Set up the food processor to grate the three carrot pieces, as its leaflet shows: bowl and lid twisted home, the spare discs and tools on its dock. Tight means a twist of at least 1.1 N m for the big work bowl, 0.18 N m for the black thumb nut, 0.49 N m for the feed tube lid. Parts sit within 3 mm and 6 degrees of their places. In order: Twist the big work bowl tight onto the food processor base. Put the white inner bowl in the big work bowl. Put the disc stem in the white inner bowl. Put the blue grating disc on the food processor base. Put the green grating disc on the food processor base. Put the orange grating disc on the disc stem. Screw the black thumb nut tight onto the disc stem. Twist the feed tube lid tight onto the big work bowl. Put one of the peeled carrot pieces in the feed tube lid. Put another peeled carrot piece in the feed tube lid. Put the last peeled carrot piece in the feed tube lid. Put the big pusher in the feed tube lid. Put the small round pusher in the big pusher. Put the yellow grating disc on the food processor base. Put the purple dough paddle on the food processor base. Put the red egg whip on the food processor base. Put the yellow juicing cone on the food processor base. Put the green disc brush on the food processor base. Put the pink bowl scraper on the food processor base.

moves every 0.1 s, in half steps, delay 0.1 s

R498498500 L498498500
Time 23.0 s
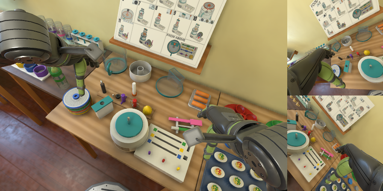C554 R541600292500600499513501599096t515488623i521606624m504606625r487607622l472604602e566587208 L458588330500600499486499401096t515512623i521394624m504394625r487393622l472396602e381562298

R500498504
R504498517502496504500
R511496542505492509500e499490512
R526496568511490513500e496482518
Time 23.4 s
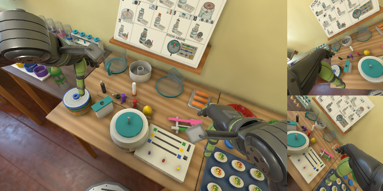C554 R542600295497600500511500599096t515488623i521606624m504606625r487607622l472604602e566587209 L458588330499600499486499401096t515512623i521394624m504394625r487393622l472396602e381562298

R548498590514490514500e497480526
R572504607521494511500e498480536
R595510614526500505500e497480540
R614514608529506497500e497482542
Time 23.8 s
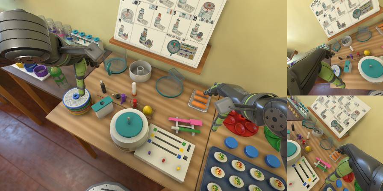C554 R554600315488599511506490599096t515488623i521606624m504606625r487607622l472604602e565583214 L458588331499600499486499401096t515512623i521394624m504394625r487393622l472396602e381562298

R626516593530510487500e499486542
R622514573526514481500e500492538
R605510551520514480500e498494530
R575506531514510484500e499496522
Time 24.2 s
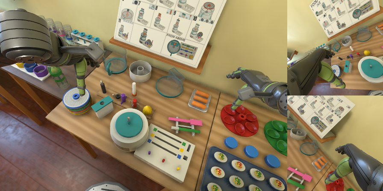C554 R580604334498596529511471595096t515488623i521606624m504606625r487607622l472604602e565579223 L459588331499600499486499401096t515512623i521394624m504394625r487393622l472396602e381562298

R537500512509506491500e499496510
R510498501e500500502
Re502502500
hold
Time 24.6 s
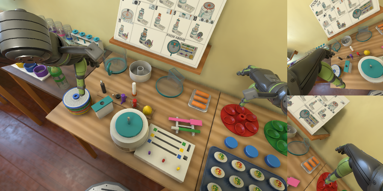C554 R588605337504594534513466593096t515488623i521606624m504606625r487607622l472604602e564578226 L458588331500600499486499401096t515512623i521394624m504394625r487393622l472396602e381562298

hold
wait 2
R494496497
R495494495
hold
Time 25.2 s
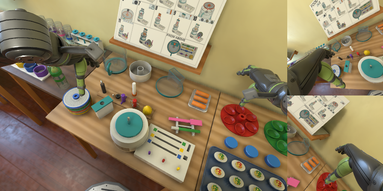C554 R588605337504594534513466593096t515488623i521606624m504606625r487607622l472604602e564578226 L458588331499600499486499401096t515512623i521394624m504394625r487393622l472396602e381562298

L496498498
hold
hold
B497502492
B492505476
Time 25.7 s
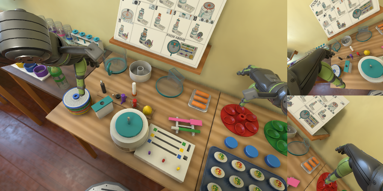C554 R587605337504594534513466593096t515488623i521606624m504606625r487607622l472604602e564578226 L458588331499600499486499401096t515512623i521394624m504394625r487393622l472396602e381562298

B486508458
B481511445
B478513437
B477514433
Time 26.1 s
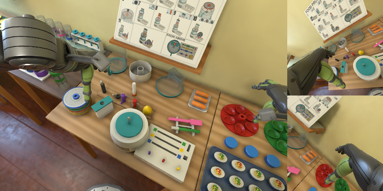C554 R595605316508594533523466591096t515488623i521606624m504606625r487607622l472604602e560578207 L466588324499600499476499403096t515512623i521394624m504394625r487393622l472396602e385562300

B479514435
B481512444
R499500506 B486509457
B491506473
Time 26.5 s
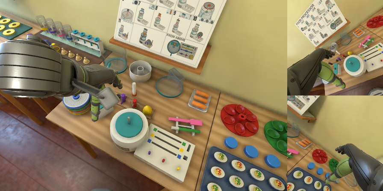C554 R601604277514594532540465585096t515488623i521606624m504606625r487607622l472604602e547578178 L476588308499600499458499409096t515512623i521394624m504394625r487393622l472396602e393562301

hold
R502500504498500500500
hold
hold
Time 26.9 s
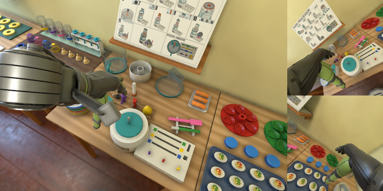C554 R602605267516594531544466583096t515488623i521606624m504606625r487607622l472604602e543578171 L478588305499600499454499411096t515512623i521394624m504394625r487393622l472396602e395562301

hold
hold
R486514500500492496500t500508501i500493501m500492500r500492500l500494503 L494504515505506495500t500492501i500507501m500508500r500508500l500506503
R477538507499480494500t500512501i500488501m500488500r500488500l500491505 L495514540511512489500t500489501i500512501m500512500r500512500l500509505
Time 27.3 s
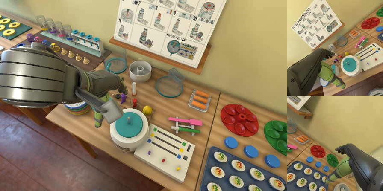C554 R602605268516594530543466583096t515488623i521606624m504606625r487607622l472604602e543578171 L478588305499600499454499411096t515512623i521394624m504394625r487393622l472396602e395562301

R460564515497468490500t500513501i500486501m500488500r500488500 L492528572514514487500t500487501i500514501m500512500r500512500
R443576522498460486500t500512500i500489500m500488500r500488500l501494503 L487536595516514488500t500488500i500511500m500512500r500512500l501506503
R424578529498452484500t500512500i500489500m500488500r500488500l501491503 L481542609516514488500t500488500i500511500m500512500r500512500l501509503
R413570534498446482500t500512500i500489500m500488500r500488500l501490502 L475544610516512488500t500488500i500511500m500512500r500512500l500510502e443554540
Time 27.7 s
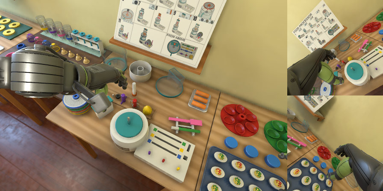C554 R594617271516593533522465591074t515502624i521590626m504592625r488592622l472595607e547589167 L478594319508599508446511417074t515498624i521410626m504408625r488408622l472405607e386569309

R407566533498442480500t500506500i500494500r500493500l500491501 L469548611516510488500t500488500i500511500m500512500r500512500l500511501e442552531
R407564533498442480500t500508500i500497500m500498500r500495500l500493500 L465548609515508490500t500489500i500512500m500512500r500512500l500512500
R407568533498442482500t500502500i500496500m500496500r500496500 L461548606513504489500t500491500i500512500m500512500r500512500l500512500
R411576534498444484500t500503500m500496500l500496500 L457548608513502489500t500491500i500506500m500511500r500510500l500512500
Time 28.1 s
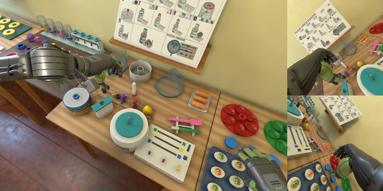C554 R576632278515591538479466591052t515513624i521581626m504581625r488581622l473583609e552601168 L473604344517597518441524423044t515483624i521424626m504424625r488423622l473419609e374581316

R422584531498450484500t500508499i500495499 L453548605513502491500t500492500i500506500m500505500r500505500l500505500
R432588526498456486500t501521496i500489498m500494499 L450550603513500491500t500497500m500503500r500503500l500504500
R446584518499464488500t500499500i500501500m500499500 L448550601511496491500i500502500l500502500e461544506
R458574513501472490500t500493501i500503501 L446552600509492491500t500495499i500504499m500503499e469542504
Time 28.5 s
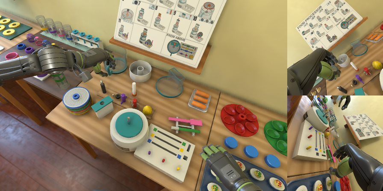C554 R559649285511591541443472577036t515524623i521574625m504576625r488578622l473579609e554602176 L464614367524594526442535427026t515474625i521433626m504433625r488432622l472430609e364594320

R473554507501480494500 L446552598509488491500t500499500i500501500m500501500e477542505
R485536504498486496500m500501500 L446556596507486491500t500498500e487540507
R492518501500492496500 L452558597503482490500i500499500e501536508
R496508500500496498500 L460560598501476490500
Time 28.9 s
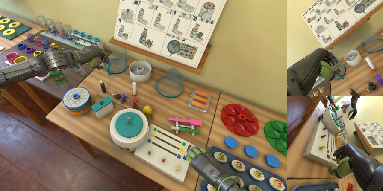C554 R553662287509590542430475567044t515517624i521576626m504576625r488578622l473579609e556604181 L453626389527590534450543425023t515472624i521435626m504435625r488433622l472431609e358602321

L480560598499470490500
L505558597497468490500
L526550584495470489500
L538538567493474491500
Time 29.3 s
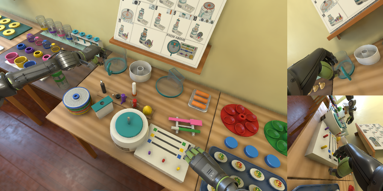C554 R552664287509590542429476566044t515517624i521577626m504577625r488578622l473579609e556604182 L449640411526589538469545416022t515472624i521434625m504435625r488433622l472431609e367610324

R498498498 L537522543495478493500
L531510524497484494500
L519502512498492496500
L507500505498496498500
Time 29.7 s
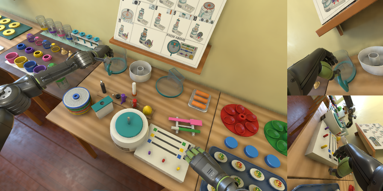C554 R553664287509590542429476566044t515517624i521576626m504577625r488578622l473579609e556604182 L456646422525589538485542411022t515472624i521434625m504435625r488433622l472431609e386614326

hold
hold
hold
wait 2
L496496498
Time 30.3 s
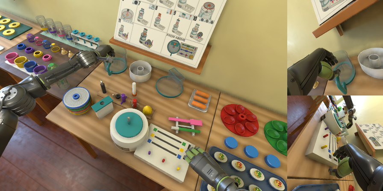C554 R553664287509590542429476566044t515517624i521577626m504577625r488578622l473579609e556604182 L457647423525589538487542410022t515472624i521434625m504435625r488433622l472431609e389615326

L496494498
hold
hold
hold
L500514500e508502499
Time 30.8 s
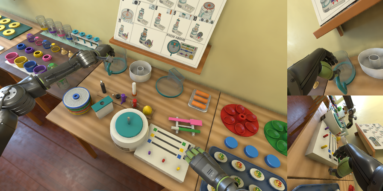C554 R553664287509590542429476566044t515517624i521577626m504577625r488578622l473579609e556604182 L457646422525589538487542410022t515472624i521434625m504435625r488433622l472431609e389614326

L504530502500500498500
L505538505
L504538504
L502530502
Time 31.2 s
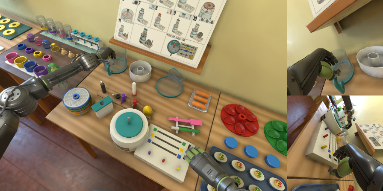C554 R553664287509590542429476566044t515517624i521577626m504577625r488578622l473579609e556604182 L458652423526589538487542410022t515472624i521434625m504435625r488433622l472431609e391617326

L500520502
L498508500
hold
hold
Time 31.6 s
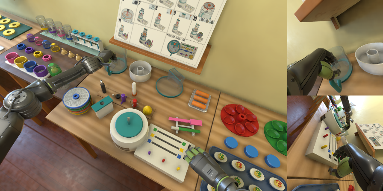C554 R553664287509590542429476566044t515517624i521577626m504577625r488578622l473579609e556604182 L459657424526589538487542410022t515472624i521434625m504435625r488433622l472431609e393619326

Lt500495500i500504500m500505500r500505500l500505500
hold
L498498500t500495500i500505500m500505500r500505500l500505500
Lt500496500i500505500m500506500r500505500l500505500
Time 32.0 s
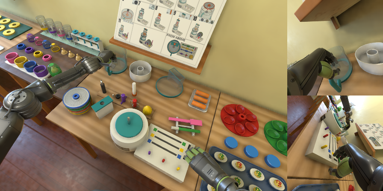C554 R553664287509590542429476566044t515517624i521577626m504577625r488578622l473579609e556604182 L459657424526589538487542410014t515468624i521438625m504439626r488438622l472436609e392619326

Lt500496500i500505500m500505500r500505500l500505500
Lt500496500i500505500m500506500r500505500l500505500
Lt500501500i500505500m500506500r500505500l500502500
L496498498i500505500m500505500r500505500l501500500
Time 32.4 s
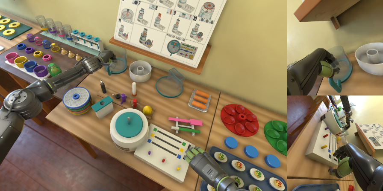C554 R553664287509590542429476566044t515517624i521577626m504577625r488578622l473579609e556604182 L459657424526589538487542410006t515465625i521444625m504445626r488444622l472440610e393620326

Lt500498500i500504500m500501500r500506500l501501500
Lt501485496i500506497m500502498r500505500
Lt502476491i499510495m500504497l500502499
Lt502475490i499511495m500505497l500502499
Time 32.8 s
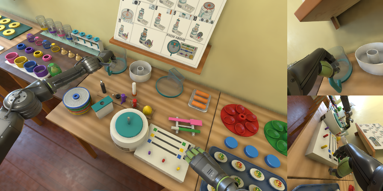C554 R553664287509590542429476566044t515517624i521577626m504577625r488578622l473579609e556604182 L459657424526589537487542410001t516464625i521446625m504449625r487450622l473441610e393619326

Li499513494
Lt502475489i499515493m501504498
L496492498t502473487i499517492m501505497
L492476497t501475489i498515494m500504498
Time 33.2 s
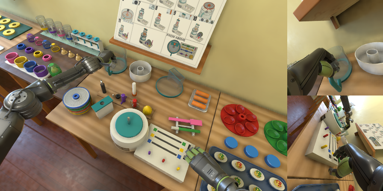C554 R553664287509590542429476566044t515517624i521577626m504577625r488578622l473579609e556604182 L459657424526589537487541410000t516462624i522446625m504451624r487451622l473441609e393620326

L487460494t501472487i496516493
L462452481t499470485i495516492m500504497r500501499
L436452464i500519491m501507497r500502500e401470501
L415448450t500471486r501505498e382466494
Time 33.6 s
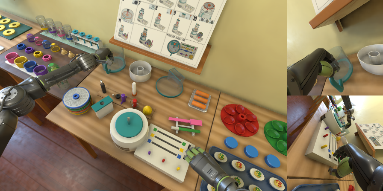C554 R553664287509590542429476566044t515517624i521577626m504577625r488578622l473579609e556604182 L454650422526589537487541410000t518461624i523446625m504451624r487451622l473442609e387616326

L410448439502502500500e379472484
L419444432e388476475
L432438426500504500500e403480470
L451432418t498472486i503520491m500506496r499500500e419478468
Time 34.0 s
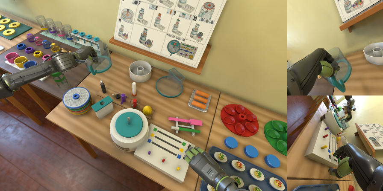C554 R552664287509590542429476566044t515517624i521577626m504577625r488578622l473579609e556604182 L437639409526589538487542410000t520457623i516446625m504452624r488455620l473443609e361610323

L468428412500506502500t494477489r500501499e433478468
L491422408500506500500t493478489m501506496e457474475
L509422408498506500500t491478489e478472483
L527424408498508502500e493466489
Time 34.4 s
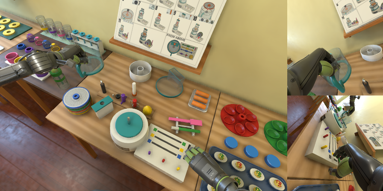C554 R552664287509590542429476566044t515517624i521577626m504577625r488578622l473579609e556604182 L431625391527589536483541410000t522456623i519445625m504452624r488455620l473443609e346606316

L540432412500508502500t490477488i501520491
L554436414500508502500
L562440415498508502500t488477488
L568446415498506502500e545458507
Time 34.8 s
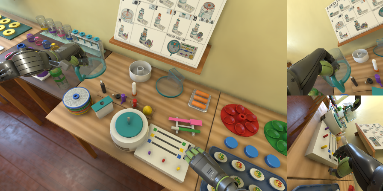C554 R552664287509590542429476566044t515517624i521577626m504577625r488578622l473579609e556604182 L441612372528590533478539411000t522456623i518445625m505452624r488455620l473443609e347599315

L570454418500506500500t487478488i501521490e554454506
L574460416500504500500e562454505
L576464418t486478488i501518492e572456504
L578474419498500502500e580456501
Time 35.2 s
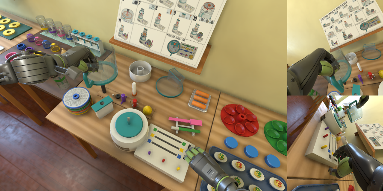C554 R552664287509590542429476566044t515517624i521577626m504577625r488578622l473579609e556604182 L456603355529591531475538411000t522457623i521446625m505452624r488454620l473443609e359590317

L578480417500496500500i499517493r501504498e589456496
L580486415502492500500e598456489
L578492415502488500500i497515494e607458482
L576502414502480500500t485475487i496513494r501506497e618460472
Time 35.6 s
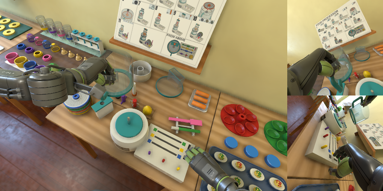C554 R553664287509590542429476566044t515517624i521577626m504577625r488578622l473579609e556604182 L474600337527591531478537410000t522459623i524447625m505452624r488452621l473442609e377580316

L574510414502472498500e630464459
L573522412504464500500i499520491e638460436
L567530413506456501500e641458410
L553532424508450501500e632478407
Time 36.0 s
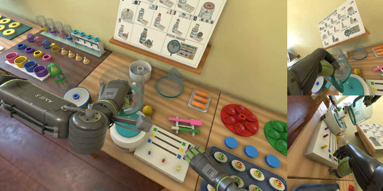C554 R553664287509590542429476566044t515517624i521577626m504577625r488578622l473579609e556604182 L490605319519591538499538408000t521457623i520445626m505452624r488455620l473443609e404572307

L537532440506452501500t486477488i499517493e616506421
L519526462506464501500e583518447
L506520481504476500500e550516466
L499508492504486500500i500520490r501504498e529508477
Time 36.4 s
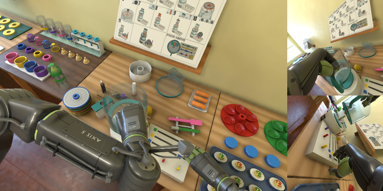C554 R553664287509590542429476566044t515517624i521577626m504577625r488578622l473579609e556604182 L497611308505589545527542414000t521458623i520445626m505452624r488455620l473443609e428571291

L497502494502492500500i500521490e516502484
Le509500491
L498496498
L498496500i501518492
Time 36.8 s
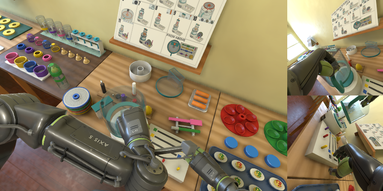C554 R553664287509590542429476566044t515517624i521577626m504577625r488578622l473579609e556604182 L497613307503589546532542415000t521458623i519446625m505453623r488456620l473443609e431572288

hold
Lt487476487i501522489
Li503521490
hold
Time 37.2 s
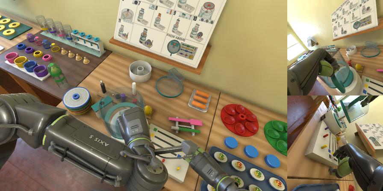C554 R553664287509590542429476566044t515517624i521577626m504577625r488578622l473579609e556604182 L497613308503589546532542415000t520458623i519446625m505453623r489457619l473443609e431572289

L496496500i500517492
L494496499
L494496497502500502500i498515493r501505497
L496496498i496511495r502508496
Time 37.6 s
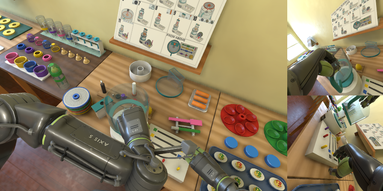C554 R553664287509590542429476566044t515517624i521577626m504577625r488578622l473579609e556604182 L497613308503589546532542415000t522460623i524447625m505452624r488453621l473442609e431572289

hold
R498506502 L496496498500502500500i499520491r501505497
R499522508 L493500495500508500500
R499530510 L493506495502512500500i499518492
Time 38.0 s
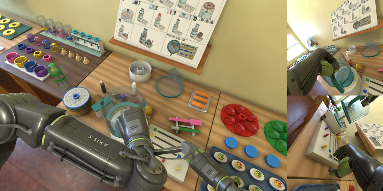C554 R553665287509590542429476566044t515517624i521577626m504577625r488578622l473579609e557604183 L497613307504589545531542415000t521458623i521445626m505452623r488456620l473443609e431572289

R497528506 L494516497502510500500i498516493m500505497r502506497
R498518502 L494532497
R498512498 L496550498i500521490
L498556500r500503498e516538518
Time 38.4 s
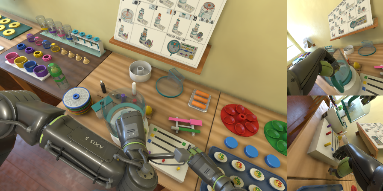C554 R553669288509590543429475566044t515517624i520577625m504577625r488578622l473579609e557606185 L496618306507589546526543413000t520458623i520445625m505452623r489457620l473443609e429573292

Ri501500500 L497554506e514542522
L495540507e511528513
hold
Lt488471485i501516492r501503498
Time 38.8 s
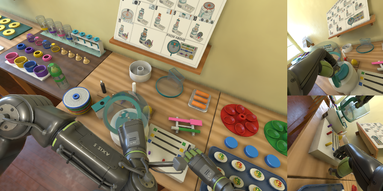C554 R553670288508590543429475566045t515517624i521577626m504578625r488578622l473579609e557606185 L497626305507588546525543414000t519461624i519449624m505454622r489458619l473443609e432579294

Rm500498501 Lt500469485i501514494r500498501
hold
hold
L495506509
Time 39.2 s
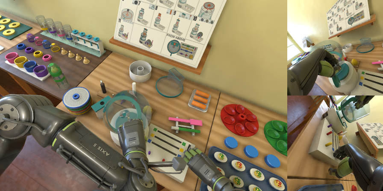C554 R553670288509590543429475566044t515517624i521577625m504577625r488578622l473579609e557606186 L497626305507588546526543414000t524462624i524450624m505455622r489456620l473443609e432579295

L495502505500500502500t493468484m500501499r500501499
hold
Ri499501500m501500501 L495506511498498502500
L494508515t493469485i494515492
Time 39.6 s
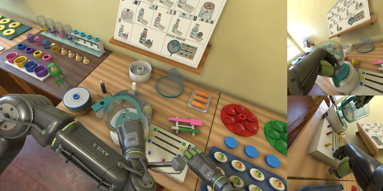C554 R553670288509590543429475566044t515517624i521576625m504576625r488578622l473579609e557606186 L497626305507588547525544414000t525462624i525449625m505454622r488456619l473443609e432579294

R500500502500500500500 L498498502500500500500
L498498502500500500500
Rm500500501
R498500502i500501500 Lt492470485i494516491r501503498
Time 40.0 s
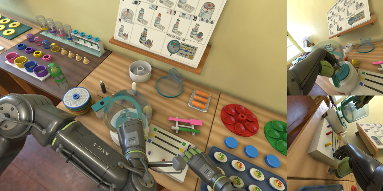C554 R553670289508589544429475565043t515517624i521576625m504576625r488578622l473579609e557606185 L497625305507588546526543414000t524461624i525449624m505454622r488455620l473443609e432579294

hold
Rm500502501
Ri500502500
L496504502
L496506500
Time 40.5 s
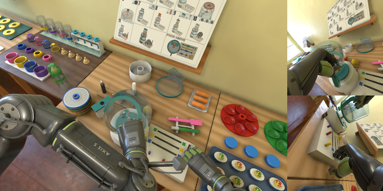C554 R553670289508589544429475565044t515517624i521576625m504576626r488578622l473579609e557606185 L497626305507588546526543414000t524461624i524449624m505454622r489456619l473443609e432579294

Rm500502500 L496508502t491470485i495518491m500502499r500502499
L496512504
Ri500502501 L496514504
R498498502500500500500 L496494504t492471486i497517492r500503498
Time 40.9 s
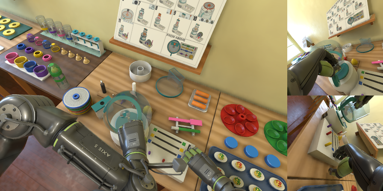C554 R553670288508590544429475565045t515517624i521577625m504577625r488578622l473579609e557606185 L497627304507588546525543414000t523461624i522449624m505453622r489455619l473443609e433580294

hold
Ri500501500 Lr501504498
Lm500503499r501505498
Rm500499500
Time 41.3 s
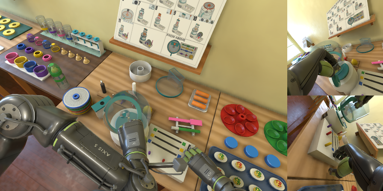C554 R553670289508589544429474565045t515517624i521576626m504578626r488578622l473579609e557606185 L497626304507588546525543414000t521460624i521448625m505453623r488455619l473443609e433579294

hold
L493500505t492472486r502506497
L493498505
L493496505498498502500
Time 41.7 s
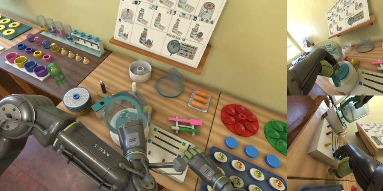C554 R553670289508589544429474565045t515517624i521577626m504578626r488578622l473579609e557606185 L497626304507588546525543414000t521460624i521448625m505453623r488456619l472443609e433579294

Ri500501499m500498499 L493498505r500503498
hold
Ri499501500
Ri499501500m500501500 Lr501504497
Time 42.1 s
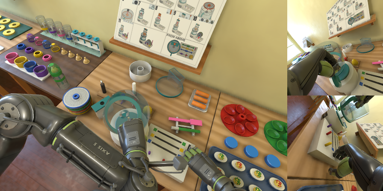C554 R553670289508589544429474565044t515517624i522577625m504576625r488578622l473579609e557606185 L497625305507589546525543413000t521460624i521448625m505453623r489457619l473443609e432579294

hold
L494502503
Lt491472486r500503498
Ri499501501
hold
L493502505m500503498r501505497
L495504507502500502500e502498496
R498498502 L495508511e500500498
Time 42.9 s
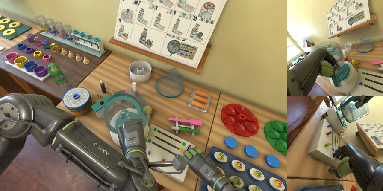C554 R553670288508590544429474565045t515517624i521577626m504577625r488578622l473579609e557606185 L497625305507589546525543413000t521460624i521448625m505453623r488456619l472443609e432579294

Ri500501500 L492512513t491472486r502506497e500504502
L496496502500500500500
L494494501500498502500r501504498
R496498502 Lr500501499
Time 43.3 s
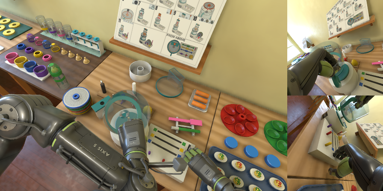C554 R553670288508589544429474565045t515517624i521577626m504577625r488578622l473579609e557606185 L497625305507588547525544414000t521461624i521448625m505454622r489458619l473443609e432578294

hold
Lr500503498
hold
hold
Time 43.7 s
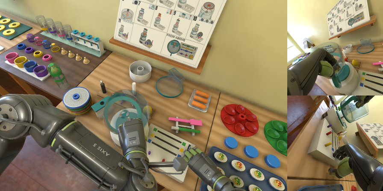C554 R553670289508589544429474565045t515517624i521577626m504577625r488578622l473579609e557606185 L497625305506588547525544414000t521461624i521448625m505454622r489457619l473443609e432578293

Ri500501499 L494504501t490472486r502506497
L494506499
L496508500
L496512502i499518491r499500499
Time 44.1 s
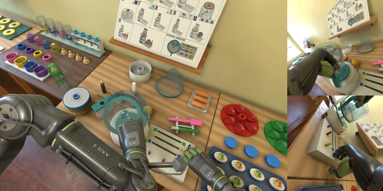C554 R553670289508589544429474565045t515517624i521577625m504577625r488578622l473579609e557606185 L497625305506588547525544414000t521461624i521448625m505454622r490458619l473443609e432578293

Ri500500501 L496512504r498499500
L493514505
L494494503i500516492r501504497
Lm500502499r501506496
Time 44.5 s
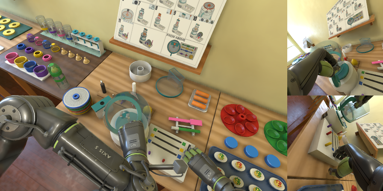C554 R553670288508589544429474565045t515517624i521577625m504577625r488578622l473579609e557606185 L497627304507588547525545414000t520461624i520449624m505454623r488456619l473443609e433579294

L495494505500500500500
Li502515493r501503498
L496502502m500503499r502507497
hold
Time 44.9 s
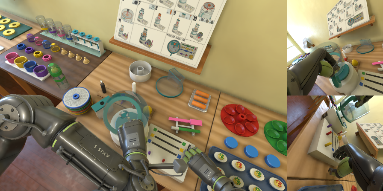C554 R553670289508590544429474565045t515517624i521576626m504577625r488578622l473579609e557606185 L497625304507588548524545414000t519460624i517448624m505453623r488457618l472443609e433579293

L493500505498498502500t493473487i503514494m500504498r499499500
L491498505r497493502
L491498505i502515493r498495501
L493498505498498500500i500518491r500502498
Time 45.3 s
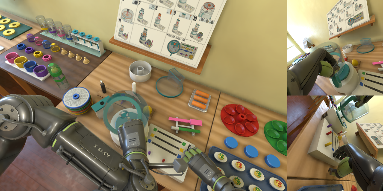C554 R553670289508589544429474565045t515517624i521577626m504577625r488578622l473579609e557606185 L497625304506588547525545414000t519461624i520448625m505453623r489456619l473443609e433579293

Lt495472487r499500500
hold
Li501516493
hold
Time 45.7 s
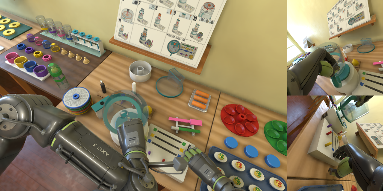C554 R553670288508589544429474565045t515517624i521577626m504577625r488578622l473579609e557606185 L497624304506588547525544414000t519460624i518448624m505453623r488454619l473443609e432578294

hold
Ri500500499 L496504504i498519490r501501500
L495504505
L495506507
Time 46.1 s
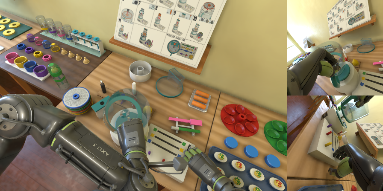C554 R553670289508589544429474565045t515517624i521577625m504577625r488578622l473579609e557606185 L497624304506588547525544414000t520461624i522448625m505453623r488453620l473443609e432579294

Ri500500501 L495508511e498500502
Ri500500501 L494512513498500500500e498502504
L496496502500500500500e504502496
Le504502496
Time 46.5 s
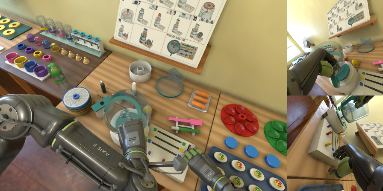C554 R553670288508589544429474565045t515517624i521577626m504577625r488578622l473579609e557606185 L497625305507588546525544414000t520461624i521449624m505454623r489454620l473443609e432578294

hold
L496500502
Ri500502500
hold
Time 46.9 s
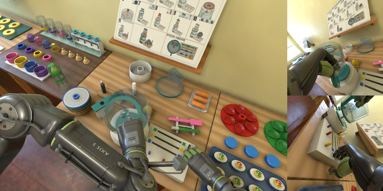C554 R553670289508590544429475565044t515517624i521576626m504577625r488578622l473579609e557606185 L497624305506588547525544414000t520461624i521449625m505453623r489454620l473443609e432578294

hold
L496502502
L496506502
L496510502
L496512502
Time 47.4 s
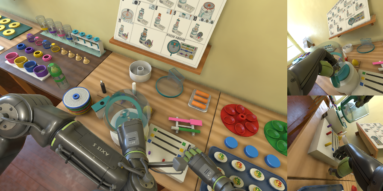C554 R553670289508590544429474565045t515517624i521577625m504577625r488578622l473579609e557606185 L497625304506588547525544414000t520461624i521449624m505453623r489454620l473443609e432579294

L496514504
L495514505e504504498
L496494502e502500496
Le502500498
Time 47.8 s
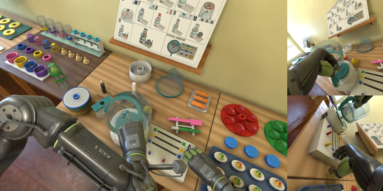C554 R553670288508589544429474565045t515517624i521577626m504577625r488578622l473579609e557606185 L497627304507588547525544414000t520461624i521449624m505453623r489454620l473443609e433579294

L496496504500500500500
hold
Ri500501500
hold
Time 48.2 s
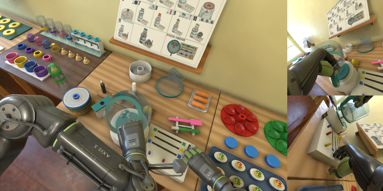C554 R553670289508590544429474565045t515517624i521576625m504577625r488578622l473579609e557606185 L497626304506588547525544414000t520461624i521449624m505453623r489454620l473443609e433579294

L496498502
L496496502
L496494502e499492494
Le499492494
hold
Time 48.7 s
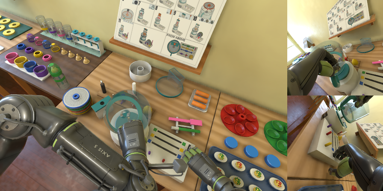C554 R553670289508590544429474565045t515517624i521576625m504577625r488578622l473579609e557606185 L497625304506588547525544414000t520461624i521449624m505453623r489454620l473443609e433579293

hold
hold
Ri499501500 L498498502
Lm500505497
hold
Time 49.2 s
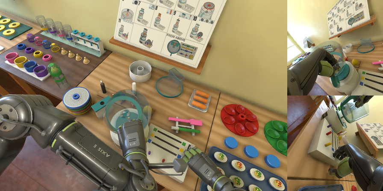C554 R553670289508590544429474565045t515517624i521576625m504577625r488578622l473579609e557606185 L497625304506588547525544414000t520461624i521449624m505453623r489454620l473443609e433578293

L496500500
Ri500501500
L498502504
L497504508500498500500
L495506511
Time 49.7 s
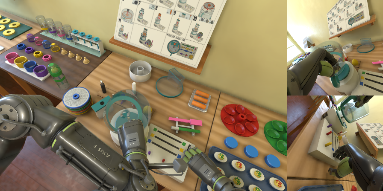C554 R553670289508590544429474565045t515517624i521577625m504577625r488578622l473579609e557606185 L497625304506588547525544414000t520461624i521449624m505453623r489454620l473443609e433578293

L496496500500500500500
hold
hold
hold
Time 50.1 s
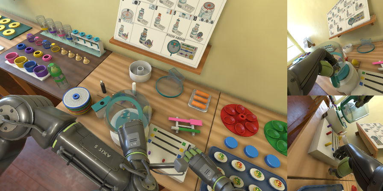C554 R553670289508590544429475565045t515517624i521577625m504577625r488578622l473579609e557606185 L497625304506588547526544414000t520461624i521449624m505453623r489454620l473443609e433578293

Ri500501500
hold
hold
L496502502
L496504502
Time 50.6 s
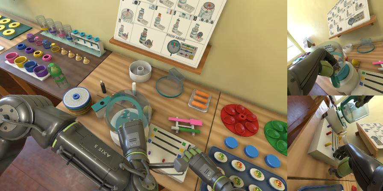C554 R553670289508590544429474565045t515517624i521577625m504577625r488578622l473579609e557606185 L497625304506588547526544414000t520461624i521449624m505453623r489454620l473443609e433578293

L496508502
Ri500500501 L496510502
L494512503
L493512505
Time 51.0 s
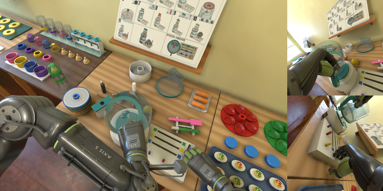C554 R553670288508589544429474565045t515517624i521577626m504577625r488578622l473579609e557606185 L497626303506588547525544414000t520461624i521449624m505453623r489454620l473443609e433579293

L496494504
Ri500500499 L495490505
hold
hold
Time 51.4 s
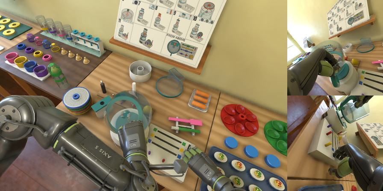C554 R553670289508590544429475565044t515517624i521576625m504577625r488578622l473579609e557606185 L497626304506588547525544414000t520461624i521449624m505453623r489454620l473443609e433579293

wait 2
L493498505500498500500
L493494505
Le498494498
L493498505
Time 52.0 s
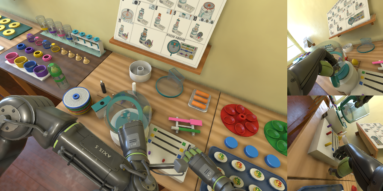C554 R553670289508589544429474565045t515517624i521577625m504577625r488578622l473579609e557606185 L497625304506588547526544414000t520461624i521449624m505453623r489454620l473443609e433579293

hold
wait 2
L495500505
L495502507
L493504511502498502500
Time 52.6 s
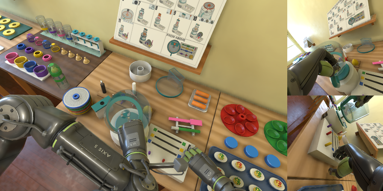C554 R553670289508590544429474565045t515517624i521577625m504577625r488578622l473579609e557606185 L497625304506588547526544414000t520461624i521449624m505453623r489454620l473443609e433578293

L492508513
L496496500500500500500
hold
hold
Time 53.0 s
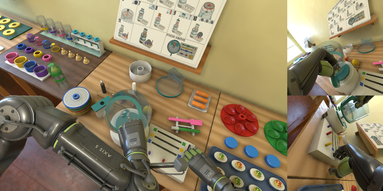C554 R553670288508589544429474565045t515517624i521577625m504577625r488578622l473579609e557606185 L497625304505588547526545414000t520461624i521449624m505453623r489454620l473443609e433578293

hold
hold
hold
Ri500501501 L496500502500500502500e503496492
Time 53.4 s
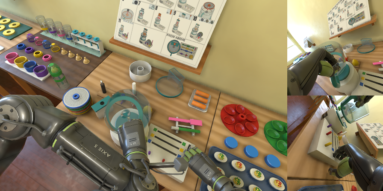C554 R553670289508590544429474565045t515517624i521576625m504577625r488578622l473579609e557606185 L497625304506588547526544414000t520461624i521449624m505453623r489454620l473443609e433578293

L496502500e503496492
L496506500e504500496
L496508502e506504499
L496510502e506506499
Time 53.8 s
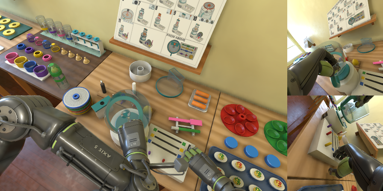C554 R553670288508589544429474565045t515517624i521577626m504577625r488578622l473579609e557606185 L497625304505588547526544414000t520461624i521449624m505453623r489454620l473443609e433578292

L496512504e506508499
L496494502
Ri500500499 L496490504
hold
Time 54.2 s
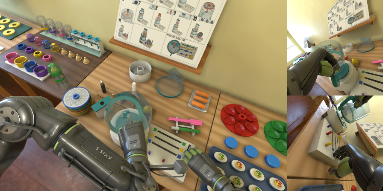C554 R553670288508589544429474565045t515517624i521577626m504577625r488578622l473579609e557606185 L497626303505588547526545414000t520461624i521449624m505453623r488453620l473443609e433578292

hold
hold
L496500502
L496498504
L496496504
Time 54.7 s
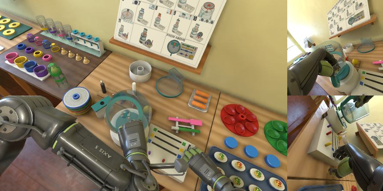C554 R553670289508590544429474565045t515517624i521577625m504577625r488578622l473579609e557606185 L497625304505588547526544414000t520461624i521449624m505453623r488453620l473443609e433578292

L496494504
hold
hold
L496498502
Ri500500501 Lt495472486i498517491
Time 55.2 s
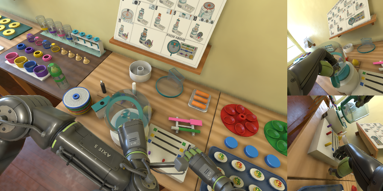C554 R553670289508590544429474565045t515517624i521577625m504577625r488578622l473579609e557606185 L497625304505588547526544414000t520461624i521449624m505453623r488453620l473443609e433578292

hold
hold
hold
L495508509504496502500
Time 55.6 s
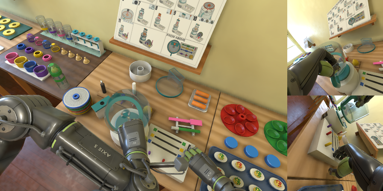C554 R553670289508590544429474565045t515517624i521576626m504577625r488578622l473579609e557606185 L497624304505588547526544414000t520461624i521448624m505453623r488453620l473443609e433577292

Ri499501500 L494516517505494507500
L494518519503494506500e511508495
L492514517e506504497
Ri501500500 Le504504500
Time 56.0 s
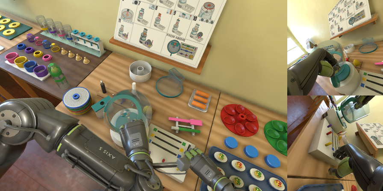C554 R553670288508589544429474565045t515517624i520577626m504577625r488578622l473579609e557606185 L498626305502587549527547416000t520462624i521450624m505454622r489454620l473443609e434578291

Li499515493
Lt499468484i499513494m499503498
hold
hold
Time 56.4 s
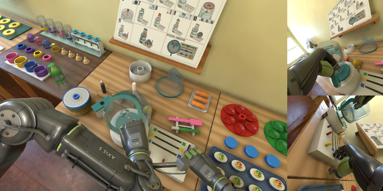C554 R553670288508589544429474565045t515517624i521577626m504577625r488578622l473579609e557606185 L497626305502587549527547416000t522461624i522449624m505454622r489454620l473443609e434578291

L493506511504496504500e512500485
L493502507507494507500e517494474
L491504509509492509500e517496474
L490508513507492509500e514500480
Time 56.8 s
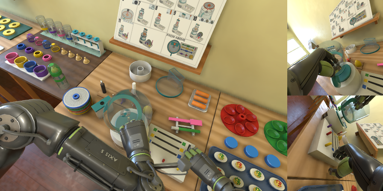C554 R553670288508589544429474565045t515517624i521577626m504577625r488578622l473579609e557606185 L497626305498585552527550418000t524462624i525450624m504454622r489454620l473443609e436577289

L490508515e512502487
L490508515502496504500e507504495
Le504506498
L488508515
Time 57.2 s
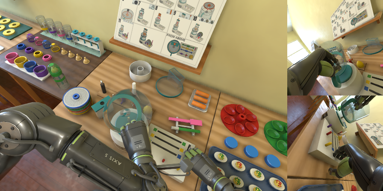C554 R553670288508589544429474565045t515517624i521577626m504577625r488578622l473579609e557606185 L497626306495584554528553420000t524462624i525450624m504454622r489454620l473443609e437576286

hold
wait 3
L490508513
L490506513502496502500
hold
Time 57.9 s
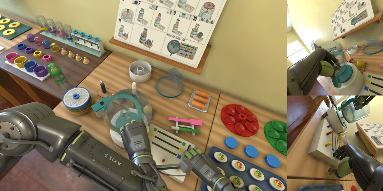C554 R553670288508589544429474565045t515517624i521577626m504577625r488578622l473579609e557606185 L497626306495584554528554420000t524462624i525450624m504454622r489454620l473443609e437576286

hold
L490508513
hold
hold
L491508511
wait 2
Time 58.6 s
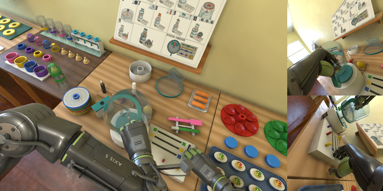C554 R553670288508589544429474565045t515517624i521577626m504577625r488578622l473579609e557606185 L497626306494583555528554421000t524461624i525450624m504454622r489454620l473443609e438577286

L491504511
L490500513
hold
L490504513
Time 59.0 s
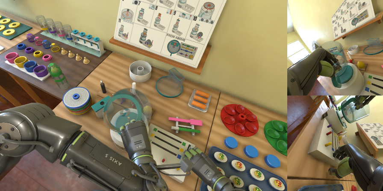C554 R553670288508589544429474565045t515517624i521577626m504577625r488578622l473579609e557606185 L497625306494583555528554421000t524461624i525449624m504454622r489454620l473443609e437576286

hold
L491506511
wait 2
L493496507496500500500
L494486503493502495500
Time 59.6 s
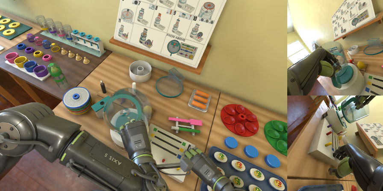C554 R553670288508589544429474565045t515517624i521577626m504577625r488578622l473579609e557606185 L497625306494583555528554421000t524461624i525449624m504454622r489454620l473443609e437576286

L496484504491502493500t496470485
L496484502489502493500
Ri499503500 L498484500489504493500
L496484500489504491500
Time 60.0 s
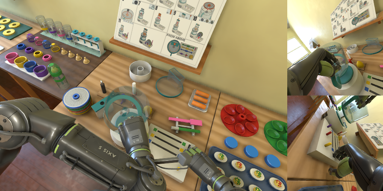C554 R552670289508590544429475565044t515517624i521575626m504577625r488578622l473579609e557606185 L496623307498587549529547417000t524460623i525448625m504453623r488453620l473443609e434575288

L496486502489502491500t495472486i494516492m501505497r500502499
L496486504487502490500t495475489i494514493m501505498
Ri500502500 L496486504487504492500t494481492i494511495m501503499r500501499
L494486503489504493500
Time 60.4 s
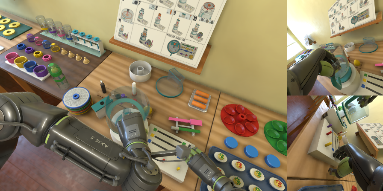C554 R553670289508590544429474565044t515517624i521576626m504577625r488578622l473579609e557606185 L496620307505591541530538413000t524460623i524447625m504452623r488453621l473443609e430573291

Ri500503499 L494486501489502491500t496484493i500515494m500504497
L496486502489502491500r500499501
L496484502487502490500
L496484502487502492500
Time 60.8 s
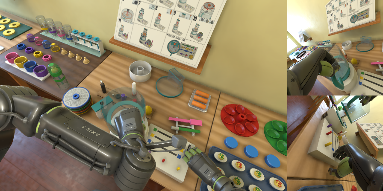C554 R553670289508590544429475565045t515517624i521577625m504577625r488578622l473579609e557606185 L496618307512594533531528409000t521458623i519446625m504452623r488454620l473443609e426573295

Ri500502501 L494484503489504493500
L496484502489504491500t498481492i501517492m501506497r500501499
L496482500489502491500t499478490i501519491m501507496r500502499
Ri499502501 L496480500489502491500t499475488i499520490m501508495
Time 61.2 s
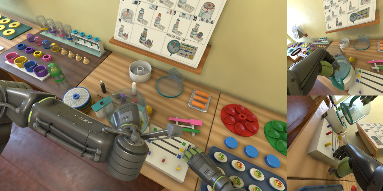C554 R553670289508590544429475565045t515517624i521577625m504577625r488578622l473579609e557606185 L496616308518595524530518406000t521458623i520446626m504451624r488453621l473443609e422573298

L496482502489502493500i498518491
L496486502491502495500i500520491
L496492502495502495500i498519491e492494501
Lt498478490i499518492m502505497r500500501e495490495
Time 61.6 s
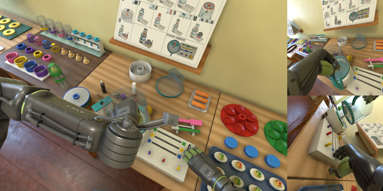C554 R553670289508589544429474565045t515517624i520577626m504577625r488578622l473579609e557606185 L496613308523596516529509405000t522458623i520446625m503452623r488454620l473443609e419573301

Lt497484493i499515493m502504498r500499501
Ri501501500 Lt496480491
Lt495482492i497513494m500505497r500502499
Lt496484493i501515493r500501499
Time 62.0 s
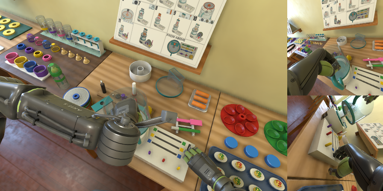C554 R553670289508589544429474565045t515517624i520578626m504577625r488578622l473579609e557606185 L496612308524596515529508405000t522458623i519446625m505452623r488453621l473443609e418571300

Lt496485494i501516493
Li499515493r500501500
Ri500501499 Lt495483493i497512495m501504498r500500501
Ri500500499
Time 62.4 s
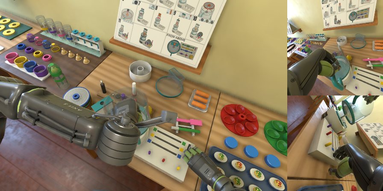C554 R553670289508590544429474565045t515517624i521577626m504577625r488578622l473579609e557606185 L496613308524596515529508405000t523460624i523447625m504453623r488454620l473443609e418572300

Lr500501499
L496498498502500502500i498513494r500502499
L496500498504502502500m500505497
Ri500500501 L498500498504502502500i499514494r500501500
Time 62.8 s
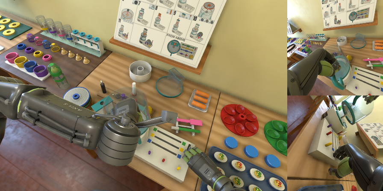C554 R553670289508590544429474565045t515517624i521577625m504577625r488578622l473579609e557606185 L496613308524596516529508405000t523459623i521446625m505452623r488454621l473443609e418571300

L498500500504502504500
L498502498504502504500
L496502498504502504500
L496502498504502502500t496483493i497512494
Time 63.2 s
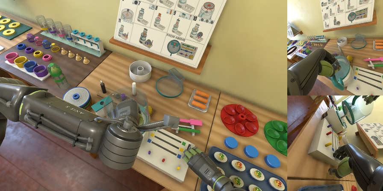C554 R553670289508590544429474565045t515517624i521577626m504577625r488578622l473579609e557606185 L496613308521596518527512404000t523459624i523446625m504453623r488454621l472443609e419571299

L496500500504502502500
L498500500504502504500
L498500498504502504500t496483493i499515494
L498502498504502502500t497480491i499517492m501505496
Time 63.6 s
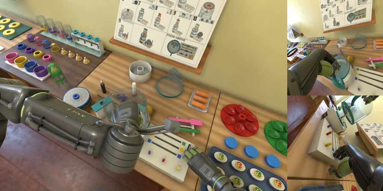C554 R553670289508590544429474565045t515517624i521577626m504577625r488578622l473579609e557606185 L496614308519596520525515404000t522459623i520446625m504453623r488455621l472443609e420571299

L496502498506502503500t497477489i499519491m501506496r501501499
L496502498504500504500t498476489i500521490m500507496
L498500496504500504500m500508495
L500498496504502502500i497517492
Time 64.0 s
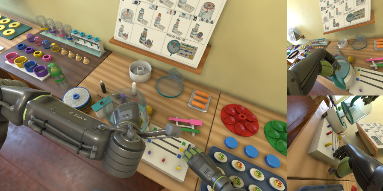C554 R553670289508590544429475565045t515517624i521577626m504577625r488578622l473579609e557606185 L496615308517596523524518405000t524458623i522447625m505453623r488455620l473443609e421571298

L498498498504502502500m502502498
L498500498504502504500
L498500498504502504500t494475488i495514493m501503498
L498500496504502502500i495513494m501507496
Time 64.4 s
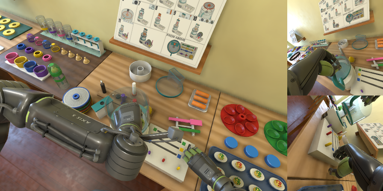C554 R553670289508590544429475565045t515517624i521577626m504577625r488578622l473579609e557606185 L496616308514596525522521405000t525459624i525447625m504453622r489455620l473443609e422572297

L498500496504502502500i496515493
L496504496504502502500t495479490i498520491m500509495
L496504498t494479490m498512492
L498502498
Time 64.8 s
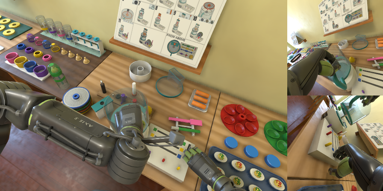C554 R553670289508590544429475565045t515517624i521577626m504577625r488578622l473579609e557606185 L496617308512596527521524405000t525457623i522445626m507453623r489455620l473443609e423572297

Li499521490m500509494
L496496498m500506496
Lm501504497
Li499520490m501502499
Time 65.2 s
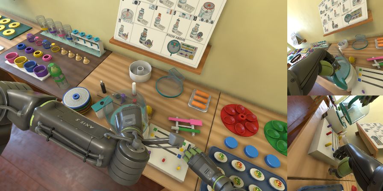C554 R553670289508590544429474565045t515517624i521577626m504577625r488578622l473579609e557606185 L496618308512595527520524405000t524457623i521446625m503454622r489455620l473443609e423572297

Ri500500499
Lt494479490m500507496
Li500522489m501506496
Ri500501500 Lm501503498
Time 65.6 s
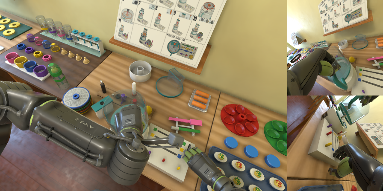C554 R553670289508590544429474565045t515517624i521576625m504577625r488578622l473579609e557606185 L496618308512596527520524405000t523457623i519446625m503454623r489456620l473443609e423572297

L496498498502502502500
Ri500500501 L496500500i499520490m501505496
L498500500502504502500
L498500498500504504500
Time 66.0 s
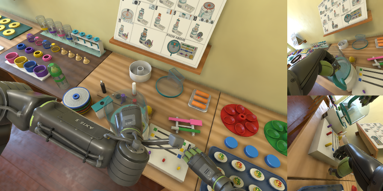C554 R553670289508590544429474565045t515517624i521577625m504577625r488578622l473579609e557606185 L496618308511595528519525405000t523457623i521446625m504453623r489455620l473443609e423572297

Ri500501500 L498500498500504504500m500507496
L498500498502504504500
L496500498502504504500
L496500498502504504500t493479491i498519491m501504498
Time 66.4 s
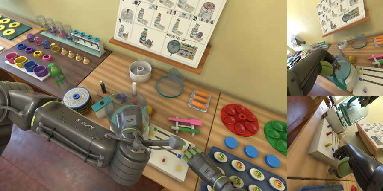C554 R553670289508590544429474565044t515517624i521576625m504577625r488578622l473579609e557606185 L496619308509596527516526405000t524458623i521446625m504454622r489455620l473443609e423572297

L496500498502504502500
L498498498502504502500
Ri501502500 L498498498502504504500t493478490m501506496
L498500498502504504500
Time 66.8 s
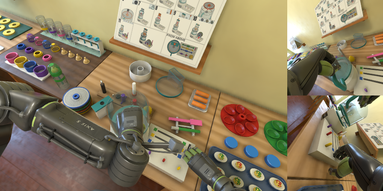C554 R553670289508590544429474565045t515517624i521576625m504577625r488578622l473579609e557606185 L496620308508596528512527404000t524458624i522446625m504453623r489455620l473443609e423573297

L498500498502504502500m500508495
L496500500502504502500m499509494
L496500500502504504500t492479490m499510493
L496500498
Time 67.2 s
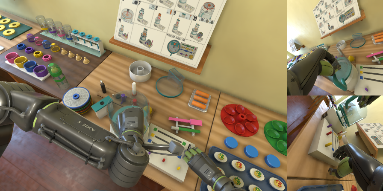C554 R553670289508590544429474565045t515517624i521577625m504577625r488578622l473579609e557606185 L497621308506596528509527404000t524458624i522446625m507453623r489455620l473443609e424573297

L498508498502502502500
L498514498m500506496
L496518498m500504497e509520509
L496516498e511524511
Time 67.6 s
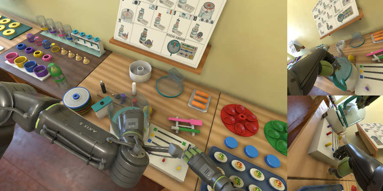C554 R553670289508590544429474565045t515517624i521577625m504577625r488578622l473579609e557606185 L497624307505596528507528404000t524458623i522446625m504454622r489455620l473443609e424574298

L496510500m501503498
L496502500
L496500500
Ri500502501 Lm501505497
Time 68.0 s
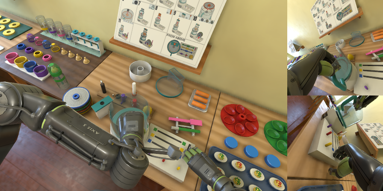C554 R553670289508590544429474565045t515517624i521577625m504577625r488578622l473579609e557606185 L496627307505596528507528404000t524458623i522446625m504453623r489455620l473443609e425577300

hold
hold
Ri500502500 Lm500507496
hold
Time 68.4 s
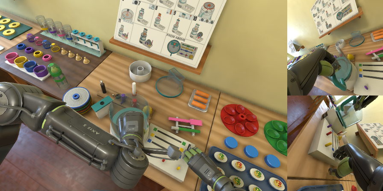C554 R553670289508590544429474565045t515517624i521577626m504577625r488578622l473579609e557606185 L496627307505596528507528404000t524458623i522446625m505453623r489455620l473443609e425577300

hold
L496496498502498500500m501504498
L496496498506494501500
Ri500501499 L498496498508492501500
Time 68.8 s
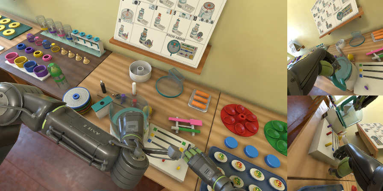C554 R553670289508590544429474565045t515517624i521577626m504577625r488578622l473579609e557606185 L496627307504596529508529405000t524458623i522446625m504453623r489455620l473443609e425577300

L498496498508490503500m501506496
L496500498
Ri500499500 L496504500504496500500m500507495
L496508500i498518491m499509494
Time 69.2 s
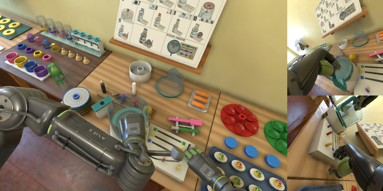C554 R553670289508590544429474565045t515517624i521578625m504577625r488578622l473579609e557606185 L496627307501594533513533406000t524458623i522446625m506453623r489455620l473443609e428578297

L496508500
L496508498i499519491m500507496
L496508498500500500500t493480491i501521489m499508495
L496496498
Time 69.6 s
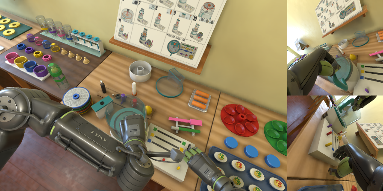C554 R553670289508590544429475565045t515517624i521577625m504577625r488578622l473579609e557606185 L496630308502594534513534407000t523458623i519447625m505454622r489455620l473443609e429579298

Lt492480491i499520490m500505497
Lt491478490i498517492m499509494
hold
Li497516493m500505497
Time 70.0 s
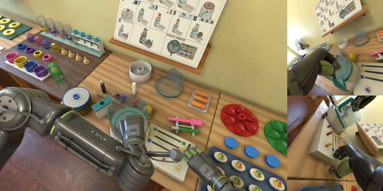C554 R553670289508590544429475565045t515517624i521576625m504577625r488578622l473579609e557606185 L496630308501594533513533407000t524459624i523447625m505454622r489455620l473443609e429579298

Li497515494
Li497516493m500504498
R496498500 L498496498t492478490i498518491
R496500500 L498498498
R496502498 L494500497500504500500i499520490m501504498
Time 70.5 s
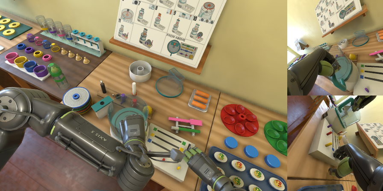C554 R553670289508590544429474565045t515517624i521576625m504577625r488578622l473579609e557606185 L496630308501594534513533407000t522458624i520447625m504453623r489455620l473443609e429579298

Rm500500501 L489500495500510500500t494479490i501521489
R498502498m500499501 L483500492500518500500
R500504498 L479500489500528500500i498518491m501505497
R504506496 L475500491500536502500
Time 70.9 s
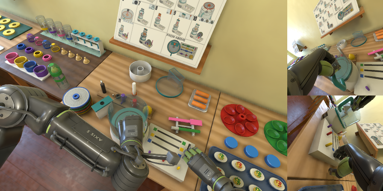C554 R553670289508589544429474565045t515517624i521576625m504577625r488578622l473579609e557606185 L495630307504594533507533406000t523458624i521447625m504453623r489455620l473443609e426578300

R506508497 L471500491500540502500
R508508497 L471500493500542500500i497517492m500506496
R511508495m500497501 L468500494500544500500e430496534
R511508495 L468500496500544500500i496514493e424500533
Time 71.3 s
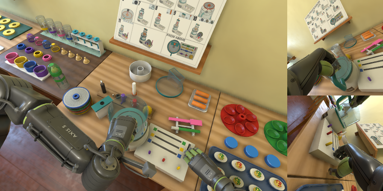C554 R554670288508589545429474565046t515517624i521577625m504579625r488578622l473579609e557607185 L490630305513594531480533408000t524458623i524446625m504453623r489455620l473443609e414577307

R513508493m500495500 L468500496502544500500t489479491i495513495m501502499e420508533
R515508494m500494500 L468500500502544502500t488479491i495516493e416516532
R517506496m500491499 L463498506500544502500t490482492i498521490e408522531
R515506496i499494500m500488499 L463498510500540500500t490482492i498524489m501507496e408524528
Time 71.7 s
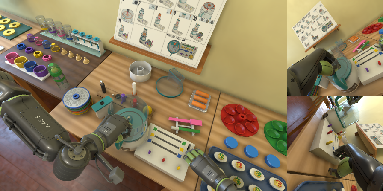C554 R555670288507589545428473564051t515517624i521582625m504584626r488578622l473579609e557608184 L485630304522594525451533419000t525456623i521444626m504452623r489455620l473443609e397579314

R513506495i499491500m500488498 L466498512500534500500e421524519
Ri498489500m500486498 L471498511500526500500m500508496
R508508497i498487500m501489498 L477498509500520500500t494474486i498519492m500505498
Ri498485499 L477498509500514500500
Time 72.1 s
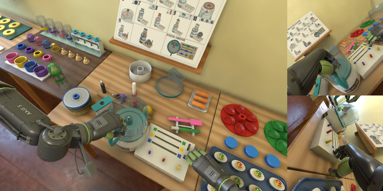C554 R556670287507589545428473564049t515517624i522585626m503576625r488578622l473579609e557608184 L481630305528594517431533435000t526455623i521444626m504453623r489455620l473443609e382584318

Ri499483499m500503500 L477498507500508500500
Ri499481499m500507501 L482496500500506500500
Ri499481498
Ri499480498 Lt488478488i490522491
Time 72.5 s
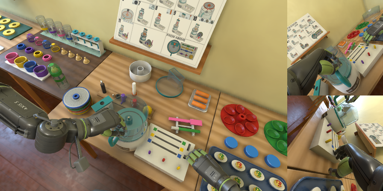C554 R557670287506589545428473564047t515517624i521584626m504573625r488578622l473579609e557608184 L479631307529594515427532440000t533453621i530441627m505456622r489456620l473443609e377586319

Ri499479497 L484496500502500500500
Ri500479497
Ri500479497 Lt490479489i490522491
R498508500i500478497 L486496500500500500500t495490496i493512496m500501499
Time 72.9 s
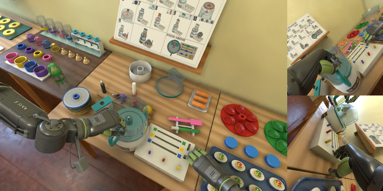C554 R556670287506589545428472564047t515517624i520581626m504576625r488578622l473579609e557608184 L479631307529595515426532440000t533452621i530441627m505456622r489456620l473443609e377586319

R490502503i500478496 L490496501t500501500i501500500m500500499
R483500506i500479496 L496494502500498498500t500504501i502497500m500499500r500497500l500497500
R481498506 L500496502500496498500t499506501i503496500m500497500r500495500l500495500
R486486498i500488497 L502496500t494516503i500489500m500489501r500485501l501491500
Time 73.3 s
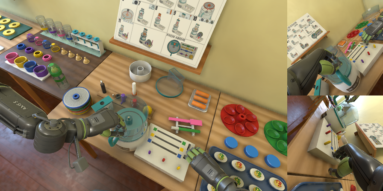C554 R554669289507589545429473565042t515517624i521571625m504576625r488578622l473579609e557607185 L479631307528595515427532440000t535453621i529438627m505453623r489455620l473442609e377586319

R493466489i500494498 L502496498500498500500t487521503i497491498m500483501r499481502l500492500
R499444488502498504500i500499500 L500482498t484516502i494497498m499487501r499486501
R496430485504494515500i500513503 L492466497t489513502i494503499m499491502r499492501
R493424489507492523500i500515503 L486456498t487509501i496504500
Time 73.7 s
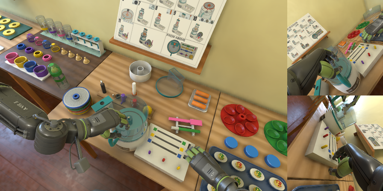C554 R553663288507589544429473565036t515517624i521560622m504576625r488578622l473579609e557605182 L480629306529595515427532439019t526468623i526430626m505438624r488437621l473433609e378585319

R495424493509492529500i500513502 L486454500t486507501i497503500e487476486
R495426495508492533500 L488458501t487504500
R496420496508494535500 L491460505496500500500t499498500
R496402496503500541500 L486464518490496499500t504496500
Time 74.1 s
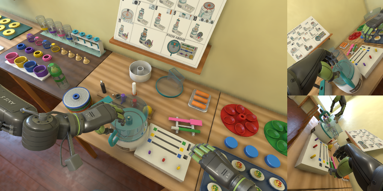C554 R551647286486586549433455559044t515517624i521576625m504576625r488578622l473579609e556606180 L478620306529595516428532439028t510477624i522434626m504435625r487434622l473432609e375580316

R498386498494508538500e504518504 L477468542488494497500t505496500
R496378514478514520500e503484527 L465478572492496499500t503497500
R493384529468518500500 L457488596496502500500
R490398537469516490500 L453500607504508500500
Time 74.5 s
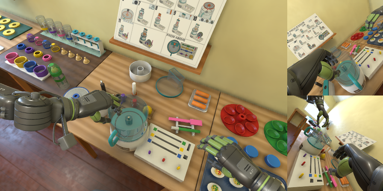C554 R552624286469583546448444564044t515517624i521577625m504576625r488578622l473579609e557608182 L474614314529595510429528435024t514473624i521434626m504435625r487434622l473432609e368583316

R492420533475512489500 L456514602512512503500
R495444526483506490500 L460530580516514504500e456538501
R496464514489504493500 L468538553516514504500
R497480506 L476532531512512503500
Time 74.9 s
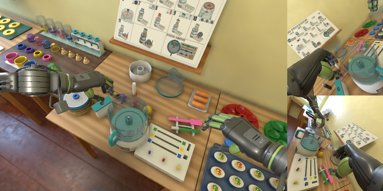C554 R551608294478592532450462578044t515517624i521577625m504576625r488578622l473579609e555594193 L465617336528595513424530442023t515472624i521434626m504435625r487434622l473432609e357592317

L484522518508508501500
R498498500 L491512509
L496506504
hold
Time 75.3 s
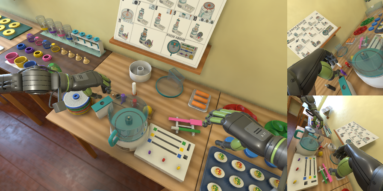C554 R551605294480593530451464579044t515517624i521577625m504576625r488578622l473579609e555592195 L462622341528594517420533449023t515472624i521434626m504435625r487434622l473432609e352596317

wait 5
L498498498
hold
hold
hold
B506498504
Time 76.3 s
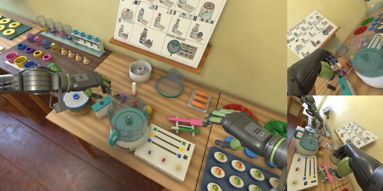C554 R551605295480593530451464579044t515517624i521577625m504576625r488578622l473579609e555592195 L462623341528594517420533449023t515472624i521434626m504435625r487434622l473432609e352597317

B518493511
R502500502498500500500 L502500502 B531488520
L509504509500500502500 B542484527
L509504509 B549482531
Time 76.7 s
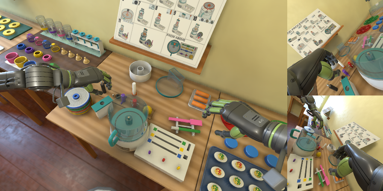C554 R553605305479594529447465577044t515517624i521577625m504576625r488578622l473579609e560592204 L463622348528594519423534446023t515472624i521434626m504435625r487434622l473432609e354597319

B549482530
B544484527
R491492493 B534487521
B520492513
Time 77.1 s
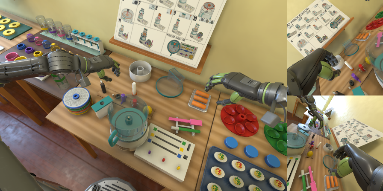C554 R563606332476594526441465573044t515517624i521577625m504576625r488578622l473579609e576592231 L468623367525595520427532440023t515472624i521434626m504435625r487434622l473432609e361596328

hold
hold
hold
hold
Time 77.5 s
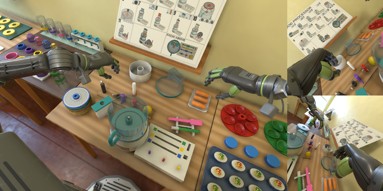C554 R562605334476594526440465572044t515517624i521577625m504576625r488578622l473579609e580592237 L467622368525594522428533439023t515472624i521434626m504435625r487434622l473432609e362596329

hold
hold
hold
hold
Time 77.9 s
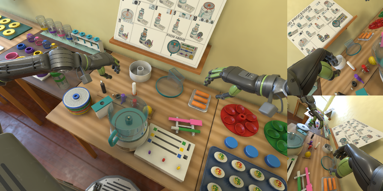C554 R563606336476594526440465572044t515517624i521577625m504576625r488578622l473579609e580592238 L468623369525595521428533439023t515472624i521434626m504435625r487434622l473432609e363596329

hold
hold
R498502500 L498502500
R498514500e500514502 L500514500e502514500
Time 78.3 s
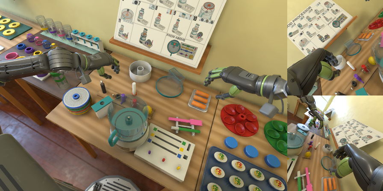C554 R562605335476594526440465572044t515517624i521577625m504576625r488578622l473579609e580592238 L468622369525594521428533439023t515472624i521434626m504435625r487434622l473432609e363596329

R498528500e500532502 L498530500e502532500
R498542498e500544502 L498542498e500544500
R498548498e500548500 L498548498e500548502
R498550498e502548500 L498550498e500548502
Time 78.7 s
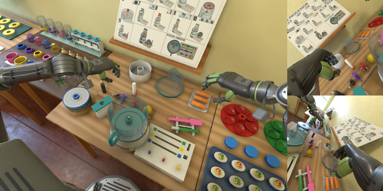C554 R562613335476594526440465572044t515517624i521577625m504576625r488578622l473579609e580598238 L468630369525594521428533439023t515472624i521434626m504435625r487434622l473432609e363602329

R498544498e500542500 L498544498e500544502
R498532498e498536502 L498532498e500538500
Re498524504 L498514498e502524498
hold
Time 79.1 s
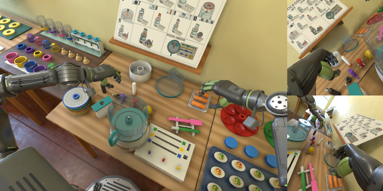C554 R562622335476594526440465572044t515517624i521577625m504576625r488578622l473579609e580607237 L468639369525594521428533439023t515472624i521434626m504435625r487434622l473432609e362612330

R496496500 L498496500
hold
hold
hold
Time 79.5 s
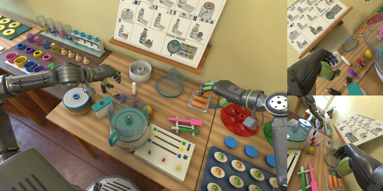C554 R562622335476594526440465572044t515517624i521577625m504576625r488578622l473579609e580608238 L468639369525594521428533439023t515472624i521434626m504435625r487434622l473432609e363613330

Lt500503501i500496501m500498500
Lt500513502i501484503m500490502r500506497l501503500
Lt500527501i502470501m501476502r501520479l504516492
Lt500533499i502468498m502471501r503527459l507529473
Lt500527496m502471498r503517456l505525457
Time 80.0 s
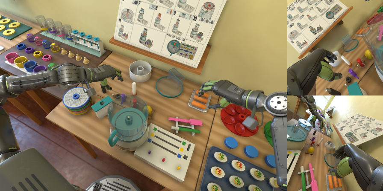C554 R562622335476594526440465572044t515517624i521577625m504576625r488578622l473579609e580608238 L468639369525594521428533439061t515491626i523411628m505418628r488450608l475444604e363613330

Lt500516497i501489497m501481498r502506470l502511462
Lr500499485l500501481
Lr500499493l500499493
Lt500494501i500502500m500503499l500499497
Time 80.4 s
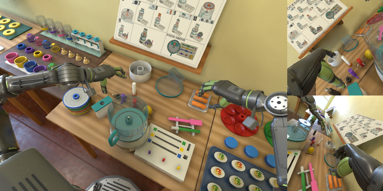C554 R562622335476594526440465572044t515517624i521577625m504576625r488578622l473579609e580608238 L468639369525594521428533439096t515512623i524397625m506394626r491460569l479462562e363613330

L504508515500496500500t500484501i500511500m500512499
L514518536500490500500t500484501m500511500
L527532566502480500500t500487500m500513500
L536538589504472498500t500488500i500508499m500512500
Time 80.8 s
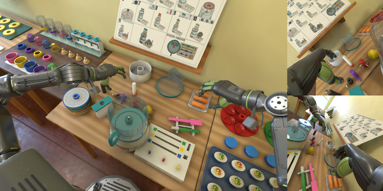C554 R562622335476594526440465572044t515517624i521577625m504576625r488578622l473579609e580608238 L470642374524594522431533435075t515497624i524408626m506405625r490460566l479461560e365613331

L546536602504462498500t500493500i500511500m500512500e586504536
L551526611504454498500t500497500i500501500m500501500e607498535
L562516610504456498500t501488499i500503500m500504499r500500498l500500499e623504531
L568514605504464496500t500499500m500501500r500500499l501500500e630512523
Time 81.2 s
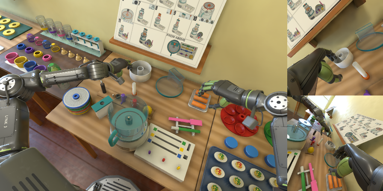C554 R562622335476594526440465572044t515517624i521577625m504576625r488578622l473579609e580608238 L480649397517594530453534419059t515489624i524415626m506415625r490460566l479461560e383614339

L564520590502478496500t501488499i499510499m500508499r500500498l500500499
L551528576502490498500t500502500i500501500m500500501r500500501l500500501
L536528557502498498500t500503500i500501500m500501500
L524520537
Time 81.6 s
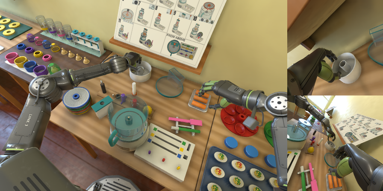C554 R563622335476594526440465572044t515517624i521577625m504576625r488578622l473579609e580608238 L493655416514594533464535413047t516481624i523420625m506419625r491460565l479461559e407618342

R496496498 L514510520502502498500m500501500
L505504509
hold
L500498500
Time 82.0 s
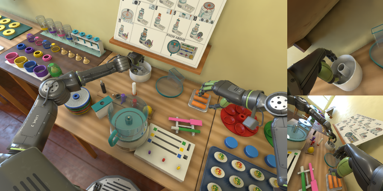C554 R562622335476594526440465572044t515517624i521577625m504576625r488578622l473579609e580608238 L496657420515593533464536414051t515486624i523420625m506420625r490460566l479461560e414622342

hold
hold
L500514504
L503532510
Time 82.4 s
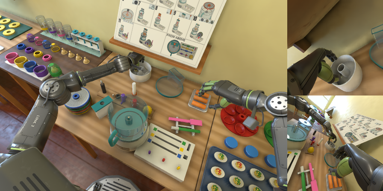C554 R562622335476594526440465572044t515517624i521577625m504576625r488578622l473579609e580608238 L497657420515593533464536414051t515486624i523420625m506420625r490460566l479461560e414622342

L505544513
L504542515
L505536511
L501524508
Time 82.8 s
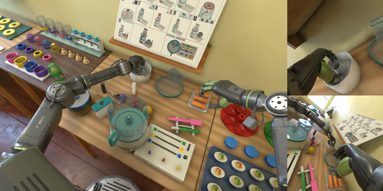C554 R562622335476594526440465572044t515517624i521577625m504576625r488578622l473579609e580608238 L498667423515593533464536414051t515486624i523420625m506420625r490460566l479461560e418627342

L500510502
L498502500
hold
hold
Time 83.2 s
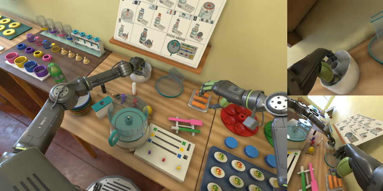C554 R562622335476594526440465572044t515517624i521577625m504576625r488578622l473579609e580608238 L499669424515593533464536414051t515486624i523420625m506420625r490460566l479461560e419630342

Lt500494500i500506500m500506500
Lt500489500i500512500m500512500
Lt500496500i500505500m500505500
Lt500494499i500502499m500502499r500500499l500500499
Lt501486497i500504499m500504498r500500497l501500497
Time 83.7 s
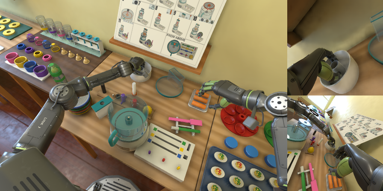C554 R562622335476594526440465572044t515517624i521577625m504576625r488578622l473579609e580608238 L499669424515593533464536414038t515480624i523428625m506427626r490460566l479461560e420630342

Lt501478495i499509498m500509497
Lm500510497r500500497l501500497
L496496498t501483496i499509498r500500497l501500497
L496492498t501487498i499508499m500509498
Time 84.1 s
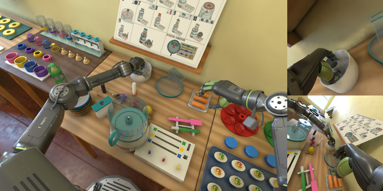C554 R562622335476594526440465572044t515517624i521577625m504576625r488578622l473579609e580608238 L499669424515593533464536414035t515477624i524427625m506426625r491460563l479461557e420630342

L492478497r499500497l500500498e498484500
L485462492t501486497i499507499m500508498r499500497l500500498
L459452475500502500500t501483496l500500498
L432452458500504500500t501484496i500505499m500506498r500499498l500499498
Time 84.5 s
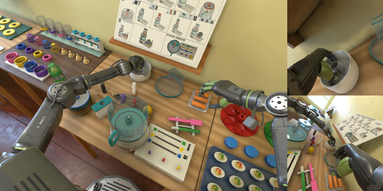C554 R563622335476594526440465572044t515517624i521577625m504576625r488578622l473579609e580608238 L497666424515593533464536414035t515479624i523429625m506428625r490460560l479461554e418627342

L414450446500504500500t501482496i499506499m500507498r500499498
L411446437500506500500t501480495i499508499m500509498l500499499e386462491
L417438432500510502500t502478494i499509498m500510497r500499499l500499499e395460482
L426432429498512502500e404464475
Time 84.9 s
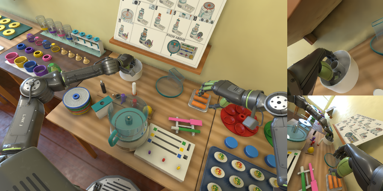C554 R562622335476594526440465572044t515517624i521577625m504576625r488578622l473579609e580608238 L482655413516593533461537415035t515478624i523429625m506427625r490460557l479460552e394619342

L440422427498514502500t502476494i499511498m499512497r500498499l500499499e417466470
L450416426500516502500e431464468
L466410426500518504500
L481406423500522504500
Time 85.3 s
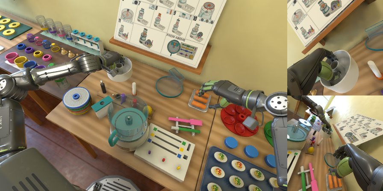C554 R562622335476594526440465572044t515517624i521577625m504576625r488578622l473579609e580608238 L469640398517593532453536420034t515478624i524429625m506428625r490458556l478458551e376612336

L497406421500526504500
L510410419498528502500
L520414416498530502500
L528420413498532504500
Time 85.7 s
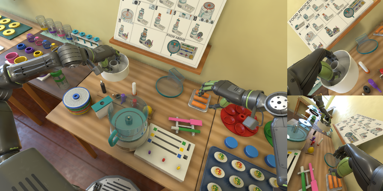C554 R562622335476594526440465572044t515517624i521577625m504576625r488578622l473579609e580608238 L467621382521594528438535429034t515478625i524429625m506428625r490458556l478458551e370605331

L535432407498536504500e517466492
L539444404498538504500
L542458400498540504500
L543470394496542504500
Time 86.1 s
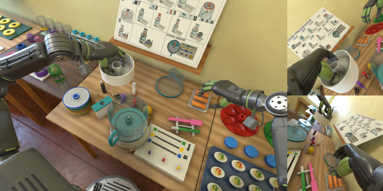C554 R562622335476594526440465572044t515517624i521577625m504576625r488578622l473579609e580608238 L475607362524595521421532447034t515478625i524429625m506428625r490458556l478458551e374599329

L537488392494544503500
L533504393494544503500e521500507
L524520400496542504500
L516528413496538504500
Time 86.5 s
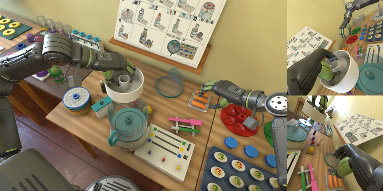C554 R563622335476594526440465572044t515517624i521577625m504576625r488578622l473579609e580608238 L484604339526596509408528474034t515478625i524429625m506428625r490458556l478458551e379597330

L507530438496528504500
L502526462496520504500
L498518480496512502500
L497508492498506500500
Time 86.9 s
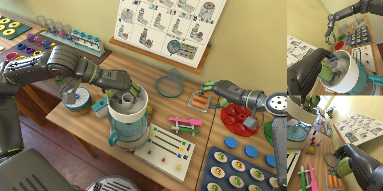C554 R562622335476594526440465572044t515517624i521577625m504576625r488578622l473579609e580608238 L486610324525597501403525494034t515478625i524429625m506428625r490458556l478458551e382600333

hold
L498498498
hold
hold
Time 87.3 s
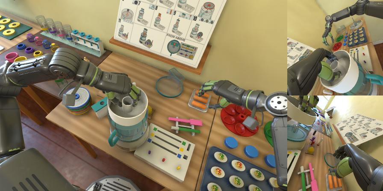C554 R562622335476594526440465572044t515517624i521577625m504576625r488578622l473579609e580608238 L486612323525597500403525497034t515478625i524429625m506428625r490458556l478458551e382601333

hold
hold
L496498500
L494498499
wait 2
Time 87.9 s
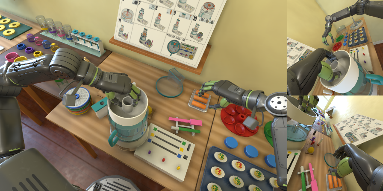C554 R562622335476594526440465572044t515517624i521577625m504576625r488578622l473579609e580608238 L486612323525597500403525497034t515478625i524429625m506428625r490458556l478458551e382601333

hold
L496500498498500496500
L492504497499500490500
L492514497499500490500
L494524497499500494500
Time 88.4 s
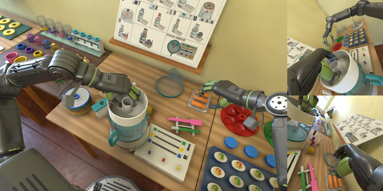C554 R563622335476594526440465572044t515517624i521577625m504576625r488578622l473579609e580608238 L486612323528596499404528496034t515478625i524429625m506428625r490458556l478458551e380603334

L496542498e486518502
L496552498e484520502
L496548498e488518503
L496534498t501477493m501510497
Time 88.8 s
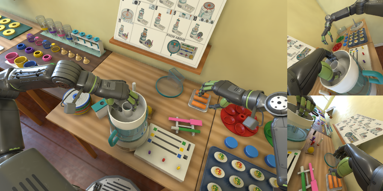C554 R562622335476594526440465572044t515517624i521577625m504576625r488578622l473579609e580608238 L486621323530595498405530496034t515478625i524429625m506428625r490458556l478458551e376607334

L496516500
hold
L498498498
hold
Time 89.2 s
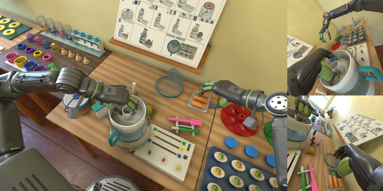C554 R562622335476594526440465572044t515517624i521577625m504576625r488578622l473579609e580608238 L485626323530595498405530496034t515478624i524430625m507428625r490458556l478458551e375609335

Lt502476493i498511497m499511497
hold
L498498500500500498500
L498500500
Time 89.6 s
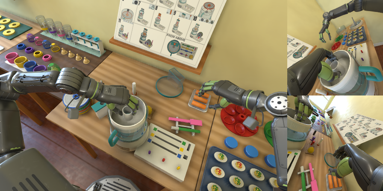C554 R562622335476594526440465572044t515517624i521577625m504576625r488578622l473579609e580608238 L485626323530595498405530496034t515478624i523430625m506428625r490458556l478458551e375609335

L498504500
L496508500
L496508498
L496506498
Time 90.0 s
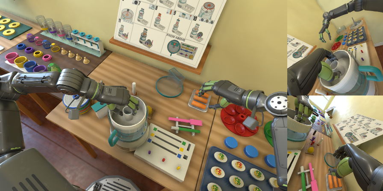C554 R562622335476594526440465572044t515517624i521577625m504576625r488578622l473579609e580608238 L486627323531595498405531496034t515478624i523430625m506428625r490458556l478458551e375610335

L498506498
L498508500
L498508500
hold
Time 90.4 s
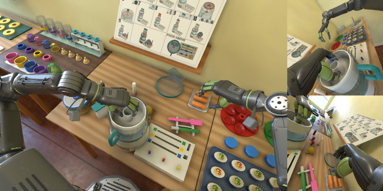C554 R562622335476594526440465572044t515517624i521577625m504576625r488578622l473579609e580608238 L486629323531595498405531496034t515478624i523430625m506428625r490458556l478458551e375611335

L496498498
hold
hold
L496518500
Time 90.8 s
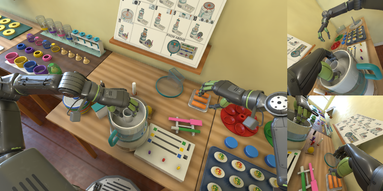C554 R562622335476594526440465572044t515517624i521577625m504576625r488578622l473579609e580608238 L486630323531595498405531496034t515478624i523430625m506428625r490458556l478458551e375611335

L496536500
L496542498
L498536498
L498520498
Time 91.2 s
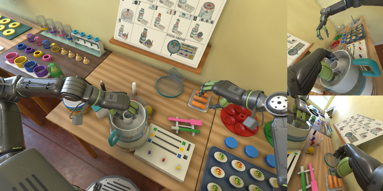C554 R562622335476594526440465572044t515517624i521577625m504576625r488578622l473579609e580608238 L485636323531595498405531496034t515478624i523430625m506428625r490458556l478458551e374614336

L498506498502500500500
L496498498
hold
Lt502481496i499508499m500508498
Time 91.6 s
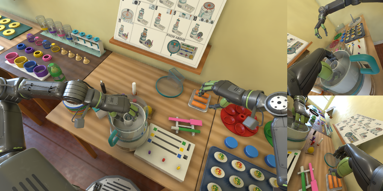C554 R562622335476594526440465572044t515517624i521577625m504576625r488578622l473579609e580608238 L486639323531595499405531496034t515478624i523430625m506428625r490458556l478458551e374616336

L498496500t501494499i500503499m500503499
Lt500501500i500499500m500499500
Lt500503500i500497500m500497500
L498494498t500504500i500495500m500495500
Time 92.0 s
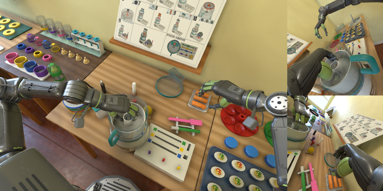C554 R562622335476594526440465572044t515517624i521577625m504576625r488578622l473579609e580608238 L485639323531595499405531496036t515480625i523429625m506427625r490458556l478458551e374615336

L496476498t500508500i500491500m500491500r500500503l500501504
L496454500t500506500i500493500m500494500r500501504l500501503e503476494
L496436502t500503500i500496500m500498500r500500505l501502506
L492428503r500501505l500501503
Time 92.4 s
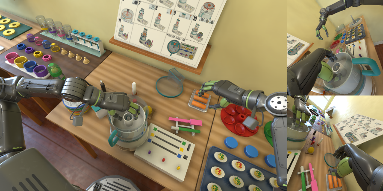C554 R562622335476594526440465572044t515517624i521577625m504576625r488578622l473579609e580608238 L485634323531595499405531496051t515486625i523420625m506419625r490458559l478459553e374613335

L474420519500502500500r500500503l500500503
L453418537502502502500r500500502l500500502
L437436553501502506500r500500502
L430462562501502510500e475502489
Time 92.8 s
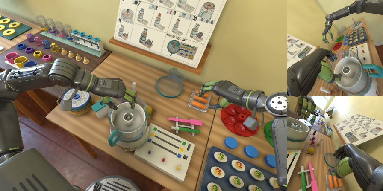C554 R563622335476594526440465572044t515517624i521577625m504576625r488578622l473579609e580608238 L481618327530595499405530497052t515487625i523420625m506420626r490458563l478460557e373609334

L431500574501502512500l501500501e473516493
L434532581503502512500r500501501e472530497
L440560582503502512500e474538499
L446576580501500512500e478538499
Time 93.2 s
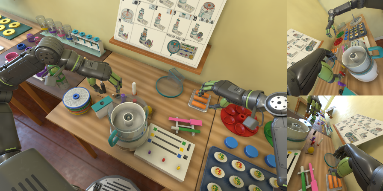C554 R562622335476594526440465572044t515517624i521577625m504576625r488578622l473579609e580608238 L466617343523597500403523499052t515487625i523420625m506420626r490459565l479461559e367612332

L455586577501498512500e482538500
L459590578501498512500
L461588576501498512500
L463584574499496512500
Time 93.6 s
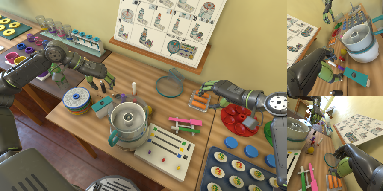C554 R562622335476594526440465572044t515517624i521577625m504576625r488578622l473579609e580608238 L456635360515599500401515499052t515487625i523420625m506420626r490459566l479460559e363621332

L468574569499496510500
L473560559501496508500
L479540544501496506500
L485524528500496504500
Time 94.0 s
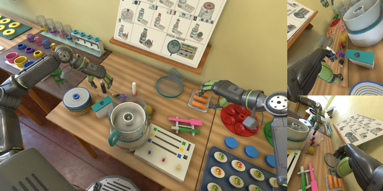C554 R562622335476594526440465572044t515517624i521577625m504576625r488578622l473579609e580608238 L449651375507600499400507497052t515487625i523420625m506420626r490459566l479460559e365627334

L490512515
L495504505
L498500502
L500498500
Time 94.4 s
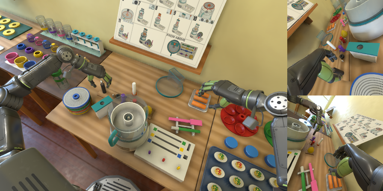C554 R562622335476594526440465572044t515517624i521577625m504576625r488578622l473579609e580608238 L447655379506600499400506495052t515487625i523420625m506420626r490459566l479460559e365628334

hold
hold
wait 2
Le498490498
L500496496500500502500
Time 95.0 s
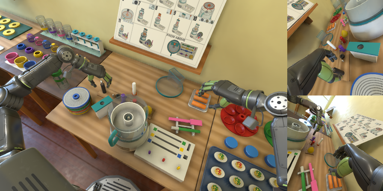C554 R562622335476594526440465572044t515517624i521577625m504576625r488578622l473579609e580608238 L447655380506600499400506495052t515487625i523420625m506420626r490459566l479460559e366628334

hold
L500498498
hold
hold
L497510512t500489500i500511500m500505500
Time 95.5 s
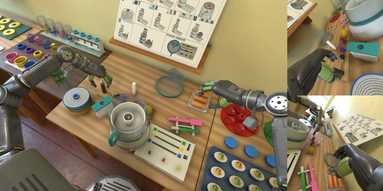C554 R562622335476594526440465572044t515517624i521577625m504576625r488578622l473579609e580608238 L447655380505600499400505495052t515487625i523420625m506420626r490459566l479460559e366627334

L495522524
L497524526500498500500t500495500i500505500m500505500
L498518520t500497500i500503500m500505500
Lt500501500i500501500m500502500
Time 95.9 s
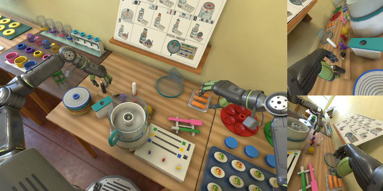C554 R562622335476594526440465572044t515517624i521577625m504576625r488578622l473579609e580608238 L447659384505600499400505494036t515478625i523429625m506425625r490459566l479460559e367629335

L498500502t500494498i500504499m500502499
Lt500499500i500501500m500501500
Lt500493499i500503500m500504499
Lt500498500i500503500m500504500
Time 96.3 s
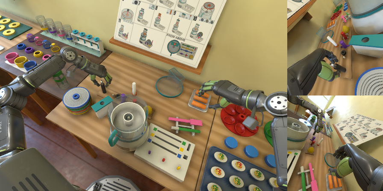C554 R562622335476594526440465572044t515517624i521577625m504576625r488578622l473579609e580608238 L447660385505600499400505494030t515475624i523431625m506428625r490459566l479460559e368629336

Lt500490500i500510500m500511500
Li500504500m500511500
L498498498t500497500i500505500m500504500
Li500502500
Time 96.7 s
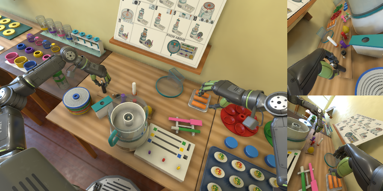C554 R562622335476594526440465572044t515517624i521577625m504576625r488578622l473579609e580608238 L447660385505600499400505494016t515469625i524437626m506438626r490459566l479460559e368629336

Lt501492497i499505498m500503498r500500499
Lt502484495i499508497m500507497r500500497l500500497
Lt501486496i499507498
Lr500500497
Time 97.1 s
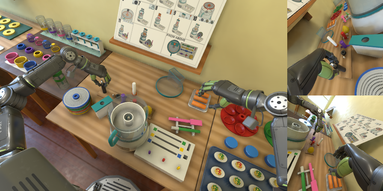C554 R562622335476594526440465572044t515517624i521577625m504576625r488578622l473579609e580608238 L447660385505600499400505494014t515468624i524439625m506438625r490459564l479460557e368629336

Lr500500497l501499498
L498492498l501499498
L498478498r500500497l500499498
L498460498
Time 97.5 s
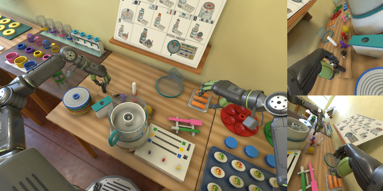C554 R562622335476594526440465572044t515517624i521577625m504576625r488578622l473579609e580608238 L447659385505600499400505494014t515468624i524439625m506438625r491460560l479460555e368629336

L499444488r499499497l500500498
L501432476500500498500
L505416456500500496500t502487496l500499498
L511406441499502494500e493464491
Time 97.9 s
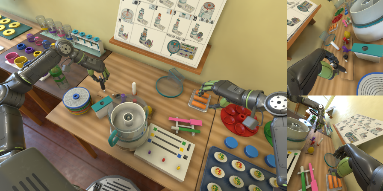C554 R562622335476594526440465572044t515517624i521577625m504576625r488578622l473579609e580608238 L447647382505600499400505494014t515468624i524439625m506438625r490459558l479459553e368625335

L518402434499502494500r500499499e495458489
L526404433498500496500
L534406432498500498500
L538406432r500499499l500500499
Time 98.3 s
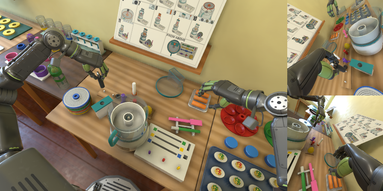C554 R562622335476594526440465572044t515517624i521577625m504576625r488578622l473579609e580608238 L452627368509600499401509495014t515468624i524439626m506438625r490458557l478458552e367617333

L542410432500502498500
L546414431e535446494
L553420428e541442493
L559428424t502486495i498508497e547444491
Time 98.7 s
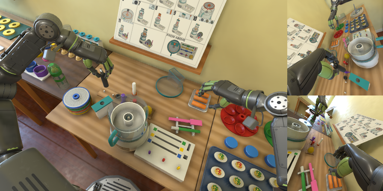C554 R562622335476594526440465572044t515517624i521577625m504576625r488578622l473579609e580608238 L462608353509600499401509495014t515468624i524439626m506438625r490457556l478458551e374606333

L566446421t503484495i498509497m500507497e551454494
L570470418500500502500t502487496i498508497m500506498e551458492
L570504420500502504500t502488497i499507498e545470495
L561536425500502504500m500505498
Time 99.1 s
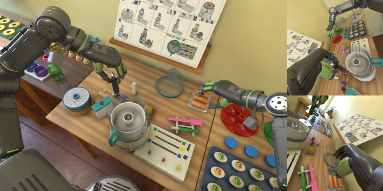C554 R562622335476594526440465572044t515517624i521577625m504576625r488578622l473579609e580608238 L476599336508600499400508496014t515468624i524439625m506438625r490457556l478458551e385596331

L547560441502500504500
L531570455502500504500t502487496
L517560472t502486496m499506498
L506544485t502485495i498508497
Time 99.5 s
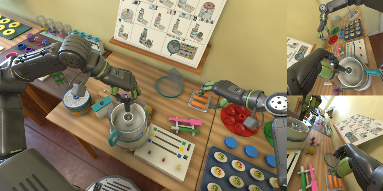C554 R562622335476594526440465572044t515517624i521577625m504576625r488578622l473579609e580608238 L486612325504600499400504496014t515468624i524439625m506438625r490457556l478458551e390595332

L501524492500500500500t502488496i498507498m500505498
L498510496
hold
hold
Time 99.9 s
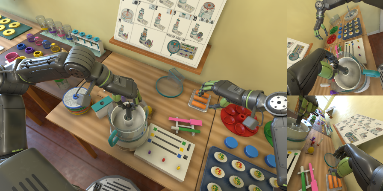C554 R562622335476594526440465572044t515517624i521577625m504576625r488578622l473579609e580608238 L487617323504600499400504496014t516468624i523438626m506438625r490457556l478458551e390597333

L496498500
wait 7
L494500497498500500500
L492506497496502498500e490504499
L492508499
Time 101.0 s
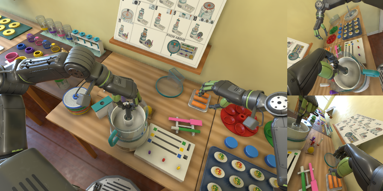C554 R562622335476594526440465572044t515517624i521577625m504576625r488578622l473579609e580608238 L486618323504600498400504496014t516468624i523438626m506438625r490457556l478458551e390597333

L494508499498500498500
L496506498
L498508498
L498508500
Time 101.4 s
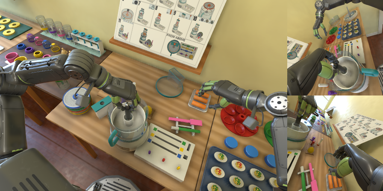C554 R562622335476594526440465572044t515517624i521577625m504576625r488578622l473579609e580608238 L486620323505600497400505497014t516468624i523438626m506438625r490457556l478458551e388599334

L498508500
L496506498
L496506498
L496506498
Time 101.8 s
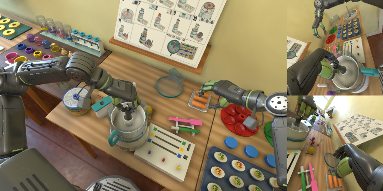C554 R562622335476594526440465572044t515517624i521577625m504576625r488578622l473579609e580608238 L486622323505600497400505497014t516468624i523438626m506438625r490457556l478458551e388600334

hold
hold
L498498500
hold
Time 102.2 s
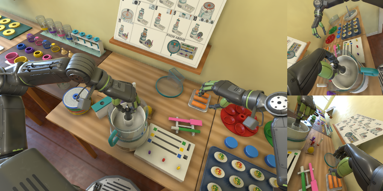C554 R562622335476594526440465572044t515517624i521577625m504576625r488578622l473579609e580608238 L486623323505600497400505497014t516468624i523438626m506438625r490457556l478458551e387600334

L498504500
L496518500
L496530500
L496536498
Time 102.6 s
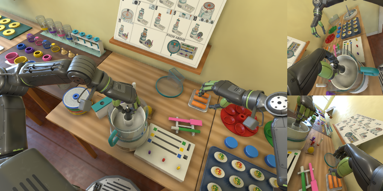C554 R562622335476594526440465572044t515517624i521577625m504576625r488578622l473579609e580608238 L486626323505600497400505497014t516468624i523438626m506438625r490457556l478458551e387601335

L498534498t500488496
L498530498
L496520498
hold
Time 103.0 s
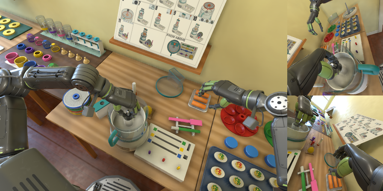C554 R562622335476594526440465572044t515517624i521577625m504576625r488578622l473579609e580608238 L486633323505600497400505497014t515468624i523439626m506438625r490457556l478458551e386604336

hold
hold
Lt501493499i500504499m500503499
Lt500499500i500501500m500501500
Lt500502500i500498500m500498500
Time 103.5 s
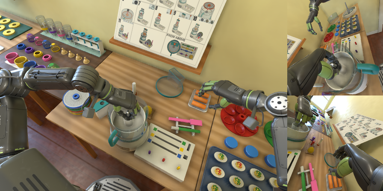C554 R562622335476594526440465572044t515517624i521577625m504576625r488578622l473579609e580608238 L486633323505600497400505497015t514468624i524439626m506438625r490457556l478458551e386605336

L498496496t500504500i499496500m500496500
L498484484t500507500i500492500m500493500r500501502l500501501
L500472468t501506500i500493500m500493500r500501504l500501504e505474491
L500466464i500496500m500497500l501503504
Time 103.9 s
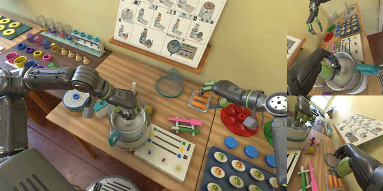C554 R562622335476594526440465572044t515517624i521577625m504576625r488578622l473579609e580608238 L486632322505600497400505496023t514472624i523434626m506433625r490458556l478458551e386604336

L499464472r500501506l501501505
L498452484
L496440496r500500503l500500503
L496442500r500500502
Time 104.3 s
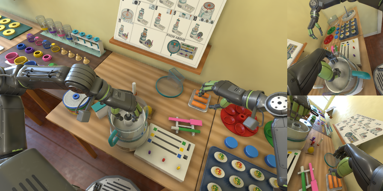C554 R562622335476594526440465572044t515517624i521577625m504576625r488578622l473579609e580608238 L486624316505600497400505497031t515476624i523430626m506430625r490459563l478460556e388599334

L498454500r500500502l500500502
L498474498
L498490498500500498500l501500501
Lr500501501
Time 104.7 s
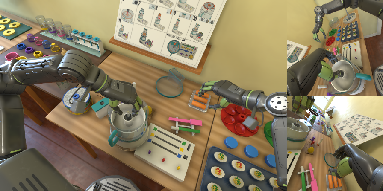C554 R562622335476594526440465572044t515517624i521577625m504576625r488578622l473579609e580608238 L486615316505600497400505497031t515476624i523430626m506430625r490459565l478461559e390595332

L496498500
hold
Lt500504501i500495501m500504498
Lt500515502i498483502m499517486
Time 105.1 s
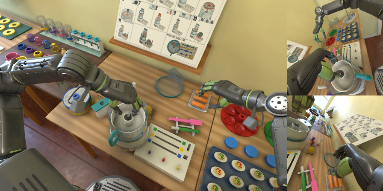C554 R562622335476594526440465572044t515517624i521577625m504576625r488578622l473579609e580608238 L486615316506600497400506497031t515476624i523430626m506430625r490460566l479461559e389595332

Lt500527501i496473500m499523470
Lt500530498i495472497m500519461
Lt500522497i494481496m501510468
hold
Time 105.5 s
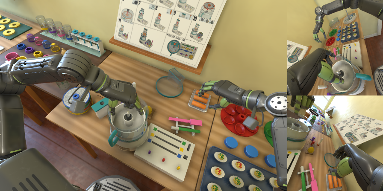C554 R562622335476594526440465572044t515517624i521577625m504576625r488578622l473579609e580608238 L486615316506600497400506497062t515505625i519400626m506455589r490460566l479461559e389595332

Lm500502493
Li499500500m500500495
hold
Rt500497500i501504501m500502500r500498500
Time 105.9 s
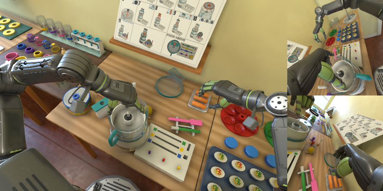C554 R562622335476594526440465572044t515517624i521577625m504576625r488578622l473579609e580608238 L486615316506600497400506497071t515512623i516394624m506457576r490460566l479461559e389595332

Rt500488501i501512501m500510501r500485494l501494500
Rt500478500i502521500m501520501r501467476l504475492
Rt500478499i502521499m502525500r502466456l507460471
Rt500482498m502520499r499480454l505469456
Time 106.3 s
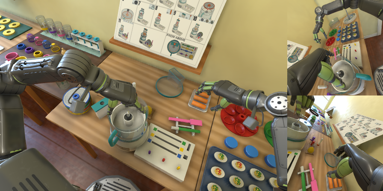C554 R562622335476594526440465572076t515501625i522594627m505591627r490552606l475561605e580608238 L486615316506600497400506497071t515512623i515394624m506457575r490460566l479461559e389595332

Ri501508498r500496472l502486463
Rr501500489
Rr501500497l501500495
Rr501500498l501500498 L494498501t500495501i499505501
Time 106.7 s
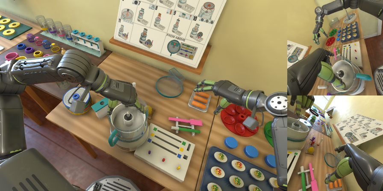C554 R562622335476594526440465572096t515488623i523604625m506606626r489540568l478538563e580608238 L486615316506600497400506497071t515512623i515394624m506457575r490460566l479461559e389595332

Rl501500498 L479494512t500489501i499511501
Rr500500499 L459490525t500486501i500513501e466506496
Rl500501499 L433490542502498502500t500488497i500513494
L413494556t500489492i500513487
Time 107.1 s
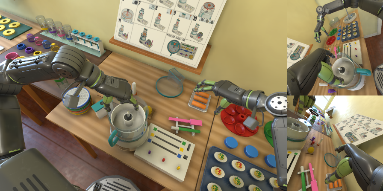C554 R563622335476594526440465572096t515488623i523604625m506606626r490540566l479538561e580608238 L481614320505600497400505497052t515499624i515407625m506457575r490460566l479461559e386596332

Rl500501499 L402508563t501487483i501512483
L400524565500500504500i502510488e425544489
L400538563t500495491i501503495
L404550559498498504500t500496496i500502499
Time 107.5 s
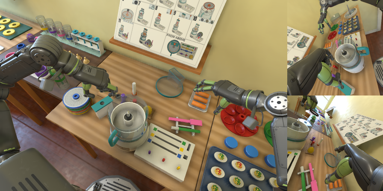C554 R562622335476594526440465572096t515488623i523604625m506606626r490540566l479539560e580608238 L460617334504600497400504496030t516485608i516424608m506457574r490460566l479461559e370604330

L409562556496498504500t500499500i500502500
L413570554494500503500t500496500i501506499m500500498r500500499l500500499
L419576553492502503500t500498500i500501500m500499500r500499500l500500501
L424580551492500503500t500499499l500500501e453542472
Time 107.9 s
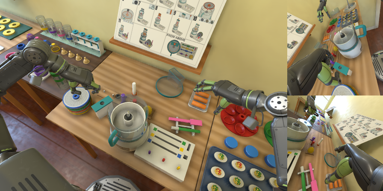C554 R562622335476594526440465572096t515488623i523604625m506606626r490540566l479539560e580608238 L441631346502600493400502495025t516482607i517427607m506457573r490460566l479461559e356617326

L426582548490500503500m500500501r500500501
L430580546488502501500
L436570545488502501500
L445554540488502503500
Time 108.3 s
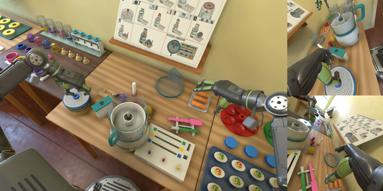C554 R562622335476594526440465572096t515488623i523604625m506606626r490540566l479539560e580608238 L426648357502599485400501496025t516481606i516426607m506456574r490460567l479461560e348626321

L460536530490502503500
L473520521492500501500
L484508512
L491502505498500500500
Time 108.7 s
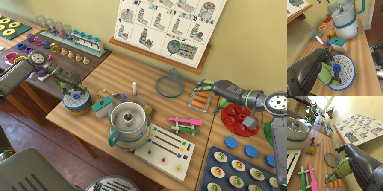C554 R562622335476594526440465572096t515488623i523604625m506606626r490540566l479539560e580608238 L418656363501597477400500497025t516481606i516426607m506456574r490460567l479461560e347630321

hold
hold
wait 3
L502498498
hold
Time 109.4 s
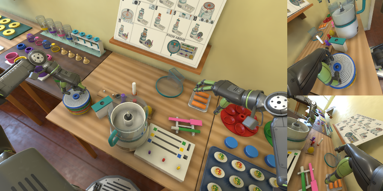C554 R562622335476594526440465572096t515488623i523604625m506606626r490540566l479539560e580608238 L418656363501597477400500497025t516481606i516426607m506456574r490460567l479461560e347630321

hold
L500498498
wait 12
L498502498
L498508498
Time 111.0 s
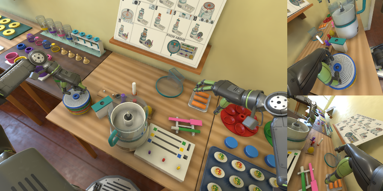C554 R562622335476594526440465572096t515488623i523604625m506606626r490540566l479539560e580608238 L418656363501597477400500497025t516481606i516426608m506456574r490460567l479461560e347630321

L498510498498500500500
L498510496
L498510496
L498510498
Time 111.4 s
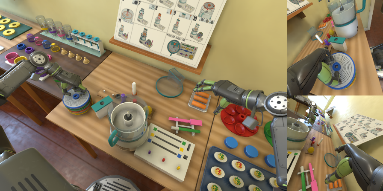C554 R562622335476594526440465572096t515488623i523604625m506606626r490540566l479539560e580608238 L418658363501597476400500497025t516481606i516426608m506456574r490460567l479461560e347631321

L498510498
L498510498
L498510498
L500506498
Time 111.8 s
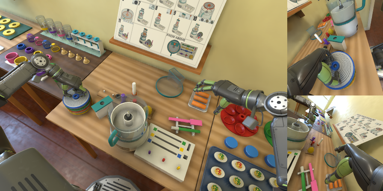C554 R562622335476594526440465572096t515488623i523604625m506606626r490540566l479539560e580608238 L418661363501597476400500497025t516481606i516426608m506456574r490460567l479461560e347631321

L500498498
Li500499500
hold
hold
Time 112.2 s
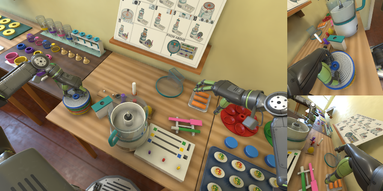C554 R562622335476594526440465572096t515488623i523604625m506606626r490540566l479539560e580608238 L418661363501597476400500497025t516481606i516425607m506456574r490460567l479461560e347632321

hold
hold
Rt500514502i500491501m500491500 Lt501491500i501509500
Rt500517502i500489501m500488500 Lt500498500i500502500r500500499l500500499
Rt500514501i500491500m500489500 Lt500496499i500504499m500500498r500500497l500500498
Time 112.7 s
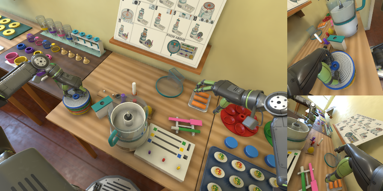C554 R562622335476594526440465572089t515495625i523597627m506601626r490540566l479539560e580608238 L418661363501597476400500497020t517478606i517429608m506456574r490460567l479461560e347632321

Rt500509500m500489500 Lt500494498i501505498m500500497l501500497
Rt500509500i500495499m500488500 Li501507498m500500497r500500497
Rt500511499i500492499m500488499 Lt501493499m500500497r500500497l501499497
Rt500510500i500491500m500488500 Lt501494499i501506499m500500497r500500497
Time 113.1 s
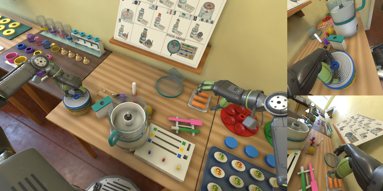C554 R562622335476594526440465572063t515510625i523589626m506586626r490540566l479539560e580608238 L418661363501597476400500497015t517474605i517432606m506456571r490460563l479461557e347632321

Rt500509500i500490500m500488500 Lm500500497r500500497l500500498
Rt500509500i500488500m500488500 Lt500493498i501507498m500500497r500500497l500500498
Rt500509500i500488500m500493500 Li501508498m500500497l500500498
Rt500503500m500495500 Lm500500497r500499497l500499498
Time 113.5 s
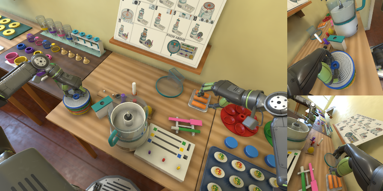C554 R562622335476594526440465572037t515521625i523575626m506571625r490540566l479539560e580608238 L418661363501597476400500497015t517474606i517432607m506456567r490460559l479460554e347632321

Rt500503500i500494500m500497500
Rt500502499i500498499 Lt500492497i501508497m500500497l500499498
Rt500502500i500497500 L498500500m500499498r499499499
R495494493498500504500t500504499i500497499m500498499l500500499
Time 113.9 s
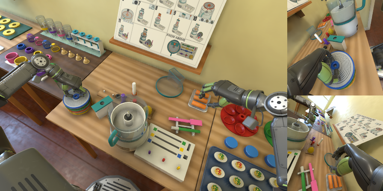C554 R562622335476594526440465572027t515526624i523568625m506567625r490540566l479539560e580608238 L418661363501597476400500497015t517474606i517432607m506456564r491459557l479459552e347632321

R488486482491500511500t500509498i500495499m500496499r500500497l500500498 L498498498
R479480473484500520500t500501500i501500500m500500501r501500500l501500500 L498490498m500499499r500499499
R469480472476500533500t500498501m500501501r500500501 L498474498
R463484475469502545500i500502501l500500501 L502456496502498498500
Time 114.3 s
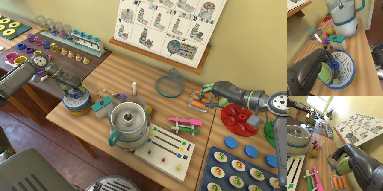C554 R559619331466592518444465575020t515530624i524565625m506566625r490540565l479539559e580608237 L418659363501597476400500497016t517474606i517432607m506455563r490458556l478459551e347631321

R460486481464504550500 L511438493504496496500
R455484485463506554500t500499500 L524424487511494495500
R453484488465510554500 L541414475515490496500
R451484492466516552500 L556408466519486494500
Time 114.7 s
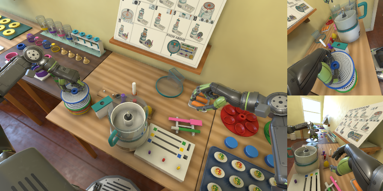C554 R548615327434575498460468586024t515527625i524566626m506567626r490540566l478539560e580609239 L421646361504598481400503493016t517474606i517432607m506455562r490458556l478459551e347628321

R449484492466520550500 L567408462521484490500e508464501
R446486494464522550500 L571414460523484491500
R444484493462526548500 L576420456523484491500
R442482495461528544500 L580424453525482491500
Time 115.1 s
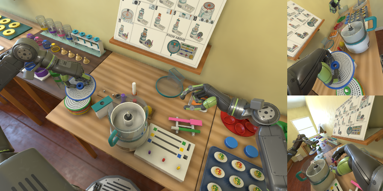C554 R536611326411544494484481597024t515527624i523566626m506567626r490540566l478539560e583617235 L436628354511599498402510483016t517474606i517432607m506455562r490458556l478459551e349621322

R440480495457530537500 L582430451525482489500
R440480497454530533500 L584434449527482489500e537444510
R440480497450530530500e496480483 L585440447528480487500
R442480497447526526500 L589444446530478487500
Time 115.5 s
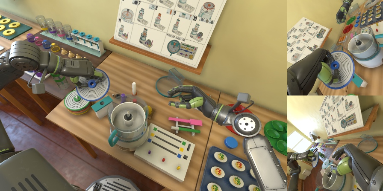C554 R523606326402518505507512599024t515527624i523566626m506567626r490540566l478539560e583617229 L454614345516597519406521473016t517474606i517432607m506455562r490458556l478459551e357611325

R444480499445522522500 L591452444530478487500
R449480502444518518500 L591460444530478487500
R458482501448512514500 L585468447530480487500
R470488500457506509500 L572476456525482489500e576434485
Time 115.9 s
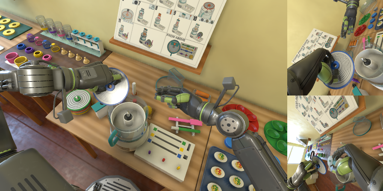C554 R512602327401508515516551584024t515527624i523566626m506567626r490540566l478539560e581608229 L474604334519588543414536464016t517474606i517432607m506455562r490458556l478459551e371596326

R482492502469502506500 L550486470519486492500e558450483
R488494501479500504500 L531492479515490494500
R492496499490500503500e499498510 L513496489509494495500
R494498499496498502500e503508506 L502498496
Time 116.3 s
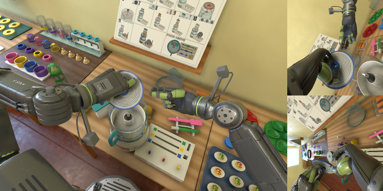C554 R509601327401506515515568571024t515527624i523566626m506567626r490540566l478539560e577601232 L484601329519580557419546462016t517474606i517432607m506455562r490458556l478459551e384585323

hold
R498498500500500500500 L498498500500500500500
hold
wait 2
L496498500
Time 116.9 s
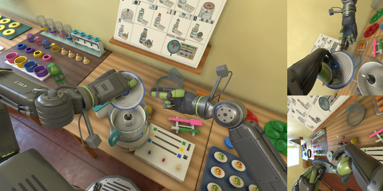C554 R509601327401506514514569571024t515527624i523566626m506567626r490540566l478539560e578601233 L485602329519580557420546462016t517474606i517432607m506455562r490458556l478459551e386584323

L494498501
hold
hold
L496498498
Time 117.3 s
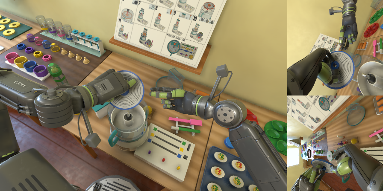C554 R509601327401506514514569571024t515527624i523566626m506567626r490540566l478539560e578601233 L484602329519580557420546462016t517474606i517432607m506455562r490458556l478459551e385584323

hold
R496498500
R480500502
R459500503502500500500
R453500505e494490517
R459502505e498498520
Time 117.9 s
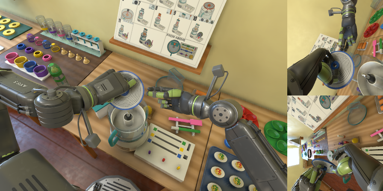C554 R505601327401505514514569571024t515527624i523566626m506567626r490540566l478539560e577600234 L484602329519580557420546462016t517474606i517432607m506455562r490458556l478459551e385584323

R475500503e500502514
R490498499
R496498498
hold
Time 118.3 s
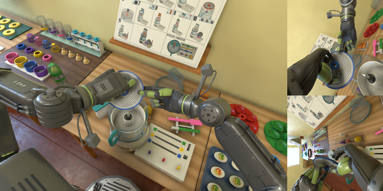C554 R500601328401505514514569571024t515527624i523566626m506567626r490540566l478539560e577600237 L484602329519580557420546462016t517474606i517432607m506455562r490458556l478459551e385584323

Rt500504500i500496500m500496500
Rt500505500i500494500m500494500
Rt500505500i500494500
Rt500505500i500494500m500494500
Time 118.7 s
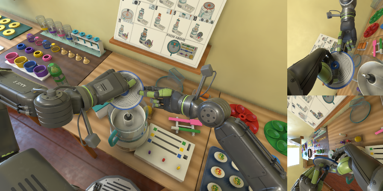C554 R500602328401505514514569571016t515531624i524562626m506562626r490540566l478539560e577600237 L484602329519580557420546462016t517474606i517432607m506455562r490458556l478459551e385584323

Rt500504500i500494500m500494500
Rt500504500i500494500m500494500 Lt499492497r500499500l500499500
Rt500505500i500493500m500494500
Rt500505500m500494500
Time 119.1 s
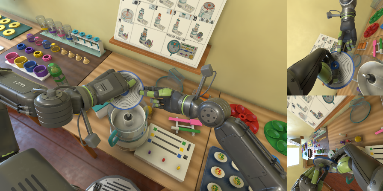C554 R500602328401505514514569571005t515536625i524555626m506555626r490540566l478539560e577600237 L484602329519580557420546462016t517474606i517432607m506455562r490457556l478458551e385584323

Rt500505500i500496499
Rt500503499i499496499m500498499
Rt501509496i499494497m500497497r500500498l501500498
Rt501514494i498492497m499494496r500500497
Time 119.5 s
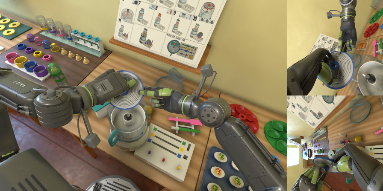C554 R500602328401505514514569571000t515537625i524552626m506552626r490540566l478539560e577600237 L484602329519580557420546462016t516474606i517432607m506455562r490457556l478458551e385584323

Rt501516494i498492497r500500497l501501497
Rm499494497r500500497 Lt500493498i501507498
Rt502514495r500500497l501500497 Lt500497499i500503499
Rr500500497l500500498 L496496498t500501500i500499500
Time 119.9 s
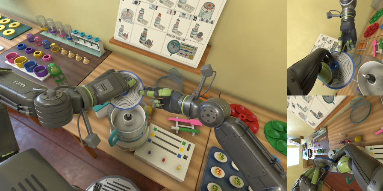C554 R500602328401505514514569571000t515538624i524551626m506552625r490540563l479540557e577600237 L484602329519580557420546462016t516474607i517432608m506455562r490457556l478458551e385584323

Rr500500497l500500498 L493482487t500503500i500497500
R500498498r500501497l500500498 L489462475t499505500i499495500
R512496485506494497500 L487450474t499509501i499492500m500501504r500502503l501502502
R530492469515486494500r500501498l500501498 L484446484498502500500t499507500m500502507r500503504l500501503
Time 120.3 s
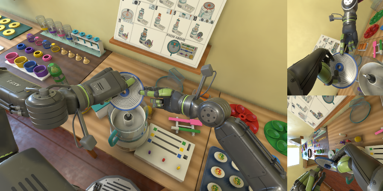C554 R500602328401506514514568572000t515538624i524551626m506552625r490540559l479540554e577600237 L483597326519580557420546462022t515478607i517428608m506455563r490457556l478458551e385582322

R552494450520480488500 L478442520494506501500t500504500m500502507r500502506l501502505
R566498431520474482500 L469440557490510501500t501501500m500501507r500500504l500501503
R571504424518470470500r500501498l500501499 L460462584486514500500t501500500m500500505r500500503
R567510423513468457500 L453492593484516500500r500500502l500500502
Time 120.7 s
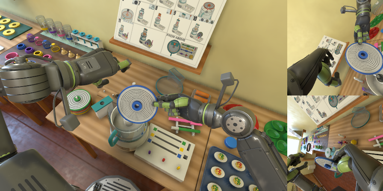C554 R512602315401515500509556582000t515538624i524551626m506552625r490541558l478541552e581608230 L478585332521583551418543464028t516484607i516423608m506457572r490459562l478460556e381583321

R554518434506472446500 L445532588482520500500r500500502e445570526
R541526446503478440500r499502499 L443570574480522500500m500500501r500500502
R525532463501484436500 L446600552476524499500r500500502l500500502
R513536475500488434500e489468511 L452614533476526499500
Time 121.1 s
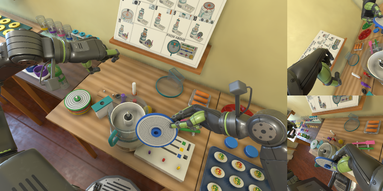C554 R524608302416552484513548587000t515538624i524551626m506552625r490543556l478541551e581609224 L468595349528589535413539471029t516484607i516423608m506457574r490460565l478460558e370598327

R504540486500492432500e486464516 L462612514476524499500
R495540493502496432500 L470600502478522499500l501501501
R488542501506500434500 L481572494480518500500
R483544506508500434500 L489544493484514500500
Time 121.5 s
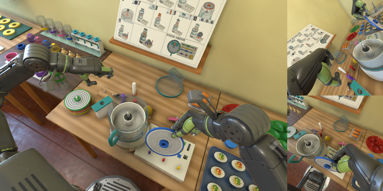C554 R526618299452586481531536588000t515538624i524551626m506552625r490543556l478541551e578601226 L461618351533593514409535480028t516484607i516423608m506457574r490460566l479461560e358617328

R481546510510500435500e468446531 L495522493490510501500
R476548513512502435500e461440540 L498510498494506501500
R474548517511502441500e454438547
R476544517512502447500e448442550 L500500498
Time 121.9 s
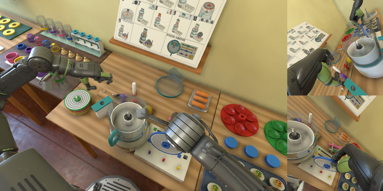C554 R524629302498599489543511590000t515538624i524551626m506552625r490543556l478541551e571590232 L460622350533594505407534483028t516484607i516423608m506457574r490460566l479461560e357621328

R482534512511502459500
R487522507507502473500
R494512501504500484500
R498506500503500492500
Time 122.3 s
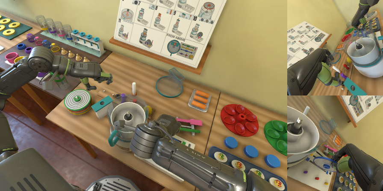C554 R521636305524597494545494589000t515538624i524551626m506552625r490543556l478541551e561579241 L459622350533594505407534483028t516484607i516423608m506457574r490460566l479461560e357621328

Ri497492497
L500498498
R500498498500500500500
hold
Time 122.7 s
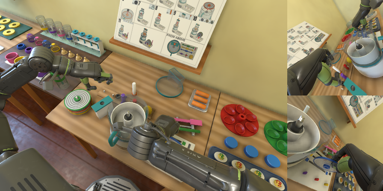C554 R521637305526596495544492589000t515538624i523551626m506552625r490543556l478541551e560578243 L460622350533594505407534483028t516484607i516423608m506457574r490460566l479461560e357621328

hold
hold
hold
R502498498 L502498496
R504498498
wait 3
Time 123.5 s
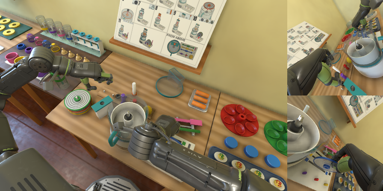C554 R522637305526596495544492589000t515538624i523551626m506552625r490543556l478541551e560579242 L460622349533594505407533483028t516484607i516423608m506457574r490460566l479461560e357621328

R500498498500502500500
R500502500496506502500
R502506502496508502500
R502510502
R500510500
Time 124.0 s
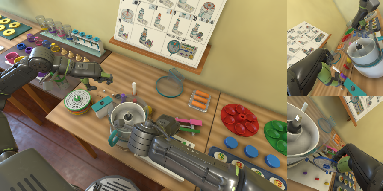C554 R522638306525596492548494588000t515538624i523551626m506552625r490543556l478541551e559578244 L460622349533594505407534483028t516484607i516423608m506457574r490460566l479461560e357621328

R500510498
R500508496
R500510496
R502498498
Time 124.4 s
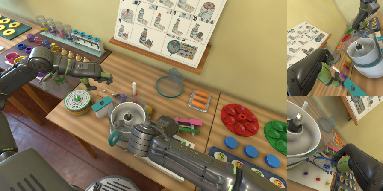C554 R521639306525596493548494588000t515538624i523551626m506552625r490543556l478541551e559578245 L460622349533594505407534483028t516484607i516423608m506457574r490460566l479461560e357621328

hold
hold
hold
hold
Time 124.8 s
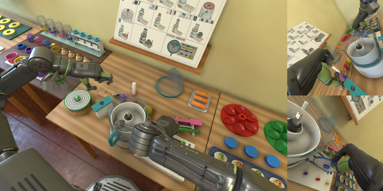C554 R522640306525596492548494588000t515538624i523551626m506552625r490543556l478541551e559578244 L460623350533594505407533483028t516484607i516423608m506457574r490460566l479461560e357621328

hold
R498498498
R500502498
R500506498
R500510498
R500510498
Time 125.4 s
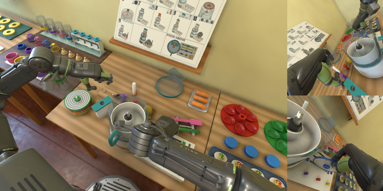C554 R522640306525596492548494588000t515538624i523551626m506552625r490543556l478541551e559578245 L460622349533594505407534483028t516484607i516423608m506457574r490460566l479461560e357621328

R500508498
R500508498
R500508498
R500508498
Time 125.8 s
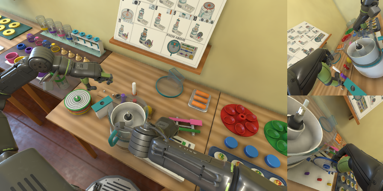C554 R522643306525596492548494588000t515538624i523551626m506552625r490543556l478541551e559578246 L460622349533594505407534483028t516484607i516423608m506457574r490460566l479461560e357621328

R500508498t501515495i499492497m500495498
R500508498
R500510498
R500510498
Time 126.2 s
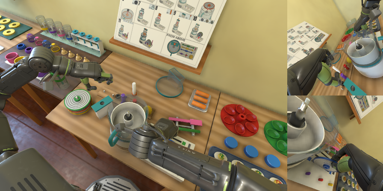C554 R522645306525596492548494588000t515538624i524551626m506552626r490543556l478541551e559579246 L460622349533594505407533483028t516484607i516423608m506457574r490460566l479461560e357621328

R500508498
R500508498
R500508498
R500508498
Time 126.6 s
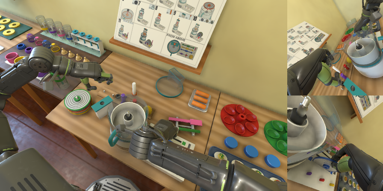C554 R522647306525596492548494588000t515538624i524551626m506552626r490543556l478541551e559579247 L460622349533594505407534483028t516484607i516423608m506457574r490460566l479461560e357621328

hold
R500498498
hold
hold
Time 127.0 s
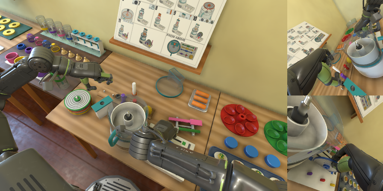C554 R522648306526596492548494588000t515538624i524551626m506552626r490543556l478541551e559579248 L460622349533594505407534483028t516484607i516423608m506457574r490460566l479461560e357621328

hold
Rt502514495m499494497
hold
Li500501500
Rt501507498i499496499m500497499 L491506505500504504500t500497500
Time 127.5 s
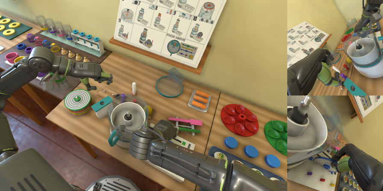C554 R522648306525596492548494588000t515538624i524551626m506552626r490543556l478541551e559579248 L460622349533594505407534483028t516484607i516423608m506457574r490460566l479461560e357621328

R500498498t500499500i500501500m501500500e507508505 L476520515499508508500t500495499i500504499m500500498r500500499l500500499
Rt500498500i500502500m500502500e511514509 L453536525500512514500t500497499i500502499m500499500r499500500
Rt500496500i501507501m500505500 L432548532500516518500t501496499i501504499m500500498r500500498l500499498
R496484500t500494500i500511501m500509500r500498502l500500502e502504502 L413558534499518522500t500502500i500499501m500500501r500500501l500500501
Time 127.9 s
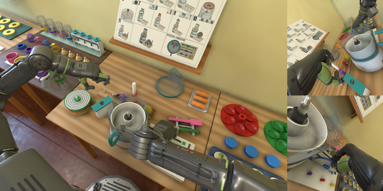C554 R522648306525596492548494588001t515536625i524552626m507553626r490543556l478541551e560580249 L454627353528596503405528488023t516480606i516426607m506457573r490460565l479461559e356623328

R488460501t500495500i500509500m500507500r500499504l501497503e494494497 L404564531499520522500l500500501
R493444505t500499500i499503499m500503500r500498507l501498505 L404570525499520522500
R507436513l500499502 L409574520500518520500t500501500
R538430523506496501500t500502500r500500504l500500502 L422574515500516518500
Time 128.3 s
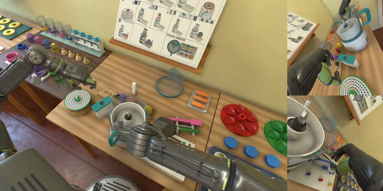C554 R520641307525596492548494588015t515531624i524562626m506561626r490541560l478539555e559580248 L434641360514599500401514502025t516481606i516425608m506457574r490460566l479461560e350629323

R571424532512494499500r500500502l500500502 L438568513500514516500
R593418529522490501500r500500502 L459554509501510512500
R599408518532484504500r500500502l501500502 L475538507501506508500
R592410507535482508500l501500502 L486524502501504506500
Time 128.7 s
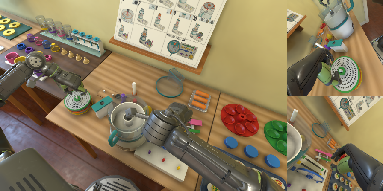C554 R533625314525597502544487589012t515533624i524561626m506560626r490541564l478539557e566584238 L420656363503600499401503512025t516481606i516425608m506457574r490460566l479461560e346633320

R582420502533482512500r500499501 L494510499
R566440502525484511500 L498502500500502502500
R548460504517486510500 L500500500
R528476505511490507500
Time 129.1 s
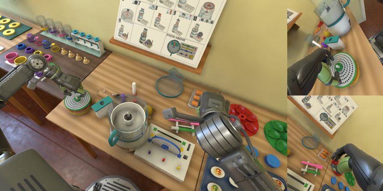C554 R550609316516595526534470589012t515533624i524561626m506560626r490540566l479539559e576597223 L418659363500600499401500515025t516481606i516425608m506457574r490460566l479461560e345634319

R512488503
R502494500
R500498498500500500500
R500498498
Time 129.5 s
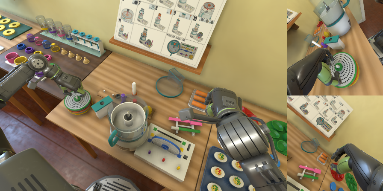C554 R554606317511594531531467589012t515533624i524561626m506560626r490540566l479539559e577600221 L418659363500600499401500515025t516481606i516425608m506457574r490460566l479461560e345634320

hold
hold
L500502498
L498506498
L498510500
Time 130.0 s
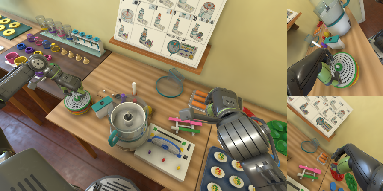C554 R554606317511594531531467589012t515533624i524561626m506560626r490540566l479539559e577601221 L418660363500600499401500515025t516481606i516425608m506457574r490460566l479461560e345634320

L500510500
L500510498e498498496
L500510498e496496496
L500508498
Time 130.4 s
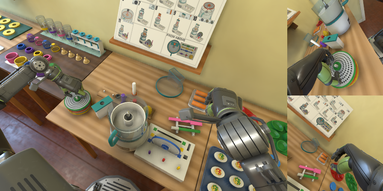C554 R554605317511594531531467589012t515533624i524561626m506560626r490540566l479539559e577600221 L418662363500600499401500515025t516481606i516425608m506457574r490460566l479461560e345634319

L500510498
L500510500
L500510500
L500510498
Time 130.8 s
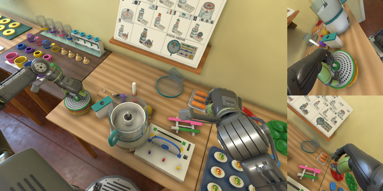C554 R554606317511594531531467589012t515533624i524561626m506560626r490540566l479539559e577600221 L418665363500600499401500515025t516481606i516425608m506457574r490460566l479461560e344634319

L500508498
L498506498t501500500
L498498500
hold
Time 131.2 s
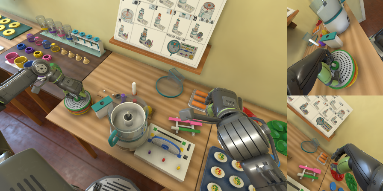C554 R554606317511594531531467589012t515533624i524561626m506560626r490540566l479539559e577600221 L418666363500600499401501515025t517481606i516425607m506457574r490460566l479461560e344635318

L500498500t499500500
Lt499500500
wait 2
Rt500494500i500506500m500506500 Lt501490500i500505500
hold
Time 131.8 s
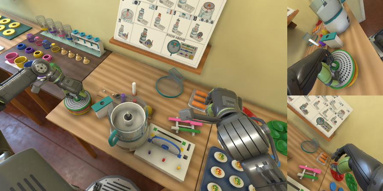C554 R554606317511594531531467589013t515533624i524561626m506561626r490540566l479539559e577600221 L418666363500600499401500515025t516481606i517425608m506457574r490460566l479461560e344635318

Lt501492500i500505500
Lt500505500i501505500
Rt500499500 Lt499508500i500501500
Lt499503499i500502499m500500499r500500499l500500499
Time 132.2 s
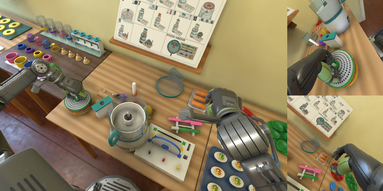C554 R554606317511594531531467589024t515528624i524567626m506566626r490540566l479539559e577600221 L418666363500600499401500515017t517476607i517431608m506457574r490460566l479461560e344635318

Lt500495499i501506498m500500497r500500497l501500497
Lt501492498i501508497
Lm500500497r500500497l501499497
Lt501493499i501507498m500500497r500500497l501500497
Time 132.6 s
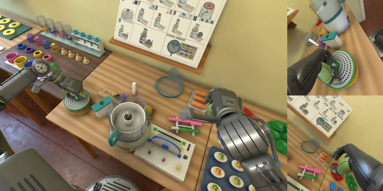C554 R554606317511594531531467589024t515527624i524567626m506566626r490540566l479539559e577600221 L418666364500600499401500515015t517475606i517434607m506457571r490460564l479461557e344635319

Lm500500497r500500497l500500498
L500496498t500493498i501508497m500500497r500500497l500500498
L500488498m500500497r500500497l500500498
L500472498m500500497l500499498
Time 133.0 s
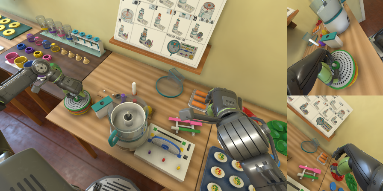C554 R554606317511594531531467589024t515527624i524567626m506566626r490540566l479539559e577600221 L418665363500600499401500515014t517474606i517434608m506456568r490460560l479460554e344635319

L500456500m500500497r500499498l500499498
L500450500
L505442495500494496500m500499498r500499498l500499499
L512432485503486488500
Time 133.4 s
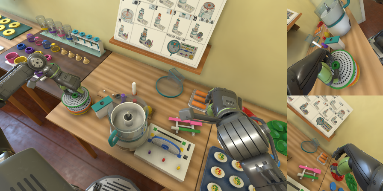C554 R554606317511594531531467589024t515527624i524567626m506566626r490540566l479539559e577600221 L418657364500600499401500514014t518474606i517434608m506456564r490459558l479459552e345633320

L527424475506480481500
L546414467507476475500m500499499r499498499l500499499
R498496498499504506500 L561412461507474475500
R494496501498508516500 L569416460507476475500e498478496
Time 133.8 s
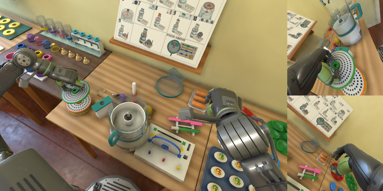C554 R554605317511594531532467589024t515527624i524567626m506566626r490540566l479539559e577600221 L426640358515599504401515499015t518474606i517434608m506455563r490458556l478458551e343630317

R485492504495516530500 L577422463507476473500
R473486509491524543500 L582428467505478472500
R464484512490528551500 L588432470505480474500
R460484513490530555500 L590436472507480475500
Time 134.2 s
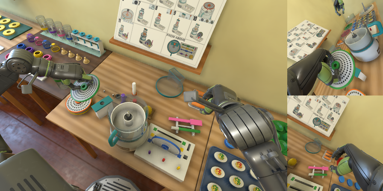C554 R549604318491596527551482584024t515527624i524567626m506566626r490540566l479539559e575596224 L443624351531594513407533484015t518474606i517434608m506455562r490457556l478458551e345626319

R460484511489532557500 L594442471509480477500
R459482509491532557500 L598446471509482477500e551458532
R459484509491530557500 L602452472509484479500e559452533
R457484509489530557500 L604458472509484479500t499495498
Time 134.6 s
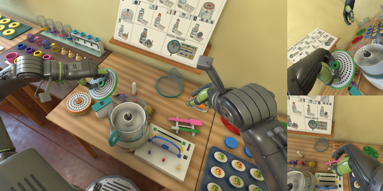C554 R539600321458587526570513570024t515527624i524567626m506566626r490540566l479539559e572590229 L464612346543587523417549474015t518474606i517434608m506455562r490457556l478458551e354619326

R457486509489530557500e496496518 L606466472508484481500
R457486509491532557500e500500514 L608472470508486483500
R463488508492530553500 L602480468508488485500
R467488506492526547500 L593488467510488485500
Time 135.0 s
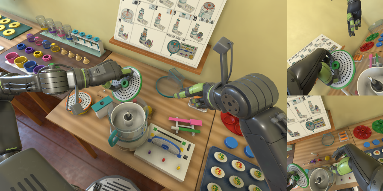C554 R529596324432565533571548551024t515527624i524567626m506566626r490540566l479539559e571589233 L488605340551579533426560469015t517474607i517434608m506455562r490457556l478458551e372609333

R473492503494520538500 L572496470509490489500
R482494500495514526500 L549500476507494491500t498495498
R488496499496508516500 L528500485505496495500
R492498499499504508500 L511500491
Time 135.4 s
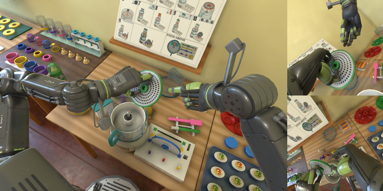C554 R524595325423549540563567539024t515527624i524567626m506566626r490540566l479539559e571589233 L502605335554574541433567468015t517474607i517434608m506455562r490457556l478458551e389605337

L500498496500498498500
R498498500500500500500
L498498498
hold
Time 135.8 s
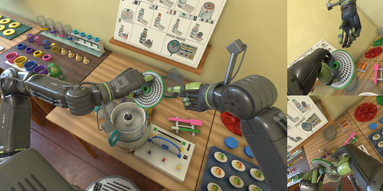C554 R524595325422547541562569538024t515527624i524567626m506566626r490540566l479539559e571589233 L503605334554573542434568467015t516474607i517434608m506455562r490457556l478458551e392605337

R496496498
hold
hold
R494496497 L494498499
L492498499
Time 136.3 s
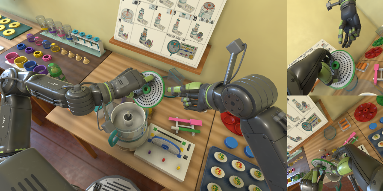C554 R524595325422547541562569538024t515527624i524567626m506566626r490540566l479539559e571589233 L504605334554573542434568467015t516474607i517434608m506455562r490457556l478458551e392605337

hold
L496496498
hold
R496498500
R483508506
R468520512502498498500
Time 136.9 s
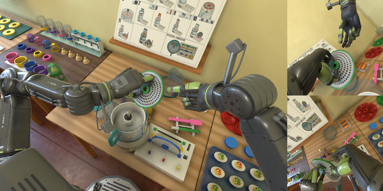C554 R523594325422547541562569538024t515527624i524567626m506566626r490540566l479539559e571589233 L503605334554573542434568467015t516474607i517434608m506455562r490457556l478458551e392605337

R462524516
R466518514502500500500
R479510510
hold
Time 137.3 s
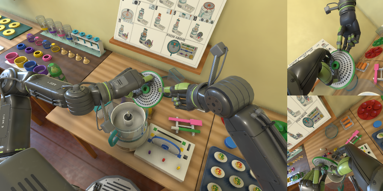C554 R517599328422547541562568539024t515527624i524567626m506566626r490540566l479539559e570588235 L503605334554573542434568467015t516474607i517434608m506455562r490457556l478458551e392605337

hold
hold
hold
hold
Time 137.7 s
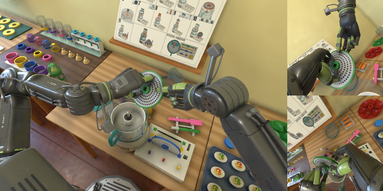C554 R516599328422547541562568539024t515527624i524567626m506566626r490540566l479539559e570588235 L503605334554573542434568467015t516474607i517434608m506455562r490457556l478458551e392605337

hold
hold
R498498498
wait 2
Rt500504500i500495500m500496500
Rt500506500i500493500m500494500
Ri500493500m500494500
Rt500505500i500493500m500494500
Rt500505500i500493500m500494500
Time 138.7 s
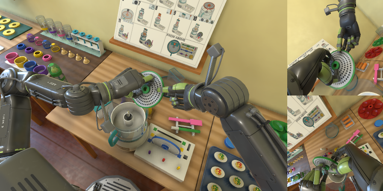C554 R516600328422547541562568539014t515532624i524561626m506561626r490540566l479539559e570588235 L503605334554573542434568467015t516474607i517434608m506455562r490457556l478458551e392605337

Rt500505500i500493499m500494499
Rt500505500i499494499m500494499
Rt500505500m500495500
Rt500502499m500499500
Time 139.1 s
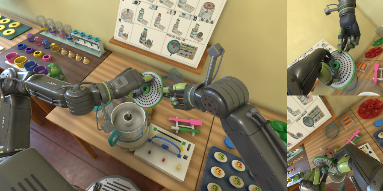C554 R516600328422547541562568539001t515537625i524553626m506554625r490540566l479539559e570588235 L503605334554573542434568467015t516474607i517434608m506455562r490457556l478458551e392605337

Rt501508497i499496498m500498498r500500499l500500499
Rt502513494i498494497m499496496r500500497l501500497
Rt502515494i498493497m499495496
Rt502514495m499494497r500500497l501501497
Rr500500497l501500498
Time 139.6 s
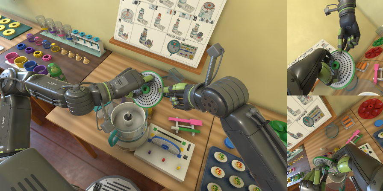C554 R516600328422547541562568539000t515539624i523552625m506553624r490540563l479539557e570588235 L503605334554573542434568467015t516474607i517434608m506455562r490457556l478458551e392605337

Rt502513496l500500498
Rr500500497l500500498
hold
Rt501513495r500501497l500501498 Lt500496498i502507497
Lt500498499i501503499
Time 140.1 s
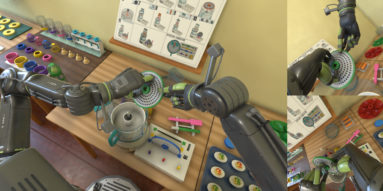C554 R516600329422547541562568539000t515539624i523552625m506553624r490540559l479540553e570588235 L503605334554573542434568467015t516474607i517434608m506455562r490457556l478458551e392605337

L496496498t500501500i500499500
Rr500501499l500501499 L485482490t499503500i499497500
L474466481t499505501i499495500e480476486
R509482493499496490500 L462458477500502500500t498509501i498490500m500501504r500501504l500502503
R525464489500488480500m500495498r500501499l500501499 L455460485500504502500t499507500i499492500m500502507l500501503
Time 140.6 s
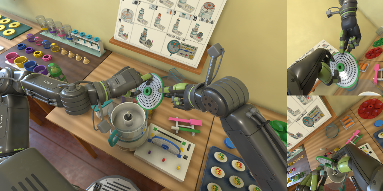C554 R516600329422547541562568539000t514539624i523552625m506552624r490541557l478541552e570588235 L501602333554573542434568467019t516477607i517431608m506455562r490457556l478458551e390602336

R545460481500480468500e494490503 L443478509498510504500t500504499m500502507r500502507l501502506
R560470473497474455500e494492501 L429506536495514505500t501501499m500501507l501501503
R558492471496470449500e496496496 L421538559493518507500m500500505r500499503
R548518471494468445500e501500492 L417562571491520509500r500500502l500500502
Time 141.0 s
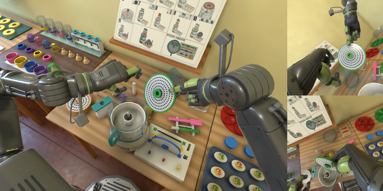C554 R526594324430564531570554548000t514539624i523552625m506553624r490542556l478542551e568586236 L489598334555575537430566471029t515484607i516423608m506457571r490459563l478460556e377604333

R535544474493466443500 L425578576488518513500r500500502
R523560477493466443500 L435588573488518517500r500501502
R510572483492466445500 L447596572488518519500m500500501l500500502
R499580490490466445500 L457600572488516521500
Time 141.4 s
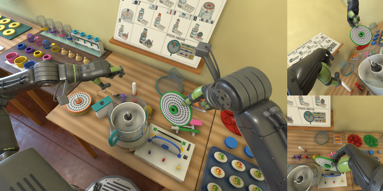C554 R535603318456589512572526564000t514539624i523552625m506553624r490542556l478542551e569586234 L473614349552582523421557476029t516484607i516423608m506457574r490459565l478460558e360620330

R484586496488468444500e496498520 L472594567487514523500r500500501l501500501
R473590503488468444500 L485580561489514523500l501501501
R467584508490470446500 L495558546492510519500
R465576510491474453500 L500536532494508515500
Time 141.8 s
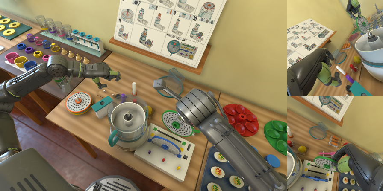C554 R534622317495600498560504580000t514539624i523552625m506553625r490542556l478542551e568586237 L467634363541591509411542481029t516484607i516423608m506457574r490460566l479461560e360629331

R469558506494480463500 L502518518497504512500
R479538504497486475500 L501506508499502506500
R488520503498492486500e489496525
R494510499499496494500 L502498496500500500500
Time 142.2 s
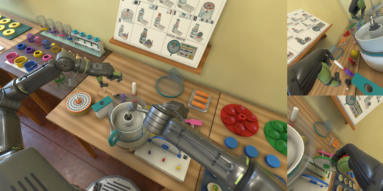C554 R529635319524597495546493588000t514539624i523552625m506553625r490542556l478542551e561581246 L466640369534594505408534483029t516484607i516423608m506457574r490460566l479461560e364630334

hold
L500498498
hold
hold
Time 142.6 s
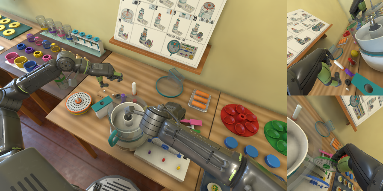C554 R529637319527596495544492589000t514539624i523552625m506553625r490542556l478542551e561581248 L467640368534594505408534483029t516484607i516423608m506457574r490460566l479461560e364630334

hold
hold
hold
R502498498 L502496496
hold
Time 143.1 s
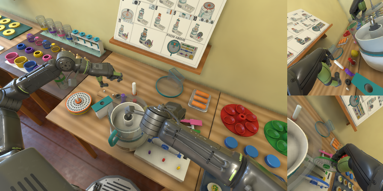C554 R529637319527596495545492589000t514539624i523552625m506553625r490542556l478542551e561581248 L467640368534594505408534483029t516484607i516423608m506457574r490460566l479461560e364630334

R502498498
hold
L500498498
hold
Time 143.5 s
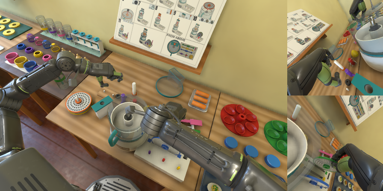C554 R529637319526596495545492589000t514539624i523552625m506553625r490542556l478542551e561581247 L467640368534594505408534483029t516484607i516423608m506457574r490460566l479461560e364630334

R500502498500504500500
R500506500498508500500
R500508500498508500500
R500508500
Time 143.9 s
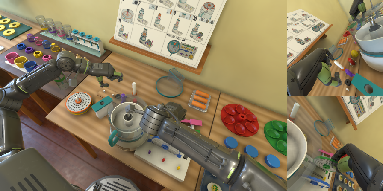C554 R529638319526596493548493588000t514539624i523552625m506553625r490542556l478542551e560581249 L467640368534594505408534483029t516484607i516423608m506457574r490460566l479461560e364630334

R500510498 L500498498
R500510496
R500510496
R500498498
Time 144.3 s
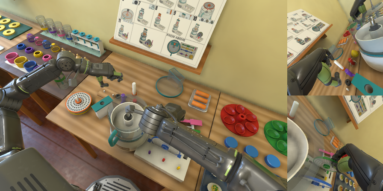C554 R529639319526596493549493587000t514539624i523552625m506553625r490542556l478542551e560581250 L467640368534594505408534483029t516484607i516423608m506457574r490460566l479461560e364630334

hold
hold
hold
hold
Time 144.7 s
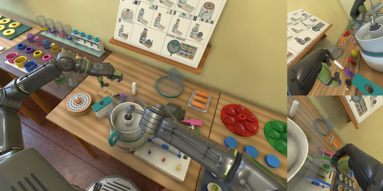C554 R529640319526596493549493587000t514539624i523552625m506553625r490542556l478542551e560580250 L467640369534594505408534483029t516484607i516423608m506457574r490460566l479461560e364630334

Rt501512496m500494497r499501499
hold
R500502498e505508505
R500506498e509514509
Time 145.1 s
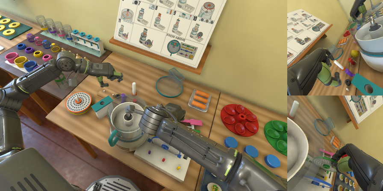C554 R529639319526596493549493587000t514539624i523552625m507553625r490543556l478542551e560580250 L467640368534594505408534483029t516484607i516423608m506457574r490460566l479461560e364630334

R500510498e511516511
R500508498e509512509
R500508498e507510507
R500508498
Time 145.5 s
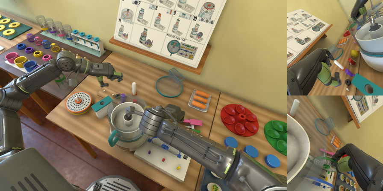C554 R529642319526596493549493587000t514539624i523552625m507553625r489543556l478542551e562583252 L467640368534594505408534483029t516484607i516423608m506457574r490460566l479461560e364630334

R500508498
R500508498
R500508498
R500508498
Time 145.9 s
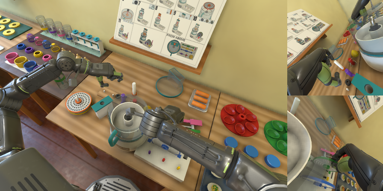C554 R529644319526596493549493587000t514539624i523552625m507553625r489543556l478542551e562584252 L467640368534594505408534483029t516484607i516423608m506457574r490460566l479461560e364630334

R500508498
R500508498
R498508498
R498508498
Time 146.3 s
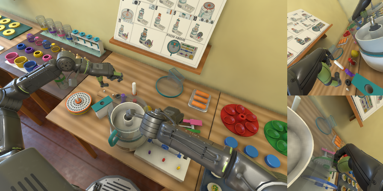C554 R529646319526596493549493587000t514539624i523552625m507553625r489543556l478542551e562585253 L467640368534594505408534483029t516484607i516423608m506457574r490460566l479461560e364630334

R500508496
R500508496
R500504498
hold
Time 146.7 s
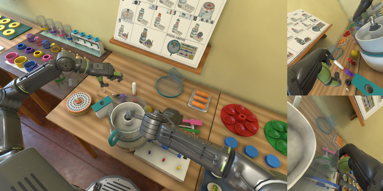C554 R529648319526596493549493587000t514539624i523552625m507553625r489543556l478542551e563585254 L467640368534594505408534483029t516484607i516423608m506457574r490460566l479461560e364630334

hold
Rt501509498i500496499m499495498 L486504498496490504500t500497500i500502500
Rt500502499i500499499m500499499 L470510498493478505500i500503499m500500499r500500499l500500499
Rt500499500i500501500m500501500 L446516498489464509500i500502500m500499500r500500499
R498498496t500497500i500503500m500504500 L428522496485452510500t501498499i501503499m500500499
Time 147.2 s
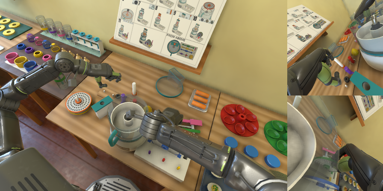C554 R529648319526596493549493587000t514538624i524552625m506553625r489543556l478542551e562585254 L464641369532595505408532475026t516482607i516424608m506457574r490460566l479461560e362629332

R494478499t500495500i500505500m500505500 L418524492484446512500t501500500i500500501m500500501r500500501
R490454501500498500500t500496500 L417524490484442512500i500499500r500500501
R489430505504486504500t500499500i500505500m500503500r500499502l500499501e505492476 L419524490485440510500t500501500i500499500
R495416507505472507500t501500500r500498504l501498503e523506460 L423526489485440510500
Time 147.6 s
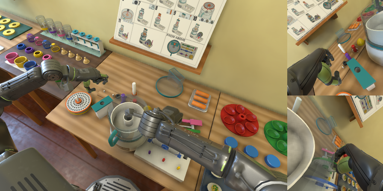C554 R528644320526596493548493587008t514534624i524556625m506558625r489543556l478542551e561583253 L447647368522598504423520439025t516481607i516425608m506457575r490460566l479461559e350628324

R509410509511456511500m500502500l501498506 L427524487487440511500
R519412508514444514500i500501500r500499506l501499503 L431526486488440513500
R526416503518442514500l501498503 L437526485490440513500m500500499
R526422501522444515500t500499500r500500504l501499503 L443524487492442513500
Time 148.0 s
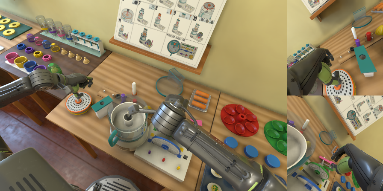C554 R528626323519598506521490597011t515534624i524560625m506560625r490541561l478540555e569588242 L430653365512599502456508410025t516481606i517425607m506457575r490460566l479461559e343628317

R526428499524452517500l500499504 L451522490493450511500e500490498
R525438497522462517500r500500502l500500502 L463520492493458509500
R521452496518474514500r500500502l500500501 L477514493495468509500
R516466498513486512500 L486508496497478508500
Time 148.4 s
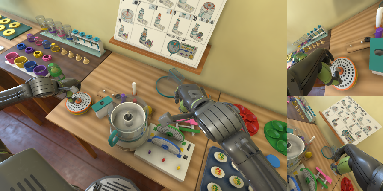C554 R533610323502596527489474596012t515533624i524560625m506560625r490541565l478539559e577599231 L419658363504600500493501400025t516481606i517425607m506457574r490460566l479461559e342627316

R510480499507492507500 L494504499500488504500
R504490500504496502500 L498502498
R500496500
L498498500498500500500
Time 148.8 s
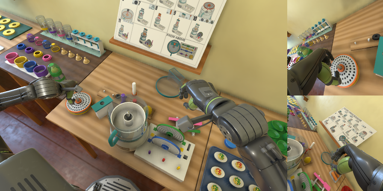C554 R535606324494594533483467593012t515533624i524560625m506560625r490540566l478539559e579603229 L417660363501600500503500400025t516481606i517425607m506457574r490460566l479461559e344627318

hold
hold
L502500498
L500504498
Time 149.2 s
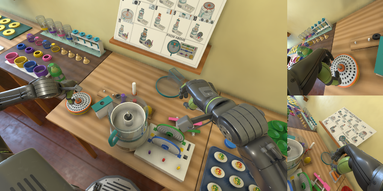C554 R535606324494594533483467593012t515533624i524560625m506560625r490540566l478539559e579603229 L417660363501600499503499400025t516481606i517425607m506457574r490460566l479461559e344627318

L500508498
L500510498
L500510500
L498510500
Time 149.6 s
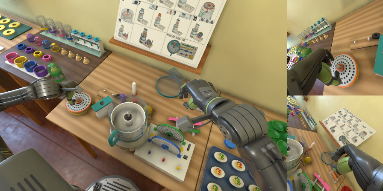C554 R535606324494594533483467593012t515533624i524560625m506560625r490540566l478539559e579603229 L417661363501600499503499400025t516481606i517425607m506457574r490460566l479461559e344627318

L498510500
L500510498
L500510498
L500510500
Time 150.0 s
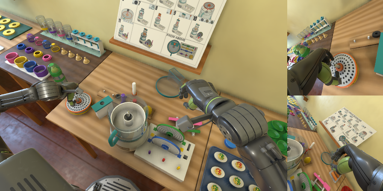C554 R535606324494594533483467593012t515533624i524560625m506560625r490540566l478539559e579603229 L417664363501600499503499400025t516481606i517425607m506457574r490460566l479461559e344628317

L500510500
L500510498
L500510498
L500510498
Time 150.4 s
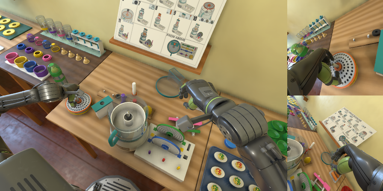C554 R535606324494594533483467593012t515533624i524560625m506560625r490540566l478539559e579603229 L417666363501600499503499400025t516481606i517425607m506457574r490460566l479461559e343629317

L500510498500500502500
L500510500
L500510500
L500510498
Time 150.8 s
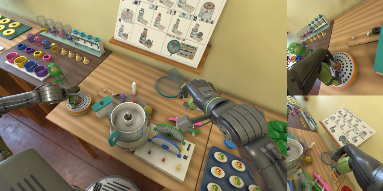C554 R535606324494594533483467593012t515533624i524560625m506560625r490540566l478539559e578603229 L417669363500600499503499400025t516481606i517425607m506457574r490460566l479461559e343630317

L500510498
L500510498
L500510500m500500501
L500498500
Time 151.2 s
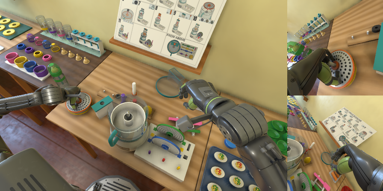C554 R535606324494594533483467593012t515533624i524560625m506560625r490540566l478539559e578603229 L417671363500600499503499400025t516481606i517425607m506457574r490460566l479461559e343630317

hold
Li499500501
hold
hold
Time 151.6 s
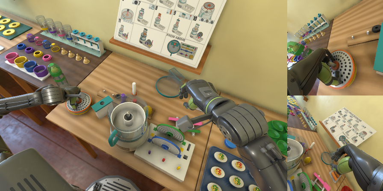C554 R535606324494594533483467593012t515533624i524560625m506560625r490540566l478539559e579603229 L417671363500600499503499400025t516481606i517425607m506457575r490460566l479461559e343630317

hold
Lt500499500i500501500
Lt501495500i501505500
hold
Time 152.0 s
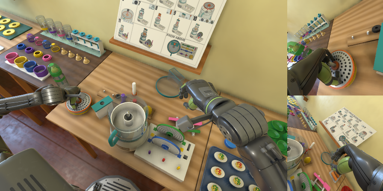C554 R535606324494594533483467593012t515533624i524560625m506560625r490540566l478539559e579603229 L417671363500600499503499400025t516481606i516426608m506457575r490460566l479461559e343630317

Li500505500
Lt500499500i500505500
Lt499503500i500501500m500500499
Lt499501499i500502499m500500498r500500498
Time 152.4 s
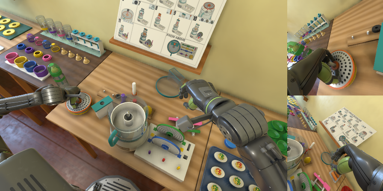C554 R535606324494594533483467593012t515533624i524560625m506560625r490540566l478539559e579603229 L417671363500600499503499400018t517477606i517431607m506457575r490460566l479461559e343630317

Lt500499499m500500497r500500497l501500497
Lt501495499i501505499m500500497r500500497
Lt500497500i500504499m500500497r500500497
Lm500500497r500500497l501500497
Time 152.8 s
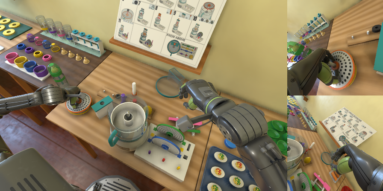C554 R535606324494594533483467593012t515533624i524560625m506560625r490540566l478539559e579603229 L417671363500600499503499400016t517476606i517434607m506456572r490460563l479461557e343630317

Lt500498500m500500497r500500497
L500496498t500497499i501504499m500500497r500500497
L500484498m500500497r500499497l500499498
L498468498t500495498i501507498m500500497
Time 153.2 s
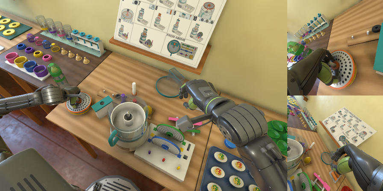C554 R535606324494594533483467593012t515533624i524560625m506560625r490540566l478539559e578603229 L417671363500600498503498400015t517475606i517433607m506456568r490460560l479461554e343630317

L500456498m500500497r500499498l500499498
L500450498t500497499i501507498m500500497r500499498
L500448500t499496498l500499499
L500446500t499495498i501508497m500499498r499499499
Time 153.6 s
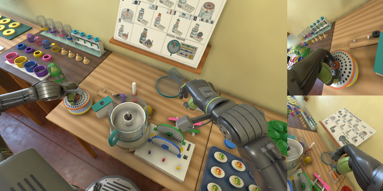C554 R535606324494594533483467593012t515533624i524560625m506560625r490540566l478539559e579603229 L417662363500600499503499400015t517475607i517433608m506456564r490459557l479460552e344628318

L509446491500508500500t499494497i501509496r499499499
L524442481498522498500t500493497i502510496l500499499
L544436469496530498500r500499499
L563430459496532500500r500499499e537460526
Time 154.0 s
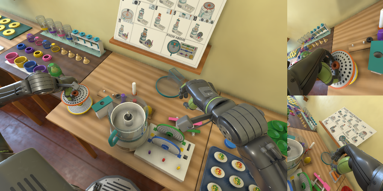C554 R535606324494594533483467593012t515533624i524560625m506560625r490540566l478539559e579603229 L420650360501600498493498400015t517475607i517433608m506455563r490458556l478459551e346625319

L576424455498532500500e549452532
L582420457498530500500e558450535
L581418463498530500500e565450534
L578416469500528500500e569448528
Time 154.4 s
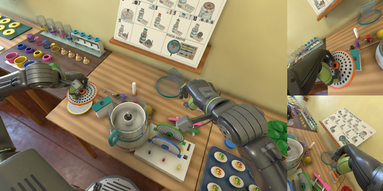C554 R535606324494594533483467593012t515533624i524560625m506560625r490540566l478539559e578603229 L436634351500600496470496405015t517475607i518433608m506455563r490457556l478458551e356616326

L580418473500526498500e572446523
L584422472500524498500
L589436466502524498500
L596456457504522500500
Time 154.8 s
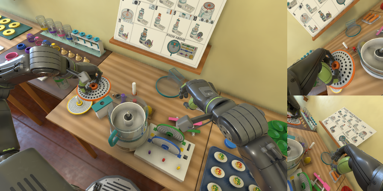C554 R535606324494594533483467593012t515533624i524560625m506560625r490540566l478539559e579602229 L454617345499600496452496412015t517475607i518433608m506455563r490457556l478458551e372604331

L599478447504518498500
L596502437502514498500
L584520435502510498500e570478500
L571530440502508498500
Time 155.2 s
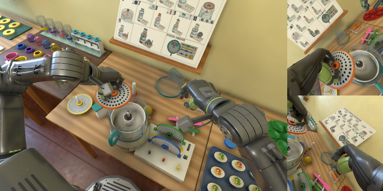C554 R536606324494594533483467593012t515533624i524560625m506560625r490540566l478539559e579602229 L475615333499600498441498419015t517475607i518433608m506455563r490457556l478458551e390597333

L552530452
L532526466500504498500
L516518482
L505510491
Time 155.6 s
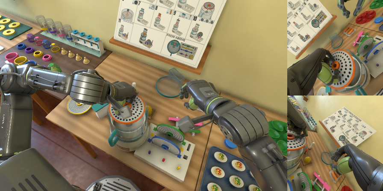C554 R536606324494594533483467593012t515533624i524560625m506560625r490540566l478539559e579602229 L486621324499600499439499421015t517475607i518433608m506455563r490457556l478458551e401595333

hold
L498498498
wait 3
Lt499494497i501509496
hold
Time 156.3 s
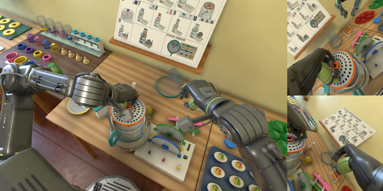C554 R535606324494594533483467593012t515533624i524560625m506560625r490540566l478539559e579602229 L486622324499600499439499421015t517475607i518433608m506455563r490457556l478458551e402595333

L494498499
hold
hold
hold
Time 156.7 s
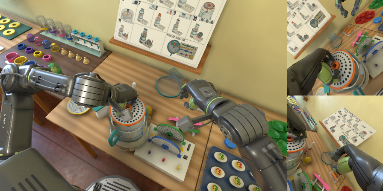C554 R535606324494594533483467593012t515533624i524560625m506560625r490540566l478539559e579602229 L486622324500600499439499421015t517475607i517433608m506455563r490457556l478458551e402595333

hold
L496502500500500502500
L496504500500500504500
L496508500
L498508498
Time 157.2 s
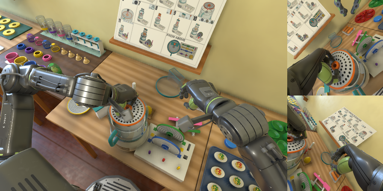C554 R535606324494594533483467593012t515533624i524560625m506560625r490540566l478539559e579602229 L486623324498600499439498421015t517475607i517433608m506455563r490457556l478458551e402595333

L498508498
L498508498
L496510500
L496510500
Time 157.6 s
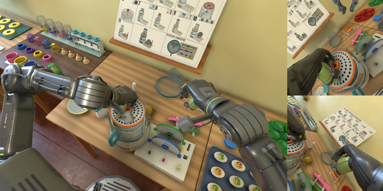C554 R535606324494594533483467593012t515533624i524560625m506560625r490540566l478539559e579602229 L486626324498600499439498421015t517475607i517433608m506455563r490457556l478458551e402596334

L496510500
L498508500
L498508498
L498510498
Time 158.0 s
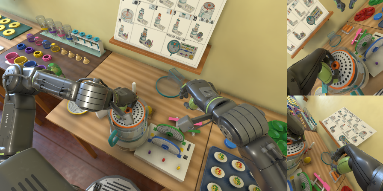C554 R535606324494594533483467593012t515533624i524560625m506560625r490540566l478539559e579602229 L486628324498600499439498421015t517475607i517433608m506455563r490457556l478458551e402597335

L496510498
L496508500
L496508500
L498510500
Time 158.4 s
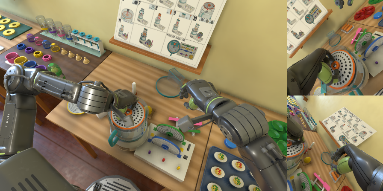C554 R535606324494594533483467593012t515533624i524560625m506560625r490540566l478539559e579602229 L486631324498600499439498421015t517475607i517433608m506455563r490457556l478458551e402598335

L498510498
L498508498
hold
L498498498
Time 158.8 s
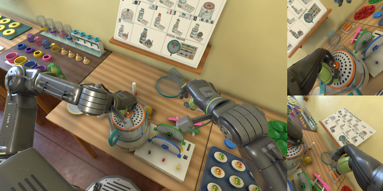C554 R535606324494594533483467593012t515533624i524560625m506560625r490540566l478539559e579602229 L486632324498600499439498421015t517475606i517433608m506455563r490457556l478458551e402599336

hold
hold
L496498500
hold
hold
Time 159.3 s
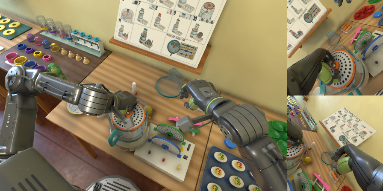C554 R536606324494594533483467593012t515533624i524560625m506560625r490540566l478539559e579602229 L486632324498600499439498421015t517475607i517433608m506455563r490457556l478458551e402599336

Lt499497499i501505498
L498496500t500500499i500501500
Lt500502500i500498500
L498494498t500505501i500496500
L498472498t498507500i499492499m500501503r500501502l500501501
L498448500t499506500m500501506r500503503l500502505
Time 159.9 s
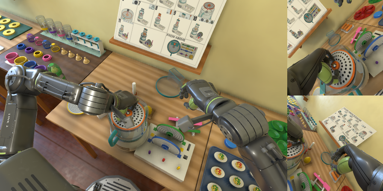C554 R535606324494594533483467593012t515533624i524560625m506560625r490540566l478539559e579602229 L486632324498600499439498421019t517477607i517431608m506455563r490457556l478458551e402599336

L496440500t499502499i499496499r500502506l500501504
L496448498t501500500m500500506r500501504l501502504
L498468498m500500506l501501504
L498488500r500500502l501501504
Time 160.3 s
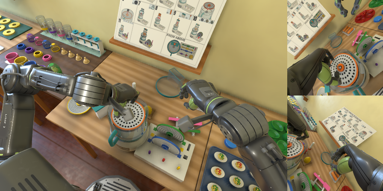C554 R535606324494594533483467593012t515533624i524560625m506560625r490540566l478539559e579602229 L486621324498600499439498421026t516482606i516425607m506456569r490460561l478460555e403595333

Lr500500502
L496498500m500500501r500500502
Li500500501r500500502l500500501
Lt500501503i500497506m500500504r500500501
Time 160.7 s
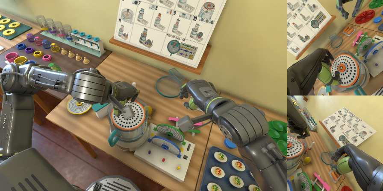C554 R535606324494594533483467593012t515533624i524560625m506560625r490540566l478539559e579602229 L486620324498600499439498421026t517482607i516425607m506456574r490460564l479461559e403594333

Lt502509512i501488515m499498521r500500501
Lt500519517i503477516m499478542r500500501
Lt497526512i505476510m500445545
Lt498520504i505487503m501447528r500500501
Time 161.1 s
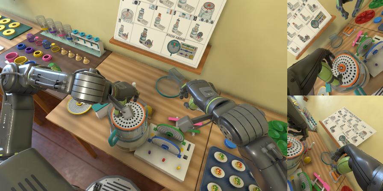C554 R535606324494594533483467593012t515533624i524560625m506560625r490540566l478539559e579602229 L486620324498600499439498421055t518495622i518405624m505446608r490460565l478461559e403594333

Lt499512500i505497501m501460508
Lt500505499i503498499m501482499
Lm500492499
R498498500 L498496500t499493501i500503500m500505499
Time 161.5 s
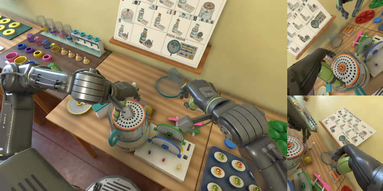C554 R535606324494594533483467593012t515533624i524560625m506560625r490540566l478539559e579602229 L486620324498600499439498421096t515512623i523396625m506395625r490460566l478461559e403594333

R503498510500490500500 L494484513500504498500t500483501i500515501m500513500
R507498523500478500500 L490470531502508498500t500484501i500515501m500513500
R515498544500464500500 L481470560504516496500t500487500i500512500m500513500
R521498561500454500500 L474478582505524495500t500486500i500512500m500512500
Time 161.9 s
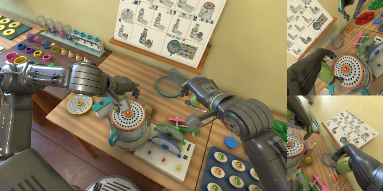C554 R537606327490594532473467590012t515533624i524560625m506560625r490540566l478539559e579603230 L485616329499600500435499424072t515496624i523410625m506407625r490460566l478461559e402595333

R523500565500452500500 L466506599505530495500t500486500i500512500m500512500
R519500559500458500500 L462534602505536495500t500487500i500512500m500512500
R515498540502468500500 L460560598502538496500t500497500i500505500m500511500e439576519
R509496523502478500500e488494535 L462574586502536496500t500498500i500505500m500504500
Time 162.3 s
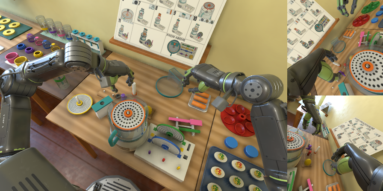C554 R542606340480594526446467577012t515533624i524560625m506560625r490540566l478539559e577603244 L479619350503600502419504441042t515481624i523424625m506423625r490460566l478461559e391606338

R503496508500486498500 L463584574502534498500t500502500i501500500
R500496502 L466592568500534500500t500497500i500503500m500501500
L470600563500534502500
R500498500 L473600555500532502500t500496500i500503500
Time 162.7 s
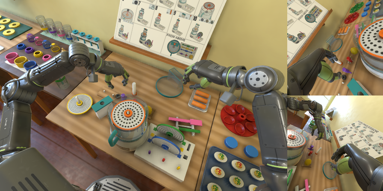C554 R543606342478594525439467572012t515533624i524560625m506560625r490540566l478539559e575602249 L472638366505600501407505464039t515480624i524427625m506426625r490460566l478461559e381622340

L477590544500528504500t500499500i500501500
L482578532499524506500
L489558521499518506500i500499500
L493538511500514504500
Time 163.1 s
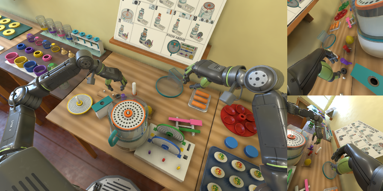C554 R543606342479594525439467572012t515533624i524560625m506560625r490540566l478539559e575602249 L467657375502600499402502483035t515478624i524429625m506427625r490460566l478461559e380634340

L495518505e506502503
L498508502500504502500
L498500500
hold
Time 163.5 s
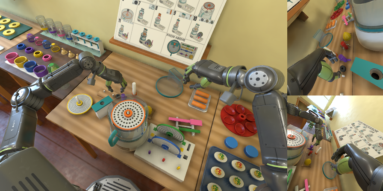C554 R543606342479594525439467573012t515533624i524560625m506560625r490540566l478539559e575602249 L467661376500600499401500488036t515478624i524428625m506427625r490460566l478461559e381636341

hold
hold
hold
R496498498 L500498498
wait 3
L498516498
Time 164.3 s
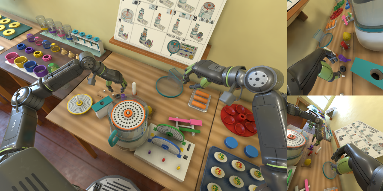C554 R543606342479594525439467573012t515533624i524560625m506560625r490540566l478539559e575602249 L467661376500600499401500488036t515478624i524428625m506427625r490460566l478461559e381636341

L500536498
L500546498
L498544498
L498538498
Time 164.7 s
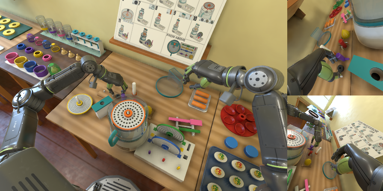C554 R543606342479594525439467573012t515533624i524560625m506560625r490540566l478539559e575602249 L467668376500600498401500488036t515478624i524428625m506427625r490460566l478461559e380639341

L498526498
L498512498
hold
hold
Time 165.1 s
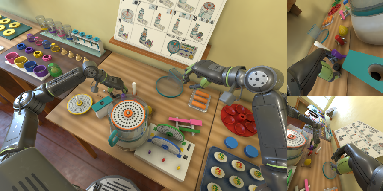C554 R543606342479594525439467573012t515533624i524560625m506560625r490540566l478539559e575602249 L467674376500600499401500488036t515478624i524428625m506427625r490460566l478461559e379642340

hold
Lt499488500i500512500m500511500
hold
Li500508500m500511500
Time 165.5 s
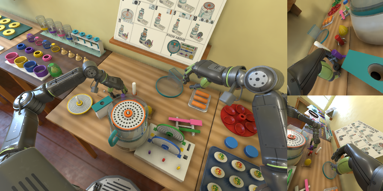C554 R543606342479594525439467573012t515533624i524560625m506560625r490540566l478539559e575602249 L467674376500600499401500488025t515473625i524433626m506433625r490460566l478461559e379642340

Lt501491497i499504498m500503498r500500499l501500499
Lt502482493i498507497m500506496r500500497l501500497
Lt503474490i498511496m500510495
Lt503477491r500500497l501500497
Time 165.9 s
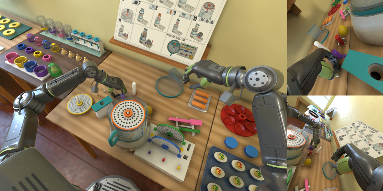C554 R543606342479594525439467573012t515533624i524560625m506560625r490540566l478539559e575602249 L467674376500600499401500488018t515469624i523436625m506435625r490460564l479461558e379642340

Lt501484495i499509497m500509497r500500497l501499497
L498488498500498500500t501485496
L498472500500494502500r500500497l500500498
L498454502498482504500t502484495i499508498r500499497l500500498
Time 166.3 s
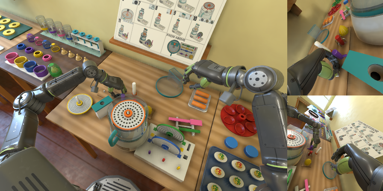C554 R543606342479594525439467573012t515533624i524560625m506560625r490540566l478539559e575602249 L467673376500600498401499487018t515469624i524437625m507435625r490460560l479460554e379642340

L496440502491466509500e509454505
L494428501487454511500
L494414499485446510500r499499498l500499499
L495408495485440508500
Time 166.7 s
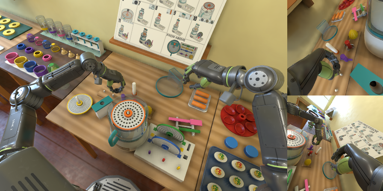C554 R543606342479594525439467573012t515533624i524560625m506560625r490540566l478539559e575602249 L466660377495599491408491462018t515469624i524437625m507435625r490459558l479460553e381633341

L499406488485438506500
L504408480489438505500r500499499l500499499
L511408471492438501500e525432493
L517410460496438500500t503481493i498509497m499510496r500498499l500499499e527428489
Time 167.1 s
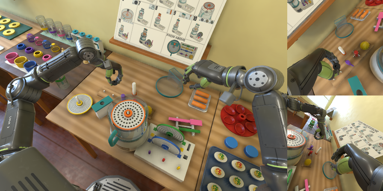C554 R543606342479594525439467573012t515533624i524560625m506560625r490540566l478539559e575602249 L467640374497598479435482426018t515469624i524437625m507435625r490458556l478459551e386621341

L522412448498438500500t503478493i498510497m499511496
L527420439500436502500t504476491i498511496m499512495
L532428431504436502500e553426476
L538438418508438503500e555410460
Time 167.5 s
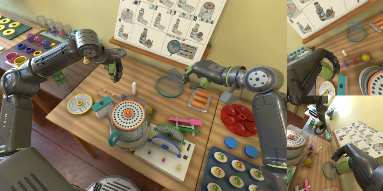C554 R543606342479594525439467573012t515533624i524560625m506560625r490540566l478539559e575602249 L472623362506598479475481405017t515469624i524437625m506435625r490457556l478458551e393606338

L541450406509440505500e559396442
R496496498 L540466398509440507500e567392425
L539482394509442509500e575398412
L534498397509448511500e577416408
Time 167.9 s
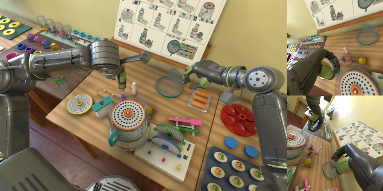C554 R543606342478594525439467572012t515533624i524560625m506560625r490540566l478539559e575602249 L481614343508599490520489403017t515468624i524437625m506435625r490457556l478458551e405585326

L525514410509456511500e573438414
L514524431507464511500e557458428
L507526457503474506500e543474445
L501520476502486504500t502477492e526486465
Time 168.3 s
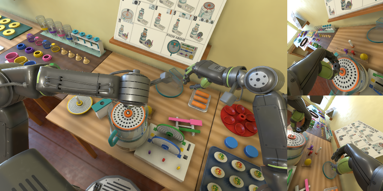C554 R543606342478594525439467572012t515533624i524560625m506560625r490540566l478539559e575602249 L486618326501600498549498413017t515468624i524437625m506435625r490457556l478458551e420570308

L497512488502494502500t501484495i498508498m500509497
L499504494500498502500t501485495
hold
L498498498500500500500m499509496
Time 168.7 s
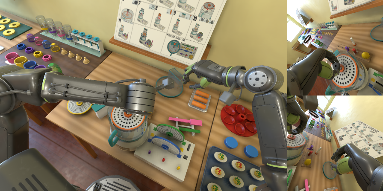C554 R542606342479594525439467573012t515533624i524560625m506560625r490540566l478539559e575602249 L486620324499600499553500416018t515469624i524437625m506435625r490457556l478458551e423568303

hold
hold
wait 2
L496500500
hold
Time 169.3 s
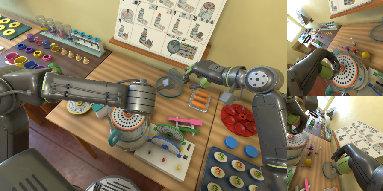C554 R543606342478594525439467573012t515533624i524560625m506560625r490540566l478539559e575602249 L486620323499600499553500415018t515469624i524437625m506435625r490457556l478458551e423568303

hold
hold
L496498498502500500500
L498500498506500501500e506502503
L498504498508500501500e507506505
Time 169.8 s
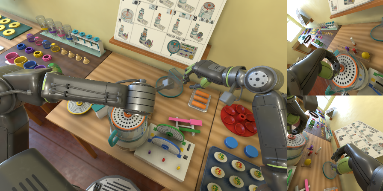C554 R543606342478594525439467573012t515533624i524560625m506560625r490540566l478539559e575602249 L486621324499600500553500415018t515469624i524437625m506435625r490457556l478458551e423568303

L498504496510500501500e509506505
L498506496508500501500e509508507
L498508498e509510513
L498510500e507510513
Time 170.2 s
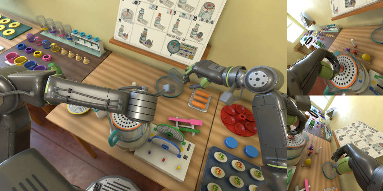C554 R543606342478594525440467573012t515533624i524560625m506560625r490540566l478539559e575602249 L487622323498600506553506416018t515469624i524437625m506435625r490457556l478458551e424570305

L496508500e505506509
L496510498
L496510498
L498494500t501484495
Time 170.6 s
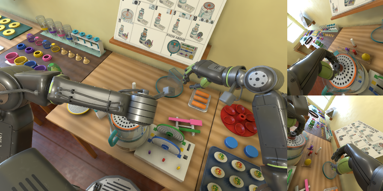C554 R543606342478594525439467572012t515533624i524560625m506560625r490540566l478539559e575602249 L487624323498600506553506416018t515469624i524437625m506436625r490457556l478458551e425571307

hold
hold
hold
hold
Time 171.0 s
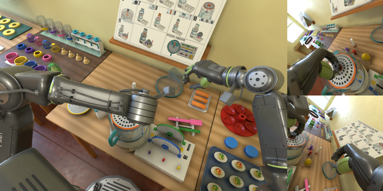C554 R543606342478594525439467573012t515533624i524560625m506560625r490540566l478539559e575602249 L487624323498600506553506416018t515469624i524437625m505436625r490457556l478458551e425571307

hold
L496498500
L496502500
L496506498
L496508500
L498508500
L498508500
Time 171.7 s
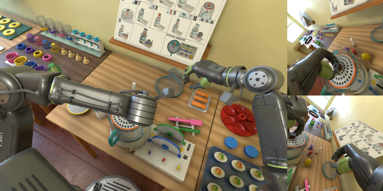C554 R543606342478594525439467573012t515533624i524560625m506560625r490540566l478539559e575602249 L487625323498600506553506416018t515469624i524437625m505436625r490457556l478458551e425571307

L496498500t501482494i499509497m500509496
hold
hold
hold
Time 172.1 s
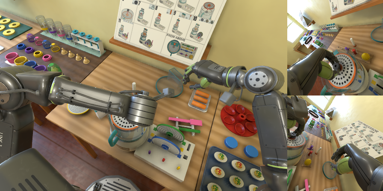C554 R543606342478594525439467573012t515533624i524560625m506560625r490540566l478539559e575602249 L487625323498600506553506416018t515469624i524437625m506436624r490457556l478458551e425571308

hold
hold
L496498498500518500500t501483495i499508498m500509497e487488486
L496498498500538500500t502480494i498509497m500510496e469482488
L496498498500560500500t502478492i498510496m500511495
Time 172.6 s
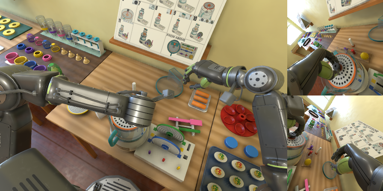C554 R543606342478594525439467573012t515533624i524560625m506560625r490540566l478539559e575602249 L487625323499600506546506411018t514469624i524437625m506435625r490457556l478458551e424570307

L496498500500578500500t502481494i498509497m500510496
L494498499500592500500t501483494i499508497m500509496
L494498499500600498500t501483495
L496498500500606498500t501481494i498509497m500510496
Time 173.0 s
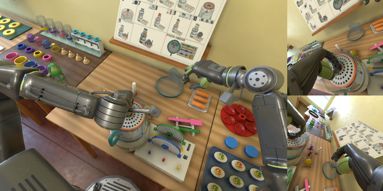C554 R542606342478594525439467572012t515533624i524560625m506560625r490540566l478539559e575602249 L486625323502600505488505401018t515469624i524437625m506436625r490457556l478458551e409572313

L496498500500608498500t502478493i498510497m500511496
L496498500500608498500t502477491i498511496m500512495
L496498500500606498500
L496498500500606500500t502477492
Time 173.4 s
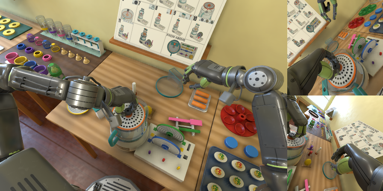C554 R542606342479594525439467573012t515533624i524560625m506560625r490540566l478539559e575602249 L486625323505600501421504439017t515469624i524437625m506435625r490457556l478458551e391586327

L496498502500608500500t501481494i498510497m499511496e491582543
L498498502500608498500t501484495i499508498m499510496
L498498502500608498500t501485496m499509497
L498498502500608498500t501482494i499509497m500510496
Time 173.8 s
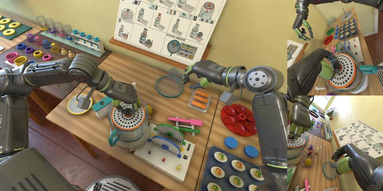C554 R543606342479594525439467573012t515533624i524560625m506560625r490540566l478539559e575602249 L486625323505600496401505513018t515469624i524437625m506436625r490457556l478458551e389604337

L498498500500604500500t501479493i498510497
L498498500500588500500t501477492i498511496m500512495e577524509
L498498498500566500500
L498498498500538500500
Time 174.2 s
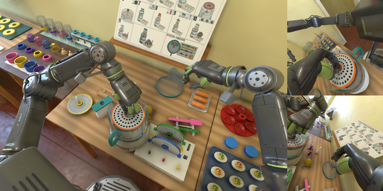C554 R543606342478594525439467573012t515533624i524560625m506560625r490540566l478539559e575602249 L486625323502600493432507573017t515469624i524437625m506435625r490457556l478458551e404614341

hold
hold
hold
L500498496508498503500t501488497i499505499m500506498
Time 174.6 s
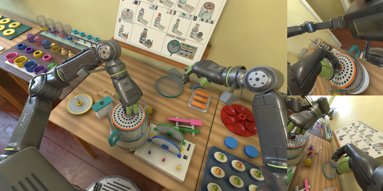C554 R543606342478594525439467573012t515533624i524560625m506560625r490540566l478539559e575602249 L486625323501600492440507580017t515469624i524437625m506436625r490457556l478458551e409615341

L503498494514496504500t501500500i500499500m500501500
L503498494512488503500t500502500i500498500m500498500
L502498498504474502500t500503500i500495500m500495500
L500498500500454500500t500506499i500492500m500492500r500501502l500501501e460486497
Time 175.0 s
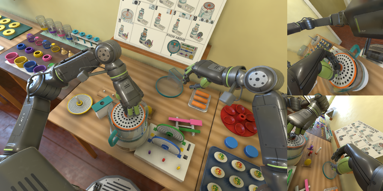C554 R543606342478594525439467572012t515533624i524560625m506560625r490540566l478539559e575602249 L486624323499600499435500576022t515473625i524436625m506435625r490457556l478458551e409612340

L496498500500434500500t500506499m500494500r500504504l501503503
L494498499502416500500t500506500r500501505l500501504
L496498498502402500500t500502500r500501503l501501503e434452478
L498498498500396498500r500499505l501500505
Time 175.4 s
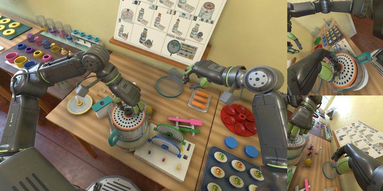C554 R543606342478594525439467573012t515533624i524560625m506560625r490540566l478539559e575602249 L486625323498600499406498533036t515479624i524429625m506428625r490459560l478460554e398608339

L498496498500394498500t500499500i499499500
L498498498500394498500l500500504e487424456
L498498498500396498500r500500502
L498498498498394500500
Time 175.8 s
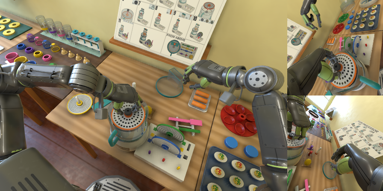C554 R543606342478594525439467573012t515533624i524560625m506560625r490540566l478539559e575602249 L486625323499600499410499457036t515479624i523428625m506428625r490459564l479461559e391594331

L498498500498394500500r500501501e551422444
L498498500500394500500r500501501
L498496498502394500500
L498498498500394500500e586452440
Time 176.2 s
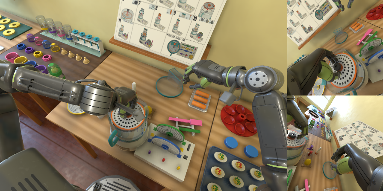C554 R543606342478594525439467573012t515533624i524560625m506560625r490540566l478539559e575602249 L486625324499600499466498406036t515479624i523428625m506428625r490460566l478461560e400578320

L498498498500394498500
L496498498500396500500
L496498498500400500500
L498498498500414500500e570516490
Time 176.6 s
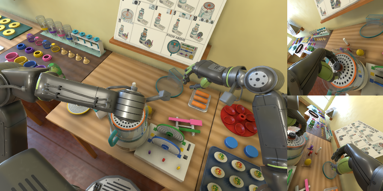C554 R543606342478594525439467573012t515533624i524560625m506560625r490540566l478539559e575602249 L486625323500600499542499409036t515479624i523428625m506428625r490460566l478461560e418570309

L498498498500436500500e553528512
L496500500500466500500
L496500500500488500500
hold
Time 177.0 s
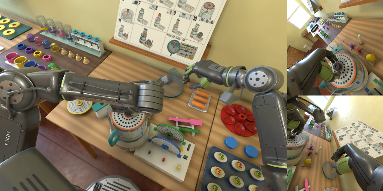C554 R543606343478594525439467573012t515533624i524560625m506560625r490540566l478539559e575602249 L486625324500600499574500432036t515479624i523428625m506428625r490460566l478461560e429574309

hold
L498498500500502500500t500495500i500505500m500505500
L498498500500504500500t500489500i500511500m500511500
L496498500500506500500t500489500i500511500m500511500
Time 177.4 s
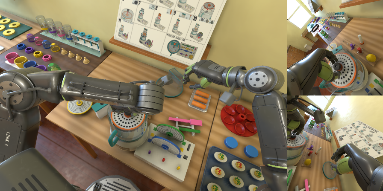C554 R543606342478594525439467572012t515533624i524560625m506560625r490540566l478539559e575602249 L486625323499600499573500432031t515476624i523430625m506430625r490460566l478461560e429574308

L496498498500508500500t500498500i500501500m500501500
L496498498500520498500t501491497i500502499m500502498r500500498l501500499
L498500498500536498500t502481493i499506497m500507496r500500497l501500497e476490499
L496498500500556500500t502477491i499511496m500511495e460484497
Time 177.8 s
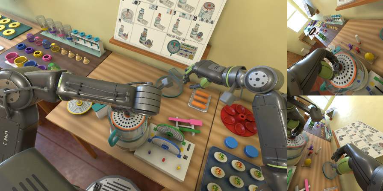C554 R543606342478594525440467573012t515533624i524560625m506560625r490540566l478539559e575602249 L486625323500600499565499424020t516470624i524436625m506435625r490460565l479461559e427574309

L496498500500574500500t501479493r500500497l501500497
L496498502500588500500t500479493i498511497m499511496r500500497
L496496502500596498500t500482494i498509497m499510496l500500498e423516541
L496496500500600498500t499484495i499507498m500508497r500500497l500500498
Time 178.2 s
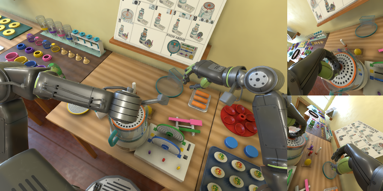C554 R543606342478594525439467572012t515533624i524560625m506560625r490540566l478539559e575602249 L486625323499600499514499401018t517469624i524437625m506436624r490460561l479460556e416572312

L498498500500602500500t499481494i499508498m500508497l500500498
L498498500500602500500t500479492i499509497m500509496r500499497l500499498
L498498500500600498500t500477492i498510497m499510496l500499498
L498498502500600498500l500499498
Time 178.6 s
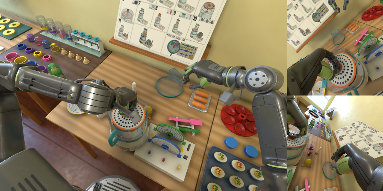C554 R542606342479594525439467573012t515533624i524560625m506560625r490540566l478539559e575602249 L486625323499600499442498418018t516469624i524437625m506436624r490460558l479460553e400581323

L498498502500602500500m500510496r500499498
L498498502498602500500
L500498502498602500500
L500498500498602500500r499498499l500499499
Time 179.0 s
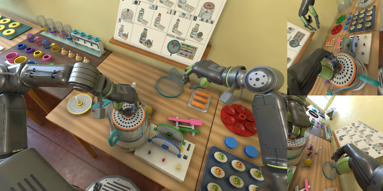C554 R543606342479594525439467573012t515533624i524560625m506560625r490540566l478539559e575602249 L486625323498600499402498479018t516469624i523437625m506436624r490458556l478459551e392597334

L500498500498602500500
L500498500498602500500e556548521
L500498500498598500500
L500498498498584500500
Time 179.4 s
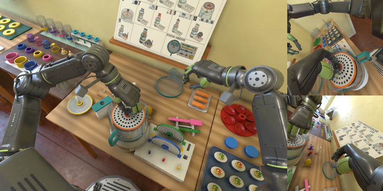C554 R542606342479594525439467573012t515533624i524560625m506560625r490540566l478539559e575602249 L486625323499600500414499551018t516469624i523437625m506436624r490457556l478458550e399610340

L500498498498564500500t499478492e553506498
L500498498498536500500
hold
hold
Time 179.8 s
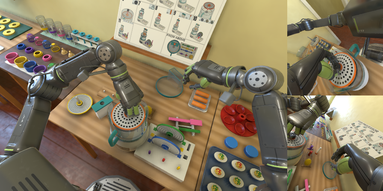C554 R543606342479594525439467573012t515533624i524560625m506560625r490540566l478539559e575602249 L486625323500600500440500580018t516469624i523437625m506436624r490457556l478458550e409613340

hold
Lt498483494i499508497m500508497
L500496498500496502500t499494498i500503499m500503499
L500496498500486500500t500501500i500499500m500499500
L500496498500474500500t500503500i500497500m500497500
L498498498498454500500t500504500i499495500m500495500e462488500
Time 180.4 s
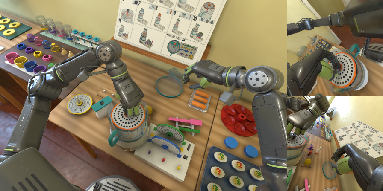C554 R543606342478594525439467573012t515533624i524560625m506560625r490540566l478539559e575602249 L486625323500600500437500578020t517471624i524436625m507436625r490457556l478458550e409613340

L498498498498436502500t499507500i500492500m500493500r500502504l500502504
L496498498500418500500t498507500i500494500l500501503
L496498498500404500500t499504500r500502507l501502506e436452478
L496496498500398500500r500500504l501501502
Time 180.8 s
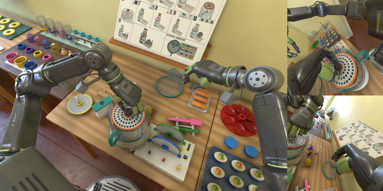C554 R543606342478594525440467573012t515533624i524560625m506560625r490540566l478539559e575602249 L487625323498600500410499543034t516478624i524429625m507429625r490459559l478460553e399609340

L496496498500398498500r500500502l500500502
L498498498500398498500r500500502l500500502
L498498498498398498500e505424454
L498498498498398500500r500500502
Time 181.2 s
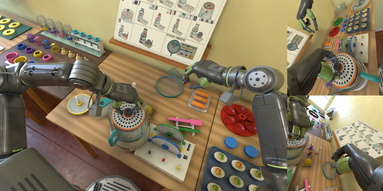C554 R542606342478594525439467573012t515533624i524560625m506560625r490540566l478539559e575602249 L486625323499600499405499469036t515479624i524428625m507428625r490459563l478460556e391595332

L498498498500396500500r500500502l501500502
L498498498500396500500e563428443
L498498498500396500500
L498498498500398500500
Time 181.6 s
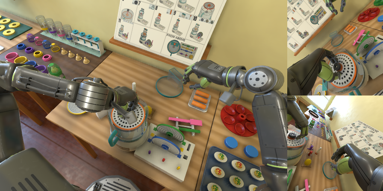C554 R543606342478594525439467573012t515533624i524560625m506560625r490540566l478539559e575602249 L486625323499600499452498412036t515479624i524428625m507428625r490459565l479461559e399579321

L498498498500398500500e585462445
L498498500500398500500
L498498498502400500500
L498498498502416500500
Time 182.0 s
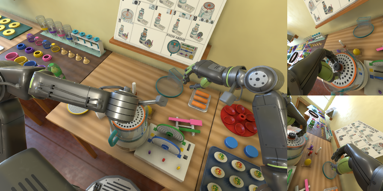C554 R543606342478594525439467573012t515533624i524560625m506560625r490540566l478539559e575602249 L486625324499600499526499403036t515479624i524428625m507428625r490459566l479461559e416571310

L496498498500438500500e549516496
L496500500500466498500
L496500500
L496498498500500500500
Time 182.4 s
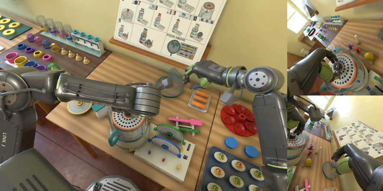C554 R543606342478594525439467573012t515533624i524560625m506560625r490540566l478539559e575602249 L486625323500600500567500426036t515479624i524428625m507428625r490459566l479461559e427572308

hold
Lt500495500i500504500m500505500
L498498500500502500500t500489500i500510500m500511500e501506510
L498498500500504500500t500489500i500510500m500511500e500510514
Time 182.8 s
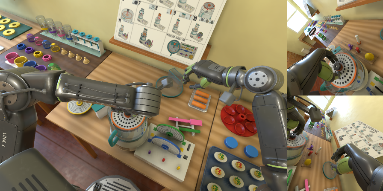C554 R543606342479594525439467572012t515533624i524560625m506560625r490540566l478539559e575602249 L486625323499600500568500426034t515478624i524429625m507429625r490459566l479461559e427572307

L498498500500504500500t500499500i500502500m499500500
L496498500500508500500t500495498i500500499m499501498l500500499
L498500498500520498500t501485495i499504498m499506497r500500497l500500497e485488490
L496498500500534498500t501484495i499506498e472476481
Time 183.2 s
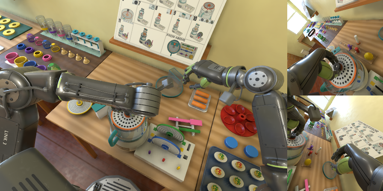C554 R543606342478594525439467573012t515533624i524560625m506560625r490540566l478539559e575602249 L486625323499600500565500424022t515472624i524435625m506434625r490459566l479461559e427574309

L496496500500554500500t501489497i499504499m500505498r500500497
L496498500500572500500t500488496i499505499m500506498r500500497l501499498e446496518
L496498502500586500500l501499498
L496498502500594500500t500486496i499506499m500507498r500500497l501499498
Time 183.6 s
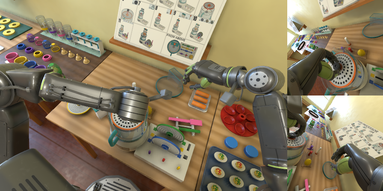C554 R543606342478594525440467572012t515533624i524560625m506560625r490540566l478539559e575602249 L486625323499600499532499405019t516470623i523436624m506436624r490459562l479460556e418571309

L496498500500598500500t500483495i499507498m500508497r500499497l500500498
L498498500500598500500t500480494i499508498m500509497l500500498
L498498502500598498500t500478492i499509497m500510496r500499497l500500498
L498498502498598498500l500499498
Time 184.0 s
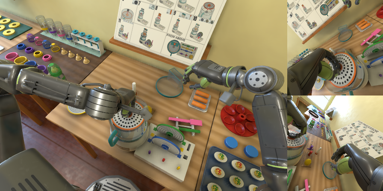C554 R542606342478594525439467573012t515533624i524560625m506560625r490540566l478539559e575602249 L486625323499600499462499407018t516470623i523437625m506437624r490459559l479460553e402578320

L498498500498598500500t500477492i499510497m500511496r500499498
L498498500500600500500
L498498502500600500500
L498498502498598500500e504572539
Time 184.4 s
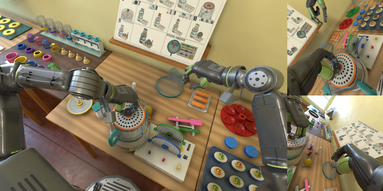C554 R543606342479594525439467573012t515533624i524560625m506560625r490540566l478539559e575602249 L486625323498600499410498456018t516470624i523437624m506437625r490458556l478459551e392593331

L500498500498598500500
L500498500498600500500
L500498500498600500500e558546521
L500498500498596500500
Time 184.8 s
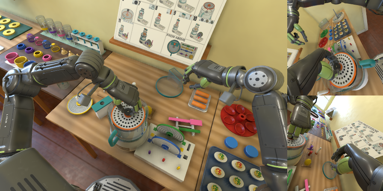C554 R542606342479594525439467573012t515533624i524560625m506560625r490540566l478539559e575602249 L486625323499600500404499528018t516470624i524437625m506437625r490458556l478459551e396607339

L500498498498582500500
L500498498498562500500e552508500
L500498498498534500500t498477492
L500498498500512502500
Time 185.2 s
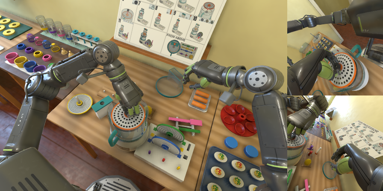C554 R543606342479594525439467573012t515533624i524560625m506560625r490540566l478539559e575602249 L486625323500600500436500577018t517470624i524437625m506437625r490458556l478459551e408612340

hold
hold
L498498498500500500500
hold
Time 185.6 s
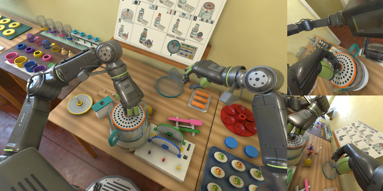C554 R542606342479594525439467572012t515533624i524560625m506560625r490540566l478539559e575602249 L486625323499600500440500580018t516470624i524437625m506437625r490458556l478459551e409612340

hold
hold
L500498498498498502500t499480493i499508497m500509496
L500498498498494502500t499492498i500503499m500504499
L500498498498486502500t500501500i500499500m500499500
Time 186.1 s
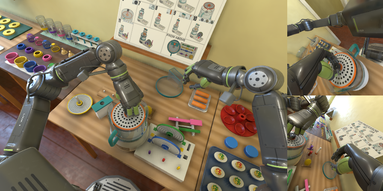C554 R543606342479594525439467573012t515533624i524560625m506560625r490540566l478539559e575602249 L486625323500600500440500580018t516470624i524437624m506437625r490458556l478459551e409612340

L500498498500474502500t500503500i500497500m500497500
L500498498500454500500t500504500i500495500m500495500
L498498498500434500500t499507500i500492500m500492500r500500503l500501501e446478494
L496498498500416500500t499507500i500494501m500494500r500501504l500502505
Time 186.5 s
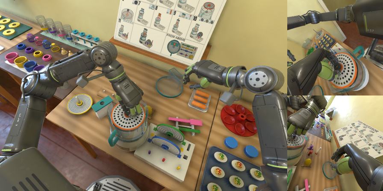C554 R543606342478594525440467573012t515533624i524560625m506560625r490540566l478539559e575602249 L487625323499600500421499562026t516474624i524433625m506433625r490458556l478459551e405611340

L496498498500402500500t499504500r500503504
L496498498498396498500t500501500r500501505l500501503e447442470
L498498498498394498500t500499500r500501505l501500502
L498496498500394500500
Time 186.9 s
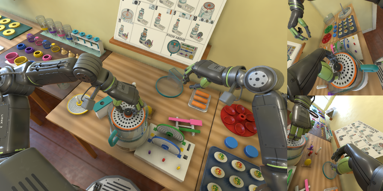C554 R542606342478594525439467572012t515533624i524560625m506560625r490540566l478539559e575602249 L486625323499600499400499495036t515479624i524428626m506428625r490460562l478461556e392602336

L498498498500394500500l501500502
L498498498500394498500r500500502l500500502e530418447
L498498498500394498500
L498496498500394500500l500500502e566428439
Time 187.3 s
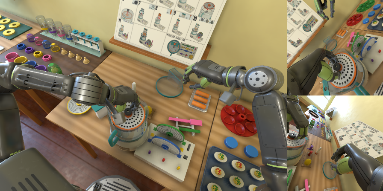C554 R543606342478594525439467573012t515533624i524560625m506560625r490540566l478539559e575602249 L486625323499600499433499426035t515478624i524428626m506428625r490460566l479461558e393585326

L498498500500394500500
L498498498500396500500e586454440
L498498498500396500500
L496498498500394500500
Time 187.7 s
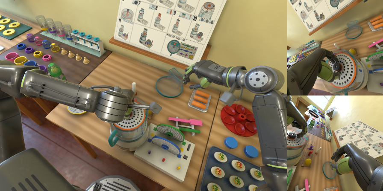C554 R543606342478594525439467573012t515533624i524560625m506560625r490540566l478539559e575602249 L486625323499600499504499400035t515478624i524428626m506428625r490460566l479461560e409572313

L498498498500398498500
L498500498500414500500e570522500
L498500500500436500500e552530518
L496500502500466500500
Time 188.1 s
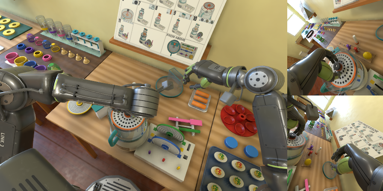C554 R543606342478594525439467572012t515533624i524560625m506560625r490540566l478539559e575602249 L487625323500600499567500425035t515478624i524428626m506428625r490460566l479461560e426572307

hold
L496498496500498500500
hold
hold
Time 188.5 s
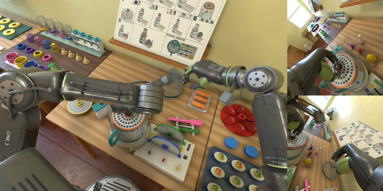C554 R542606342479594525439467573012t515533624i524560625m506560625r490540566l478539559e575602249 L486625323500600499574500433035t515478624i524428626m506428625r490460566l479461560e429574309

hold
hold
hold
L496500500
hold
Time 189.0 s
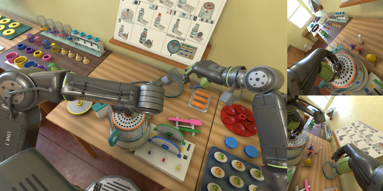C554 R543606342478594525439467573012t515533624i524560625m506560625r490540566l478539559e575602249 L487625323500600499574500433035t515478624i524428626m506428625r490460566l479461560e429574309

hold
hold
L498498500500502500500t500489500i500512500m500511500
L498498500500504500500
L496498500500506500500t500490500i499507499m500510500
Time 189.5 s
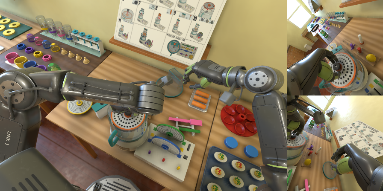C554 R543606342478594525439467573012t515533624i524560625m506560625r490540566l478539559e575602249 L487626324499600499573500432031t515476624i524431626m506430625r490460566l479461560e429574309

L496498498500508500500t500501500i499502500m500501500
L496498498500520500500t500491497i499505498m500504498r500500498l500500499
L498498498500536498500t501481494i499510497m500508496r500500497l500500497e476488495
L498498498500556498500t502475491i498513496m499512495l501500497e458482495
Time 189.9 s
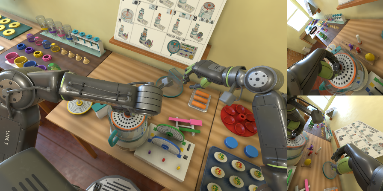C554 R543606342478594525439467573012t515533624i524560625m506560625r490540566l478539559e575602249 L486626324499600499568500426020t516472624i524438626m506436626r490460566l479461560e428574310

L496496498500574500500t501476491i498512496r500500497
L496496500500588500500t501476491i498513496m499513495r500500497l501499498
L496498500500596500500i498514495r500500497l500500498e423516541
L496498500500600500500r500500497l500500498
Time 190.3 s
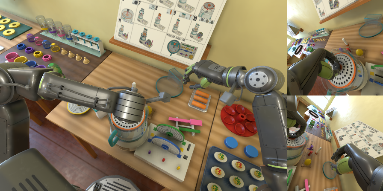C554 R543606342478594525439467572012t515533624i524560625m506560625r490540566l478539559e575602249 L487626323499600499523499403017t516470624i524439626m505437625r490460562l479460556e416573312

L496496500500602500500r500500497l500500498
L496496500500602498500
L496498502500600498500i497512496r500499498l500499498
L496498502498600500500
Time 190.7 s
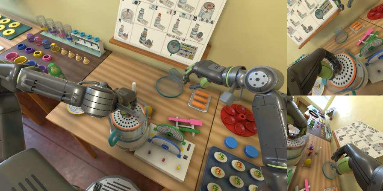C554 R543606342478594525439467573012t515533624i524560625m506560625r490540566l478539559e575602249 L487626323499600499450499413016t516470624i524439625m505437625r491460559l479460554e400581323

L498498502498602500500
L498498502500602500500t499476491i498513495r499499498l500499498
L498498502500602498500
L498498502498600500500
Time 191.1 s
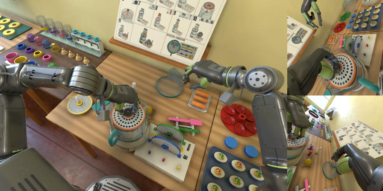C554 R542606342479594525439467573012t515533624i524560625m506560625r490540566l478539559e575602249 L486626323498600500404498471017t517470624i524439626m505438625r490459557l479459552e392597334

L498496504498602500500i498512496m501511495r500498499
L500498502498602500500e558548521
L500498502498598500500
L500496502498584500500
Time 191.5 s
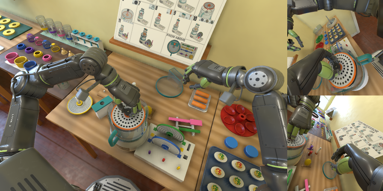C554 R543606342479594525439467573012t515533624i524560625m506560625r490540566l478539559e575602249 L486625323499600500410499543017t517470624i524439626m507437625r490457556l478458551e399610340

L500498500498564500500t498476491e553506498
L500498500500536500500
hold
hold
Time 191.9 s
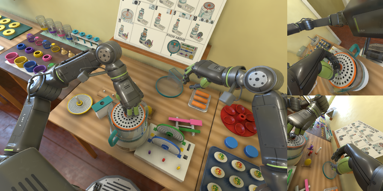C554 R543606342479594525439467573012t515533624i524560625m506560625r490540566l478539559e575602249 L486625323500600500440500580017t517470624i525439626m507437625r490457556l478458551e409613340

Lt497477492i497512496
L498498500500500500500
hold
hold
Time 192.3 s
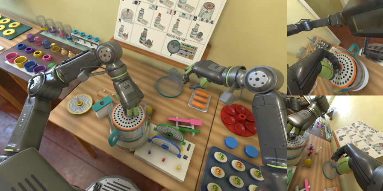C554 R542606342479594525439467572012t515533624i524560625m506560625r490540566l478539559e575602249 L486625323500600500441500581017t516470624i524439626m507437625r490457556l478458551e410613340

hold
L500498500498496502500t499480493i499510497m499510496
L502496500498492502500t499491498i499504499m499504499
L502496502498486502500t500501500i500499500m500499500
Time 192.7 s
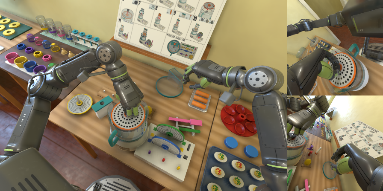C554 R543606342479594525439467573012t515533624i524560625m506560625r490540566l478539559e575602249 L486625323500600500440500580017t515470624i524439626m507437625r490457556l478458551e409613340

L500496500500474500500t500503500i499497500m500497500
L500498500500454500500t499504500i500495500m501495500
L498498500500434500500t499508499i500489499m500491499r500502504l500501503e446482496
L496498500500414500500t499507500m500494500
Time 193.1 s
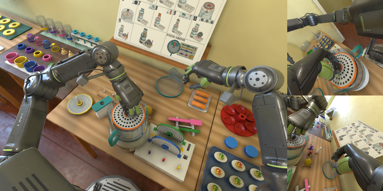C554 R543606342478594525439467573012t515533624i524560625m506560625r490540566l478539559e575602249 L487625323499600500426500567024t516474625i524436626m507434626r490457556l478458551e405612340

L496498498498402500500t499503500i500494500r500502507l501502506e436452478
L496498498498396500500i500499500m499500500l500501504
L496498498500394500500m499500500r500500504l500500503
L498498498500394498500t500499500r500500502l500500502
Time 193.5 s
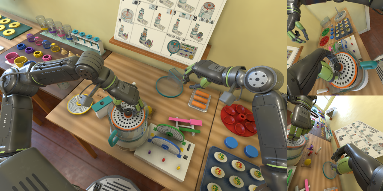C554 R542606342479594525439467573012t515533624i524560625m506560625r490540566l478539559e575603249 L486626323498600499400498504037t515479624i524427625m507428625r490460562l478461556e392602336

L500498498500394498500r500500502e510420453
L498498498500394500500r500500502
L498496498500394500500l501500501
L498496498500394498500e565430443
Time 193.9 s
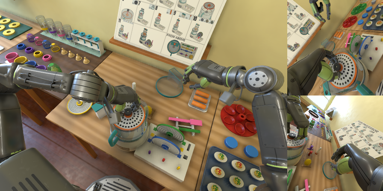C554 R543606342478594525439467572012t515533624i524560625m506560625r490540566l478539559e575602249 L486626324498600499426498433036t515479624i524428625m506428625r490460565l478461558e394586327

L498498498500394498500
L498498498500394500500l500500501e583452441
L498498498500396500500
L498498498500396500500
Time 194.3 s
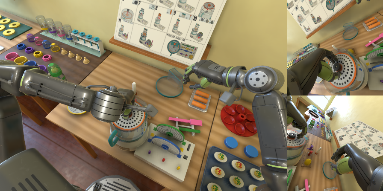C554 R543606342478594525439467573012t515533624i524560625m506560625r490540566l478539559e575602249 L486626324499600499495499400036t515479624i524428625m506428625r490459566l479461559e409573315

L498500500500398500500
L498500500500414500500e568514490
L496498498500436498500e550522506
L496498498500466500500
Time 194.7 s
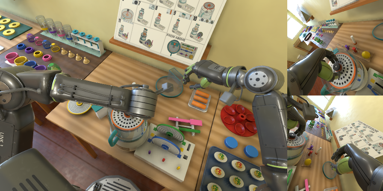C554 R543606342478594525439467573012t515533624i524560625m506560625r490540566l478539559e575602249 L487626324499600500562500422036t515479624i524428625m506428625r490459566l479461560e426573308

L496498500500488500500
hold
hold
L498500500500502500500t500494500i500505500m500506500
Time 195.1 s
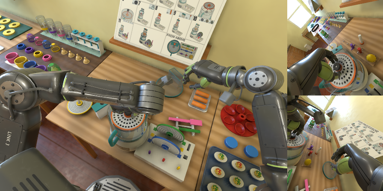C554 R542606342479594525439467573012t515533624i524560625m506560625r490540566l478539559e575602249 L486626323500600499574500433036t515479624i524428625m506428625r490459566l479461560e429574309

L498500500500504500500t500488500i500511500m500512500
L498498498500506500500i500511500
L496498498500510500500t500496499i499502500m500502499
L496498498500520500500t501489496i499502498m500505496r500500498l500500498
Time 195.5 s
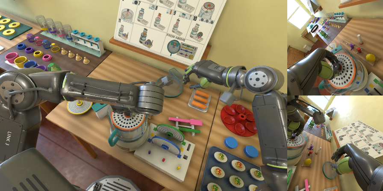C554 R543606342478594525439467573012t515533624i524560625m506560625r490540566l478539559e575602249 L487626324499600499572500431020t515471625i524437625m506435626r490459566l479461560e429574309

L496498498500536498500t502479492i498507497m500510495r500500497e476488497
L496498500500556498500t502477492i499510497m499512495l501500497e458480495
L496496500500574500500t501481494i499509498r500500497
L496496500500588500500t500479493r500500497l501499498
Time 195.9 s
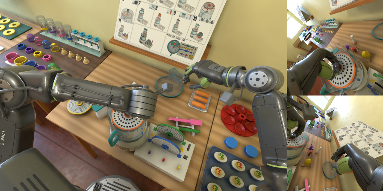C554 R543606342478594525439467573012t515533624i524560625m506560625r490540566l478539559e575602249 L487626323500600499552499415017t517469624i523437624m506436625r490459563l479461558e423572309

L496496502500596500500t499478492i498509497m500512496l500500498
L496496500500600500500r500500497l500500498
L496496500500602498500l500500498
L498498502500602498500
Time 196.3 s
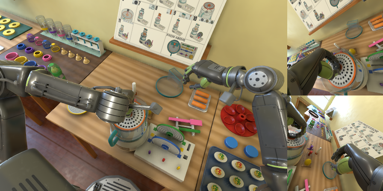C554 R543606342478594525439467573012t515533624i524560625m506560625r490540566l478539559e575602249 L487626323499600499486499401017t517469624i523438625m505437625r490460560l479460555e408576318

L498498502500600500500t498477491m500511495r500499497l500499498
L498498502500602500500
L498498502498602500500
L498496502498600498500r499499499l500499499e479574540
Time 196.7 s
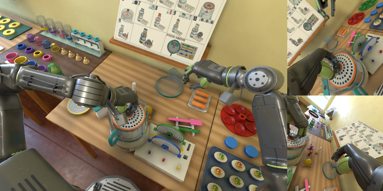C554 R542606342479594525439467572012t515533624i524560625m506560625r490540566l478539559e575602249 L486626323498600499422498438017t517469624i523438625m506437625r490459557l479459552e394590330

L500498502498602498500
L500498502498602500500
L500496502498602500500
L500496502498602500500t497477491r500499499l500500499
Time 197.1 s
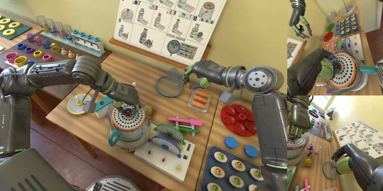C554 R542606342479594525439467573012t515533624i524560625m506560625r490540566l478539559e575603249 L486626323498600500400498507017t517469624i523438625m506437625r490458556l478458552e394605338

L502498502498600500500e569534512
L502498500498584500500
L502496500500564500500t496477491i499509497e553504498
L502496500500536500500
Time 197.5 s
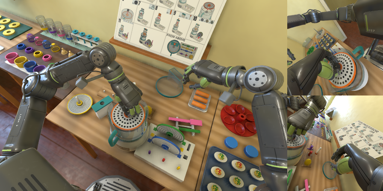C554 R542606342479594525439467573012t515533624i524560625m506560625r490540566l478539559e575602249 L486626323499600500428499570017t517469624i523437625m506437625r490457556l478458551e406613341

hold
Lt495478491
hold
L498498500500500500500
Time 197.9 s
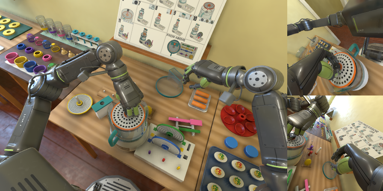C554 R542606342479594525439467572012t515533624i524560625m506560625r490540566l478539559e575602249 L486625323499600500440500580017t517469624i523437625m506437625r490457556l478458551e410613340

hold
hold
hold
L502498498500496502500t496481493i499507498m500510496
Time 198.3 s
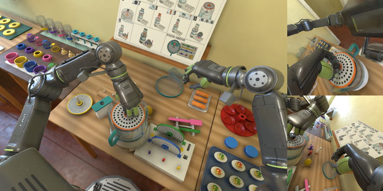C554 R543606342478594525439467573012t515533624i524560625m506560625r490540566l478539559e575602249 L486626323500600500441500580017t515469624i523437625m506436625r490457556l478458551e409613341

L504496498498494502500t498492498i500503499m500504499
L504496498498486500500t500501500i500499500m500499500
L502496498498476500500t500502500i500497500m500497500
L502496500500456500500t499504500i500495500m500495500
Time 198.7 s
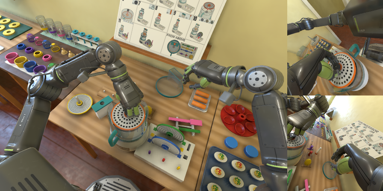C554 R542606342479594525439467573012t515533624i524560625m506560625r490540566l478539559e575602249 L486625323500600500437500578019t516471624i524437625m506436625r490457556l478458551e409613341

L500498498500434502500t499507500i500491500m500493500r500501504l501501503
L496498498500416500500t499507500e435466488
L494498497500404500500t499504500i500496501r500502507l501502506
L496496498500400500500t500501500r500501504l500501504
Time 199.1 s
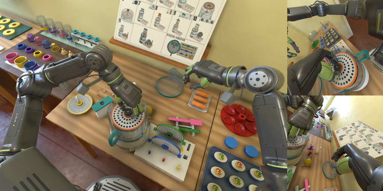C554 R543606342478594525440467573012t515533624i524560625m506560625r490540566l478539559e575602249 L487626323499600500409499542034t515477624i524429625m506429625r490458558l478459553e399609340

L498498498498398498500l500500503
L498498498500396498500r500500502l500500502e483426460
L498498500500396500500r500501503
L498498498500398500500r500500502e528420451
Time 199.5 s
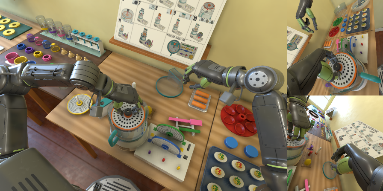C554 R543606342478594525439467573012t515533624i524560625m506560625r490540566l478539559e575602249 L486626323499600499405498469036t515479624i524428626m506428625r490459563l478460557e391596333

L498498498500398498500r500500502l501500501
L498496498500396498500e559428444
L498498500500396500500
L498498500500398500500
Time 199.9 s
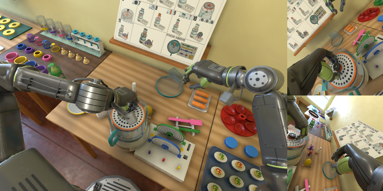C554 R543606342478594525439467573012t515533624i524560625m506560625r490540566l478539559e575602249 L486626323499600499452499412036t515479624i524428626m506428625r490460566l479460559e399580322

L498498498500398500500e583464445
L498498498500398498500l500501501
L498498498500400498500
L496498498500416500500
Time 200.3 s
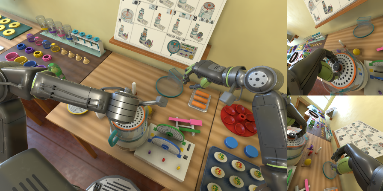C554 R543606342478594525439467573012t515533624i524560625m506560625r490540566l478539559e575602249 L486626324500600499526499403036t515479624i524428626m506428625r490460566l479461559e417572311

L496498500500438500500e551514496
L496500500500466500500
hold
hold
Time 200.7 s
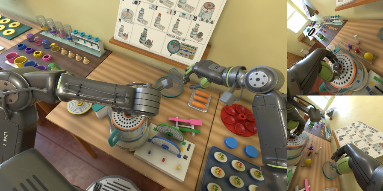C554 R543606342478594525440467573012t515533624i524560625m506560625r490540566l478539559e575602249 L486626323500600499567500426036t515479624i524428626m506428625r490460566l479461560e427573309

L498496498
hold
Lt500495500i500507500m500505500
L496500500500502500500t500489500i500513500m500511500
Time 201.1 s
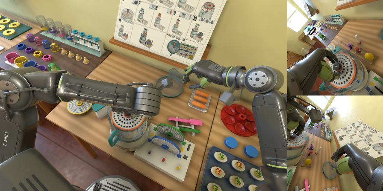C554 R543606342479594525439467572012t515533624i524560625m506560625r490540566l478539559e575602249 L486626323500600499568500426036t515479624i524428626m506428625r490460566l479461560e427574309

L496500500500504500500t500489500m500511500
L496498498500504500500t500494500m500505500
L498498498500508500500t500497499i499503499m500501499
L498498498500520500500t501487496i498507497m500505497r500500498l500499498
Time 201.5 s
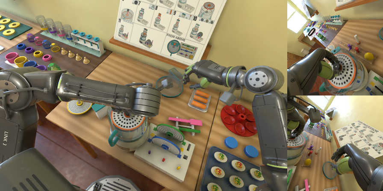C554 R543606342478594525439467573012t515533624i524560625m506560625r490540566l478539559e575602249 L486626324500600499566500425020t515472625i524438626m506436626r490460566l479461560e427573309

L498498498500536500500t502478492i498512495m500510495r500500497l501500497e475486493
L496498498500554498500t502476491i498513495m500511495l501499497
L496496498500572498500t502476491i498514495m500512495r500500497l501499497e444494516
L498498500500586500500r500500497
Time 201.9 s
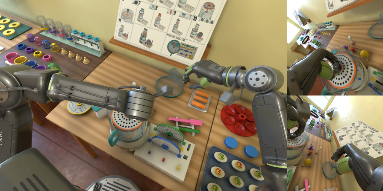C554 R543606342478594525439467572012t515533624i524560625m506560625r490540566l478539559e575602249 L486626323500600499545500411017t516470624i524438625m506436625r490460563l479461557e421572309

L498498500500594500500m499513495l500500498
L498498500500598500500r500500497l500500498
L498498500500598500500
L498498500500598500500t501476491r500499497l500499498
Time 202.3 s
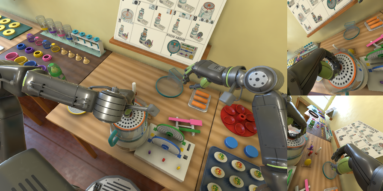C554 R542606342478594525439467572012t515533624i524560625m506560625r490540566l478539559e575602249 L486626323499600499480499402017t516470624i524439625m506437625r490460560l479460554e406576318

L496498500500598500500
L496498500498598500500
L498498500498594500500m500511496r500499498l500499498
L498498500500572498500
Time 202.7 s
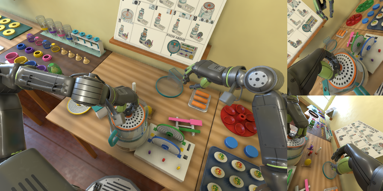C554 R543606342478594525439467573012t515533624i524560625m506560625r490540566l478539559e575602249 L486626323499600499420498441017t516470624i524439625m505437625r490459558l478459552e393590330

L498498500500548498500
L498498500498536500500t500475491i498512496r499498499
L498498500498532502500
L498498500500532502500e505516509
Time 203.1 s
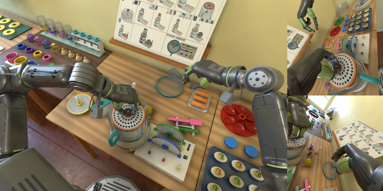C554 R543606342479594525439467573012t515533624i524560625m506560625r490540566l478539559e575602249 L486626323500600499402500479017t517471624i524439625m505438625r490458556l478458551e391600335

L498498500500538502500
L498498500500560502500
L500498500498584502500
L500498500498596502500t499475491m500511495
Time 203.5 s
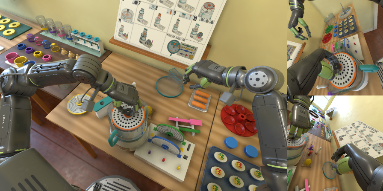C554 R543606342479594525439467573012t515533624i524560625m506560625r490540566l478539559e575602249 L486626323499600500401499511017t517471624i525439625m505438625r490457556l478458551e393605338

L500498500498596500500e571532512
L500498500500582500500
L500498500500562502500e553502498
L500498498500536502500
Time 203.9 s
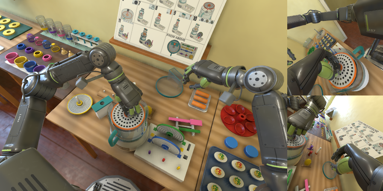C554 R542606342479594525439467573012t515533624i524560625m506560625r490540566l478539559e575602249 L486626323500600500428500570017t517470624i525439626m506437625r490457556l478458551e406613341

hold
Lt497476491
hold
L498498498500500500500
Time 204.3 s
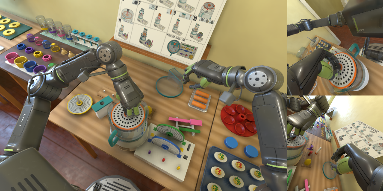C554 R542606342479594525439467572012t515533624i524560625m506560625r490540566l478539559e575602249 L486626323500600500440500580017t517470624i525439626m506437625r490457556l478458551e409613341

hold
hold
hold
L500498500500498502500t498479493i497511497m500510496
L500498500500494504500t499491498i499505499m500504499
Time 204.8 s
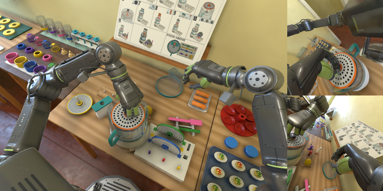C554 R542606342479594525439467573012t515533624i524560625m506560625r490540566l478539559e575602249 L486626323501600500440501580017t516470624i525439626m506437625r490457556l478458551e409613341

L500498500500486504500t500501500i500499500m500499500
L500498500498476502500t500503500i500498500m500497500
L500498500498454502500t500504500i500495500m500495500
L498498498500434502500t499508500i500489499m500491500r500502504l500501503
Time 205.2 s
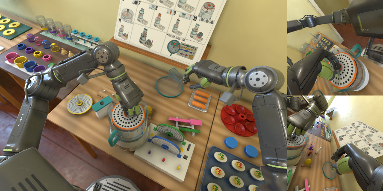C554 R543606342478594525440467573012t515533624i524560625m506560625r490540566l478539559e575602249 L487626324500600499430501571022t517473624i525436626m506435626r490457556l478458551e407613341

L496498496500414500500t498507500i500489499m500494500r500501504e435462486
L496498496500402500500t499503500i499494499r500502507l501502506
L496496498500396500500t499500500i499499500r500500504l500501503
L496498498500396500500i499502500r500500503l500500503
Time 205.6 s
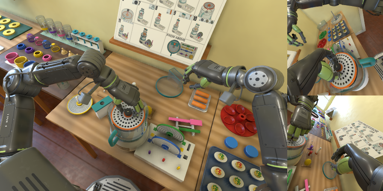C554 R542606342479594525439467573012t515533624i524560625m506560625r490540566l478539559e575602249 L487626323499600499401499514037t515479624i524426625m506428626r490459561l478460556e395606338

L498498498500396500500r500500502l500500502e487422456
L500498498500394498500r500500502
L498498498500394498500r500500502
L498498498500394500500l501500501e551424446
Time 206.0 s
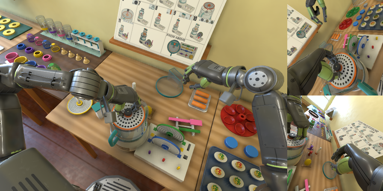C554 R543606342478594525439467573012t515533624i524560625m506560625r490540566l478539559e575602249 L486626324499600499420499440036t515479624i524428625m506428626r490459564l478460558e392590329

L498498498500394500500r500501501
L498498498500394500500r500501501
L498498498500394500500l500501501e585452442
L498498500500394498500
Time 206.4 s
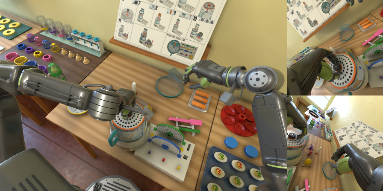C554 R543606342478594525439467572012t515533624i524560625m506560625r490540566l478539559e575602249 L486626324499600499485499401036t515479624i524428625m506428626r490460566l479460559e405576318

L496498498500394498500
L496498498500398500500
L498498498500416500500e570514490
L498498500500436500500e551526510
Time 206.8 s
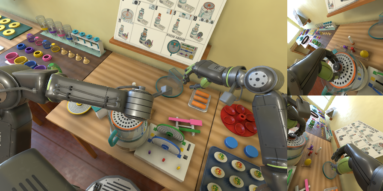C554 R543606342478594525439467573012t515533624i524560625m506560625r490540566l478539559e575602249 L486626323500600500557500418036t515479624i524428625m506428626r490460566l478461560e423571308

L496500500500464500500
hold
hold
hold
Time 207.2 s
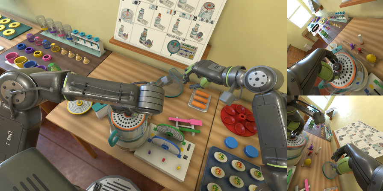C554 R543606342479594525439467573012t515533624i524560625m506560625r490540566l478539559e575602249 L486626324499600500574500433036t515479624i524428625m506428626r490460566l478461560e429575309

hold
hold
L498498500500502500500t500488500i500511500m501512500
L498498500500504500500
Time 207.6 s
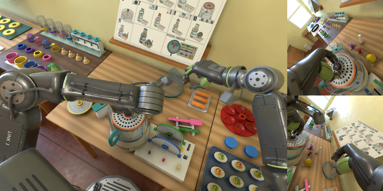C554 R543606342478594525439467573012t515533624i524560625m506560625r490540566l478539559e575602249 L486626324499600500574500432035t515478624i524428625m506428626r490460566l478461560e429575309

L496498498500506500500t500494500i500506500m500505499
L496498498500508498500t500494498i499501499m499503497r500500499l501500499
L498498498500520500500t501484495i499504498m499507496r500500497l501499497
L498498500500536500500t501483494i499506497m500508496e478488497
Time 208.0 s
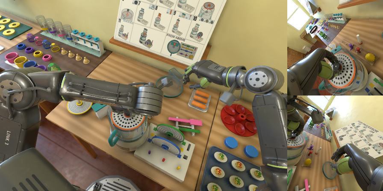C554 R543606342478594525439467573012t515533624i524560625m506560625r490540566l478539559e575602249 L486626324500600500570500428020t515471624i523436625m506435625r490460565l479461559e428574309

L496498500500556500500t501484495i499507498m500510497r500500497l501499497e458470481
L496498500500572498500i499507498r500500497l501500498e441474487
L496496500500588500500t500482494i499508498m500511496l500500498
L498498500500594500500t498479492i499510497m500511495r500500497l500500498
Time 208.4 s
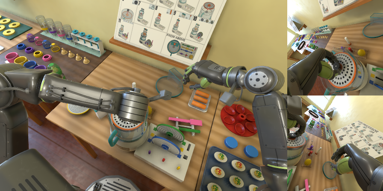C554 R542606342478594525439467572012t515533624i524560625m506560625r490540566l478539559e575602249 L486626323499600499532500405018t519469624i523436625m506436625r490460561l479460555e420570308

L500498502500574498500t496477491i499511497m500512495l500500498
L502496500500548498500t494477491r500499497l500499498
L502496500500536500500t493476491l500499498
L502498500500534500500r500499498
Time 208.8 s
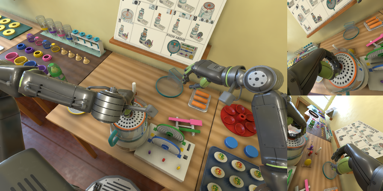C554 R542606342479594525439467572012t515533624i524560625m506560625r490540566l478539559e575602249 L486626323499600500484499401018t519470624i524437625m505436625r490459558l478460553e407574315

L496498500500490500500
Lt495476491r500499499l500499499
hold
hold
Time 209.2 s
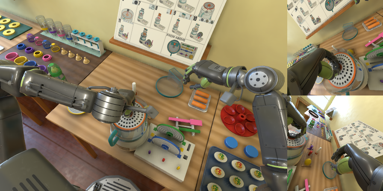C554 R543606342478594525440467573012t515533624i524560625m506560625r490540566l478539559e575602249 L487626323499600500485500401017t516469624i524438625m506436626r490458557l478459551e407574316

Li498508497r500499499
L494498499500506500500
L494498499500526500500
L494498499500544500500t496477491i499509497
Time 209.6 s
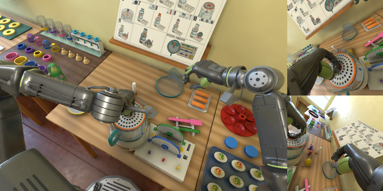C554 R543606342478594525440467573012t515533624i524560625m506560625r490540566l478539559e575602249 L487626323499600500481500402018t517469624i523438625m506436626r490457556l478458551e406574316

L494498499498550500500e463524524
L496498500498546500500t493477491
L496498498500534500500
L496498500500522500500t489478492
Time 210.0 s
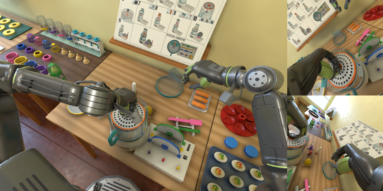C554 R543606342478594525439467573012t515533624i524560625m506560625r490540566l478539559e575602249 L486626323499600500450499413017t521468624i523437625m505436626r490457556l478458551e399579321

L496498500
Lt487478491m501513494
hold
hold
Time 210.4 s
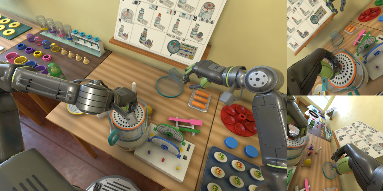C554 R543606342478594525439467572012t515533624i524560625m506560625r490540566l478539559e575602249 L486626323499600500445500417016t521468624i524437625m505436626r490457556l478458551e397581322

hold
R498496498500500498500
R500494496502498496500
R505492493507498493500
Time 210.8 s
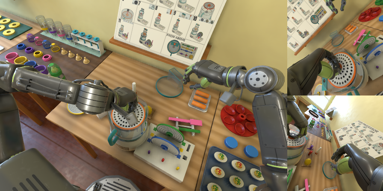C554 R543606342479595525439467572012t515533624i524560625m506560625r490540566l478539559e575602249 L486626324499600500445499416016t521468624i524438625m505436626r490457556l478458551e397581322

R509490489509496489500e502494482
R514488486512496485500e503490478
R518486482514494484500e503492474
R523484478516492480500e503494470
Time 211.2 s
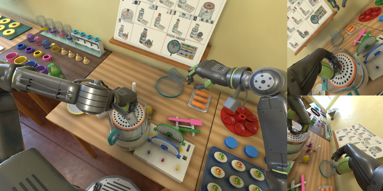C554 R546604340486594532434468568012t515533624i524560625m506560625r490540566l478539559e575601246 L486626324499600500445499416016t521468624i524437625m505436626r490457556l478458551e397580322

R525482475519492476500e504494468
R528480471521492474500e503492460
R532480469524490471500e503494456
R536478466524488467500e503496454
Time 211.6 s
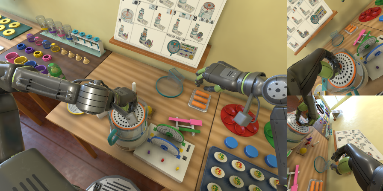C554 R553600335500589545425471559012t515533624i524560625m506560625r490540566l478539559e576600239 L486626324499600500445499416016t521468624i524438625m505436626r490457556l478458551e397581322

R536478464526488465500e504498452
R537478460526486463500e504502448
R539478458527484461500e502506446
R539480458529484459500e502510446
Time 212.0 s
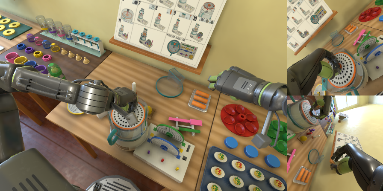C554 R562596328517577562413482546012t515533624i524560625m506560625r490540566l478539559e577600228 L486626324499600500445499416016t521468624i524438625m505435626r490457556l478458551e397581322

R537482456531484457500e505520444
R533482456531482457500e504524446 Lt487479491i499508497
R529486457531480455500e504528448
R525488461532480453500e504534452
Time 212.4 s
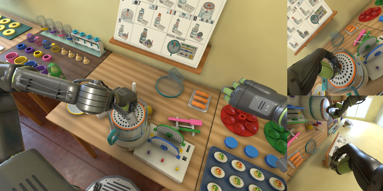C554 R571592320528553580405501532012t515533624i524560625m506560625r490540566l478539559e578603216 L486626324499600500445499416016t520468624i524438624m505435626r490457556l478458551e397581322

R521488462534480452500e505540456
R514490465534478450500e505546460
R505492470536476450500e504548464
R501498476533478456500e505552472
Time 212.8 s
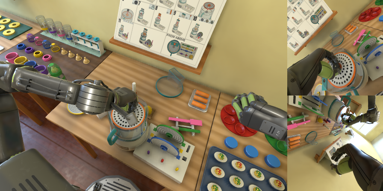C554 R575589313527520594406529520012t515533624i524560625m506560625r490540566l478539559e579612207 L486626323499600500445500416016t520468624i524438624m505435626r490457556l478458551e397581322

R500504480526484471500e508554485
R506514485513492495500e507552491
R516526488499500522500e506544497
R519536492487504543500e506540501
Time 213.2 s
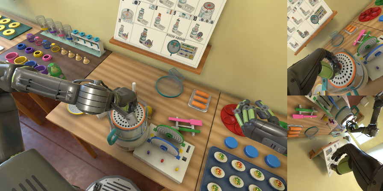C554 R576590309519501598409538517012t515533624i524560625m506560625r490540566l478539559e580623203 L486626323499600500445500416016t520468624i524438624m505435626r490457556l478458551e397581322

R516542498480506554500e509538513
R508544503475506558500e510536517
R501540506473504555500e506528517
R491538511472500551500e507526525 Le502498502
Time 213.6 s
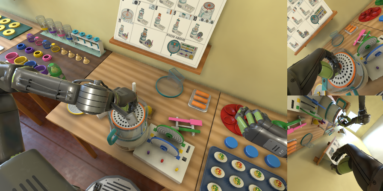C554 R579600309518524596402503518012t515533624i524560625m506560625r490540566l478539559e582631205 L486626323499600500445500416016t520468624i524438624m505435626r490457556l478458551e397581322

R484534516472498549500e508524531 Le500504502
R473530521470498551500e512524538 Li499507498
R468530529468498549500e509516541
R468528536467498542500e507508543 Le502498502
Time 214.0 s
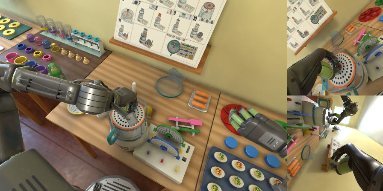C554 R575609313504547588406472519012t515533624i524560625m506560625r490540566l478539559e583636211 L486626323499600500445500416016t520468624i524438624m505435626r490457556l478458551e397581322

R467528542467500538500e509504547
R462526548468500536500e506502549
R458524549468502533500e504496549 Le502500502
R454520551469502527500e505490547
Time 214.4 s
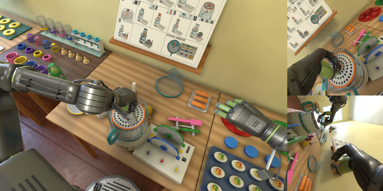C554 R567616322487566574416453528012t515533624i524560625m506560625r490540566l478539559e585637222 L486626323499600500445499416016t519468624i524438624m505435626r490457556l478458551e397580323

R452518547469504521500e503486547
R455514543470504519500e499482544 Le500504502
R455512539470506517500e497476540 Le498502502
R456510535472506513500e496474536
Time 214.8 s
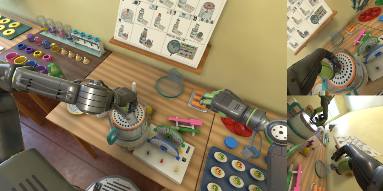C554 R557621331477579557425449542012t515533624i524560625m506560625r490540566l478539559e585634232 L486626324499600500445500416016t519468624i524438624m505435626r490457556l478458551e397581323

R460506532475506509500e494474532
R464506528477508507500e494474532 Le500500500
R467504524477508505500e495476530
R469502521481508504500e493472521
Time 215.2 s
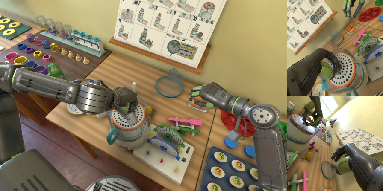C554 R549623337475587542431453555012t515533624i524560625m506560625r490540566l478539559e584629240 L486626324499600500445499416016t519468624i524438624m505435626r490457556l478458551e397581322

R474506517482508502500e494476519
R478502514484510500500e494480517
R482498514488508501500e492472513
R485502510490508499500
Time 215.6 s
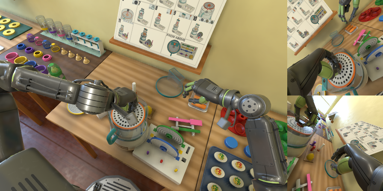C554 R544624341476592532435460565012t515533624i524560625m506560625r490540566l478539559e583623245 L486626324499600500445500416016t519468624i524438624m505434626r490457556l478458551e397580322

R487498507492506499500
R489496507492504499500
R491498505494504499500
R494498501
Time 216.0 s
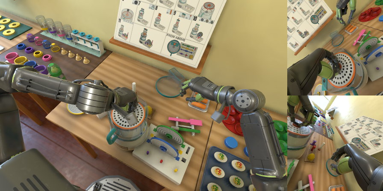C554 R542625343477594526438465570012t515533624i524560625m506560625r490540566l478539559e581620247 L486626324499600500445500416016t519468624i524438624m505434626r490457556l478458551e397581322

R496498500500502500500e500492496
hold
R496496498500500500500
hold
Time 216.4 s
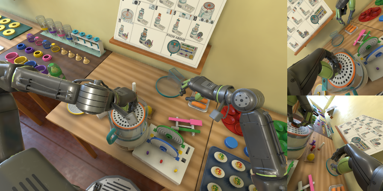C554 R542625343478594526439466571012t515533624i524560625m506560625r490540566l478539559e581618247 L486626324499600500445500416016t519468624i524438624m505434626r490457556l478458551e397580322

hold
Rt500498501i500504501m500501501
Rt500482503i501522501m500512502r500499505l501500502
Rt498461500i501547495m500536500r499509529l501499515
Rt499445490i498558485m499554491r495546548l497521541
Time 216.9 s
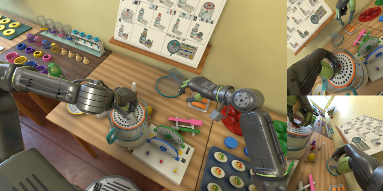C554 R542625343477594526439466571032t514523626i524573627m507568626r490540570l479539561e581618247 L486626324499600500445500416016t519468624i524438624m505434626r490457556l478458551e397580322

Rt499452483i497547481m497554483r495577536l492563538
Rt499468483i497525485m498533485r499575510l489584507
Rt500485488l493564484
Rt502494494m500506495l498528481
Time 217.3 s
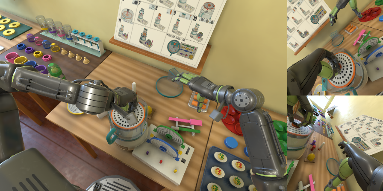C554 R542625343477594526439466571096t513467611i522628608m504626611r486617612l470609598e581618247 L486626324499600500445500416016t519467624i524438624m505434626r490457556l478458551e397580322

Rt502498497r501509495l501508492
R498502500502506502500t502507507i500489510m500489510r500492508l503491509 Lt494490497i500503499m501508497
R498512502504518502500t501512509m500489510r500491508l503490510 L496496498t501500500i500501500m500501500
R499524506505532507500t500511508i500489509m500487509r500488509l502489511 Lt500502500i500498500m500498500
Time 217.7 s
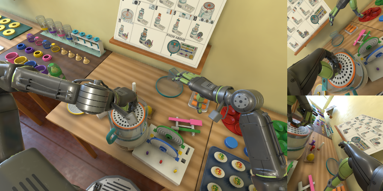C554 R542625343477594527442465573096t515468611i521624612m504624614r488623611l471619591e581618246 L486626324499600500445499416017t519468624i525438624m505434626r490457556l478458551e397580322

R503536510507544511500t500509506i500486509m500486508r500487508l500489508 L498498498t499504500i500496500m500495500
R508544517507554513500t500505503i500487508m500487507r500488506l500486509 L498486498t497509500i500492500m500492500r500501502l500501501
R511546523504558517500t500504502i500486507m500488505r500488504l500491506 L498462498t496509500i499491500m501493499r500503503l500500503
R511544529503558523500t500503502i500486504m500488502r500488501l501493504 L484436498i499495500m501498499r500502506l500501504
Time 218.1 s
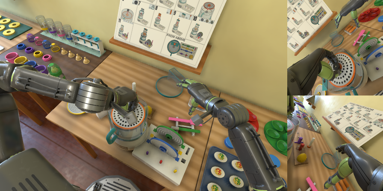C554 R544634346482591538472458586096t515479618i521609623m504608624r488607621l472603603e583621239 L486624323499600499445499417030t518474624i525431625m505428626r490458557l478459552e397580322

R512544534501558526500t500506503i500488501m500488500r500487500l500495502 L460420499r500501504
R514542538501558528500t500508504i500488500m500488500r500488500l500491504 L432412496t499501500r500500503l501502505
R517542544502556532500t500511504i500491499m499488500r500488500l500492503 L406410493r500500502e429490472
R518542550504552537500t500511503i500495500m499490500r500494500l500491503 L391414489r500500502e419496468
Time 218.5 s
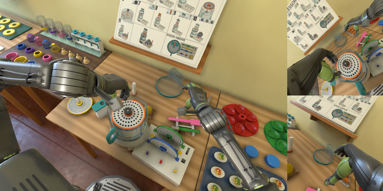C554 R547644354482587546518457588091t515486622i521592625m504593625r488591621l472594607e583622240 L477607323499600499444499417036t516479624i524428625m506427625r490460562l478460557e391578319

R520540555503550541500t500509502i500495500m500495500r500495500 L385418485t499500500r500500502l500500502e421502471
R519538561507548543500t500510501i500495500m500497500 L391428483r500500502e431506472
R519538565511544546500t500513500 L401438482r500500502
R518538567515542546500t500511500e483538556 L419454485
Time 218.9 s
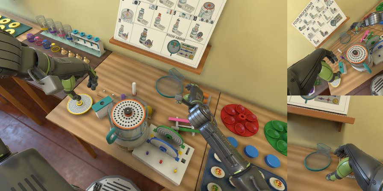C554 R550653367475578557560466573071t515499625i521585625m504585625r488585621l472587610e582627250 L453591320500600500444500417036t515479624i524428625m506427625r490460565l478461560e374578312

R516534566521540545500t500499500i500499500m500499500e481540556 L441468487
R511528562524536539500t500503500i500497500m500498500 L465482492
R508524553522532533500t500502500i500499500m500499500 L480492496
R505516541519526526500t500510500i500497500m500498500 L492496497
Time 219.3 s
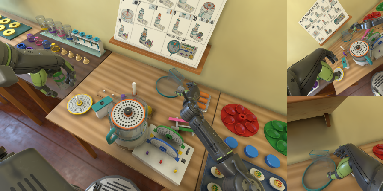C554 R553659382471561574585481549062t515506625i521582625m504583625r488585621l472587610e578636262 L442585318500600500444499417036t515479624i524428625m506427625r490460566l478461560e366580309

R501508524516518518500t500513499i500495500m500497499
R499502512511510511500t500501500i500502500m500501500
R500500504505506505500
hold
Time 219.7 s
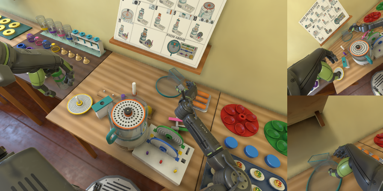C554 R554661388473549583592488537053t515514624i521581625m504582625r488585621l472587610e574643268 L442585318499600500444499417036t515479624i524428625m506427625r490460566l478461560e366580309

R498498500
hold
hold
hold
hold
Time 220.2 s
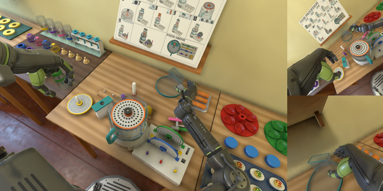C554 R554661388474549583592488537059t515510625i521584625m504584625r488585621l472587610e574643269 L442585318499600500444499417036t515479624i524428625m506427625r490460566l478461560e366580309

hold
L500498496
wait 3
R494498515
R486500533
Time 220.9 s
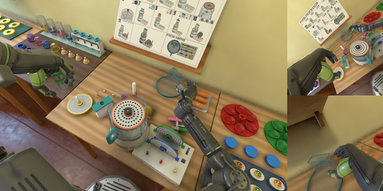C554 R554661388474549583592488537059t515510625i521584625m504584625r488585621l472587610e574643269 L442585318499600500444499417036t515479624i524428625m506427625r490460566l478461560e366580309

R481500544502498502500 L498498498
R481500546e471496543
R481500544500500500500
R483498538
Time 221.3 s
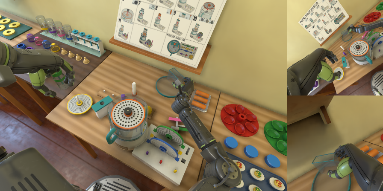C554 R550662397472549583592488538059t515510625i521584625m504584625r488585621l472587610e568643276 L442585318499600499444499417036t515479624i524428625m506427625r490460566l478461560e366580309

R487498529
R491500521
R495500509
R498498502
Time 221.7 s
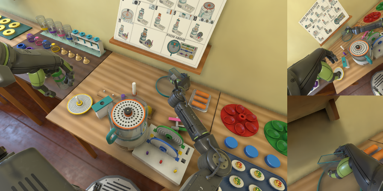C554 R548662404473549583592488537059t515510625i521584625m504584625r488585621l472587610e563643282 L442585318499600500444499417036t515479624i524428625m506427625r490460566l478461560e366580309

hold
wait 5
Rt500511500i500488500m500488500r500488500l500489500
hold
Rt500511500i500488500m500488500r500488500l500491499
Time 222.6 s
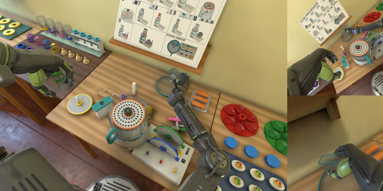C554 R547662404473549583592488537054t515512625i521581625m504581626r488582622l472584610e563643283 L442585318499600500444499417036t515479624i524428625m506427625r490460566l478461560e366580309

Rt500511500i500489500m500489500r500488500l500504499
R500496498t500500499i499500500m500499500r500497500l500501500
Rt501513497i500496499m500498499r500498499l500499500 L498498498
Rt502527492i500491497m500497497r500497499l501498500
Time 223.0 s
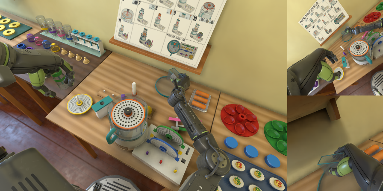C554 R548662404473549583592488537037t515518625i521570626m504570626r487570622l472579609e563643283 L442585318499600500444499417036t515479624i524428625m506427625r490460566l478461560e366580309

Rt503534489i500485496m501493497r500496499l501498500
Rm501492497l500498500
Rt502532489i499482495m501489497
R500486496
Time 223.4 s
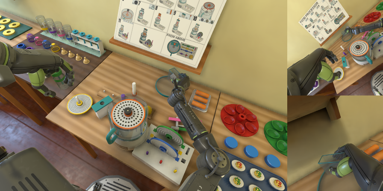C554 R547662404473549583592488537034t516522624i521571625m504571625r487571622l473576609e563643283 L442585318499600499444499417036t515479624i524428625m506427625r490460566l478461560e366580309

R499470492l500498500
R502460470m500490497r501495499
R503460438e539482456
R508462410498498502500e554476434
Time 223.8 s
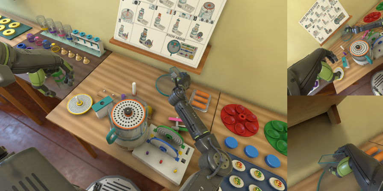C554 R547658402473549583592488537034t515522624i521571625m504571625r487571622l472574609e565642281 L442585318499600499444499417036t515479624i524428625m506427625r490460566l478461560e366580309

R508462394e558476418
R507460386498496500500
R505452386498496500500
R505446392496494500500
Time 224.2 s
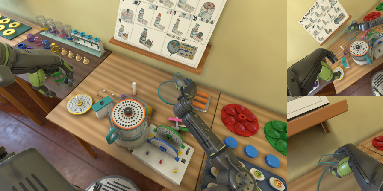C554 R549650381472550582592489538034t515522624i521571625m504571625r488571622l472574609e576637265 L442585318499600499444499417036t515479624i524428625m506427625r490460566l478461560e366580309

R502436396496492500500e531468411
R499424405496490500500e524464416
R494412417496488502500e514462431
R486402432494484501500
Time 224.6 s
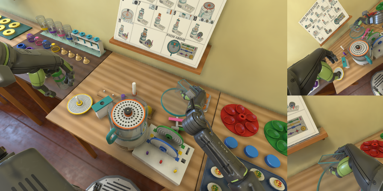C554 R550637359468552579590489543034t515522624i521571625m504571625r488571622l472574609e583631246 L442585318499600499444499417036t515479624i524428625m506427625r490460566l478461560e366580309

R476392449494478499500
R463388470496472500500
R451388488498468500500
R436398501498462500500
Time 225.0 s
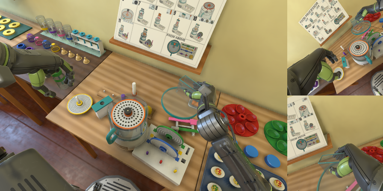C554 R546616348457555572582491556034t515522624i521571625m504571625r488571622l472574609e584624240 L442585318499600500444499417036t515479624i524428625m506427625r490460566l478461560e366580309

R422408509498456502500e483460544
R410426510498452502500e480464548
R399444506500448502500e478474554
R391466499502446504500
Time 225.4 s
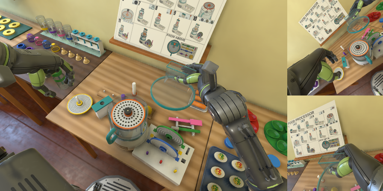C554 R529597348437556554561492579034t515522624i521571625m504571625r488571622l472574609e580616249 L442585318499600500444499417036t515479624i524428625m506427625r490460566l478461560e366580309

R389486489502446504500
R390506479500446504500
R391522469499448506500
R402532462499454506500
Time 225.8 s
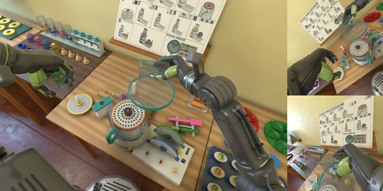C554 R505594345420554525525494596034t515522624i521571625m504571625r488571622l472574609e576616260 L442585318499600500444499417036t515479624i524428625m506427625r490460566l478461560e366580309

R416538460502460504500
R437538467502466504500e496528518
R459532475500474504500
R478520483498484502500
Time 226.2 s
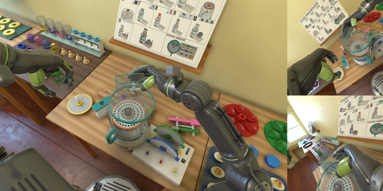C554 R487602336414551499495493600034t515522624i521570625m504571625r488571622l472574609e574622266 L442585318499600500444499417036t515479624i524428625m506427625r490460566l478461560e366580309

R489510491
R495504495500496500500
R498500498500498500500t501532489l501498500
R500498498
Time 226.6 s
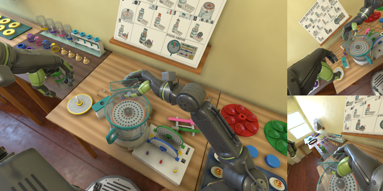C554 R484605334414550492487494599034t515522624i521570625m504571625r488571622l472574609e574625267 L442585318499600500444499417036t515479624i524428625m506427625r490460566l478461560e366580309

hold
hold
R500498498502502500500
R498500496504502500500
R498504496506504499500
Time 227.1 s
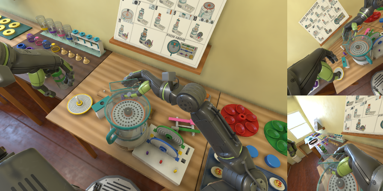C554 R484605334414550493488493599034t515522624i521570625m504571625r488571622l473573609e574625267 L442585318499600500444499417036t515479624i524428625m506427625r490460566l478461560e366580309

R500504496508504499500
R500504496506504499500
R500506498
R498508498r500495498l499499500
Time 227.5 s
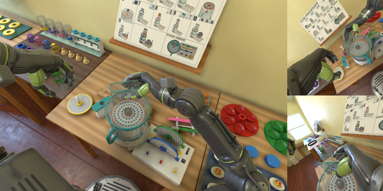C554 R484606334414551497490489599034t515522624i521570625m504571625r488571622l473573609e575626265 L442585318499600500444499417036t515479624i524428625m506427625r490460566l478461560e366580309

R500508498
R500508498
R500508498
R500508498
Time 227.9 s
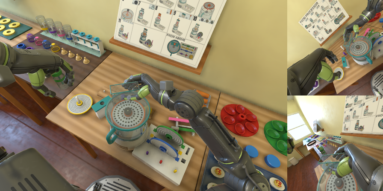C554 R484609334414551498490489599034t515522624i521570625m504570625r487571621l472573609e576627265 L442585318499600500444499417036t515479624i524428625m506427625r490460566l478461560e366580309

R500506498
R500498498
hold
hold
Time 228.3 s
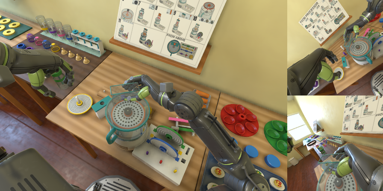C554 R484610334414550498491488599034t516522624i521570625m504570625r487571621l472573609e576628265 L442585318499600500444499417036t515479624i524428625m506427625r490460566l478461560e366580309

R498498498
Rr501496499l500498500
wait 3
R498502498
R500502498500506500500t500532489l501498500
R502502496498512500500
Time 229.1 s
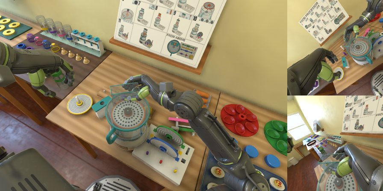C554 R484610334414550498491488599034t516522624i521570625m504570625r488571621l472573609e576628265 L442585318499600500444499417036t515479624i524428625m506427625r490460566l478461560e366580309

R504502496498522500500
R507502495500530500500
R511502493500536498500
R509502491498542498500
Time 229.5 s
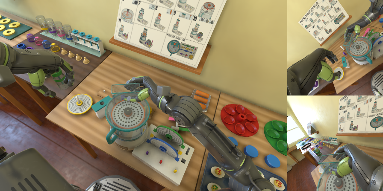C554 R485610334414550510505488599034t515522624i521570625m504570625r488571621l473573609e578625260 L442585318499600500444499417036t515479624i524428625m506427625r490460566l478461560e366580309

R509502489498546500500
R509502489500546500500
R510502487500544500500t500532490r500496499l500499500
R508502487498546500500
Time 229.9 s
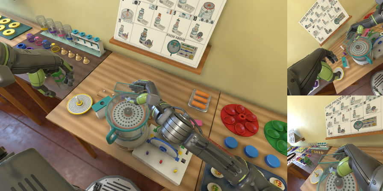C554 R488610333422551536535488593034t515522624i521570625m504571625r488571621l473573609e578619257 L442585318499600499444499417036t515479624i524428625m506427625r490460566l478461560e366580309

R506502487498542500500
R506502487500536500500e480462518
R505502489500530498500
R503502490498524498500
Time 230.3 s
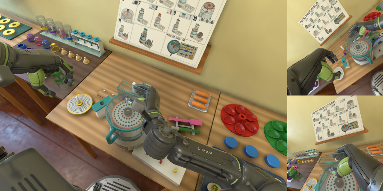C554 R490610332435550557560488579034t515522624i521571625m504571625r488572621l473574609e575612260 L442585318499600499444499417036t515479624i524428625m506427625r490460566l478461560e366580309

R503502492498518500500
R503502492500512500500
Rt501531490l499498500
R503502494498506498500
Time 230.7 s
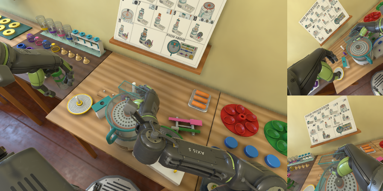C554 R490610332442550565569488571034t514522624i521571625m504571626r488573621l473576609e572608263 L442585318499600499444499417036t515479624i524428625m506427625r490460566l478461560e366580309

hold
hold
R502500496498502500500t501526493i500485496m500491497r500496499l500498500
R500498498500500500500t500511498i500494499m500496499r500498500l500499500
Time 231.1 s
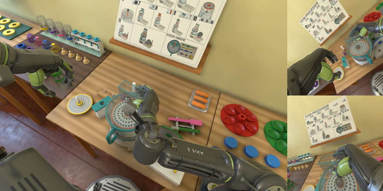C554 R490610332443550565569488571034t514522624i521571625m504571626r488573622l472576609e572608263 L442585318499600499444499417036t515479624i524428625m506427625r490460566l478461560e366580309

R500498498500500500500t500499500i500501500m500501500r500501500l500501500
R498494500500500500500t500497500i500503500m500503500r500503500l500503500
R498474500t500496500i500504500m500505500r500505500l500504500
R498452498t500493500i500508500m500507500r500508500l500506500
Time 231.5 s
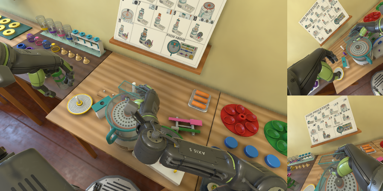C554 R490610332441550563568488572038t514520624i521573626m504573626r488575622l472577609e572608263 L442585318499600500444499417036t515479624i524428625m506427625r490460566l478461560e366580309

R500438496t501495500i499505500m500505499r500504500l500503500
R500434496t501497500m500502499r500501500e487464490
R500440498t501500500e487468494
R498452498
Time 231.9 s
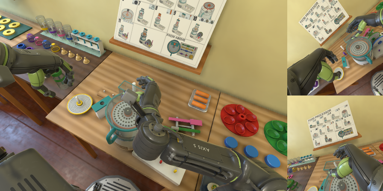C554 R490598332442550564569488572050t515514624i521579626m504579625r488580622l473582609e570603262 L442585318499600500444499417036t515479624i524428625m506427625r490460566l478461560e366580309

R500474500
hold
hold
R500498498
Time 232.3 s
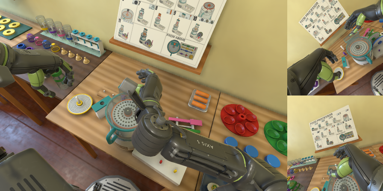C554 R490592332442551564569488572050t515514624i521579626m504579625r488580622l473582609e569600262 L442585318499600500444499417036t515479624i524428625m506427625r490460566l478461560e366580309

hold
Rt500497501i501504501m500501501r500499500
Rt500489501i501513501m501508501r500485494l500495500
Rt500480500i502517500m501518501r501466477l503474492
Rt500479499i502521498m502523500r502464458l507459473
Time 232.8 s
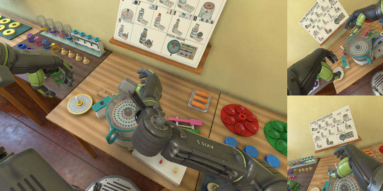C554 R490592332442550564569488572063t515508625i521588627m504584626r487570618l473578609e569600262 L442585318499600500444499417036t515479624i524428625m506427625r490460566l478461560e366580309

Rt500484498m502519499r504478456l506466455
Ri501508498r502495471l504485463
Rr500499489l500498478
hold
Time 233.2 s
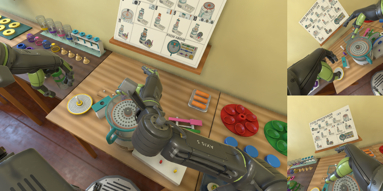C554 R490592332442550564569488572096t515489623i523605625m506606626r490541570l479538565e569600262 L442585318499600500444499417036t515479624i524428625m506427625r490460566l478461560e366580309

R504498498t500509501i500494501m500494500r500500496l500501496
R524498499496500500500t500516501i500488501m500488500
R550498500492500497500m500489500
R580506503490498497500t500512500i501494499m500489500
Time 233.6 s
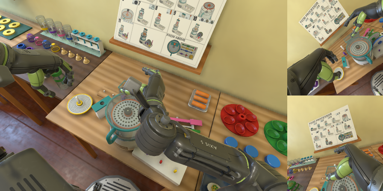C554 R493592332442552563569489572081t515500625i523594627m506598626r490540566l479539560e570601261 L442585318499600500444499417036t515479624i524428625m506427625r490460566l478461560e366580309

R600520508487498494500t500513500i501493499m500488500
R609538513483498490500t500514500i500491499m500488500e537544446
R607554519481498488500t500513500i500490500m500488500
R598568524480496486500t500509500i500489500m500488500
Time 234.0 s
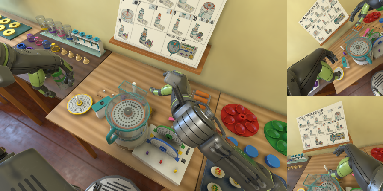C554 R515598334445561556567493574053t515515624i524585625m506584626r490541566l479539559e577609251 L442585318499600500444499417036t515479624i524428625m506427625r490460566l478461560e366580309

R590576527480496482500t500502500i500488500m500489500
R583582532480496478500t500501500i500495500m500494500
R579584533480496478500t500498500i500498500m500499500
R576588535481494476500t500507499i500497500m500497499r500500499l500500499
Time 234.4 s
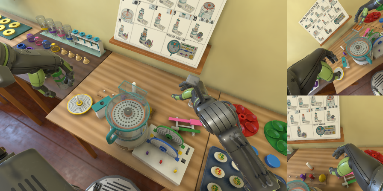C554 R534615340452576544564495577037t515521624i524574626m506572626r490541566l479539559e581618246 L442585318499600500444499417036t515479624i524428625m506427625r490460566l478461560e366580309

R574588537481494474500t500502500i500497500m500499500r499500500l500499500e504520502
R572588541481494474500t500508499i499495499m500495499r500500499l500500499e501516510
R572588543481492474500t500499500i500499500m500501500r500500501l500500501e498516520
R572588543481492472500t500498500m500501500e495518528
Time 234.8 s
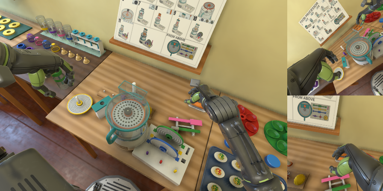C554 R551635348466589530559495581029t515526624i523570625m506569625r490540565l478539559e582623247 L442585318499600500444499417036t515479624i524428625m506427625r490460566l478461560e366580309

R572586543483490470500e492514533
R571582545483490470500
R571578545481490470500
R564568540483490474500
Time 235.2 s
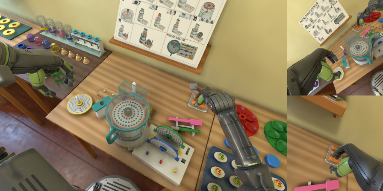C554 R567655357484597515551495586033t515523624i524571626m506571625r490540567l478539560e581626253 L442585318499600500444499417036t515479624i524428625m506427625r490460566l478461560e366580309

R555556533487490476500
R538538523490492481500
R522520515492494485500
R511508507495498491500
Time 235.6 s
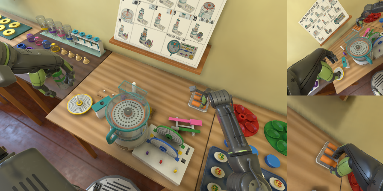C554 R579666363499600505544497590033t515523624i524571626m506571625r490540567l478539560e577629262 L442585318499600500444499417036t515479624i524428625m506427625r490460566l478461560e366580309

R504502502498500496500
R502500500500500498500
R500498500
hold
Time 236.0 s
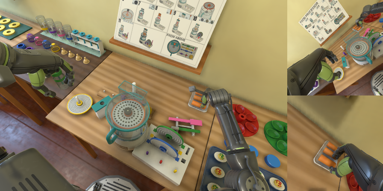C554 R580667364501600503543497590033t515523624i524571626m506571625r490540567l478539560e576629264 L442585318499600500444499417036t515479624i524428625m506427625r490460566l478461560e366580309

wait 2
R498514500
R498528500
R498532500
R498524500
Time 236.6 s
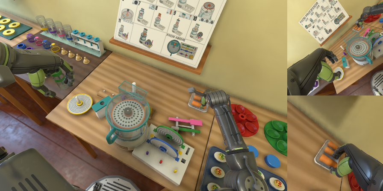C554 R580670364502600503543497590033t515523624i524571626m506571625r490540567l478539560e576630264 L442585318499600500444499417036t515479624i524428625m506427625r490460566l478461560e366580309

R498512498500500498500
hold
R500506498
Rm500502501
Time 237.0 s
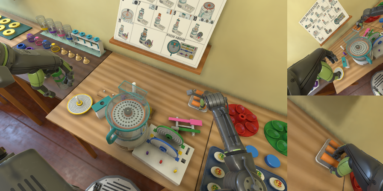C554 R580673364503600504543495590032t515523624i524571626m506570625r490540567l478539560e577632264 L442585317499600500444499417036t515479624i524428625m506427625r490460566l478461560e366580309

Rt500505500i500494500m500496501 Lt500506500i500494500m500494500
Rt500510501m500491501
Rt500510500i500494500m500495500
Rt500501500i500494500m500498500
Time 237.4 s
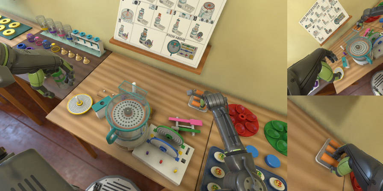C554 R580673364503600504543495590024t515527624i524566626m506566626r490540567l478539560e577632264 L442585318499600500444499417045t515483624i524423625m506423625r490460566l478461560e366580309

Rt500506498i499496499m500497498r500500499l501500499
Rt501513495i499493497m500493497r500500497l501500497
Rt502520494i498492497m499492497
Rr500500497l501500497
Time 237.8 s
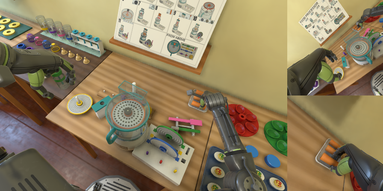C554 R580673364502600504543496590021t515528624i524564625m507564625r490540565l479539559e577632264 L442585318499600500444499417048t515485624i524422625m506421625r490460566l478461560e366580309

R498496498i499491497m499492497r500500497l501500498
R496480498502502502500m500491497r500500497l500500498
R491460495504502504500r500500497l500500498e503482490
R467440486509504509500e506474483
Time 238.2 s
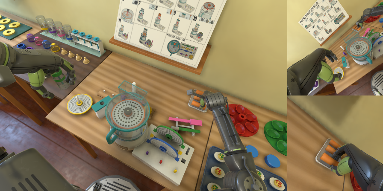C554 R580672364502600504544496590020t515529624i524564625m506564625r490540562l479539555e577632264 L442585318499600499444499417048t515485624i524422625m506421625r490460566l478461560e366580309

R444430477515508512500r500500497l500501498 L500500498
R425430469518510516500 L518504504497506494500
R417424470522510519500 L540506517492512485500
R413432470522510521500r499501498l500501498 L566514536486522478500e513520542
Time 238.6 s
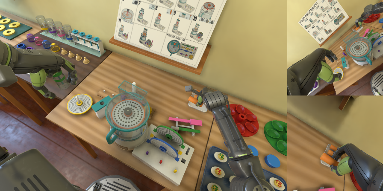C554 R569659360494599514549491587020t515529624i524564625m506564625r491540558l479540553e579627258 L444585318501600499443499418048t515485624i524422625m506421625r490460566l478461560e367581309

R411434471523510523500 L586514552485530470500e522528553
R410432473525510523500 L597512566486536462500e527544562
R410436473525510525500r500502499l500501499 L598510574489540458500e533558564
R412430474529510528500 L597510580493540455500e537564565
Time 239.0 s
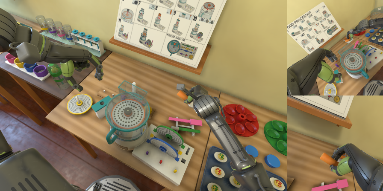C554 R550645355480593532557485581020t515529624i524564625m506564625r490541557l478541551e580624253 L462588328519597486428505431048t515485624i524422625m506421625r490460566l478461560e372587320

R414428478531508528500 L596514578499538454500e541568561
R416424482531504528500 L596522574503534454500
R419424486531500524500 L595526567507528455500
R431426488530496516500 L586530556509522459500
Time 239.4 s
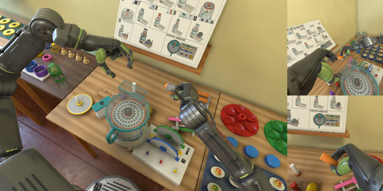C554 R531629351465578552565480573020t515529624i524564625m506564625r490543556l478542551e580622253 L484591344543586474416528453048t515485624i524422625m506421625r490460566l478461560e381601333

R441434489523492509500 L574530543508516465500
R455448491516492502500 L553522528505510474500
R469464492510494497500 L534514516504506482500
R481478494506496499500 L517506506503502488500
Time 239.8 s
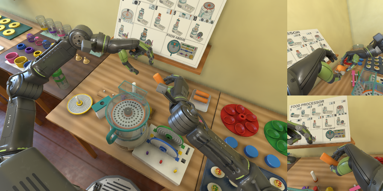C554 R519616349458565563564472571020t515529624i524564625m506564625r490543556l478542551e579620256 L501597354560575471421551466048t515485624i524422625m506421625r490460566l478461560e392615340

R489490495 L508502501501500492500
R494496497500498500500
hold
hold
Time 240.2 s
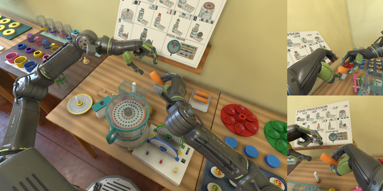C554 R516613349457564564563470572020t515529624i524564625m506564625r490543556l478542551e578619257 L504598355564571471424556467048t515485624i524422625m506421625r490460566l478461560e393618341

hold
hold
L509514493500502504500
L521530488501502506500e512500501
L524532487502502504500e510502501
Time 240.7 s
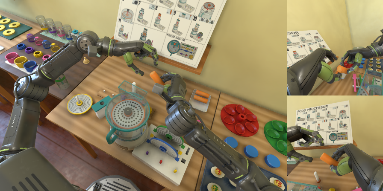C554 R516613349457564564562470572020t515529624i524564625m506564625r490543556l478542551e578619257 L505600354563572471422554468048t515485624i524422625m506421625r490460566l478461560e394618341

L518522488
L509512493
hold
hold
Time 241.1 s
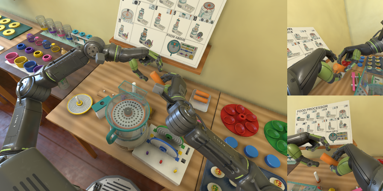C554 R516613349457564564562470572020t515529624i524564625m506564625r490543556l478542551e578619257 L509604353562573471422554468048t515485624i524422625m506421625r490460566l478461560e395619342

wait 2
Lt500494500i500505500m500506500
Lt500488500i500511500m500512500
Lt500488500i500511500m500512500
Lt500490500i500511500m500512500
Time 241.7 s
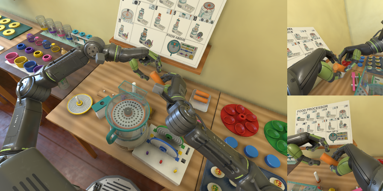C554 R516613349457564564562470572020t515529624i524564625m506564625r490543556l478542551e578619257 L509604353562573471422554468033t515477624i524429625m506429625r490460566l478461560e395619342

Lt500492500i500508500m500505500
Lt500503500i500503500m500505500
Lt500500499i500499500m500502499
Lt501493498i499502499m500504498r500500499l501500499
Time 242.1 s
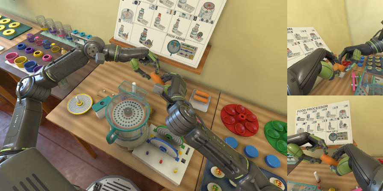C554 R516613349457564564562470572020t515529624i524564625m506564625r490543556l478542551e578619257 L509604353562573471422554468022t515474624i524437625m506436626r490460566l478461560e395619342

Lt501484496i499505498m500506497r500500497l501500497
Lt501489498i499503499m500504498
Lt501489497i499504499m500505498r500500497l501500497
Lm500506498r500500497l501500498
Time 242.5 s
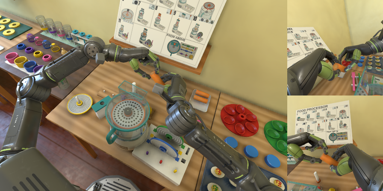C554 R516613349457564564562470572020t515529624i524564625m506564625r490543556l478542551e578619257 L509604353562573471422554468020t515471624i523437625m506436625r490460563l479461557e395619342

Lt501488497i499505499m500507498l500500498
Li499506499r500500497l500500498
Rt503519494i499492498m499491496 Ll500500498
Rt502514496i499494499m499493497 Lt501487497m500508497r500499497l500499498
R498496498t501505499i500498500m500498499 Ll500499498
R501494494t500499500i500501500m501501500 Ll500499498
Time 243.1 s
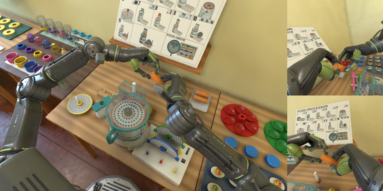C554 R516613349457564564562470572020t515529624i524564625m506564625r490543556l478542551e578619257 L509604353562573471422554468019t515471624i523437625m506436625r491460559l479460553e395619342

R510482481t500497500i500503499m501503500 Lt500486496i499506498r499499499
R520468468t500495500i500505500m500505500 L498496496502502502500l500499499
R535462462t500492500i500508500m500510500r500500503l500498504 L495482493511508509500t501485496i499507498r499499499
R549464461i500507500r500499504l500499503 L489462491522514517500r500499499l500499499
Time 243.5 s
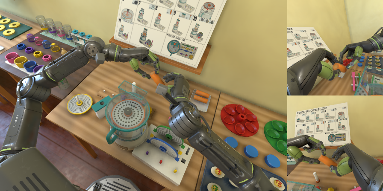C554 R519610346457564564562470572026t515526624i524567625m507567625r490543556l478542551e579619253 L509605353561573471421553469019t515471624i523437625m507436625r490459557l479459552e396618342

R566466465m500505500r500498507l501498506 L480432484531524526500t501484495m499509496r500498499
R576468471r500499504l500500503e515508439 L471412474538532535500
R565472477r500501503l500500503e510504453 L462406461540536541500t501483495
R544478485r500500502l500500502 L456414449537538545500
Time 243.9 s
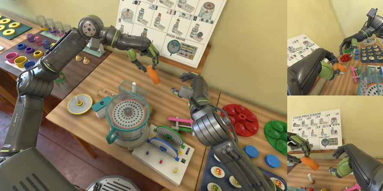C554 R532603339457564564563470572040t515520624i524574625m507575625r490541562l478540556e583620242 L504593350542588480410542494019t515471624i523437625m506437625r490457556l478458551e406605338

R521486492r500500502 L452438432529536544500
R508492497 L455466424523530541500t501484495i499508497m500508497
Rr500499501l501500501 L467494438516518532500
Rr500499501 L479512457510510521500
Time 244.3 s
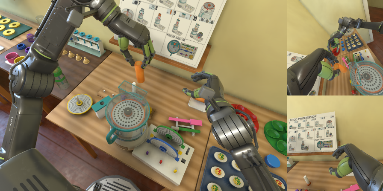C554 R539600337457564564562470572040t515519624i524574625m507575625r490541564l478540558e583620238 L494580338510599495404511525019t515471624i523437625m506437625r490457556l478458551e419586325

Rr500499501 L489514477503506510500e492496499
Rl500499501 L493506489502502504500
hold
L496498496500500500500
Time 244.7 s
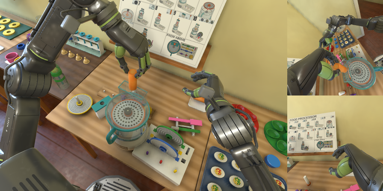C554 R539600337457564564562470572040t515519624i524574625m507575625r490540566l479540559e583620238 L491582332499600499405500530019t515471624i524437625m506437625r490457556l478458551e418584324

hold
hold
hold
hold
hold
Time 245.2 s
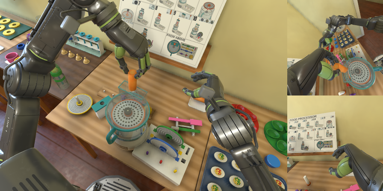C554 R539600337457564564563470572040t515519624i524574625m507575625r490540566l478539560e583620238 L491582332499600499405500530019t515471624i524437625m506437625r490457556l478458551e418584324

R494498497 L496498500
hold
R496496500
R496496500
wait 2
L496498498498500498500
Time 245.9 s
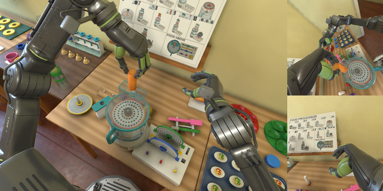C554 R539600337457564564563470572040t515519624i524574625m507575625r490540566l478539560e583620238 L491582332499600499405500530019t515471624i524437625m506437625r490457556l478458551e418584324

L494500499498500496500
L494504499498500496500
L496506498
L496510498
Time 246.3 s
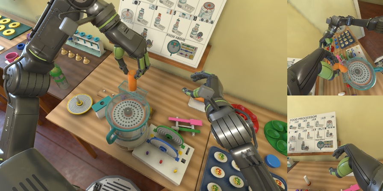C554 R539600337457564564562470572040t515519624i524574625m507575625r490540566l478539560e583620238 L491583332501600498405502530019t515471624i524437625m506437625r490457556l478458551e416586325

L498516498
L498530500
L496542500
L496548500i499509497m500507498
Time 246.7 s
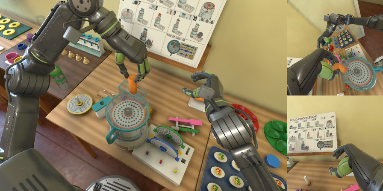C554 R539600337457564564563470572040t515519624i524574625m507575625r490540566l479539560e583620238 L491588332501600498405502530019t515471624i524437625m506437625r490457556l478458551e414588328

L496548498
L496542498
L496534498
L498518498
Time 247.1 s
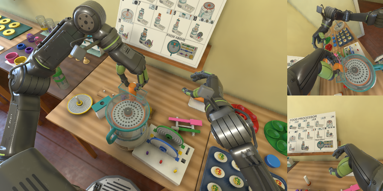C554 R539600337457564564562470572040t515519624i524574625m507575625r490540566l478539560e583620238 L491598332501600498405502530018t515471624i524437625m506437625r490457556l478458551e409595333

hold
hold
Lt501488496i498506498m500506498
Lt500496499i499502499m500502499
Lt500501500i500499500m500499500
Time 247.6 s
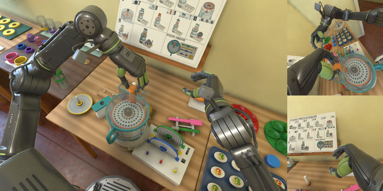C554 R539600337457564564563470572040t515519624i524574625m507575625r490540566l478539560e583620238 L491600332501600498405502530019t515471624i524437625m506437625r490457556l478458551e408597334

Lt500503500i501497500m500497500
Lt500504500i501495500m500495500
Li500496500
Li500498500m500496500
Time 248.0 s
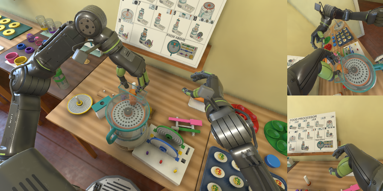C554 R539600337457564564563470572040t515519624i524574625m507575625r490540566l478539560e583620238 L491600332501600498405502530027t515475624i525433625m506433625r490457556l478458551e408597334

Li500499500m500497500r500501502l500501501
Li500499500r500500503l500500503
Lr500501504l500501503
Lr500503504l501502506
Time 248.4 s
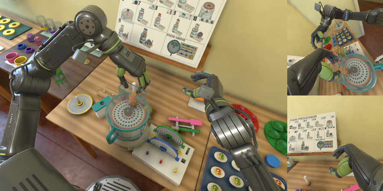C554 R539600337457564564563470572040t515519624i524574625m507575625r490540566l479539560e583620238 L491600332501600498405502530030t515476624i525431625m506430625r490457558l478459553e408597334

Li499499500m501500500r500503504l501501503
Lr500502504l500500503
R500500500500500498500t500503500i500497500m500496500 L496496500t500502500i499499500m500499500r500500502l500500502e496492496
R511514507497500494500t500505499i499499500m500497499 L496478498m500499500r500500502
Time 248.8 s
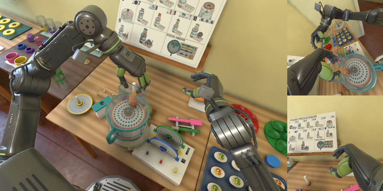C554 R539600337457564564562470572040t515519624i524574625m507575625r490540566l478539560e583620238 L491600332501600498405502530031t515476624i524430625m506430625r490461563l478460557e408597334

R524534519489500487500t500503500i500498500m500497500 L495460495r500500502
R541558531484500482500t500505499i500498500m500498499l500500499 L487454476l500500501
R553576542482500478500t500500501i500499500m500499500l501500500 L479456457r500499501
R561586549480500478500t500505499i500498500m500497499l500500499 L473464436r500499501
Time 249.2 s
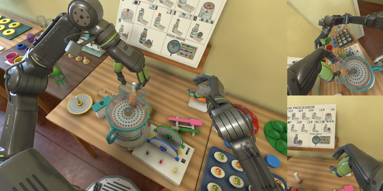C554 R546610342464573558559470575031t515524624i524571625m507571625r490540566l478539559e583622239 L490593329501600498405502530033t514478624i523430625m506429625r490461565l478460559e409592331

R562590554481500476500t500498501i500500501m500501501l500500501 L472472426l501501501
R562592556481500476500e497512526 L477482437e479482489
R560592555479500475500e494508534 L483490456
R562594558479500473500e491512543 L489496475
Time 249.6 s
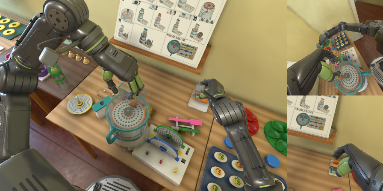C554 R560630353477586546553472580033t515523625i524571626m507571625r490540566l478539560e583626244 L485588315501600498405502530033t514478624i523430625m506429625r490460566l479461560e405588329

R562594558479500473500l501500500e488516549 L493498487
R560592557479500475500e484514554
R556588557481500476500e481514558 L496498498
R549578550483500476500e479514556
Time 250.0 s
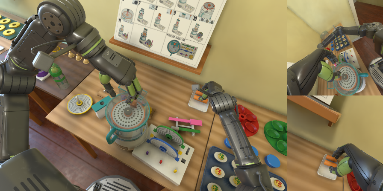C554 R574651366494595531548476584033t515523625i524571626m507571626r490540566l479539560e581628254 L484588313501600498405502530033t514478624i523430625m506429625r490460566l479461560e404588328

R541564543484500478500
R531548532488500482500
R520530520491500487500
R509512509495500491500
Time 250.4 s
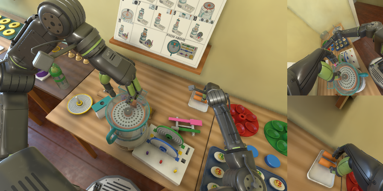C554 R583665374507598520544479587033t515523625i524571626m507571626r490540566l479539560e576631265 L484588313501600498405502530033t514478624i523430625m506429625r490460566l479461560e403587329

R502504502
hold
R498498500
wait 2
R500514500500498500500
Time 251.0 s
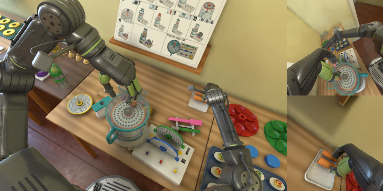C554 R584667375510598519543479588033t515523625i524571626m507571626r490540566l479539560e575632267 L484588313501600498405502530033t514478624i523430625m506429625r490460566l479461560e403587329

R502530500500494500500
R504534498
R500524498
R498512498 L496498498
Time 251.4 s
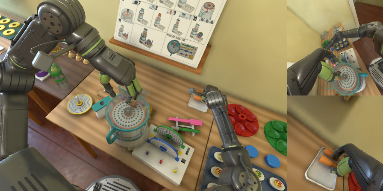C554 R585672375509598519541479589033t515523625i524571626m507571626r490540566l479539560e575634267 L484588313501600498405502530033t514478624i523430625m506429625r490460566l479461560e403587329

R496502500
hold
hold
Rt500506500i500493500m500494500 Lt501507501i500493501m500493500
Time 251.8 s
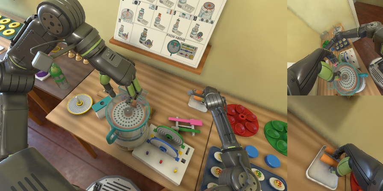C554 R585674375509598519541479589033t515523625i524571626m507571625r490540566l479539560e575635267 L484588313501600498405502530033t514478624i523430625m506429625r490460566l479461560e403587329

Rm500489500 Li500492501
Rt500506500i500493500m500494500 Lt500506500
Rt500502499i500497499m500499499
Rt501509497i499495498m499497498l500500499
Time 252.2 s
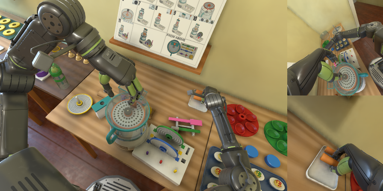C554 R585674375509598519541479589024t515526625i524565626m507565626r490540566l479539560e575635267 L484588313501600498405502530047t515484625i523422626m506422625r490460566l479461560e403587329

Rt501516495i499493497m499493497r500500497l500500497
Rt502521494i498491497m499491497
Rr500500497l501500497
R498490498t502519495i499490498r500500497l501501497
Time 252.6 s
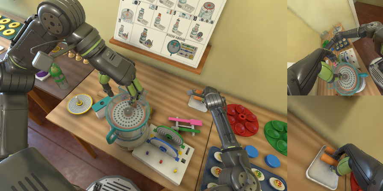C554 R585674375509598519541479589021t515528624i524564625m506565625r490540563l479539558e575635267 L484588313501600498405502530048t515485624i523422626m506422625r490460566l479461560e403587329

R496474496
R489454493502498504500i499490497r500500497l500500498
R470438478507496513500t501518494r500500497l500500498
R452428464510494521500e519478460
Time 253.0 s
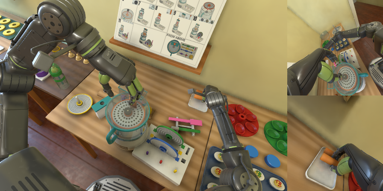C554 R584670374508598519541479589021t515529624i524564626m506565625r490540560l479540555e575633266 L484588313501600498405502530048t515485624i523422626m506422625r490460566l479461560e403587329

R437428452511494525500r500501498l500501498e522478450
R427430449513492530500
R423432449512490532500
R423434449512490534500r499501499l500501499
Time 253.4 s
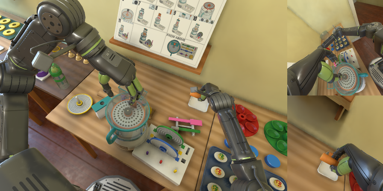C554 R572655366490596527540479589021t515528624i524564625m506565625r491541558l479540552e580630256 L484587313501600498405502530048t515485624i523422626m506422625r490460566l479461560e403587328

R423432453514490536500
R423432455516490538500 L498498502500500498500
R422430459517490540500r500501499 L506498515501498492500
R422430465517488542500 L516500532500498484500
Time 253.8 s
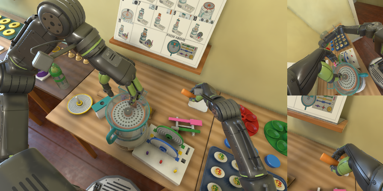C554 R555641356464587535539480590021t515528624i524564625m506565625r490541557l478541552e583630247 L484588313502600498405502530048t515485624i523422626m506422625r490460566l479461560e403588328

R421428473515488540500 L530502556497496473500
R420428477514490536500e501494492 L542502575496496467500
R418428480512490534500e500490498 L549502584498494464500
R419428483513490530500 L551504584498494464500
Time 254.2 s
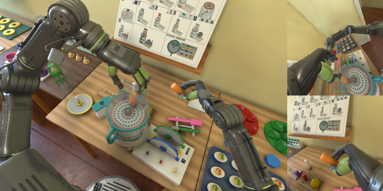C554 R538625349439568540538481590021t514528624i524564625m506565625r490542556l478541551e584630243 L492588324519598496406519527048t515485624i523422626m506422625r490460566l479461560e403594333

R425432485511492525500 L544502574498494468500
R433444488508494521500 L537504563499496472500
R449458490506496515500 L525500543501496478500
R462472494505496509500 L517500528500498482500e501518506
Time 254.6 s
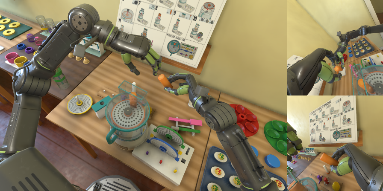C554 R522611346425552541537482591021t514528624i524564625m506565625r490542556l478541551e583628245 L503589341542591496412541523048t515485624i523422626m506422625r490460566l479461560e406603337

R478482495503498506500 L509498513499498488500
R488490497 L501498506
R494494497
hold
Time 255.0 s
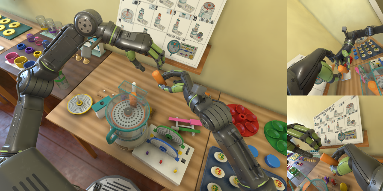C554 R517607346422547541536482591021t514528624i524564625m506565625r490542556l478541551e583627247 L506589345549587496416549522048t515485624i523422626m506422625r490460566l479461560e406605338

hold
L502508496504498498500
L509520495508496499500
L513528495506496499500
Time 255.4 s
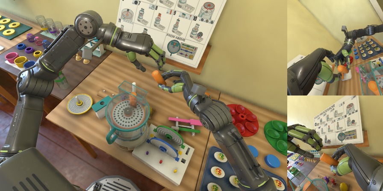C554 R516607345422547541536482591021t514528624i524564625m506565625r490542556l478541551e582627247 L507590345550587498416549522048t515485624i523422626m506422625r490460566l479461560e406606338

L514526498
L512522499
L508518499
L502510498
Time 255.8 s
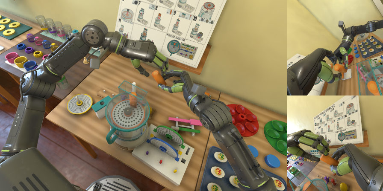C554 R516607346422547541536482591021t514528624i524564625m506565625r490542556l478541551e583627247 L510596345550587501415549522048t515485624i523422626m506422625r490460566l479461560e406609339

L498502498502500500500
hold
hold
Lt500493500i500507500m500506500
Lt500487500i500513500m500512500
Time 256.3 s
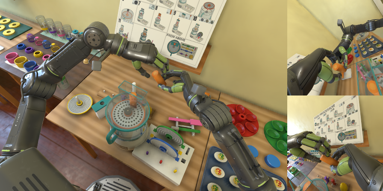C554 R516607345422547541536482591021t514528624i524564625m506565625r490542556l478541551e582627247 L511597345550587501415549522048t515485624i523422626m506422625r490460566l479461560e406609340

Li500513500m500512500
Lt500489500i500507499m500512500
Lt500497500i500506499m500505500
Lt500501500i500502500m500501500
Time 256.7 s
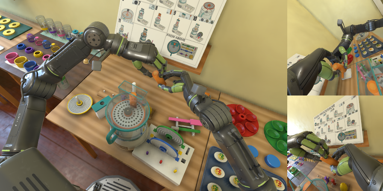C554 R516607345422547541536482591021t514529624i524564625m506565625r490542556l478541551e582627247 L511597345550587501415549522023t515473624i523435626m506435626r490460566l479461560e406609340

Lt501494498i500505499m500503498r500500499l500500499
Lt502485496i499507498m500506497r500500497l500500497
Lt502484495l501500497
Lt501488497i499505499m499504498r500500497
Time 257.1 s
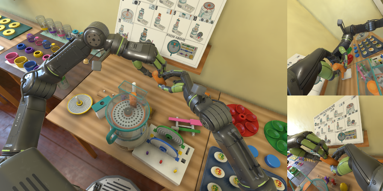C554 R516607345422547541536482591021t514528624i524564625m506565625r490542556l478541551e582627247 L511597345550587501415549522020t515472624i524437625m507436625r490460565l479461559e406609340

Lt501488497i499507498m499506498r500500497l501499497
hold
Rt503518495i498490497m500491496r500501500 Lr500500497l500500498
Rt502514496i499492498m500493497 Lr500500497l500500498
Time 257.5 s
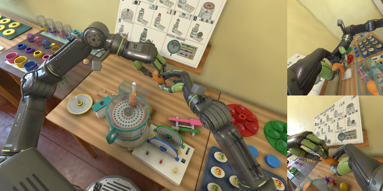C554 R516607345422547541536482591021t514529624i524564625m506565625r490542556l478541551e583627247 L511597345550587501415549522019t515471624i524437625m506437625r490460561l479460555e406609340

Rt501505499i500497499m500498499
R500496496t500499500i500501500m500501500r500499500
R513488489t500497500i500503500m500503500 Lr500499498l500499498
R530478481t500495500i500505500m500505500e505494476 L494494497
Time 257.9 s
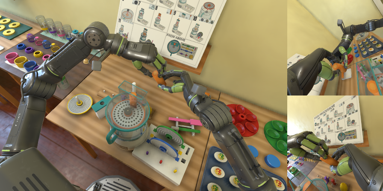C554 R517607345422547541536482591023t515527624i524565626m506566625r490543556l478541551e583627247 L511597345550587501415549522019t515471624i524437625m506437625r491460559l479460553e406609340

R543468475t500492500i500510500m500509500r500498503l500499501e505492470 L485480494504500504500
R550460472i500507500m500507500r500499506l500498505 L469462486509500511500r499499499l500499499
R558444471m500504500l500499504 L454442481514502520500
R562430473r500500503 L444428477517502528500
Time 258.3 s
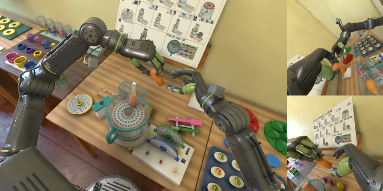C554 R526601341422547541537482591038t515520624i524573626m506574625r490540559l478540553e584626241 L508593344547588504414545523019t515471624i524438625m506437625r490459557l479459551e405606338

R557430478r500500502l500500502 L442432475516504538500t501487497i499508498r500498499
R548438483r500500502 L447448474509506543500t501485496i499509498m500507498
R536454488r500500502 L448474476495506544500t501483495i498510497m500508497
R521468492r500500502l501500502 L448496482485504541500t502482495
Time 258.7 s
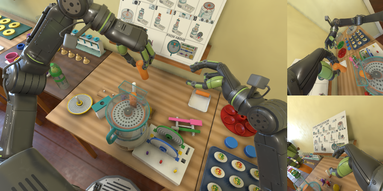C554 R538588337422547541537482591040t515519624i524574626m506575625r490540563l478540557e583623241 L495581339523597512406519530019t515471624i524438626m506437625r490457556l478458551e410590329

R508482497r500500502 L455508489483502528500
R502490498 L467510492486500516500
Rl500500501 L478508495491498509500t502485495i499508497m500507497
R498496498l500499501 L488504497495498505500t501488497i499507498m500505498
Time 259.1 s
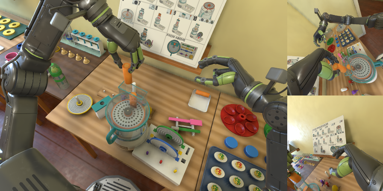C554 R542583336422547541537482591040t515519624i524574626m506575625r490540565l479540559e583621242 L486582336502600501405501531019t514471624i523438626m506437625r490457556l478458551e414586326

hold
hold
L496498498
R496498500
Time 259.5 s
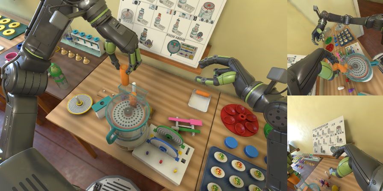C554 R542583336422547541537482591040t515519624i524574626m506575625r490540566l479539560e583621242 L485582336499600499405499530019t514472624i524438626m506437625r490457556l478458551e414586326

hold
hold
L496502498498500498500e494500499
Re500496496 L496506496e490504503
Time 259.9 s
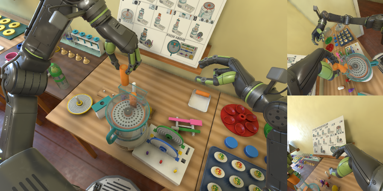C554 R542583336422547541537482591040t515519624i524574626m506575625r490540566l479539560e583621242 L485582336499600499405499530019t514472624i524438626m506437625r490457556l478458551e414586326

L496506496e493506505
L498506498e495504505
L498510500498500500500
L496516498
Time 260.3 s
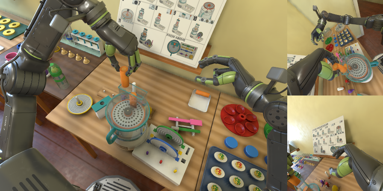C554 R542583336422547541537482591040t515519624i524574626m506575625r490540566l479539560e583621241 L485584335500600499405500530019t514472624i524438626m506437625r490457556l478458551e412587327

L496528498
L496540498
L496546500
L496544500
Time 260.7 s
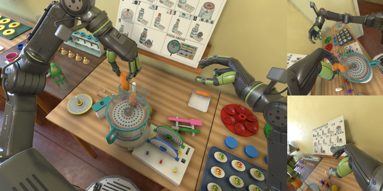C554 R542583336422547541537482591040t515519624i524574626m506575625r490540566l479539560e583621241 L485590335500600498405501530019t514472624i524438626m506437625r490457556l478458551e409591331

L496538500
L496530498
L496516498t502487497
hold
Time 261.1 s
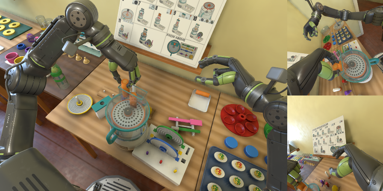C554 R542583336422547541537482591040t515519624i524574626m506575625r490540566l479539560e583621241 L484599335500600498405501530019t514472624i524438626m506437625r490457556l478458551e405597334

hold
Lt502490497i499506498m500504498
Lt500497499i500502499m500501499
Lt500501500i500499500m500499500
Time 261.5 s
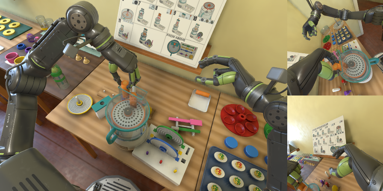C554 R542583336422547541537482591040t515519624i524574626m506575625r490540566l479539560e583621241 L484600335500600498405501530020t515472624i524438626m506437625r490457556l478458551e404597334

Lt500503500i500497500m500497500
Lt500505500i500495500m500495500
Lt500505500i500492500m500494500r500502504l500501504
Lt500502500i500495500m500496500l500501503
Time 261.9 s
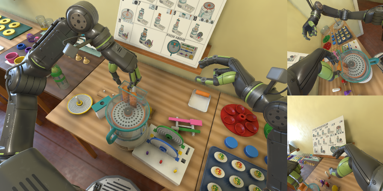C554 R542583336422547541537482591040t515519624i524574626m506575625r490540566l479539560e583621241 L484600335500600498405501530028t515476624i524434626m506433625r490457556l478459551e404597334

Lr500502507l501502505
Lr500500504l500500503
Lr500500504l500500503
Ll500500503
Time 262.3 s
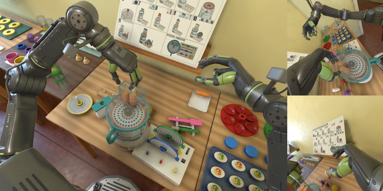C554 R542583336422547541537482591040t515519624i524574626m506575625r490540566l479539560e583621241 L484600335500600498405501530032t515477624i524430626m506430625r490459563l478460556e404597334

Lr500500502l500500502
Lr500500502
R500500500i500499500m500499500 L498496500i500499500m500499500l501500501
R513514510505500495500t501506499i500497499m500497499 L498478500r500501501
R532532522511500489500t500504500i500497500m500497500 L496460502e514474484
R552556538518500482500t501507499i500497499m500497499l500500499 L494458513500498496500l500501501e512474483
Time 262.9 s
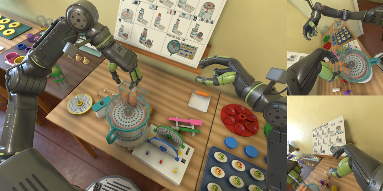C554 R544584337423548541536480591038t515520624i524573625m506574625r490540566l479539560e583622241 L484598336500600497405501530033t515477624i524429626m506429625r490459566l479460559e405596334

R563574550521500474500t500500501i500499500m500499500l501500500 L490472531501496494500e505488493
R564588558518498466500t500505500i500497500m500497500l500500499 L483498556499494490500
R557596561515498461500t500498501i500501501m500501501l500500501 L475526578498490486500
R551602564505500458500t500498500m500500501 L464556586498484482500
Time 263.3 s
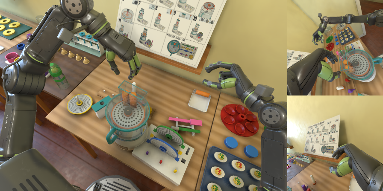C554 R557600347431555548530462587031t515524624i524570625m506571625r490540566l479539559e584629242 L484593342504600498404505527033t515477624i524429626m506429625r490460566l479461560e406594333

R549602564497504457500m500501500 L458576580498480480500
R545600560489506458500 L454590565500476480500e405578521
R546602558482510462500 L456598551500474480500
R545602560478516463500e484496548 L457604537500472482500
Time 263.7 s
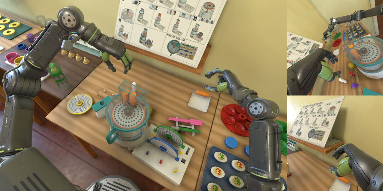C554 R569623361451573547518455588033t515523624i524571626m506571625r490540566l478539560e582634250 L476608360519598498403519513033t515477624i524429626m506429625r490460566l479461560e390609338

R547604562476520463500e482492554 L461606528500472484500
R547600562474524463500 L468594518499474488500
R545602562472528464500 L474580513497478490500
R540592555471530468500 L485560508499484492500
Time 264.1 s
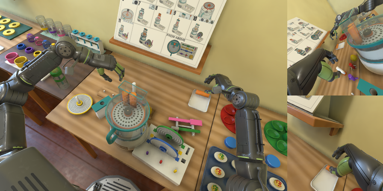C554 R580647374478590538519466592033t515523624i524571626m506571625r490540566l478539560e578634261 L469630366530595503405530493033t515477624i524429626m506429625r490460566l479461560e371624337

R535576546475528473500 L489538507498488496500
R524550533482524478500 L494518501498492498500
R514528520490518485500 L498508500500496498500
R505510509495510491500
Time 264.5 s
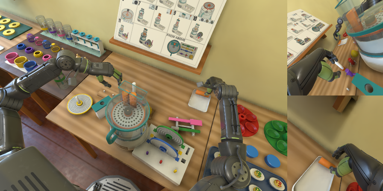C554 R589664384503597522531478593033t515523624i524571626m506571625r490540566l478539560e570633275 L467640368534594504407534483033t515477624i524429626m506429625r490460566l479461560e364630334

R502504502496506496500
hold
hold
hold
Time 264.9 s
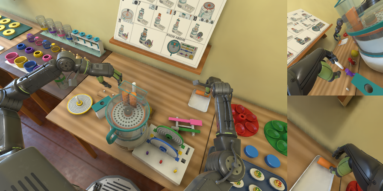C554 R590666385508598519535479591033t515523624i524571626m506571625r490540566l478539560e567633278 L467640368534594505408534483033t515477624i524429626m506429625r490460566l479461560e364631334

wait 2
R500496498
L500498496
hold
R498498498 L500498498
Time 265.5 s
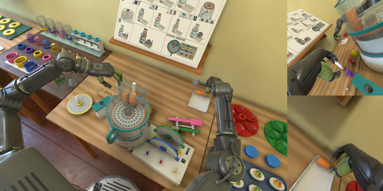C554 R590666385508598519535479591033t515523624i524571626m506571625r490540566l478539560e567633278 L467640368534594505408534483033t515477624i524429626m506429625r490460566l479461560e364630334

hold
R500502498
R500516496
R500530496
R502532496502498498500
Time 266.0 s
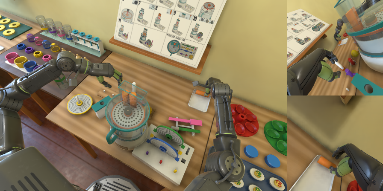C554 R590669385508598519535479591033t515523624i524571626m506571625r490540566l478539560e567634278 L467640368534594505408534483033t515477624i524429626m506429625r490460566l479461560e364630334

R502526498
R500514498
hold
hold
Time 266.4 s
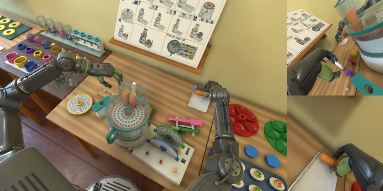C554 R590674385509598520534478592033t515523624i524571626m506571625r490540566l478539560e568637277 L467640368534594505408534483033t515477624i524429626m506429625r490460566l479461560e364630334

hold
R498498498t500511500i500494500m500490500 Lt500508500i500493500m500493500
hold
Rt500505500i500493500m500495500
Ri500498499
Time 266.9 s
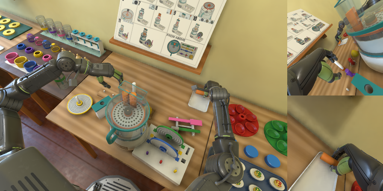C554 R590674385509598520534478591023t515528625i524566626m506566626r490540566l478539560e568637277 L467640368534594505408534483046t514484624i524423626m506423625r490460566l479461560e364630334

Rt501509498i499496499m500495498r500500499l501500499
Rt501517495i499494498m500492497r500500497l501500497
Rt502521493i499491497m500490496
Rr500500497l501500497
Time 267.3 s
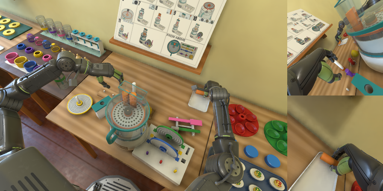C554 R590674385509598520534478592021t515529625i524565626m507565626r490540564l479539558e568637277 L467640368534594505408534483048t514485624i524422626m506422625r490460566l479461560e364630334

Ri499490497m499489496r500500497l501500497
R498496498
R496484496500500502500r500500497l500500498
R495466493502500504500r500500497l500500498e502480498 Le502502500
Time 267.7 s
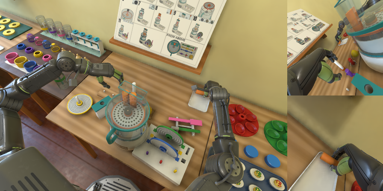C554 R590674385509598520534479592021t515529624i524565625m506565626r491540561l480539555e568637277 L467640368534594505408534483048t514485624i524422626m506422625r490460566l479461560e364630334

R482448480503498512500
R460440459505496523500r499501498l500501498
R444438441506494531500
R431442432508492535500
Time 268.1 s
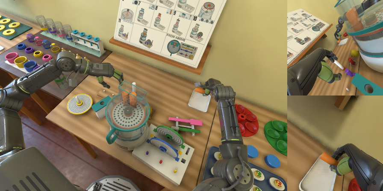C554 R584663380497597522535480592021t515529624i524565625m506565626r490540558l479540553e572633272 L467640368534594505408534483048t514485624i524422626m506422625r490460566l479461560e364631334

R426442429508492537500r500501499l500501499 L508488497498502498500
R422446430508492539500 L525472495493506491500
R419446434507490541500e523498440 L550452486491510487500
R419444436507490543500r500501499l500501499 L572436472490512485500
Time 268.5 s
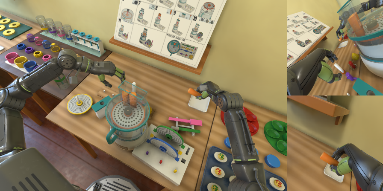C554 R568652365470591527535484593020t515529624i524565625m506565626r490541557l478541552e580633257 L471636368538593501409537485048t514485624i524422626m506422625r490460566l479461560e367630335

R418438442507490543500 L587422462492514483500
R417438448507490541500 L592418456496514481500
R416430458508488539500 L596416457500514482500e583468518
R415424470508488537500e501494494 L597418459502514484500e589462512
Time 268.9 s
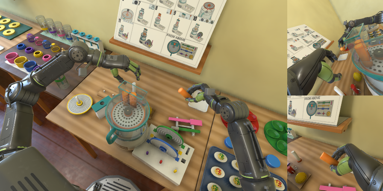C554 R549639353442577528532490594020t515529624i524565625m506565626r490542556l478542551e583633247 L490620359548587492413548492048t514485624i524422626m506422625r490460566l479461560e381626340

R419422483506488533500 L591426464504514486500e588464506
R426424495505490525500 L582432473506512487500
R439440503502492514500 L564448483505508489500
R455454505503496508500 L546462489505506491500
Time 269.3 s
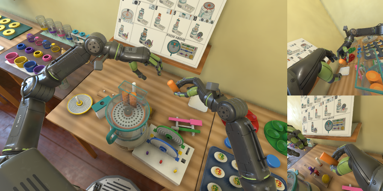C554 R533623350426562526527492596020t515529624i524565625m506565626r490542556l478542551e583632248 L510605353555583489417556502048t515485624i524422626m506422625r490460566l479461560e399618342

R471472505502498504500 L525476493505502493500
R484484502502498502500 L513486495
R492492499 L502492496500500498500
hold
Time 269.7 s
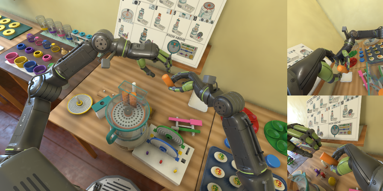C554 R528618351423559525525492596020t515529624i524565625m506565626r490542556l478542551e581630252 L516600352558581490419559505048t515485624i524422626m506422625r490460566l479461560e407616341

hold
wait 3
L496500500
R496498500
L496498500
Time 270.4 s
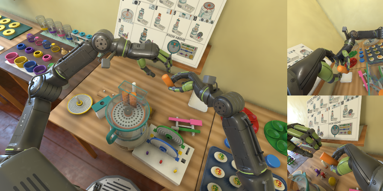C554 R528618351423559525525492596020t515529624i524565625m506565626r490542556l478542551e581630252 L516601351558581489419559505048t515485624i524422626m506422625r490460566l479461560e407616341

hold
hold
hold
L510514499502500502500
L522530501502500504500
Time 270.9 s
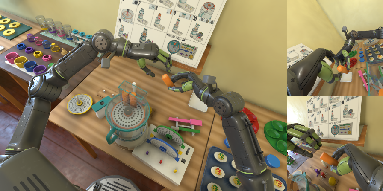C554 R528618351423559525525492596020t515529624i524565625m506565626r490542556l478542551e581630252 L515601352558581490419559505048t515485624i524422626m506422625r490460566l479461560e407616341

L524532499
L517524496
L507512495
hold
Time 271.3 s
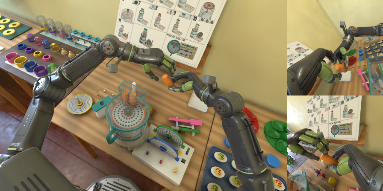C554 R528618351423559525525492596020t515529624i524565625m506565626r490542556l478542551e581630252 L520607352557582490418557505048t515485624i524422626m506422625r490460566l479461560e410619342

L496498498
hold
Lt500493500i500506500m500506500
Lt500487500i500513500m500512500
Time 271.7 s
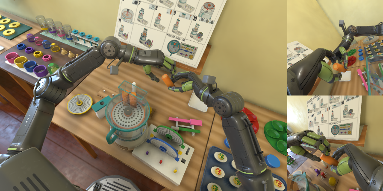C554 R528618351423559525525492596020t515529624i524565625m506565626r490542556l478542551e581630252 L521608351557582490418557505048t515485624i524422626m506422625r490460566l479461560e410619342

Li500513500m500512500
Lt500489500i500512500m500512500
Lt500497500m500505500
Lt500501500i500502500m500501500
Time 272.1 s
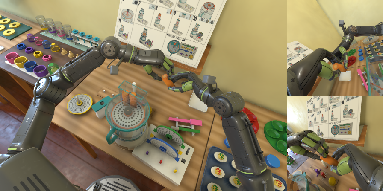C554 R528618351423559525525492596020t515529624i524565625m506565626r490542556l478542551e581630252 L521608351557582490418557505021t515472625i524437626m506436626r490460566l479461560e410619342

Lt501493498i499503498m500502498r500500499l500500499
Lt502485495i499506497m500506497r500500497l501500497
Lt502484495
Lt501489497m500505498r500500497l501499497
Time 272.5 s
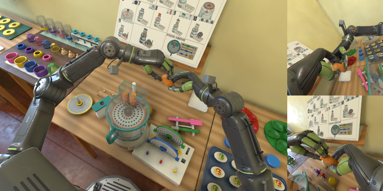C554 R528618351423559525525492596020t515529624i524565625m506565626r490542556l478542551e581630252 L521608351557582490418557505019t515471624i524437625m506436625r490460564l479461558e410619342

Lr500500497l501500497
Lr500500497l501500498
Lr500500497l500500498
Rt501515496i499493499m500492497r500501500
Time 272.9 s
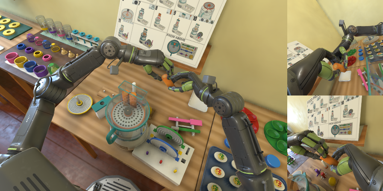C554 R528618351423559525525492596020t515529624i524565625m506565625r490542556l478542551e581630252 L521608351557582490418557505019t515471624i524437625m506436625r490460560l479461555e410619342

Rt500505499i500498500m500497499 Lr500499497l500500498
R502494496t500499500i500501500m500501500r500499500
R515482492t500497500i500503500m500503500r500499500 Ll500499498
R534470486t500496500i500505500m500505500 L496492496502500502500
R551462480t500491500i500508500m500509500r500499504l500499503 L489474487505498509500r499499499
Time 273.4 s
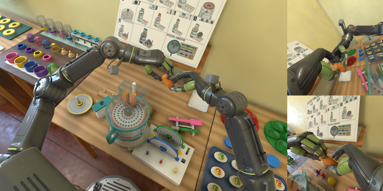C554 R530616350423559525525492596025t515527624i524567626m506567626r490542556l478542551e581629252 L521608351557582490418557505019t515471624i524438625m506436625r491459557l479460552e410619342

R563460475t500493500 L481450474506496515500
R572460470r500499507l501498506 L472422464509498523500r499499499l500499499e509414473
R574466470m500501500l501499503 L463402457512504532500e527396457
R559476477r500500504 L453398450511512540500t501488497m500506498r500498499l500499499e547388439
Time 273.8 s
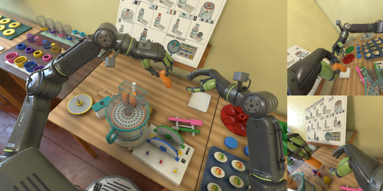C554 R545608346423559525525492596040t515519624i524574626m506575626r490540562l478540555e582628249 L516596346545589496411545507019t515471624i524438625m506436625r490458556l478459551e411608339

R540484485l500500502 L444410443511518548500t501487497
R519488492r500500502 L439438438509522547500t501486496i498507498m499507497
R506492497 L437468436505522543500t502484495i498508498m499508497
Rl500500502 L449496450502518532500
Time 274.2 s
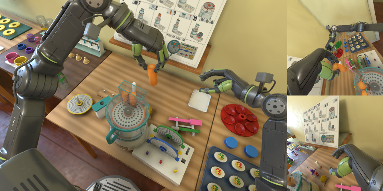C554 R554605343423559525525492596040t515519624i524574626m507575626r490540565l478539558e582627247 L504580334513599499403513522019t515471624i524437625m506436625r490457556l478458551e421587325

R496498500 L468510466502512520500t502483495i499510497m500509497
L482514482499506512500
L491508491499502506500
hold
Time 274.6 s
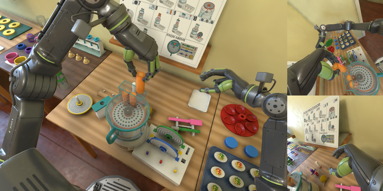C554 R553605343423559525525492596040t515519624i524574626m507575626r490540566l478539559e582627247 L497582328499600499404500530018t515471624i525438625m506436625r490457556l478458551e423584322

hold
hold
hold
L494502499
L494506499500500498500
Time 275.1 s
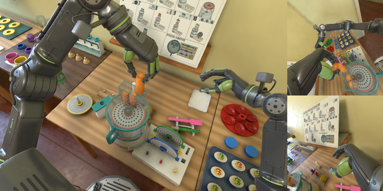C554 R554605343423559525525492596040t515519624i524574626m507575626r490540566l478539559e582627247 L497582328499600499405499530018t515471624i525438625m506436625r490457556l478458551e423584322

L494506499
L496506498
L496510498
L496516498
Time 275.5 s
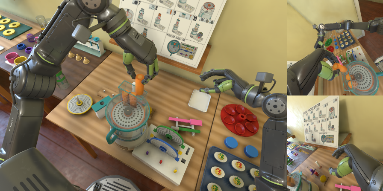C554 R553605343423559525525492596040t515519624i524574626m507575626r490540566l478539559e582627247 L497584328500600499405500530018t515471624i525438625m506436625r490457556l478458551e421585324

L496528498
L498540498e479520522
L498548498
L498548498
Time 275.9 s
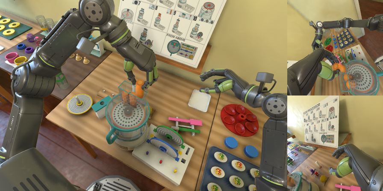C554 R554605343423559525525492596040t515519624i524574626m507575626r490540566l478539559e582627247 L497591328500600499405500530018t515471624i525438625m506436625r490457556l478458551e418589327

L498542498
L498530498
L496516498
L496504498
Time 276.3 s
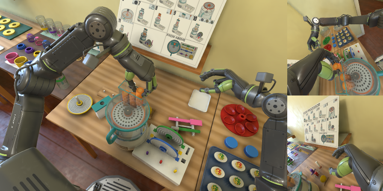C554 R554605343423559525525492596040t515519624i524574626m507575626r490540566l478539559e582627247 L497600328499600499405500530018t515471624i525438625m506436625r490457556l478458551e414594332

hold
hold
Lt501491498i499505499m500505498
Lt500499500i500500501m500501500
Lt500502500i500498500m500498500
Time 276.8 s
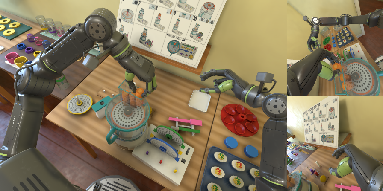C554 R554605343423559525525492596040t515519624i524574626m507575626r490540566l478539559e582627247 L497600327500600499405500530019t515472624i525438625m506436625r490457556l478458551e414595332

Lt500503500i500495500m500495500
Lt500504500i500492500m500494500r500501502l500501501
Lt501504500i500491500r500503504l501503503
Lt501502500i500491500r500501505l501502505
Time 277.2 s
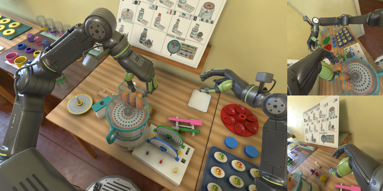C554 R553605343423559525525492596040t515519624i524574626m507575626r490540566l478539559e582627247 L497600327500600499405500530028t514476624i524433625m506432625r490458557l478459551e414595332

Li499498500r500501503
Li499501500m500497500r500499504l500500502
Li500502500m500497501l500499503
Lm500497501r500500503
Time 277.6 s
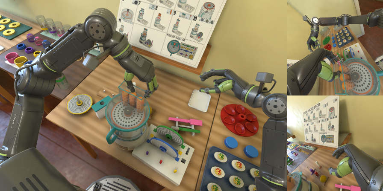C554 R554605343423559525525492596040t515519624i524574626m507575626r490540566l478539559e582627247 L497600327500600499405500530032t515477624i523429625m506431625r490459562l478461556e414595332

hold
Lm500497501r500500502l500500501
L498488500t500508500i500492500m500487501r500501501
L496466500500498500500m500485500r500501501
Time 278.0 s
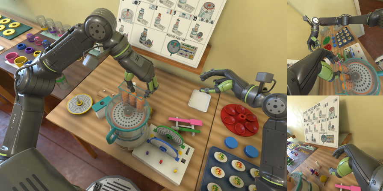C554 R553605343423559525525492596040t515519624i524574626m507575626r490540566l478539559e582627247 L497600328500600499405500530033t515477624i524429625m506429625r490459565l478460558e414595332

L483452504498488498500t500507500i500493500m500492500r500501501l501501501
L460454511496472498500m500500499e465474488
L437468521495456495500m500504500e430482496
L418484527493444495500e405494501
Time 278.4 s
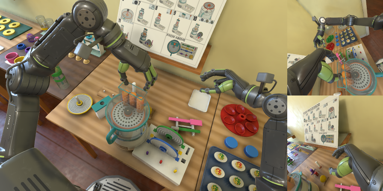C554 R554605343423559525525492596040t515519624i524574626m507575626r490540566l478539559e582627247 L492592330501600497401501516050t515485624i524421625m506419625r490460566l479461559e412590330

L414500528493440495500e397504500
L418512527491438493500e398508494
L427522522491436493500
L433530518491436495500
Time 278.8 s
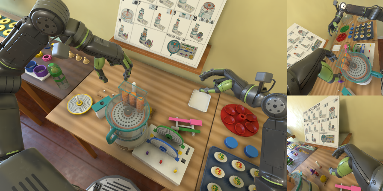C554 R553605343423559525525492596040t515519624i524574626m507575626r490540566l478539559e582627247 L475593336508599493404505471049t515485624i524421625m506421625r490460566l479461559e390590329

L442536517493436495500
L448540518493436495500
L452546517491436495500e446504478
L456550513491436495500
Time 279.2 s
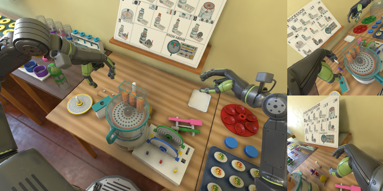C554 R554605343423559525525492596040t515519624i524574626m507575626r490540566l478539559e582627247 L464601340515599493429505430049t515485624i524421625m506421625r490460566l479461559e374593326

L462556512493436495500
L468560512493434495500
L472564513493434495500
L474568513493436495500
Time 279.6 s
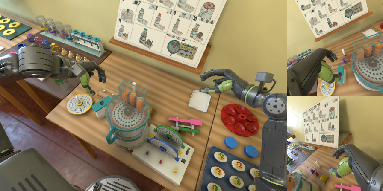C554 R553605343423559525525492596040t515519624i524574626m507575626r490540566l478539559e582627247 L457614343521598496470502405049t515485624i524421625m506421625r490460566l479461559e366594322

L479574512493436495500e508496501
L480578514491436495500e517494506
L482580514491436495500e527496513
L484582514490436497500e534500520
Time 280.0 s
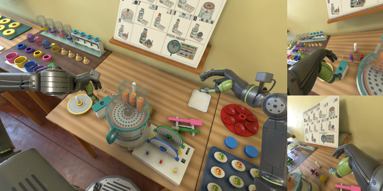C554 R553605343423559525525492596040t515519624i524574626m507575626r490540566l478539559e582627247 L452630346525597501517497401049t515485624i524421625m506421625r490460566l479461559e367594323

L486578516492440497500e538506523
L488568517494448497500e536508522
L490552513494458497500e528508517
R496496498 L493532507496470498500
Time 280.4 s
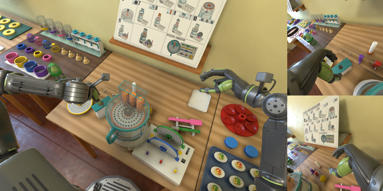C554 R554605343423559525525492596040t515519624i524574626m507575626r490540566l478539559e582627247 L450646350525596507555491417049t515485624i524421625m506421625r490460566l479461559e374595327

L496516504498482498500
L496506502498490498500
hold
hold
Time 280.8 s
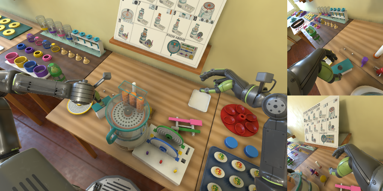C554 R553605343423559525525492596040t515519624i524574626m507575626r490540566l478539559e582627247 L449650351526596508565489425049t515485624i524421625m506421625r490460566l479461559e377596329

hold
L504514500
L508530501
L508532501
L504524500
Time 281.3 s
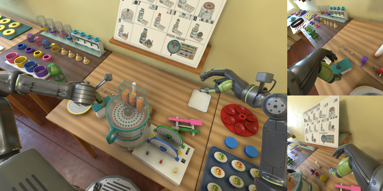C554 R553605343423559525525492596040t515519624i524574626m507575626r490540566l478539559e582627247 L451653352526596508565489425049t515485624i524421625m506421625r490460566l479461559e378597330

L502512498
L498504498
hold
hold
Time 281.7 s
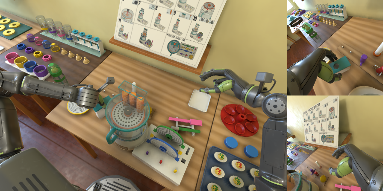C554 R553605343423559525525492596040t515519624i524574626m507575626r490540566l478539559e582627247 L452657352526596508565489425049t515485624i524421625m506421625r490460566l479461559e380599331

Lt500494500i500506500m500506500
Lt500498500i500501500m500501500
Lt500492499i499504500m500504499r500500499l500500499
Lt500496500i500505500m500505500r499500500l500500501
Li500505500m500505500r500500501
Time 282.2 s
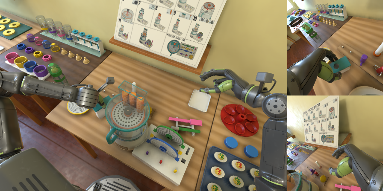C554 R554605343423559525525492596040t515519624i524574626m507575626r490540566l478539559e582627247 L451657352526596508565489425042t515481624i524424625m506424625r490460566l479461559e380599331

Lt500502500i500499500m500504500r500500501l500500501
Lt500497500i500501500m500501500
Lt501489498i499505499m500504499r500500498l500500498
Lt501481496i499509498m500507498r500500497l501500497
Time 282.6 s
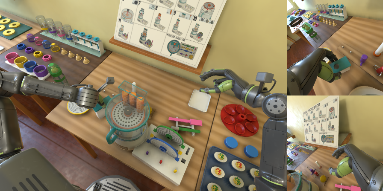C554 R553605343423559525525492596040t515519624i524574626m507575626r490540566l478539559e582627247 L451657352526596508565489425039t515481624i524426625m506428625r490460567l479461560e380599331

Lt501480495i499510498m500509497r500500497
Lt501480495i499511498m500510497r500500497l501499497
L498496498r500500497
L498492498500502500500t502481496r500500497l501500498
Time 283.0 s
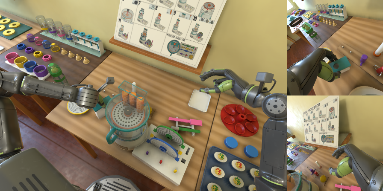C554 R553605343423559525525492596040t515519624i524574626m507575626r490540566l478539559e582627247 L451657352526596508565489425034t515478624i524428625m507429625r490460563l479461557e380599331

L500474500500506500500r500500497l500500498
L504452502502512500500
L517428510504524498500r500499497l500500498e494478485
L532410518504534498500e498474484
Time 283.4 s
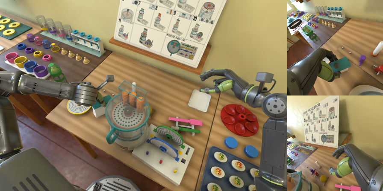C554 R553605343423559525525492596040t515519624i524574626m507575626r490540566l478539559e582627247 L452652352526596507561489422033t514477624i524428625m507431625r490460560l479460554e379597330

L544400521502536498500t503481495r500499498l500499498e510474487
L550400524502536498500e519478492
L552400524504536496500e527478495
L550402522504534498500t503481495r499499499l500499499e533478496
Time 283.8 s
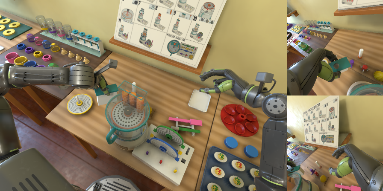C554 R553605343423559525525492596040t515519624i524574626m507575626r490540566l478539559e582627247 L461632357529596502539490409033t515477624i524427625m507431625r490459557l478459552e381592327

L550400520504534498500e541476495
L548400516502534498500e545476493
L549398512502534498500r500498499e551476492
L550400506502534498500e560476489
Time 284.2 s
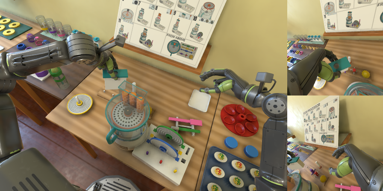C554 R554605343423559525525492596040t515519624i524574626m507575626r490540566l478539559e582627247 L473611361529595496515491401033t515477624i524427625m507431625r490458556l478458551e389587326

L548398500504536500500e564474483
L546398489504538500500e569472478
L542402471504538500500
L538410454504540500500
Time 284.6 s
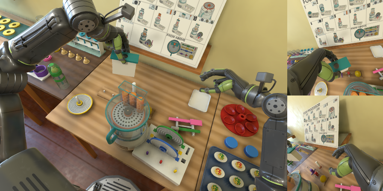C554 R554605343423559525525492596040t515519624i524574626m507575626r490540566l478539559e582627247 L484590361527596489488492401033t515477624i524427625m507431625r490457556l478458551e403581323

L528428431504540500500
L518452416502538500500
L506478412502532500500
L498502417502524500500e472496499
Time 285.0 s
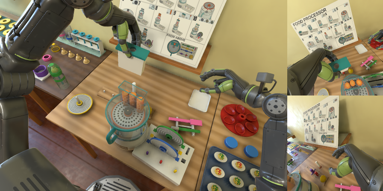C554 R554605343423559525525492596040t515519624i524574626m507575626r490540566l478539559e582627247 L491575347522596484460494409033t515477624i524427625m507431625r490457556l478458551e412576317

L495514439502516500500e470500502
L494518463500512500500
L496512481
L497506490500504500500
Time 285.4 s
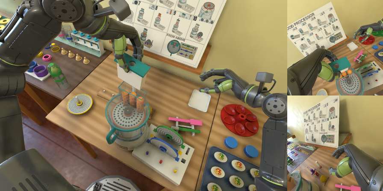C554 R553605343423559525525492596040t515519624i524574626m507575626r490540566l478539559e582627247 L491577334519596482447495415033t515477624i524427625m507431625r490457556l478458551e407576318

hold
hold
hold
hold
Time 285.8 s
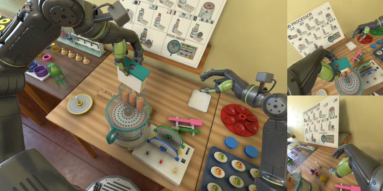C554 R554605343423559525525492596040t515519624i524574626m507575626r490540566l478539559e582627247 L491578332519597482446495416033t515477624i524427625m507431625r490457556l478458551e406576318

L496500502494500497500
L496502502489498495500
L494504501485498492500
L494504499485498492500
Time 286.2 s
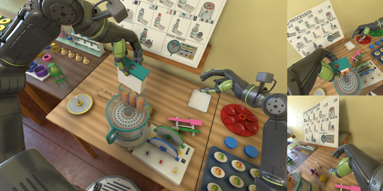C554 R554605343423559525525492596040t515519624i524574626m507575626r490540566l478539559e582627247 L491579333522595477446492416033t515477624i524427625m507431625r490457556l478458551e405577319

L494502499487500494500
L496502500489500495500
L496500500
L496498500496500498500
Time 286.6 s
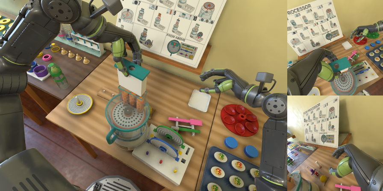C554 R553605343423559525525492596040t515519624i524574626m507575626r490540566l478539559e582627247 L491580333526591468446486417033t515477624i524427625m507431625r490457556l478458551e404580322

hold
hold
Lt504481495i499512497
hold
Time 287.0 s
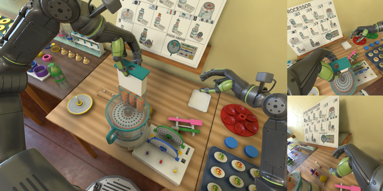C554 R554605343423559525525492596040t515519624i524574626m507575626r490540566l478539559e582627247 L490579333526591467446486417033t515477624i524427625m507431625r490457556l478458551e404580322

hold
L496498498m499506498
hold
L496500498
L496504498
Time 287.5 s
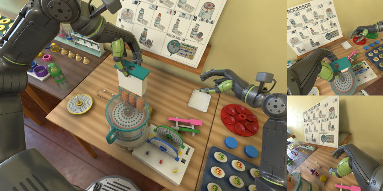C554 R554605343423559525525492596040t515519624i524574626m507575626r490540566l478539559e582627247 L490579332526591467446486417033t516477624i524427625m506431625r490457556l478458551e404580322

L498508498
L498510498500500498500
L496510498
L494510499t501481495i498512498
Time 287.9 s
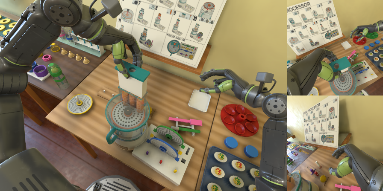C554 R554605343423559525525492596040t515519624i524574626m507575626r490540566l478539559e582627247 L491581332527591467446486417033t517477624i524427625m506431625r490457556l478458551e403581323

L496496500
hold
hold
hold
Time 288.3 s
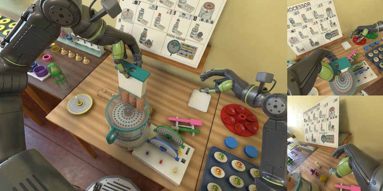C554 R553605343423559525525492596040t515519624i524574626m507575626r490540566l478539559e582627247 L491581332527591467446486417033t516476624i524427626m506431625r490457556l478458551e403581323

Lt500482496i499513497m500507498
hold
L496500498
L496504500
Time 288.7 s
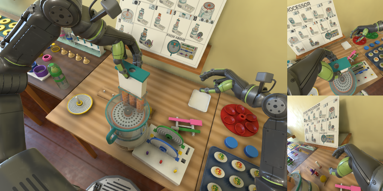C554 R553605343423559525525492596040t515519624i524574626m507575626r490540566l478539559e582627247 L491581332527591467446486417033t515477624i524427625m506431625r490457556l478458551e403581323

L496508500
L496508500
L498508498
L498508498
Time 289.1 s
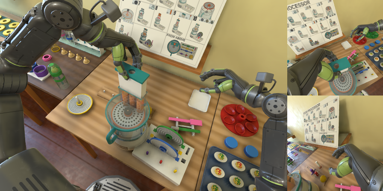C554 R553605343423559525525492596040t515519624i524574626m507575626r490540566l478539559e582627247 L490583332527591467446486417033t515477624i524427625m506431625r490457556l478458551e402582324

L496508500
L496508500
L496508500t503481495
L496508498
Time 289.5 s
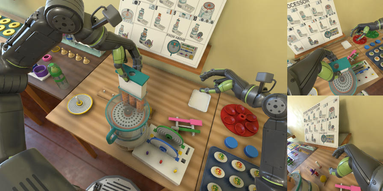C554 R554605343423559525525492596040t515519624i524574626m507575626r490540566l478539559e582627247 L491585332527591467446486417033t515477624i524427625m506431625r490457556l478458551e401583325

L496508498
L498508498
L498508500
L496508500
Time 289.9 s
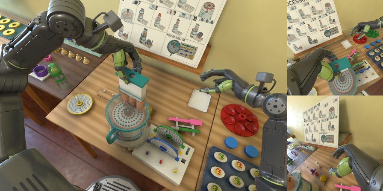C554 R553605343423559525525492596040t515519624i524574626m507575626r490540566l478539559e582627247 L491588332527591467446486417033t515477624i524427625m506431625r490457556l478458551e400584326

L496508498
L496508498
L496506498
hold
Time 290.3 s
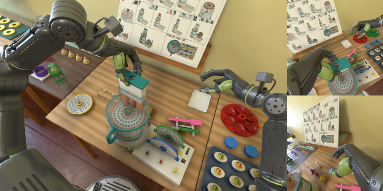C554 R553605343423559525525492596040t515519624i524574626m507575626r490540566l478539559e582627247 L491590332527591467446486417033t515477624i524427625m506431625r490457556l478458551e399585327

L496498498
L498498500
hold
hold
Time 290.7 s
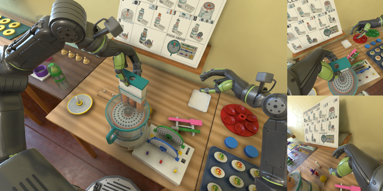C554 R554605343423559525525492596040t515519624i524574626m507575626r490540566l478539559e582627247 L491590332527591467446486417033t515477624i524427625m506431625r490457556l478458551e399586327

L496498498
hold
Lt502482496m500506498
Lt501492498i499506499m500503499
L496496500t500501500i500499500m500499500
Lt500502500i500497500m500498500
L498498498t500504500i500496500m500496500
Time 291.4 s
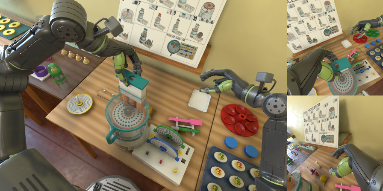C554 R554605343423559525525492596040t515519624i524574626m507575626r490540566l478539559e582627247 L490590332527591467446486417036t515479624i524426625m506430625r490457556l478458551e399585327

L494486501t500507500i500493500m500491500r500502502l500501502
L487466511i500496500m500491500r500503504l500501503
L484452518500500500500t500504500i500499500m500495500r500502507l501503504
L487452523500500502500l501501505
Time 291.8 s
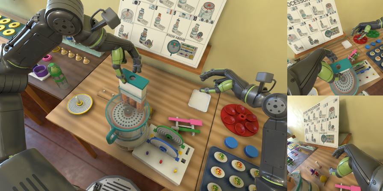C554 R553605343423559525525492596040t515519624i524574626m507575626r490540566l478539559e582627247 L489585334527591467446486417050t515485624i524420625m506421625r490459559l478460553e400585326

L500466538502500504500m500501500r500500503
L515486560503502506500r500500502l500500503
L527514582505504509500r500500502
L529542596509504511500r500500502l500500502
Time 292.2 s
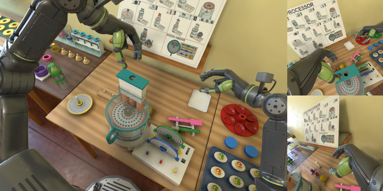C554 R553605343423559525525492596040t515519624i524574626m507575626r490540566l478539559e582627247 L491580344523592468445485418050t515486624i524421625m506421625r490459564l478461558e408582323

L519566597511504513500r500500502
L504584589511502513500e520534522
L491596577513502512500e488540533
L480602564515504510500e467548540
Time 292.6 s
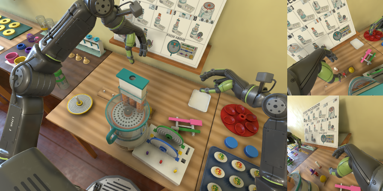C554 R554605343423559525525492596040t515519624i524574626m507575626r490540566l478539559e582627247 L494596365513596474445485418050t515486624i524421625m506421625r490459566l478461559e418587326

L474608553515504508500e451552541
L471612543515504508500
L472614533517504506500
L475616527519504506500
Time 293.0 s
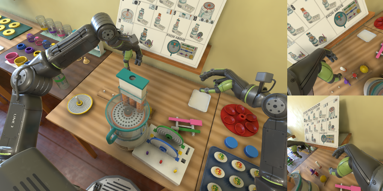C554 R553605343423559525525492596040t515519624i524574626m507575626r490540566l478539559e582627247 L489620376506599484443490419050t515486624i524421625m506421625r490459566l478461559e408598335

L484608520520504504500
L496594514518506502500e474538515
L507570511514506502500e489526509
L513546508512504499500e501518506
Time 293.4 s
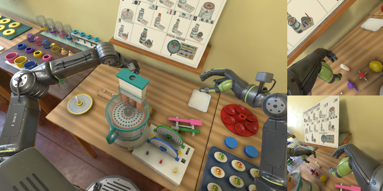C554 R553605343423559525525492596040t515519624i524574626m507575626r490540566l478539559e582627247 L487642381503600497440500420050t515486624i524421625m506421625r490459566l478461559e399609339

L512526503508502499500
L506510501
L500502500502500500500
hold
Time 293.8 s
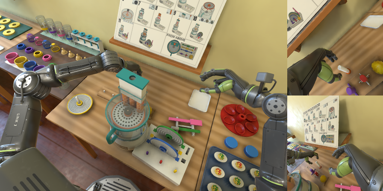C554 R554605343423559525525492596040t515519624i524574626m507575626r490540566l478539559e582627247 L490648382503600502439504421050t515486624i524421625m506421625r490459566l478461559e399611340

hold
L498502500t500499500i500501500m500501500
L498520500t500492500i500508500m500508500
L498540500t500494500i499503500m500503500r500500499
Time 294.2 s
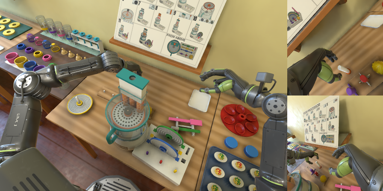C554 R553605343423559525525492596040t515519624i524574626m507575626r490540566l478539559e582627247 L490648382503600503439504421048t515485624i524422625m506422625r490459566l478461559e399611340

L498542502t500496500i500504500m500504500r500501500
L498532502t500497500i500505500m500505500
L498516498t500497500r500500501
L498504498t500496500i500504500m500504500
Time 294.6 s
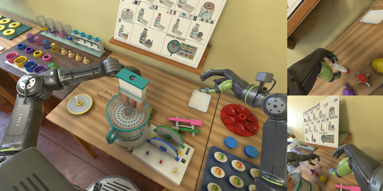C554 R553605343423559525525492596040t515519624i524574626m507575626r490540566l478539559e582627247 L490657383503600503439504421035t515479624i524429626m506429625r490460566l478461559e398616341

Lt500499500i500501500m500501500
Lt500493499i499504499m500504499r500500499l501500499
Rt500495500i500506500m500505500 Lt500495500i500506500m500506500r500500499l501500500
Lt500489500i500511500m500511500
Lt500491500m500506500
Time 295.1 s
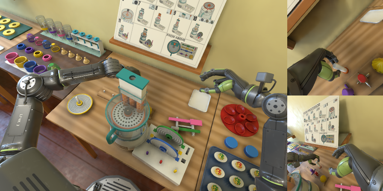C554 R554605343423559525525492596042t515518625i524575626m507576626r490540566l478539559e582627247 L490657383503600503439504421023t515473624i523434625m506434625r490460566l479461559e398616341

Lt500497500m500505500
Lt500498499i499502499m500502499
Lt501491497i499505498m500505498r500500498l500500498
Lt502482494i498508497m500508496r500500497
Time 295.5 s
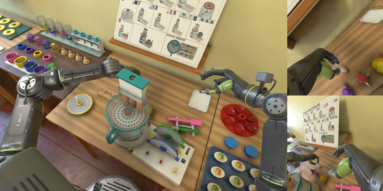C554 R554605343423559525525492596050t515514624i524580626m507580626r490540566l478539559e582627247 L490657383503600503439504421013t515469624i524441626m506441625r490460566l479461559e398616341

Lt502481493i498509496r500500497l500500497
Li498510496m499509496r500500497
Lt502482494r500500497l501499498
L498492498r500500497l501499498
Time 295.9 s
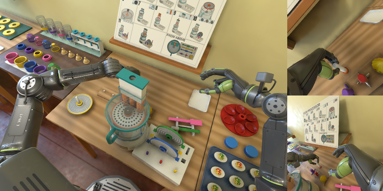C554 R554605343423559525525492596050t515514624i524580626m507580626r490540566l478539559e582627247 L490657383503600503439504421010t515466623i524441625m506441625r490460562l479461556e398616341

L496472500500498498500r500500497l500499498
L494452501497496492500
L488438501491490477500r500499497l500500498e474488495
L482434498485484460500e454496495
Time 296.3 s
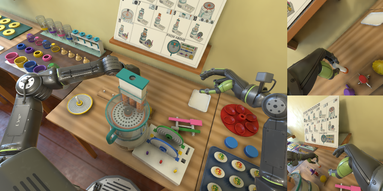C554 R554605343423559525525492596050t515514624i524580626m507580626r490540566l478539559e582627247 L490652383505600502440505420010t515466624i524441625m505442625r490460559l479459554e398614341

L481434488480480449500i498511497l500499498e440508495
R494496499500500502500 L485438476476478445500e436514493
R487492505497500510500 L490434469474480445500t501483494r499499499l500499499
R477488511491502521500 L492430463474482445500
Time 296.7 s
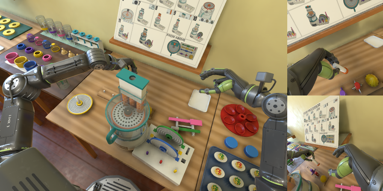C554 R553605343423559525525492596050t515514624i524580626m507580626r490540566l478539559e582627247 L488638380539592491455511412010t515466624i524441626m505442625r490459557l478459552e386615340

R457476523488504537500 L492422461476484443500
R440466531484504547500 L492416461479486441500r500498499
R425458540484504554500 L494408463479488441500
R421456541481506556500 L496402465479488441500e473508491
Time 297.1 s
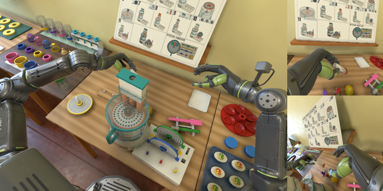C554 R545600347411541522527507596050t515514624i524580626m507580626r490540566l478539559e581627252 L488621372574566485471510405010t515466624i524441626m505442625r490458556l478458551e375619337

R419458541481506558500 L498396470483488442500e479502491
R423458537481506556500 L499396474485490442500
R432466532484504550500e486496531 L500404480488490446500
R445470526487504541500 L499416488491492455500
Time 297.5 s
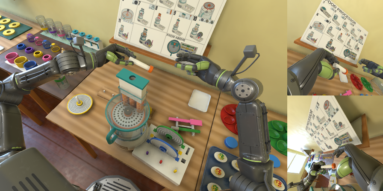C554 R527590356403505523523532592050t515514624i524580626m507580626r490540566l478539559e578626261 L489598366595527486483507402010t515466624i524441626m505442625r490457556l478458551e370620336

R462480516490502531500 L499438494494494465500
R477488509493502521500 L500462498495494475500
R490494503497502512500 L500478498498496486500i498511496m501507497
R494496499
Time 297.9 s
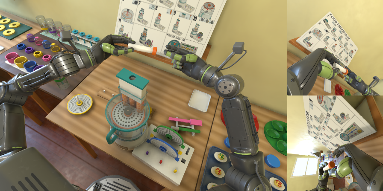C554 R519585361405483525516544588050t515514624i524580626m507580626r490540566l478539559e576626264 L489584365600500490490506401010t515466624i524441626m505442625r490457556l478458551e373623337

R498496498500500502500 L498494498500500496500
L498496498500500498500
Lt502485495i498509496m499506497
Lt502488497i498508497m499505498
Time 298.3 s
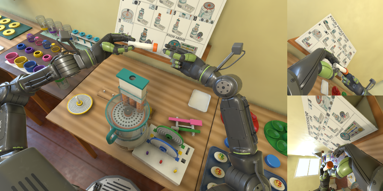C554 R518584361405481526515545588050t515514624i524580626m507580626r490540566l478539559e576626265 L489582365600497491491506401010t515467624i524441626m507442625r490457556l478458551e374624338

hold
hold
L500498498t502488496
R498498498
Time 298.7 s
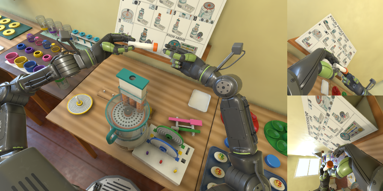C554 R518584361405481526515545588050t515514624i524580626m507580626r490540566l478539559e576626265 L489582365600497491491506401010t515467624i524441625m506442625r490457556l478458551e374624338

hold
Lt502487496i498509497
Lt502486496
Lm500506498
R492502499500500502500 Lt502485495i498510496
R483506504501500508500
R475506507501498510500 Lm500506497
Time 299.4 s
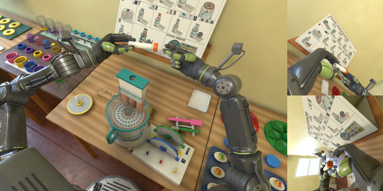C554 R518584361405480526514545588050t515514624i524580626m507580626r490540566l478539559e576626265 L489582365600497491491506401010t515467624i524441625m506442625r490457556l478458551e374624338

R467496506 Lt502484494
R465490506500500502500
R471490505
R482494502 Lt503483494i498511496m500507497
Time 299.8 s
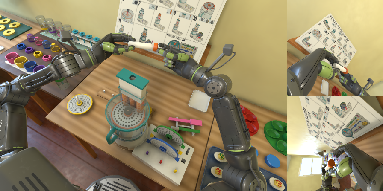C554 R512585363406476525512546588050t515514624i524580626m507580626r490540566l478539559e574627267 L489582365600497491491506401010t515467624i524442625m506442625r490457556l478458551e374624338

hold
hold
Lt503482494i497511496
hold
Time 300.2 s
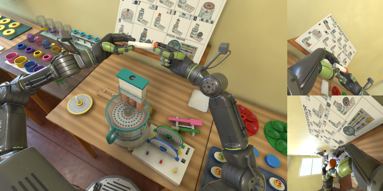C554 R510584363406476525512546588050t515514624i524580626m507580626r490540566l478539559e574626268 L489582365600497491491506401010t515467624i525442625m506442625r490457556l478458551e374624338

R498496498
Rt500508500i500494500m500493500
Rt500514500i500488500m500487500
Ri500487500m500487500
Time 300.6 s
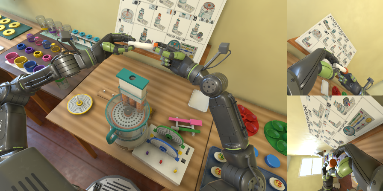C554 R510584363406476525512546588048t515516625i524579626m507578626r490540566l478539559e574626268 L489582365600497491491506401010t515467624i524441625m506442625r490457556l478458551e374624338

Rt500511500i499488500m500489500
Rt500502499i499499499m500499499
Rt501509497i499499499m500498498r500500498l501500498
Rt502516494i499496497m499495496r500500497
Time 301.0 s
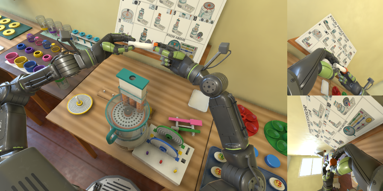C554 R510584363406476525512546588024t515526625i524566626m507566626r490540566l478539559e574626268 L489582365600497491492506401010t515467624i524441625m506442625r490457556l478458551e374624338

Rt502516495i499493498l501500497
Rt501517495i499490498m499490497r500500497
Rt501516496i499490498r500500497l501500498
Rl500500498
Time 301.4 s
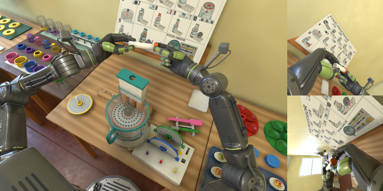C554 R509584363406476525512546588022t515529623i523567625m506566624r490540562l479539556e574626268 L489582365600497491492506401010t515467624i524441625m506442625r490457556l478458551e374624338

Rt501517495m500492497r500500497l500500498
Ri499492498l500500498
hold
Rr499501498l500501498
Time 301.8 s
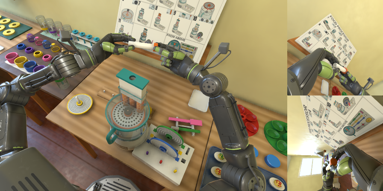C554 R509584363406476525512546588022t515528624i524566625m506565625r491540559l479540554e574626268 L489582365600497491491506401010t515467624i524441625m506442625r490457556l478458551e374624338

R500498498
hold
Rr500501499l500501499
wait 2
Rr500501499l500501499 Lt501491497i499506498m500504499
L492498497t499500500i500501500m500501500
L476500499t500502500i500498500m500498500
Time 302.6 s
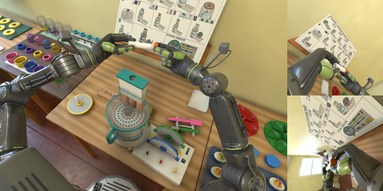C554 R510584363406476525512546588022t515528624i524566625m506565625r490542556l478542551e574626268 L489582365600497491491506401011t515467624i524441625m506442625r490457556l478458551e374624338

R500498496500500498500 L456498501t500504500i500496500m500496500
R501488492500498486500 L441492505t500510500i500489500m500488500r500501502l500501501e448498476
R495474487501496472500 L439482509t500509500i500489500m500488500r500504503l500500503e453490474
R486456480501494456500 L439458519t500505500i499493500m500492500r500501505l500501503e463478475
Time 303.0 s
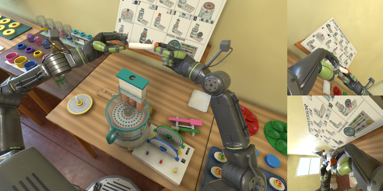C554 R510583363405482524514545588022t515529624i524566625m506565625r490542556l478542551e574625268 L480582366600497491492506401026t515475624i524433626m506434625r490458557l478459552e367624335

R483442476501492444500 L442434529m500498500r500501504l501503504
R477434473501492436500e452396518 L443426526r500499505l501502505
R471434472502492434500e438390515 L446432518r500501505l500500503
R467436470501492436500e428394512 L455450507l500499503
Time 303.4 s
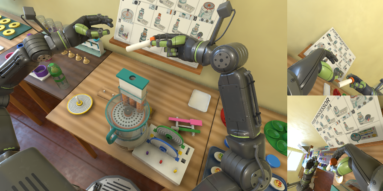C554 R506573358404523519526535590022t515529624i524566625m506565625r490542556l478542551e567608272 L468569372600497491491506401033t515477624i523429626m506429625r490459563l478461557e361619330

R464440466501490436500 L468468500r500500502l500500502
R462444461502492434500 L482480498r500500501l501500501
R459454457502492434500 L492492497l501501501
R457464451501492436500 L498496498
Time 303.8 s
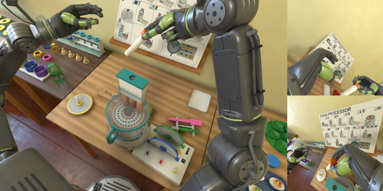C554 R499562351425565514533519592022t515529624i524566625m506565625r490542556l478542551e550586273 L462563373600497491491506401033t515477624i523429626m506429625r490460566l479460559e359617329

R456474445501492438500
R461486439501492442500
R467500440500494448500 L502498496
R477510453501496460500e487478474
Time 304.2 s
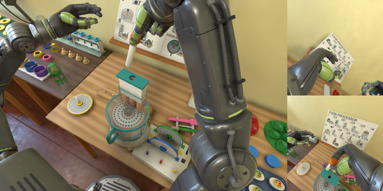C554 R492559339460591511532503595022t515529624i524566625m506565625r490542556l478542551e534573270 L461563373600497491491506401033t515477624i523429626m506429625r490460566l479461560e359617329

R486514468501496474500e498488480
R496510481500498486500
R499506492501498494500
hold
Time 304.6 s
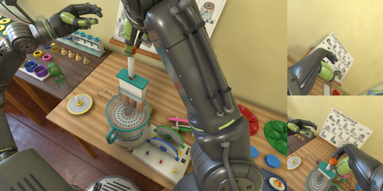C554 R490562334477597511531497595022t515529624i524566625m506565625r490542556l478542551e532570266 L462563373600497491491506401033t515477624i523429626m506429625r490460566l479461560e360617329

R500498496500500500500
hold
hold
hold
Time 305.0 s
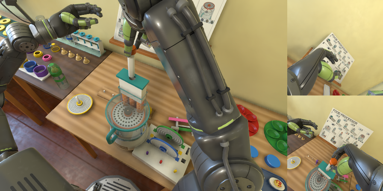C554 R490562334478597511530497595022t515529624i524566625m506565625r490542556l478542551e532570266 L461563373600497491491506401033t515477624i523429626m506429625r490460566l479461560e359617329

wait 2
Rt500517495m501493498r500501500
R502498496 L505496495
R505498495
hold
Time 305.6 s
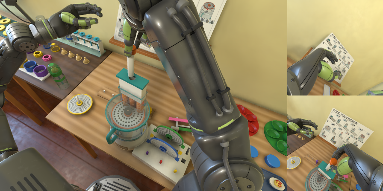C554 R490562334478597511530497595022t514529624i524566625m507565625r490543556l478542551e532570266 L462563373600497491491506401033t515477624i523429626m506429625r490460566l479461560e360617329

R502498496
hold
hold
R500502496500500498500
R503504494503500494500
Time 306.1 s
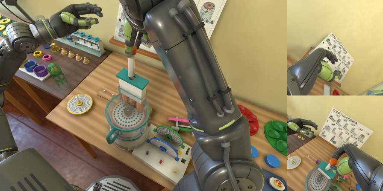C554 R490562334478597511530497595022t514529624i524566625m507566625r490543556l478542551e533570266 L462563373600497491491506401033t515477624i523429626m506429625r490460566l479461560e360617329

R503506494
R503506494 L502498496
R502508496t503517495i499491497
R502508498
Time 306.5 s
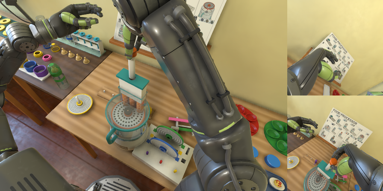C554 R490564333480597512530495595022t514529624i524566625m507566625r490543556l478542551e534571265 L462563373600497491491506401033t515477624i523429626m506429625r490460566l479461560e360617329

R502508496
R500506496
R500506496
R502506496
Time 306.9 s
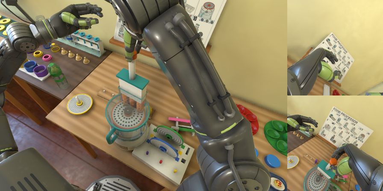C554 R490566333480597512530495595022t515529624i524565625m507565625r490543556l478542551e536571265 L462563373600497491491506401033t515477624i523429626m506429625r490460566l479461560e360617329

R502504496
hold
hold
hold
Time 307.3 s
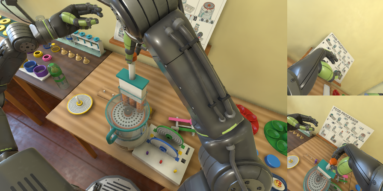C554 R490567333480597512530495595022t515529624i524565625m507565625r490543556l478542551e537572265 L462563373600497491491506401033t515477624i523429626m506429625r490460566l479461560e360617329

R502516496
R502534496
R504544498m499492497
R502544496
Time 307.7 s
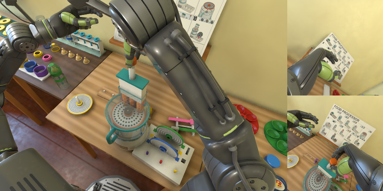C554 R490572333480597512530495595022t515529624i524565625m507565625r490543556l478542551e540574266 L462563373600497491491506401033t515477624i523429626m506429625r490460566l479461560e360617329

R500544496
R500544496e525514497
R502540496
R502532496
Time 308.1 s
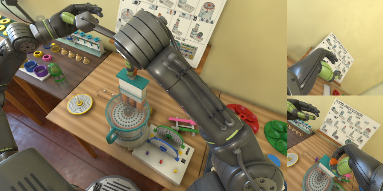C554 R490582333480597512530495595022t515529624i524565625m506565625r490543556l478542551e546577266 L462563373600497491491506401033t515477624i523429626m506429625r490460566l479461560e360617329

R502518498
hold
hold
hold
Lt500501500i500498500m500501500
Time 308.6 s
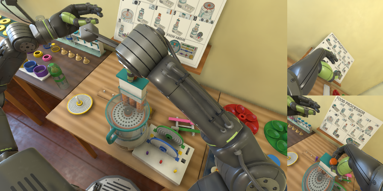C554 R490586333480597512530495595022t515529624i524565625m506565625r490543556l478542551e548579266 L462563373600497491491506401033t515477624i523429626m506429625r490460566l479461560e360617329

Lt500508502i499490502m499509494
Lt500520502i496477501m499520479
Lt500529499i494474499m500525461
Lt500526497i494478497m500517462
Li495487497m501506476
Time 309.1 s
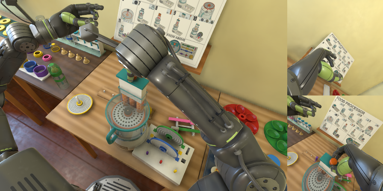C554 R490586333480597512530495595022t515529624i524565625m506565625r490543556l478542551e548579266 L462563373600497491491506401052t515496626i520408627m505450603r490460566l479461560e360617329

Lm501502490
Lm501500494
Lm500500495
Rt502509498i499496499m500496498 L498506496503500506500t500485501i500511501
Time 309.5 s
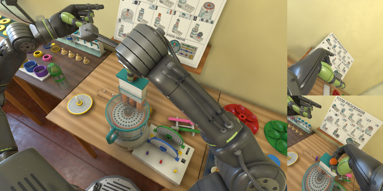C554 R490586333480597512530495595022t515529624i524565625m506565625r490543556l478542551e548579266 L462563373600497491491506401070t515511623i515395624m506457577r490460566l479461560e360617329

R502496496t499500500i500499500m500499500 L491522495506500519500t500483499
Rt500498500i500502500m500502500 L480544496512498534500t500485496i500513499
Rt499496500i500504500m500504500 L472564495517498548500t500490490i500513489
R502488496t500494500i500507500m500508500r500499502l500499501 L469576492519498559500t501489485i501514483
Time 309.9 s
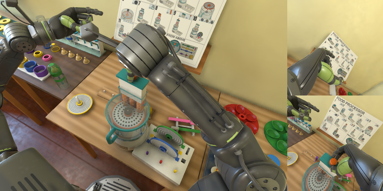C554 R491586333480597512530495595025t515526624i524566625m506566625r490543556l478542551e548579266 L460568372599510492491509401048t515495622i515407625m506457574r490460566l479461560e358617328

R507470493r500500504l501497503 L467578490523500563500t501489487i501511485
R516458488m500504500r500499504l501497505 L469574488525500563500t500495495i500503497
R528460485502502496500r500498506 L471568489525500563500t500497499i500502501m500500499r500500499l500500499e489484487
R547478479505504493500i499500500r500498505l500500505 L473566489525500565500t500497499i500503499m500499500r500500501
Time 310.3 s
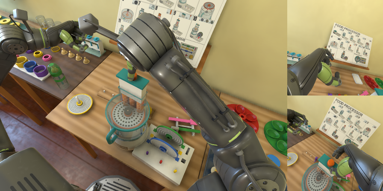C554 R492581332480597512530495595037t514521624i524573625m506574625r490543559l479539554e547578265 L452587371585553498485520403028t516483608i516423609m506457574r490460566l479461560e354617325

R570502474510508485500r499500503 L473562487525500565500t501498498i501502497r500500501
R584532474517510478500r500500502e562524451 L477562487525500563500m500500501r500500501
R587560476519512472500r500500502l500500502e571536446 L477560487525502563500t500500499i500503499
R585576480517508472500e570546450 L475564487523502563500t500496499i501507498m500500498r500499498l500499499
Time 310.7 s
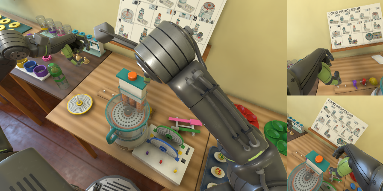C554 R505581328491598520534484593038t514521624i523573625m506574625r490541564l478539558e555580258 L444603370552585511473528408025t516481607i517425608m506456574r490460566l479461559e353614323

R582580485513504477500r500499501 L473564487523502563500t500499499i500502499m500500499r500500499l500500501
R578572489510502483500 L473568487525502563500i500498500m500500501l500500501
R570562490505500489500 L471572487525504563500t500501500m500500501r500500501
R555546490503498492500 L470576484523504565500
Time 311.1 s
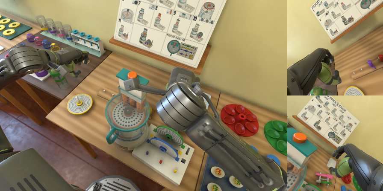C554 R524597326508595530533469589038t514520624i523573625m506574625r490540566l478539560e569591248 L437618368509596527458528414022t516479606i517428607m506456574r490460565l479461559e354612323

R537530492501498494500 L466582484521504565500e507500505
R523518495 L463590486519502565500e507502507
R510508497 L459600485519502563500e511512511
R504502498 L459600485517502560500e514520518
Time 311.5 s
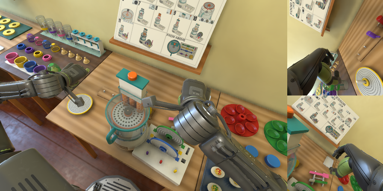C554 R533605324512594532531466589038t514520624i523573625m506574625r490540566l478539560e575599243 L428635366466584542444518419023t516479606i517426607m506456574r490460566l478461560e355613324

L463594486514502554500e518520520
L471578489511500542500
L481554492509500529500
L489528495504500519500
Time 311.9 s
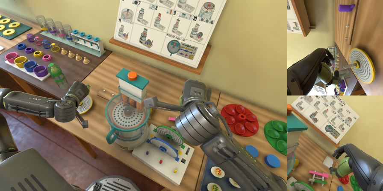C554 R534605324512594532531466589038t514520624i523573625m506574625r490540566l478539560e575599242 L419654364438559551439504421023t516480606i517426607m506456574r490460566l478461560e358617328

L494512497501500510500
L498504498
hold
hold
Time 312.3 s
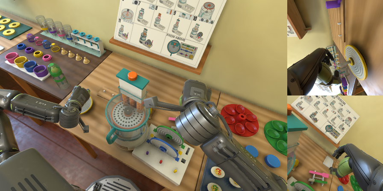C554 R534605324512594531531466589038t514520624i523573625m506574625r490540566l478539560e575599242 L417658363433552552438500421023t516480606i517426607m506456574r490460566l478461560e360619330

hold
L498498500
hold
R496498500
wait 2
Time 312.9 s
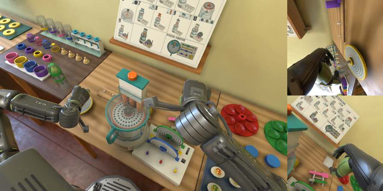C554 R533605324512594531531466589038t514520624i523573625m506574625r490540566l478539560e575599242 L417658363433552552438499421023t516480606i517426607m506456574r490460566l478461560e360619330

hold
L500500498
L500506498
L498510498
L498510498
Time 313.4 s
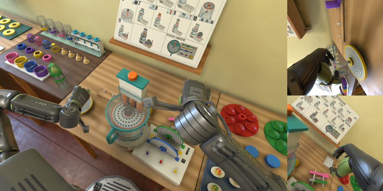C554 R533605325512594531531466589038t514520624i523573625m506574625r490540566l478539560e575599242 L417659363433552552438500421023t516480606i517426607m506456574r490460566l478461560e360619330

L498510498
L498510500502500500500
L498510500
L498510498
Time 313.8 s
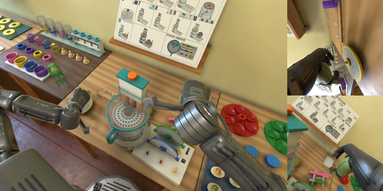C554 R533605325512594531531466589038t514520624i523573625m506574625r490540566l478539560e575599242 L417662363433552553438500421023t516480606i517426607m506456574r490460566l478461560e360621330

L500510498
L500510498
L500510498
L498510498
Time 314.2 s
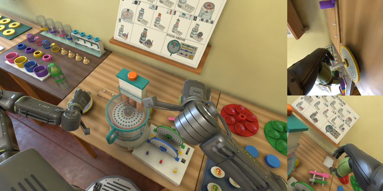C554 R533605325512594531531466589038t514520624i523573625m506574625r490540566l478539560e575599242 L417664363433552553438500421023t516480606i517426607m506456574r490460566l478461560e361622331

L498510500
L498510500
L500510498500498502500
L500510498
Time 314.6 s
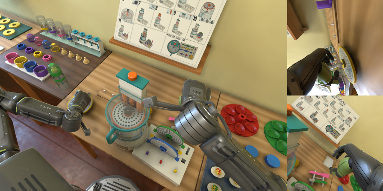C554 R533605325512594531531466589038t514520624i523573625m506574625r490540566l478539560e575599242 L417667363433552553438500421023t516480606i517426607m506456574r490460566l478461560e361623331

L500510500500500500500
L498508500
L498508498
L498510498
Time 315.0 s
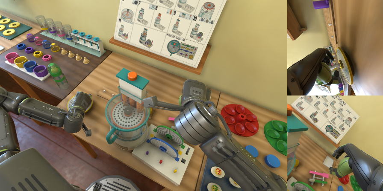C554 R533605325512594531531466589038t514520624i523573625m506574625r490540566l478539560e575599242 L417669363432552552439499421023t516480606i517426607m506456574r490460566l478461560e361624332

L500510498
L500510498
L500510498e504498502
L498510500
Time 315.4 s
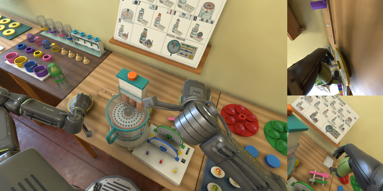C554 R533605325512594531531466589038t514520624i523573625m506574625r490540566l478539560e575599242 L417672363432552552439500421023t516480606i517426607m506456574r490460566l478461560e362626332

L500508500
L500510498
L500510498
hold
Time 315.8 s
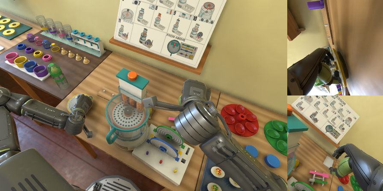C554 R533605325512594531531466589038t514520624i523573625m506574625r490540566l478539560e575599242 L417674363432552552439500421023t516480606i517426607m506456574r490460566l478461560e363626332

L500498498
hold
L498498500i500501501
Lt502501501
hold
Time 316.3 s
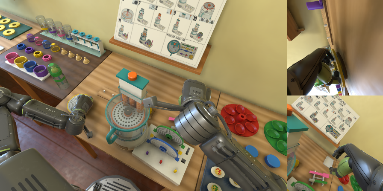C554 R533605325512594531531466589038t514520624i523573625m506574625r490540566l478539560e575599242 L417674363432552552439500421023t516479606i517426607m506456574r490460566l478461560e363626333

hold
Rt501503500i500498500m500497500 Lt501497501i500504500
Rt501505500i500496500m500495500 Lt501495500i501506499
Rm500495500
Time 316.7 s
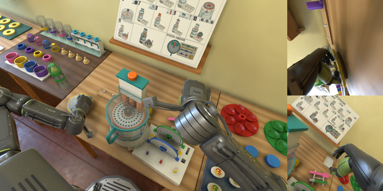C554 R533605325512594532531466589037t515521624i523573625m506573625r490540566l478539560e575599242 L417674363432552552439499421022t516479607i517428608m506456574r490460566l478461560e362626332

Rt500504500i500496500m500496500 Lt501496500i501505500
Rt500501500i501500500m500499500 Li500504500
Rt500505499i500498500m500497499r500500499l501500499 Lt501498500i500499500
Rt500501500i500501500m500499500r500501500l501500500 Lt501501499i500501499
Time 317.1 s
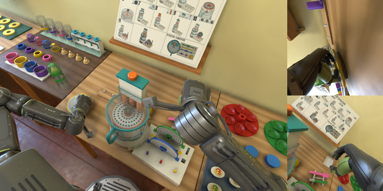C554 R533605325512594532531466589027t515526624i524569625m506568625r490540566l478539560e575599242 L417674363432552552439500421015t516475607i517433608m506456574r490460566l478461560e362626332

Rt500505499i499497500m500497499r500500499l501500499 Lt501498499i501504498m500500499r500500499l501500499
Rt500499500i500501500m500501500r500500501l500500501 Lt501496498i501508497m500500497r500500497l501500497
Rt500504499i500497499m500498499r500500499l500500499 Li501506498
Rt500497501i500499500m500501501r500500501l500500501 Li501507497m500500497r500500497l501500497
Lt501495498i501508497m500500497r500500497l501500497
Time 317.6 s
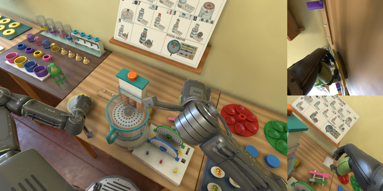C554 R533605324512594532531466589021t515530623i523567625m506565624r490540565l479539559e575599242 L417674363432552552439499421015t516475606i517433608m506456571r490460563l479461557e362626332

L500496500t501494498m500500497r500500497
L500484498m500500497r500500497l500500498
L500466498t501495498i501507497m500500497r500500497l500500498
L498454498i500503500m500500497l500500498
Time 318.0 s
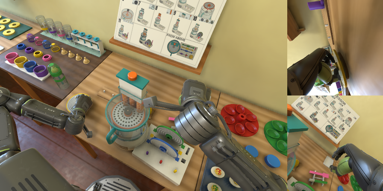C554 R533605325512594531531466589025t515527624i523566625m506567625r490540566l479539560e575599242 L417672363432552552439499421009t517471605i518439606m506456567r490460560l479461554e362626332

L498450500t500499500m500500497r500499498l500499499
L498448500t500501502i499496503m500500503r500500503l500500503
L500462498m500500509r500500504l500501504
L500484498l500501503
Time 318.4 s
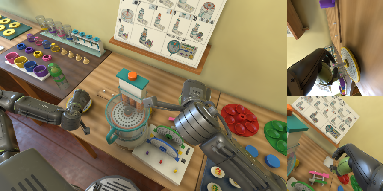C554 R533605325512594531531466589025t515527624i523566625m506567625r490540566l479539560e575599242 L417662363432552552439500421008t517470606i518438607m506456567r491460560l479461554e361622331

Li500499500m500500502r500500502l500500502
Lm500500502r500500502l500500502
L502486502499500494500
L507464509496498481500r499500502l500500502
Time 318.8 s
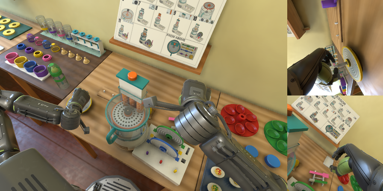C554 R533605325512594531531466589025t515527624i523566625m506567625r490540566l479539560e575599242 L417661363432552552439499421009t517470606i518436608m506457573r491460563l479461558e360621330

L508444517492496467500r499500502
L509432527489496452500
L508434535489494442500r500500501
L506448537487494438500
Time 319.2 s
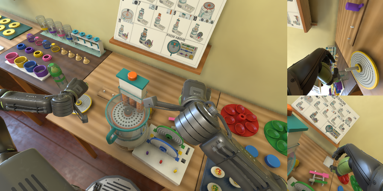C554 R533605325512594532531466589025t515527624i523566625m506567625r490540566l479539560e575599242 L420650368448572546443511419009t517470607i518436608m506457574r490460565l478461559e355619326

L508462539487494438500
L511470540487494436500e469510472
L518474538491494441500e480510482
L522476535492494449500e491512493
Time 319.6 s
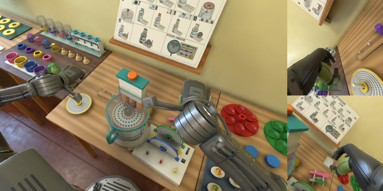C554 R533605325512594531531466589025t515527624i523566625m506567625r490540566l479539560e575599242 L423643376485592536456526414009t517470607i518436608m506457574r490460566l478461559e347622320

L523482527493494459500e498510500
L518486518495496471500e498506500
L511490509498498482500e498500498
L506494503499500490500e498500498
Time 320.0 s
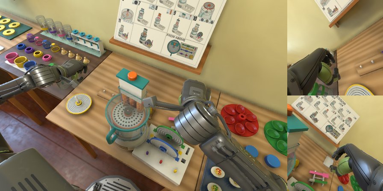C554 R533605325512594531531466589025t515527624i523566625m506567625r490540566l479539560e575599242 L429640381509595531467533411009t517470607i518436608m506457574r490460566l478461559e346623319

hold
hold
L500498498
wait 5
L500498500
hold
hold
hold
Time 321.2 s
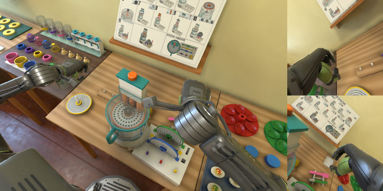C554 R533605325512594531531466589025t515527624i523566625m506567625r490540566l479539560e575599242 L429640382512594531468533411009t517470607i518436608m506457574r490460566l478461559e346623319

B497497498
B490488491
L501496494 B480476481
B470466473
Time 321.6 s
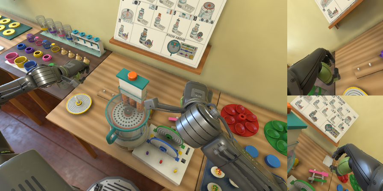C554 R536606321513594531532467589025t515527624i523566625m506567625r490540566l479539560e576599239 L433641380513594530467533412009t517470607i518436608m506457574r490460566l478461559e348623318

B464460469
B464459468
B468464471
B475472478
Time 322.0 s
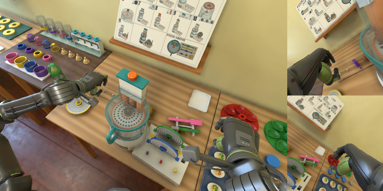C554 R555605290515594531540466585025t515527624i523566625m506567625r490540566l479539560e586599209 L458639358515594530458534416009t517470607i518436608m506457574r490460566l478461559e365623308

B486484487
hold
hold
hold
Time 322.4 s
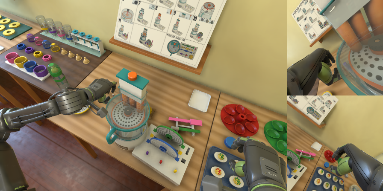C554 R560605281516594530543466584025t515527624i523566625m506567625r490540566l479539560e590599194 L465639352516594529456534417009t517470607i518436608m506457574r490460566l478461559e374624302

hold
hold
hold
hold
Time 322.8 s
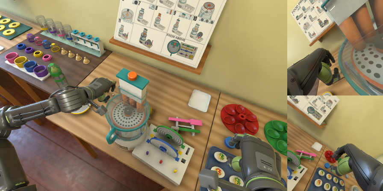C554 R560605282516594530543466584025t515527624i523566625m506567625r490540566l479539560e590599195 L465640353516594529456533417009t517470607i518436608m506457574r490460566l478461559e373623303

hold
hold
L489502505496490504500t499510501i499490500
L477506511491478507500
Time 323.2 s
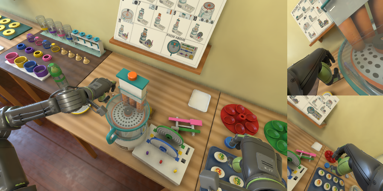C554 R560605282516594529543466584025t515527624i523566625m506567625r490540566l479539560e590599195 L465640353516594529456533416010t517471607i518435608m506457574r490460566l478461559e374623302

L455510519485466510500t499509501
L437514525480458514500t499503499
L418514527476450515500t500501499
L409514524474446513500
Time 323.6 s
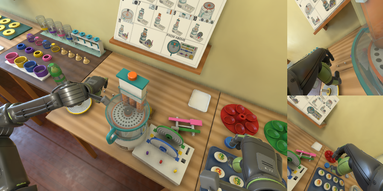C554 R560605282516594529543466584025t515527624i523566625m506567625r490540566l479539560e590599195 L453643358501598519478519404025t516481607i517426608m506457574r490460566l478461559e376622304

L402516515475446511500e500492498
L398518508475446509500e493494493
L397524504477444503500
L397534500482442500500
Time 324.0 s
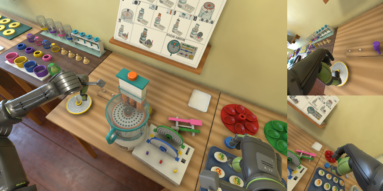C554 R560605282516594529543466584025t515527624i523566625m506567625r490540566l479539560e590599195 L432647360490600498518500402025t517481607i517426608m506457574r490460566l478461559e375621303

L410550497490446497500
L428564496499454494500
L458572497507464493500
L482572502513474493500
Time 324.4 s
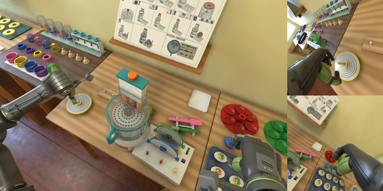C554 R560605282516594529543466584025t515527624i523566625m506567625r490540566l479539560e590599195 L414659360497599490552493415025t517481607i517426608m506457574r490460566l478461559e369626299

L498556504512484497500
L505538505510490499500
L506520503508494499500
L504508500
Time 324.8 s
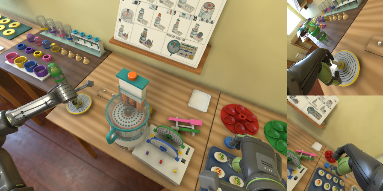C554 R560605282516594529543466584025t515527624i523566625m506567625r490540566l479539560e590599195 L414671361500600498562498421025t517481607i517426608m506457574r490460566l478461559e367630298

hold
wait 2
L502500498
L504504500
L504506500
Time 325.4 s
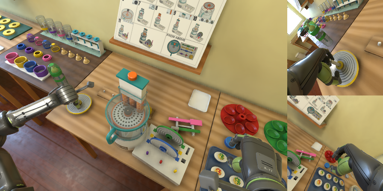C554 R560605282516594529543466584025t515527624i523566625m506567625r490540566l479539560e590599195 L414671361500600499562499422025t517481607i517426608m506457574r490460566l478461559e367630298

L504508500
L504508502
L504508502
L504508500
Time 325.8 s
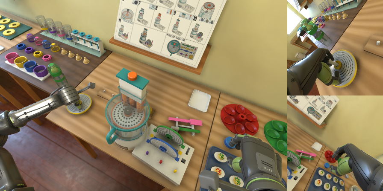C554 R560605282516594529543466584025t515527624i523566625m506567625r490540566l479539560e590599195 L415674362500600499562499422025t517481607i517426608m506457574r490460566l478461559e367631298

L506508501502500500500
L506508503e504494502
L504508500
L502504500
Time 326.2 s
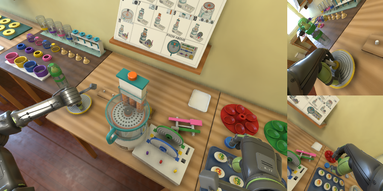C554 R560605282516594529543466584025t515527624i523566625m506567625r490540566l479539560e590599195 L416676363500600499562499422024t517481607i517426608m506457574r490460566l478461559e368631299

L500498498i500499500
Lt500501500
Li499499500
hold
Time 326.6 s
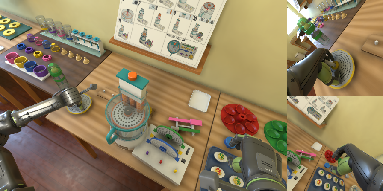C554 R560605282516594529543466584025t515527624i523566625m506567625r490540566l479539560e590599195 L416676363500600500562500422025t517481607i517425607m506457574r490460566l478461559e368630299

hold
hold
Lt500495500i500505501
hold
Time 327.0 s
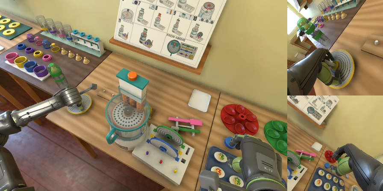C554 R560605282516594529543466584025t515527624i523566625m506567625r490540566l479539560e590599195 L416676363500600500562500422025t517481607i516425607m506457574r490460566l478461559e368630299

hold
L500498498i501505500
Li500505500
Lt500502500i500502500
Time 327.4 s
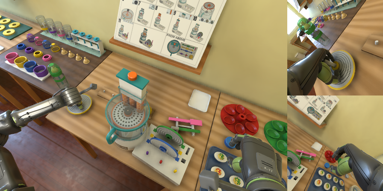C554 R560605282516594529543466584025t515527624i523566625m506567625r490540566l479539560e590599195 L416676363500600500562500422018t517477607i517432608m506457574r490460566l478461559e368630299

Lt500499499i500503499m500500499
Lt500496498i501506497m500500497r500500497l501499498
Lt500493498i501508497
Lm500500497r500500497l501499497
L500496498t501493498i502508497m500500497r500500497
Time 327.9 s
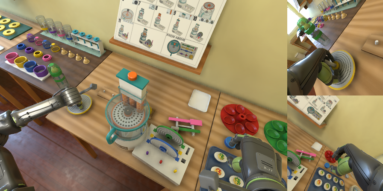C554 R560605282516594529543466584025t515527624i523566625m506567625r490540566l479539560e590599195 L416676363500600499562499422015t517476606i517434607m506457572r490460563l479460558e368630299

L500496498i502509497m500500497l500500498
L500486498502502500500m500500497r500500497l500500498
L502464498504506498500m500500497l500500498
L504436496508512497500i501509496m500500497r500499497l500499498
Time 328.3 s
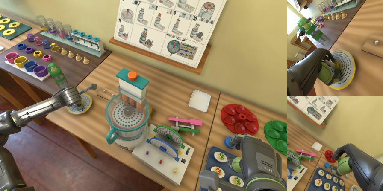C554 R560605282516594529543466584025t515527624i523566625m506567625r490540566l479539560e590599195 L416675363500600500562500421014t518475607i518434608m506456568r490460560l479460555e368630299

L513408495512516497500t499495498m500500497l500499498
L519390496512518497500i501508497m500500497r500499498l500499498
L525384497512520497500t499496498i501507497m500499498r500499498l500499498
L529386495512518497500m500499498
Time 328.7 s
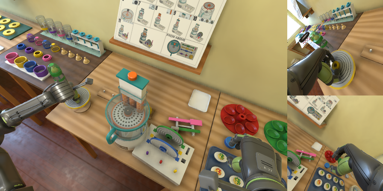C554 R560605282516594529543466584025t515527624i523566625m506567625r490540566l479539560e590599195 L418658363503600507553505415014t518474607i518434608m506456565r490459558l478459552e367628297

L535386496512516497500t499497498m500499499r500499499e521464512
L539388496512516499500r500498499e526460515
L543390497514516500500i501506497e530458516
L547392495514516498500t498498498
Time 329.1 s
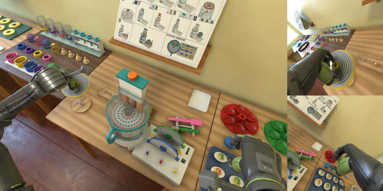C554 R560605282516594529543466584025t515527624i523566625m506567625r490540566l479539560e590599195 L425634363506599516542512410015t518474607i517434608m506455563r490458556l478458551e371621300

L551392494512516497500
L555396492512516499500
L561398493514514498500t499496498i501508497
L565402494514514498500e551450510
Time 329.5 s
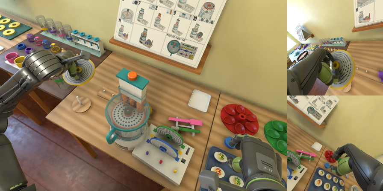C554 R560605282516594529543466584025t515527624i523566625m506567625r490540566l479539560e590599195 L436611362509597524531520407015t517474606i517434608m506455563r490457556l478458551e379611303

L569408492514516498500e552450506
L574412489516516498500e554450502
L580416487516516498500e558454503
L586422486516516498500e560456501
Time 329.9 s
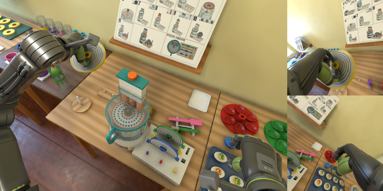C554 R560605282516594529543466584025t515527624i523566625m506567625r490540566l479539560e590599195 L451592361514594533520530407015t517474607i517434608m506455563r490457556l478458551e391601305

L590428484516518498500t499497498
L595438483518518498500i501507497
L599448481519518496500
L603458478519518496500
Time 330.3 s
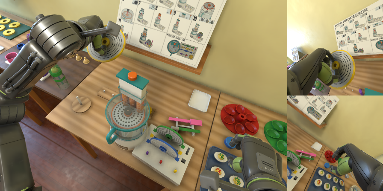C554 R560605282516594529543466584025t515527624i523566625m506567625r490540566l479539560e590599195 L471576359519589541509540409015t517474607i517434608m506455563r490457556l478458551e405592305

L606470474519518496500e557482497
L608484470521518494500e551488496
L607496466521518494500e548498502
L605512462521520496500e546506505
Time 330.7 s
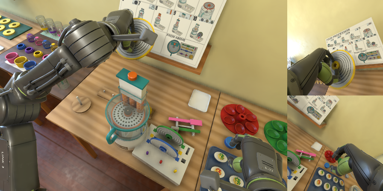C554 R560605282516594529543466584025t515527624i523566625m506567625r490540566l479539560e590599195 L495570354528582550498552415015t517474607i517434608m506455563r490457556l478458551e417588304

L601526460521520496500e541512509
R496496504499502506500 L594542457521518494500e535520512
R494494513498506518500 L584556451519518494500e529524513
R491490529494510532500 L573568446519518494500
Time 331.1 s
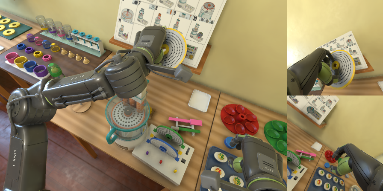C554 R560605282515594529544467584025t515527624i523566625m506567625r490540566l479539560e590599195 L517575346538573557489565425015t517474607i517434608m506455563r490457556l478458551e426590306

R484486548492516547500 L561576445519518494500
R478482564491520557500 L545586441517518494500
R476482570491520561500 L528592437517516496500e508536519
R476482572493520564500 L511590437515516496500e502532516
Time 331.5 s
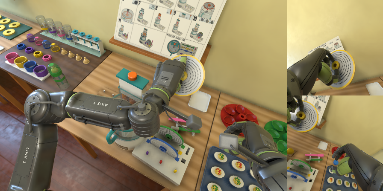C554 R557603291487596524560489579025t515527624i523566625m506567625r490540566l479539560e587597205 L532592334548563561483575436015t517474607i517434608m506455563r490457556l478458551e431598310

R476482570493522564500 L497580441513514495500e496532516
R478484564491522561500 L488566450511512495500e494530513
R481488556492518553500l500500499 L482544464508508497500
R485490545495514544500 L484524478506506499500
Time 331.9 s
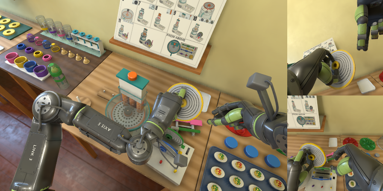C554 R550599307448582522569526568025t515527624i523566625m506567625r490540566l479539560e582596218 L533609322557555561479582446015t517474607i517434608m506455563r490457556l478458551e431604313

R489494527497510530500 L489512489504504500500
R492496513498508520500 L495504493
R496496504
R498496500502502504500
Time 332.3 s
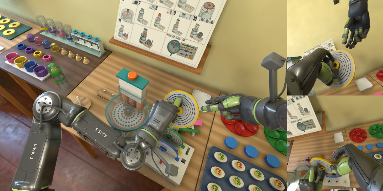C554 R547598314431568524566545561025t515527624i523566625m506567625r490540566l479539559e580597224 L531613319559553562478584449015t517474607i517434608m506455563r490457556l478458551e429607314

R498496500
hold
hold
hold
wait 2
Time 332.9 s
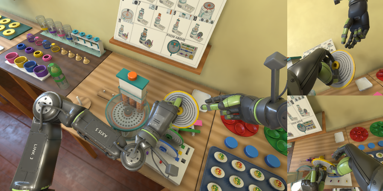C554 R547598314430566525565546560025t515527624i523566625m506567625r490540566l479539559e580598224 L531613319559553561478583449015t517474607i517434608m506455563r490457556l478458551e429607314

L496498498
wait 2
R486514502498500500500 L496496500
R473528507
R469530508
R475522507
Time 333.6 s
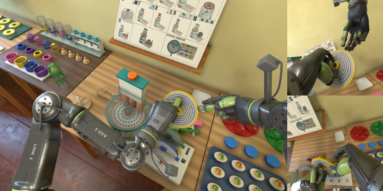C554 R545601315430567525565547560025t515527624i523566625m506567625r490540566l479539559e581599225 L531613319559553561478583449015t517474607i517434608m506455563r490457556l478458551e429607314

R484510502 L498498498
R492502499
hold
hold
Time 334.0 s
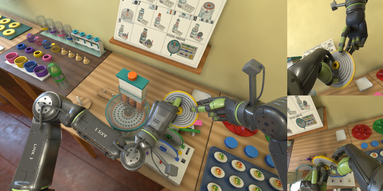C554 R542604316430567525565547560025t515527624i523566625m506567625r490540566l479539559e581600226 L531613319559553561478583449015t517474607i517434608m506455563r490457556l478458551e429607314

Rt500506500i500496500m500495500
hold
Ri500496500m500495500
Rt500505500i500496500m500495500
Rt500505500i500496500m500495500
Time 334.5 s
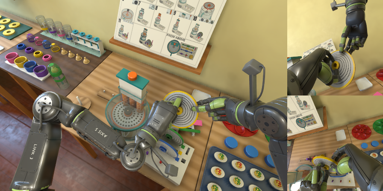C554 R542604316430567525565547560015t515532625i523563625m506562625r490540566l479539559e581600226 L531613319559553561478583449015t517474607i517434608m506455563r490457556l478458551e429607314

Ri500496500m500495500
Rt500505500i500496500m500494500
Rt499505500i500496500m500495500
Rt499505500i500495500m500495500
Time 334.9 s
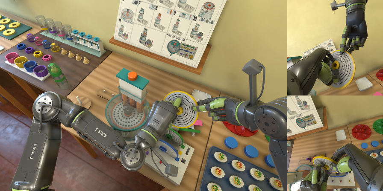C554 R542604316430567525565547560005t516537625i523558625m506555626r490540566l479539559e581600226 L531613319559553561478583449015t517474607i517434608m506455563r490457556l478458551e429607314

Rt500500499i500495500m500499499
Ri500495500
Rt501509497i500499499m500496498r500500499
Rt501516496i499498498m500494498r500500497l500500498
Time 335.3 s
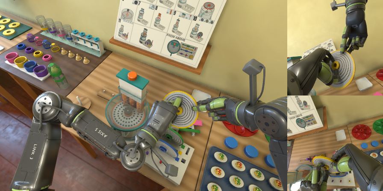C554 R542604316430567525565547560001t515537625i524553626m506554626r490540566l479539559e581600226 L531613319559553561478583449015t517474607i517434608m506455563r490457556l478458551e429607314

Rt501519494i499496497m499492496l501500497
Ri498494497m499491495r500500497
Rt501515494m499490495r500500497l501501497
Rr500500497
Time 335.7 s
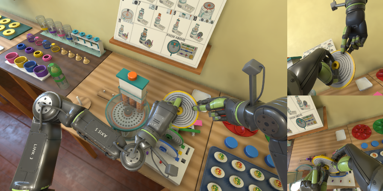C554 R542604316430567525565547560000t515541624i524554625m506554626r490540563l479539557e581600226 L531613319559553561478583449015t517474607i517434608m506455563r490457556l478458551e429607314

Ri499494498r500500497l500500498
Rr500500497l500500498 Lt498498499
Lt499499499i501504498
Rt501515495r500501497l500501498 L496496498t501500500i500501500
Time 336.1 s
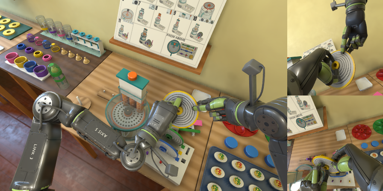C554 R542604316430567525565547560000t515541624i523554625m507553626r491540560l479540554e581600226 L531613319559553561478583449015t517474607i517434608m506455563r490457556l478458551e429607314

L489490489t500502500i500498500
L477480477t499504500i499496500
R499500490506498503500r499501499l500501499e512504483 L462468463500500504500t499510500i499488499m500501503r500501502l500501501
R499504472520494504500 L449460456496504516500t499508500i499490499m500501506r500504503l500500503
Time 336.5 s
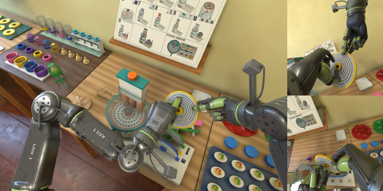C554 R542604316430567525565547560000t515540625i523554625m507552625r491541557l479541552e581600226 L529611317559553561478583449018t517476607i517432608m506455563r490457556l478458551e428606314

R501522460530488500500 L431460450492508531500t500504500r500501505l500501503e434452478
R499546460534482488500m499492496r500502499 L411466451489516545500i500499500m500500506r500501504l501502506e405456471
R486570468530480471500 L392476459482524552500m500500506r500500507
R469590476521480456500 L381490470474530551500l500500503
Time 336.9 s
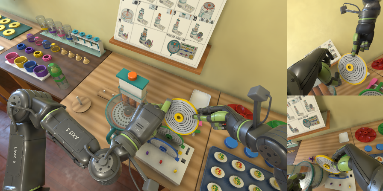C554 R542610309428563531560533573000t515540625i523554625m507552625r490542556l478542551e590608214 L514604307550567555458574448029t516484607i516422608m506456569r490459560l478460555e415597310

R458596483514484449500 L383502480471530543500l500500502
R457590487508492451500e500500504 L397506486470528533500m500500501
R467572488505496458500 L421506489471522525500
R477550491503498470500 L447504490478514518500l501500501
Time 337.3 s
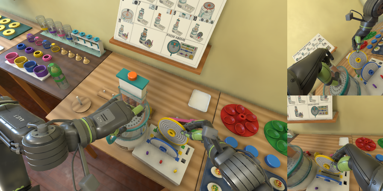C554 R535630305449580532557504582000t515540625i523554625m506552625r490543556l478542551e592612211 L490604301535588531428546449029t516483607i516422608m506456574r490460566l478461559e391601305

R487530494502500482500 L471502493485508510500
R495514495501500490500 L489500495491504505500
R498506496 L496498498496502504500
L498498498
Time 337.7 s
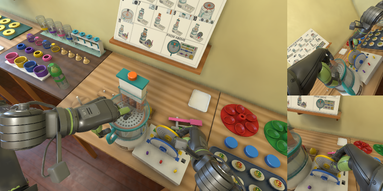C554 R532638304462586533556493583000t515540625i523554625m506552625r490543556l478542551e591612214 L482605300529594518421534450029t516483607i516422608m506456574r490460566l479461560e385604304

hold
hold
hold
hold
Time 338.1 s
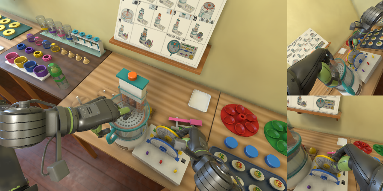C554 R532639304462587533556493583000t515540625i523554625m506552625r490543556l478542551e592612214 L482605299528594517420533450029t516483607i516422608m506456574r490460566l479461560e385604304

L500500498
hold
hold
L500498498
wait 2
R498498500500494500500
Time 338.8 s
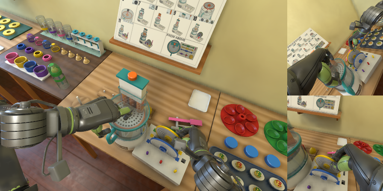C554 R532639304462587533556493583000t515540625i523554625m506552625r490543556l478542551e592612214 L482606300528594517420533450029t516483607i516422608m506456574r490460566l479461560e385604304

R498500500500488498500
R500500500502486498500
R500498498502488500500
R500498498500492500500
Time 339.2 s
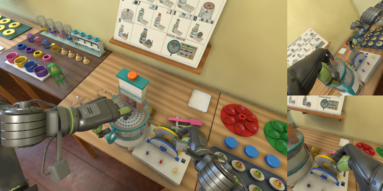C554 R532639304461587531549492587000t515540625i523554625m506552625r490543556l478542551e592613213 L482606300528594517420533450029t516483607i516422608m506456574r490460566l479461560e385604304

R498498498500496500500
hold
hold
hold
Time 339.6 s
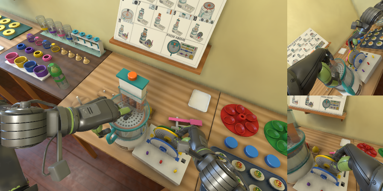C554 R532639304460587529547492588000t515540625i523554625m506552625r490543556l478542551e592614213 L482606300528594517420533450029t516483607i516422608m506456574r490460566l479461560e385604304

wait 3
R498498498502498498500
R498500498
R498504498
R500508498
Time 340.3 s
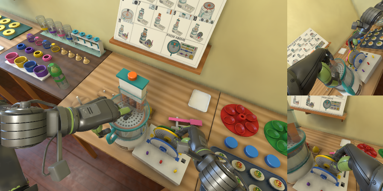C554 R532639304460587530546491588000t515540625i523554625m506552625r490543556l478542551e593614212 L482605300528594517420533450029t516483607i516422608m506456574r490460566l479461560e385604304

R500510498
R500510498
R500508498
R500508498
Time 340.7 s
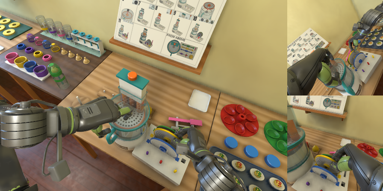C554 R532642304460587530546491588000t515540625i523554625m506552625r490543556l478542551e593615212 L482605300528594517420533450029t516483607i516422608m506456574r490460566l479461560e385604304

R500508498
R500508498t499515495
R498508498
R498510498
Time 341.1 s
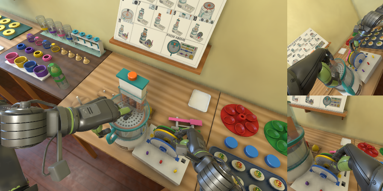C554 R532644304460587530546491588000t515540625i523554625m506552625r490543556l478542551e593617212 L482605300528594517420533450029t516483607i516422608m506456574r490460566l479461560e385604304

R500510498
R500508498
R500508498e500498496
R500508498
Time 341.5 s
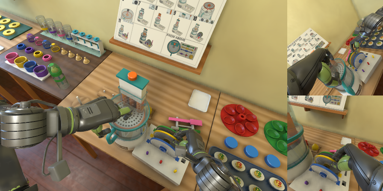C554 R532646304460587530546491588000t515540625i523554625m506552625r490543556l478542551e594618212 L482606300528594517420533450029t516483607i516422608m506456574r490460566l479461560e385604304

R500508498
R498506498
hold
hold
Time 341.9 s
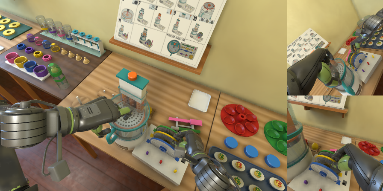C554 R532649304460587530546491588000t515540625i523554625m506552625r490543556l478542551e594618212 L482605300528594517420533450029t516483607i516422608m506456574r490460566l479461560e385604304

hold
Lt500501501i500499502m500500501
Lt501505508i500493510m499499512
Lt502514515i502483516m499490532
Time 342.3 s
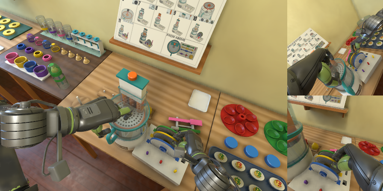C554 R532649304460587530546491588000t515540625i523554625m506552625r490543556l478542551e594618212 L482605300528594517420533450030t516484608i516421609m506457575r490460566l479461560e385604304

R500498498 Lt499522515i504476513m499462546
Lt498522508i506482506m501441537
Lt499514502i504494501m501449518
Lt499506499i504498500m501475502
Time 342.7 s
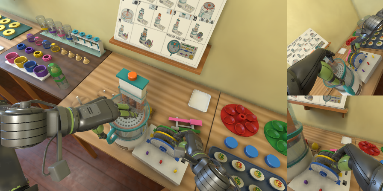C554 R532649304460587530546491588000t515540625i523554625m506552625r490543556l478542551e594618212 L482606300528594517420533450090t516508624i521395625m506411626r490460566l479461560e385604304

Lt500502499m501491499
hold
Rt500508497i500497499m500496498 L493490505502502500500t499488501i501511500m500511500
R500496498t499500500i500499500m500499500 L483478522502504500500t499484501m500512500
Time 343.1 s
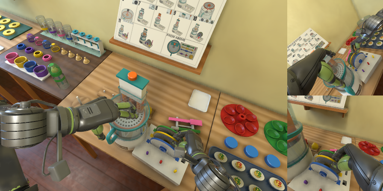C554 R532649304460587530546491588000t515540625i523554625m506552625r490543556l478542551e594618212 L482605300528594517420533450096t516511623i524396625m507395625r490460566l479461560e385604304

Rt500498500i500502500m500502500 L469464545502508502500t500485501i500511500m500511500
Rt500496500i500504500m500504500 L452454567504512502500t500488500i500511500m500512500
R505486495t500493499i500508500m500508499r500499502l500499501 L438454581505518505500t500487500i500512500m500512500
R514464487t500494499i500507500r500497503l500498504 L427464590507522507500t500486500i500511500m500512500e473524493
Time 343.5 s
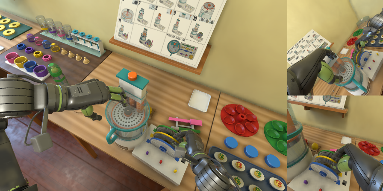C554 R532648304460587530546491588005t515537625i524557625m507555625r490543556l478542551e594618212 L474598311528594517416533456064t515492624i524413626m506412626r490460566l479461560e382607303

R527452479t500497499i500502500m500504500r500498506l500499503 L423482590513530508500t500489500i500511500m500512500e473528493
R539452472r500499504l501499505 L421506587517536510500t500495500e476532495
R556458468t500501500i500498500 L430536582520542514500i500503499m500502499l500500499
R573464462r500500502l501499504 L443566574524548517500t500498500i500505500m500504500l500501500
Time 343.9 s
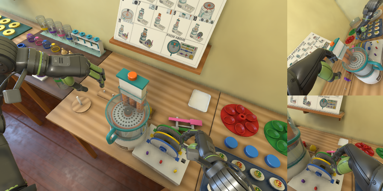C554 R539639300460587530546491588013t515532624i524561625m507561625r490541562l479540556e595616206 L458596331527595519407530480039t515480625i524426626m506426625r490460566l479461560e377613302

R571472460r500500502l500500502 L464588564528550517500t500497500m500504500
R554478468r500500502l500500502 L482604554530550516500t500496499i500502500m500503500
R533484480r500500502 L499612546533550514500t500498500i500501500m500502500
R517490490r500500502 L511614544533548512500t500495499i500503499m500503499l500499499
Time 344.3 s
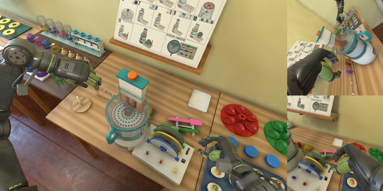C554 R552634293460587530546491588012t515533624i524560625m507561625r490540564l479539559e597619194 L451616345525593528404519521033t515477624i524429625m506429625r490460566l479462560e374623303

R507496495r500500502 L525612541533546512500t500501500i499500500m499500500l500499500e507528509
R502498496 L536610540533544510500t500501500i499500500m500499500
L545604542533544508500i500499501m500499501
L551600544532544506500
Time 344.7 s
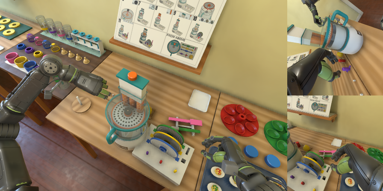C554 R554633292460587530546491588012t515533624i524560625m507561625r490540566l479539560e597619192 L457640354530586540416504554032t515476624i523430625m506430625r490460566l479461559e375630305

L553586542528540503500
L552570538526536501500
L543550529522530501500
L528530519516522500500
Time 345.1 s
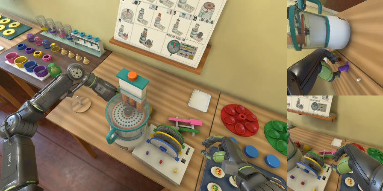C554 R554633293460587530546491588012t515533624i524560625m507561625r490540566l479539560e597619192 L469658364542578546435490575032t515477624i524430626m506430626r490460566l479461560e385637311

L515512512510514499500
L507504505
L504500500502502500500
hold
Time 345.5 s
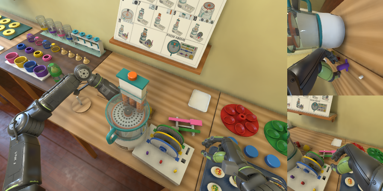C554 R554633292460587530546491588012t515533624i524560625m507561625r490540566l479539560e597619192 L472661366546575547442485580032t515477624i524430626m506430626r490460566l479461560e390639313

hold
L498496498
hold
hold
hold
L500496498
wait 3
L505508505500498498500
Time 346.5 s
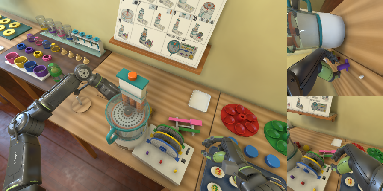C554 R554633292460587530546491588012t515533624i524560625m507561625r490540566l479539560e597619192 L473661366546575547442485580032t515477624i524430626m506430626r490460566l479461560e390639313

L511518511500494498500
L513520514e511502505
L511514509e510500503
L505506505e508502503
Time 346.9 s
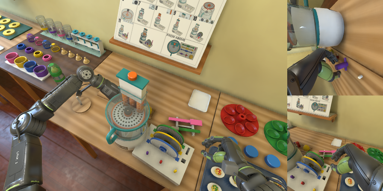C554 R554633292460587530546491588012t515533624i524560625m507561625r490540566l479539560e597619192 L474664369545575548440486579032t515477624i524430626m506430626r490460566l479461560e391640314

hold
hold
hold
Lt500490500i500507499m500506499
hold
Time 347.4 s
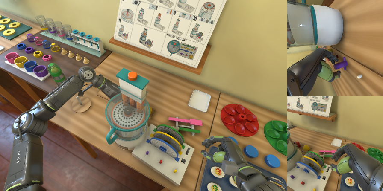C554 R554633292460587530546491588012t515533624i524560625m507561625r490540566l479539560e597619192 L475665369545575548440486579032t515477624i524430626m506430626r490460566l479461560e392640314

Lt500496500i500506500m500506500
Lt500502500i500499500m500505500
Lt500502500m500504500
Lt501495499i500503499m500500499
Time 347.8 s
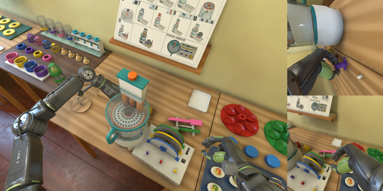C554 R554633292460587530546491588012t515533624i524560625m507561625r490540566l479539560e597619192 L475665369545575548440486579020t515471624i524435626m506437625r490460566l479461560e392640314

Lt501490498i499506499m500501499r500500498l500500498
Lt501488497i499507499m500503498r500500497
Lm500504498l501500497
Li499507498m500505498r500500497
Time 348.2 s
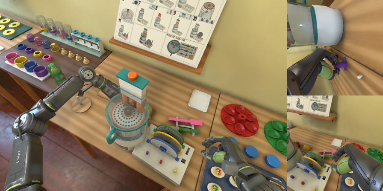C554 R554633292460587530546491588012t515533624i524560625m507561625r490540566l479539560e597619192 L475665369545575548440486579017t515469624i524436625m506438625r490460564l479461558e392640314

L498486498r500500497l501499498
L498470498l500500498
L494450497t501490497r500500497l500500498
L485436492500498500500l500500498
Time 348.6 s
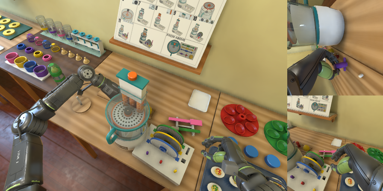C554 R554633292460587530546491588012t515533624i524560625m507561625r490540566l479539560e597619192 L475662369545575548440486579016t515469624i524437625m506438624r491460561l479460555e392639314

L472420483i499507498r499499497l500499498
L457406473498496502500t501489497l500499498e477462489
L450398462498496502500e471454487
L449398454498494502500
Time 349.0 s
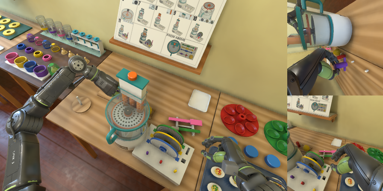C554 R554633292460587530546491588012t515533624i524560625m507561625r490540566l479539560e597619192 L469646366544575549439486578016t515468624i524437625m506438624r490459558l479459553e390633313

L452398448496494502500r500499499l500499499
L456402443496494504500
L464404433496492504500
L469408424496490504500r500499499l500500499e480462482
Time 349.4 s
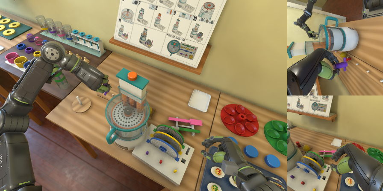C554 R554633292460587530546491588012t515533624i524560625m507561625r490540566l479539560e597619192 L459625356541577549436486575016t515468624i524437625m506438624r490458557l478458552e384625310

L476412417494490503500
L486420410494488503500
L499430401494484503500
L513440393494482503500
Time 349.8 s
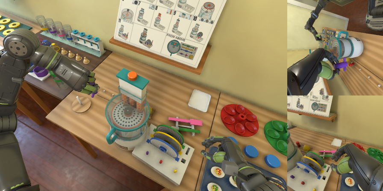C554 R553633292460587530546491588012t515533624i524560625m507561625r490540566l479539560e597619192 L453607339535580549430487570016t515468624i524437625m506438624r490458556l478458551e381618306

L527456388494480501500e501464488
L541474388492478501500e505464491
L555496394492474499500e513468495
L566514399494472499500e522466499
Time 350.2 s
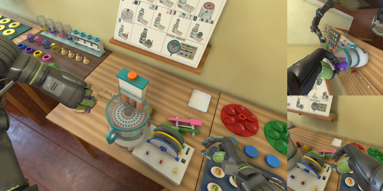C554 R554633292460587530546491588012t515533624i524560625m507561625r490540566l479539560e597619192 L458598316525583550421488560016t515468624i524437625m506438624r490457556l478458551e381610304

L575532410496470500500e530464502
L582544423496468498500
L584558435498468496500
L585570447500466496500
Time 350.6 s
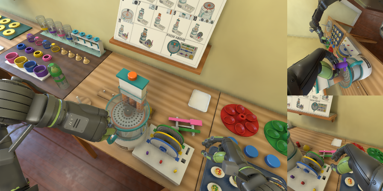C554 R554633292460587530546491588012t515533624i524560625m507561625r490540566l479539560e597619192 L473604297513584552409489540016t515468624i524437625m506438624r490457556l478458551e388602304

L585578464502464496500
L583586478502462496500e584460504
L580592491504462496500
L574596507508460497500
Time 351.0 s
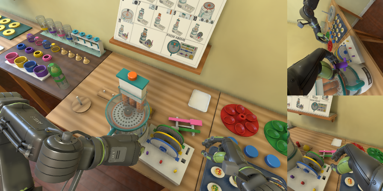C554 R554633292460587530546491588012t515533624i524560625m507561625r490540566l479539560e597619192 L490621288500583556402490515016t515468624i524437625m506438624r490457556l478458551e404593306

L564594520510460497500
L551588530510462497500
L536572532508468499500
L519554526506476501500e555508498
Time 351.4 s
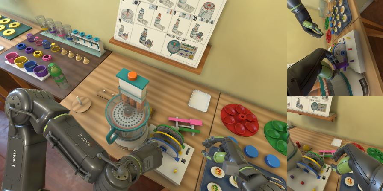C554 R554633292460587530546491588012t515533624i524560625m507561625r490540566l479539560e597619192 L504641292484579559401491486016t515468624i524437625m506438624r490457556l478458551e426591306

L508534519506484501500
L501516508504492498500
L500506504t502490497i499508497m499504499r500499500
hold
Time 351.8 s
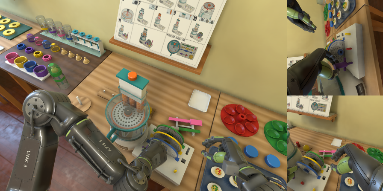C554 R554633292460587530546491588012t515533624i524560625m507561625r490540566l479539560e597619192 L507649296477577560404492473016t515468624i524437625m506438624r490457556l478458551e435592306

hold
hold
hold
hold
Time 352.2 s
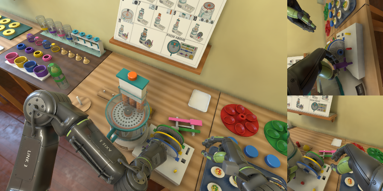C554 R554633292460587530546491588012t515533624i524560625m507561625r490540566l479539560e597619192 L507650296477577560404492473016t515469624i524437625m506438625r490457556l478458551e435592306

hold
L494498499
hold
L496498500
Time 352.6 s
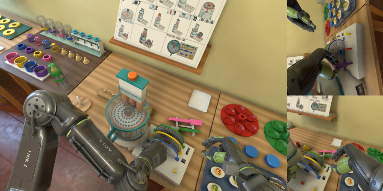C554 R554633292460587530546491588012t515533624i524560625m507561625r490540566l479539560e597619192 L507650296477577560404492473015t515468624i524437625m506438625r490457556l478458551e435592306

hold
hold
L498498500498498500500
L498500500494496499500
L498502502492494499500
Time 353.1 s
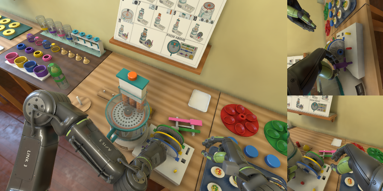C554 R554633292460587530546491588012t515533624i524560625m507561625r490540566l479539560e597619192 L507650296476577559404492472015t515468624i524437625m506438625r490457556l478458551e434592306

L496502502492492499500
L496502500494494499500
L498504498
L498508500498498500500
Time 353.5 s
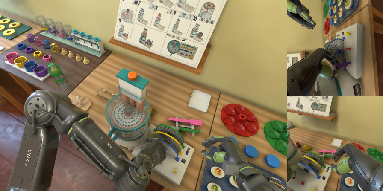C554 R554633292460587530546491588012t515533624i524560625m507561625r490540566l479539560e597619192 L506651296474580554406491468015t515468624i524437625m506438625r490457556l478458551e434593307

L498510500
L498508500500500500500
L496508498
L496508498
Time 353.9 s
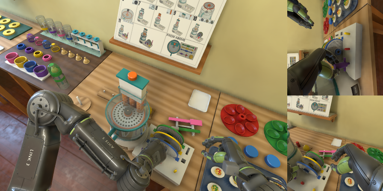C554 R554633292460587530546491588012t515533624i524560625m507561625r490540566l479539560e597619192 L506653296474580553406490468015t515468624i524437625m506438625r490457556l478458551e435594307

L498508500
L498508500
L496508500
L496508500
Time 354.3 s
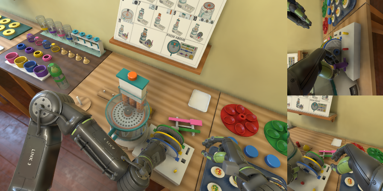C554 R554633292460587530546491588012t515533624i524560625m507561625r490540566l479539560e597619192 L506655296474580553406490468015t515468624i524437625m506438625r490457556l478458551e436595308

L498506500
L498508500
L498508500
L498506498
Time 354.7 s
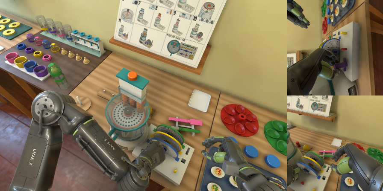C554 R554633292460587530546491588012t515533624i524560625m507561625r490540566l479539560e597619192 L506657296474580553406490468015t515468624i524437625m506438625r490457556l478458551e436596308

hold
L498498500
hold
L496498500
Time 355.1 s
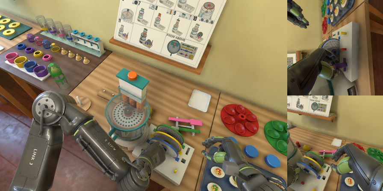C554 R554633292460587530546491588012t515533624i524560625m507561625r490540566l479539560e597619192 L507658296474580553406490468015t515469624i524438625m505438625r490457556l478458551e437597309

hold
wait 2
Lt501490498i499506499
L498498498t501496499i499503499m500502499
Lt500501500i500499500m500499500
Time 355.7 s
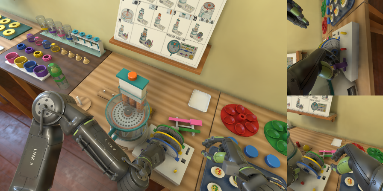C554 R554633292460587530546491588012t515533624i524560625m507561625r490540566l479539560e597619192 L506658296474580553406490468016t515469624i524438625m505438625r490457556l478458551e437597309

L498498500t500503500i500497500m500497500
Lt500504500i500495500m500495500
L498496496t500506500i500494500m500493500r500501502l500501501
L502488480i500496500r500502506l501502505
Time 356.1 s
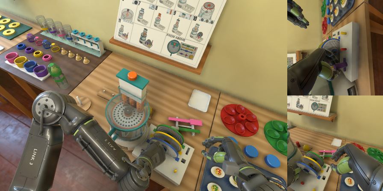C554 R554633292460587530546491588012t515533624i524560625m507561625r490540566l479539560e597619192 L506658296474580553406490468023t514473624i524434625m506435625r490457556l478458551e437597309

L510476465r500501504l500501504
L518462464500502500500t501501500m501499500r500502506l501501503
L523450475498506500500i500499500r500501505l501502503
L530428498498508498500
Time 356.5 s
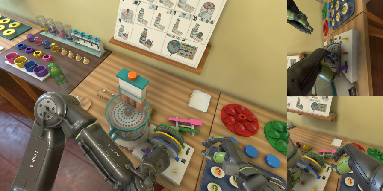C554 R554633292460587530546491588012t515533624i524560625m507561625r490540566l479539560e597619192 L510652290474580554405490469031t515476624i524431625m506430625r490459562l478460555e441594306

L538408521496512498500l501501502
L537394543496514498500r500500501l500500501
L535390559496516496500e476488497
L530390570495516495500l500499501
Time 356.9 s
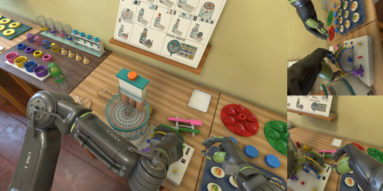C554 R554633292460587530546491588012t515533624i524560625m507561625r490540566l479539560e597619192 L518632295480582553403491478031t515476624i524430625m506430625r490460565l479462558e439590304

L523394577494518497500
L514400588494520497500l500499501
L507406597496520496500l500500501
L498418606495522495500
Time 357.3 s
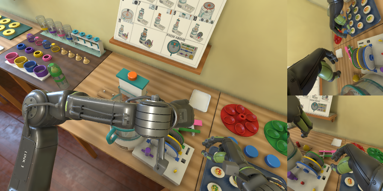C554 R554633292460587530546491588012t515533624i524560625m507561625r490540566l479539560e597619192 L524611313489585551401492492031t515476624i524430625m506430625r490460566l479461559e435590305

L487430611495524495500
L474446620495524495500
L464464623493524495500
L450490621493526495500e507518511
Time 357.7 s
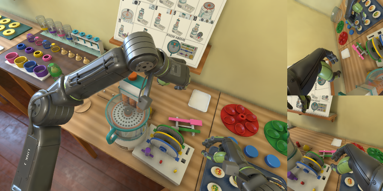C554 R554633292460587530546491588012t515533624i524560625m507561625r490540566l479539560e597619192 L522597337501588547401496509031t515476624i524430625m506430625r490460566l479461559e436593306

L440516616492526497500e505522511
L432546603492524497500e491534521
L430570582492522497500
L430592562494518497500
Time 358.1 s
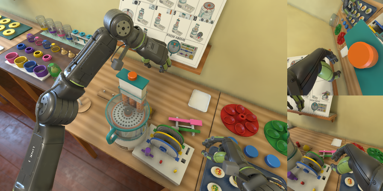C554 R554633292460587530546491588012t515533624i524560625m507561625r490540566l479539560e597619192 L510603360512591539404500528031t515476624i524430625m506430625r490460566l479461559e437598309

L435604543494516499500
L443614524494516499500
L449620506494514499500e427580524
L457620491494510499500e422580513
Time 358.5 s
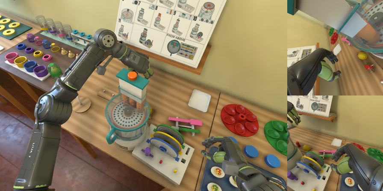C554 R554633292460587530546491588012t515533624i524560625m507561625r490540566l479539560e597619192 L498627368517593533408503539031t515476624i524430625m506430625r490460566l479461559e425614317

L464618480494508501500e433576506
L475606473496508502500e444566499
L483588472498508500500e454550497
L491564475498506500500
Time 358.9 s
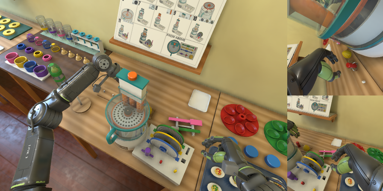C554 R554633292460587530546491588012t515533624i524560625m507561625r490540566l479539560e597619192 L491651364519594529411504545031t515476624i524430625m506430625r490460566l479461559e409630319

L494542479
L497522488
L499508494498500500500
hold
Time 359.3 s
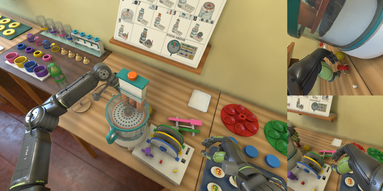C554 R554633292460587530546491588012t515533624i524560625m507561625r490540566l479539560e597619192 L490659361520594528412505546031t515476624i524430625m506430625r490460566l479461559e404635318

L500498498
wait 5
L500498498
hold
hold
hold
L502510502
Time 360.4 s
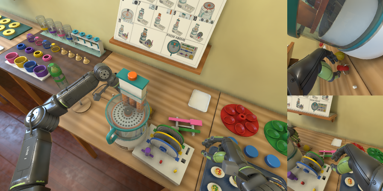C554 R554633292460587530546491588012t515533624i524560625m507561625r490540566l479539560e597619192 L490659360520594527412505546031t515476624i524430625m506430625r490460566l479461559e404636318

L504522504
L503526506
L502522504
L502510502
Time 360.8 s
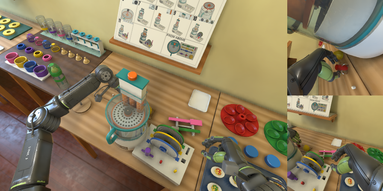C554 R554633292460587530546491588012t515533624i524560625m507561625r490540566l479539560e597619192 L491663361520594527412505546031t515476624i524430625m506430625r490460566l479461559e405638318

hold
L498498498
L498498498
Lt500495500i500504500m500505500
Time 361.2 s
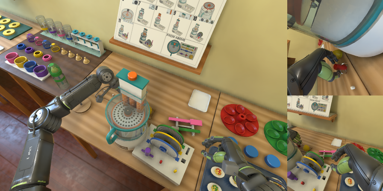C554 R554633292460587530546491588012t515533624i524560625m507561625r490540566l479539560e597619192 L491665362520594527412505546031t515476624i524430625m506430625r490460566l479461559e405638318

Lt500497500m500502500
Lt500495500i499501500m500502500r500500499l500500499
Li500503500m500504500r500500501l501500500
Lt500497500i500504500
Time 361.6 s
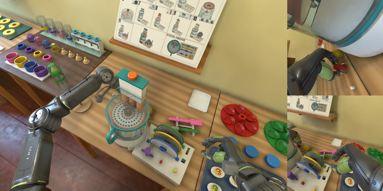C554 R554633292460587530546491588012t515533624i524560625m507561625r490540566l479539560e597619192 L491665362520594527412505546025t515473624i524433625m506433625r490460566l479461559e405638318

Lt500497500m500504500r500500501l500500501
Lt500497500i500504500m500504500
Lt500496500i500504500m500499500
Lt500499500i500499500m500501500
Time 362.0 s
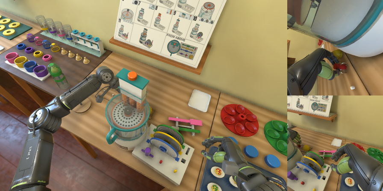C554 R554633292460587530546491588012t515533624i524560625m507561625r490540566l479539560e597619192 L491665362520594527412505546018t515470624i524437625m507437625r490460566l479461560e405638318

Lt500494498i499501499m500503499r500500498l500499499
Lt501492497i499503499m500505498r500500497l501500497
Ll501499497
Lt501492498i500504499m499505498r500500497
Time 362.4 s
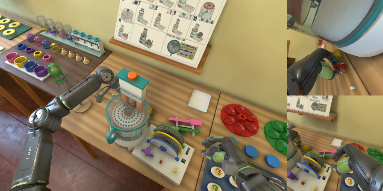C554 R554633292460587530546491588012t515533624i524560625m507561625r490540566l479539560e597619192 L491665362520594527412505546017t515469624i523437625m507438625r490460564l479461558e405638318

Lr500500497l501500497
L498494498r500500497l500500498
L498478498t501491498m500504499r500500497l500500498
L498460500498500498500r500500497l500500498
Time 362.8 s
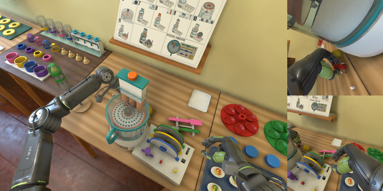C554 R554633292460587530546491588012t515533624i524560625m507561625r490540566l479539560e597619192 L491664362519594527412505546016t515469624i524438625m506438625r490460561l479460555e405638318

L488446501491502493500
L471440503483502488500t500492498r500499497l500499498
L449426504482500486500
L431412502484500486500e476468495
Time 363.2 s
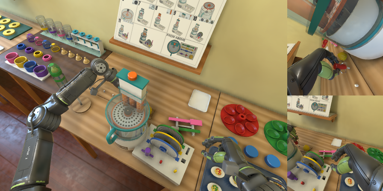C554 R554633292460587530546491588012t515533624i524560625m507561625r490540566l479539560e597619192 L488653362525595519413514546016t515469624i524438625m506438625r491459558l479460552e406635318

L424406495487502488500r499499499l500499499e473462493
L423406489491502493500e475464491
L426406479493502495500e471464487
L429404470494500497500r500498499
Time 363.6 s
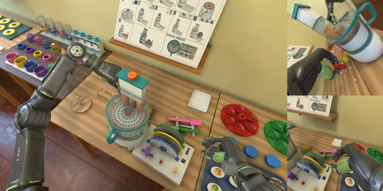C554 R554633292460587530546491588012t515533624i524560625m507561625r490540566l479539560e597619192 L472633361533594511414525546016t515469624i524438625m506438625r490458556l478459551e400629317

L437406456496502498500
L444406443
L456412428498502500500t500491498i499504499m500505498
L470418416t500492498i499503499m500504498
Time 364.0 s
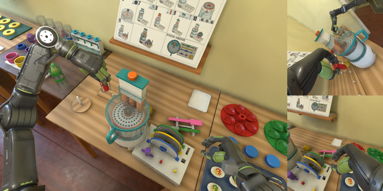C554 R554633292460587530546491588012t515533624i524560625m507561625r490540566l479539560e597619192 L459614351534593509415527546016t515469624i524438625m506438625r490457556l478458551e393621313

L489432402502502502500
L509446392504504502500e474482483
L527462388504504502500e480484486
L541478388504502502500t500490497i499504499m500505498e487490490
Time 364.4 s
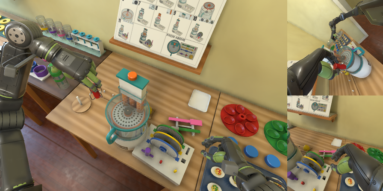C554 R554633292460587530546491588012t515533624i524560625m507561625r490540566l479539560e597619192 L458601330533594510416525548016t515469624i523438625m506438625r490457556l478458551e387617310

L555494392504502504500t501489497i499505499e500492498
L564508397504502504500t501488497m500506498e512490503
L574520402506504503500e519490506
L579532411506504503500e527488509
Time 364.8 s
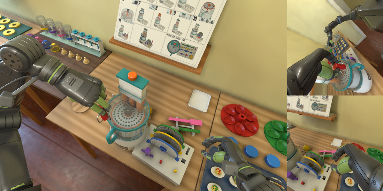C554 R554633292460587530546491588012t515533624i524560625m507561625r490540566l479539560e597619192 L469601308530595513416520550015t515468624i523438625m506438625r490457556l478458551e387615309

L582540419506502503500
L585548427506502503500
L588558436506502503500
L589564446506502503500e560490517
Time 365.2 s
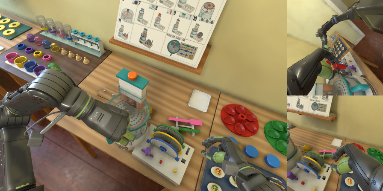C554 R554633292460587530546491588012t515533624i524560625m507561625r490540566l479539560e597619192 L487610291527595517416515552015t515468624i523438625m507438625r490457556l478458551e394612311

L588572456506502503500e565494516
L586578468506502503500e569500516
L583586481506502503500e569512516
L577588497506502503500e565518514
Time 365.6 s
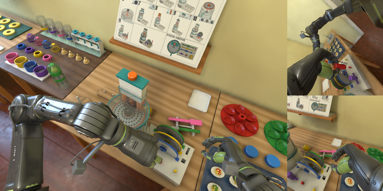C554 R554633292460587530546491588012t515533624i524560625m507561625r490540566l479539560e597619192 L505626283524595520416510553015t515468624i523438625m507438625r490457556l478458551e409610315

L565588512506502503500
L550580520506502503500
L532564522506502503500
L516542518504500500500
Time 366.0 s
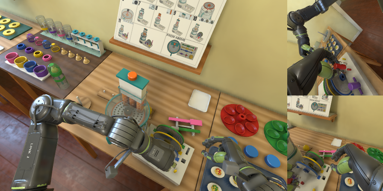C554 R554633292460587530546491588012t515533624i524560625m507561625r490540566l479539560e597619192 L518644285522595524417505555015t515468624i523438625m507438625r490457556l478458551e420615317

L507522511
L502510504502500500500
L498502502
hold
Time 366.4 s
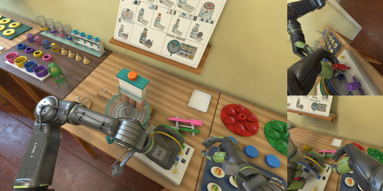C554 R554633292460587530546491588012t515533624i524560625m507561625r490540566l479539560e597619192 L520649287521594525417504555015t515468624i523438625m507438625r490457556l478458551e422619318

hold
L498498500
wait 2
L496500500498498502500
L496502502495496505500
L496506502495494505500
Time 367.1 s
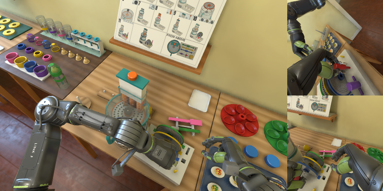C554 R554633292460587530546491588012t515533624i524560625m507561625r490540566l479539560e597619192 L520649287520595525416504555015t515468624i523438625m507438625r490457556l478458551e422619318

L498508500
L496508498
L496508498
L496508500
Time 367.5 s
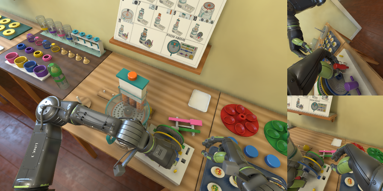C554 R554633292460587530546491588012t515533624i524560625m507561625r490540566l479539560e597619192 L520651287517596523415503553015t515468624i523438625m507438625r490457556l478458551e423619318

L498508500
L498508500
L498508500
L498508500
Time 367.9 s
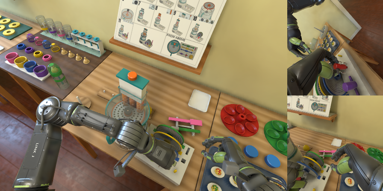C554 R554633292460587530546491588012t515533624i524560625m507561625r490540566l479539560e597619192 L520653287517596523415503553015t515468624i523438625m507438625r490457556l478458551e423620319

L498508500
L496508498
L496508498
L498508500
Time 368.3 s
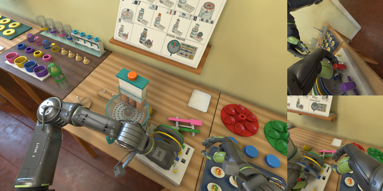C554 R554633292460587530546491588012t515533624i524560625m507561625r490540566l479539560e597619192 L520656287517596523415503552015t515468624i523438625m507438625r490457556l478458551e423621319

L498508500t500489496
hold
L496502498
L498498500
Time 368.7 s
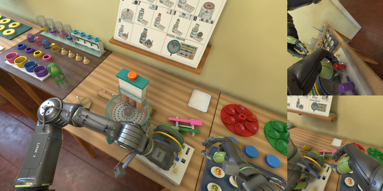C554 R554633292460587530546491588012t515533624i524560625m507561625r490540566l479539560e597619192 L520657287518596523415503553015t515468624i523438625m507438625r490457556l478458551e423622319

hold
hold
hold
hold
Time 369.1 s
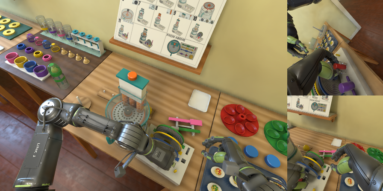C554 R554633292460587530546491588012t515533624i524560625m507561625r490540566l479539560e597619192 L520657288517596523415503552015t515468624i523438625m507438625r490457556l478458551e423622319

hold
R495502509505490493500t500488500i500512500m500512500 L496496498t500494499i500503499m500503499
R491506523510478485500t500477500i500518500m500522500 Lt501500500i500501500m500501500
R484510550515464478500i500519500 Lt500502500i500498500m500498500
R475510578517454474500i500514500m500512500 Lt500504500i500495500m500496500
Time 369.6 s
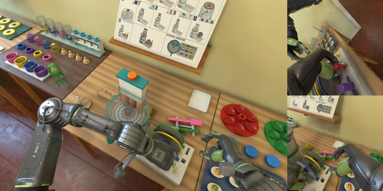C554 R553634296463588530535484592042t515518625i524574626m507576625r490540566l479539560e597620193 L520657287517596523415503553017t515470624i524438625m507438625r490457556l478458551e423622319

R460508598518448470500i500507500 Lt500506500i500493500m500492500r500501502l500501501
R451502609516444468500 L496494500t500505500m500494500r500504503l500501504
R441498612514442467500 L493476493r500501505l500501503
R434500613512442469500e447500629 L487456488r500501503l501501506
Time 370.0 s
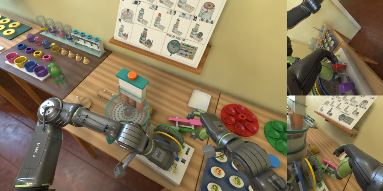C554 R545636317471592526492470595058t515510624i524583626m507583625r490540566l479539560e594621212 L519656287517596523415503552030t515476624i524431625m507430625r490459558l478460554e423622319

R427508608510442469500e430500631 L474442483r500499505l501501504
R419516603508442467500 L454436481l501501504
R413532592504444464500 L430430476l500500502
R408546582504446462500 L412432474r500500502l500500501
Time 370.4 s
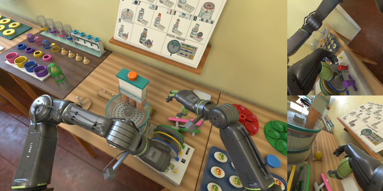C554 R530640340483596522446472580059t515510624i524584626m507584625r490540566l479539560e580621240 L513644284518596524415503553031t515476624i524431625m507430625r490459564l479461559e419616318

R408566562505448460500 L412440474
R412582544505450460500 L424452475
R431588524502460466500e412516548 L444466479r500501501
R446580510503468472500e440508527 L464478484
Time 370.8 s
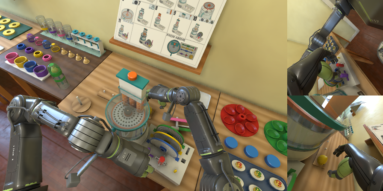C554 R511655352502598520415491552059t515510624i524584626m507584625r490540566l479539560e555625260 L495633279518595524415503553031t515476624i524431625m507430625r490459565l478461559e406612315

R468556500504478480500 L481488490
R481536494502486486500 L493494493
R493520495501492492500 L498498496
R496508496500496496500
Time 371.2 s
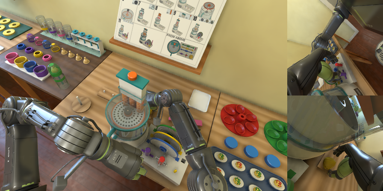C554 R505667353512597523408502539059t515510624i524584626m507584625r490540566l479539560e546627264 L491631278518596524415503553031t515476624i524431625m507430625r490460566l479461559e402611314

hold
R500498496
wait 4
R502498496 L502498496
hold
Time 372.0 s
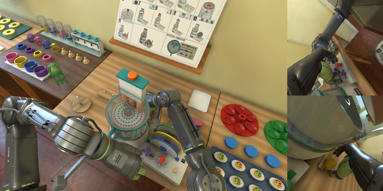C554 R505668353513596523408503538059t515510624i524584626m507584625r490540566l479539560e546627264 L491631278517596523415503553031t515476624i524431625m507430625r490460566l479461559e402612314

hold
hold
R502512500500500498500 L500500496
R504528504
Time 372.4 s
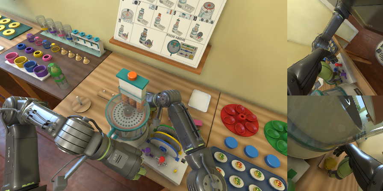C554 R505668353513596523408503538059t515510624i524584626m507584625r490540566l479539560e546627264 L491631278517596524415503553031t515476624i524431625m507430625r490460566l479461559e402611314

R504532504500500498500
R504522504
R502512500
hold
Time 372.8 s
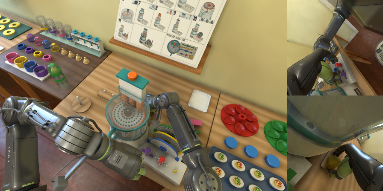C554 R506674354514596523408504538058t515510624i524583625m507584625r490540566l479539560e545630265 L491631278517596524415503553031t515476624i524431625m507430625r490460566l479461559e402612314

hold
hold
Rt500507500i500494500m500494500
Ri500489500m500489500
Rm500493500
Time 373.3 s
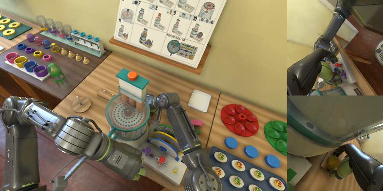C554 R505674354513596523408504538053t515513624i523582625m507580625r490540566l479539560e545631265 L491631277517596524415503553031t515476624i524431625m507430625r490460566l479461559e402612314

Rt500504500i500495500m500495500
Rt500501500i501500500m500499500
Rt501508499i500497499m499495498r500500499l500500499
Rt501516498i500493499m499492498r500500497l500500497
Rt501520496i499490498m499490497l501500497
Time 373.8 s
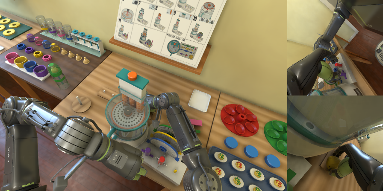C554 R505674354513596523408504538045t515516624i524577625m507575626r490540566l479539559e545631265 L491631278517596524415503553031t515476624i524431625m507430625r490460566l479461559e402612314

Rm500490497r500500497
R502500496t501520496i499489498m500488497r500500497l501501498
R502496496l500500498
R502480496r500500497l500500498
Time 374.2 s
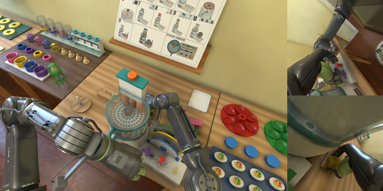C554 R505674354514596523408504538042t515518624i523575625m506575625r490540562l479540556e545631265 L491631277517596524415503553031t515476624i524431625m507430625r490460566l479461559e402612314

R504462498i499490499r500500497l500500498
R514454500
R532456498500504502500r500501497l500501498
R565456492501506506500
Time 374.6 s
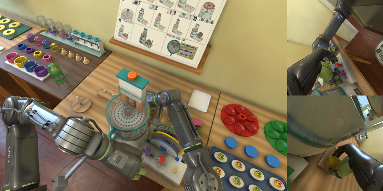C554 R507668355514596523408505538042t515518624i524574625m506574625r490540559l479540553e544628265 L491631278517596523415503553031t515476624i524431625m507430625r490460566l479461559e402611314

R591456478501506506500e559480475
R599448459501504506500r499501499l500501499e582476457
R590440440502502504500
R573434424502500504500
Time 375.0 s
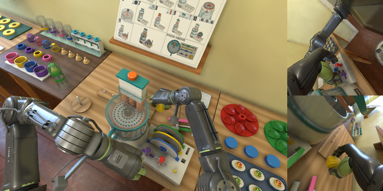C554 R524659351511597523409501542042t515517624i524574626m506574625r490541557l478541552e556623260 L491631278517596523415503553031t515476624i524431625m507430625r490460566l479461559e402611314

R560430414500498502500r500502499
R547432405498496502500
R538434402500494502500e565476429
R528440397500490502500e557476428
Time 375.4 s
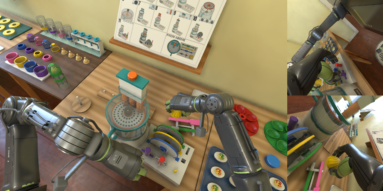C554 R537645334509597524409499541042t515517624i524574626m506574625r490543556l478542551e574619245 L491631277517596524415503553031t515476624i524431625m507430625r490460566l479461559e402611314

R519444389498488500500
R508454384498486500500
R500466381498484500500
R490490382498480498500e539506426
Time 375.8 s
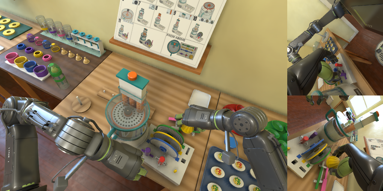C554 R542634311507597525406499534042t515517624i524574626m506574625r490543556l478542551e586616229 L491631277517596523415503553031t515476624i524431625m507430625r490460566l479461559e402612314

R479514387498478498500e534514430
R469548402498476498500e529530439
R467576422496476498500e521538456
R468590450496478496500
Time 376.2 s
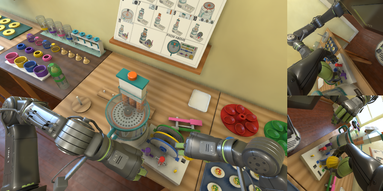C554 R539636287505596526402500519042t515517624i524574626m506574625r490543556l478542551e593619214 L491631277517596524415503553031t515476624i524431625m507430625r490460566l479461559e402612314

R473588471498482498500
R482570486498488498500
R489548495500492500500
R494526499500496500500
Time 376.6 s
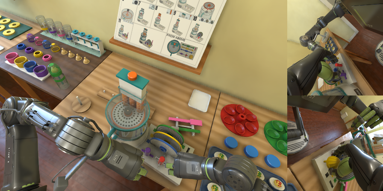C554 R534654279504597525400503506042t515517624i524574626m506574625r490543556l478542551e596627210 L491631277517596524415502553031t515476624i524431625m507430625r490460566l479461559e402612314

R498512498500498500500
R498502498
hold
Rt500520496m501489497
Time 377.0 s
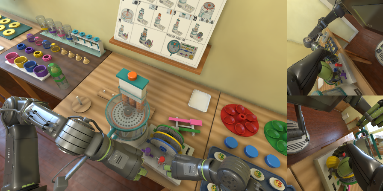C554 R533658279503597525400503504042t515517624i524574626m506574625r490543556l478542551e596630210 L491631277517596524415502553031t515476624i524431625m507430625r490460566l479461559e402612314

hold
hold
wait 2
R496498500
hold
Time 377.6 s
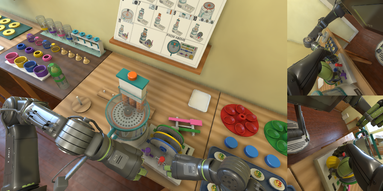C554 R533658279503597525400503504042t515517624i524574626m507574625r490543556l478542551e596629210 L491631277517596524415502553031t515476624i524431625m507430625r490460566l479461559e402612314

hold
hold
R498498498
R496500498502500502500
R496504498
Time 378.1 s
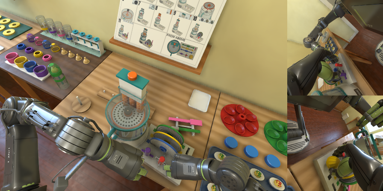C554 R533658279503597525400502504042t515517624i524574626m507574625r490543556l478542551e596629210 L491631277517596524415502553031t515476624i524431625m507430625r490460566l479461559e402612314

R496508498
R496508498
R498508498t502519496i498491498m499490497
R500508500
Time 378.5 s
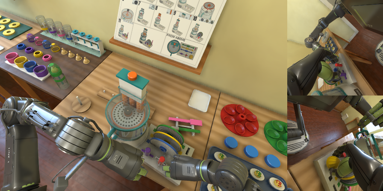C554 R532660279502597526400501504042t514517624i524574626m507574625r490543556l478542551e596631209 L491631277517596524415502553031t515476624i524431625m507430625r490460566l479461559e402612314

R498508500
R498508498
R498508498
R498508498
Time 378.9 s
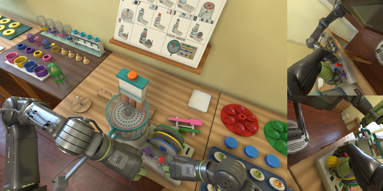C554 R532662279502597526400501504042t515517624i523574625m506574625r490543556l478542551e596632209 L491631277517596524415502553031t515476624i524431625m507430625r490460566l479461559e402612314

R498508498
R500508498t500520496i499490498m500489497
R500508500e500498498
R498508500
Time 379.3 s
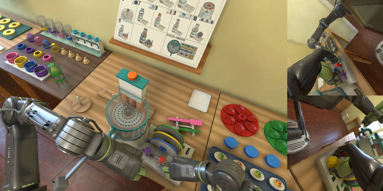C554 R532665279502597526400501504042t515517624i523574625m506574625r490543556l478542551e596633209 L491631277517596524415502553031t515476624i524431625m507430625r490460566l479461559e402612314

R498506498
R498506498
R498498500
hold
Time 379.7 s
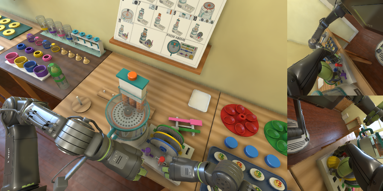C554 R532666279503597526400502504042t514517624i523574625m506574625r490543556l478542551e596632208 L491631277517596524415502553031t515476624i524431625m507430625r490460566l479461559e402612314

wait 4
R500498498t501517497i499492499m500491498
Rt500507499i500497499m500496499
Rt500499500i500501500m500501500
R498496498t500497500i500503500m500503500
R497478494t500496500i500504500m500504500
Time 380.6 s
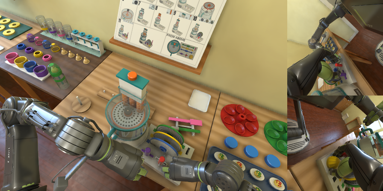C554 R532666279502597526400501504044t514516624i523575625m506575626r490543556l478542551e596632208 L491631277517596524415502553031t515476624i524431625m507430625r490460566l479461559e402612314

R497458488500502500500t500492500i500509500m500509500r500498503l500499501
R497454488506508503500t500495500i500507500m500507500r500499503l501498505
R501460492511518505500i500504500m500504500r500498506l500499504
R508456503517534506500t501500500r500499503l500499503
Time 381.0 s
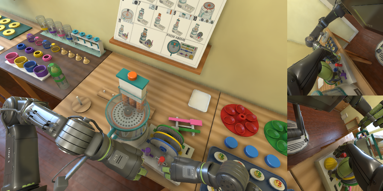C554 R532659278502596527400501506059t514510624i523583625m506583626r490542558l478540553e597630207 L491631277517596524415502553031t515476624i524431625m507430625r490460566l479461559e402612314

R514444514522546505500l500500502
R523438529522556503500r500500502
R531438546520560502500l501500502e497464488
R537448563516562502500r500500502
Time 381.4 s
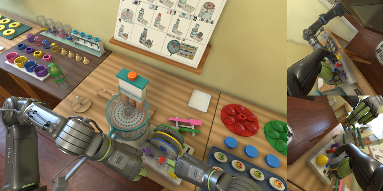C554 R536648281510592539407495537059t515509624i523584625m506584626r490541562l478540556e598627200 L491631277517596524415502553031t515476624i524431625m507430625r490460566l479461559e402612314

R540462573510562499500r500500502l500500502
R543482584506564501500r500500502
R542502589502564502500r500500502l500500501
R537530593497564506500
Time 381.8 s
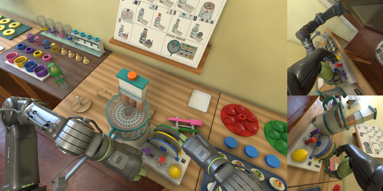C554 R545640297527589537433490574059t515509624i523584625m506584626r490541564l478540559e596620206 L491631277517596524415502553031t515476624i524431625m507430625r490460566l479461559e402611314

R531552596493564507500r500499501e467494591
R519576593493562511500e461504594
R504588585492558513500
R490588567492550515500
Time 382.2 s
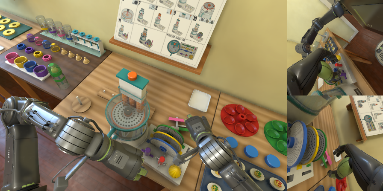C554 R552650316535592519474490596059t515509624i523584625m506584626r490540566l478540559e589618224 L491631277517596524415502553031t515476624i524431625m507430625r490460566l479461559e402612314

R480576550494540515500
R478554530497530512500
R482532516497520510500
R489516507497510506500
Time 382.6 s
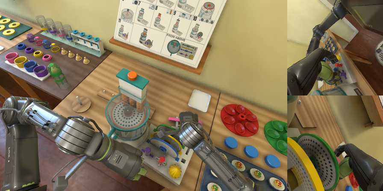C554 R549666328529596505505494600059t515509624i523584625m506584626r490540566l478540559e581624239 L491631278517596524415502553031t515476624i524431625m507430625r490460566l479461559e402612314

R496506502500504502500
R498500498500502500500
hold
hold
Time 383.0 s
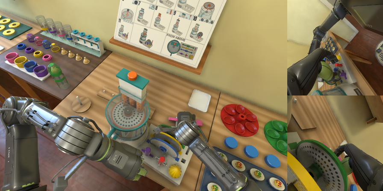C554 R547668329526596502511495599059t515509624i523584625m506584626r490540566l478540559e579625241 L491631277517596524415503553031t515476624i524431625m507430625r490460566l479461559e402612314

hold
R500496502492500501500t500512500i500488500m500488500
R499494506482500502500
R499492510475500503500t500512500i500488500m500487500
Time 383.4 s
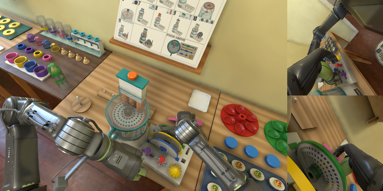C554 R547668329526597498511499599048t515515624i524578626m506578626r490540566l478540559e578625242 L491631277517596524415502553031t515476624i524431625m507430625r490460566l479461559e402612314

R499494510473500505500t500510500i500489500m500489500
R501496508475500503500t500509500i500495500m500494500
R502498504484500502500t500503500i500495500m500495500
R500498500492500501500t500501500i500499500m500499500
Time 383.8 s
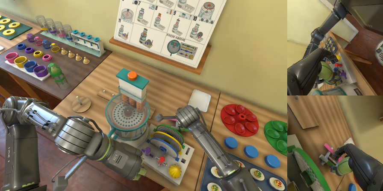C554 R547667331524595480511518598023t515527625i524566626m506566626r490540566l478540559e571623249 L491631278517596524415503553031t515476624i524431625m507430625r490460566l479461559e402612314

R500498498496500502500t500504499i500496499m500496499
R500498498t500502500i500499500m500500499
Rt500505499i500497499m500497499
Rt499500500i500501500m500501500
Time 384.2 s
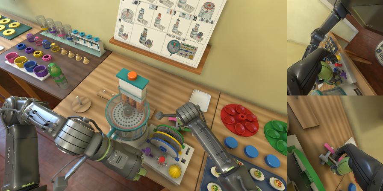C554 R547667331523595477511521597018t515530624i524563625m506563625r490540566l478540559e570623250 L491631277517596524415503553031t515476624i524431625m507430625r490460566l479461559e402612314

Rt500499500
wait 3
R502498496
hold
hold
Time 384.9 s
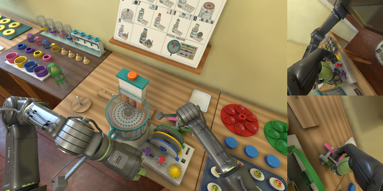C554 R547668331523595477511521597020t515529624i524564625m506564625r490540566l478540559e570623250 L491631278517596524415503553031t515476624i524431625m507430625r490460566l479461559e402612314

hold
R505514495500502500500e505498495
R509528489e511510493
R509530489500502498500e511516493
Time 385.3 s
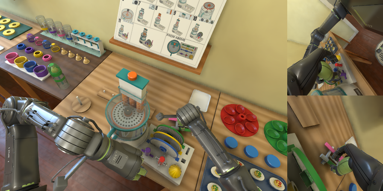C554 R548670330523595477511521597020t515529624i524564625m506564625r490540566l478540559e570623250 L491631278517596524415503553031t515476624i524431625m507430625r490460566l479461559e402612314

R507524491e506512497
R505512495
hold
hold
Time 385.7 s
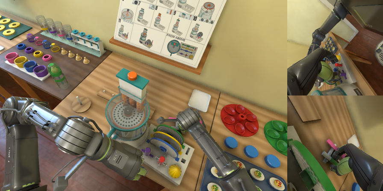C554 R549674329523594477512521597020t515529624i524564625m506564625r490540566l478540559e572625248 L491631277517596523415503553031t515476624i524431625m507430625r490460566l479461559e402612314

R498498498
Rt500504500i500496500m500496500
hold
Rt500504500i500496500m500496500
Rt500504500i500496500m500495500
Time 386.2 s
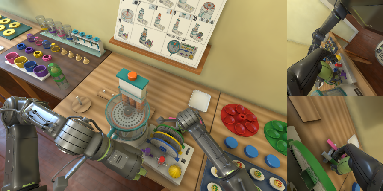C554 R549674329523594477512521597013t515532624i524561625m506561625r490540566l478540559e572625248 L491631277517596524415503553031t515476624i524431625m507430625r490460566l479461559e402612314

Rt500499500i500496500m500500501
Rt500501500i499500500m500499500
Rt501509498i499498499m500497498r500500499
Rt501517494i499495497m500493496r500500497l501500498
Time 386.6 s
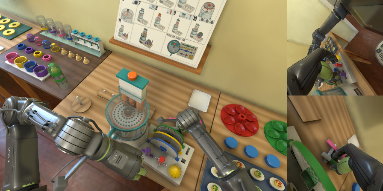C554 R549674329523594477512521597013t515532625i523559625m506560626r490540566l478540559e572625248 L491631277517596524415503553031t515476624i524431625m507430625r490460566l479461559e402612314

Rt502521493i499491497m499491496
R500496498t501518493i499491497m499491496r500500497l501501497
R500492498500500502500i499490497m499490496r500500497
R502472500501500508500r500500497l500500498
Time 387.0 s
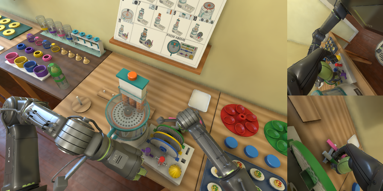C554 R549674329523594477512521597009t515535624i524559625m506559625r490540562l479540556e572625248 L491631277517596524415503553031t515476624i524431625m507430625r490460566l479461559e402612314

R506448499500500516500r500500497l500500498
R514424498500500536500
R519412492502500555500t502518494r500501497l500501498
R521416478504500565500
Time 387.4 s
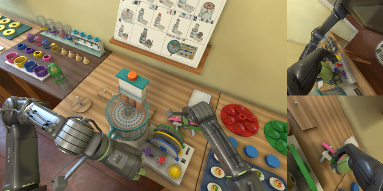C554 R550662329505597477508523597009t515535624i524558625m506559625r490540559l479540554e573623247 L491631278517596524415503553031t515476624i524431625m507430625r490460566l479461559e402612314

R516426464504498567500
R510436449504496567500r500501498l500501498e544520451
R503446438506496565500
R496458427506496565500
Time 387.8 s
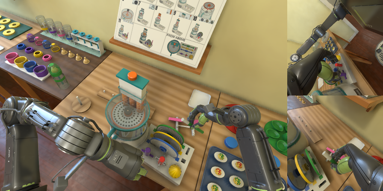C554 R551647321459589479495521598009t515535624i524558625m506559625r490541557l478542552e581626238 L491631277517596524415503553031t515476624i524431625m507430625r490460566l479461559e402612314

R491472420506496567500r499502499
R488486414506498567500
R484498412506498565500
R483514420507498559500
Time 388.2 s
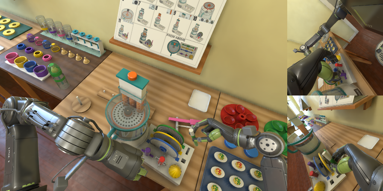C554 R548641304422560482485511598009t515535624i524558625m506559625r490543556l478542551e592639222 L491631277517596524415503553031t515476624i524431625m507430625r490460566l479461559e402612314

R482526431508498553500
R485530452505498541500
R491526473503498529500e498536462
R493518487502500516500
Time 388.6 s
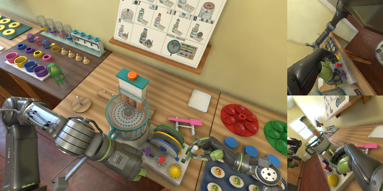C554 R545644291406530483483501598009t515535624i524558625m506559625r490543556l478542551e595654205 L492631277517596524415502553031t515476624i524431625m507430625r490460566l479461559e402612314

R495510495
hold
R496498500500498500500
hold
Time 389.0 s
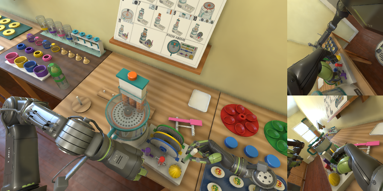C554 R545646291405526484483499598009t515535624i524558625m506559625r490543556l478542551e595657202 L491631277517596524415502553031t515476624i524431625m507430625r490460566l479461559e402612314

R498498498
hold
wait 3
R496498500
R496498502
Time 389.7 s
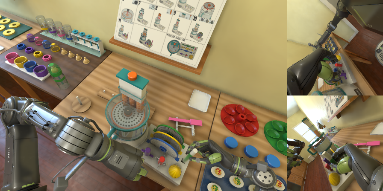C554 R545646290405525483482499598009t515535624i524558625m506559625r490543556l478542551e595657202 L491631277517596524415502553031t515476624i524431625m507430625r490460566l479461559e402612314

hold
hold
hold
R498500498500500498500
R496504500502500496500
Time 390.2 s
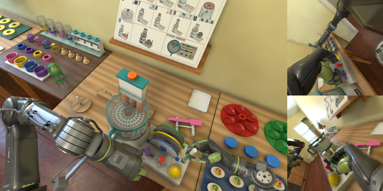C554 R544646291405526483482499598009t515535624i524558625m506559625r490543556l478542551e595657202 L491631277517596524415502553031t515476624i524431625m507430625r490460566l479461559e402612314

R496506500503500494500
R496508500
R498508500
R498510500
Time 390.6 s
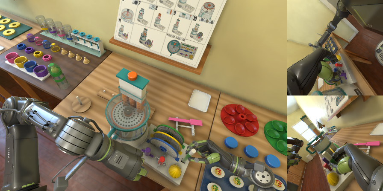C554 R544648291406528483482498598009t515535624i524558625m506559625r490543556l478542551e595657202 L491631277517596524415502553031t515476624i524431625m507430625r490460566l479461559e402612314

R498510500
R498510498
R498510498
R498508498
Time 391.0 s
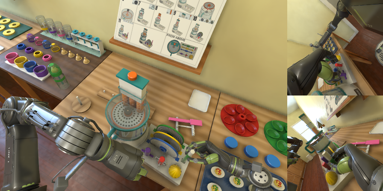C554 R544651291406528483482498598009t515535624i524558625m506559625r490543556l478542551e594658202 L491631277517596524415502553031t515476624i524431625m507430625r490460566l479461559e402612314

R498508500
R498508500
R498510500i497490496m500492496
R498510498
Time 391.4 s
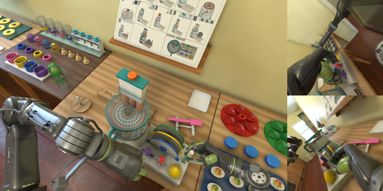C554 R544653291406528483482498598009t515535624i524558625m506559625r490543556l478542551e594659202 L491631277517596524415502553031t515476624i524431625m507430625r490460566l479461559e402612314

R498508498
R498508498
R498508500
R498510500
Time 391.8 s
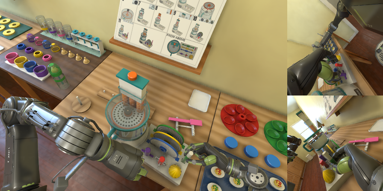C554 R544656291406528483482498598009t515535624i523558625m507559625r490543556l478542551e594660201 L491631277517596524415502553031t515476624i524431625m507430625r490460566l479461559e402612314

R498510500
R498510498
R498506498
R498498500
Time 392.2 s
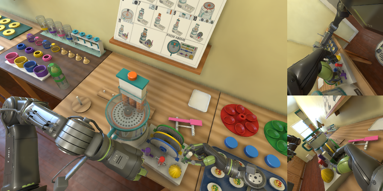C554 R544658291405528483482498598009t516535624i523559625m507559625r490543556l478542551e593661201 L491631277517596524415502553031t515476624i524431625m507430625r490460566l479461559e402612314

R498496500
hold
R498498498
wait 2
Rt501515495i499492498m499494498 L483482504
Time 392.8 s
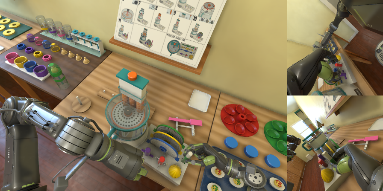C554 R544657291406528483482498598009t516535624i523559625m507559625r490543556l478542551e593661201 L491631277517596524415502553031t515476624i524431625m507430625r490460566l479461559e402612314

Rt500506498i500497499m500498499 L468466512
Rt500499500i500501500m500501500 L453448523
Rt500497500i500503500m500503500 L444438528
Rt500495500i499505500m500505500 L444436528
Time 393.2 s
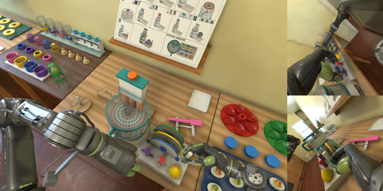C554 R544657291406528483482498598011t515534624i523560625m507560625r490543556l478542551e593661201 L486625280517596524415503553031t515476624i524431625m507430625r490460566l479461559e397611312

R504496500 L449444524
R522490503i500502500m500503500r500499502l500499501 L462456518
R540484505500502498500i501501500r501497503l501498505 L475470511
R547476512497508492500t500499500i501501500m500501500r500499505l500499503 L485482506
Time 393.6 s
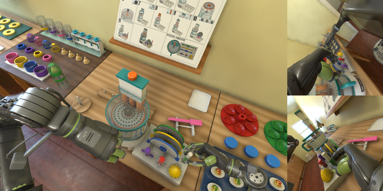C554 R546657291406528483482498598020t515529624i522564625m507565625r490543556l478542551e593661202 L476613286518596524415503553031t515476624i524431625m507430625r490460566l479461559e391611310

R544468519496516481500r500499503l501499505 L492490501
R529456530494528469500r499501505l501499504
R508450535492536461500r500499505
R490448537491538455500r500499505l500499502
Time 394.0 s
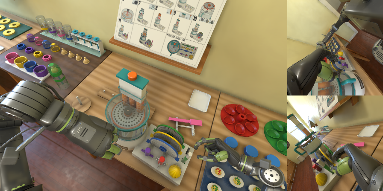C554 R555651296409540493494503600022t515528624i523565625m507566625r490541561l479540557e595654203 L474611287518596524415503553031t515476624i524431625m507430625r490460566l479461559e390610309

R475450539492540451500r500500502l500500501
R463454538492540449500r500500501l500500501
R454462535492538449500
R444470530490536446500
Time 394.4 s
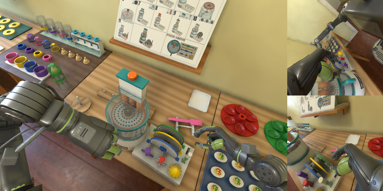C554 R552643305430570513524506597022t515528624i523565625m507566625r490540566l478539559e597639207 L474611286517596524415502553031t515476624i524431625m507430625r490460566l479461559e391610309

R436478527490534446500
R435490519489528452500e460426580
R440498511491524461500
R457502505491518471500
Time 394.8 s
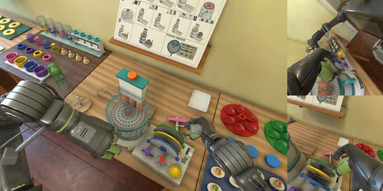C554 R540639311465591520547499588022t515528624i523565625m507566625r490540566l478539559e591623223 L474611287517596524415502553031t515476624i524431625m507430625r490460566l479461559e391610309

R472504501494510479500
R486504498495504487500
R492502497
R498500498500502500500 L500498498
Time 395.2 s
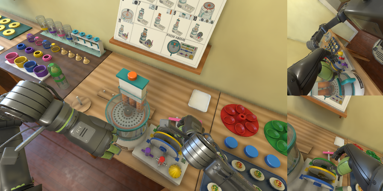C554 R534641312483597518554494584022t515528624i523565625m507566625r490540566l478539559e584617231 L473611287517596524415503553031t515476624i524431625m507430625r490460566l479461559e391610309

hold
R500498498500500500500
hold
R500500498t500504500i501495500m500495500
R498514500
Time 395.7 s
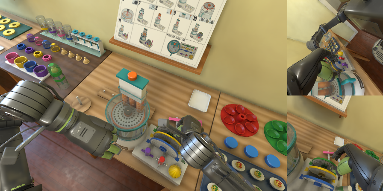C554 R534641312483597518554494584022t515528624i523565625m507566625r490540566l478539559e584616232 L473611287518596524415503553031t515476624i524431625m507430625r490460566l479461559e391610309

R496528504i500496500
R496532504t500501500
R496526504t500507498i499496499m499496498r500500499l500500499
R498514500t500502499i500498499m500498499r500500501l501500500
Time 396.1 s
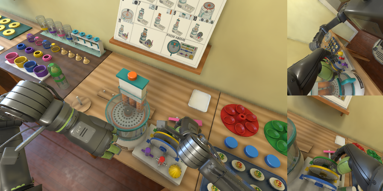C554 R533646313483597518554494584014t515532624i524560625m507561625r490540566l478539559e584619233 L474611287517596524415503553031t515476624i524431625m507430625r490460566l479461559e390610309

Rt500507498i499496498m500496498r500500498l501500499
Rt501510497i499495498m500495498r500500497l501500497
Rt501511497i499495499m499495498
Rt501505499i500497500r500500497
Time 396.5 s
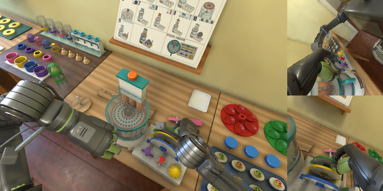C554 R533648313483597518554494584002t516539622i523556623m506556623r490540564l479539558e584620233 L473611287517596524415503553031t515476624i524431625m507430625r490460566l479461559e390610309

Rm500498500r500500497l501500498
Rt500501500i500498500l500500498
R502496498t500499501i500499500m500499501r500500497l500500498
Rt499498501m500500501r500501498l500501498
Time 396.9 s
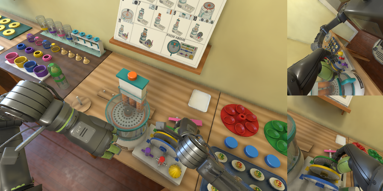C554 R533648313483597518554494584001t516540622i523555624m506556624r490540561l479539555e584620233 L473611287518596524415503553031t515476624i524431625m507430625r490460566l479461559e390610309

Rl500501499
Rt500499500i500500501r500501501l500501501
Rt500499500r500501502l500500502
Rt500503500i500499500m500498500r500500503l500500502
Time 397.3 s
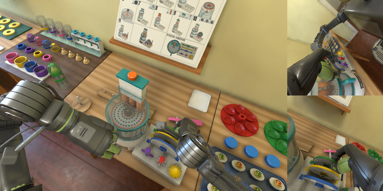C554 R533648314483597518554494584003t515538623i523555625m506556625r490541559l479540554e584620233 L474611287517596524415503553031t515476624i524431625m507430625r490460566l479461559e390610309

Rt501508498i499496498m500496498r499500500
Rt500501501i501496500m500497500r500499505l500499505
Rt500499500i501500500m501500500
Rt500505498i500498499m500498499r500500502l501499502
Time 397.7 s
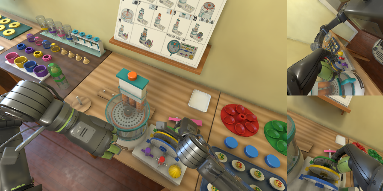C554 R533648313483597518554494584000t515539624i523554625m506554625r490541562l478540556e584620233 L474611287517596524415503553031t515476624i524431625m507430625r490460566l479461559e390610309

Rt501512496i498496498m499496498r500500497l501500497
Rt501513496i498495498m499495498r500500497l501500497
Ri499494498r500500497l501500497
Rm500494497r500500497l501501498
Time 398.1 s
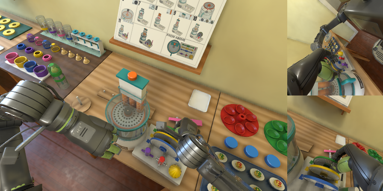C554 R533648314483597518554494584000t515540623i523554625m506554625r490540563l479539557e584620233 L474611287517596524415503553031t515476624i524431625m507430625r490460566l479461559e391610309

Rl500501498
Rr500500497l500500498
Ri498494498l500500498
R500498496
R501498494502500498500r500501498l500501498
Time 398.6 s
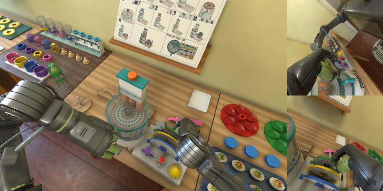C554 R533648313483597518554494584000t515540623i524554625m506554624r490540559l479540553e584620233 L473611287517596524415503553031t515476624i524431625m507430625r490460566l479461559e390610309

R499498494
hold
R498498496502500498500t502511496r499501499l500501499
hold
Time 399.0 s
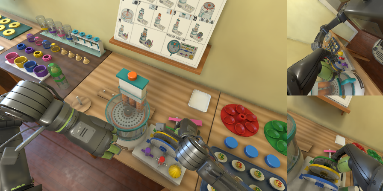C554 R533648313484597519554493584000t515540623i523553625m506554624r491541557l479541552e585620233 L474611287517596524415503553031t515476624i524431625m507430625r490460566l479461559e390610309

hold
Rr500502499
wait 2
Rt501506498i500497499m500497499r499500500
Rt500499500i500499500m500499500r500499500
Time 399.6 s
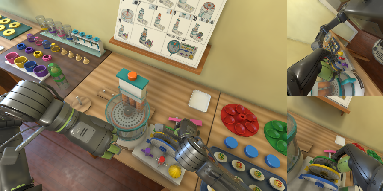C554 R533648313485597520554491584000t515540623i523554625m506554624r490543555l478542551e585620232 L473611287517596524415503553031t515476624i524431625m507430625r490460566l479461559e390610309

Rt500498500i500502500m500502500
R500496496t500496500i500504500m500504500
R503478492t500490500i500511500m500512500r500499502l500499501
R507458491500498500500t500489500i500512500m500512500r500499503l501497503
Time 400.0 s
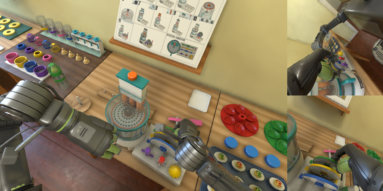C554 R533647312485597520554492584005t515537624i523556625m507557625r490542556l478542551e585620232 L474611287517596524415503553031t515476624i524431625m507430625r490460566l479461559e391610309

R510452497498496502500r500499507l501498505
R513460512494494503500r500499506
R519478543489490505500l500500502e484486518
R524498569483484504500t500499501m500500501r500500502l500500503
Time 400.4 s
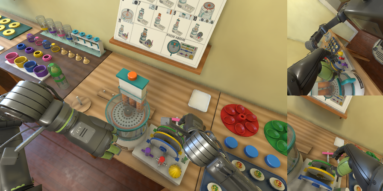C554 R536638314482597516551495586025t515527624i523567625m507568625r490540563l479539556e584617232 L474611286518596524415503553031t515476624i524431625m507430625r490460566l479461559e390610309

R528522586475478503500r500500502
R530544590472472501500r500500502
R520568583470468497500r500500502l500500502
R508588571469466490500
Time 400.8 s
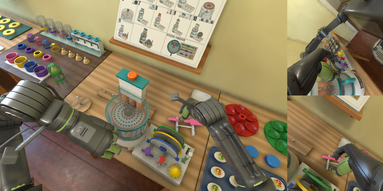C554 R542645332480598494536513593026t515526625i523567625m507568626r490540565l478539558e576618243 L474611287517596524415502553031t515476624i524431625m507430625r490460566l479461559e391610309

R493592558473468487500
R483584544479474488500
R480562530487480488500
R484542520493486491500
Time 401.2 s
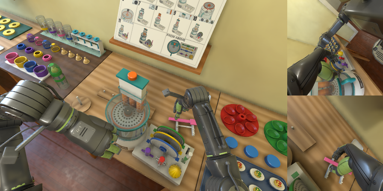C554 R540663343491596472517529594026t515526625i523567625m507568626r490540566l478539560e558623258 L473611287517596524415503553031t515476624i524431625m507430625r490460566l479461559e391610309

R491524511497492494500
R496510504
R500502500
R502500498500500500500
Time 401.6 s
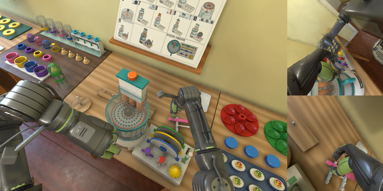C554 R538668345497595469513531594026t515526625i523567625m507568626r490540566l478539560e550625263 L473611287518596524415503553031t515476624i524431625m507430625r490460566l479461559e391610309

hold
hold
R499512492
R499526488
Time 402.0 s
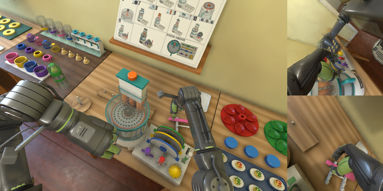C554 R538668345497595469513531594026t515526625i523567625m507568626r490540566l478539560e549626263 L473611287518596524415503553031t515476624i524431625m507430625r490460566l479461559e391610309

R502532486
R499524488502498500500
R499512492
hold
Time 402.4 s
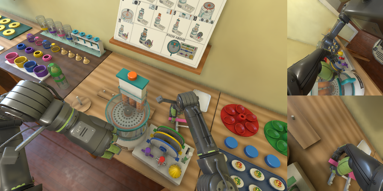C554 R538674343497595470512530594026t515526625i523567625m507568626r490540566l478539560e554629261 L474611287518596524415503553031t515476624i524431625m507430625r490460566l479461559e391610309

hold
hold
Rt500506500i500496500m500494500
hold
Rt500506500i500496500m500494500
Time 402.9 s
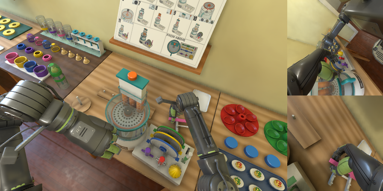C554 R538675343497595470512530594021t515529625i523565625m507565626r490540566l478539560e555630261 L473611287518596524415503553031t515476624i524431625m507430625r490460566l479461559e390610309

Rt500505500i500495500m500494500
Rt500500499m500499499
Rt500500499i500495500
Rt500506498i500499499m499496498
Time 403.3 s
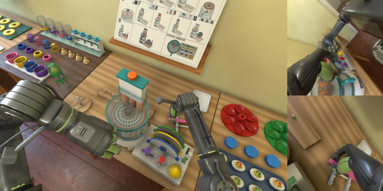C554 R538675343497595470512530594015t515531625i524561626m507561626r490540566l478539560e555630261 L473611287518596524415503553031t515476624i524431625m507430625r490460566l479461559e391610309

Rt501515497i499496499m499492498r500500498l501500498
Rt502521494i499493498m499489497r500500497
Rt502522493i499491497m500489496l501501497
Ri499490496m500488495r500500497
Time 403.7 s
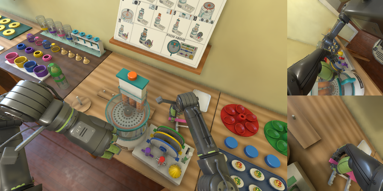C554 R538674343497595470512530595011t515534624i524561626m506560626r490540564l479539558e555630261 L473611287518596524415503553031t515476624i524431625m507430625r490460566l479461559e391610309

Ri498490496r500500497l501500497
R502494498r500500497l500500498
R502476496502502504500r500500497l500500498e502484496
R503452490505504513500r500500497l500500498
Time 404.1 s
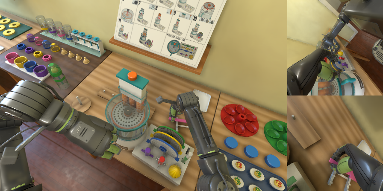C554 R538674343497595470512531594011t515534624i523560625m507559626r490540560l479540555e555630261 L473611287518596524415503553031t515476624i524431625m507430625r490460566l479461559e391610309

R511426475513508526500
R519410458521512541500m498488494r500501498l500501498
R529406445526514549500
R529408439526516553500e594518418
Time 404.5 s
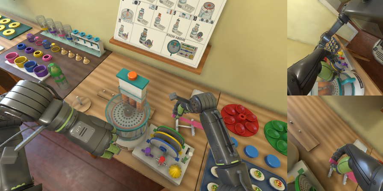C554 R540658338474595481513523597011t515534624i523560625m506559626r491541558l479540552e566626254 L473611287518596523415503553031t515476624i524431625m507430625r490460566l479461559e391610309

R527414439524516555500t502520493m500488494r499501499l500501499e583522413 Le494498497
R527422441524516555500
R527430441524516555500
R525440441524516555500i499491497r500501499
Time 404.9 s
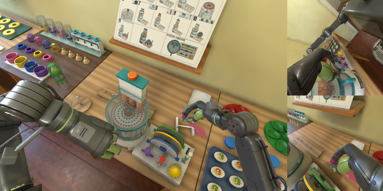C554 R544640327438578503518511598011t515534624i523560625m507559626r490542557l478541551e585631235 L473611287518596524415503553031t515476624i524431625m507430625r490460566l479461559e390610309

R523448440524516557500
R521458438524514557500
R520470436522514555500
R518480436522512555500
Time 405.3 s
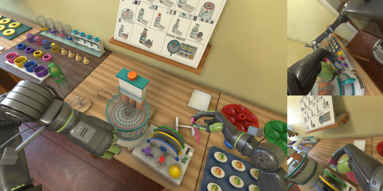C554 R548629315413544523527503596011t515534624i524560625m507559626r490542556l478542551e594643216 L474611287518596524415503553031t515476624i524431625m507430625r490460566l479461559e390610309

R511492439520510551500e509548404
R508506445517510542500
R505514458514508532500
R501520474510504521500
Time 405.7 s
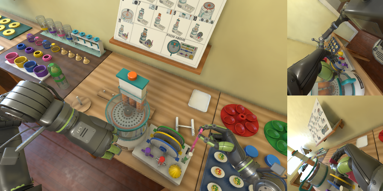C554 R551627303406509534534501594011t516534624i524560625m507559626r490542556l478542551e596653196 L474611286517596524415503553031t515476624i524431625m507430625r490460566l479461559e390610309

R497514488505500513500
R497506494503500506500
hold
hold
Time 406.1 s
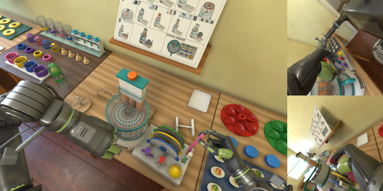C554 R551629300407499536536501593011t516534624i524560625m507559626r490542556l478542551e595658190 L474611287517596524415502553031t515476624i524431625m507430625r490460566l479461559e390610309

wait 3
R498500500
R496500500
hold
hold
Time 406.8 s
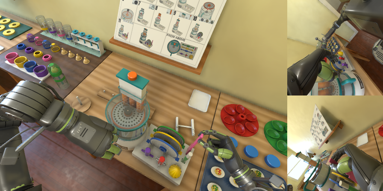C554 R551630300407499535535501593011t516534624i524560625m507559626r490542556l478542551e595658190 L474611287517596524415502553031t515476624i524431625m507430625r490460566l479461559e390610309

Rt501520493m499487493r500501500
hold
R498500498503502494500
R498502498505506491500
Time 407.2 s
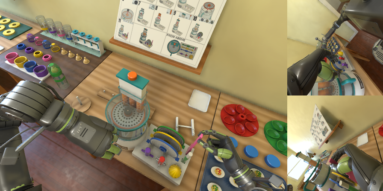C554 R551630300406499535535501594011t516533625i524560625m507559625r490543556l478542551e595658190 L474611287517596524415502553031t515476624i524431625m507430625r490460566l479461559e390610309

R498502498505506493500
hold
R498498500500500498500
hold
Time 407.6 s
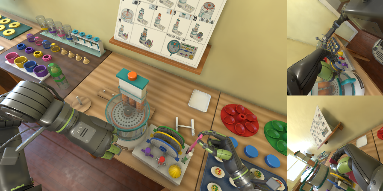C554 R551630300408502538538496592011t516533625i524560625m507559625r490543556l478542551e595658188 L474611286517596524415502553031t515476624i524431625m507430625r490460566l479461559e390610309

hold
hold
hold
R498500498502500500500
R498500498504500502500
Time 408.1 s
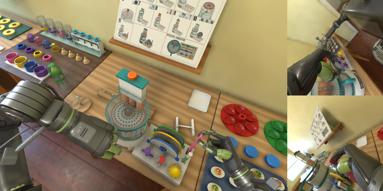C554 R551630300408503538538496592011t516533625i524560625m507559625r490543556l478542551e595658189 L474611287517596524415502553031t515476624i524431625m507430625r490460566l479461559e390610309

R500502500
R500506500502500502500
R498510498
R496508498
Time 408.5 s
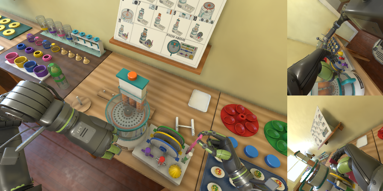C554 R551632300408501538538495592011t516533625i524560625m507559625r490543556l478542551e595660189 L474611287517596524415502553031t515476624i524431625m507430625r490460566l479461559e390610309

R498508498
R498510500
R498510500
R498508498
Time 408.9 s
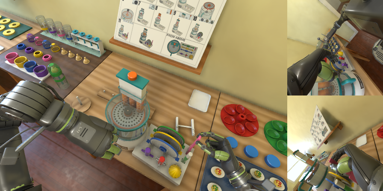C554 R551634300408501538538495592011t516533625i524560625m507559625r490543556l478542551e594661188 L474611287517596524415502553031t515476624i524431625m507430625r490460566l479461559e390610309

R498508498
R498510498
R498510500
R498510500
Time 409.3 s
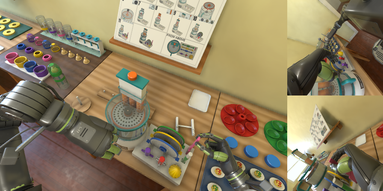C554 R551636300408501538538495592011t516533625i524560625m507559625r490543556l478542551e594663188 L474611287517596524415502553031t515476624i524431625m507430625r490460566l479461559e390610309

R498508500
R498508498
R498508498t500519493i499492497
R498510498
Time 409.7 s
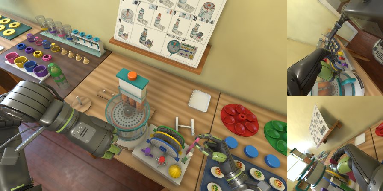C554 R551639300408501538538495592011t516533625i524560625m507559625r490543556l478542551e593664187 L474611287517596524415502553031t515476624i524431625m507430625r490460566l479461559e390610309

R498510500
R498508500
R498506498
hold
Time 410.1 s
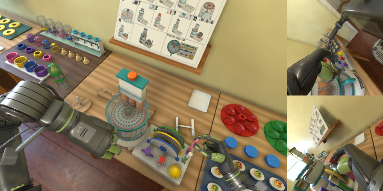C554 R551641300408500539538495592011t516533624i524560625m507559625r490543556l478542551e592666187 L474611287517596524415502553031t515476624i524431625m507430625r490460566l479461559e390610309

R498498500
hold
R500498500
hold
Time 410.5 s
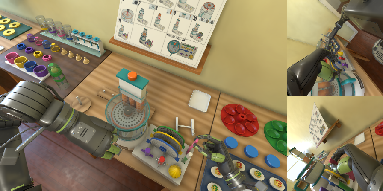C554 R551641300408501538538495592011t516533624i524560625m507559625r490543556l478542551e592666187 L474611287517596524415502553031t515476624i524431625m507430625r490460566l479461559e390610309

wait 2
Rt500510497i499496499m499493497
Rt501500500i500499500m500499500
Rt500498500i500502500m500502500
Rt500496500i500504500m500504500
Rt500496500i500505500m500505500
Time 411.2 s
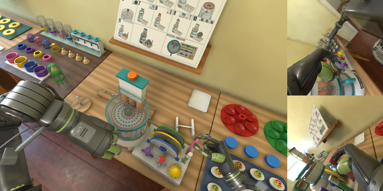C554 R551641300408501538538495592014t516531625i524561625m507560626r490543556l478542551e592666187 L474611287517596524415502553031t515476624i524431625m507430625r490460566l479461559e390610309

Ri500503500m500503500
Rt500499500m500503500r500498503l500499501
Rt499500500r500497504l501498505
Rr500498507l500499504
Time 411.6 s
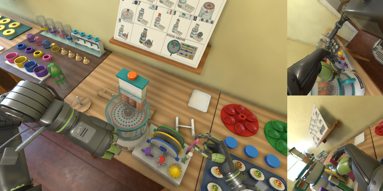C554 R551641300408501538538495592022t516528625i524565625m507565626r490543557l478541551e592666187 L474611287517596524415502553031t515476624i524431625m507430625r490460566l479461559e390610309

Rl500499503
Rr500500504l500500502
hold
Rr500500502l501500502
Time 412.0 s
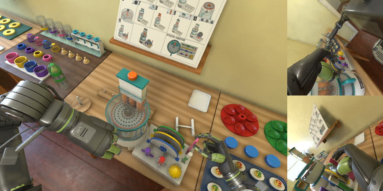C554 R551641300408501538538495592023t515528625i524565625m507566626r490540564l478540556e592666187 L474611287517596524415502553031t515476624i524431625m507430625r490460566l479461559e390610309

Rr500500502
R507498495t500499500i500502500m499502500l500500502 L493494487
R524498487 L482486468
R534490482 L470476446
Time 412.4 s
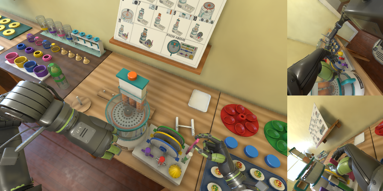C554 R551641300408501538538495592023t515528625i524565625m507566626r490540566l479540558e592666187 L473610286517596523415503553031t515476624i524431625m507430625r490460566l479461559e390610309

R532476482 L464470431
R522454486l501499501 L465470434
R511428491 L474478449
R498412498 L482488468e493484489
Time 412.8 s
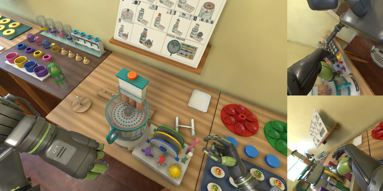C554 R558636297408501538538495592025t515527625i524567625m506568626r490540566l478539559e593664184 L467605273517595524415502553031t515476624i524431625m507430625r490460566l479461559e388605306

R490406503 L490494485
R487410505 L495496495
R489420507 L498498498
R493434505
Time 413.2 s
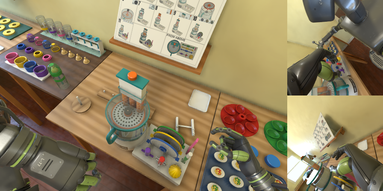C554 R557617297408501538538495592025t515527625i524567625m506568626r490540566l479539560e596654189 L464603269517596524415502553031t515476624i524431625m507430625r490460566l479461559e387603304

R498450502
R498468500
R498482500
hold
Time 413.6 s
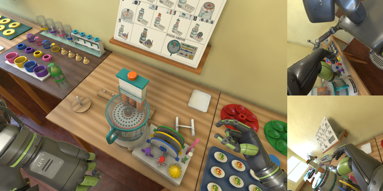C554 R556607298408501538538495592025t515527625i524567625m506568626r490540566l479539560e597650193 L464603269517596524415502553031t515476624i524431625m507430625r490460566l479461559e387603304

hold
hold
hold
hold
L496498502
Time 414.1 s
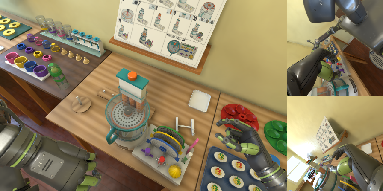C554 R556606298408501538538495592025t515527625i524567625m506568626r490540566l479539560e597649193 L464603269517596524415502553031t515476624i524431625m507430625r490460566l479461559e387603304

hold
hold
hold
Rt500494500i500505500m500505500 Lt500506500i500493500m500494500
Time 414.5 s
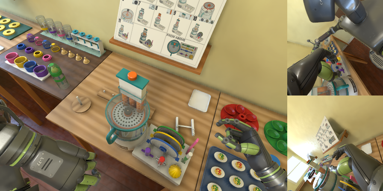C554 R556606298408501538538495592025t515527625i524567625m506568626r490540566l479539560e597649193 L464603269517596524415502553031t515476624i524431625m507430625r490460566l479461559e387603304

Rt500482500i500517500m500517500 Lt500518500i500481500m500482500
Rt500479500i500521500m500521500 Lt500519500i500482500m500482500
hold
hold
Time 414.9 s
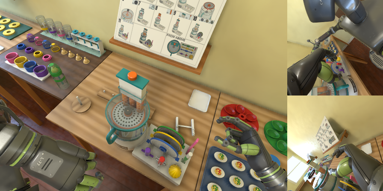C554 R556606298408501538538495592055t515512625i524582626m506582626r490540566l479539560e597649193 L464603269517596524415502553060t515490624i524415626m507415625r490460566l479461559e387603304

hold
hold
hold
hold
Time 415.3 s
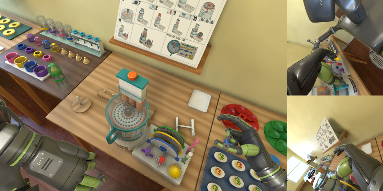C554 R556606298408501538538495592069t515505625i524589625m506590626r490540566l479539560e597649193 L464603269517596524415502553070t515496624i524411625m507411625r490460566l479461559e387603304

hold
hold
hold
hold
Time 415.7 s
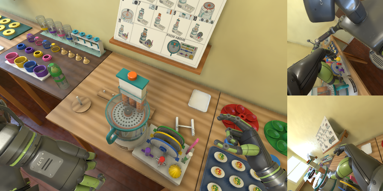C554 R556606298408501538538495592069t515505625i524589625m506590626r490540566l479539560e597649193 L464603269517596524415502553070t515496624i524411625m507411625r490460566l479461559e387603304

hold
hold
hold
hold
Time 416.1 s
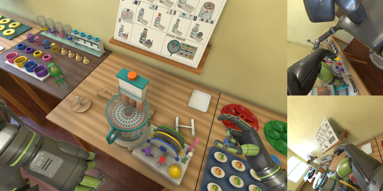C554 R556606298408501538538495592069t515505625i524589625m506590626r490540566l479539560e597649193 L464603269517596524415502553070t515496624i524411625m507411625r490460566l479461559e387603304

done
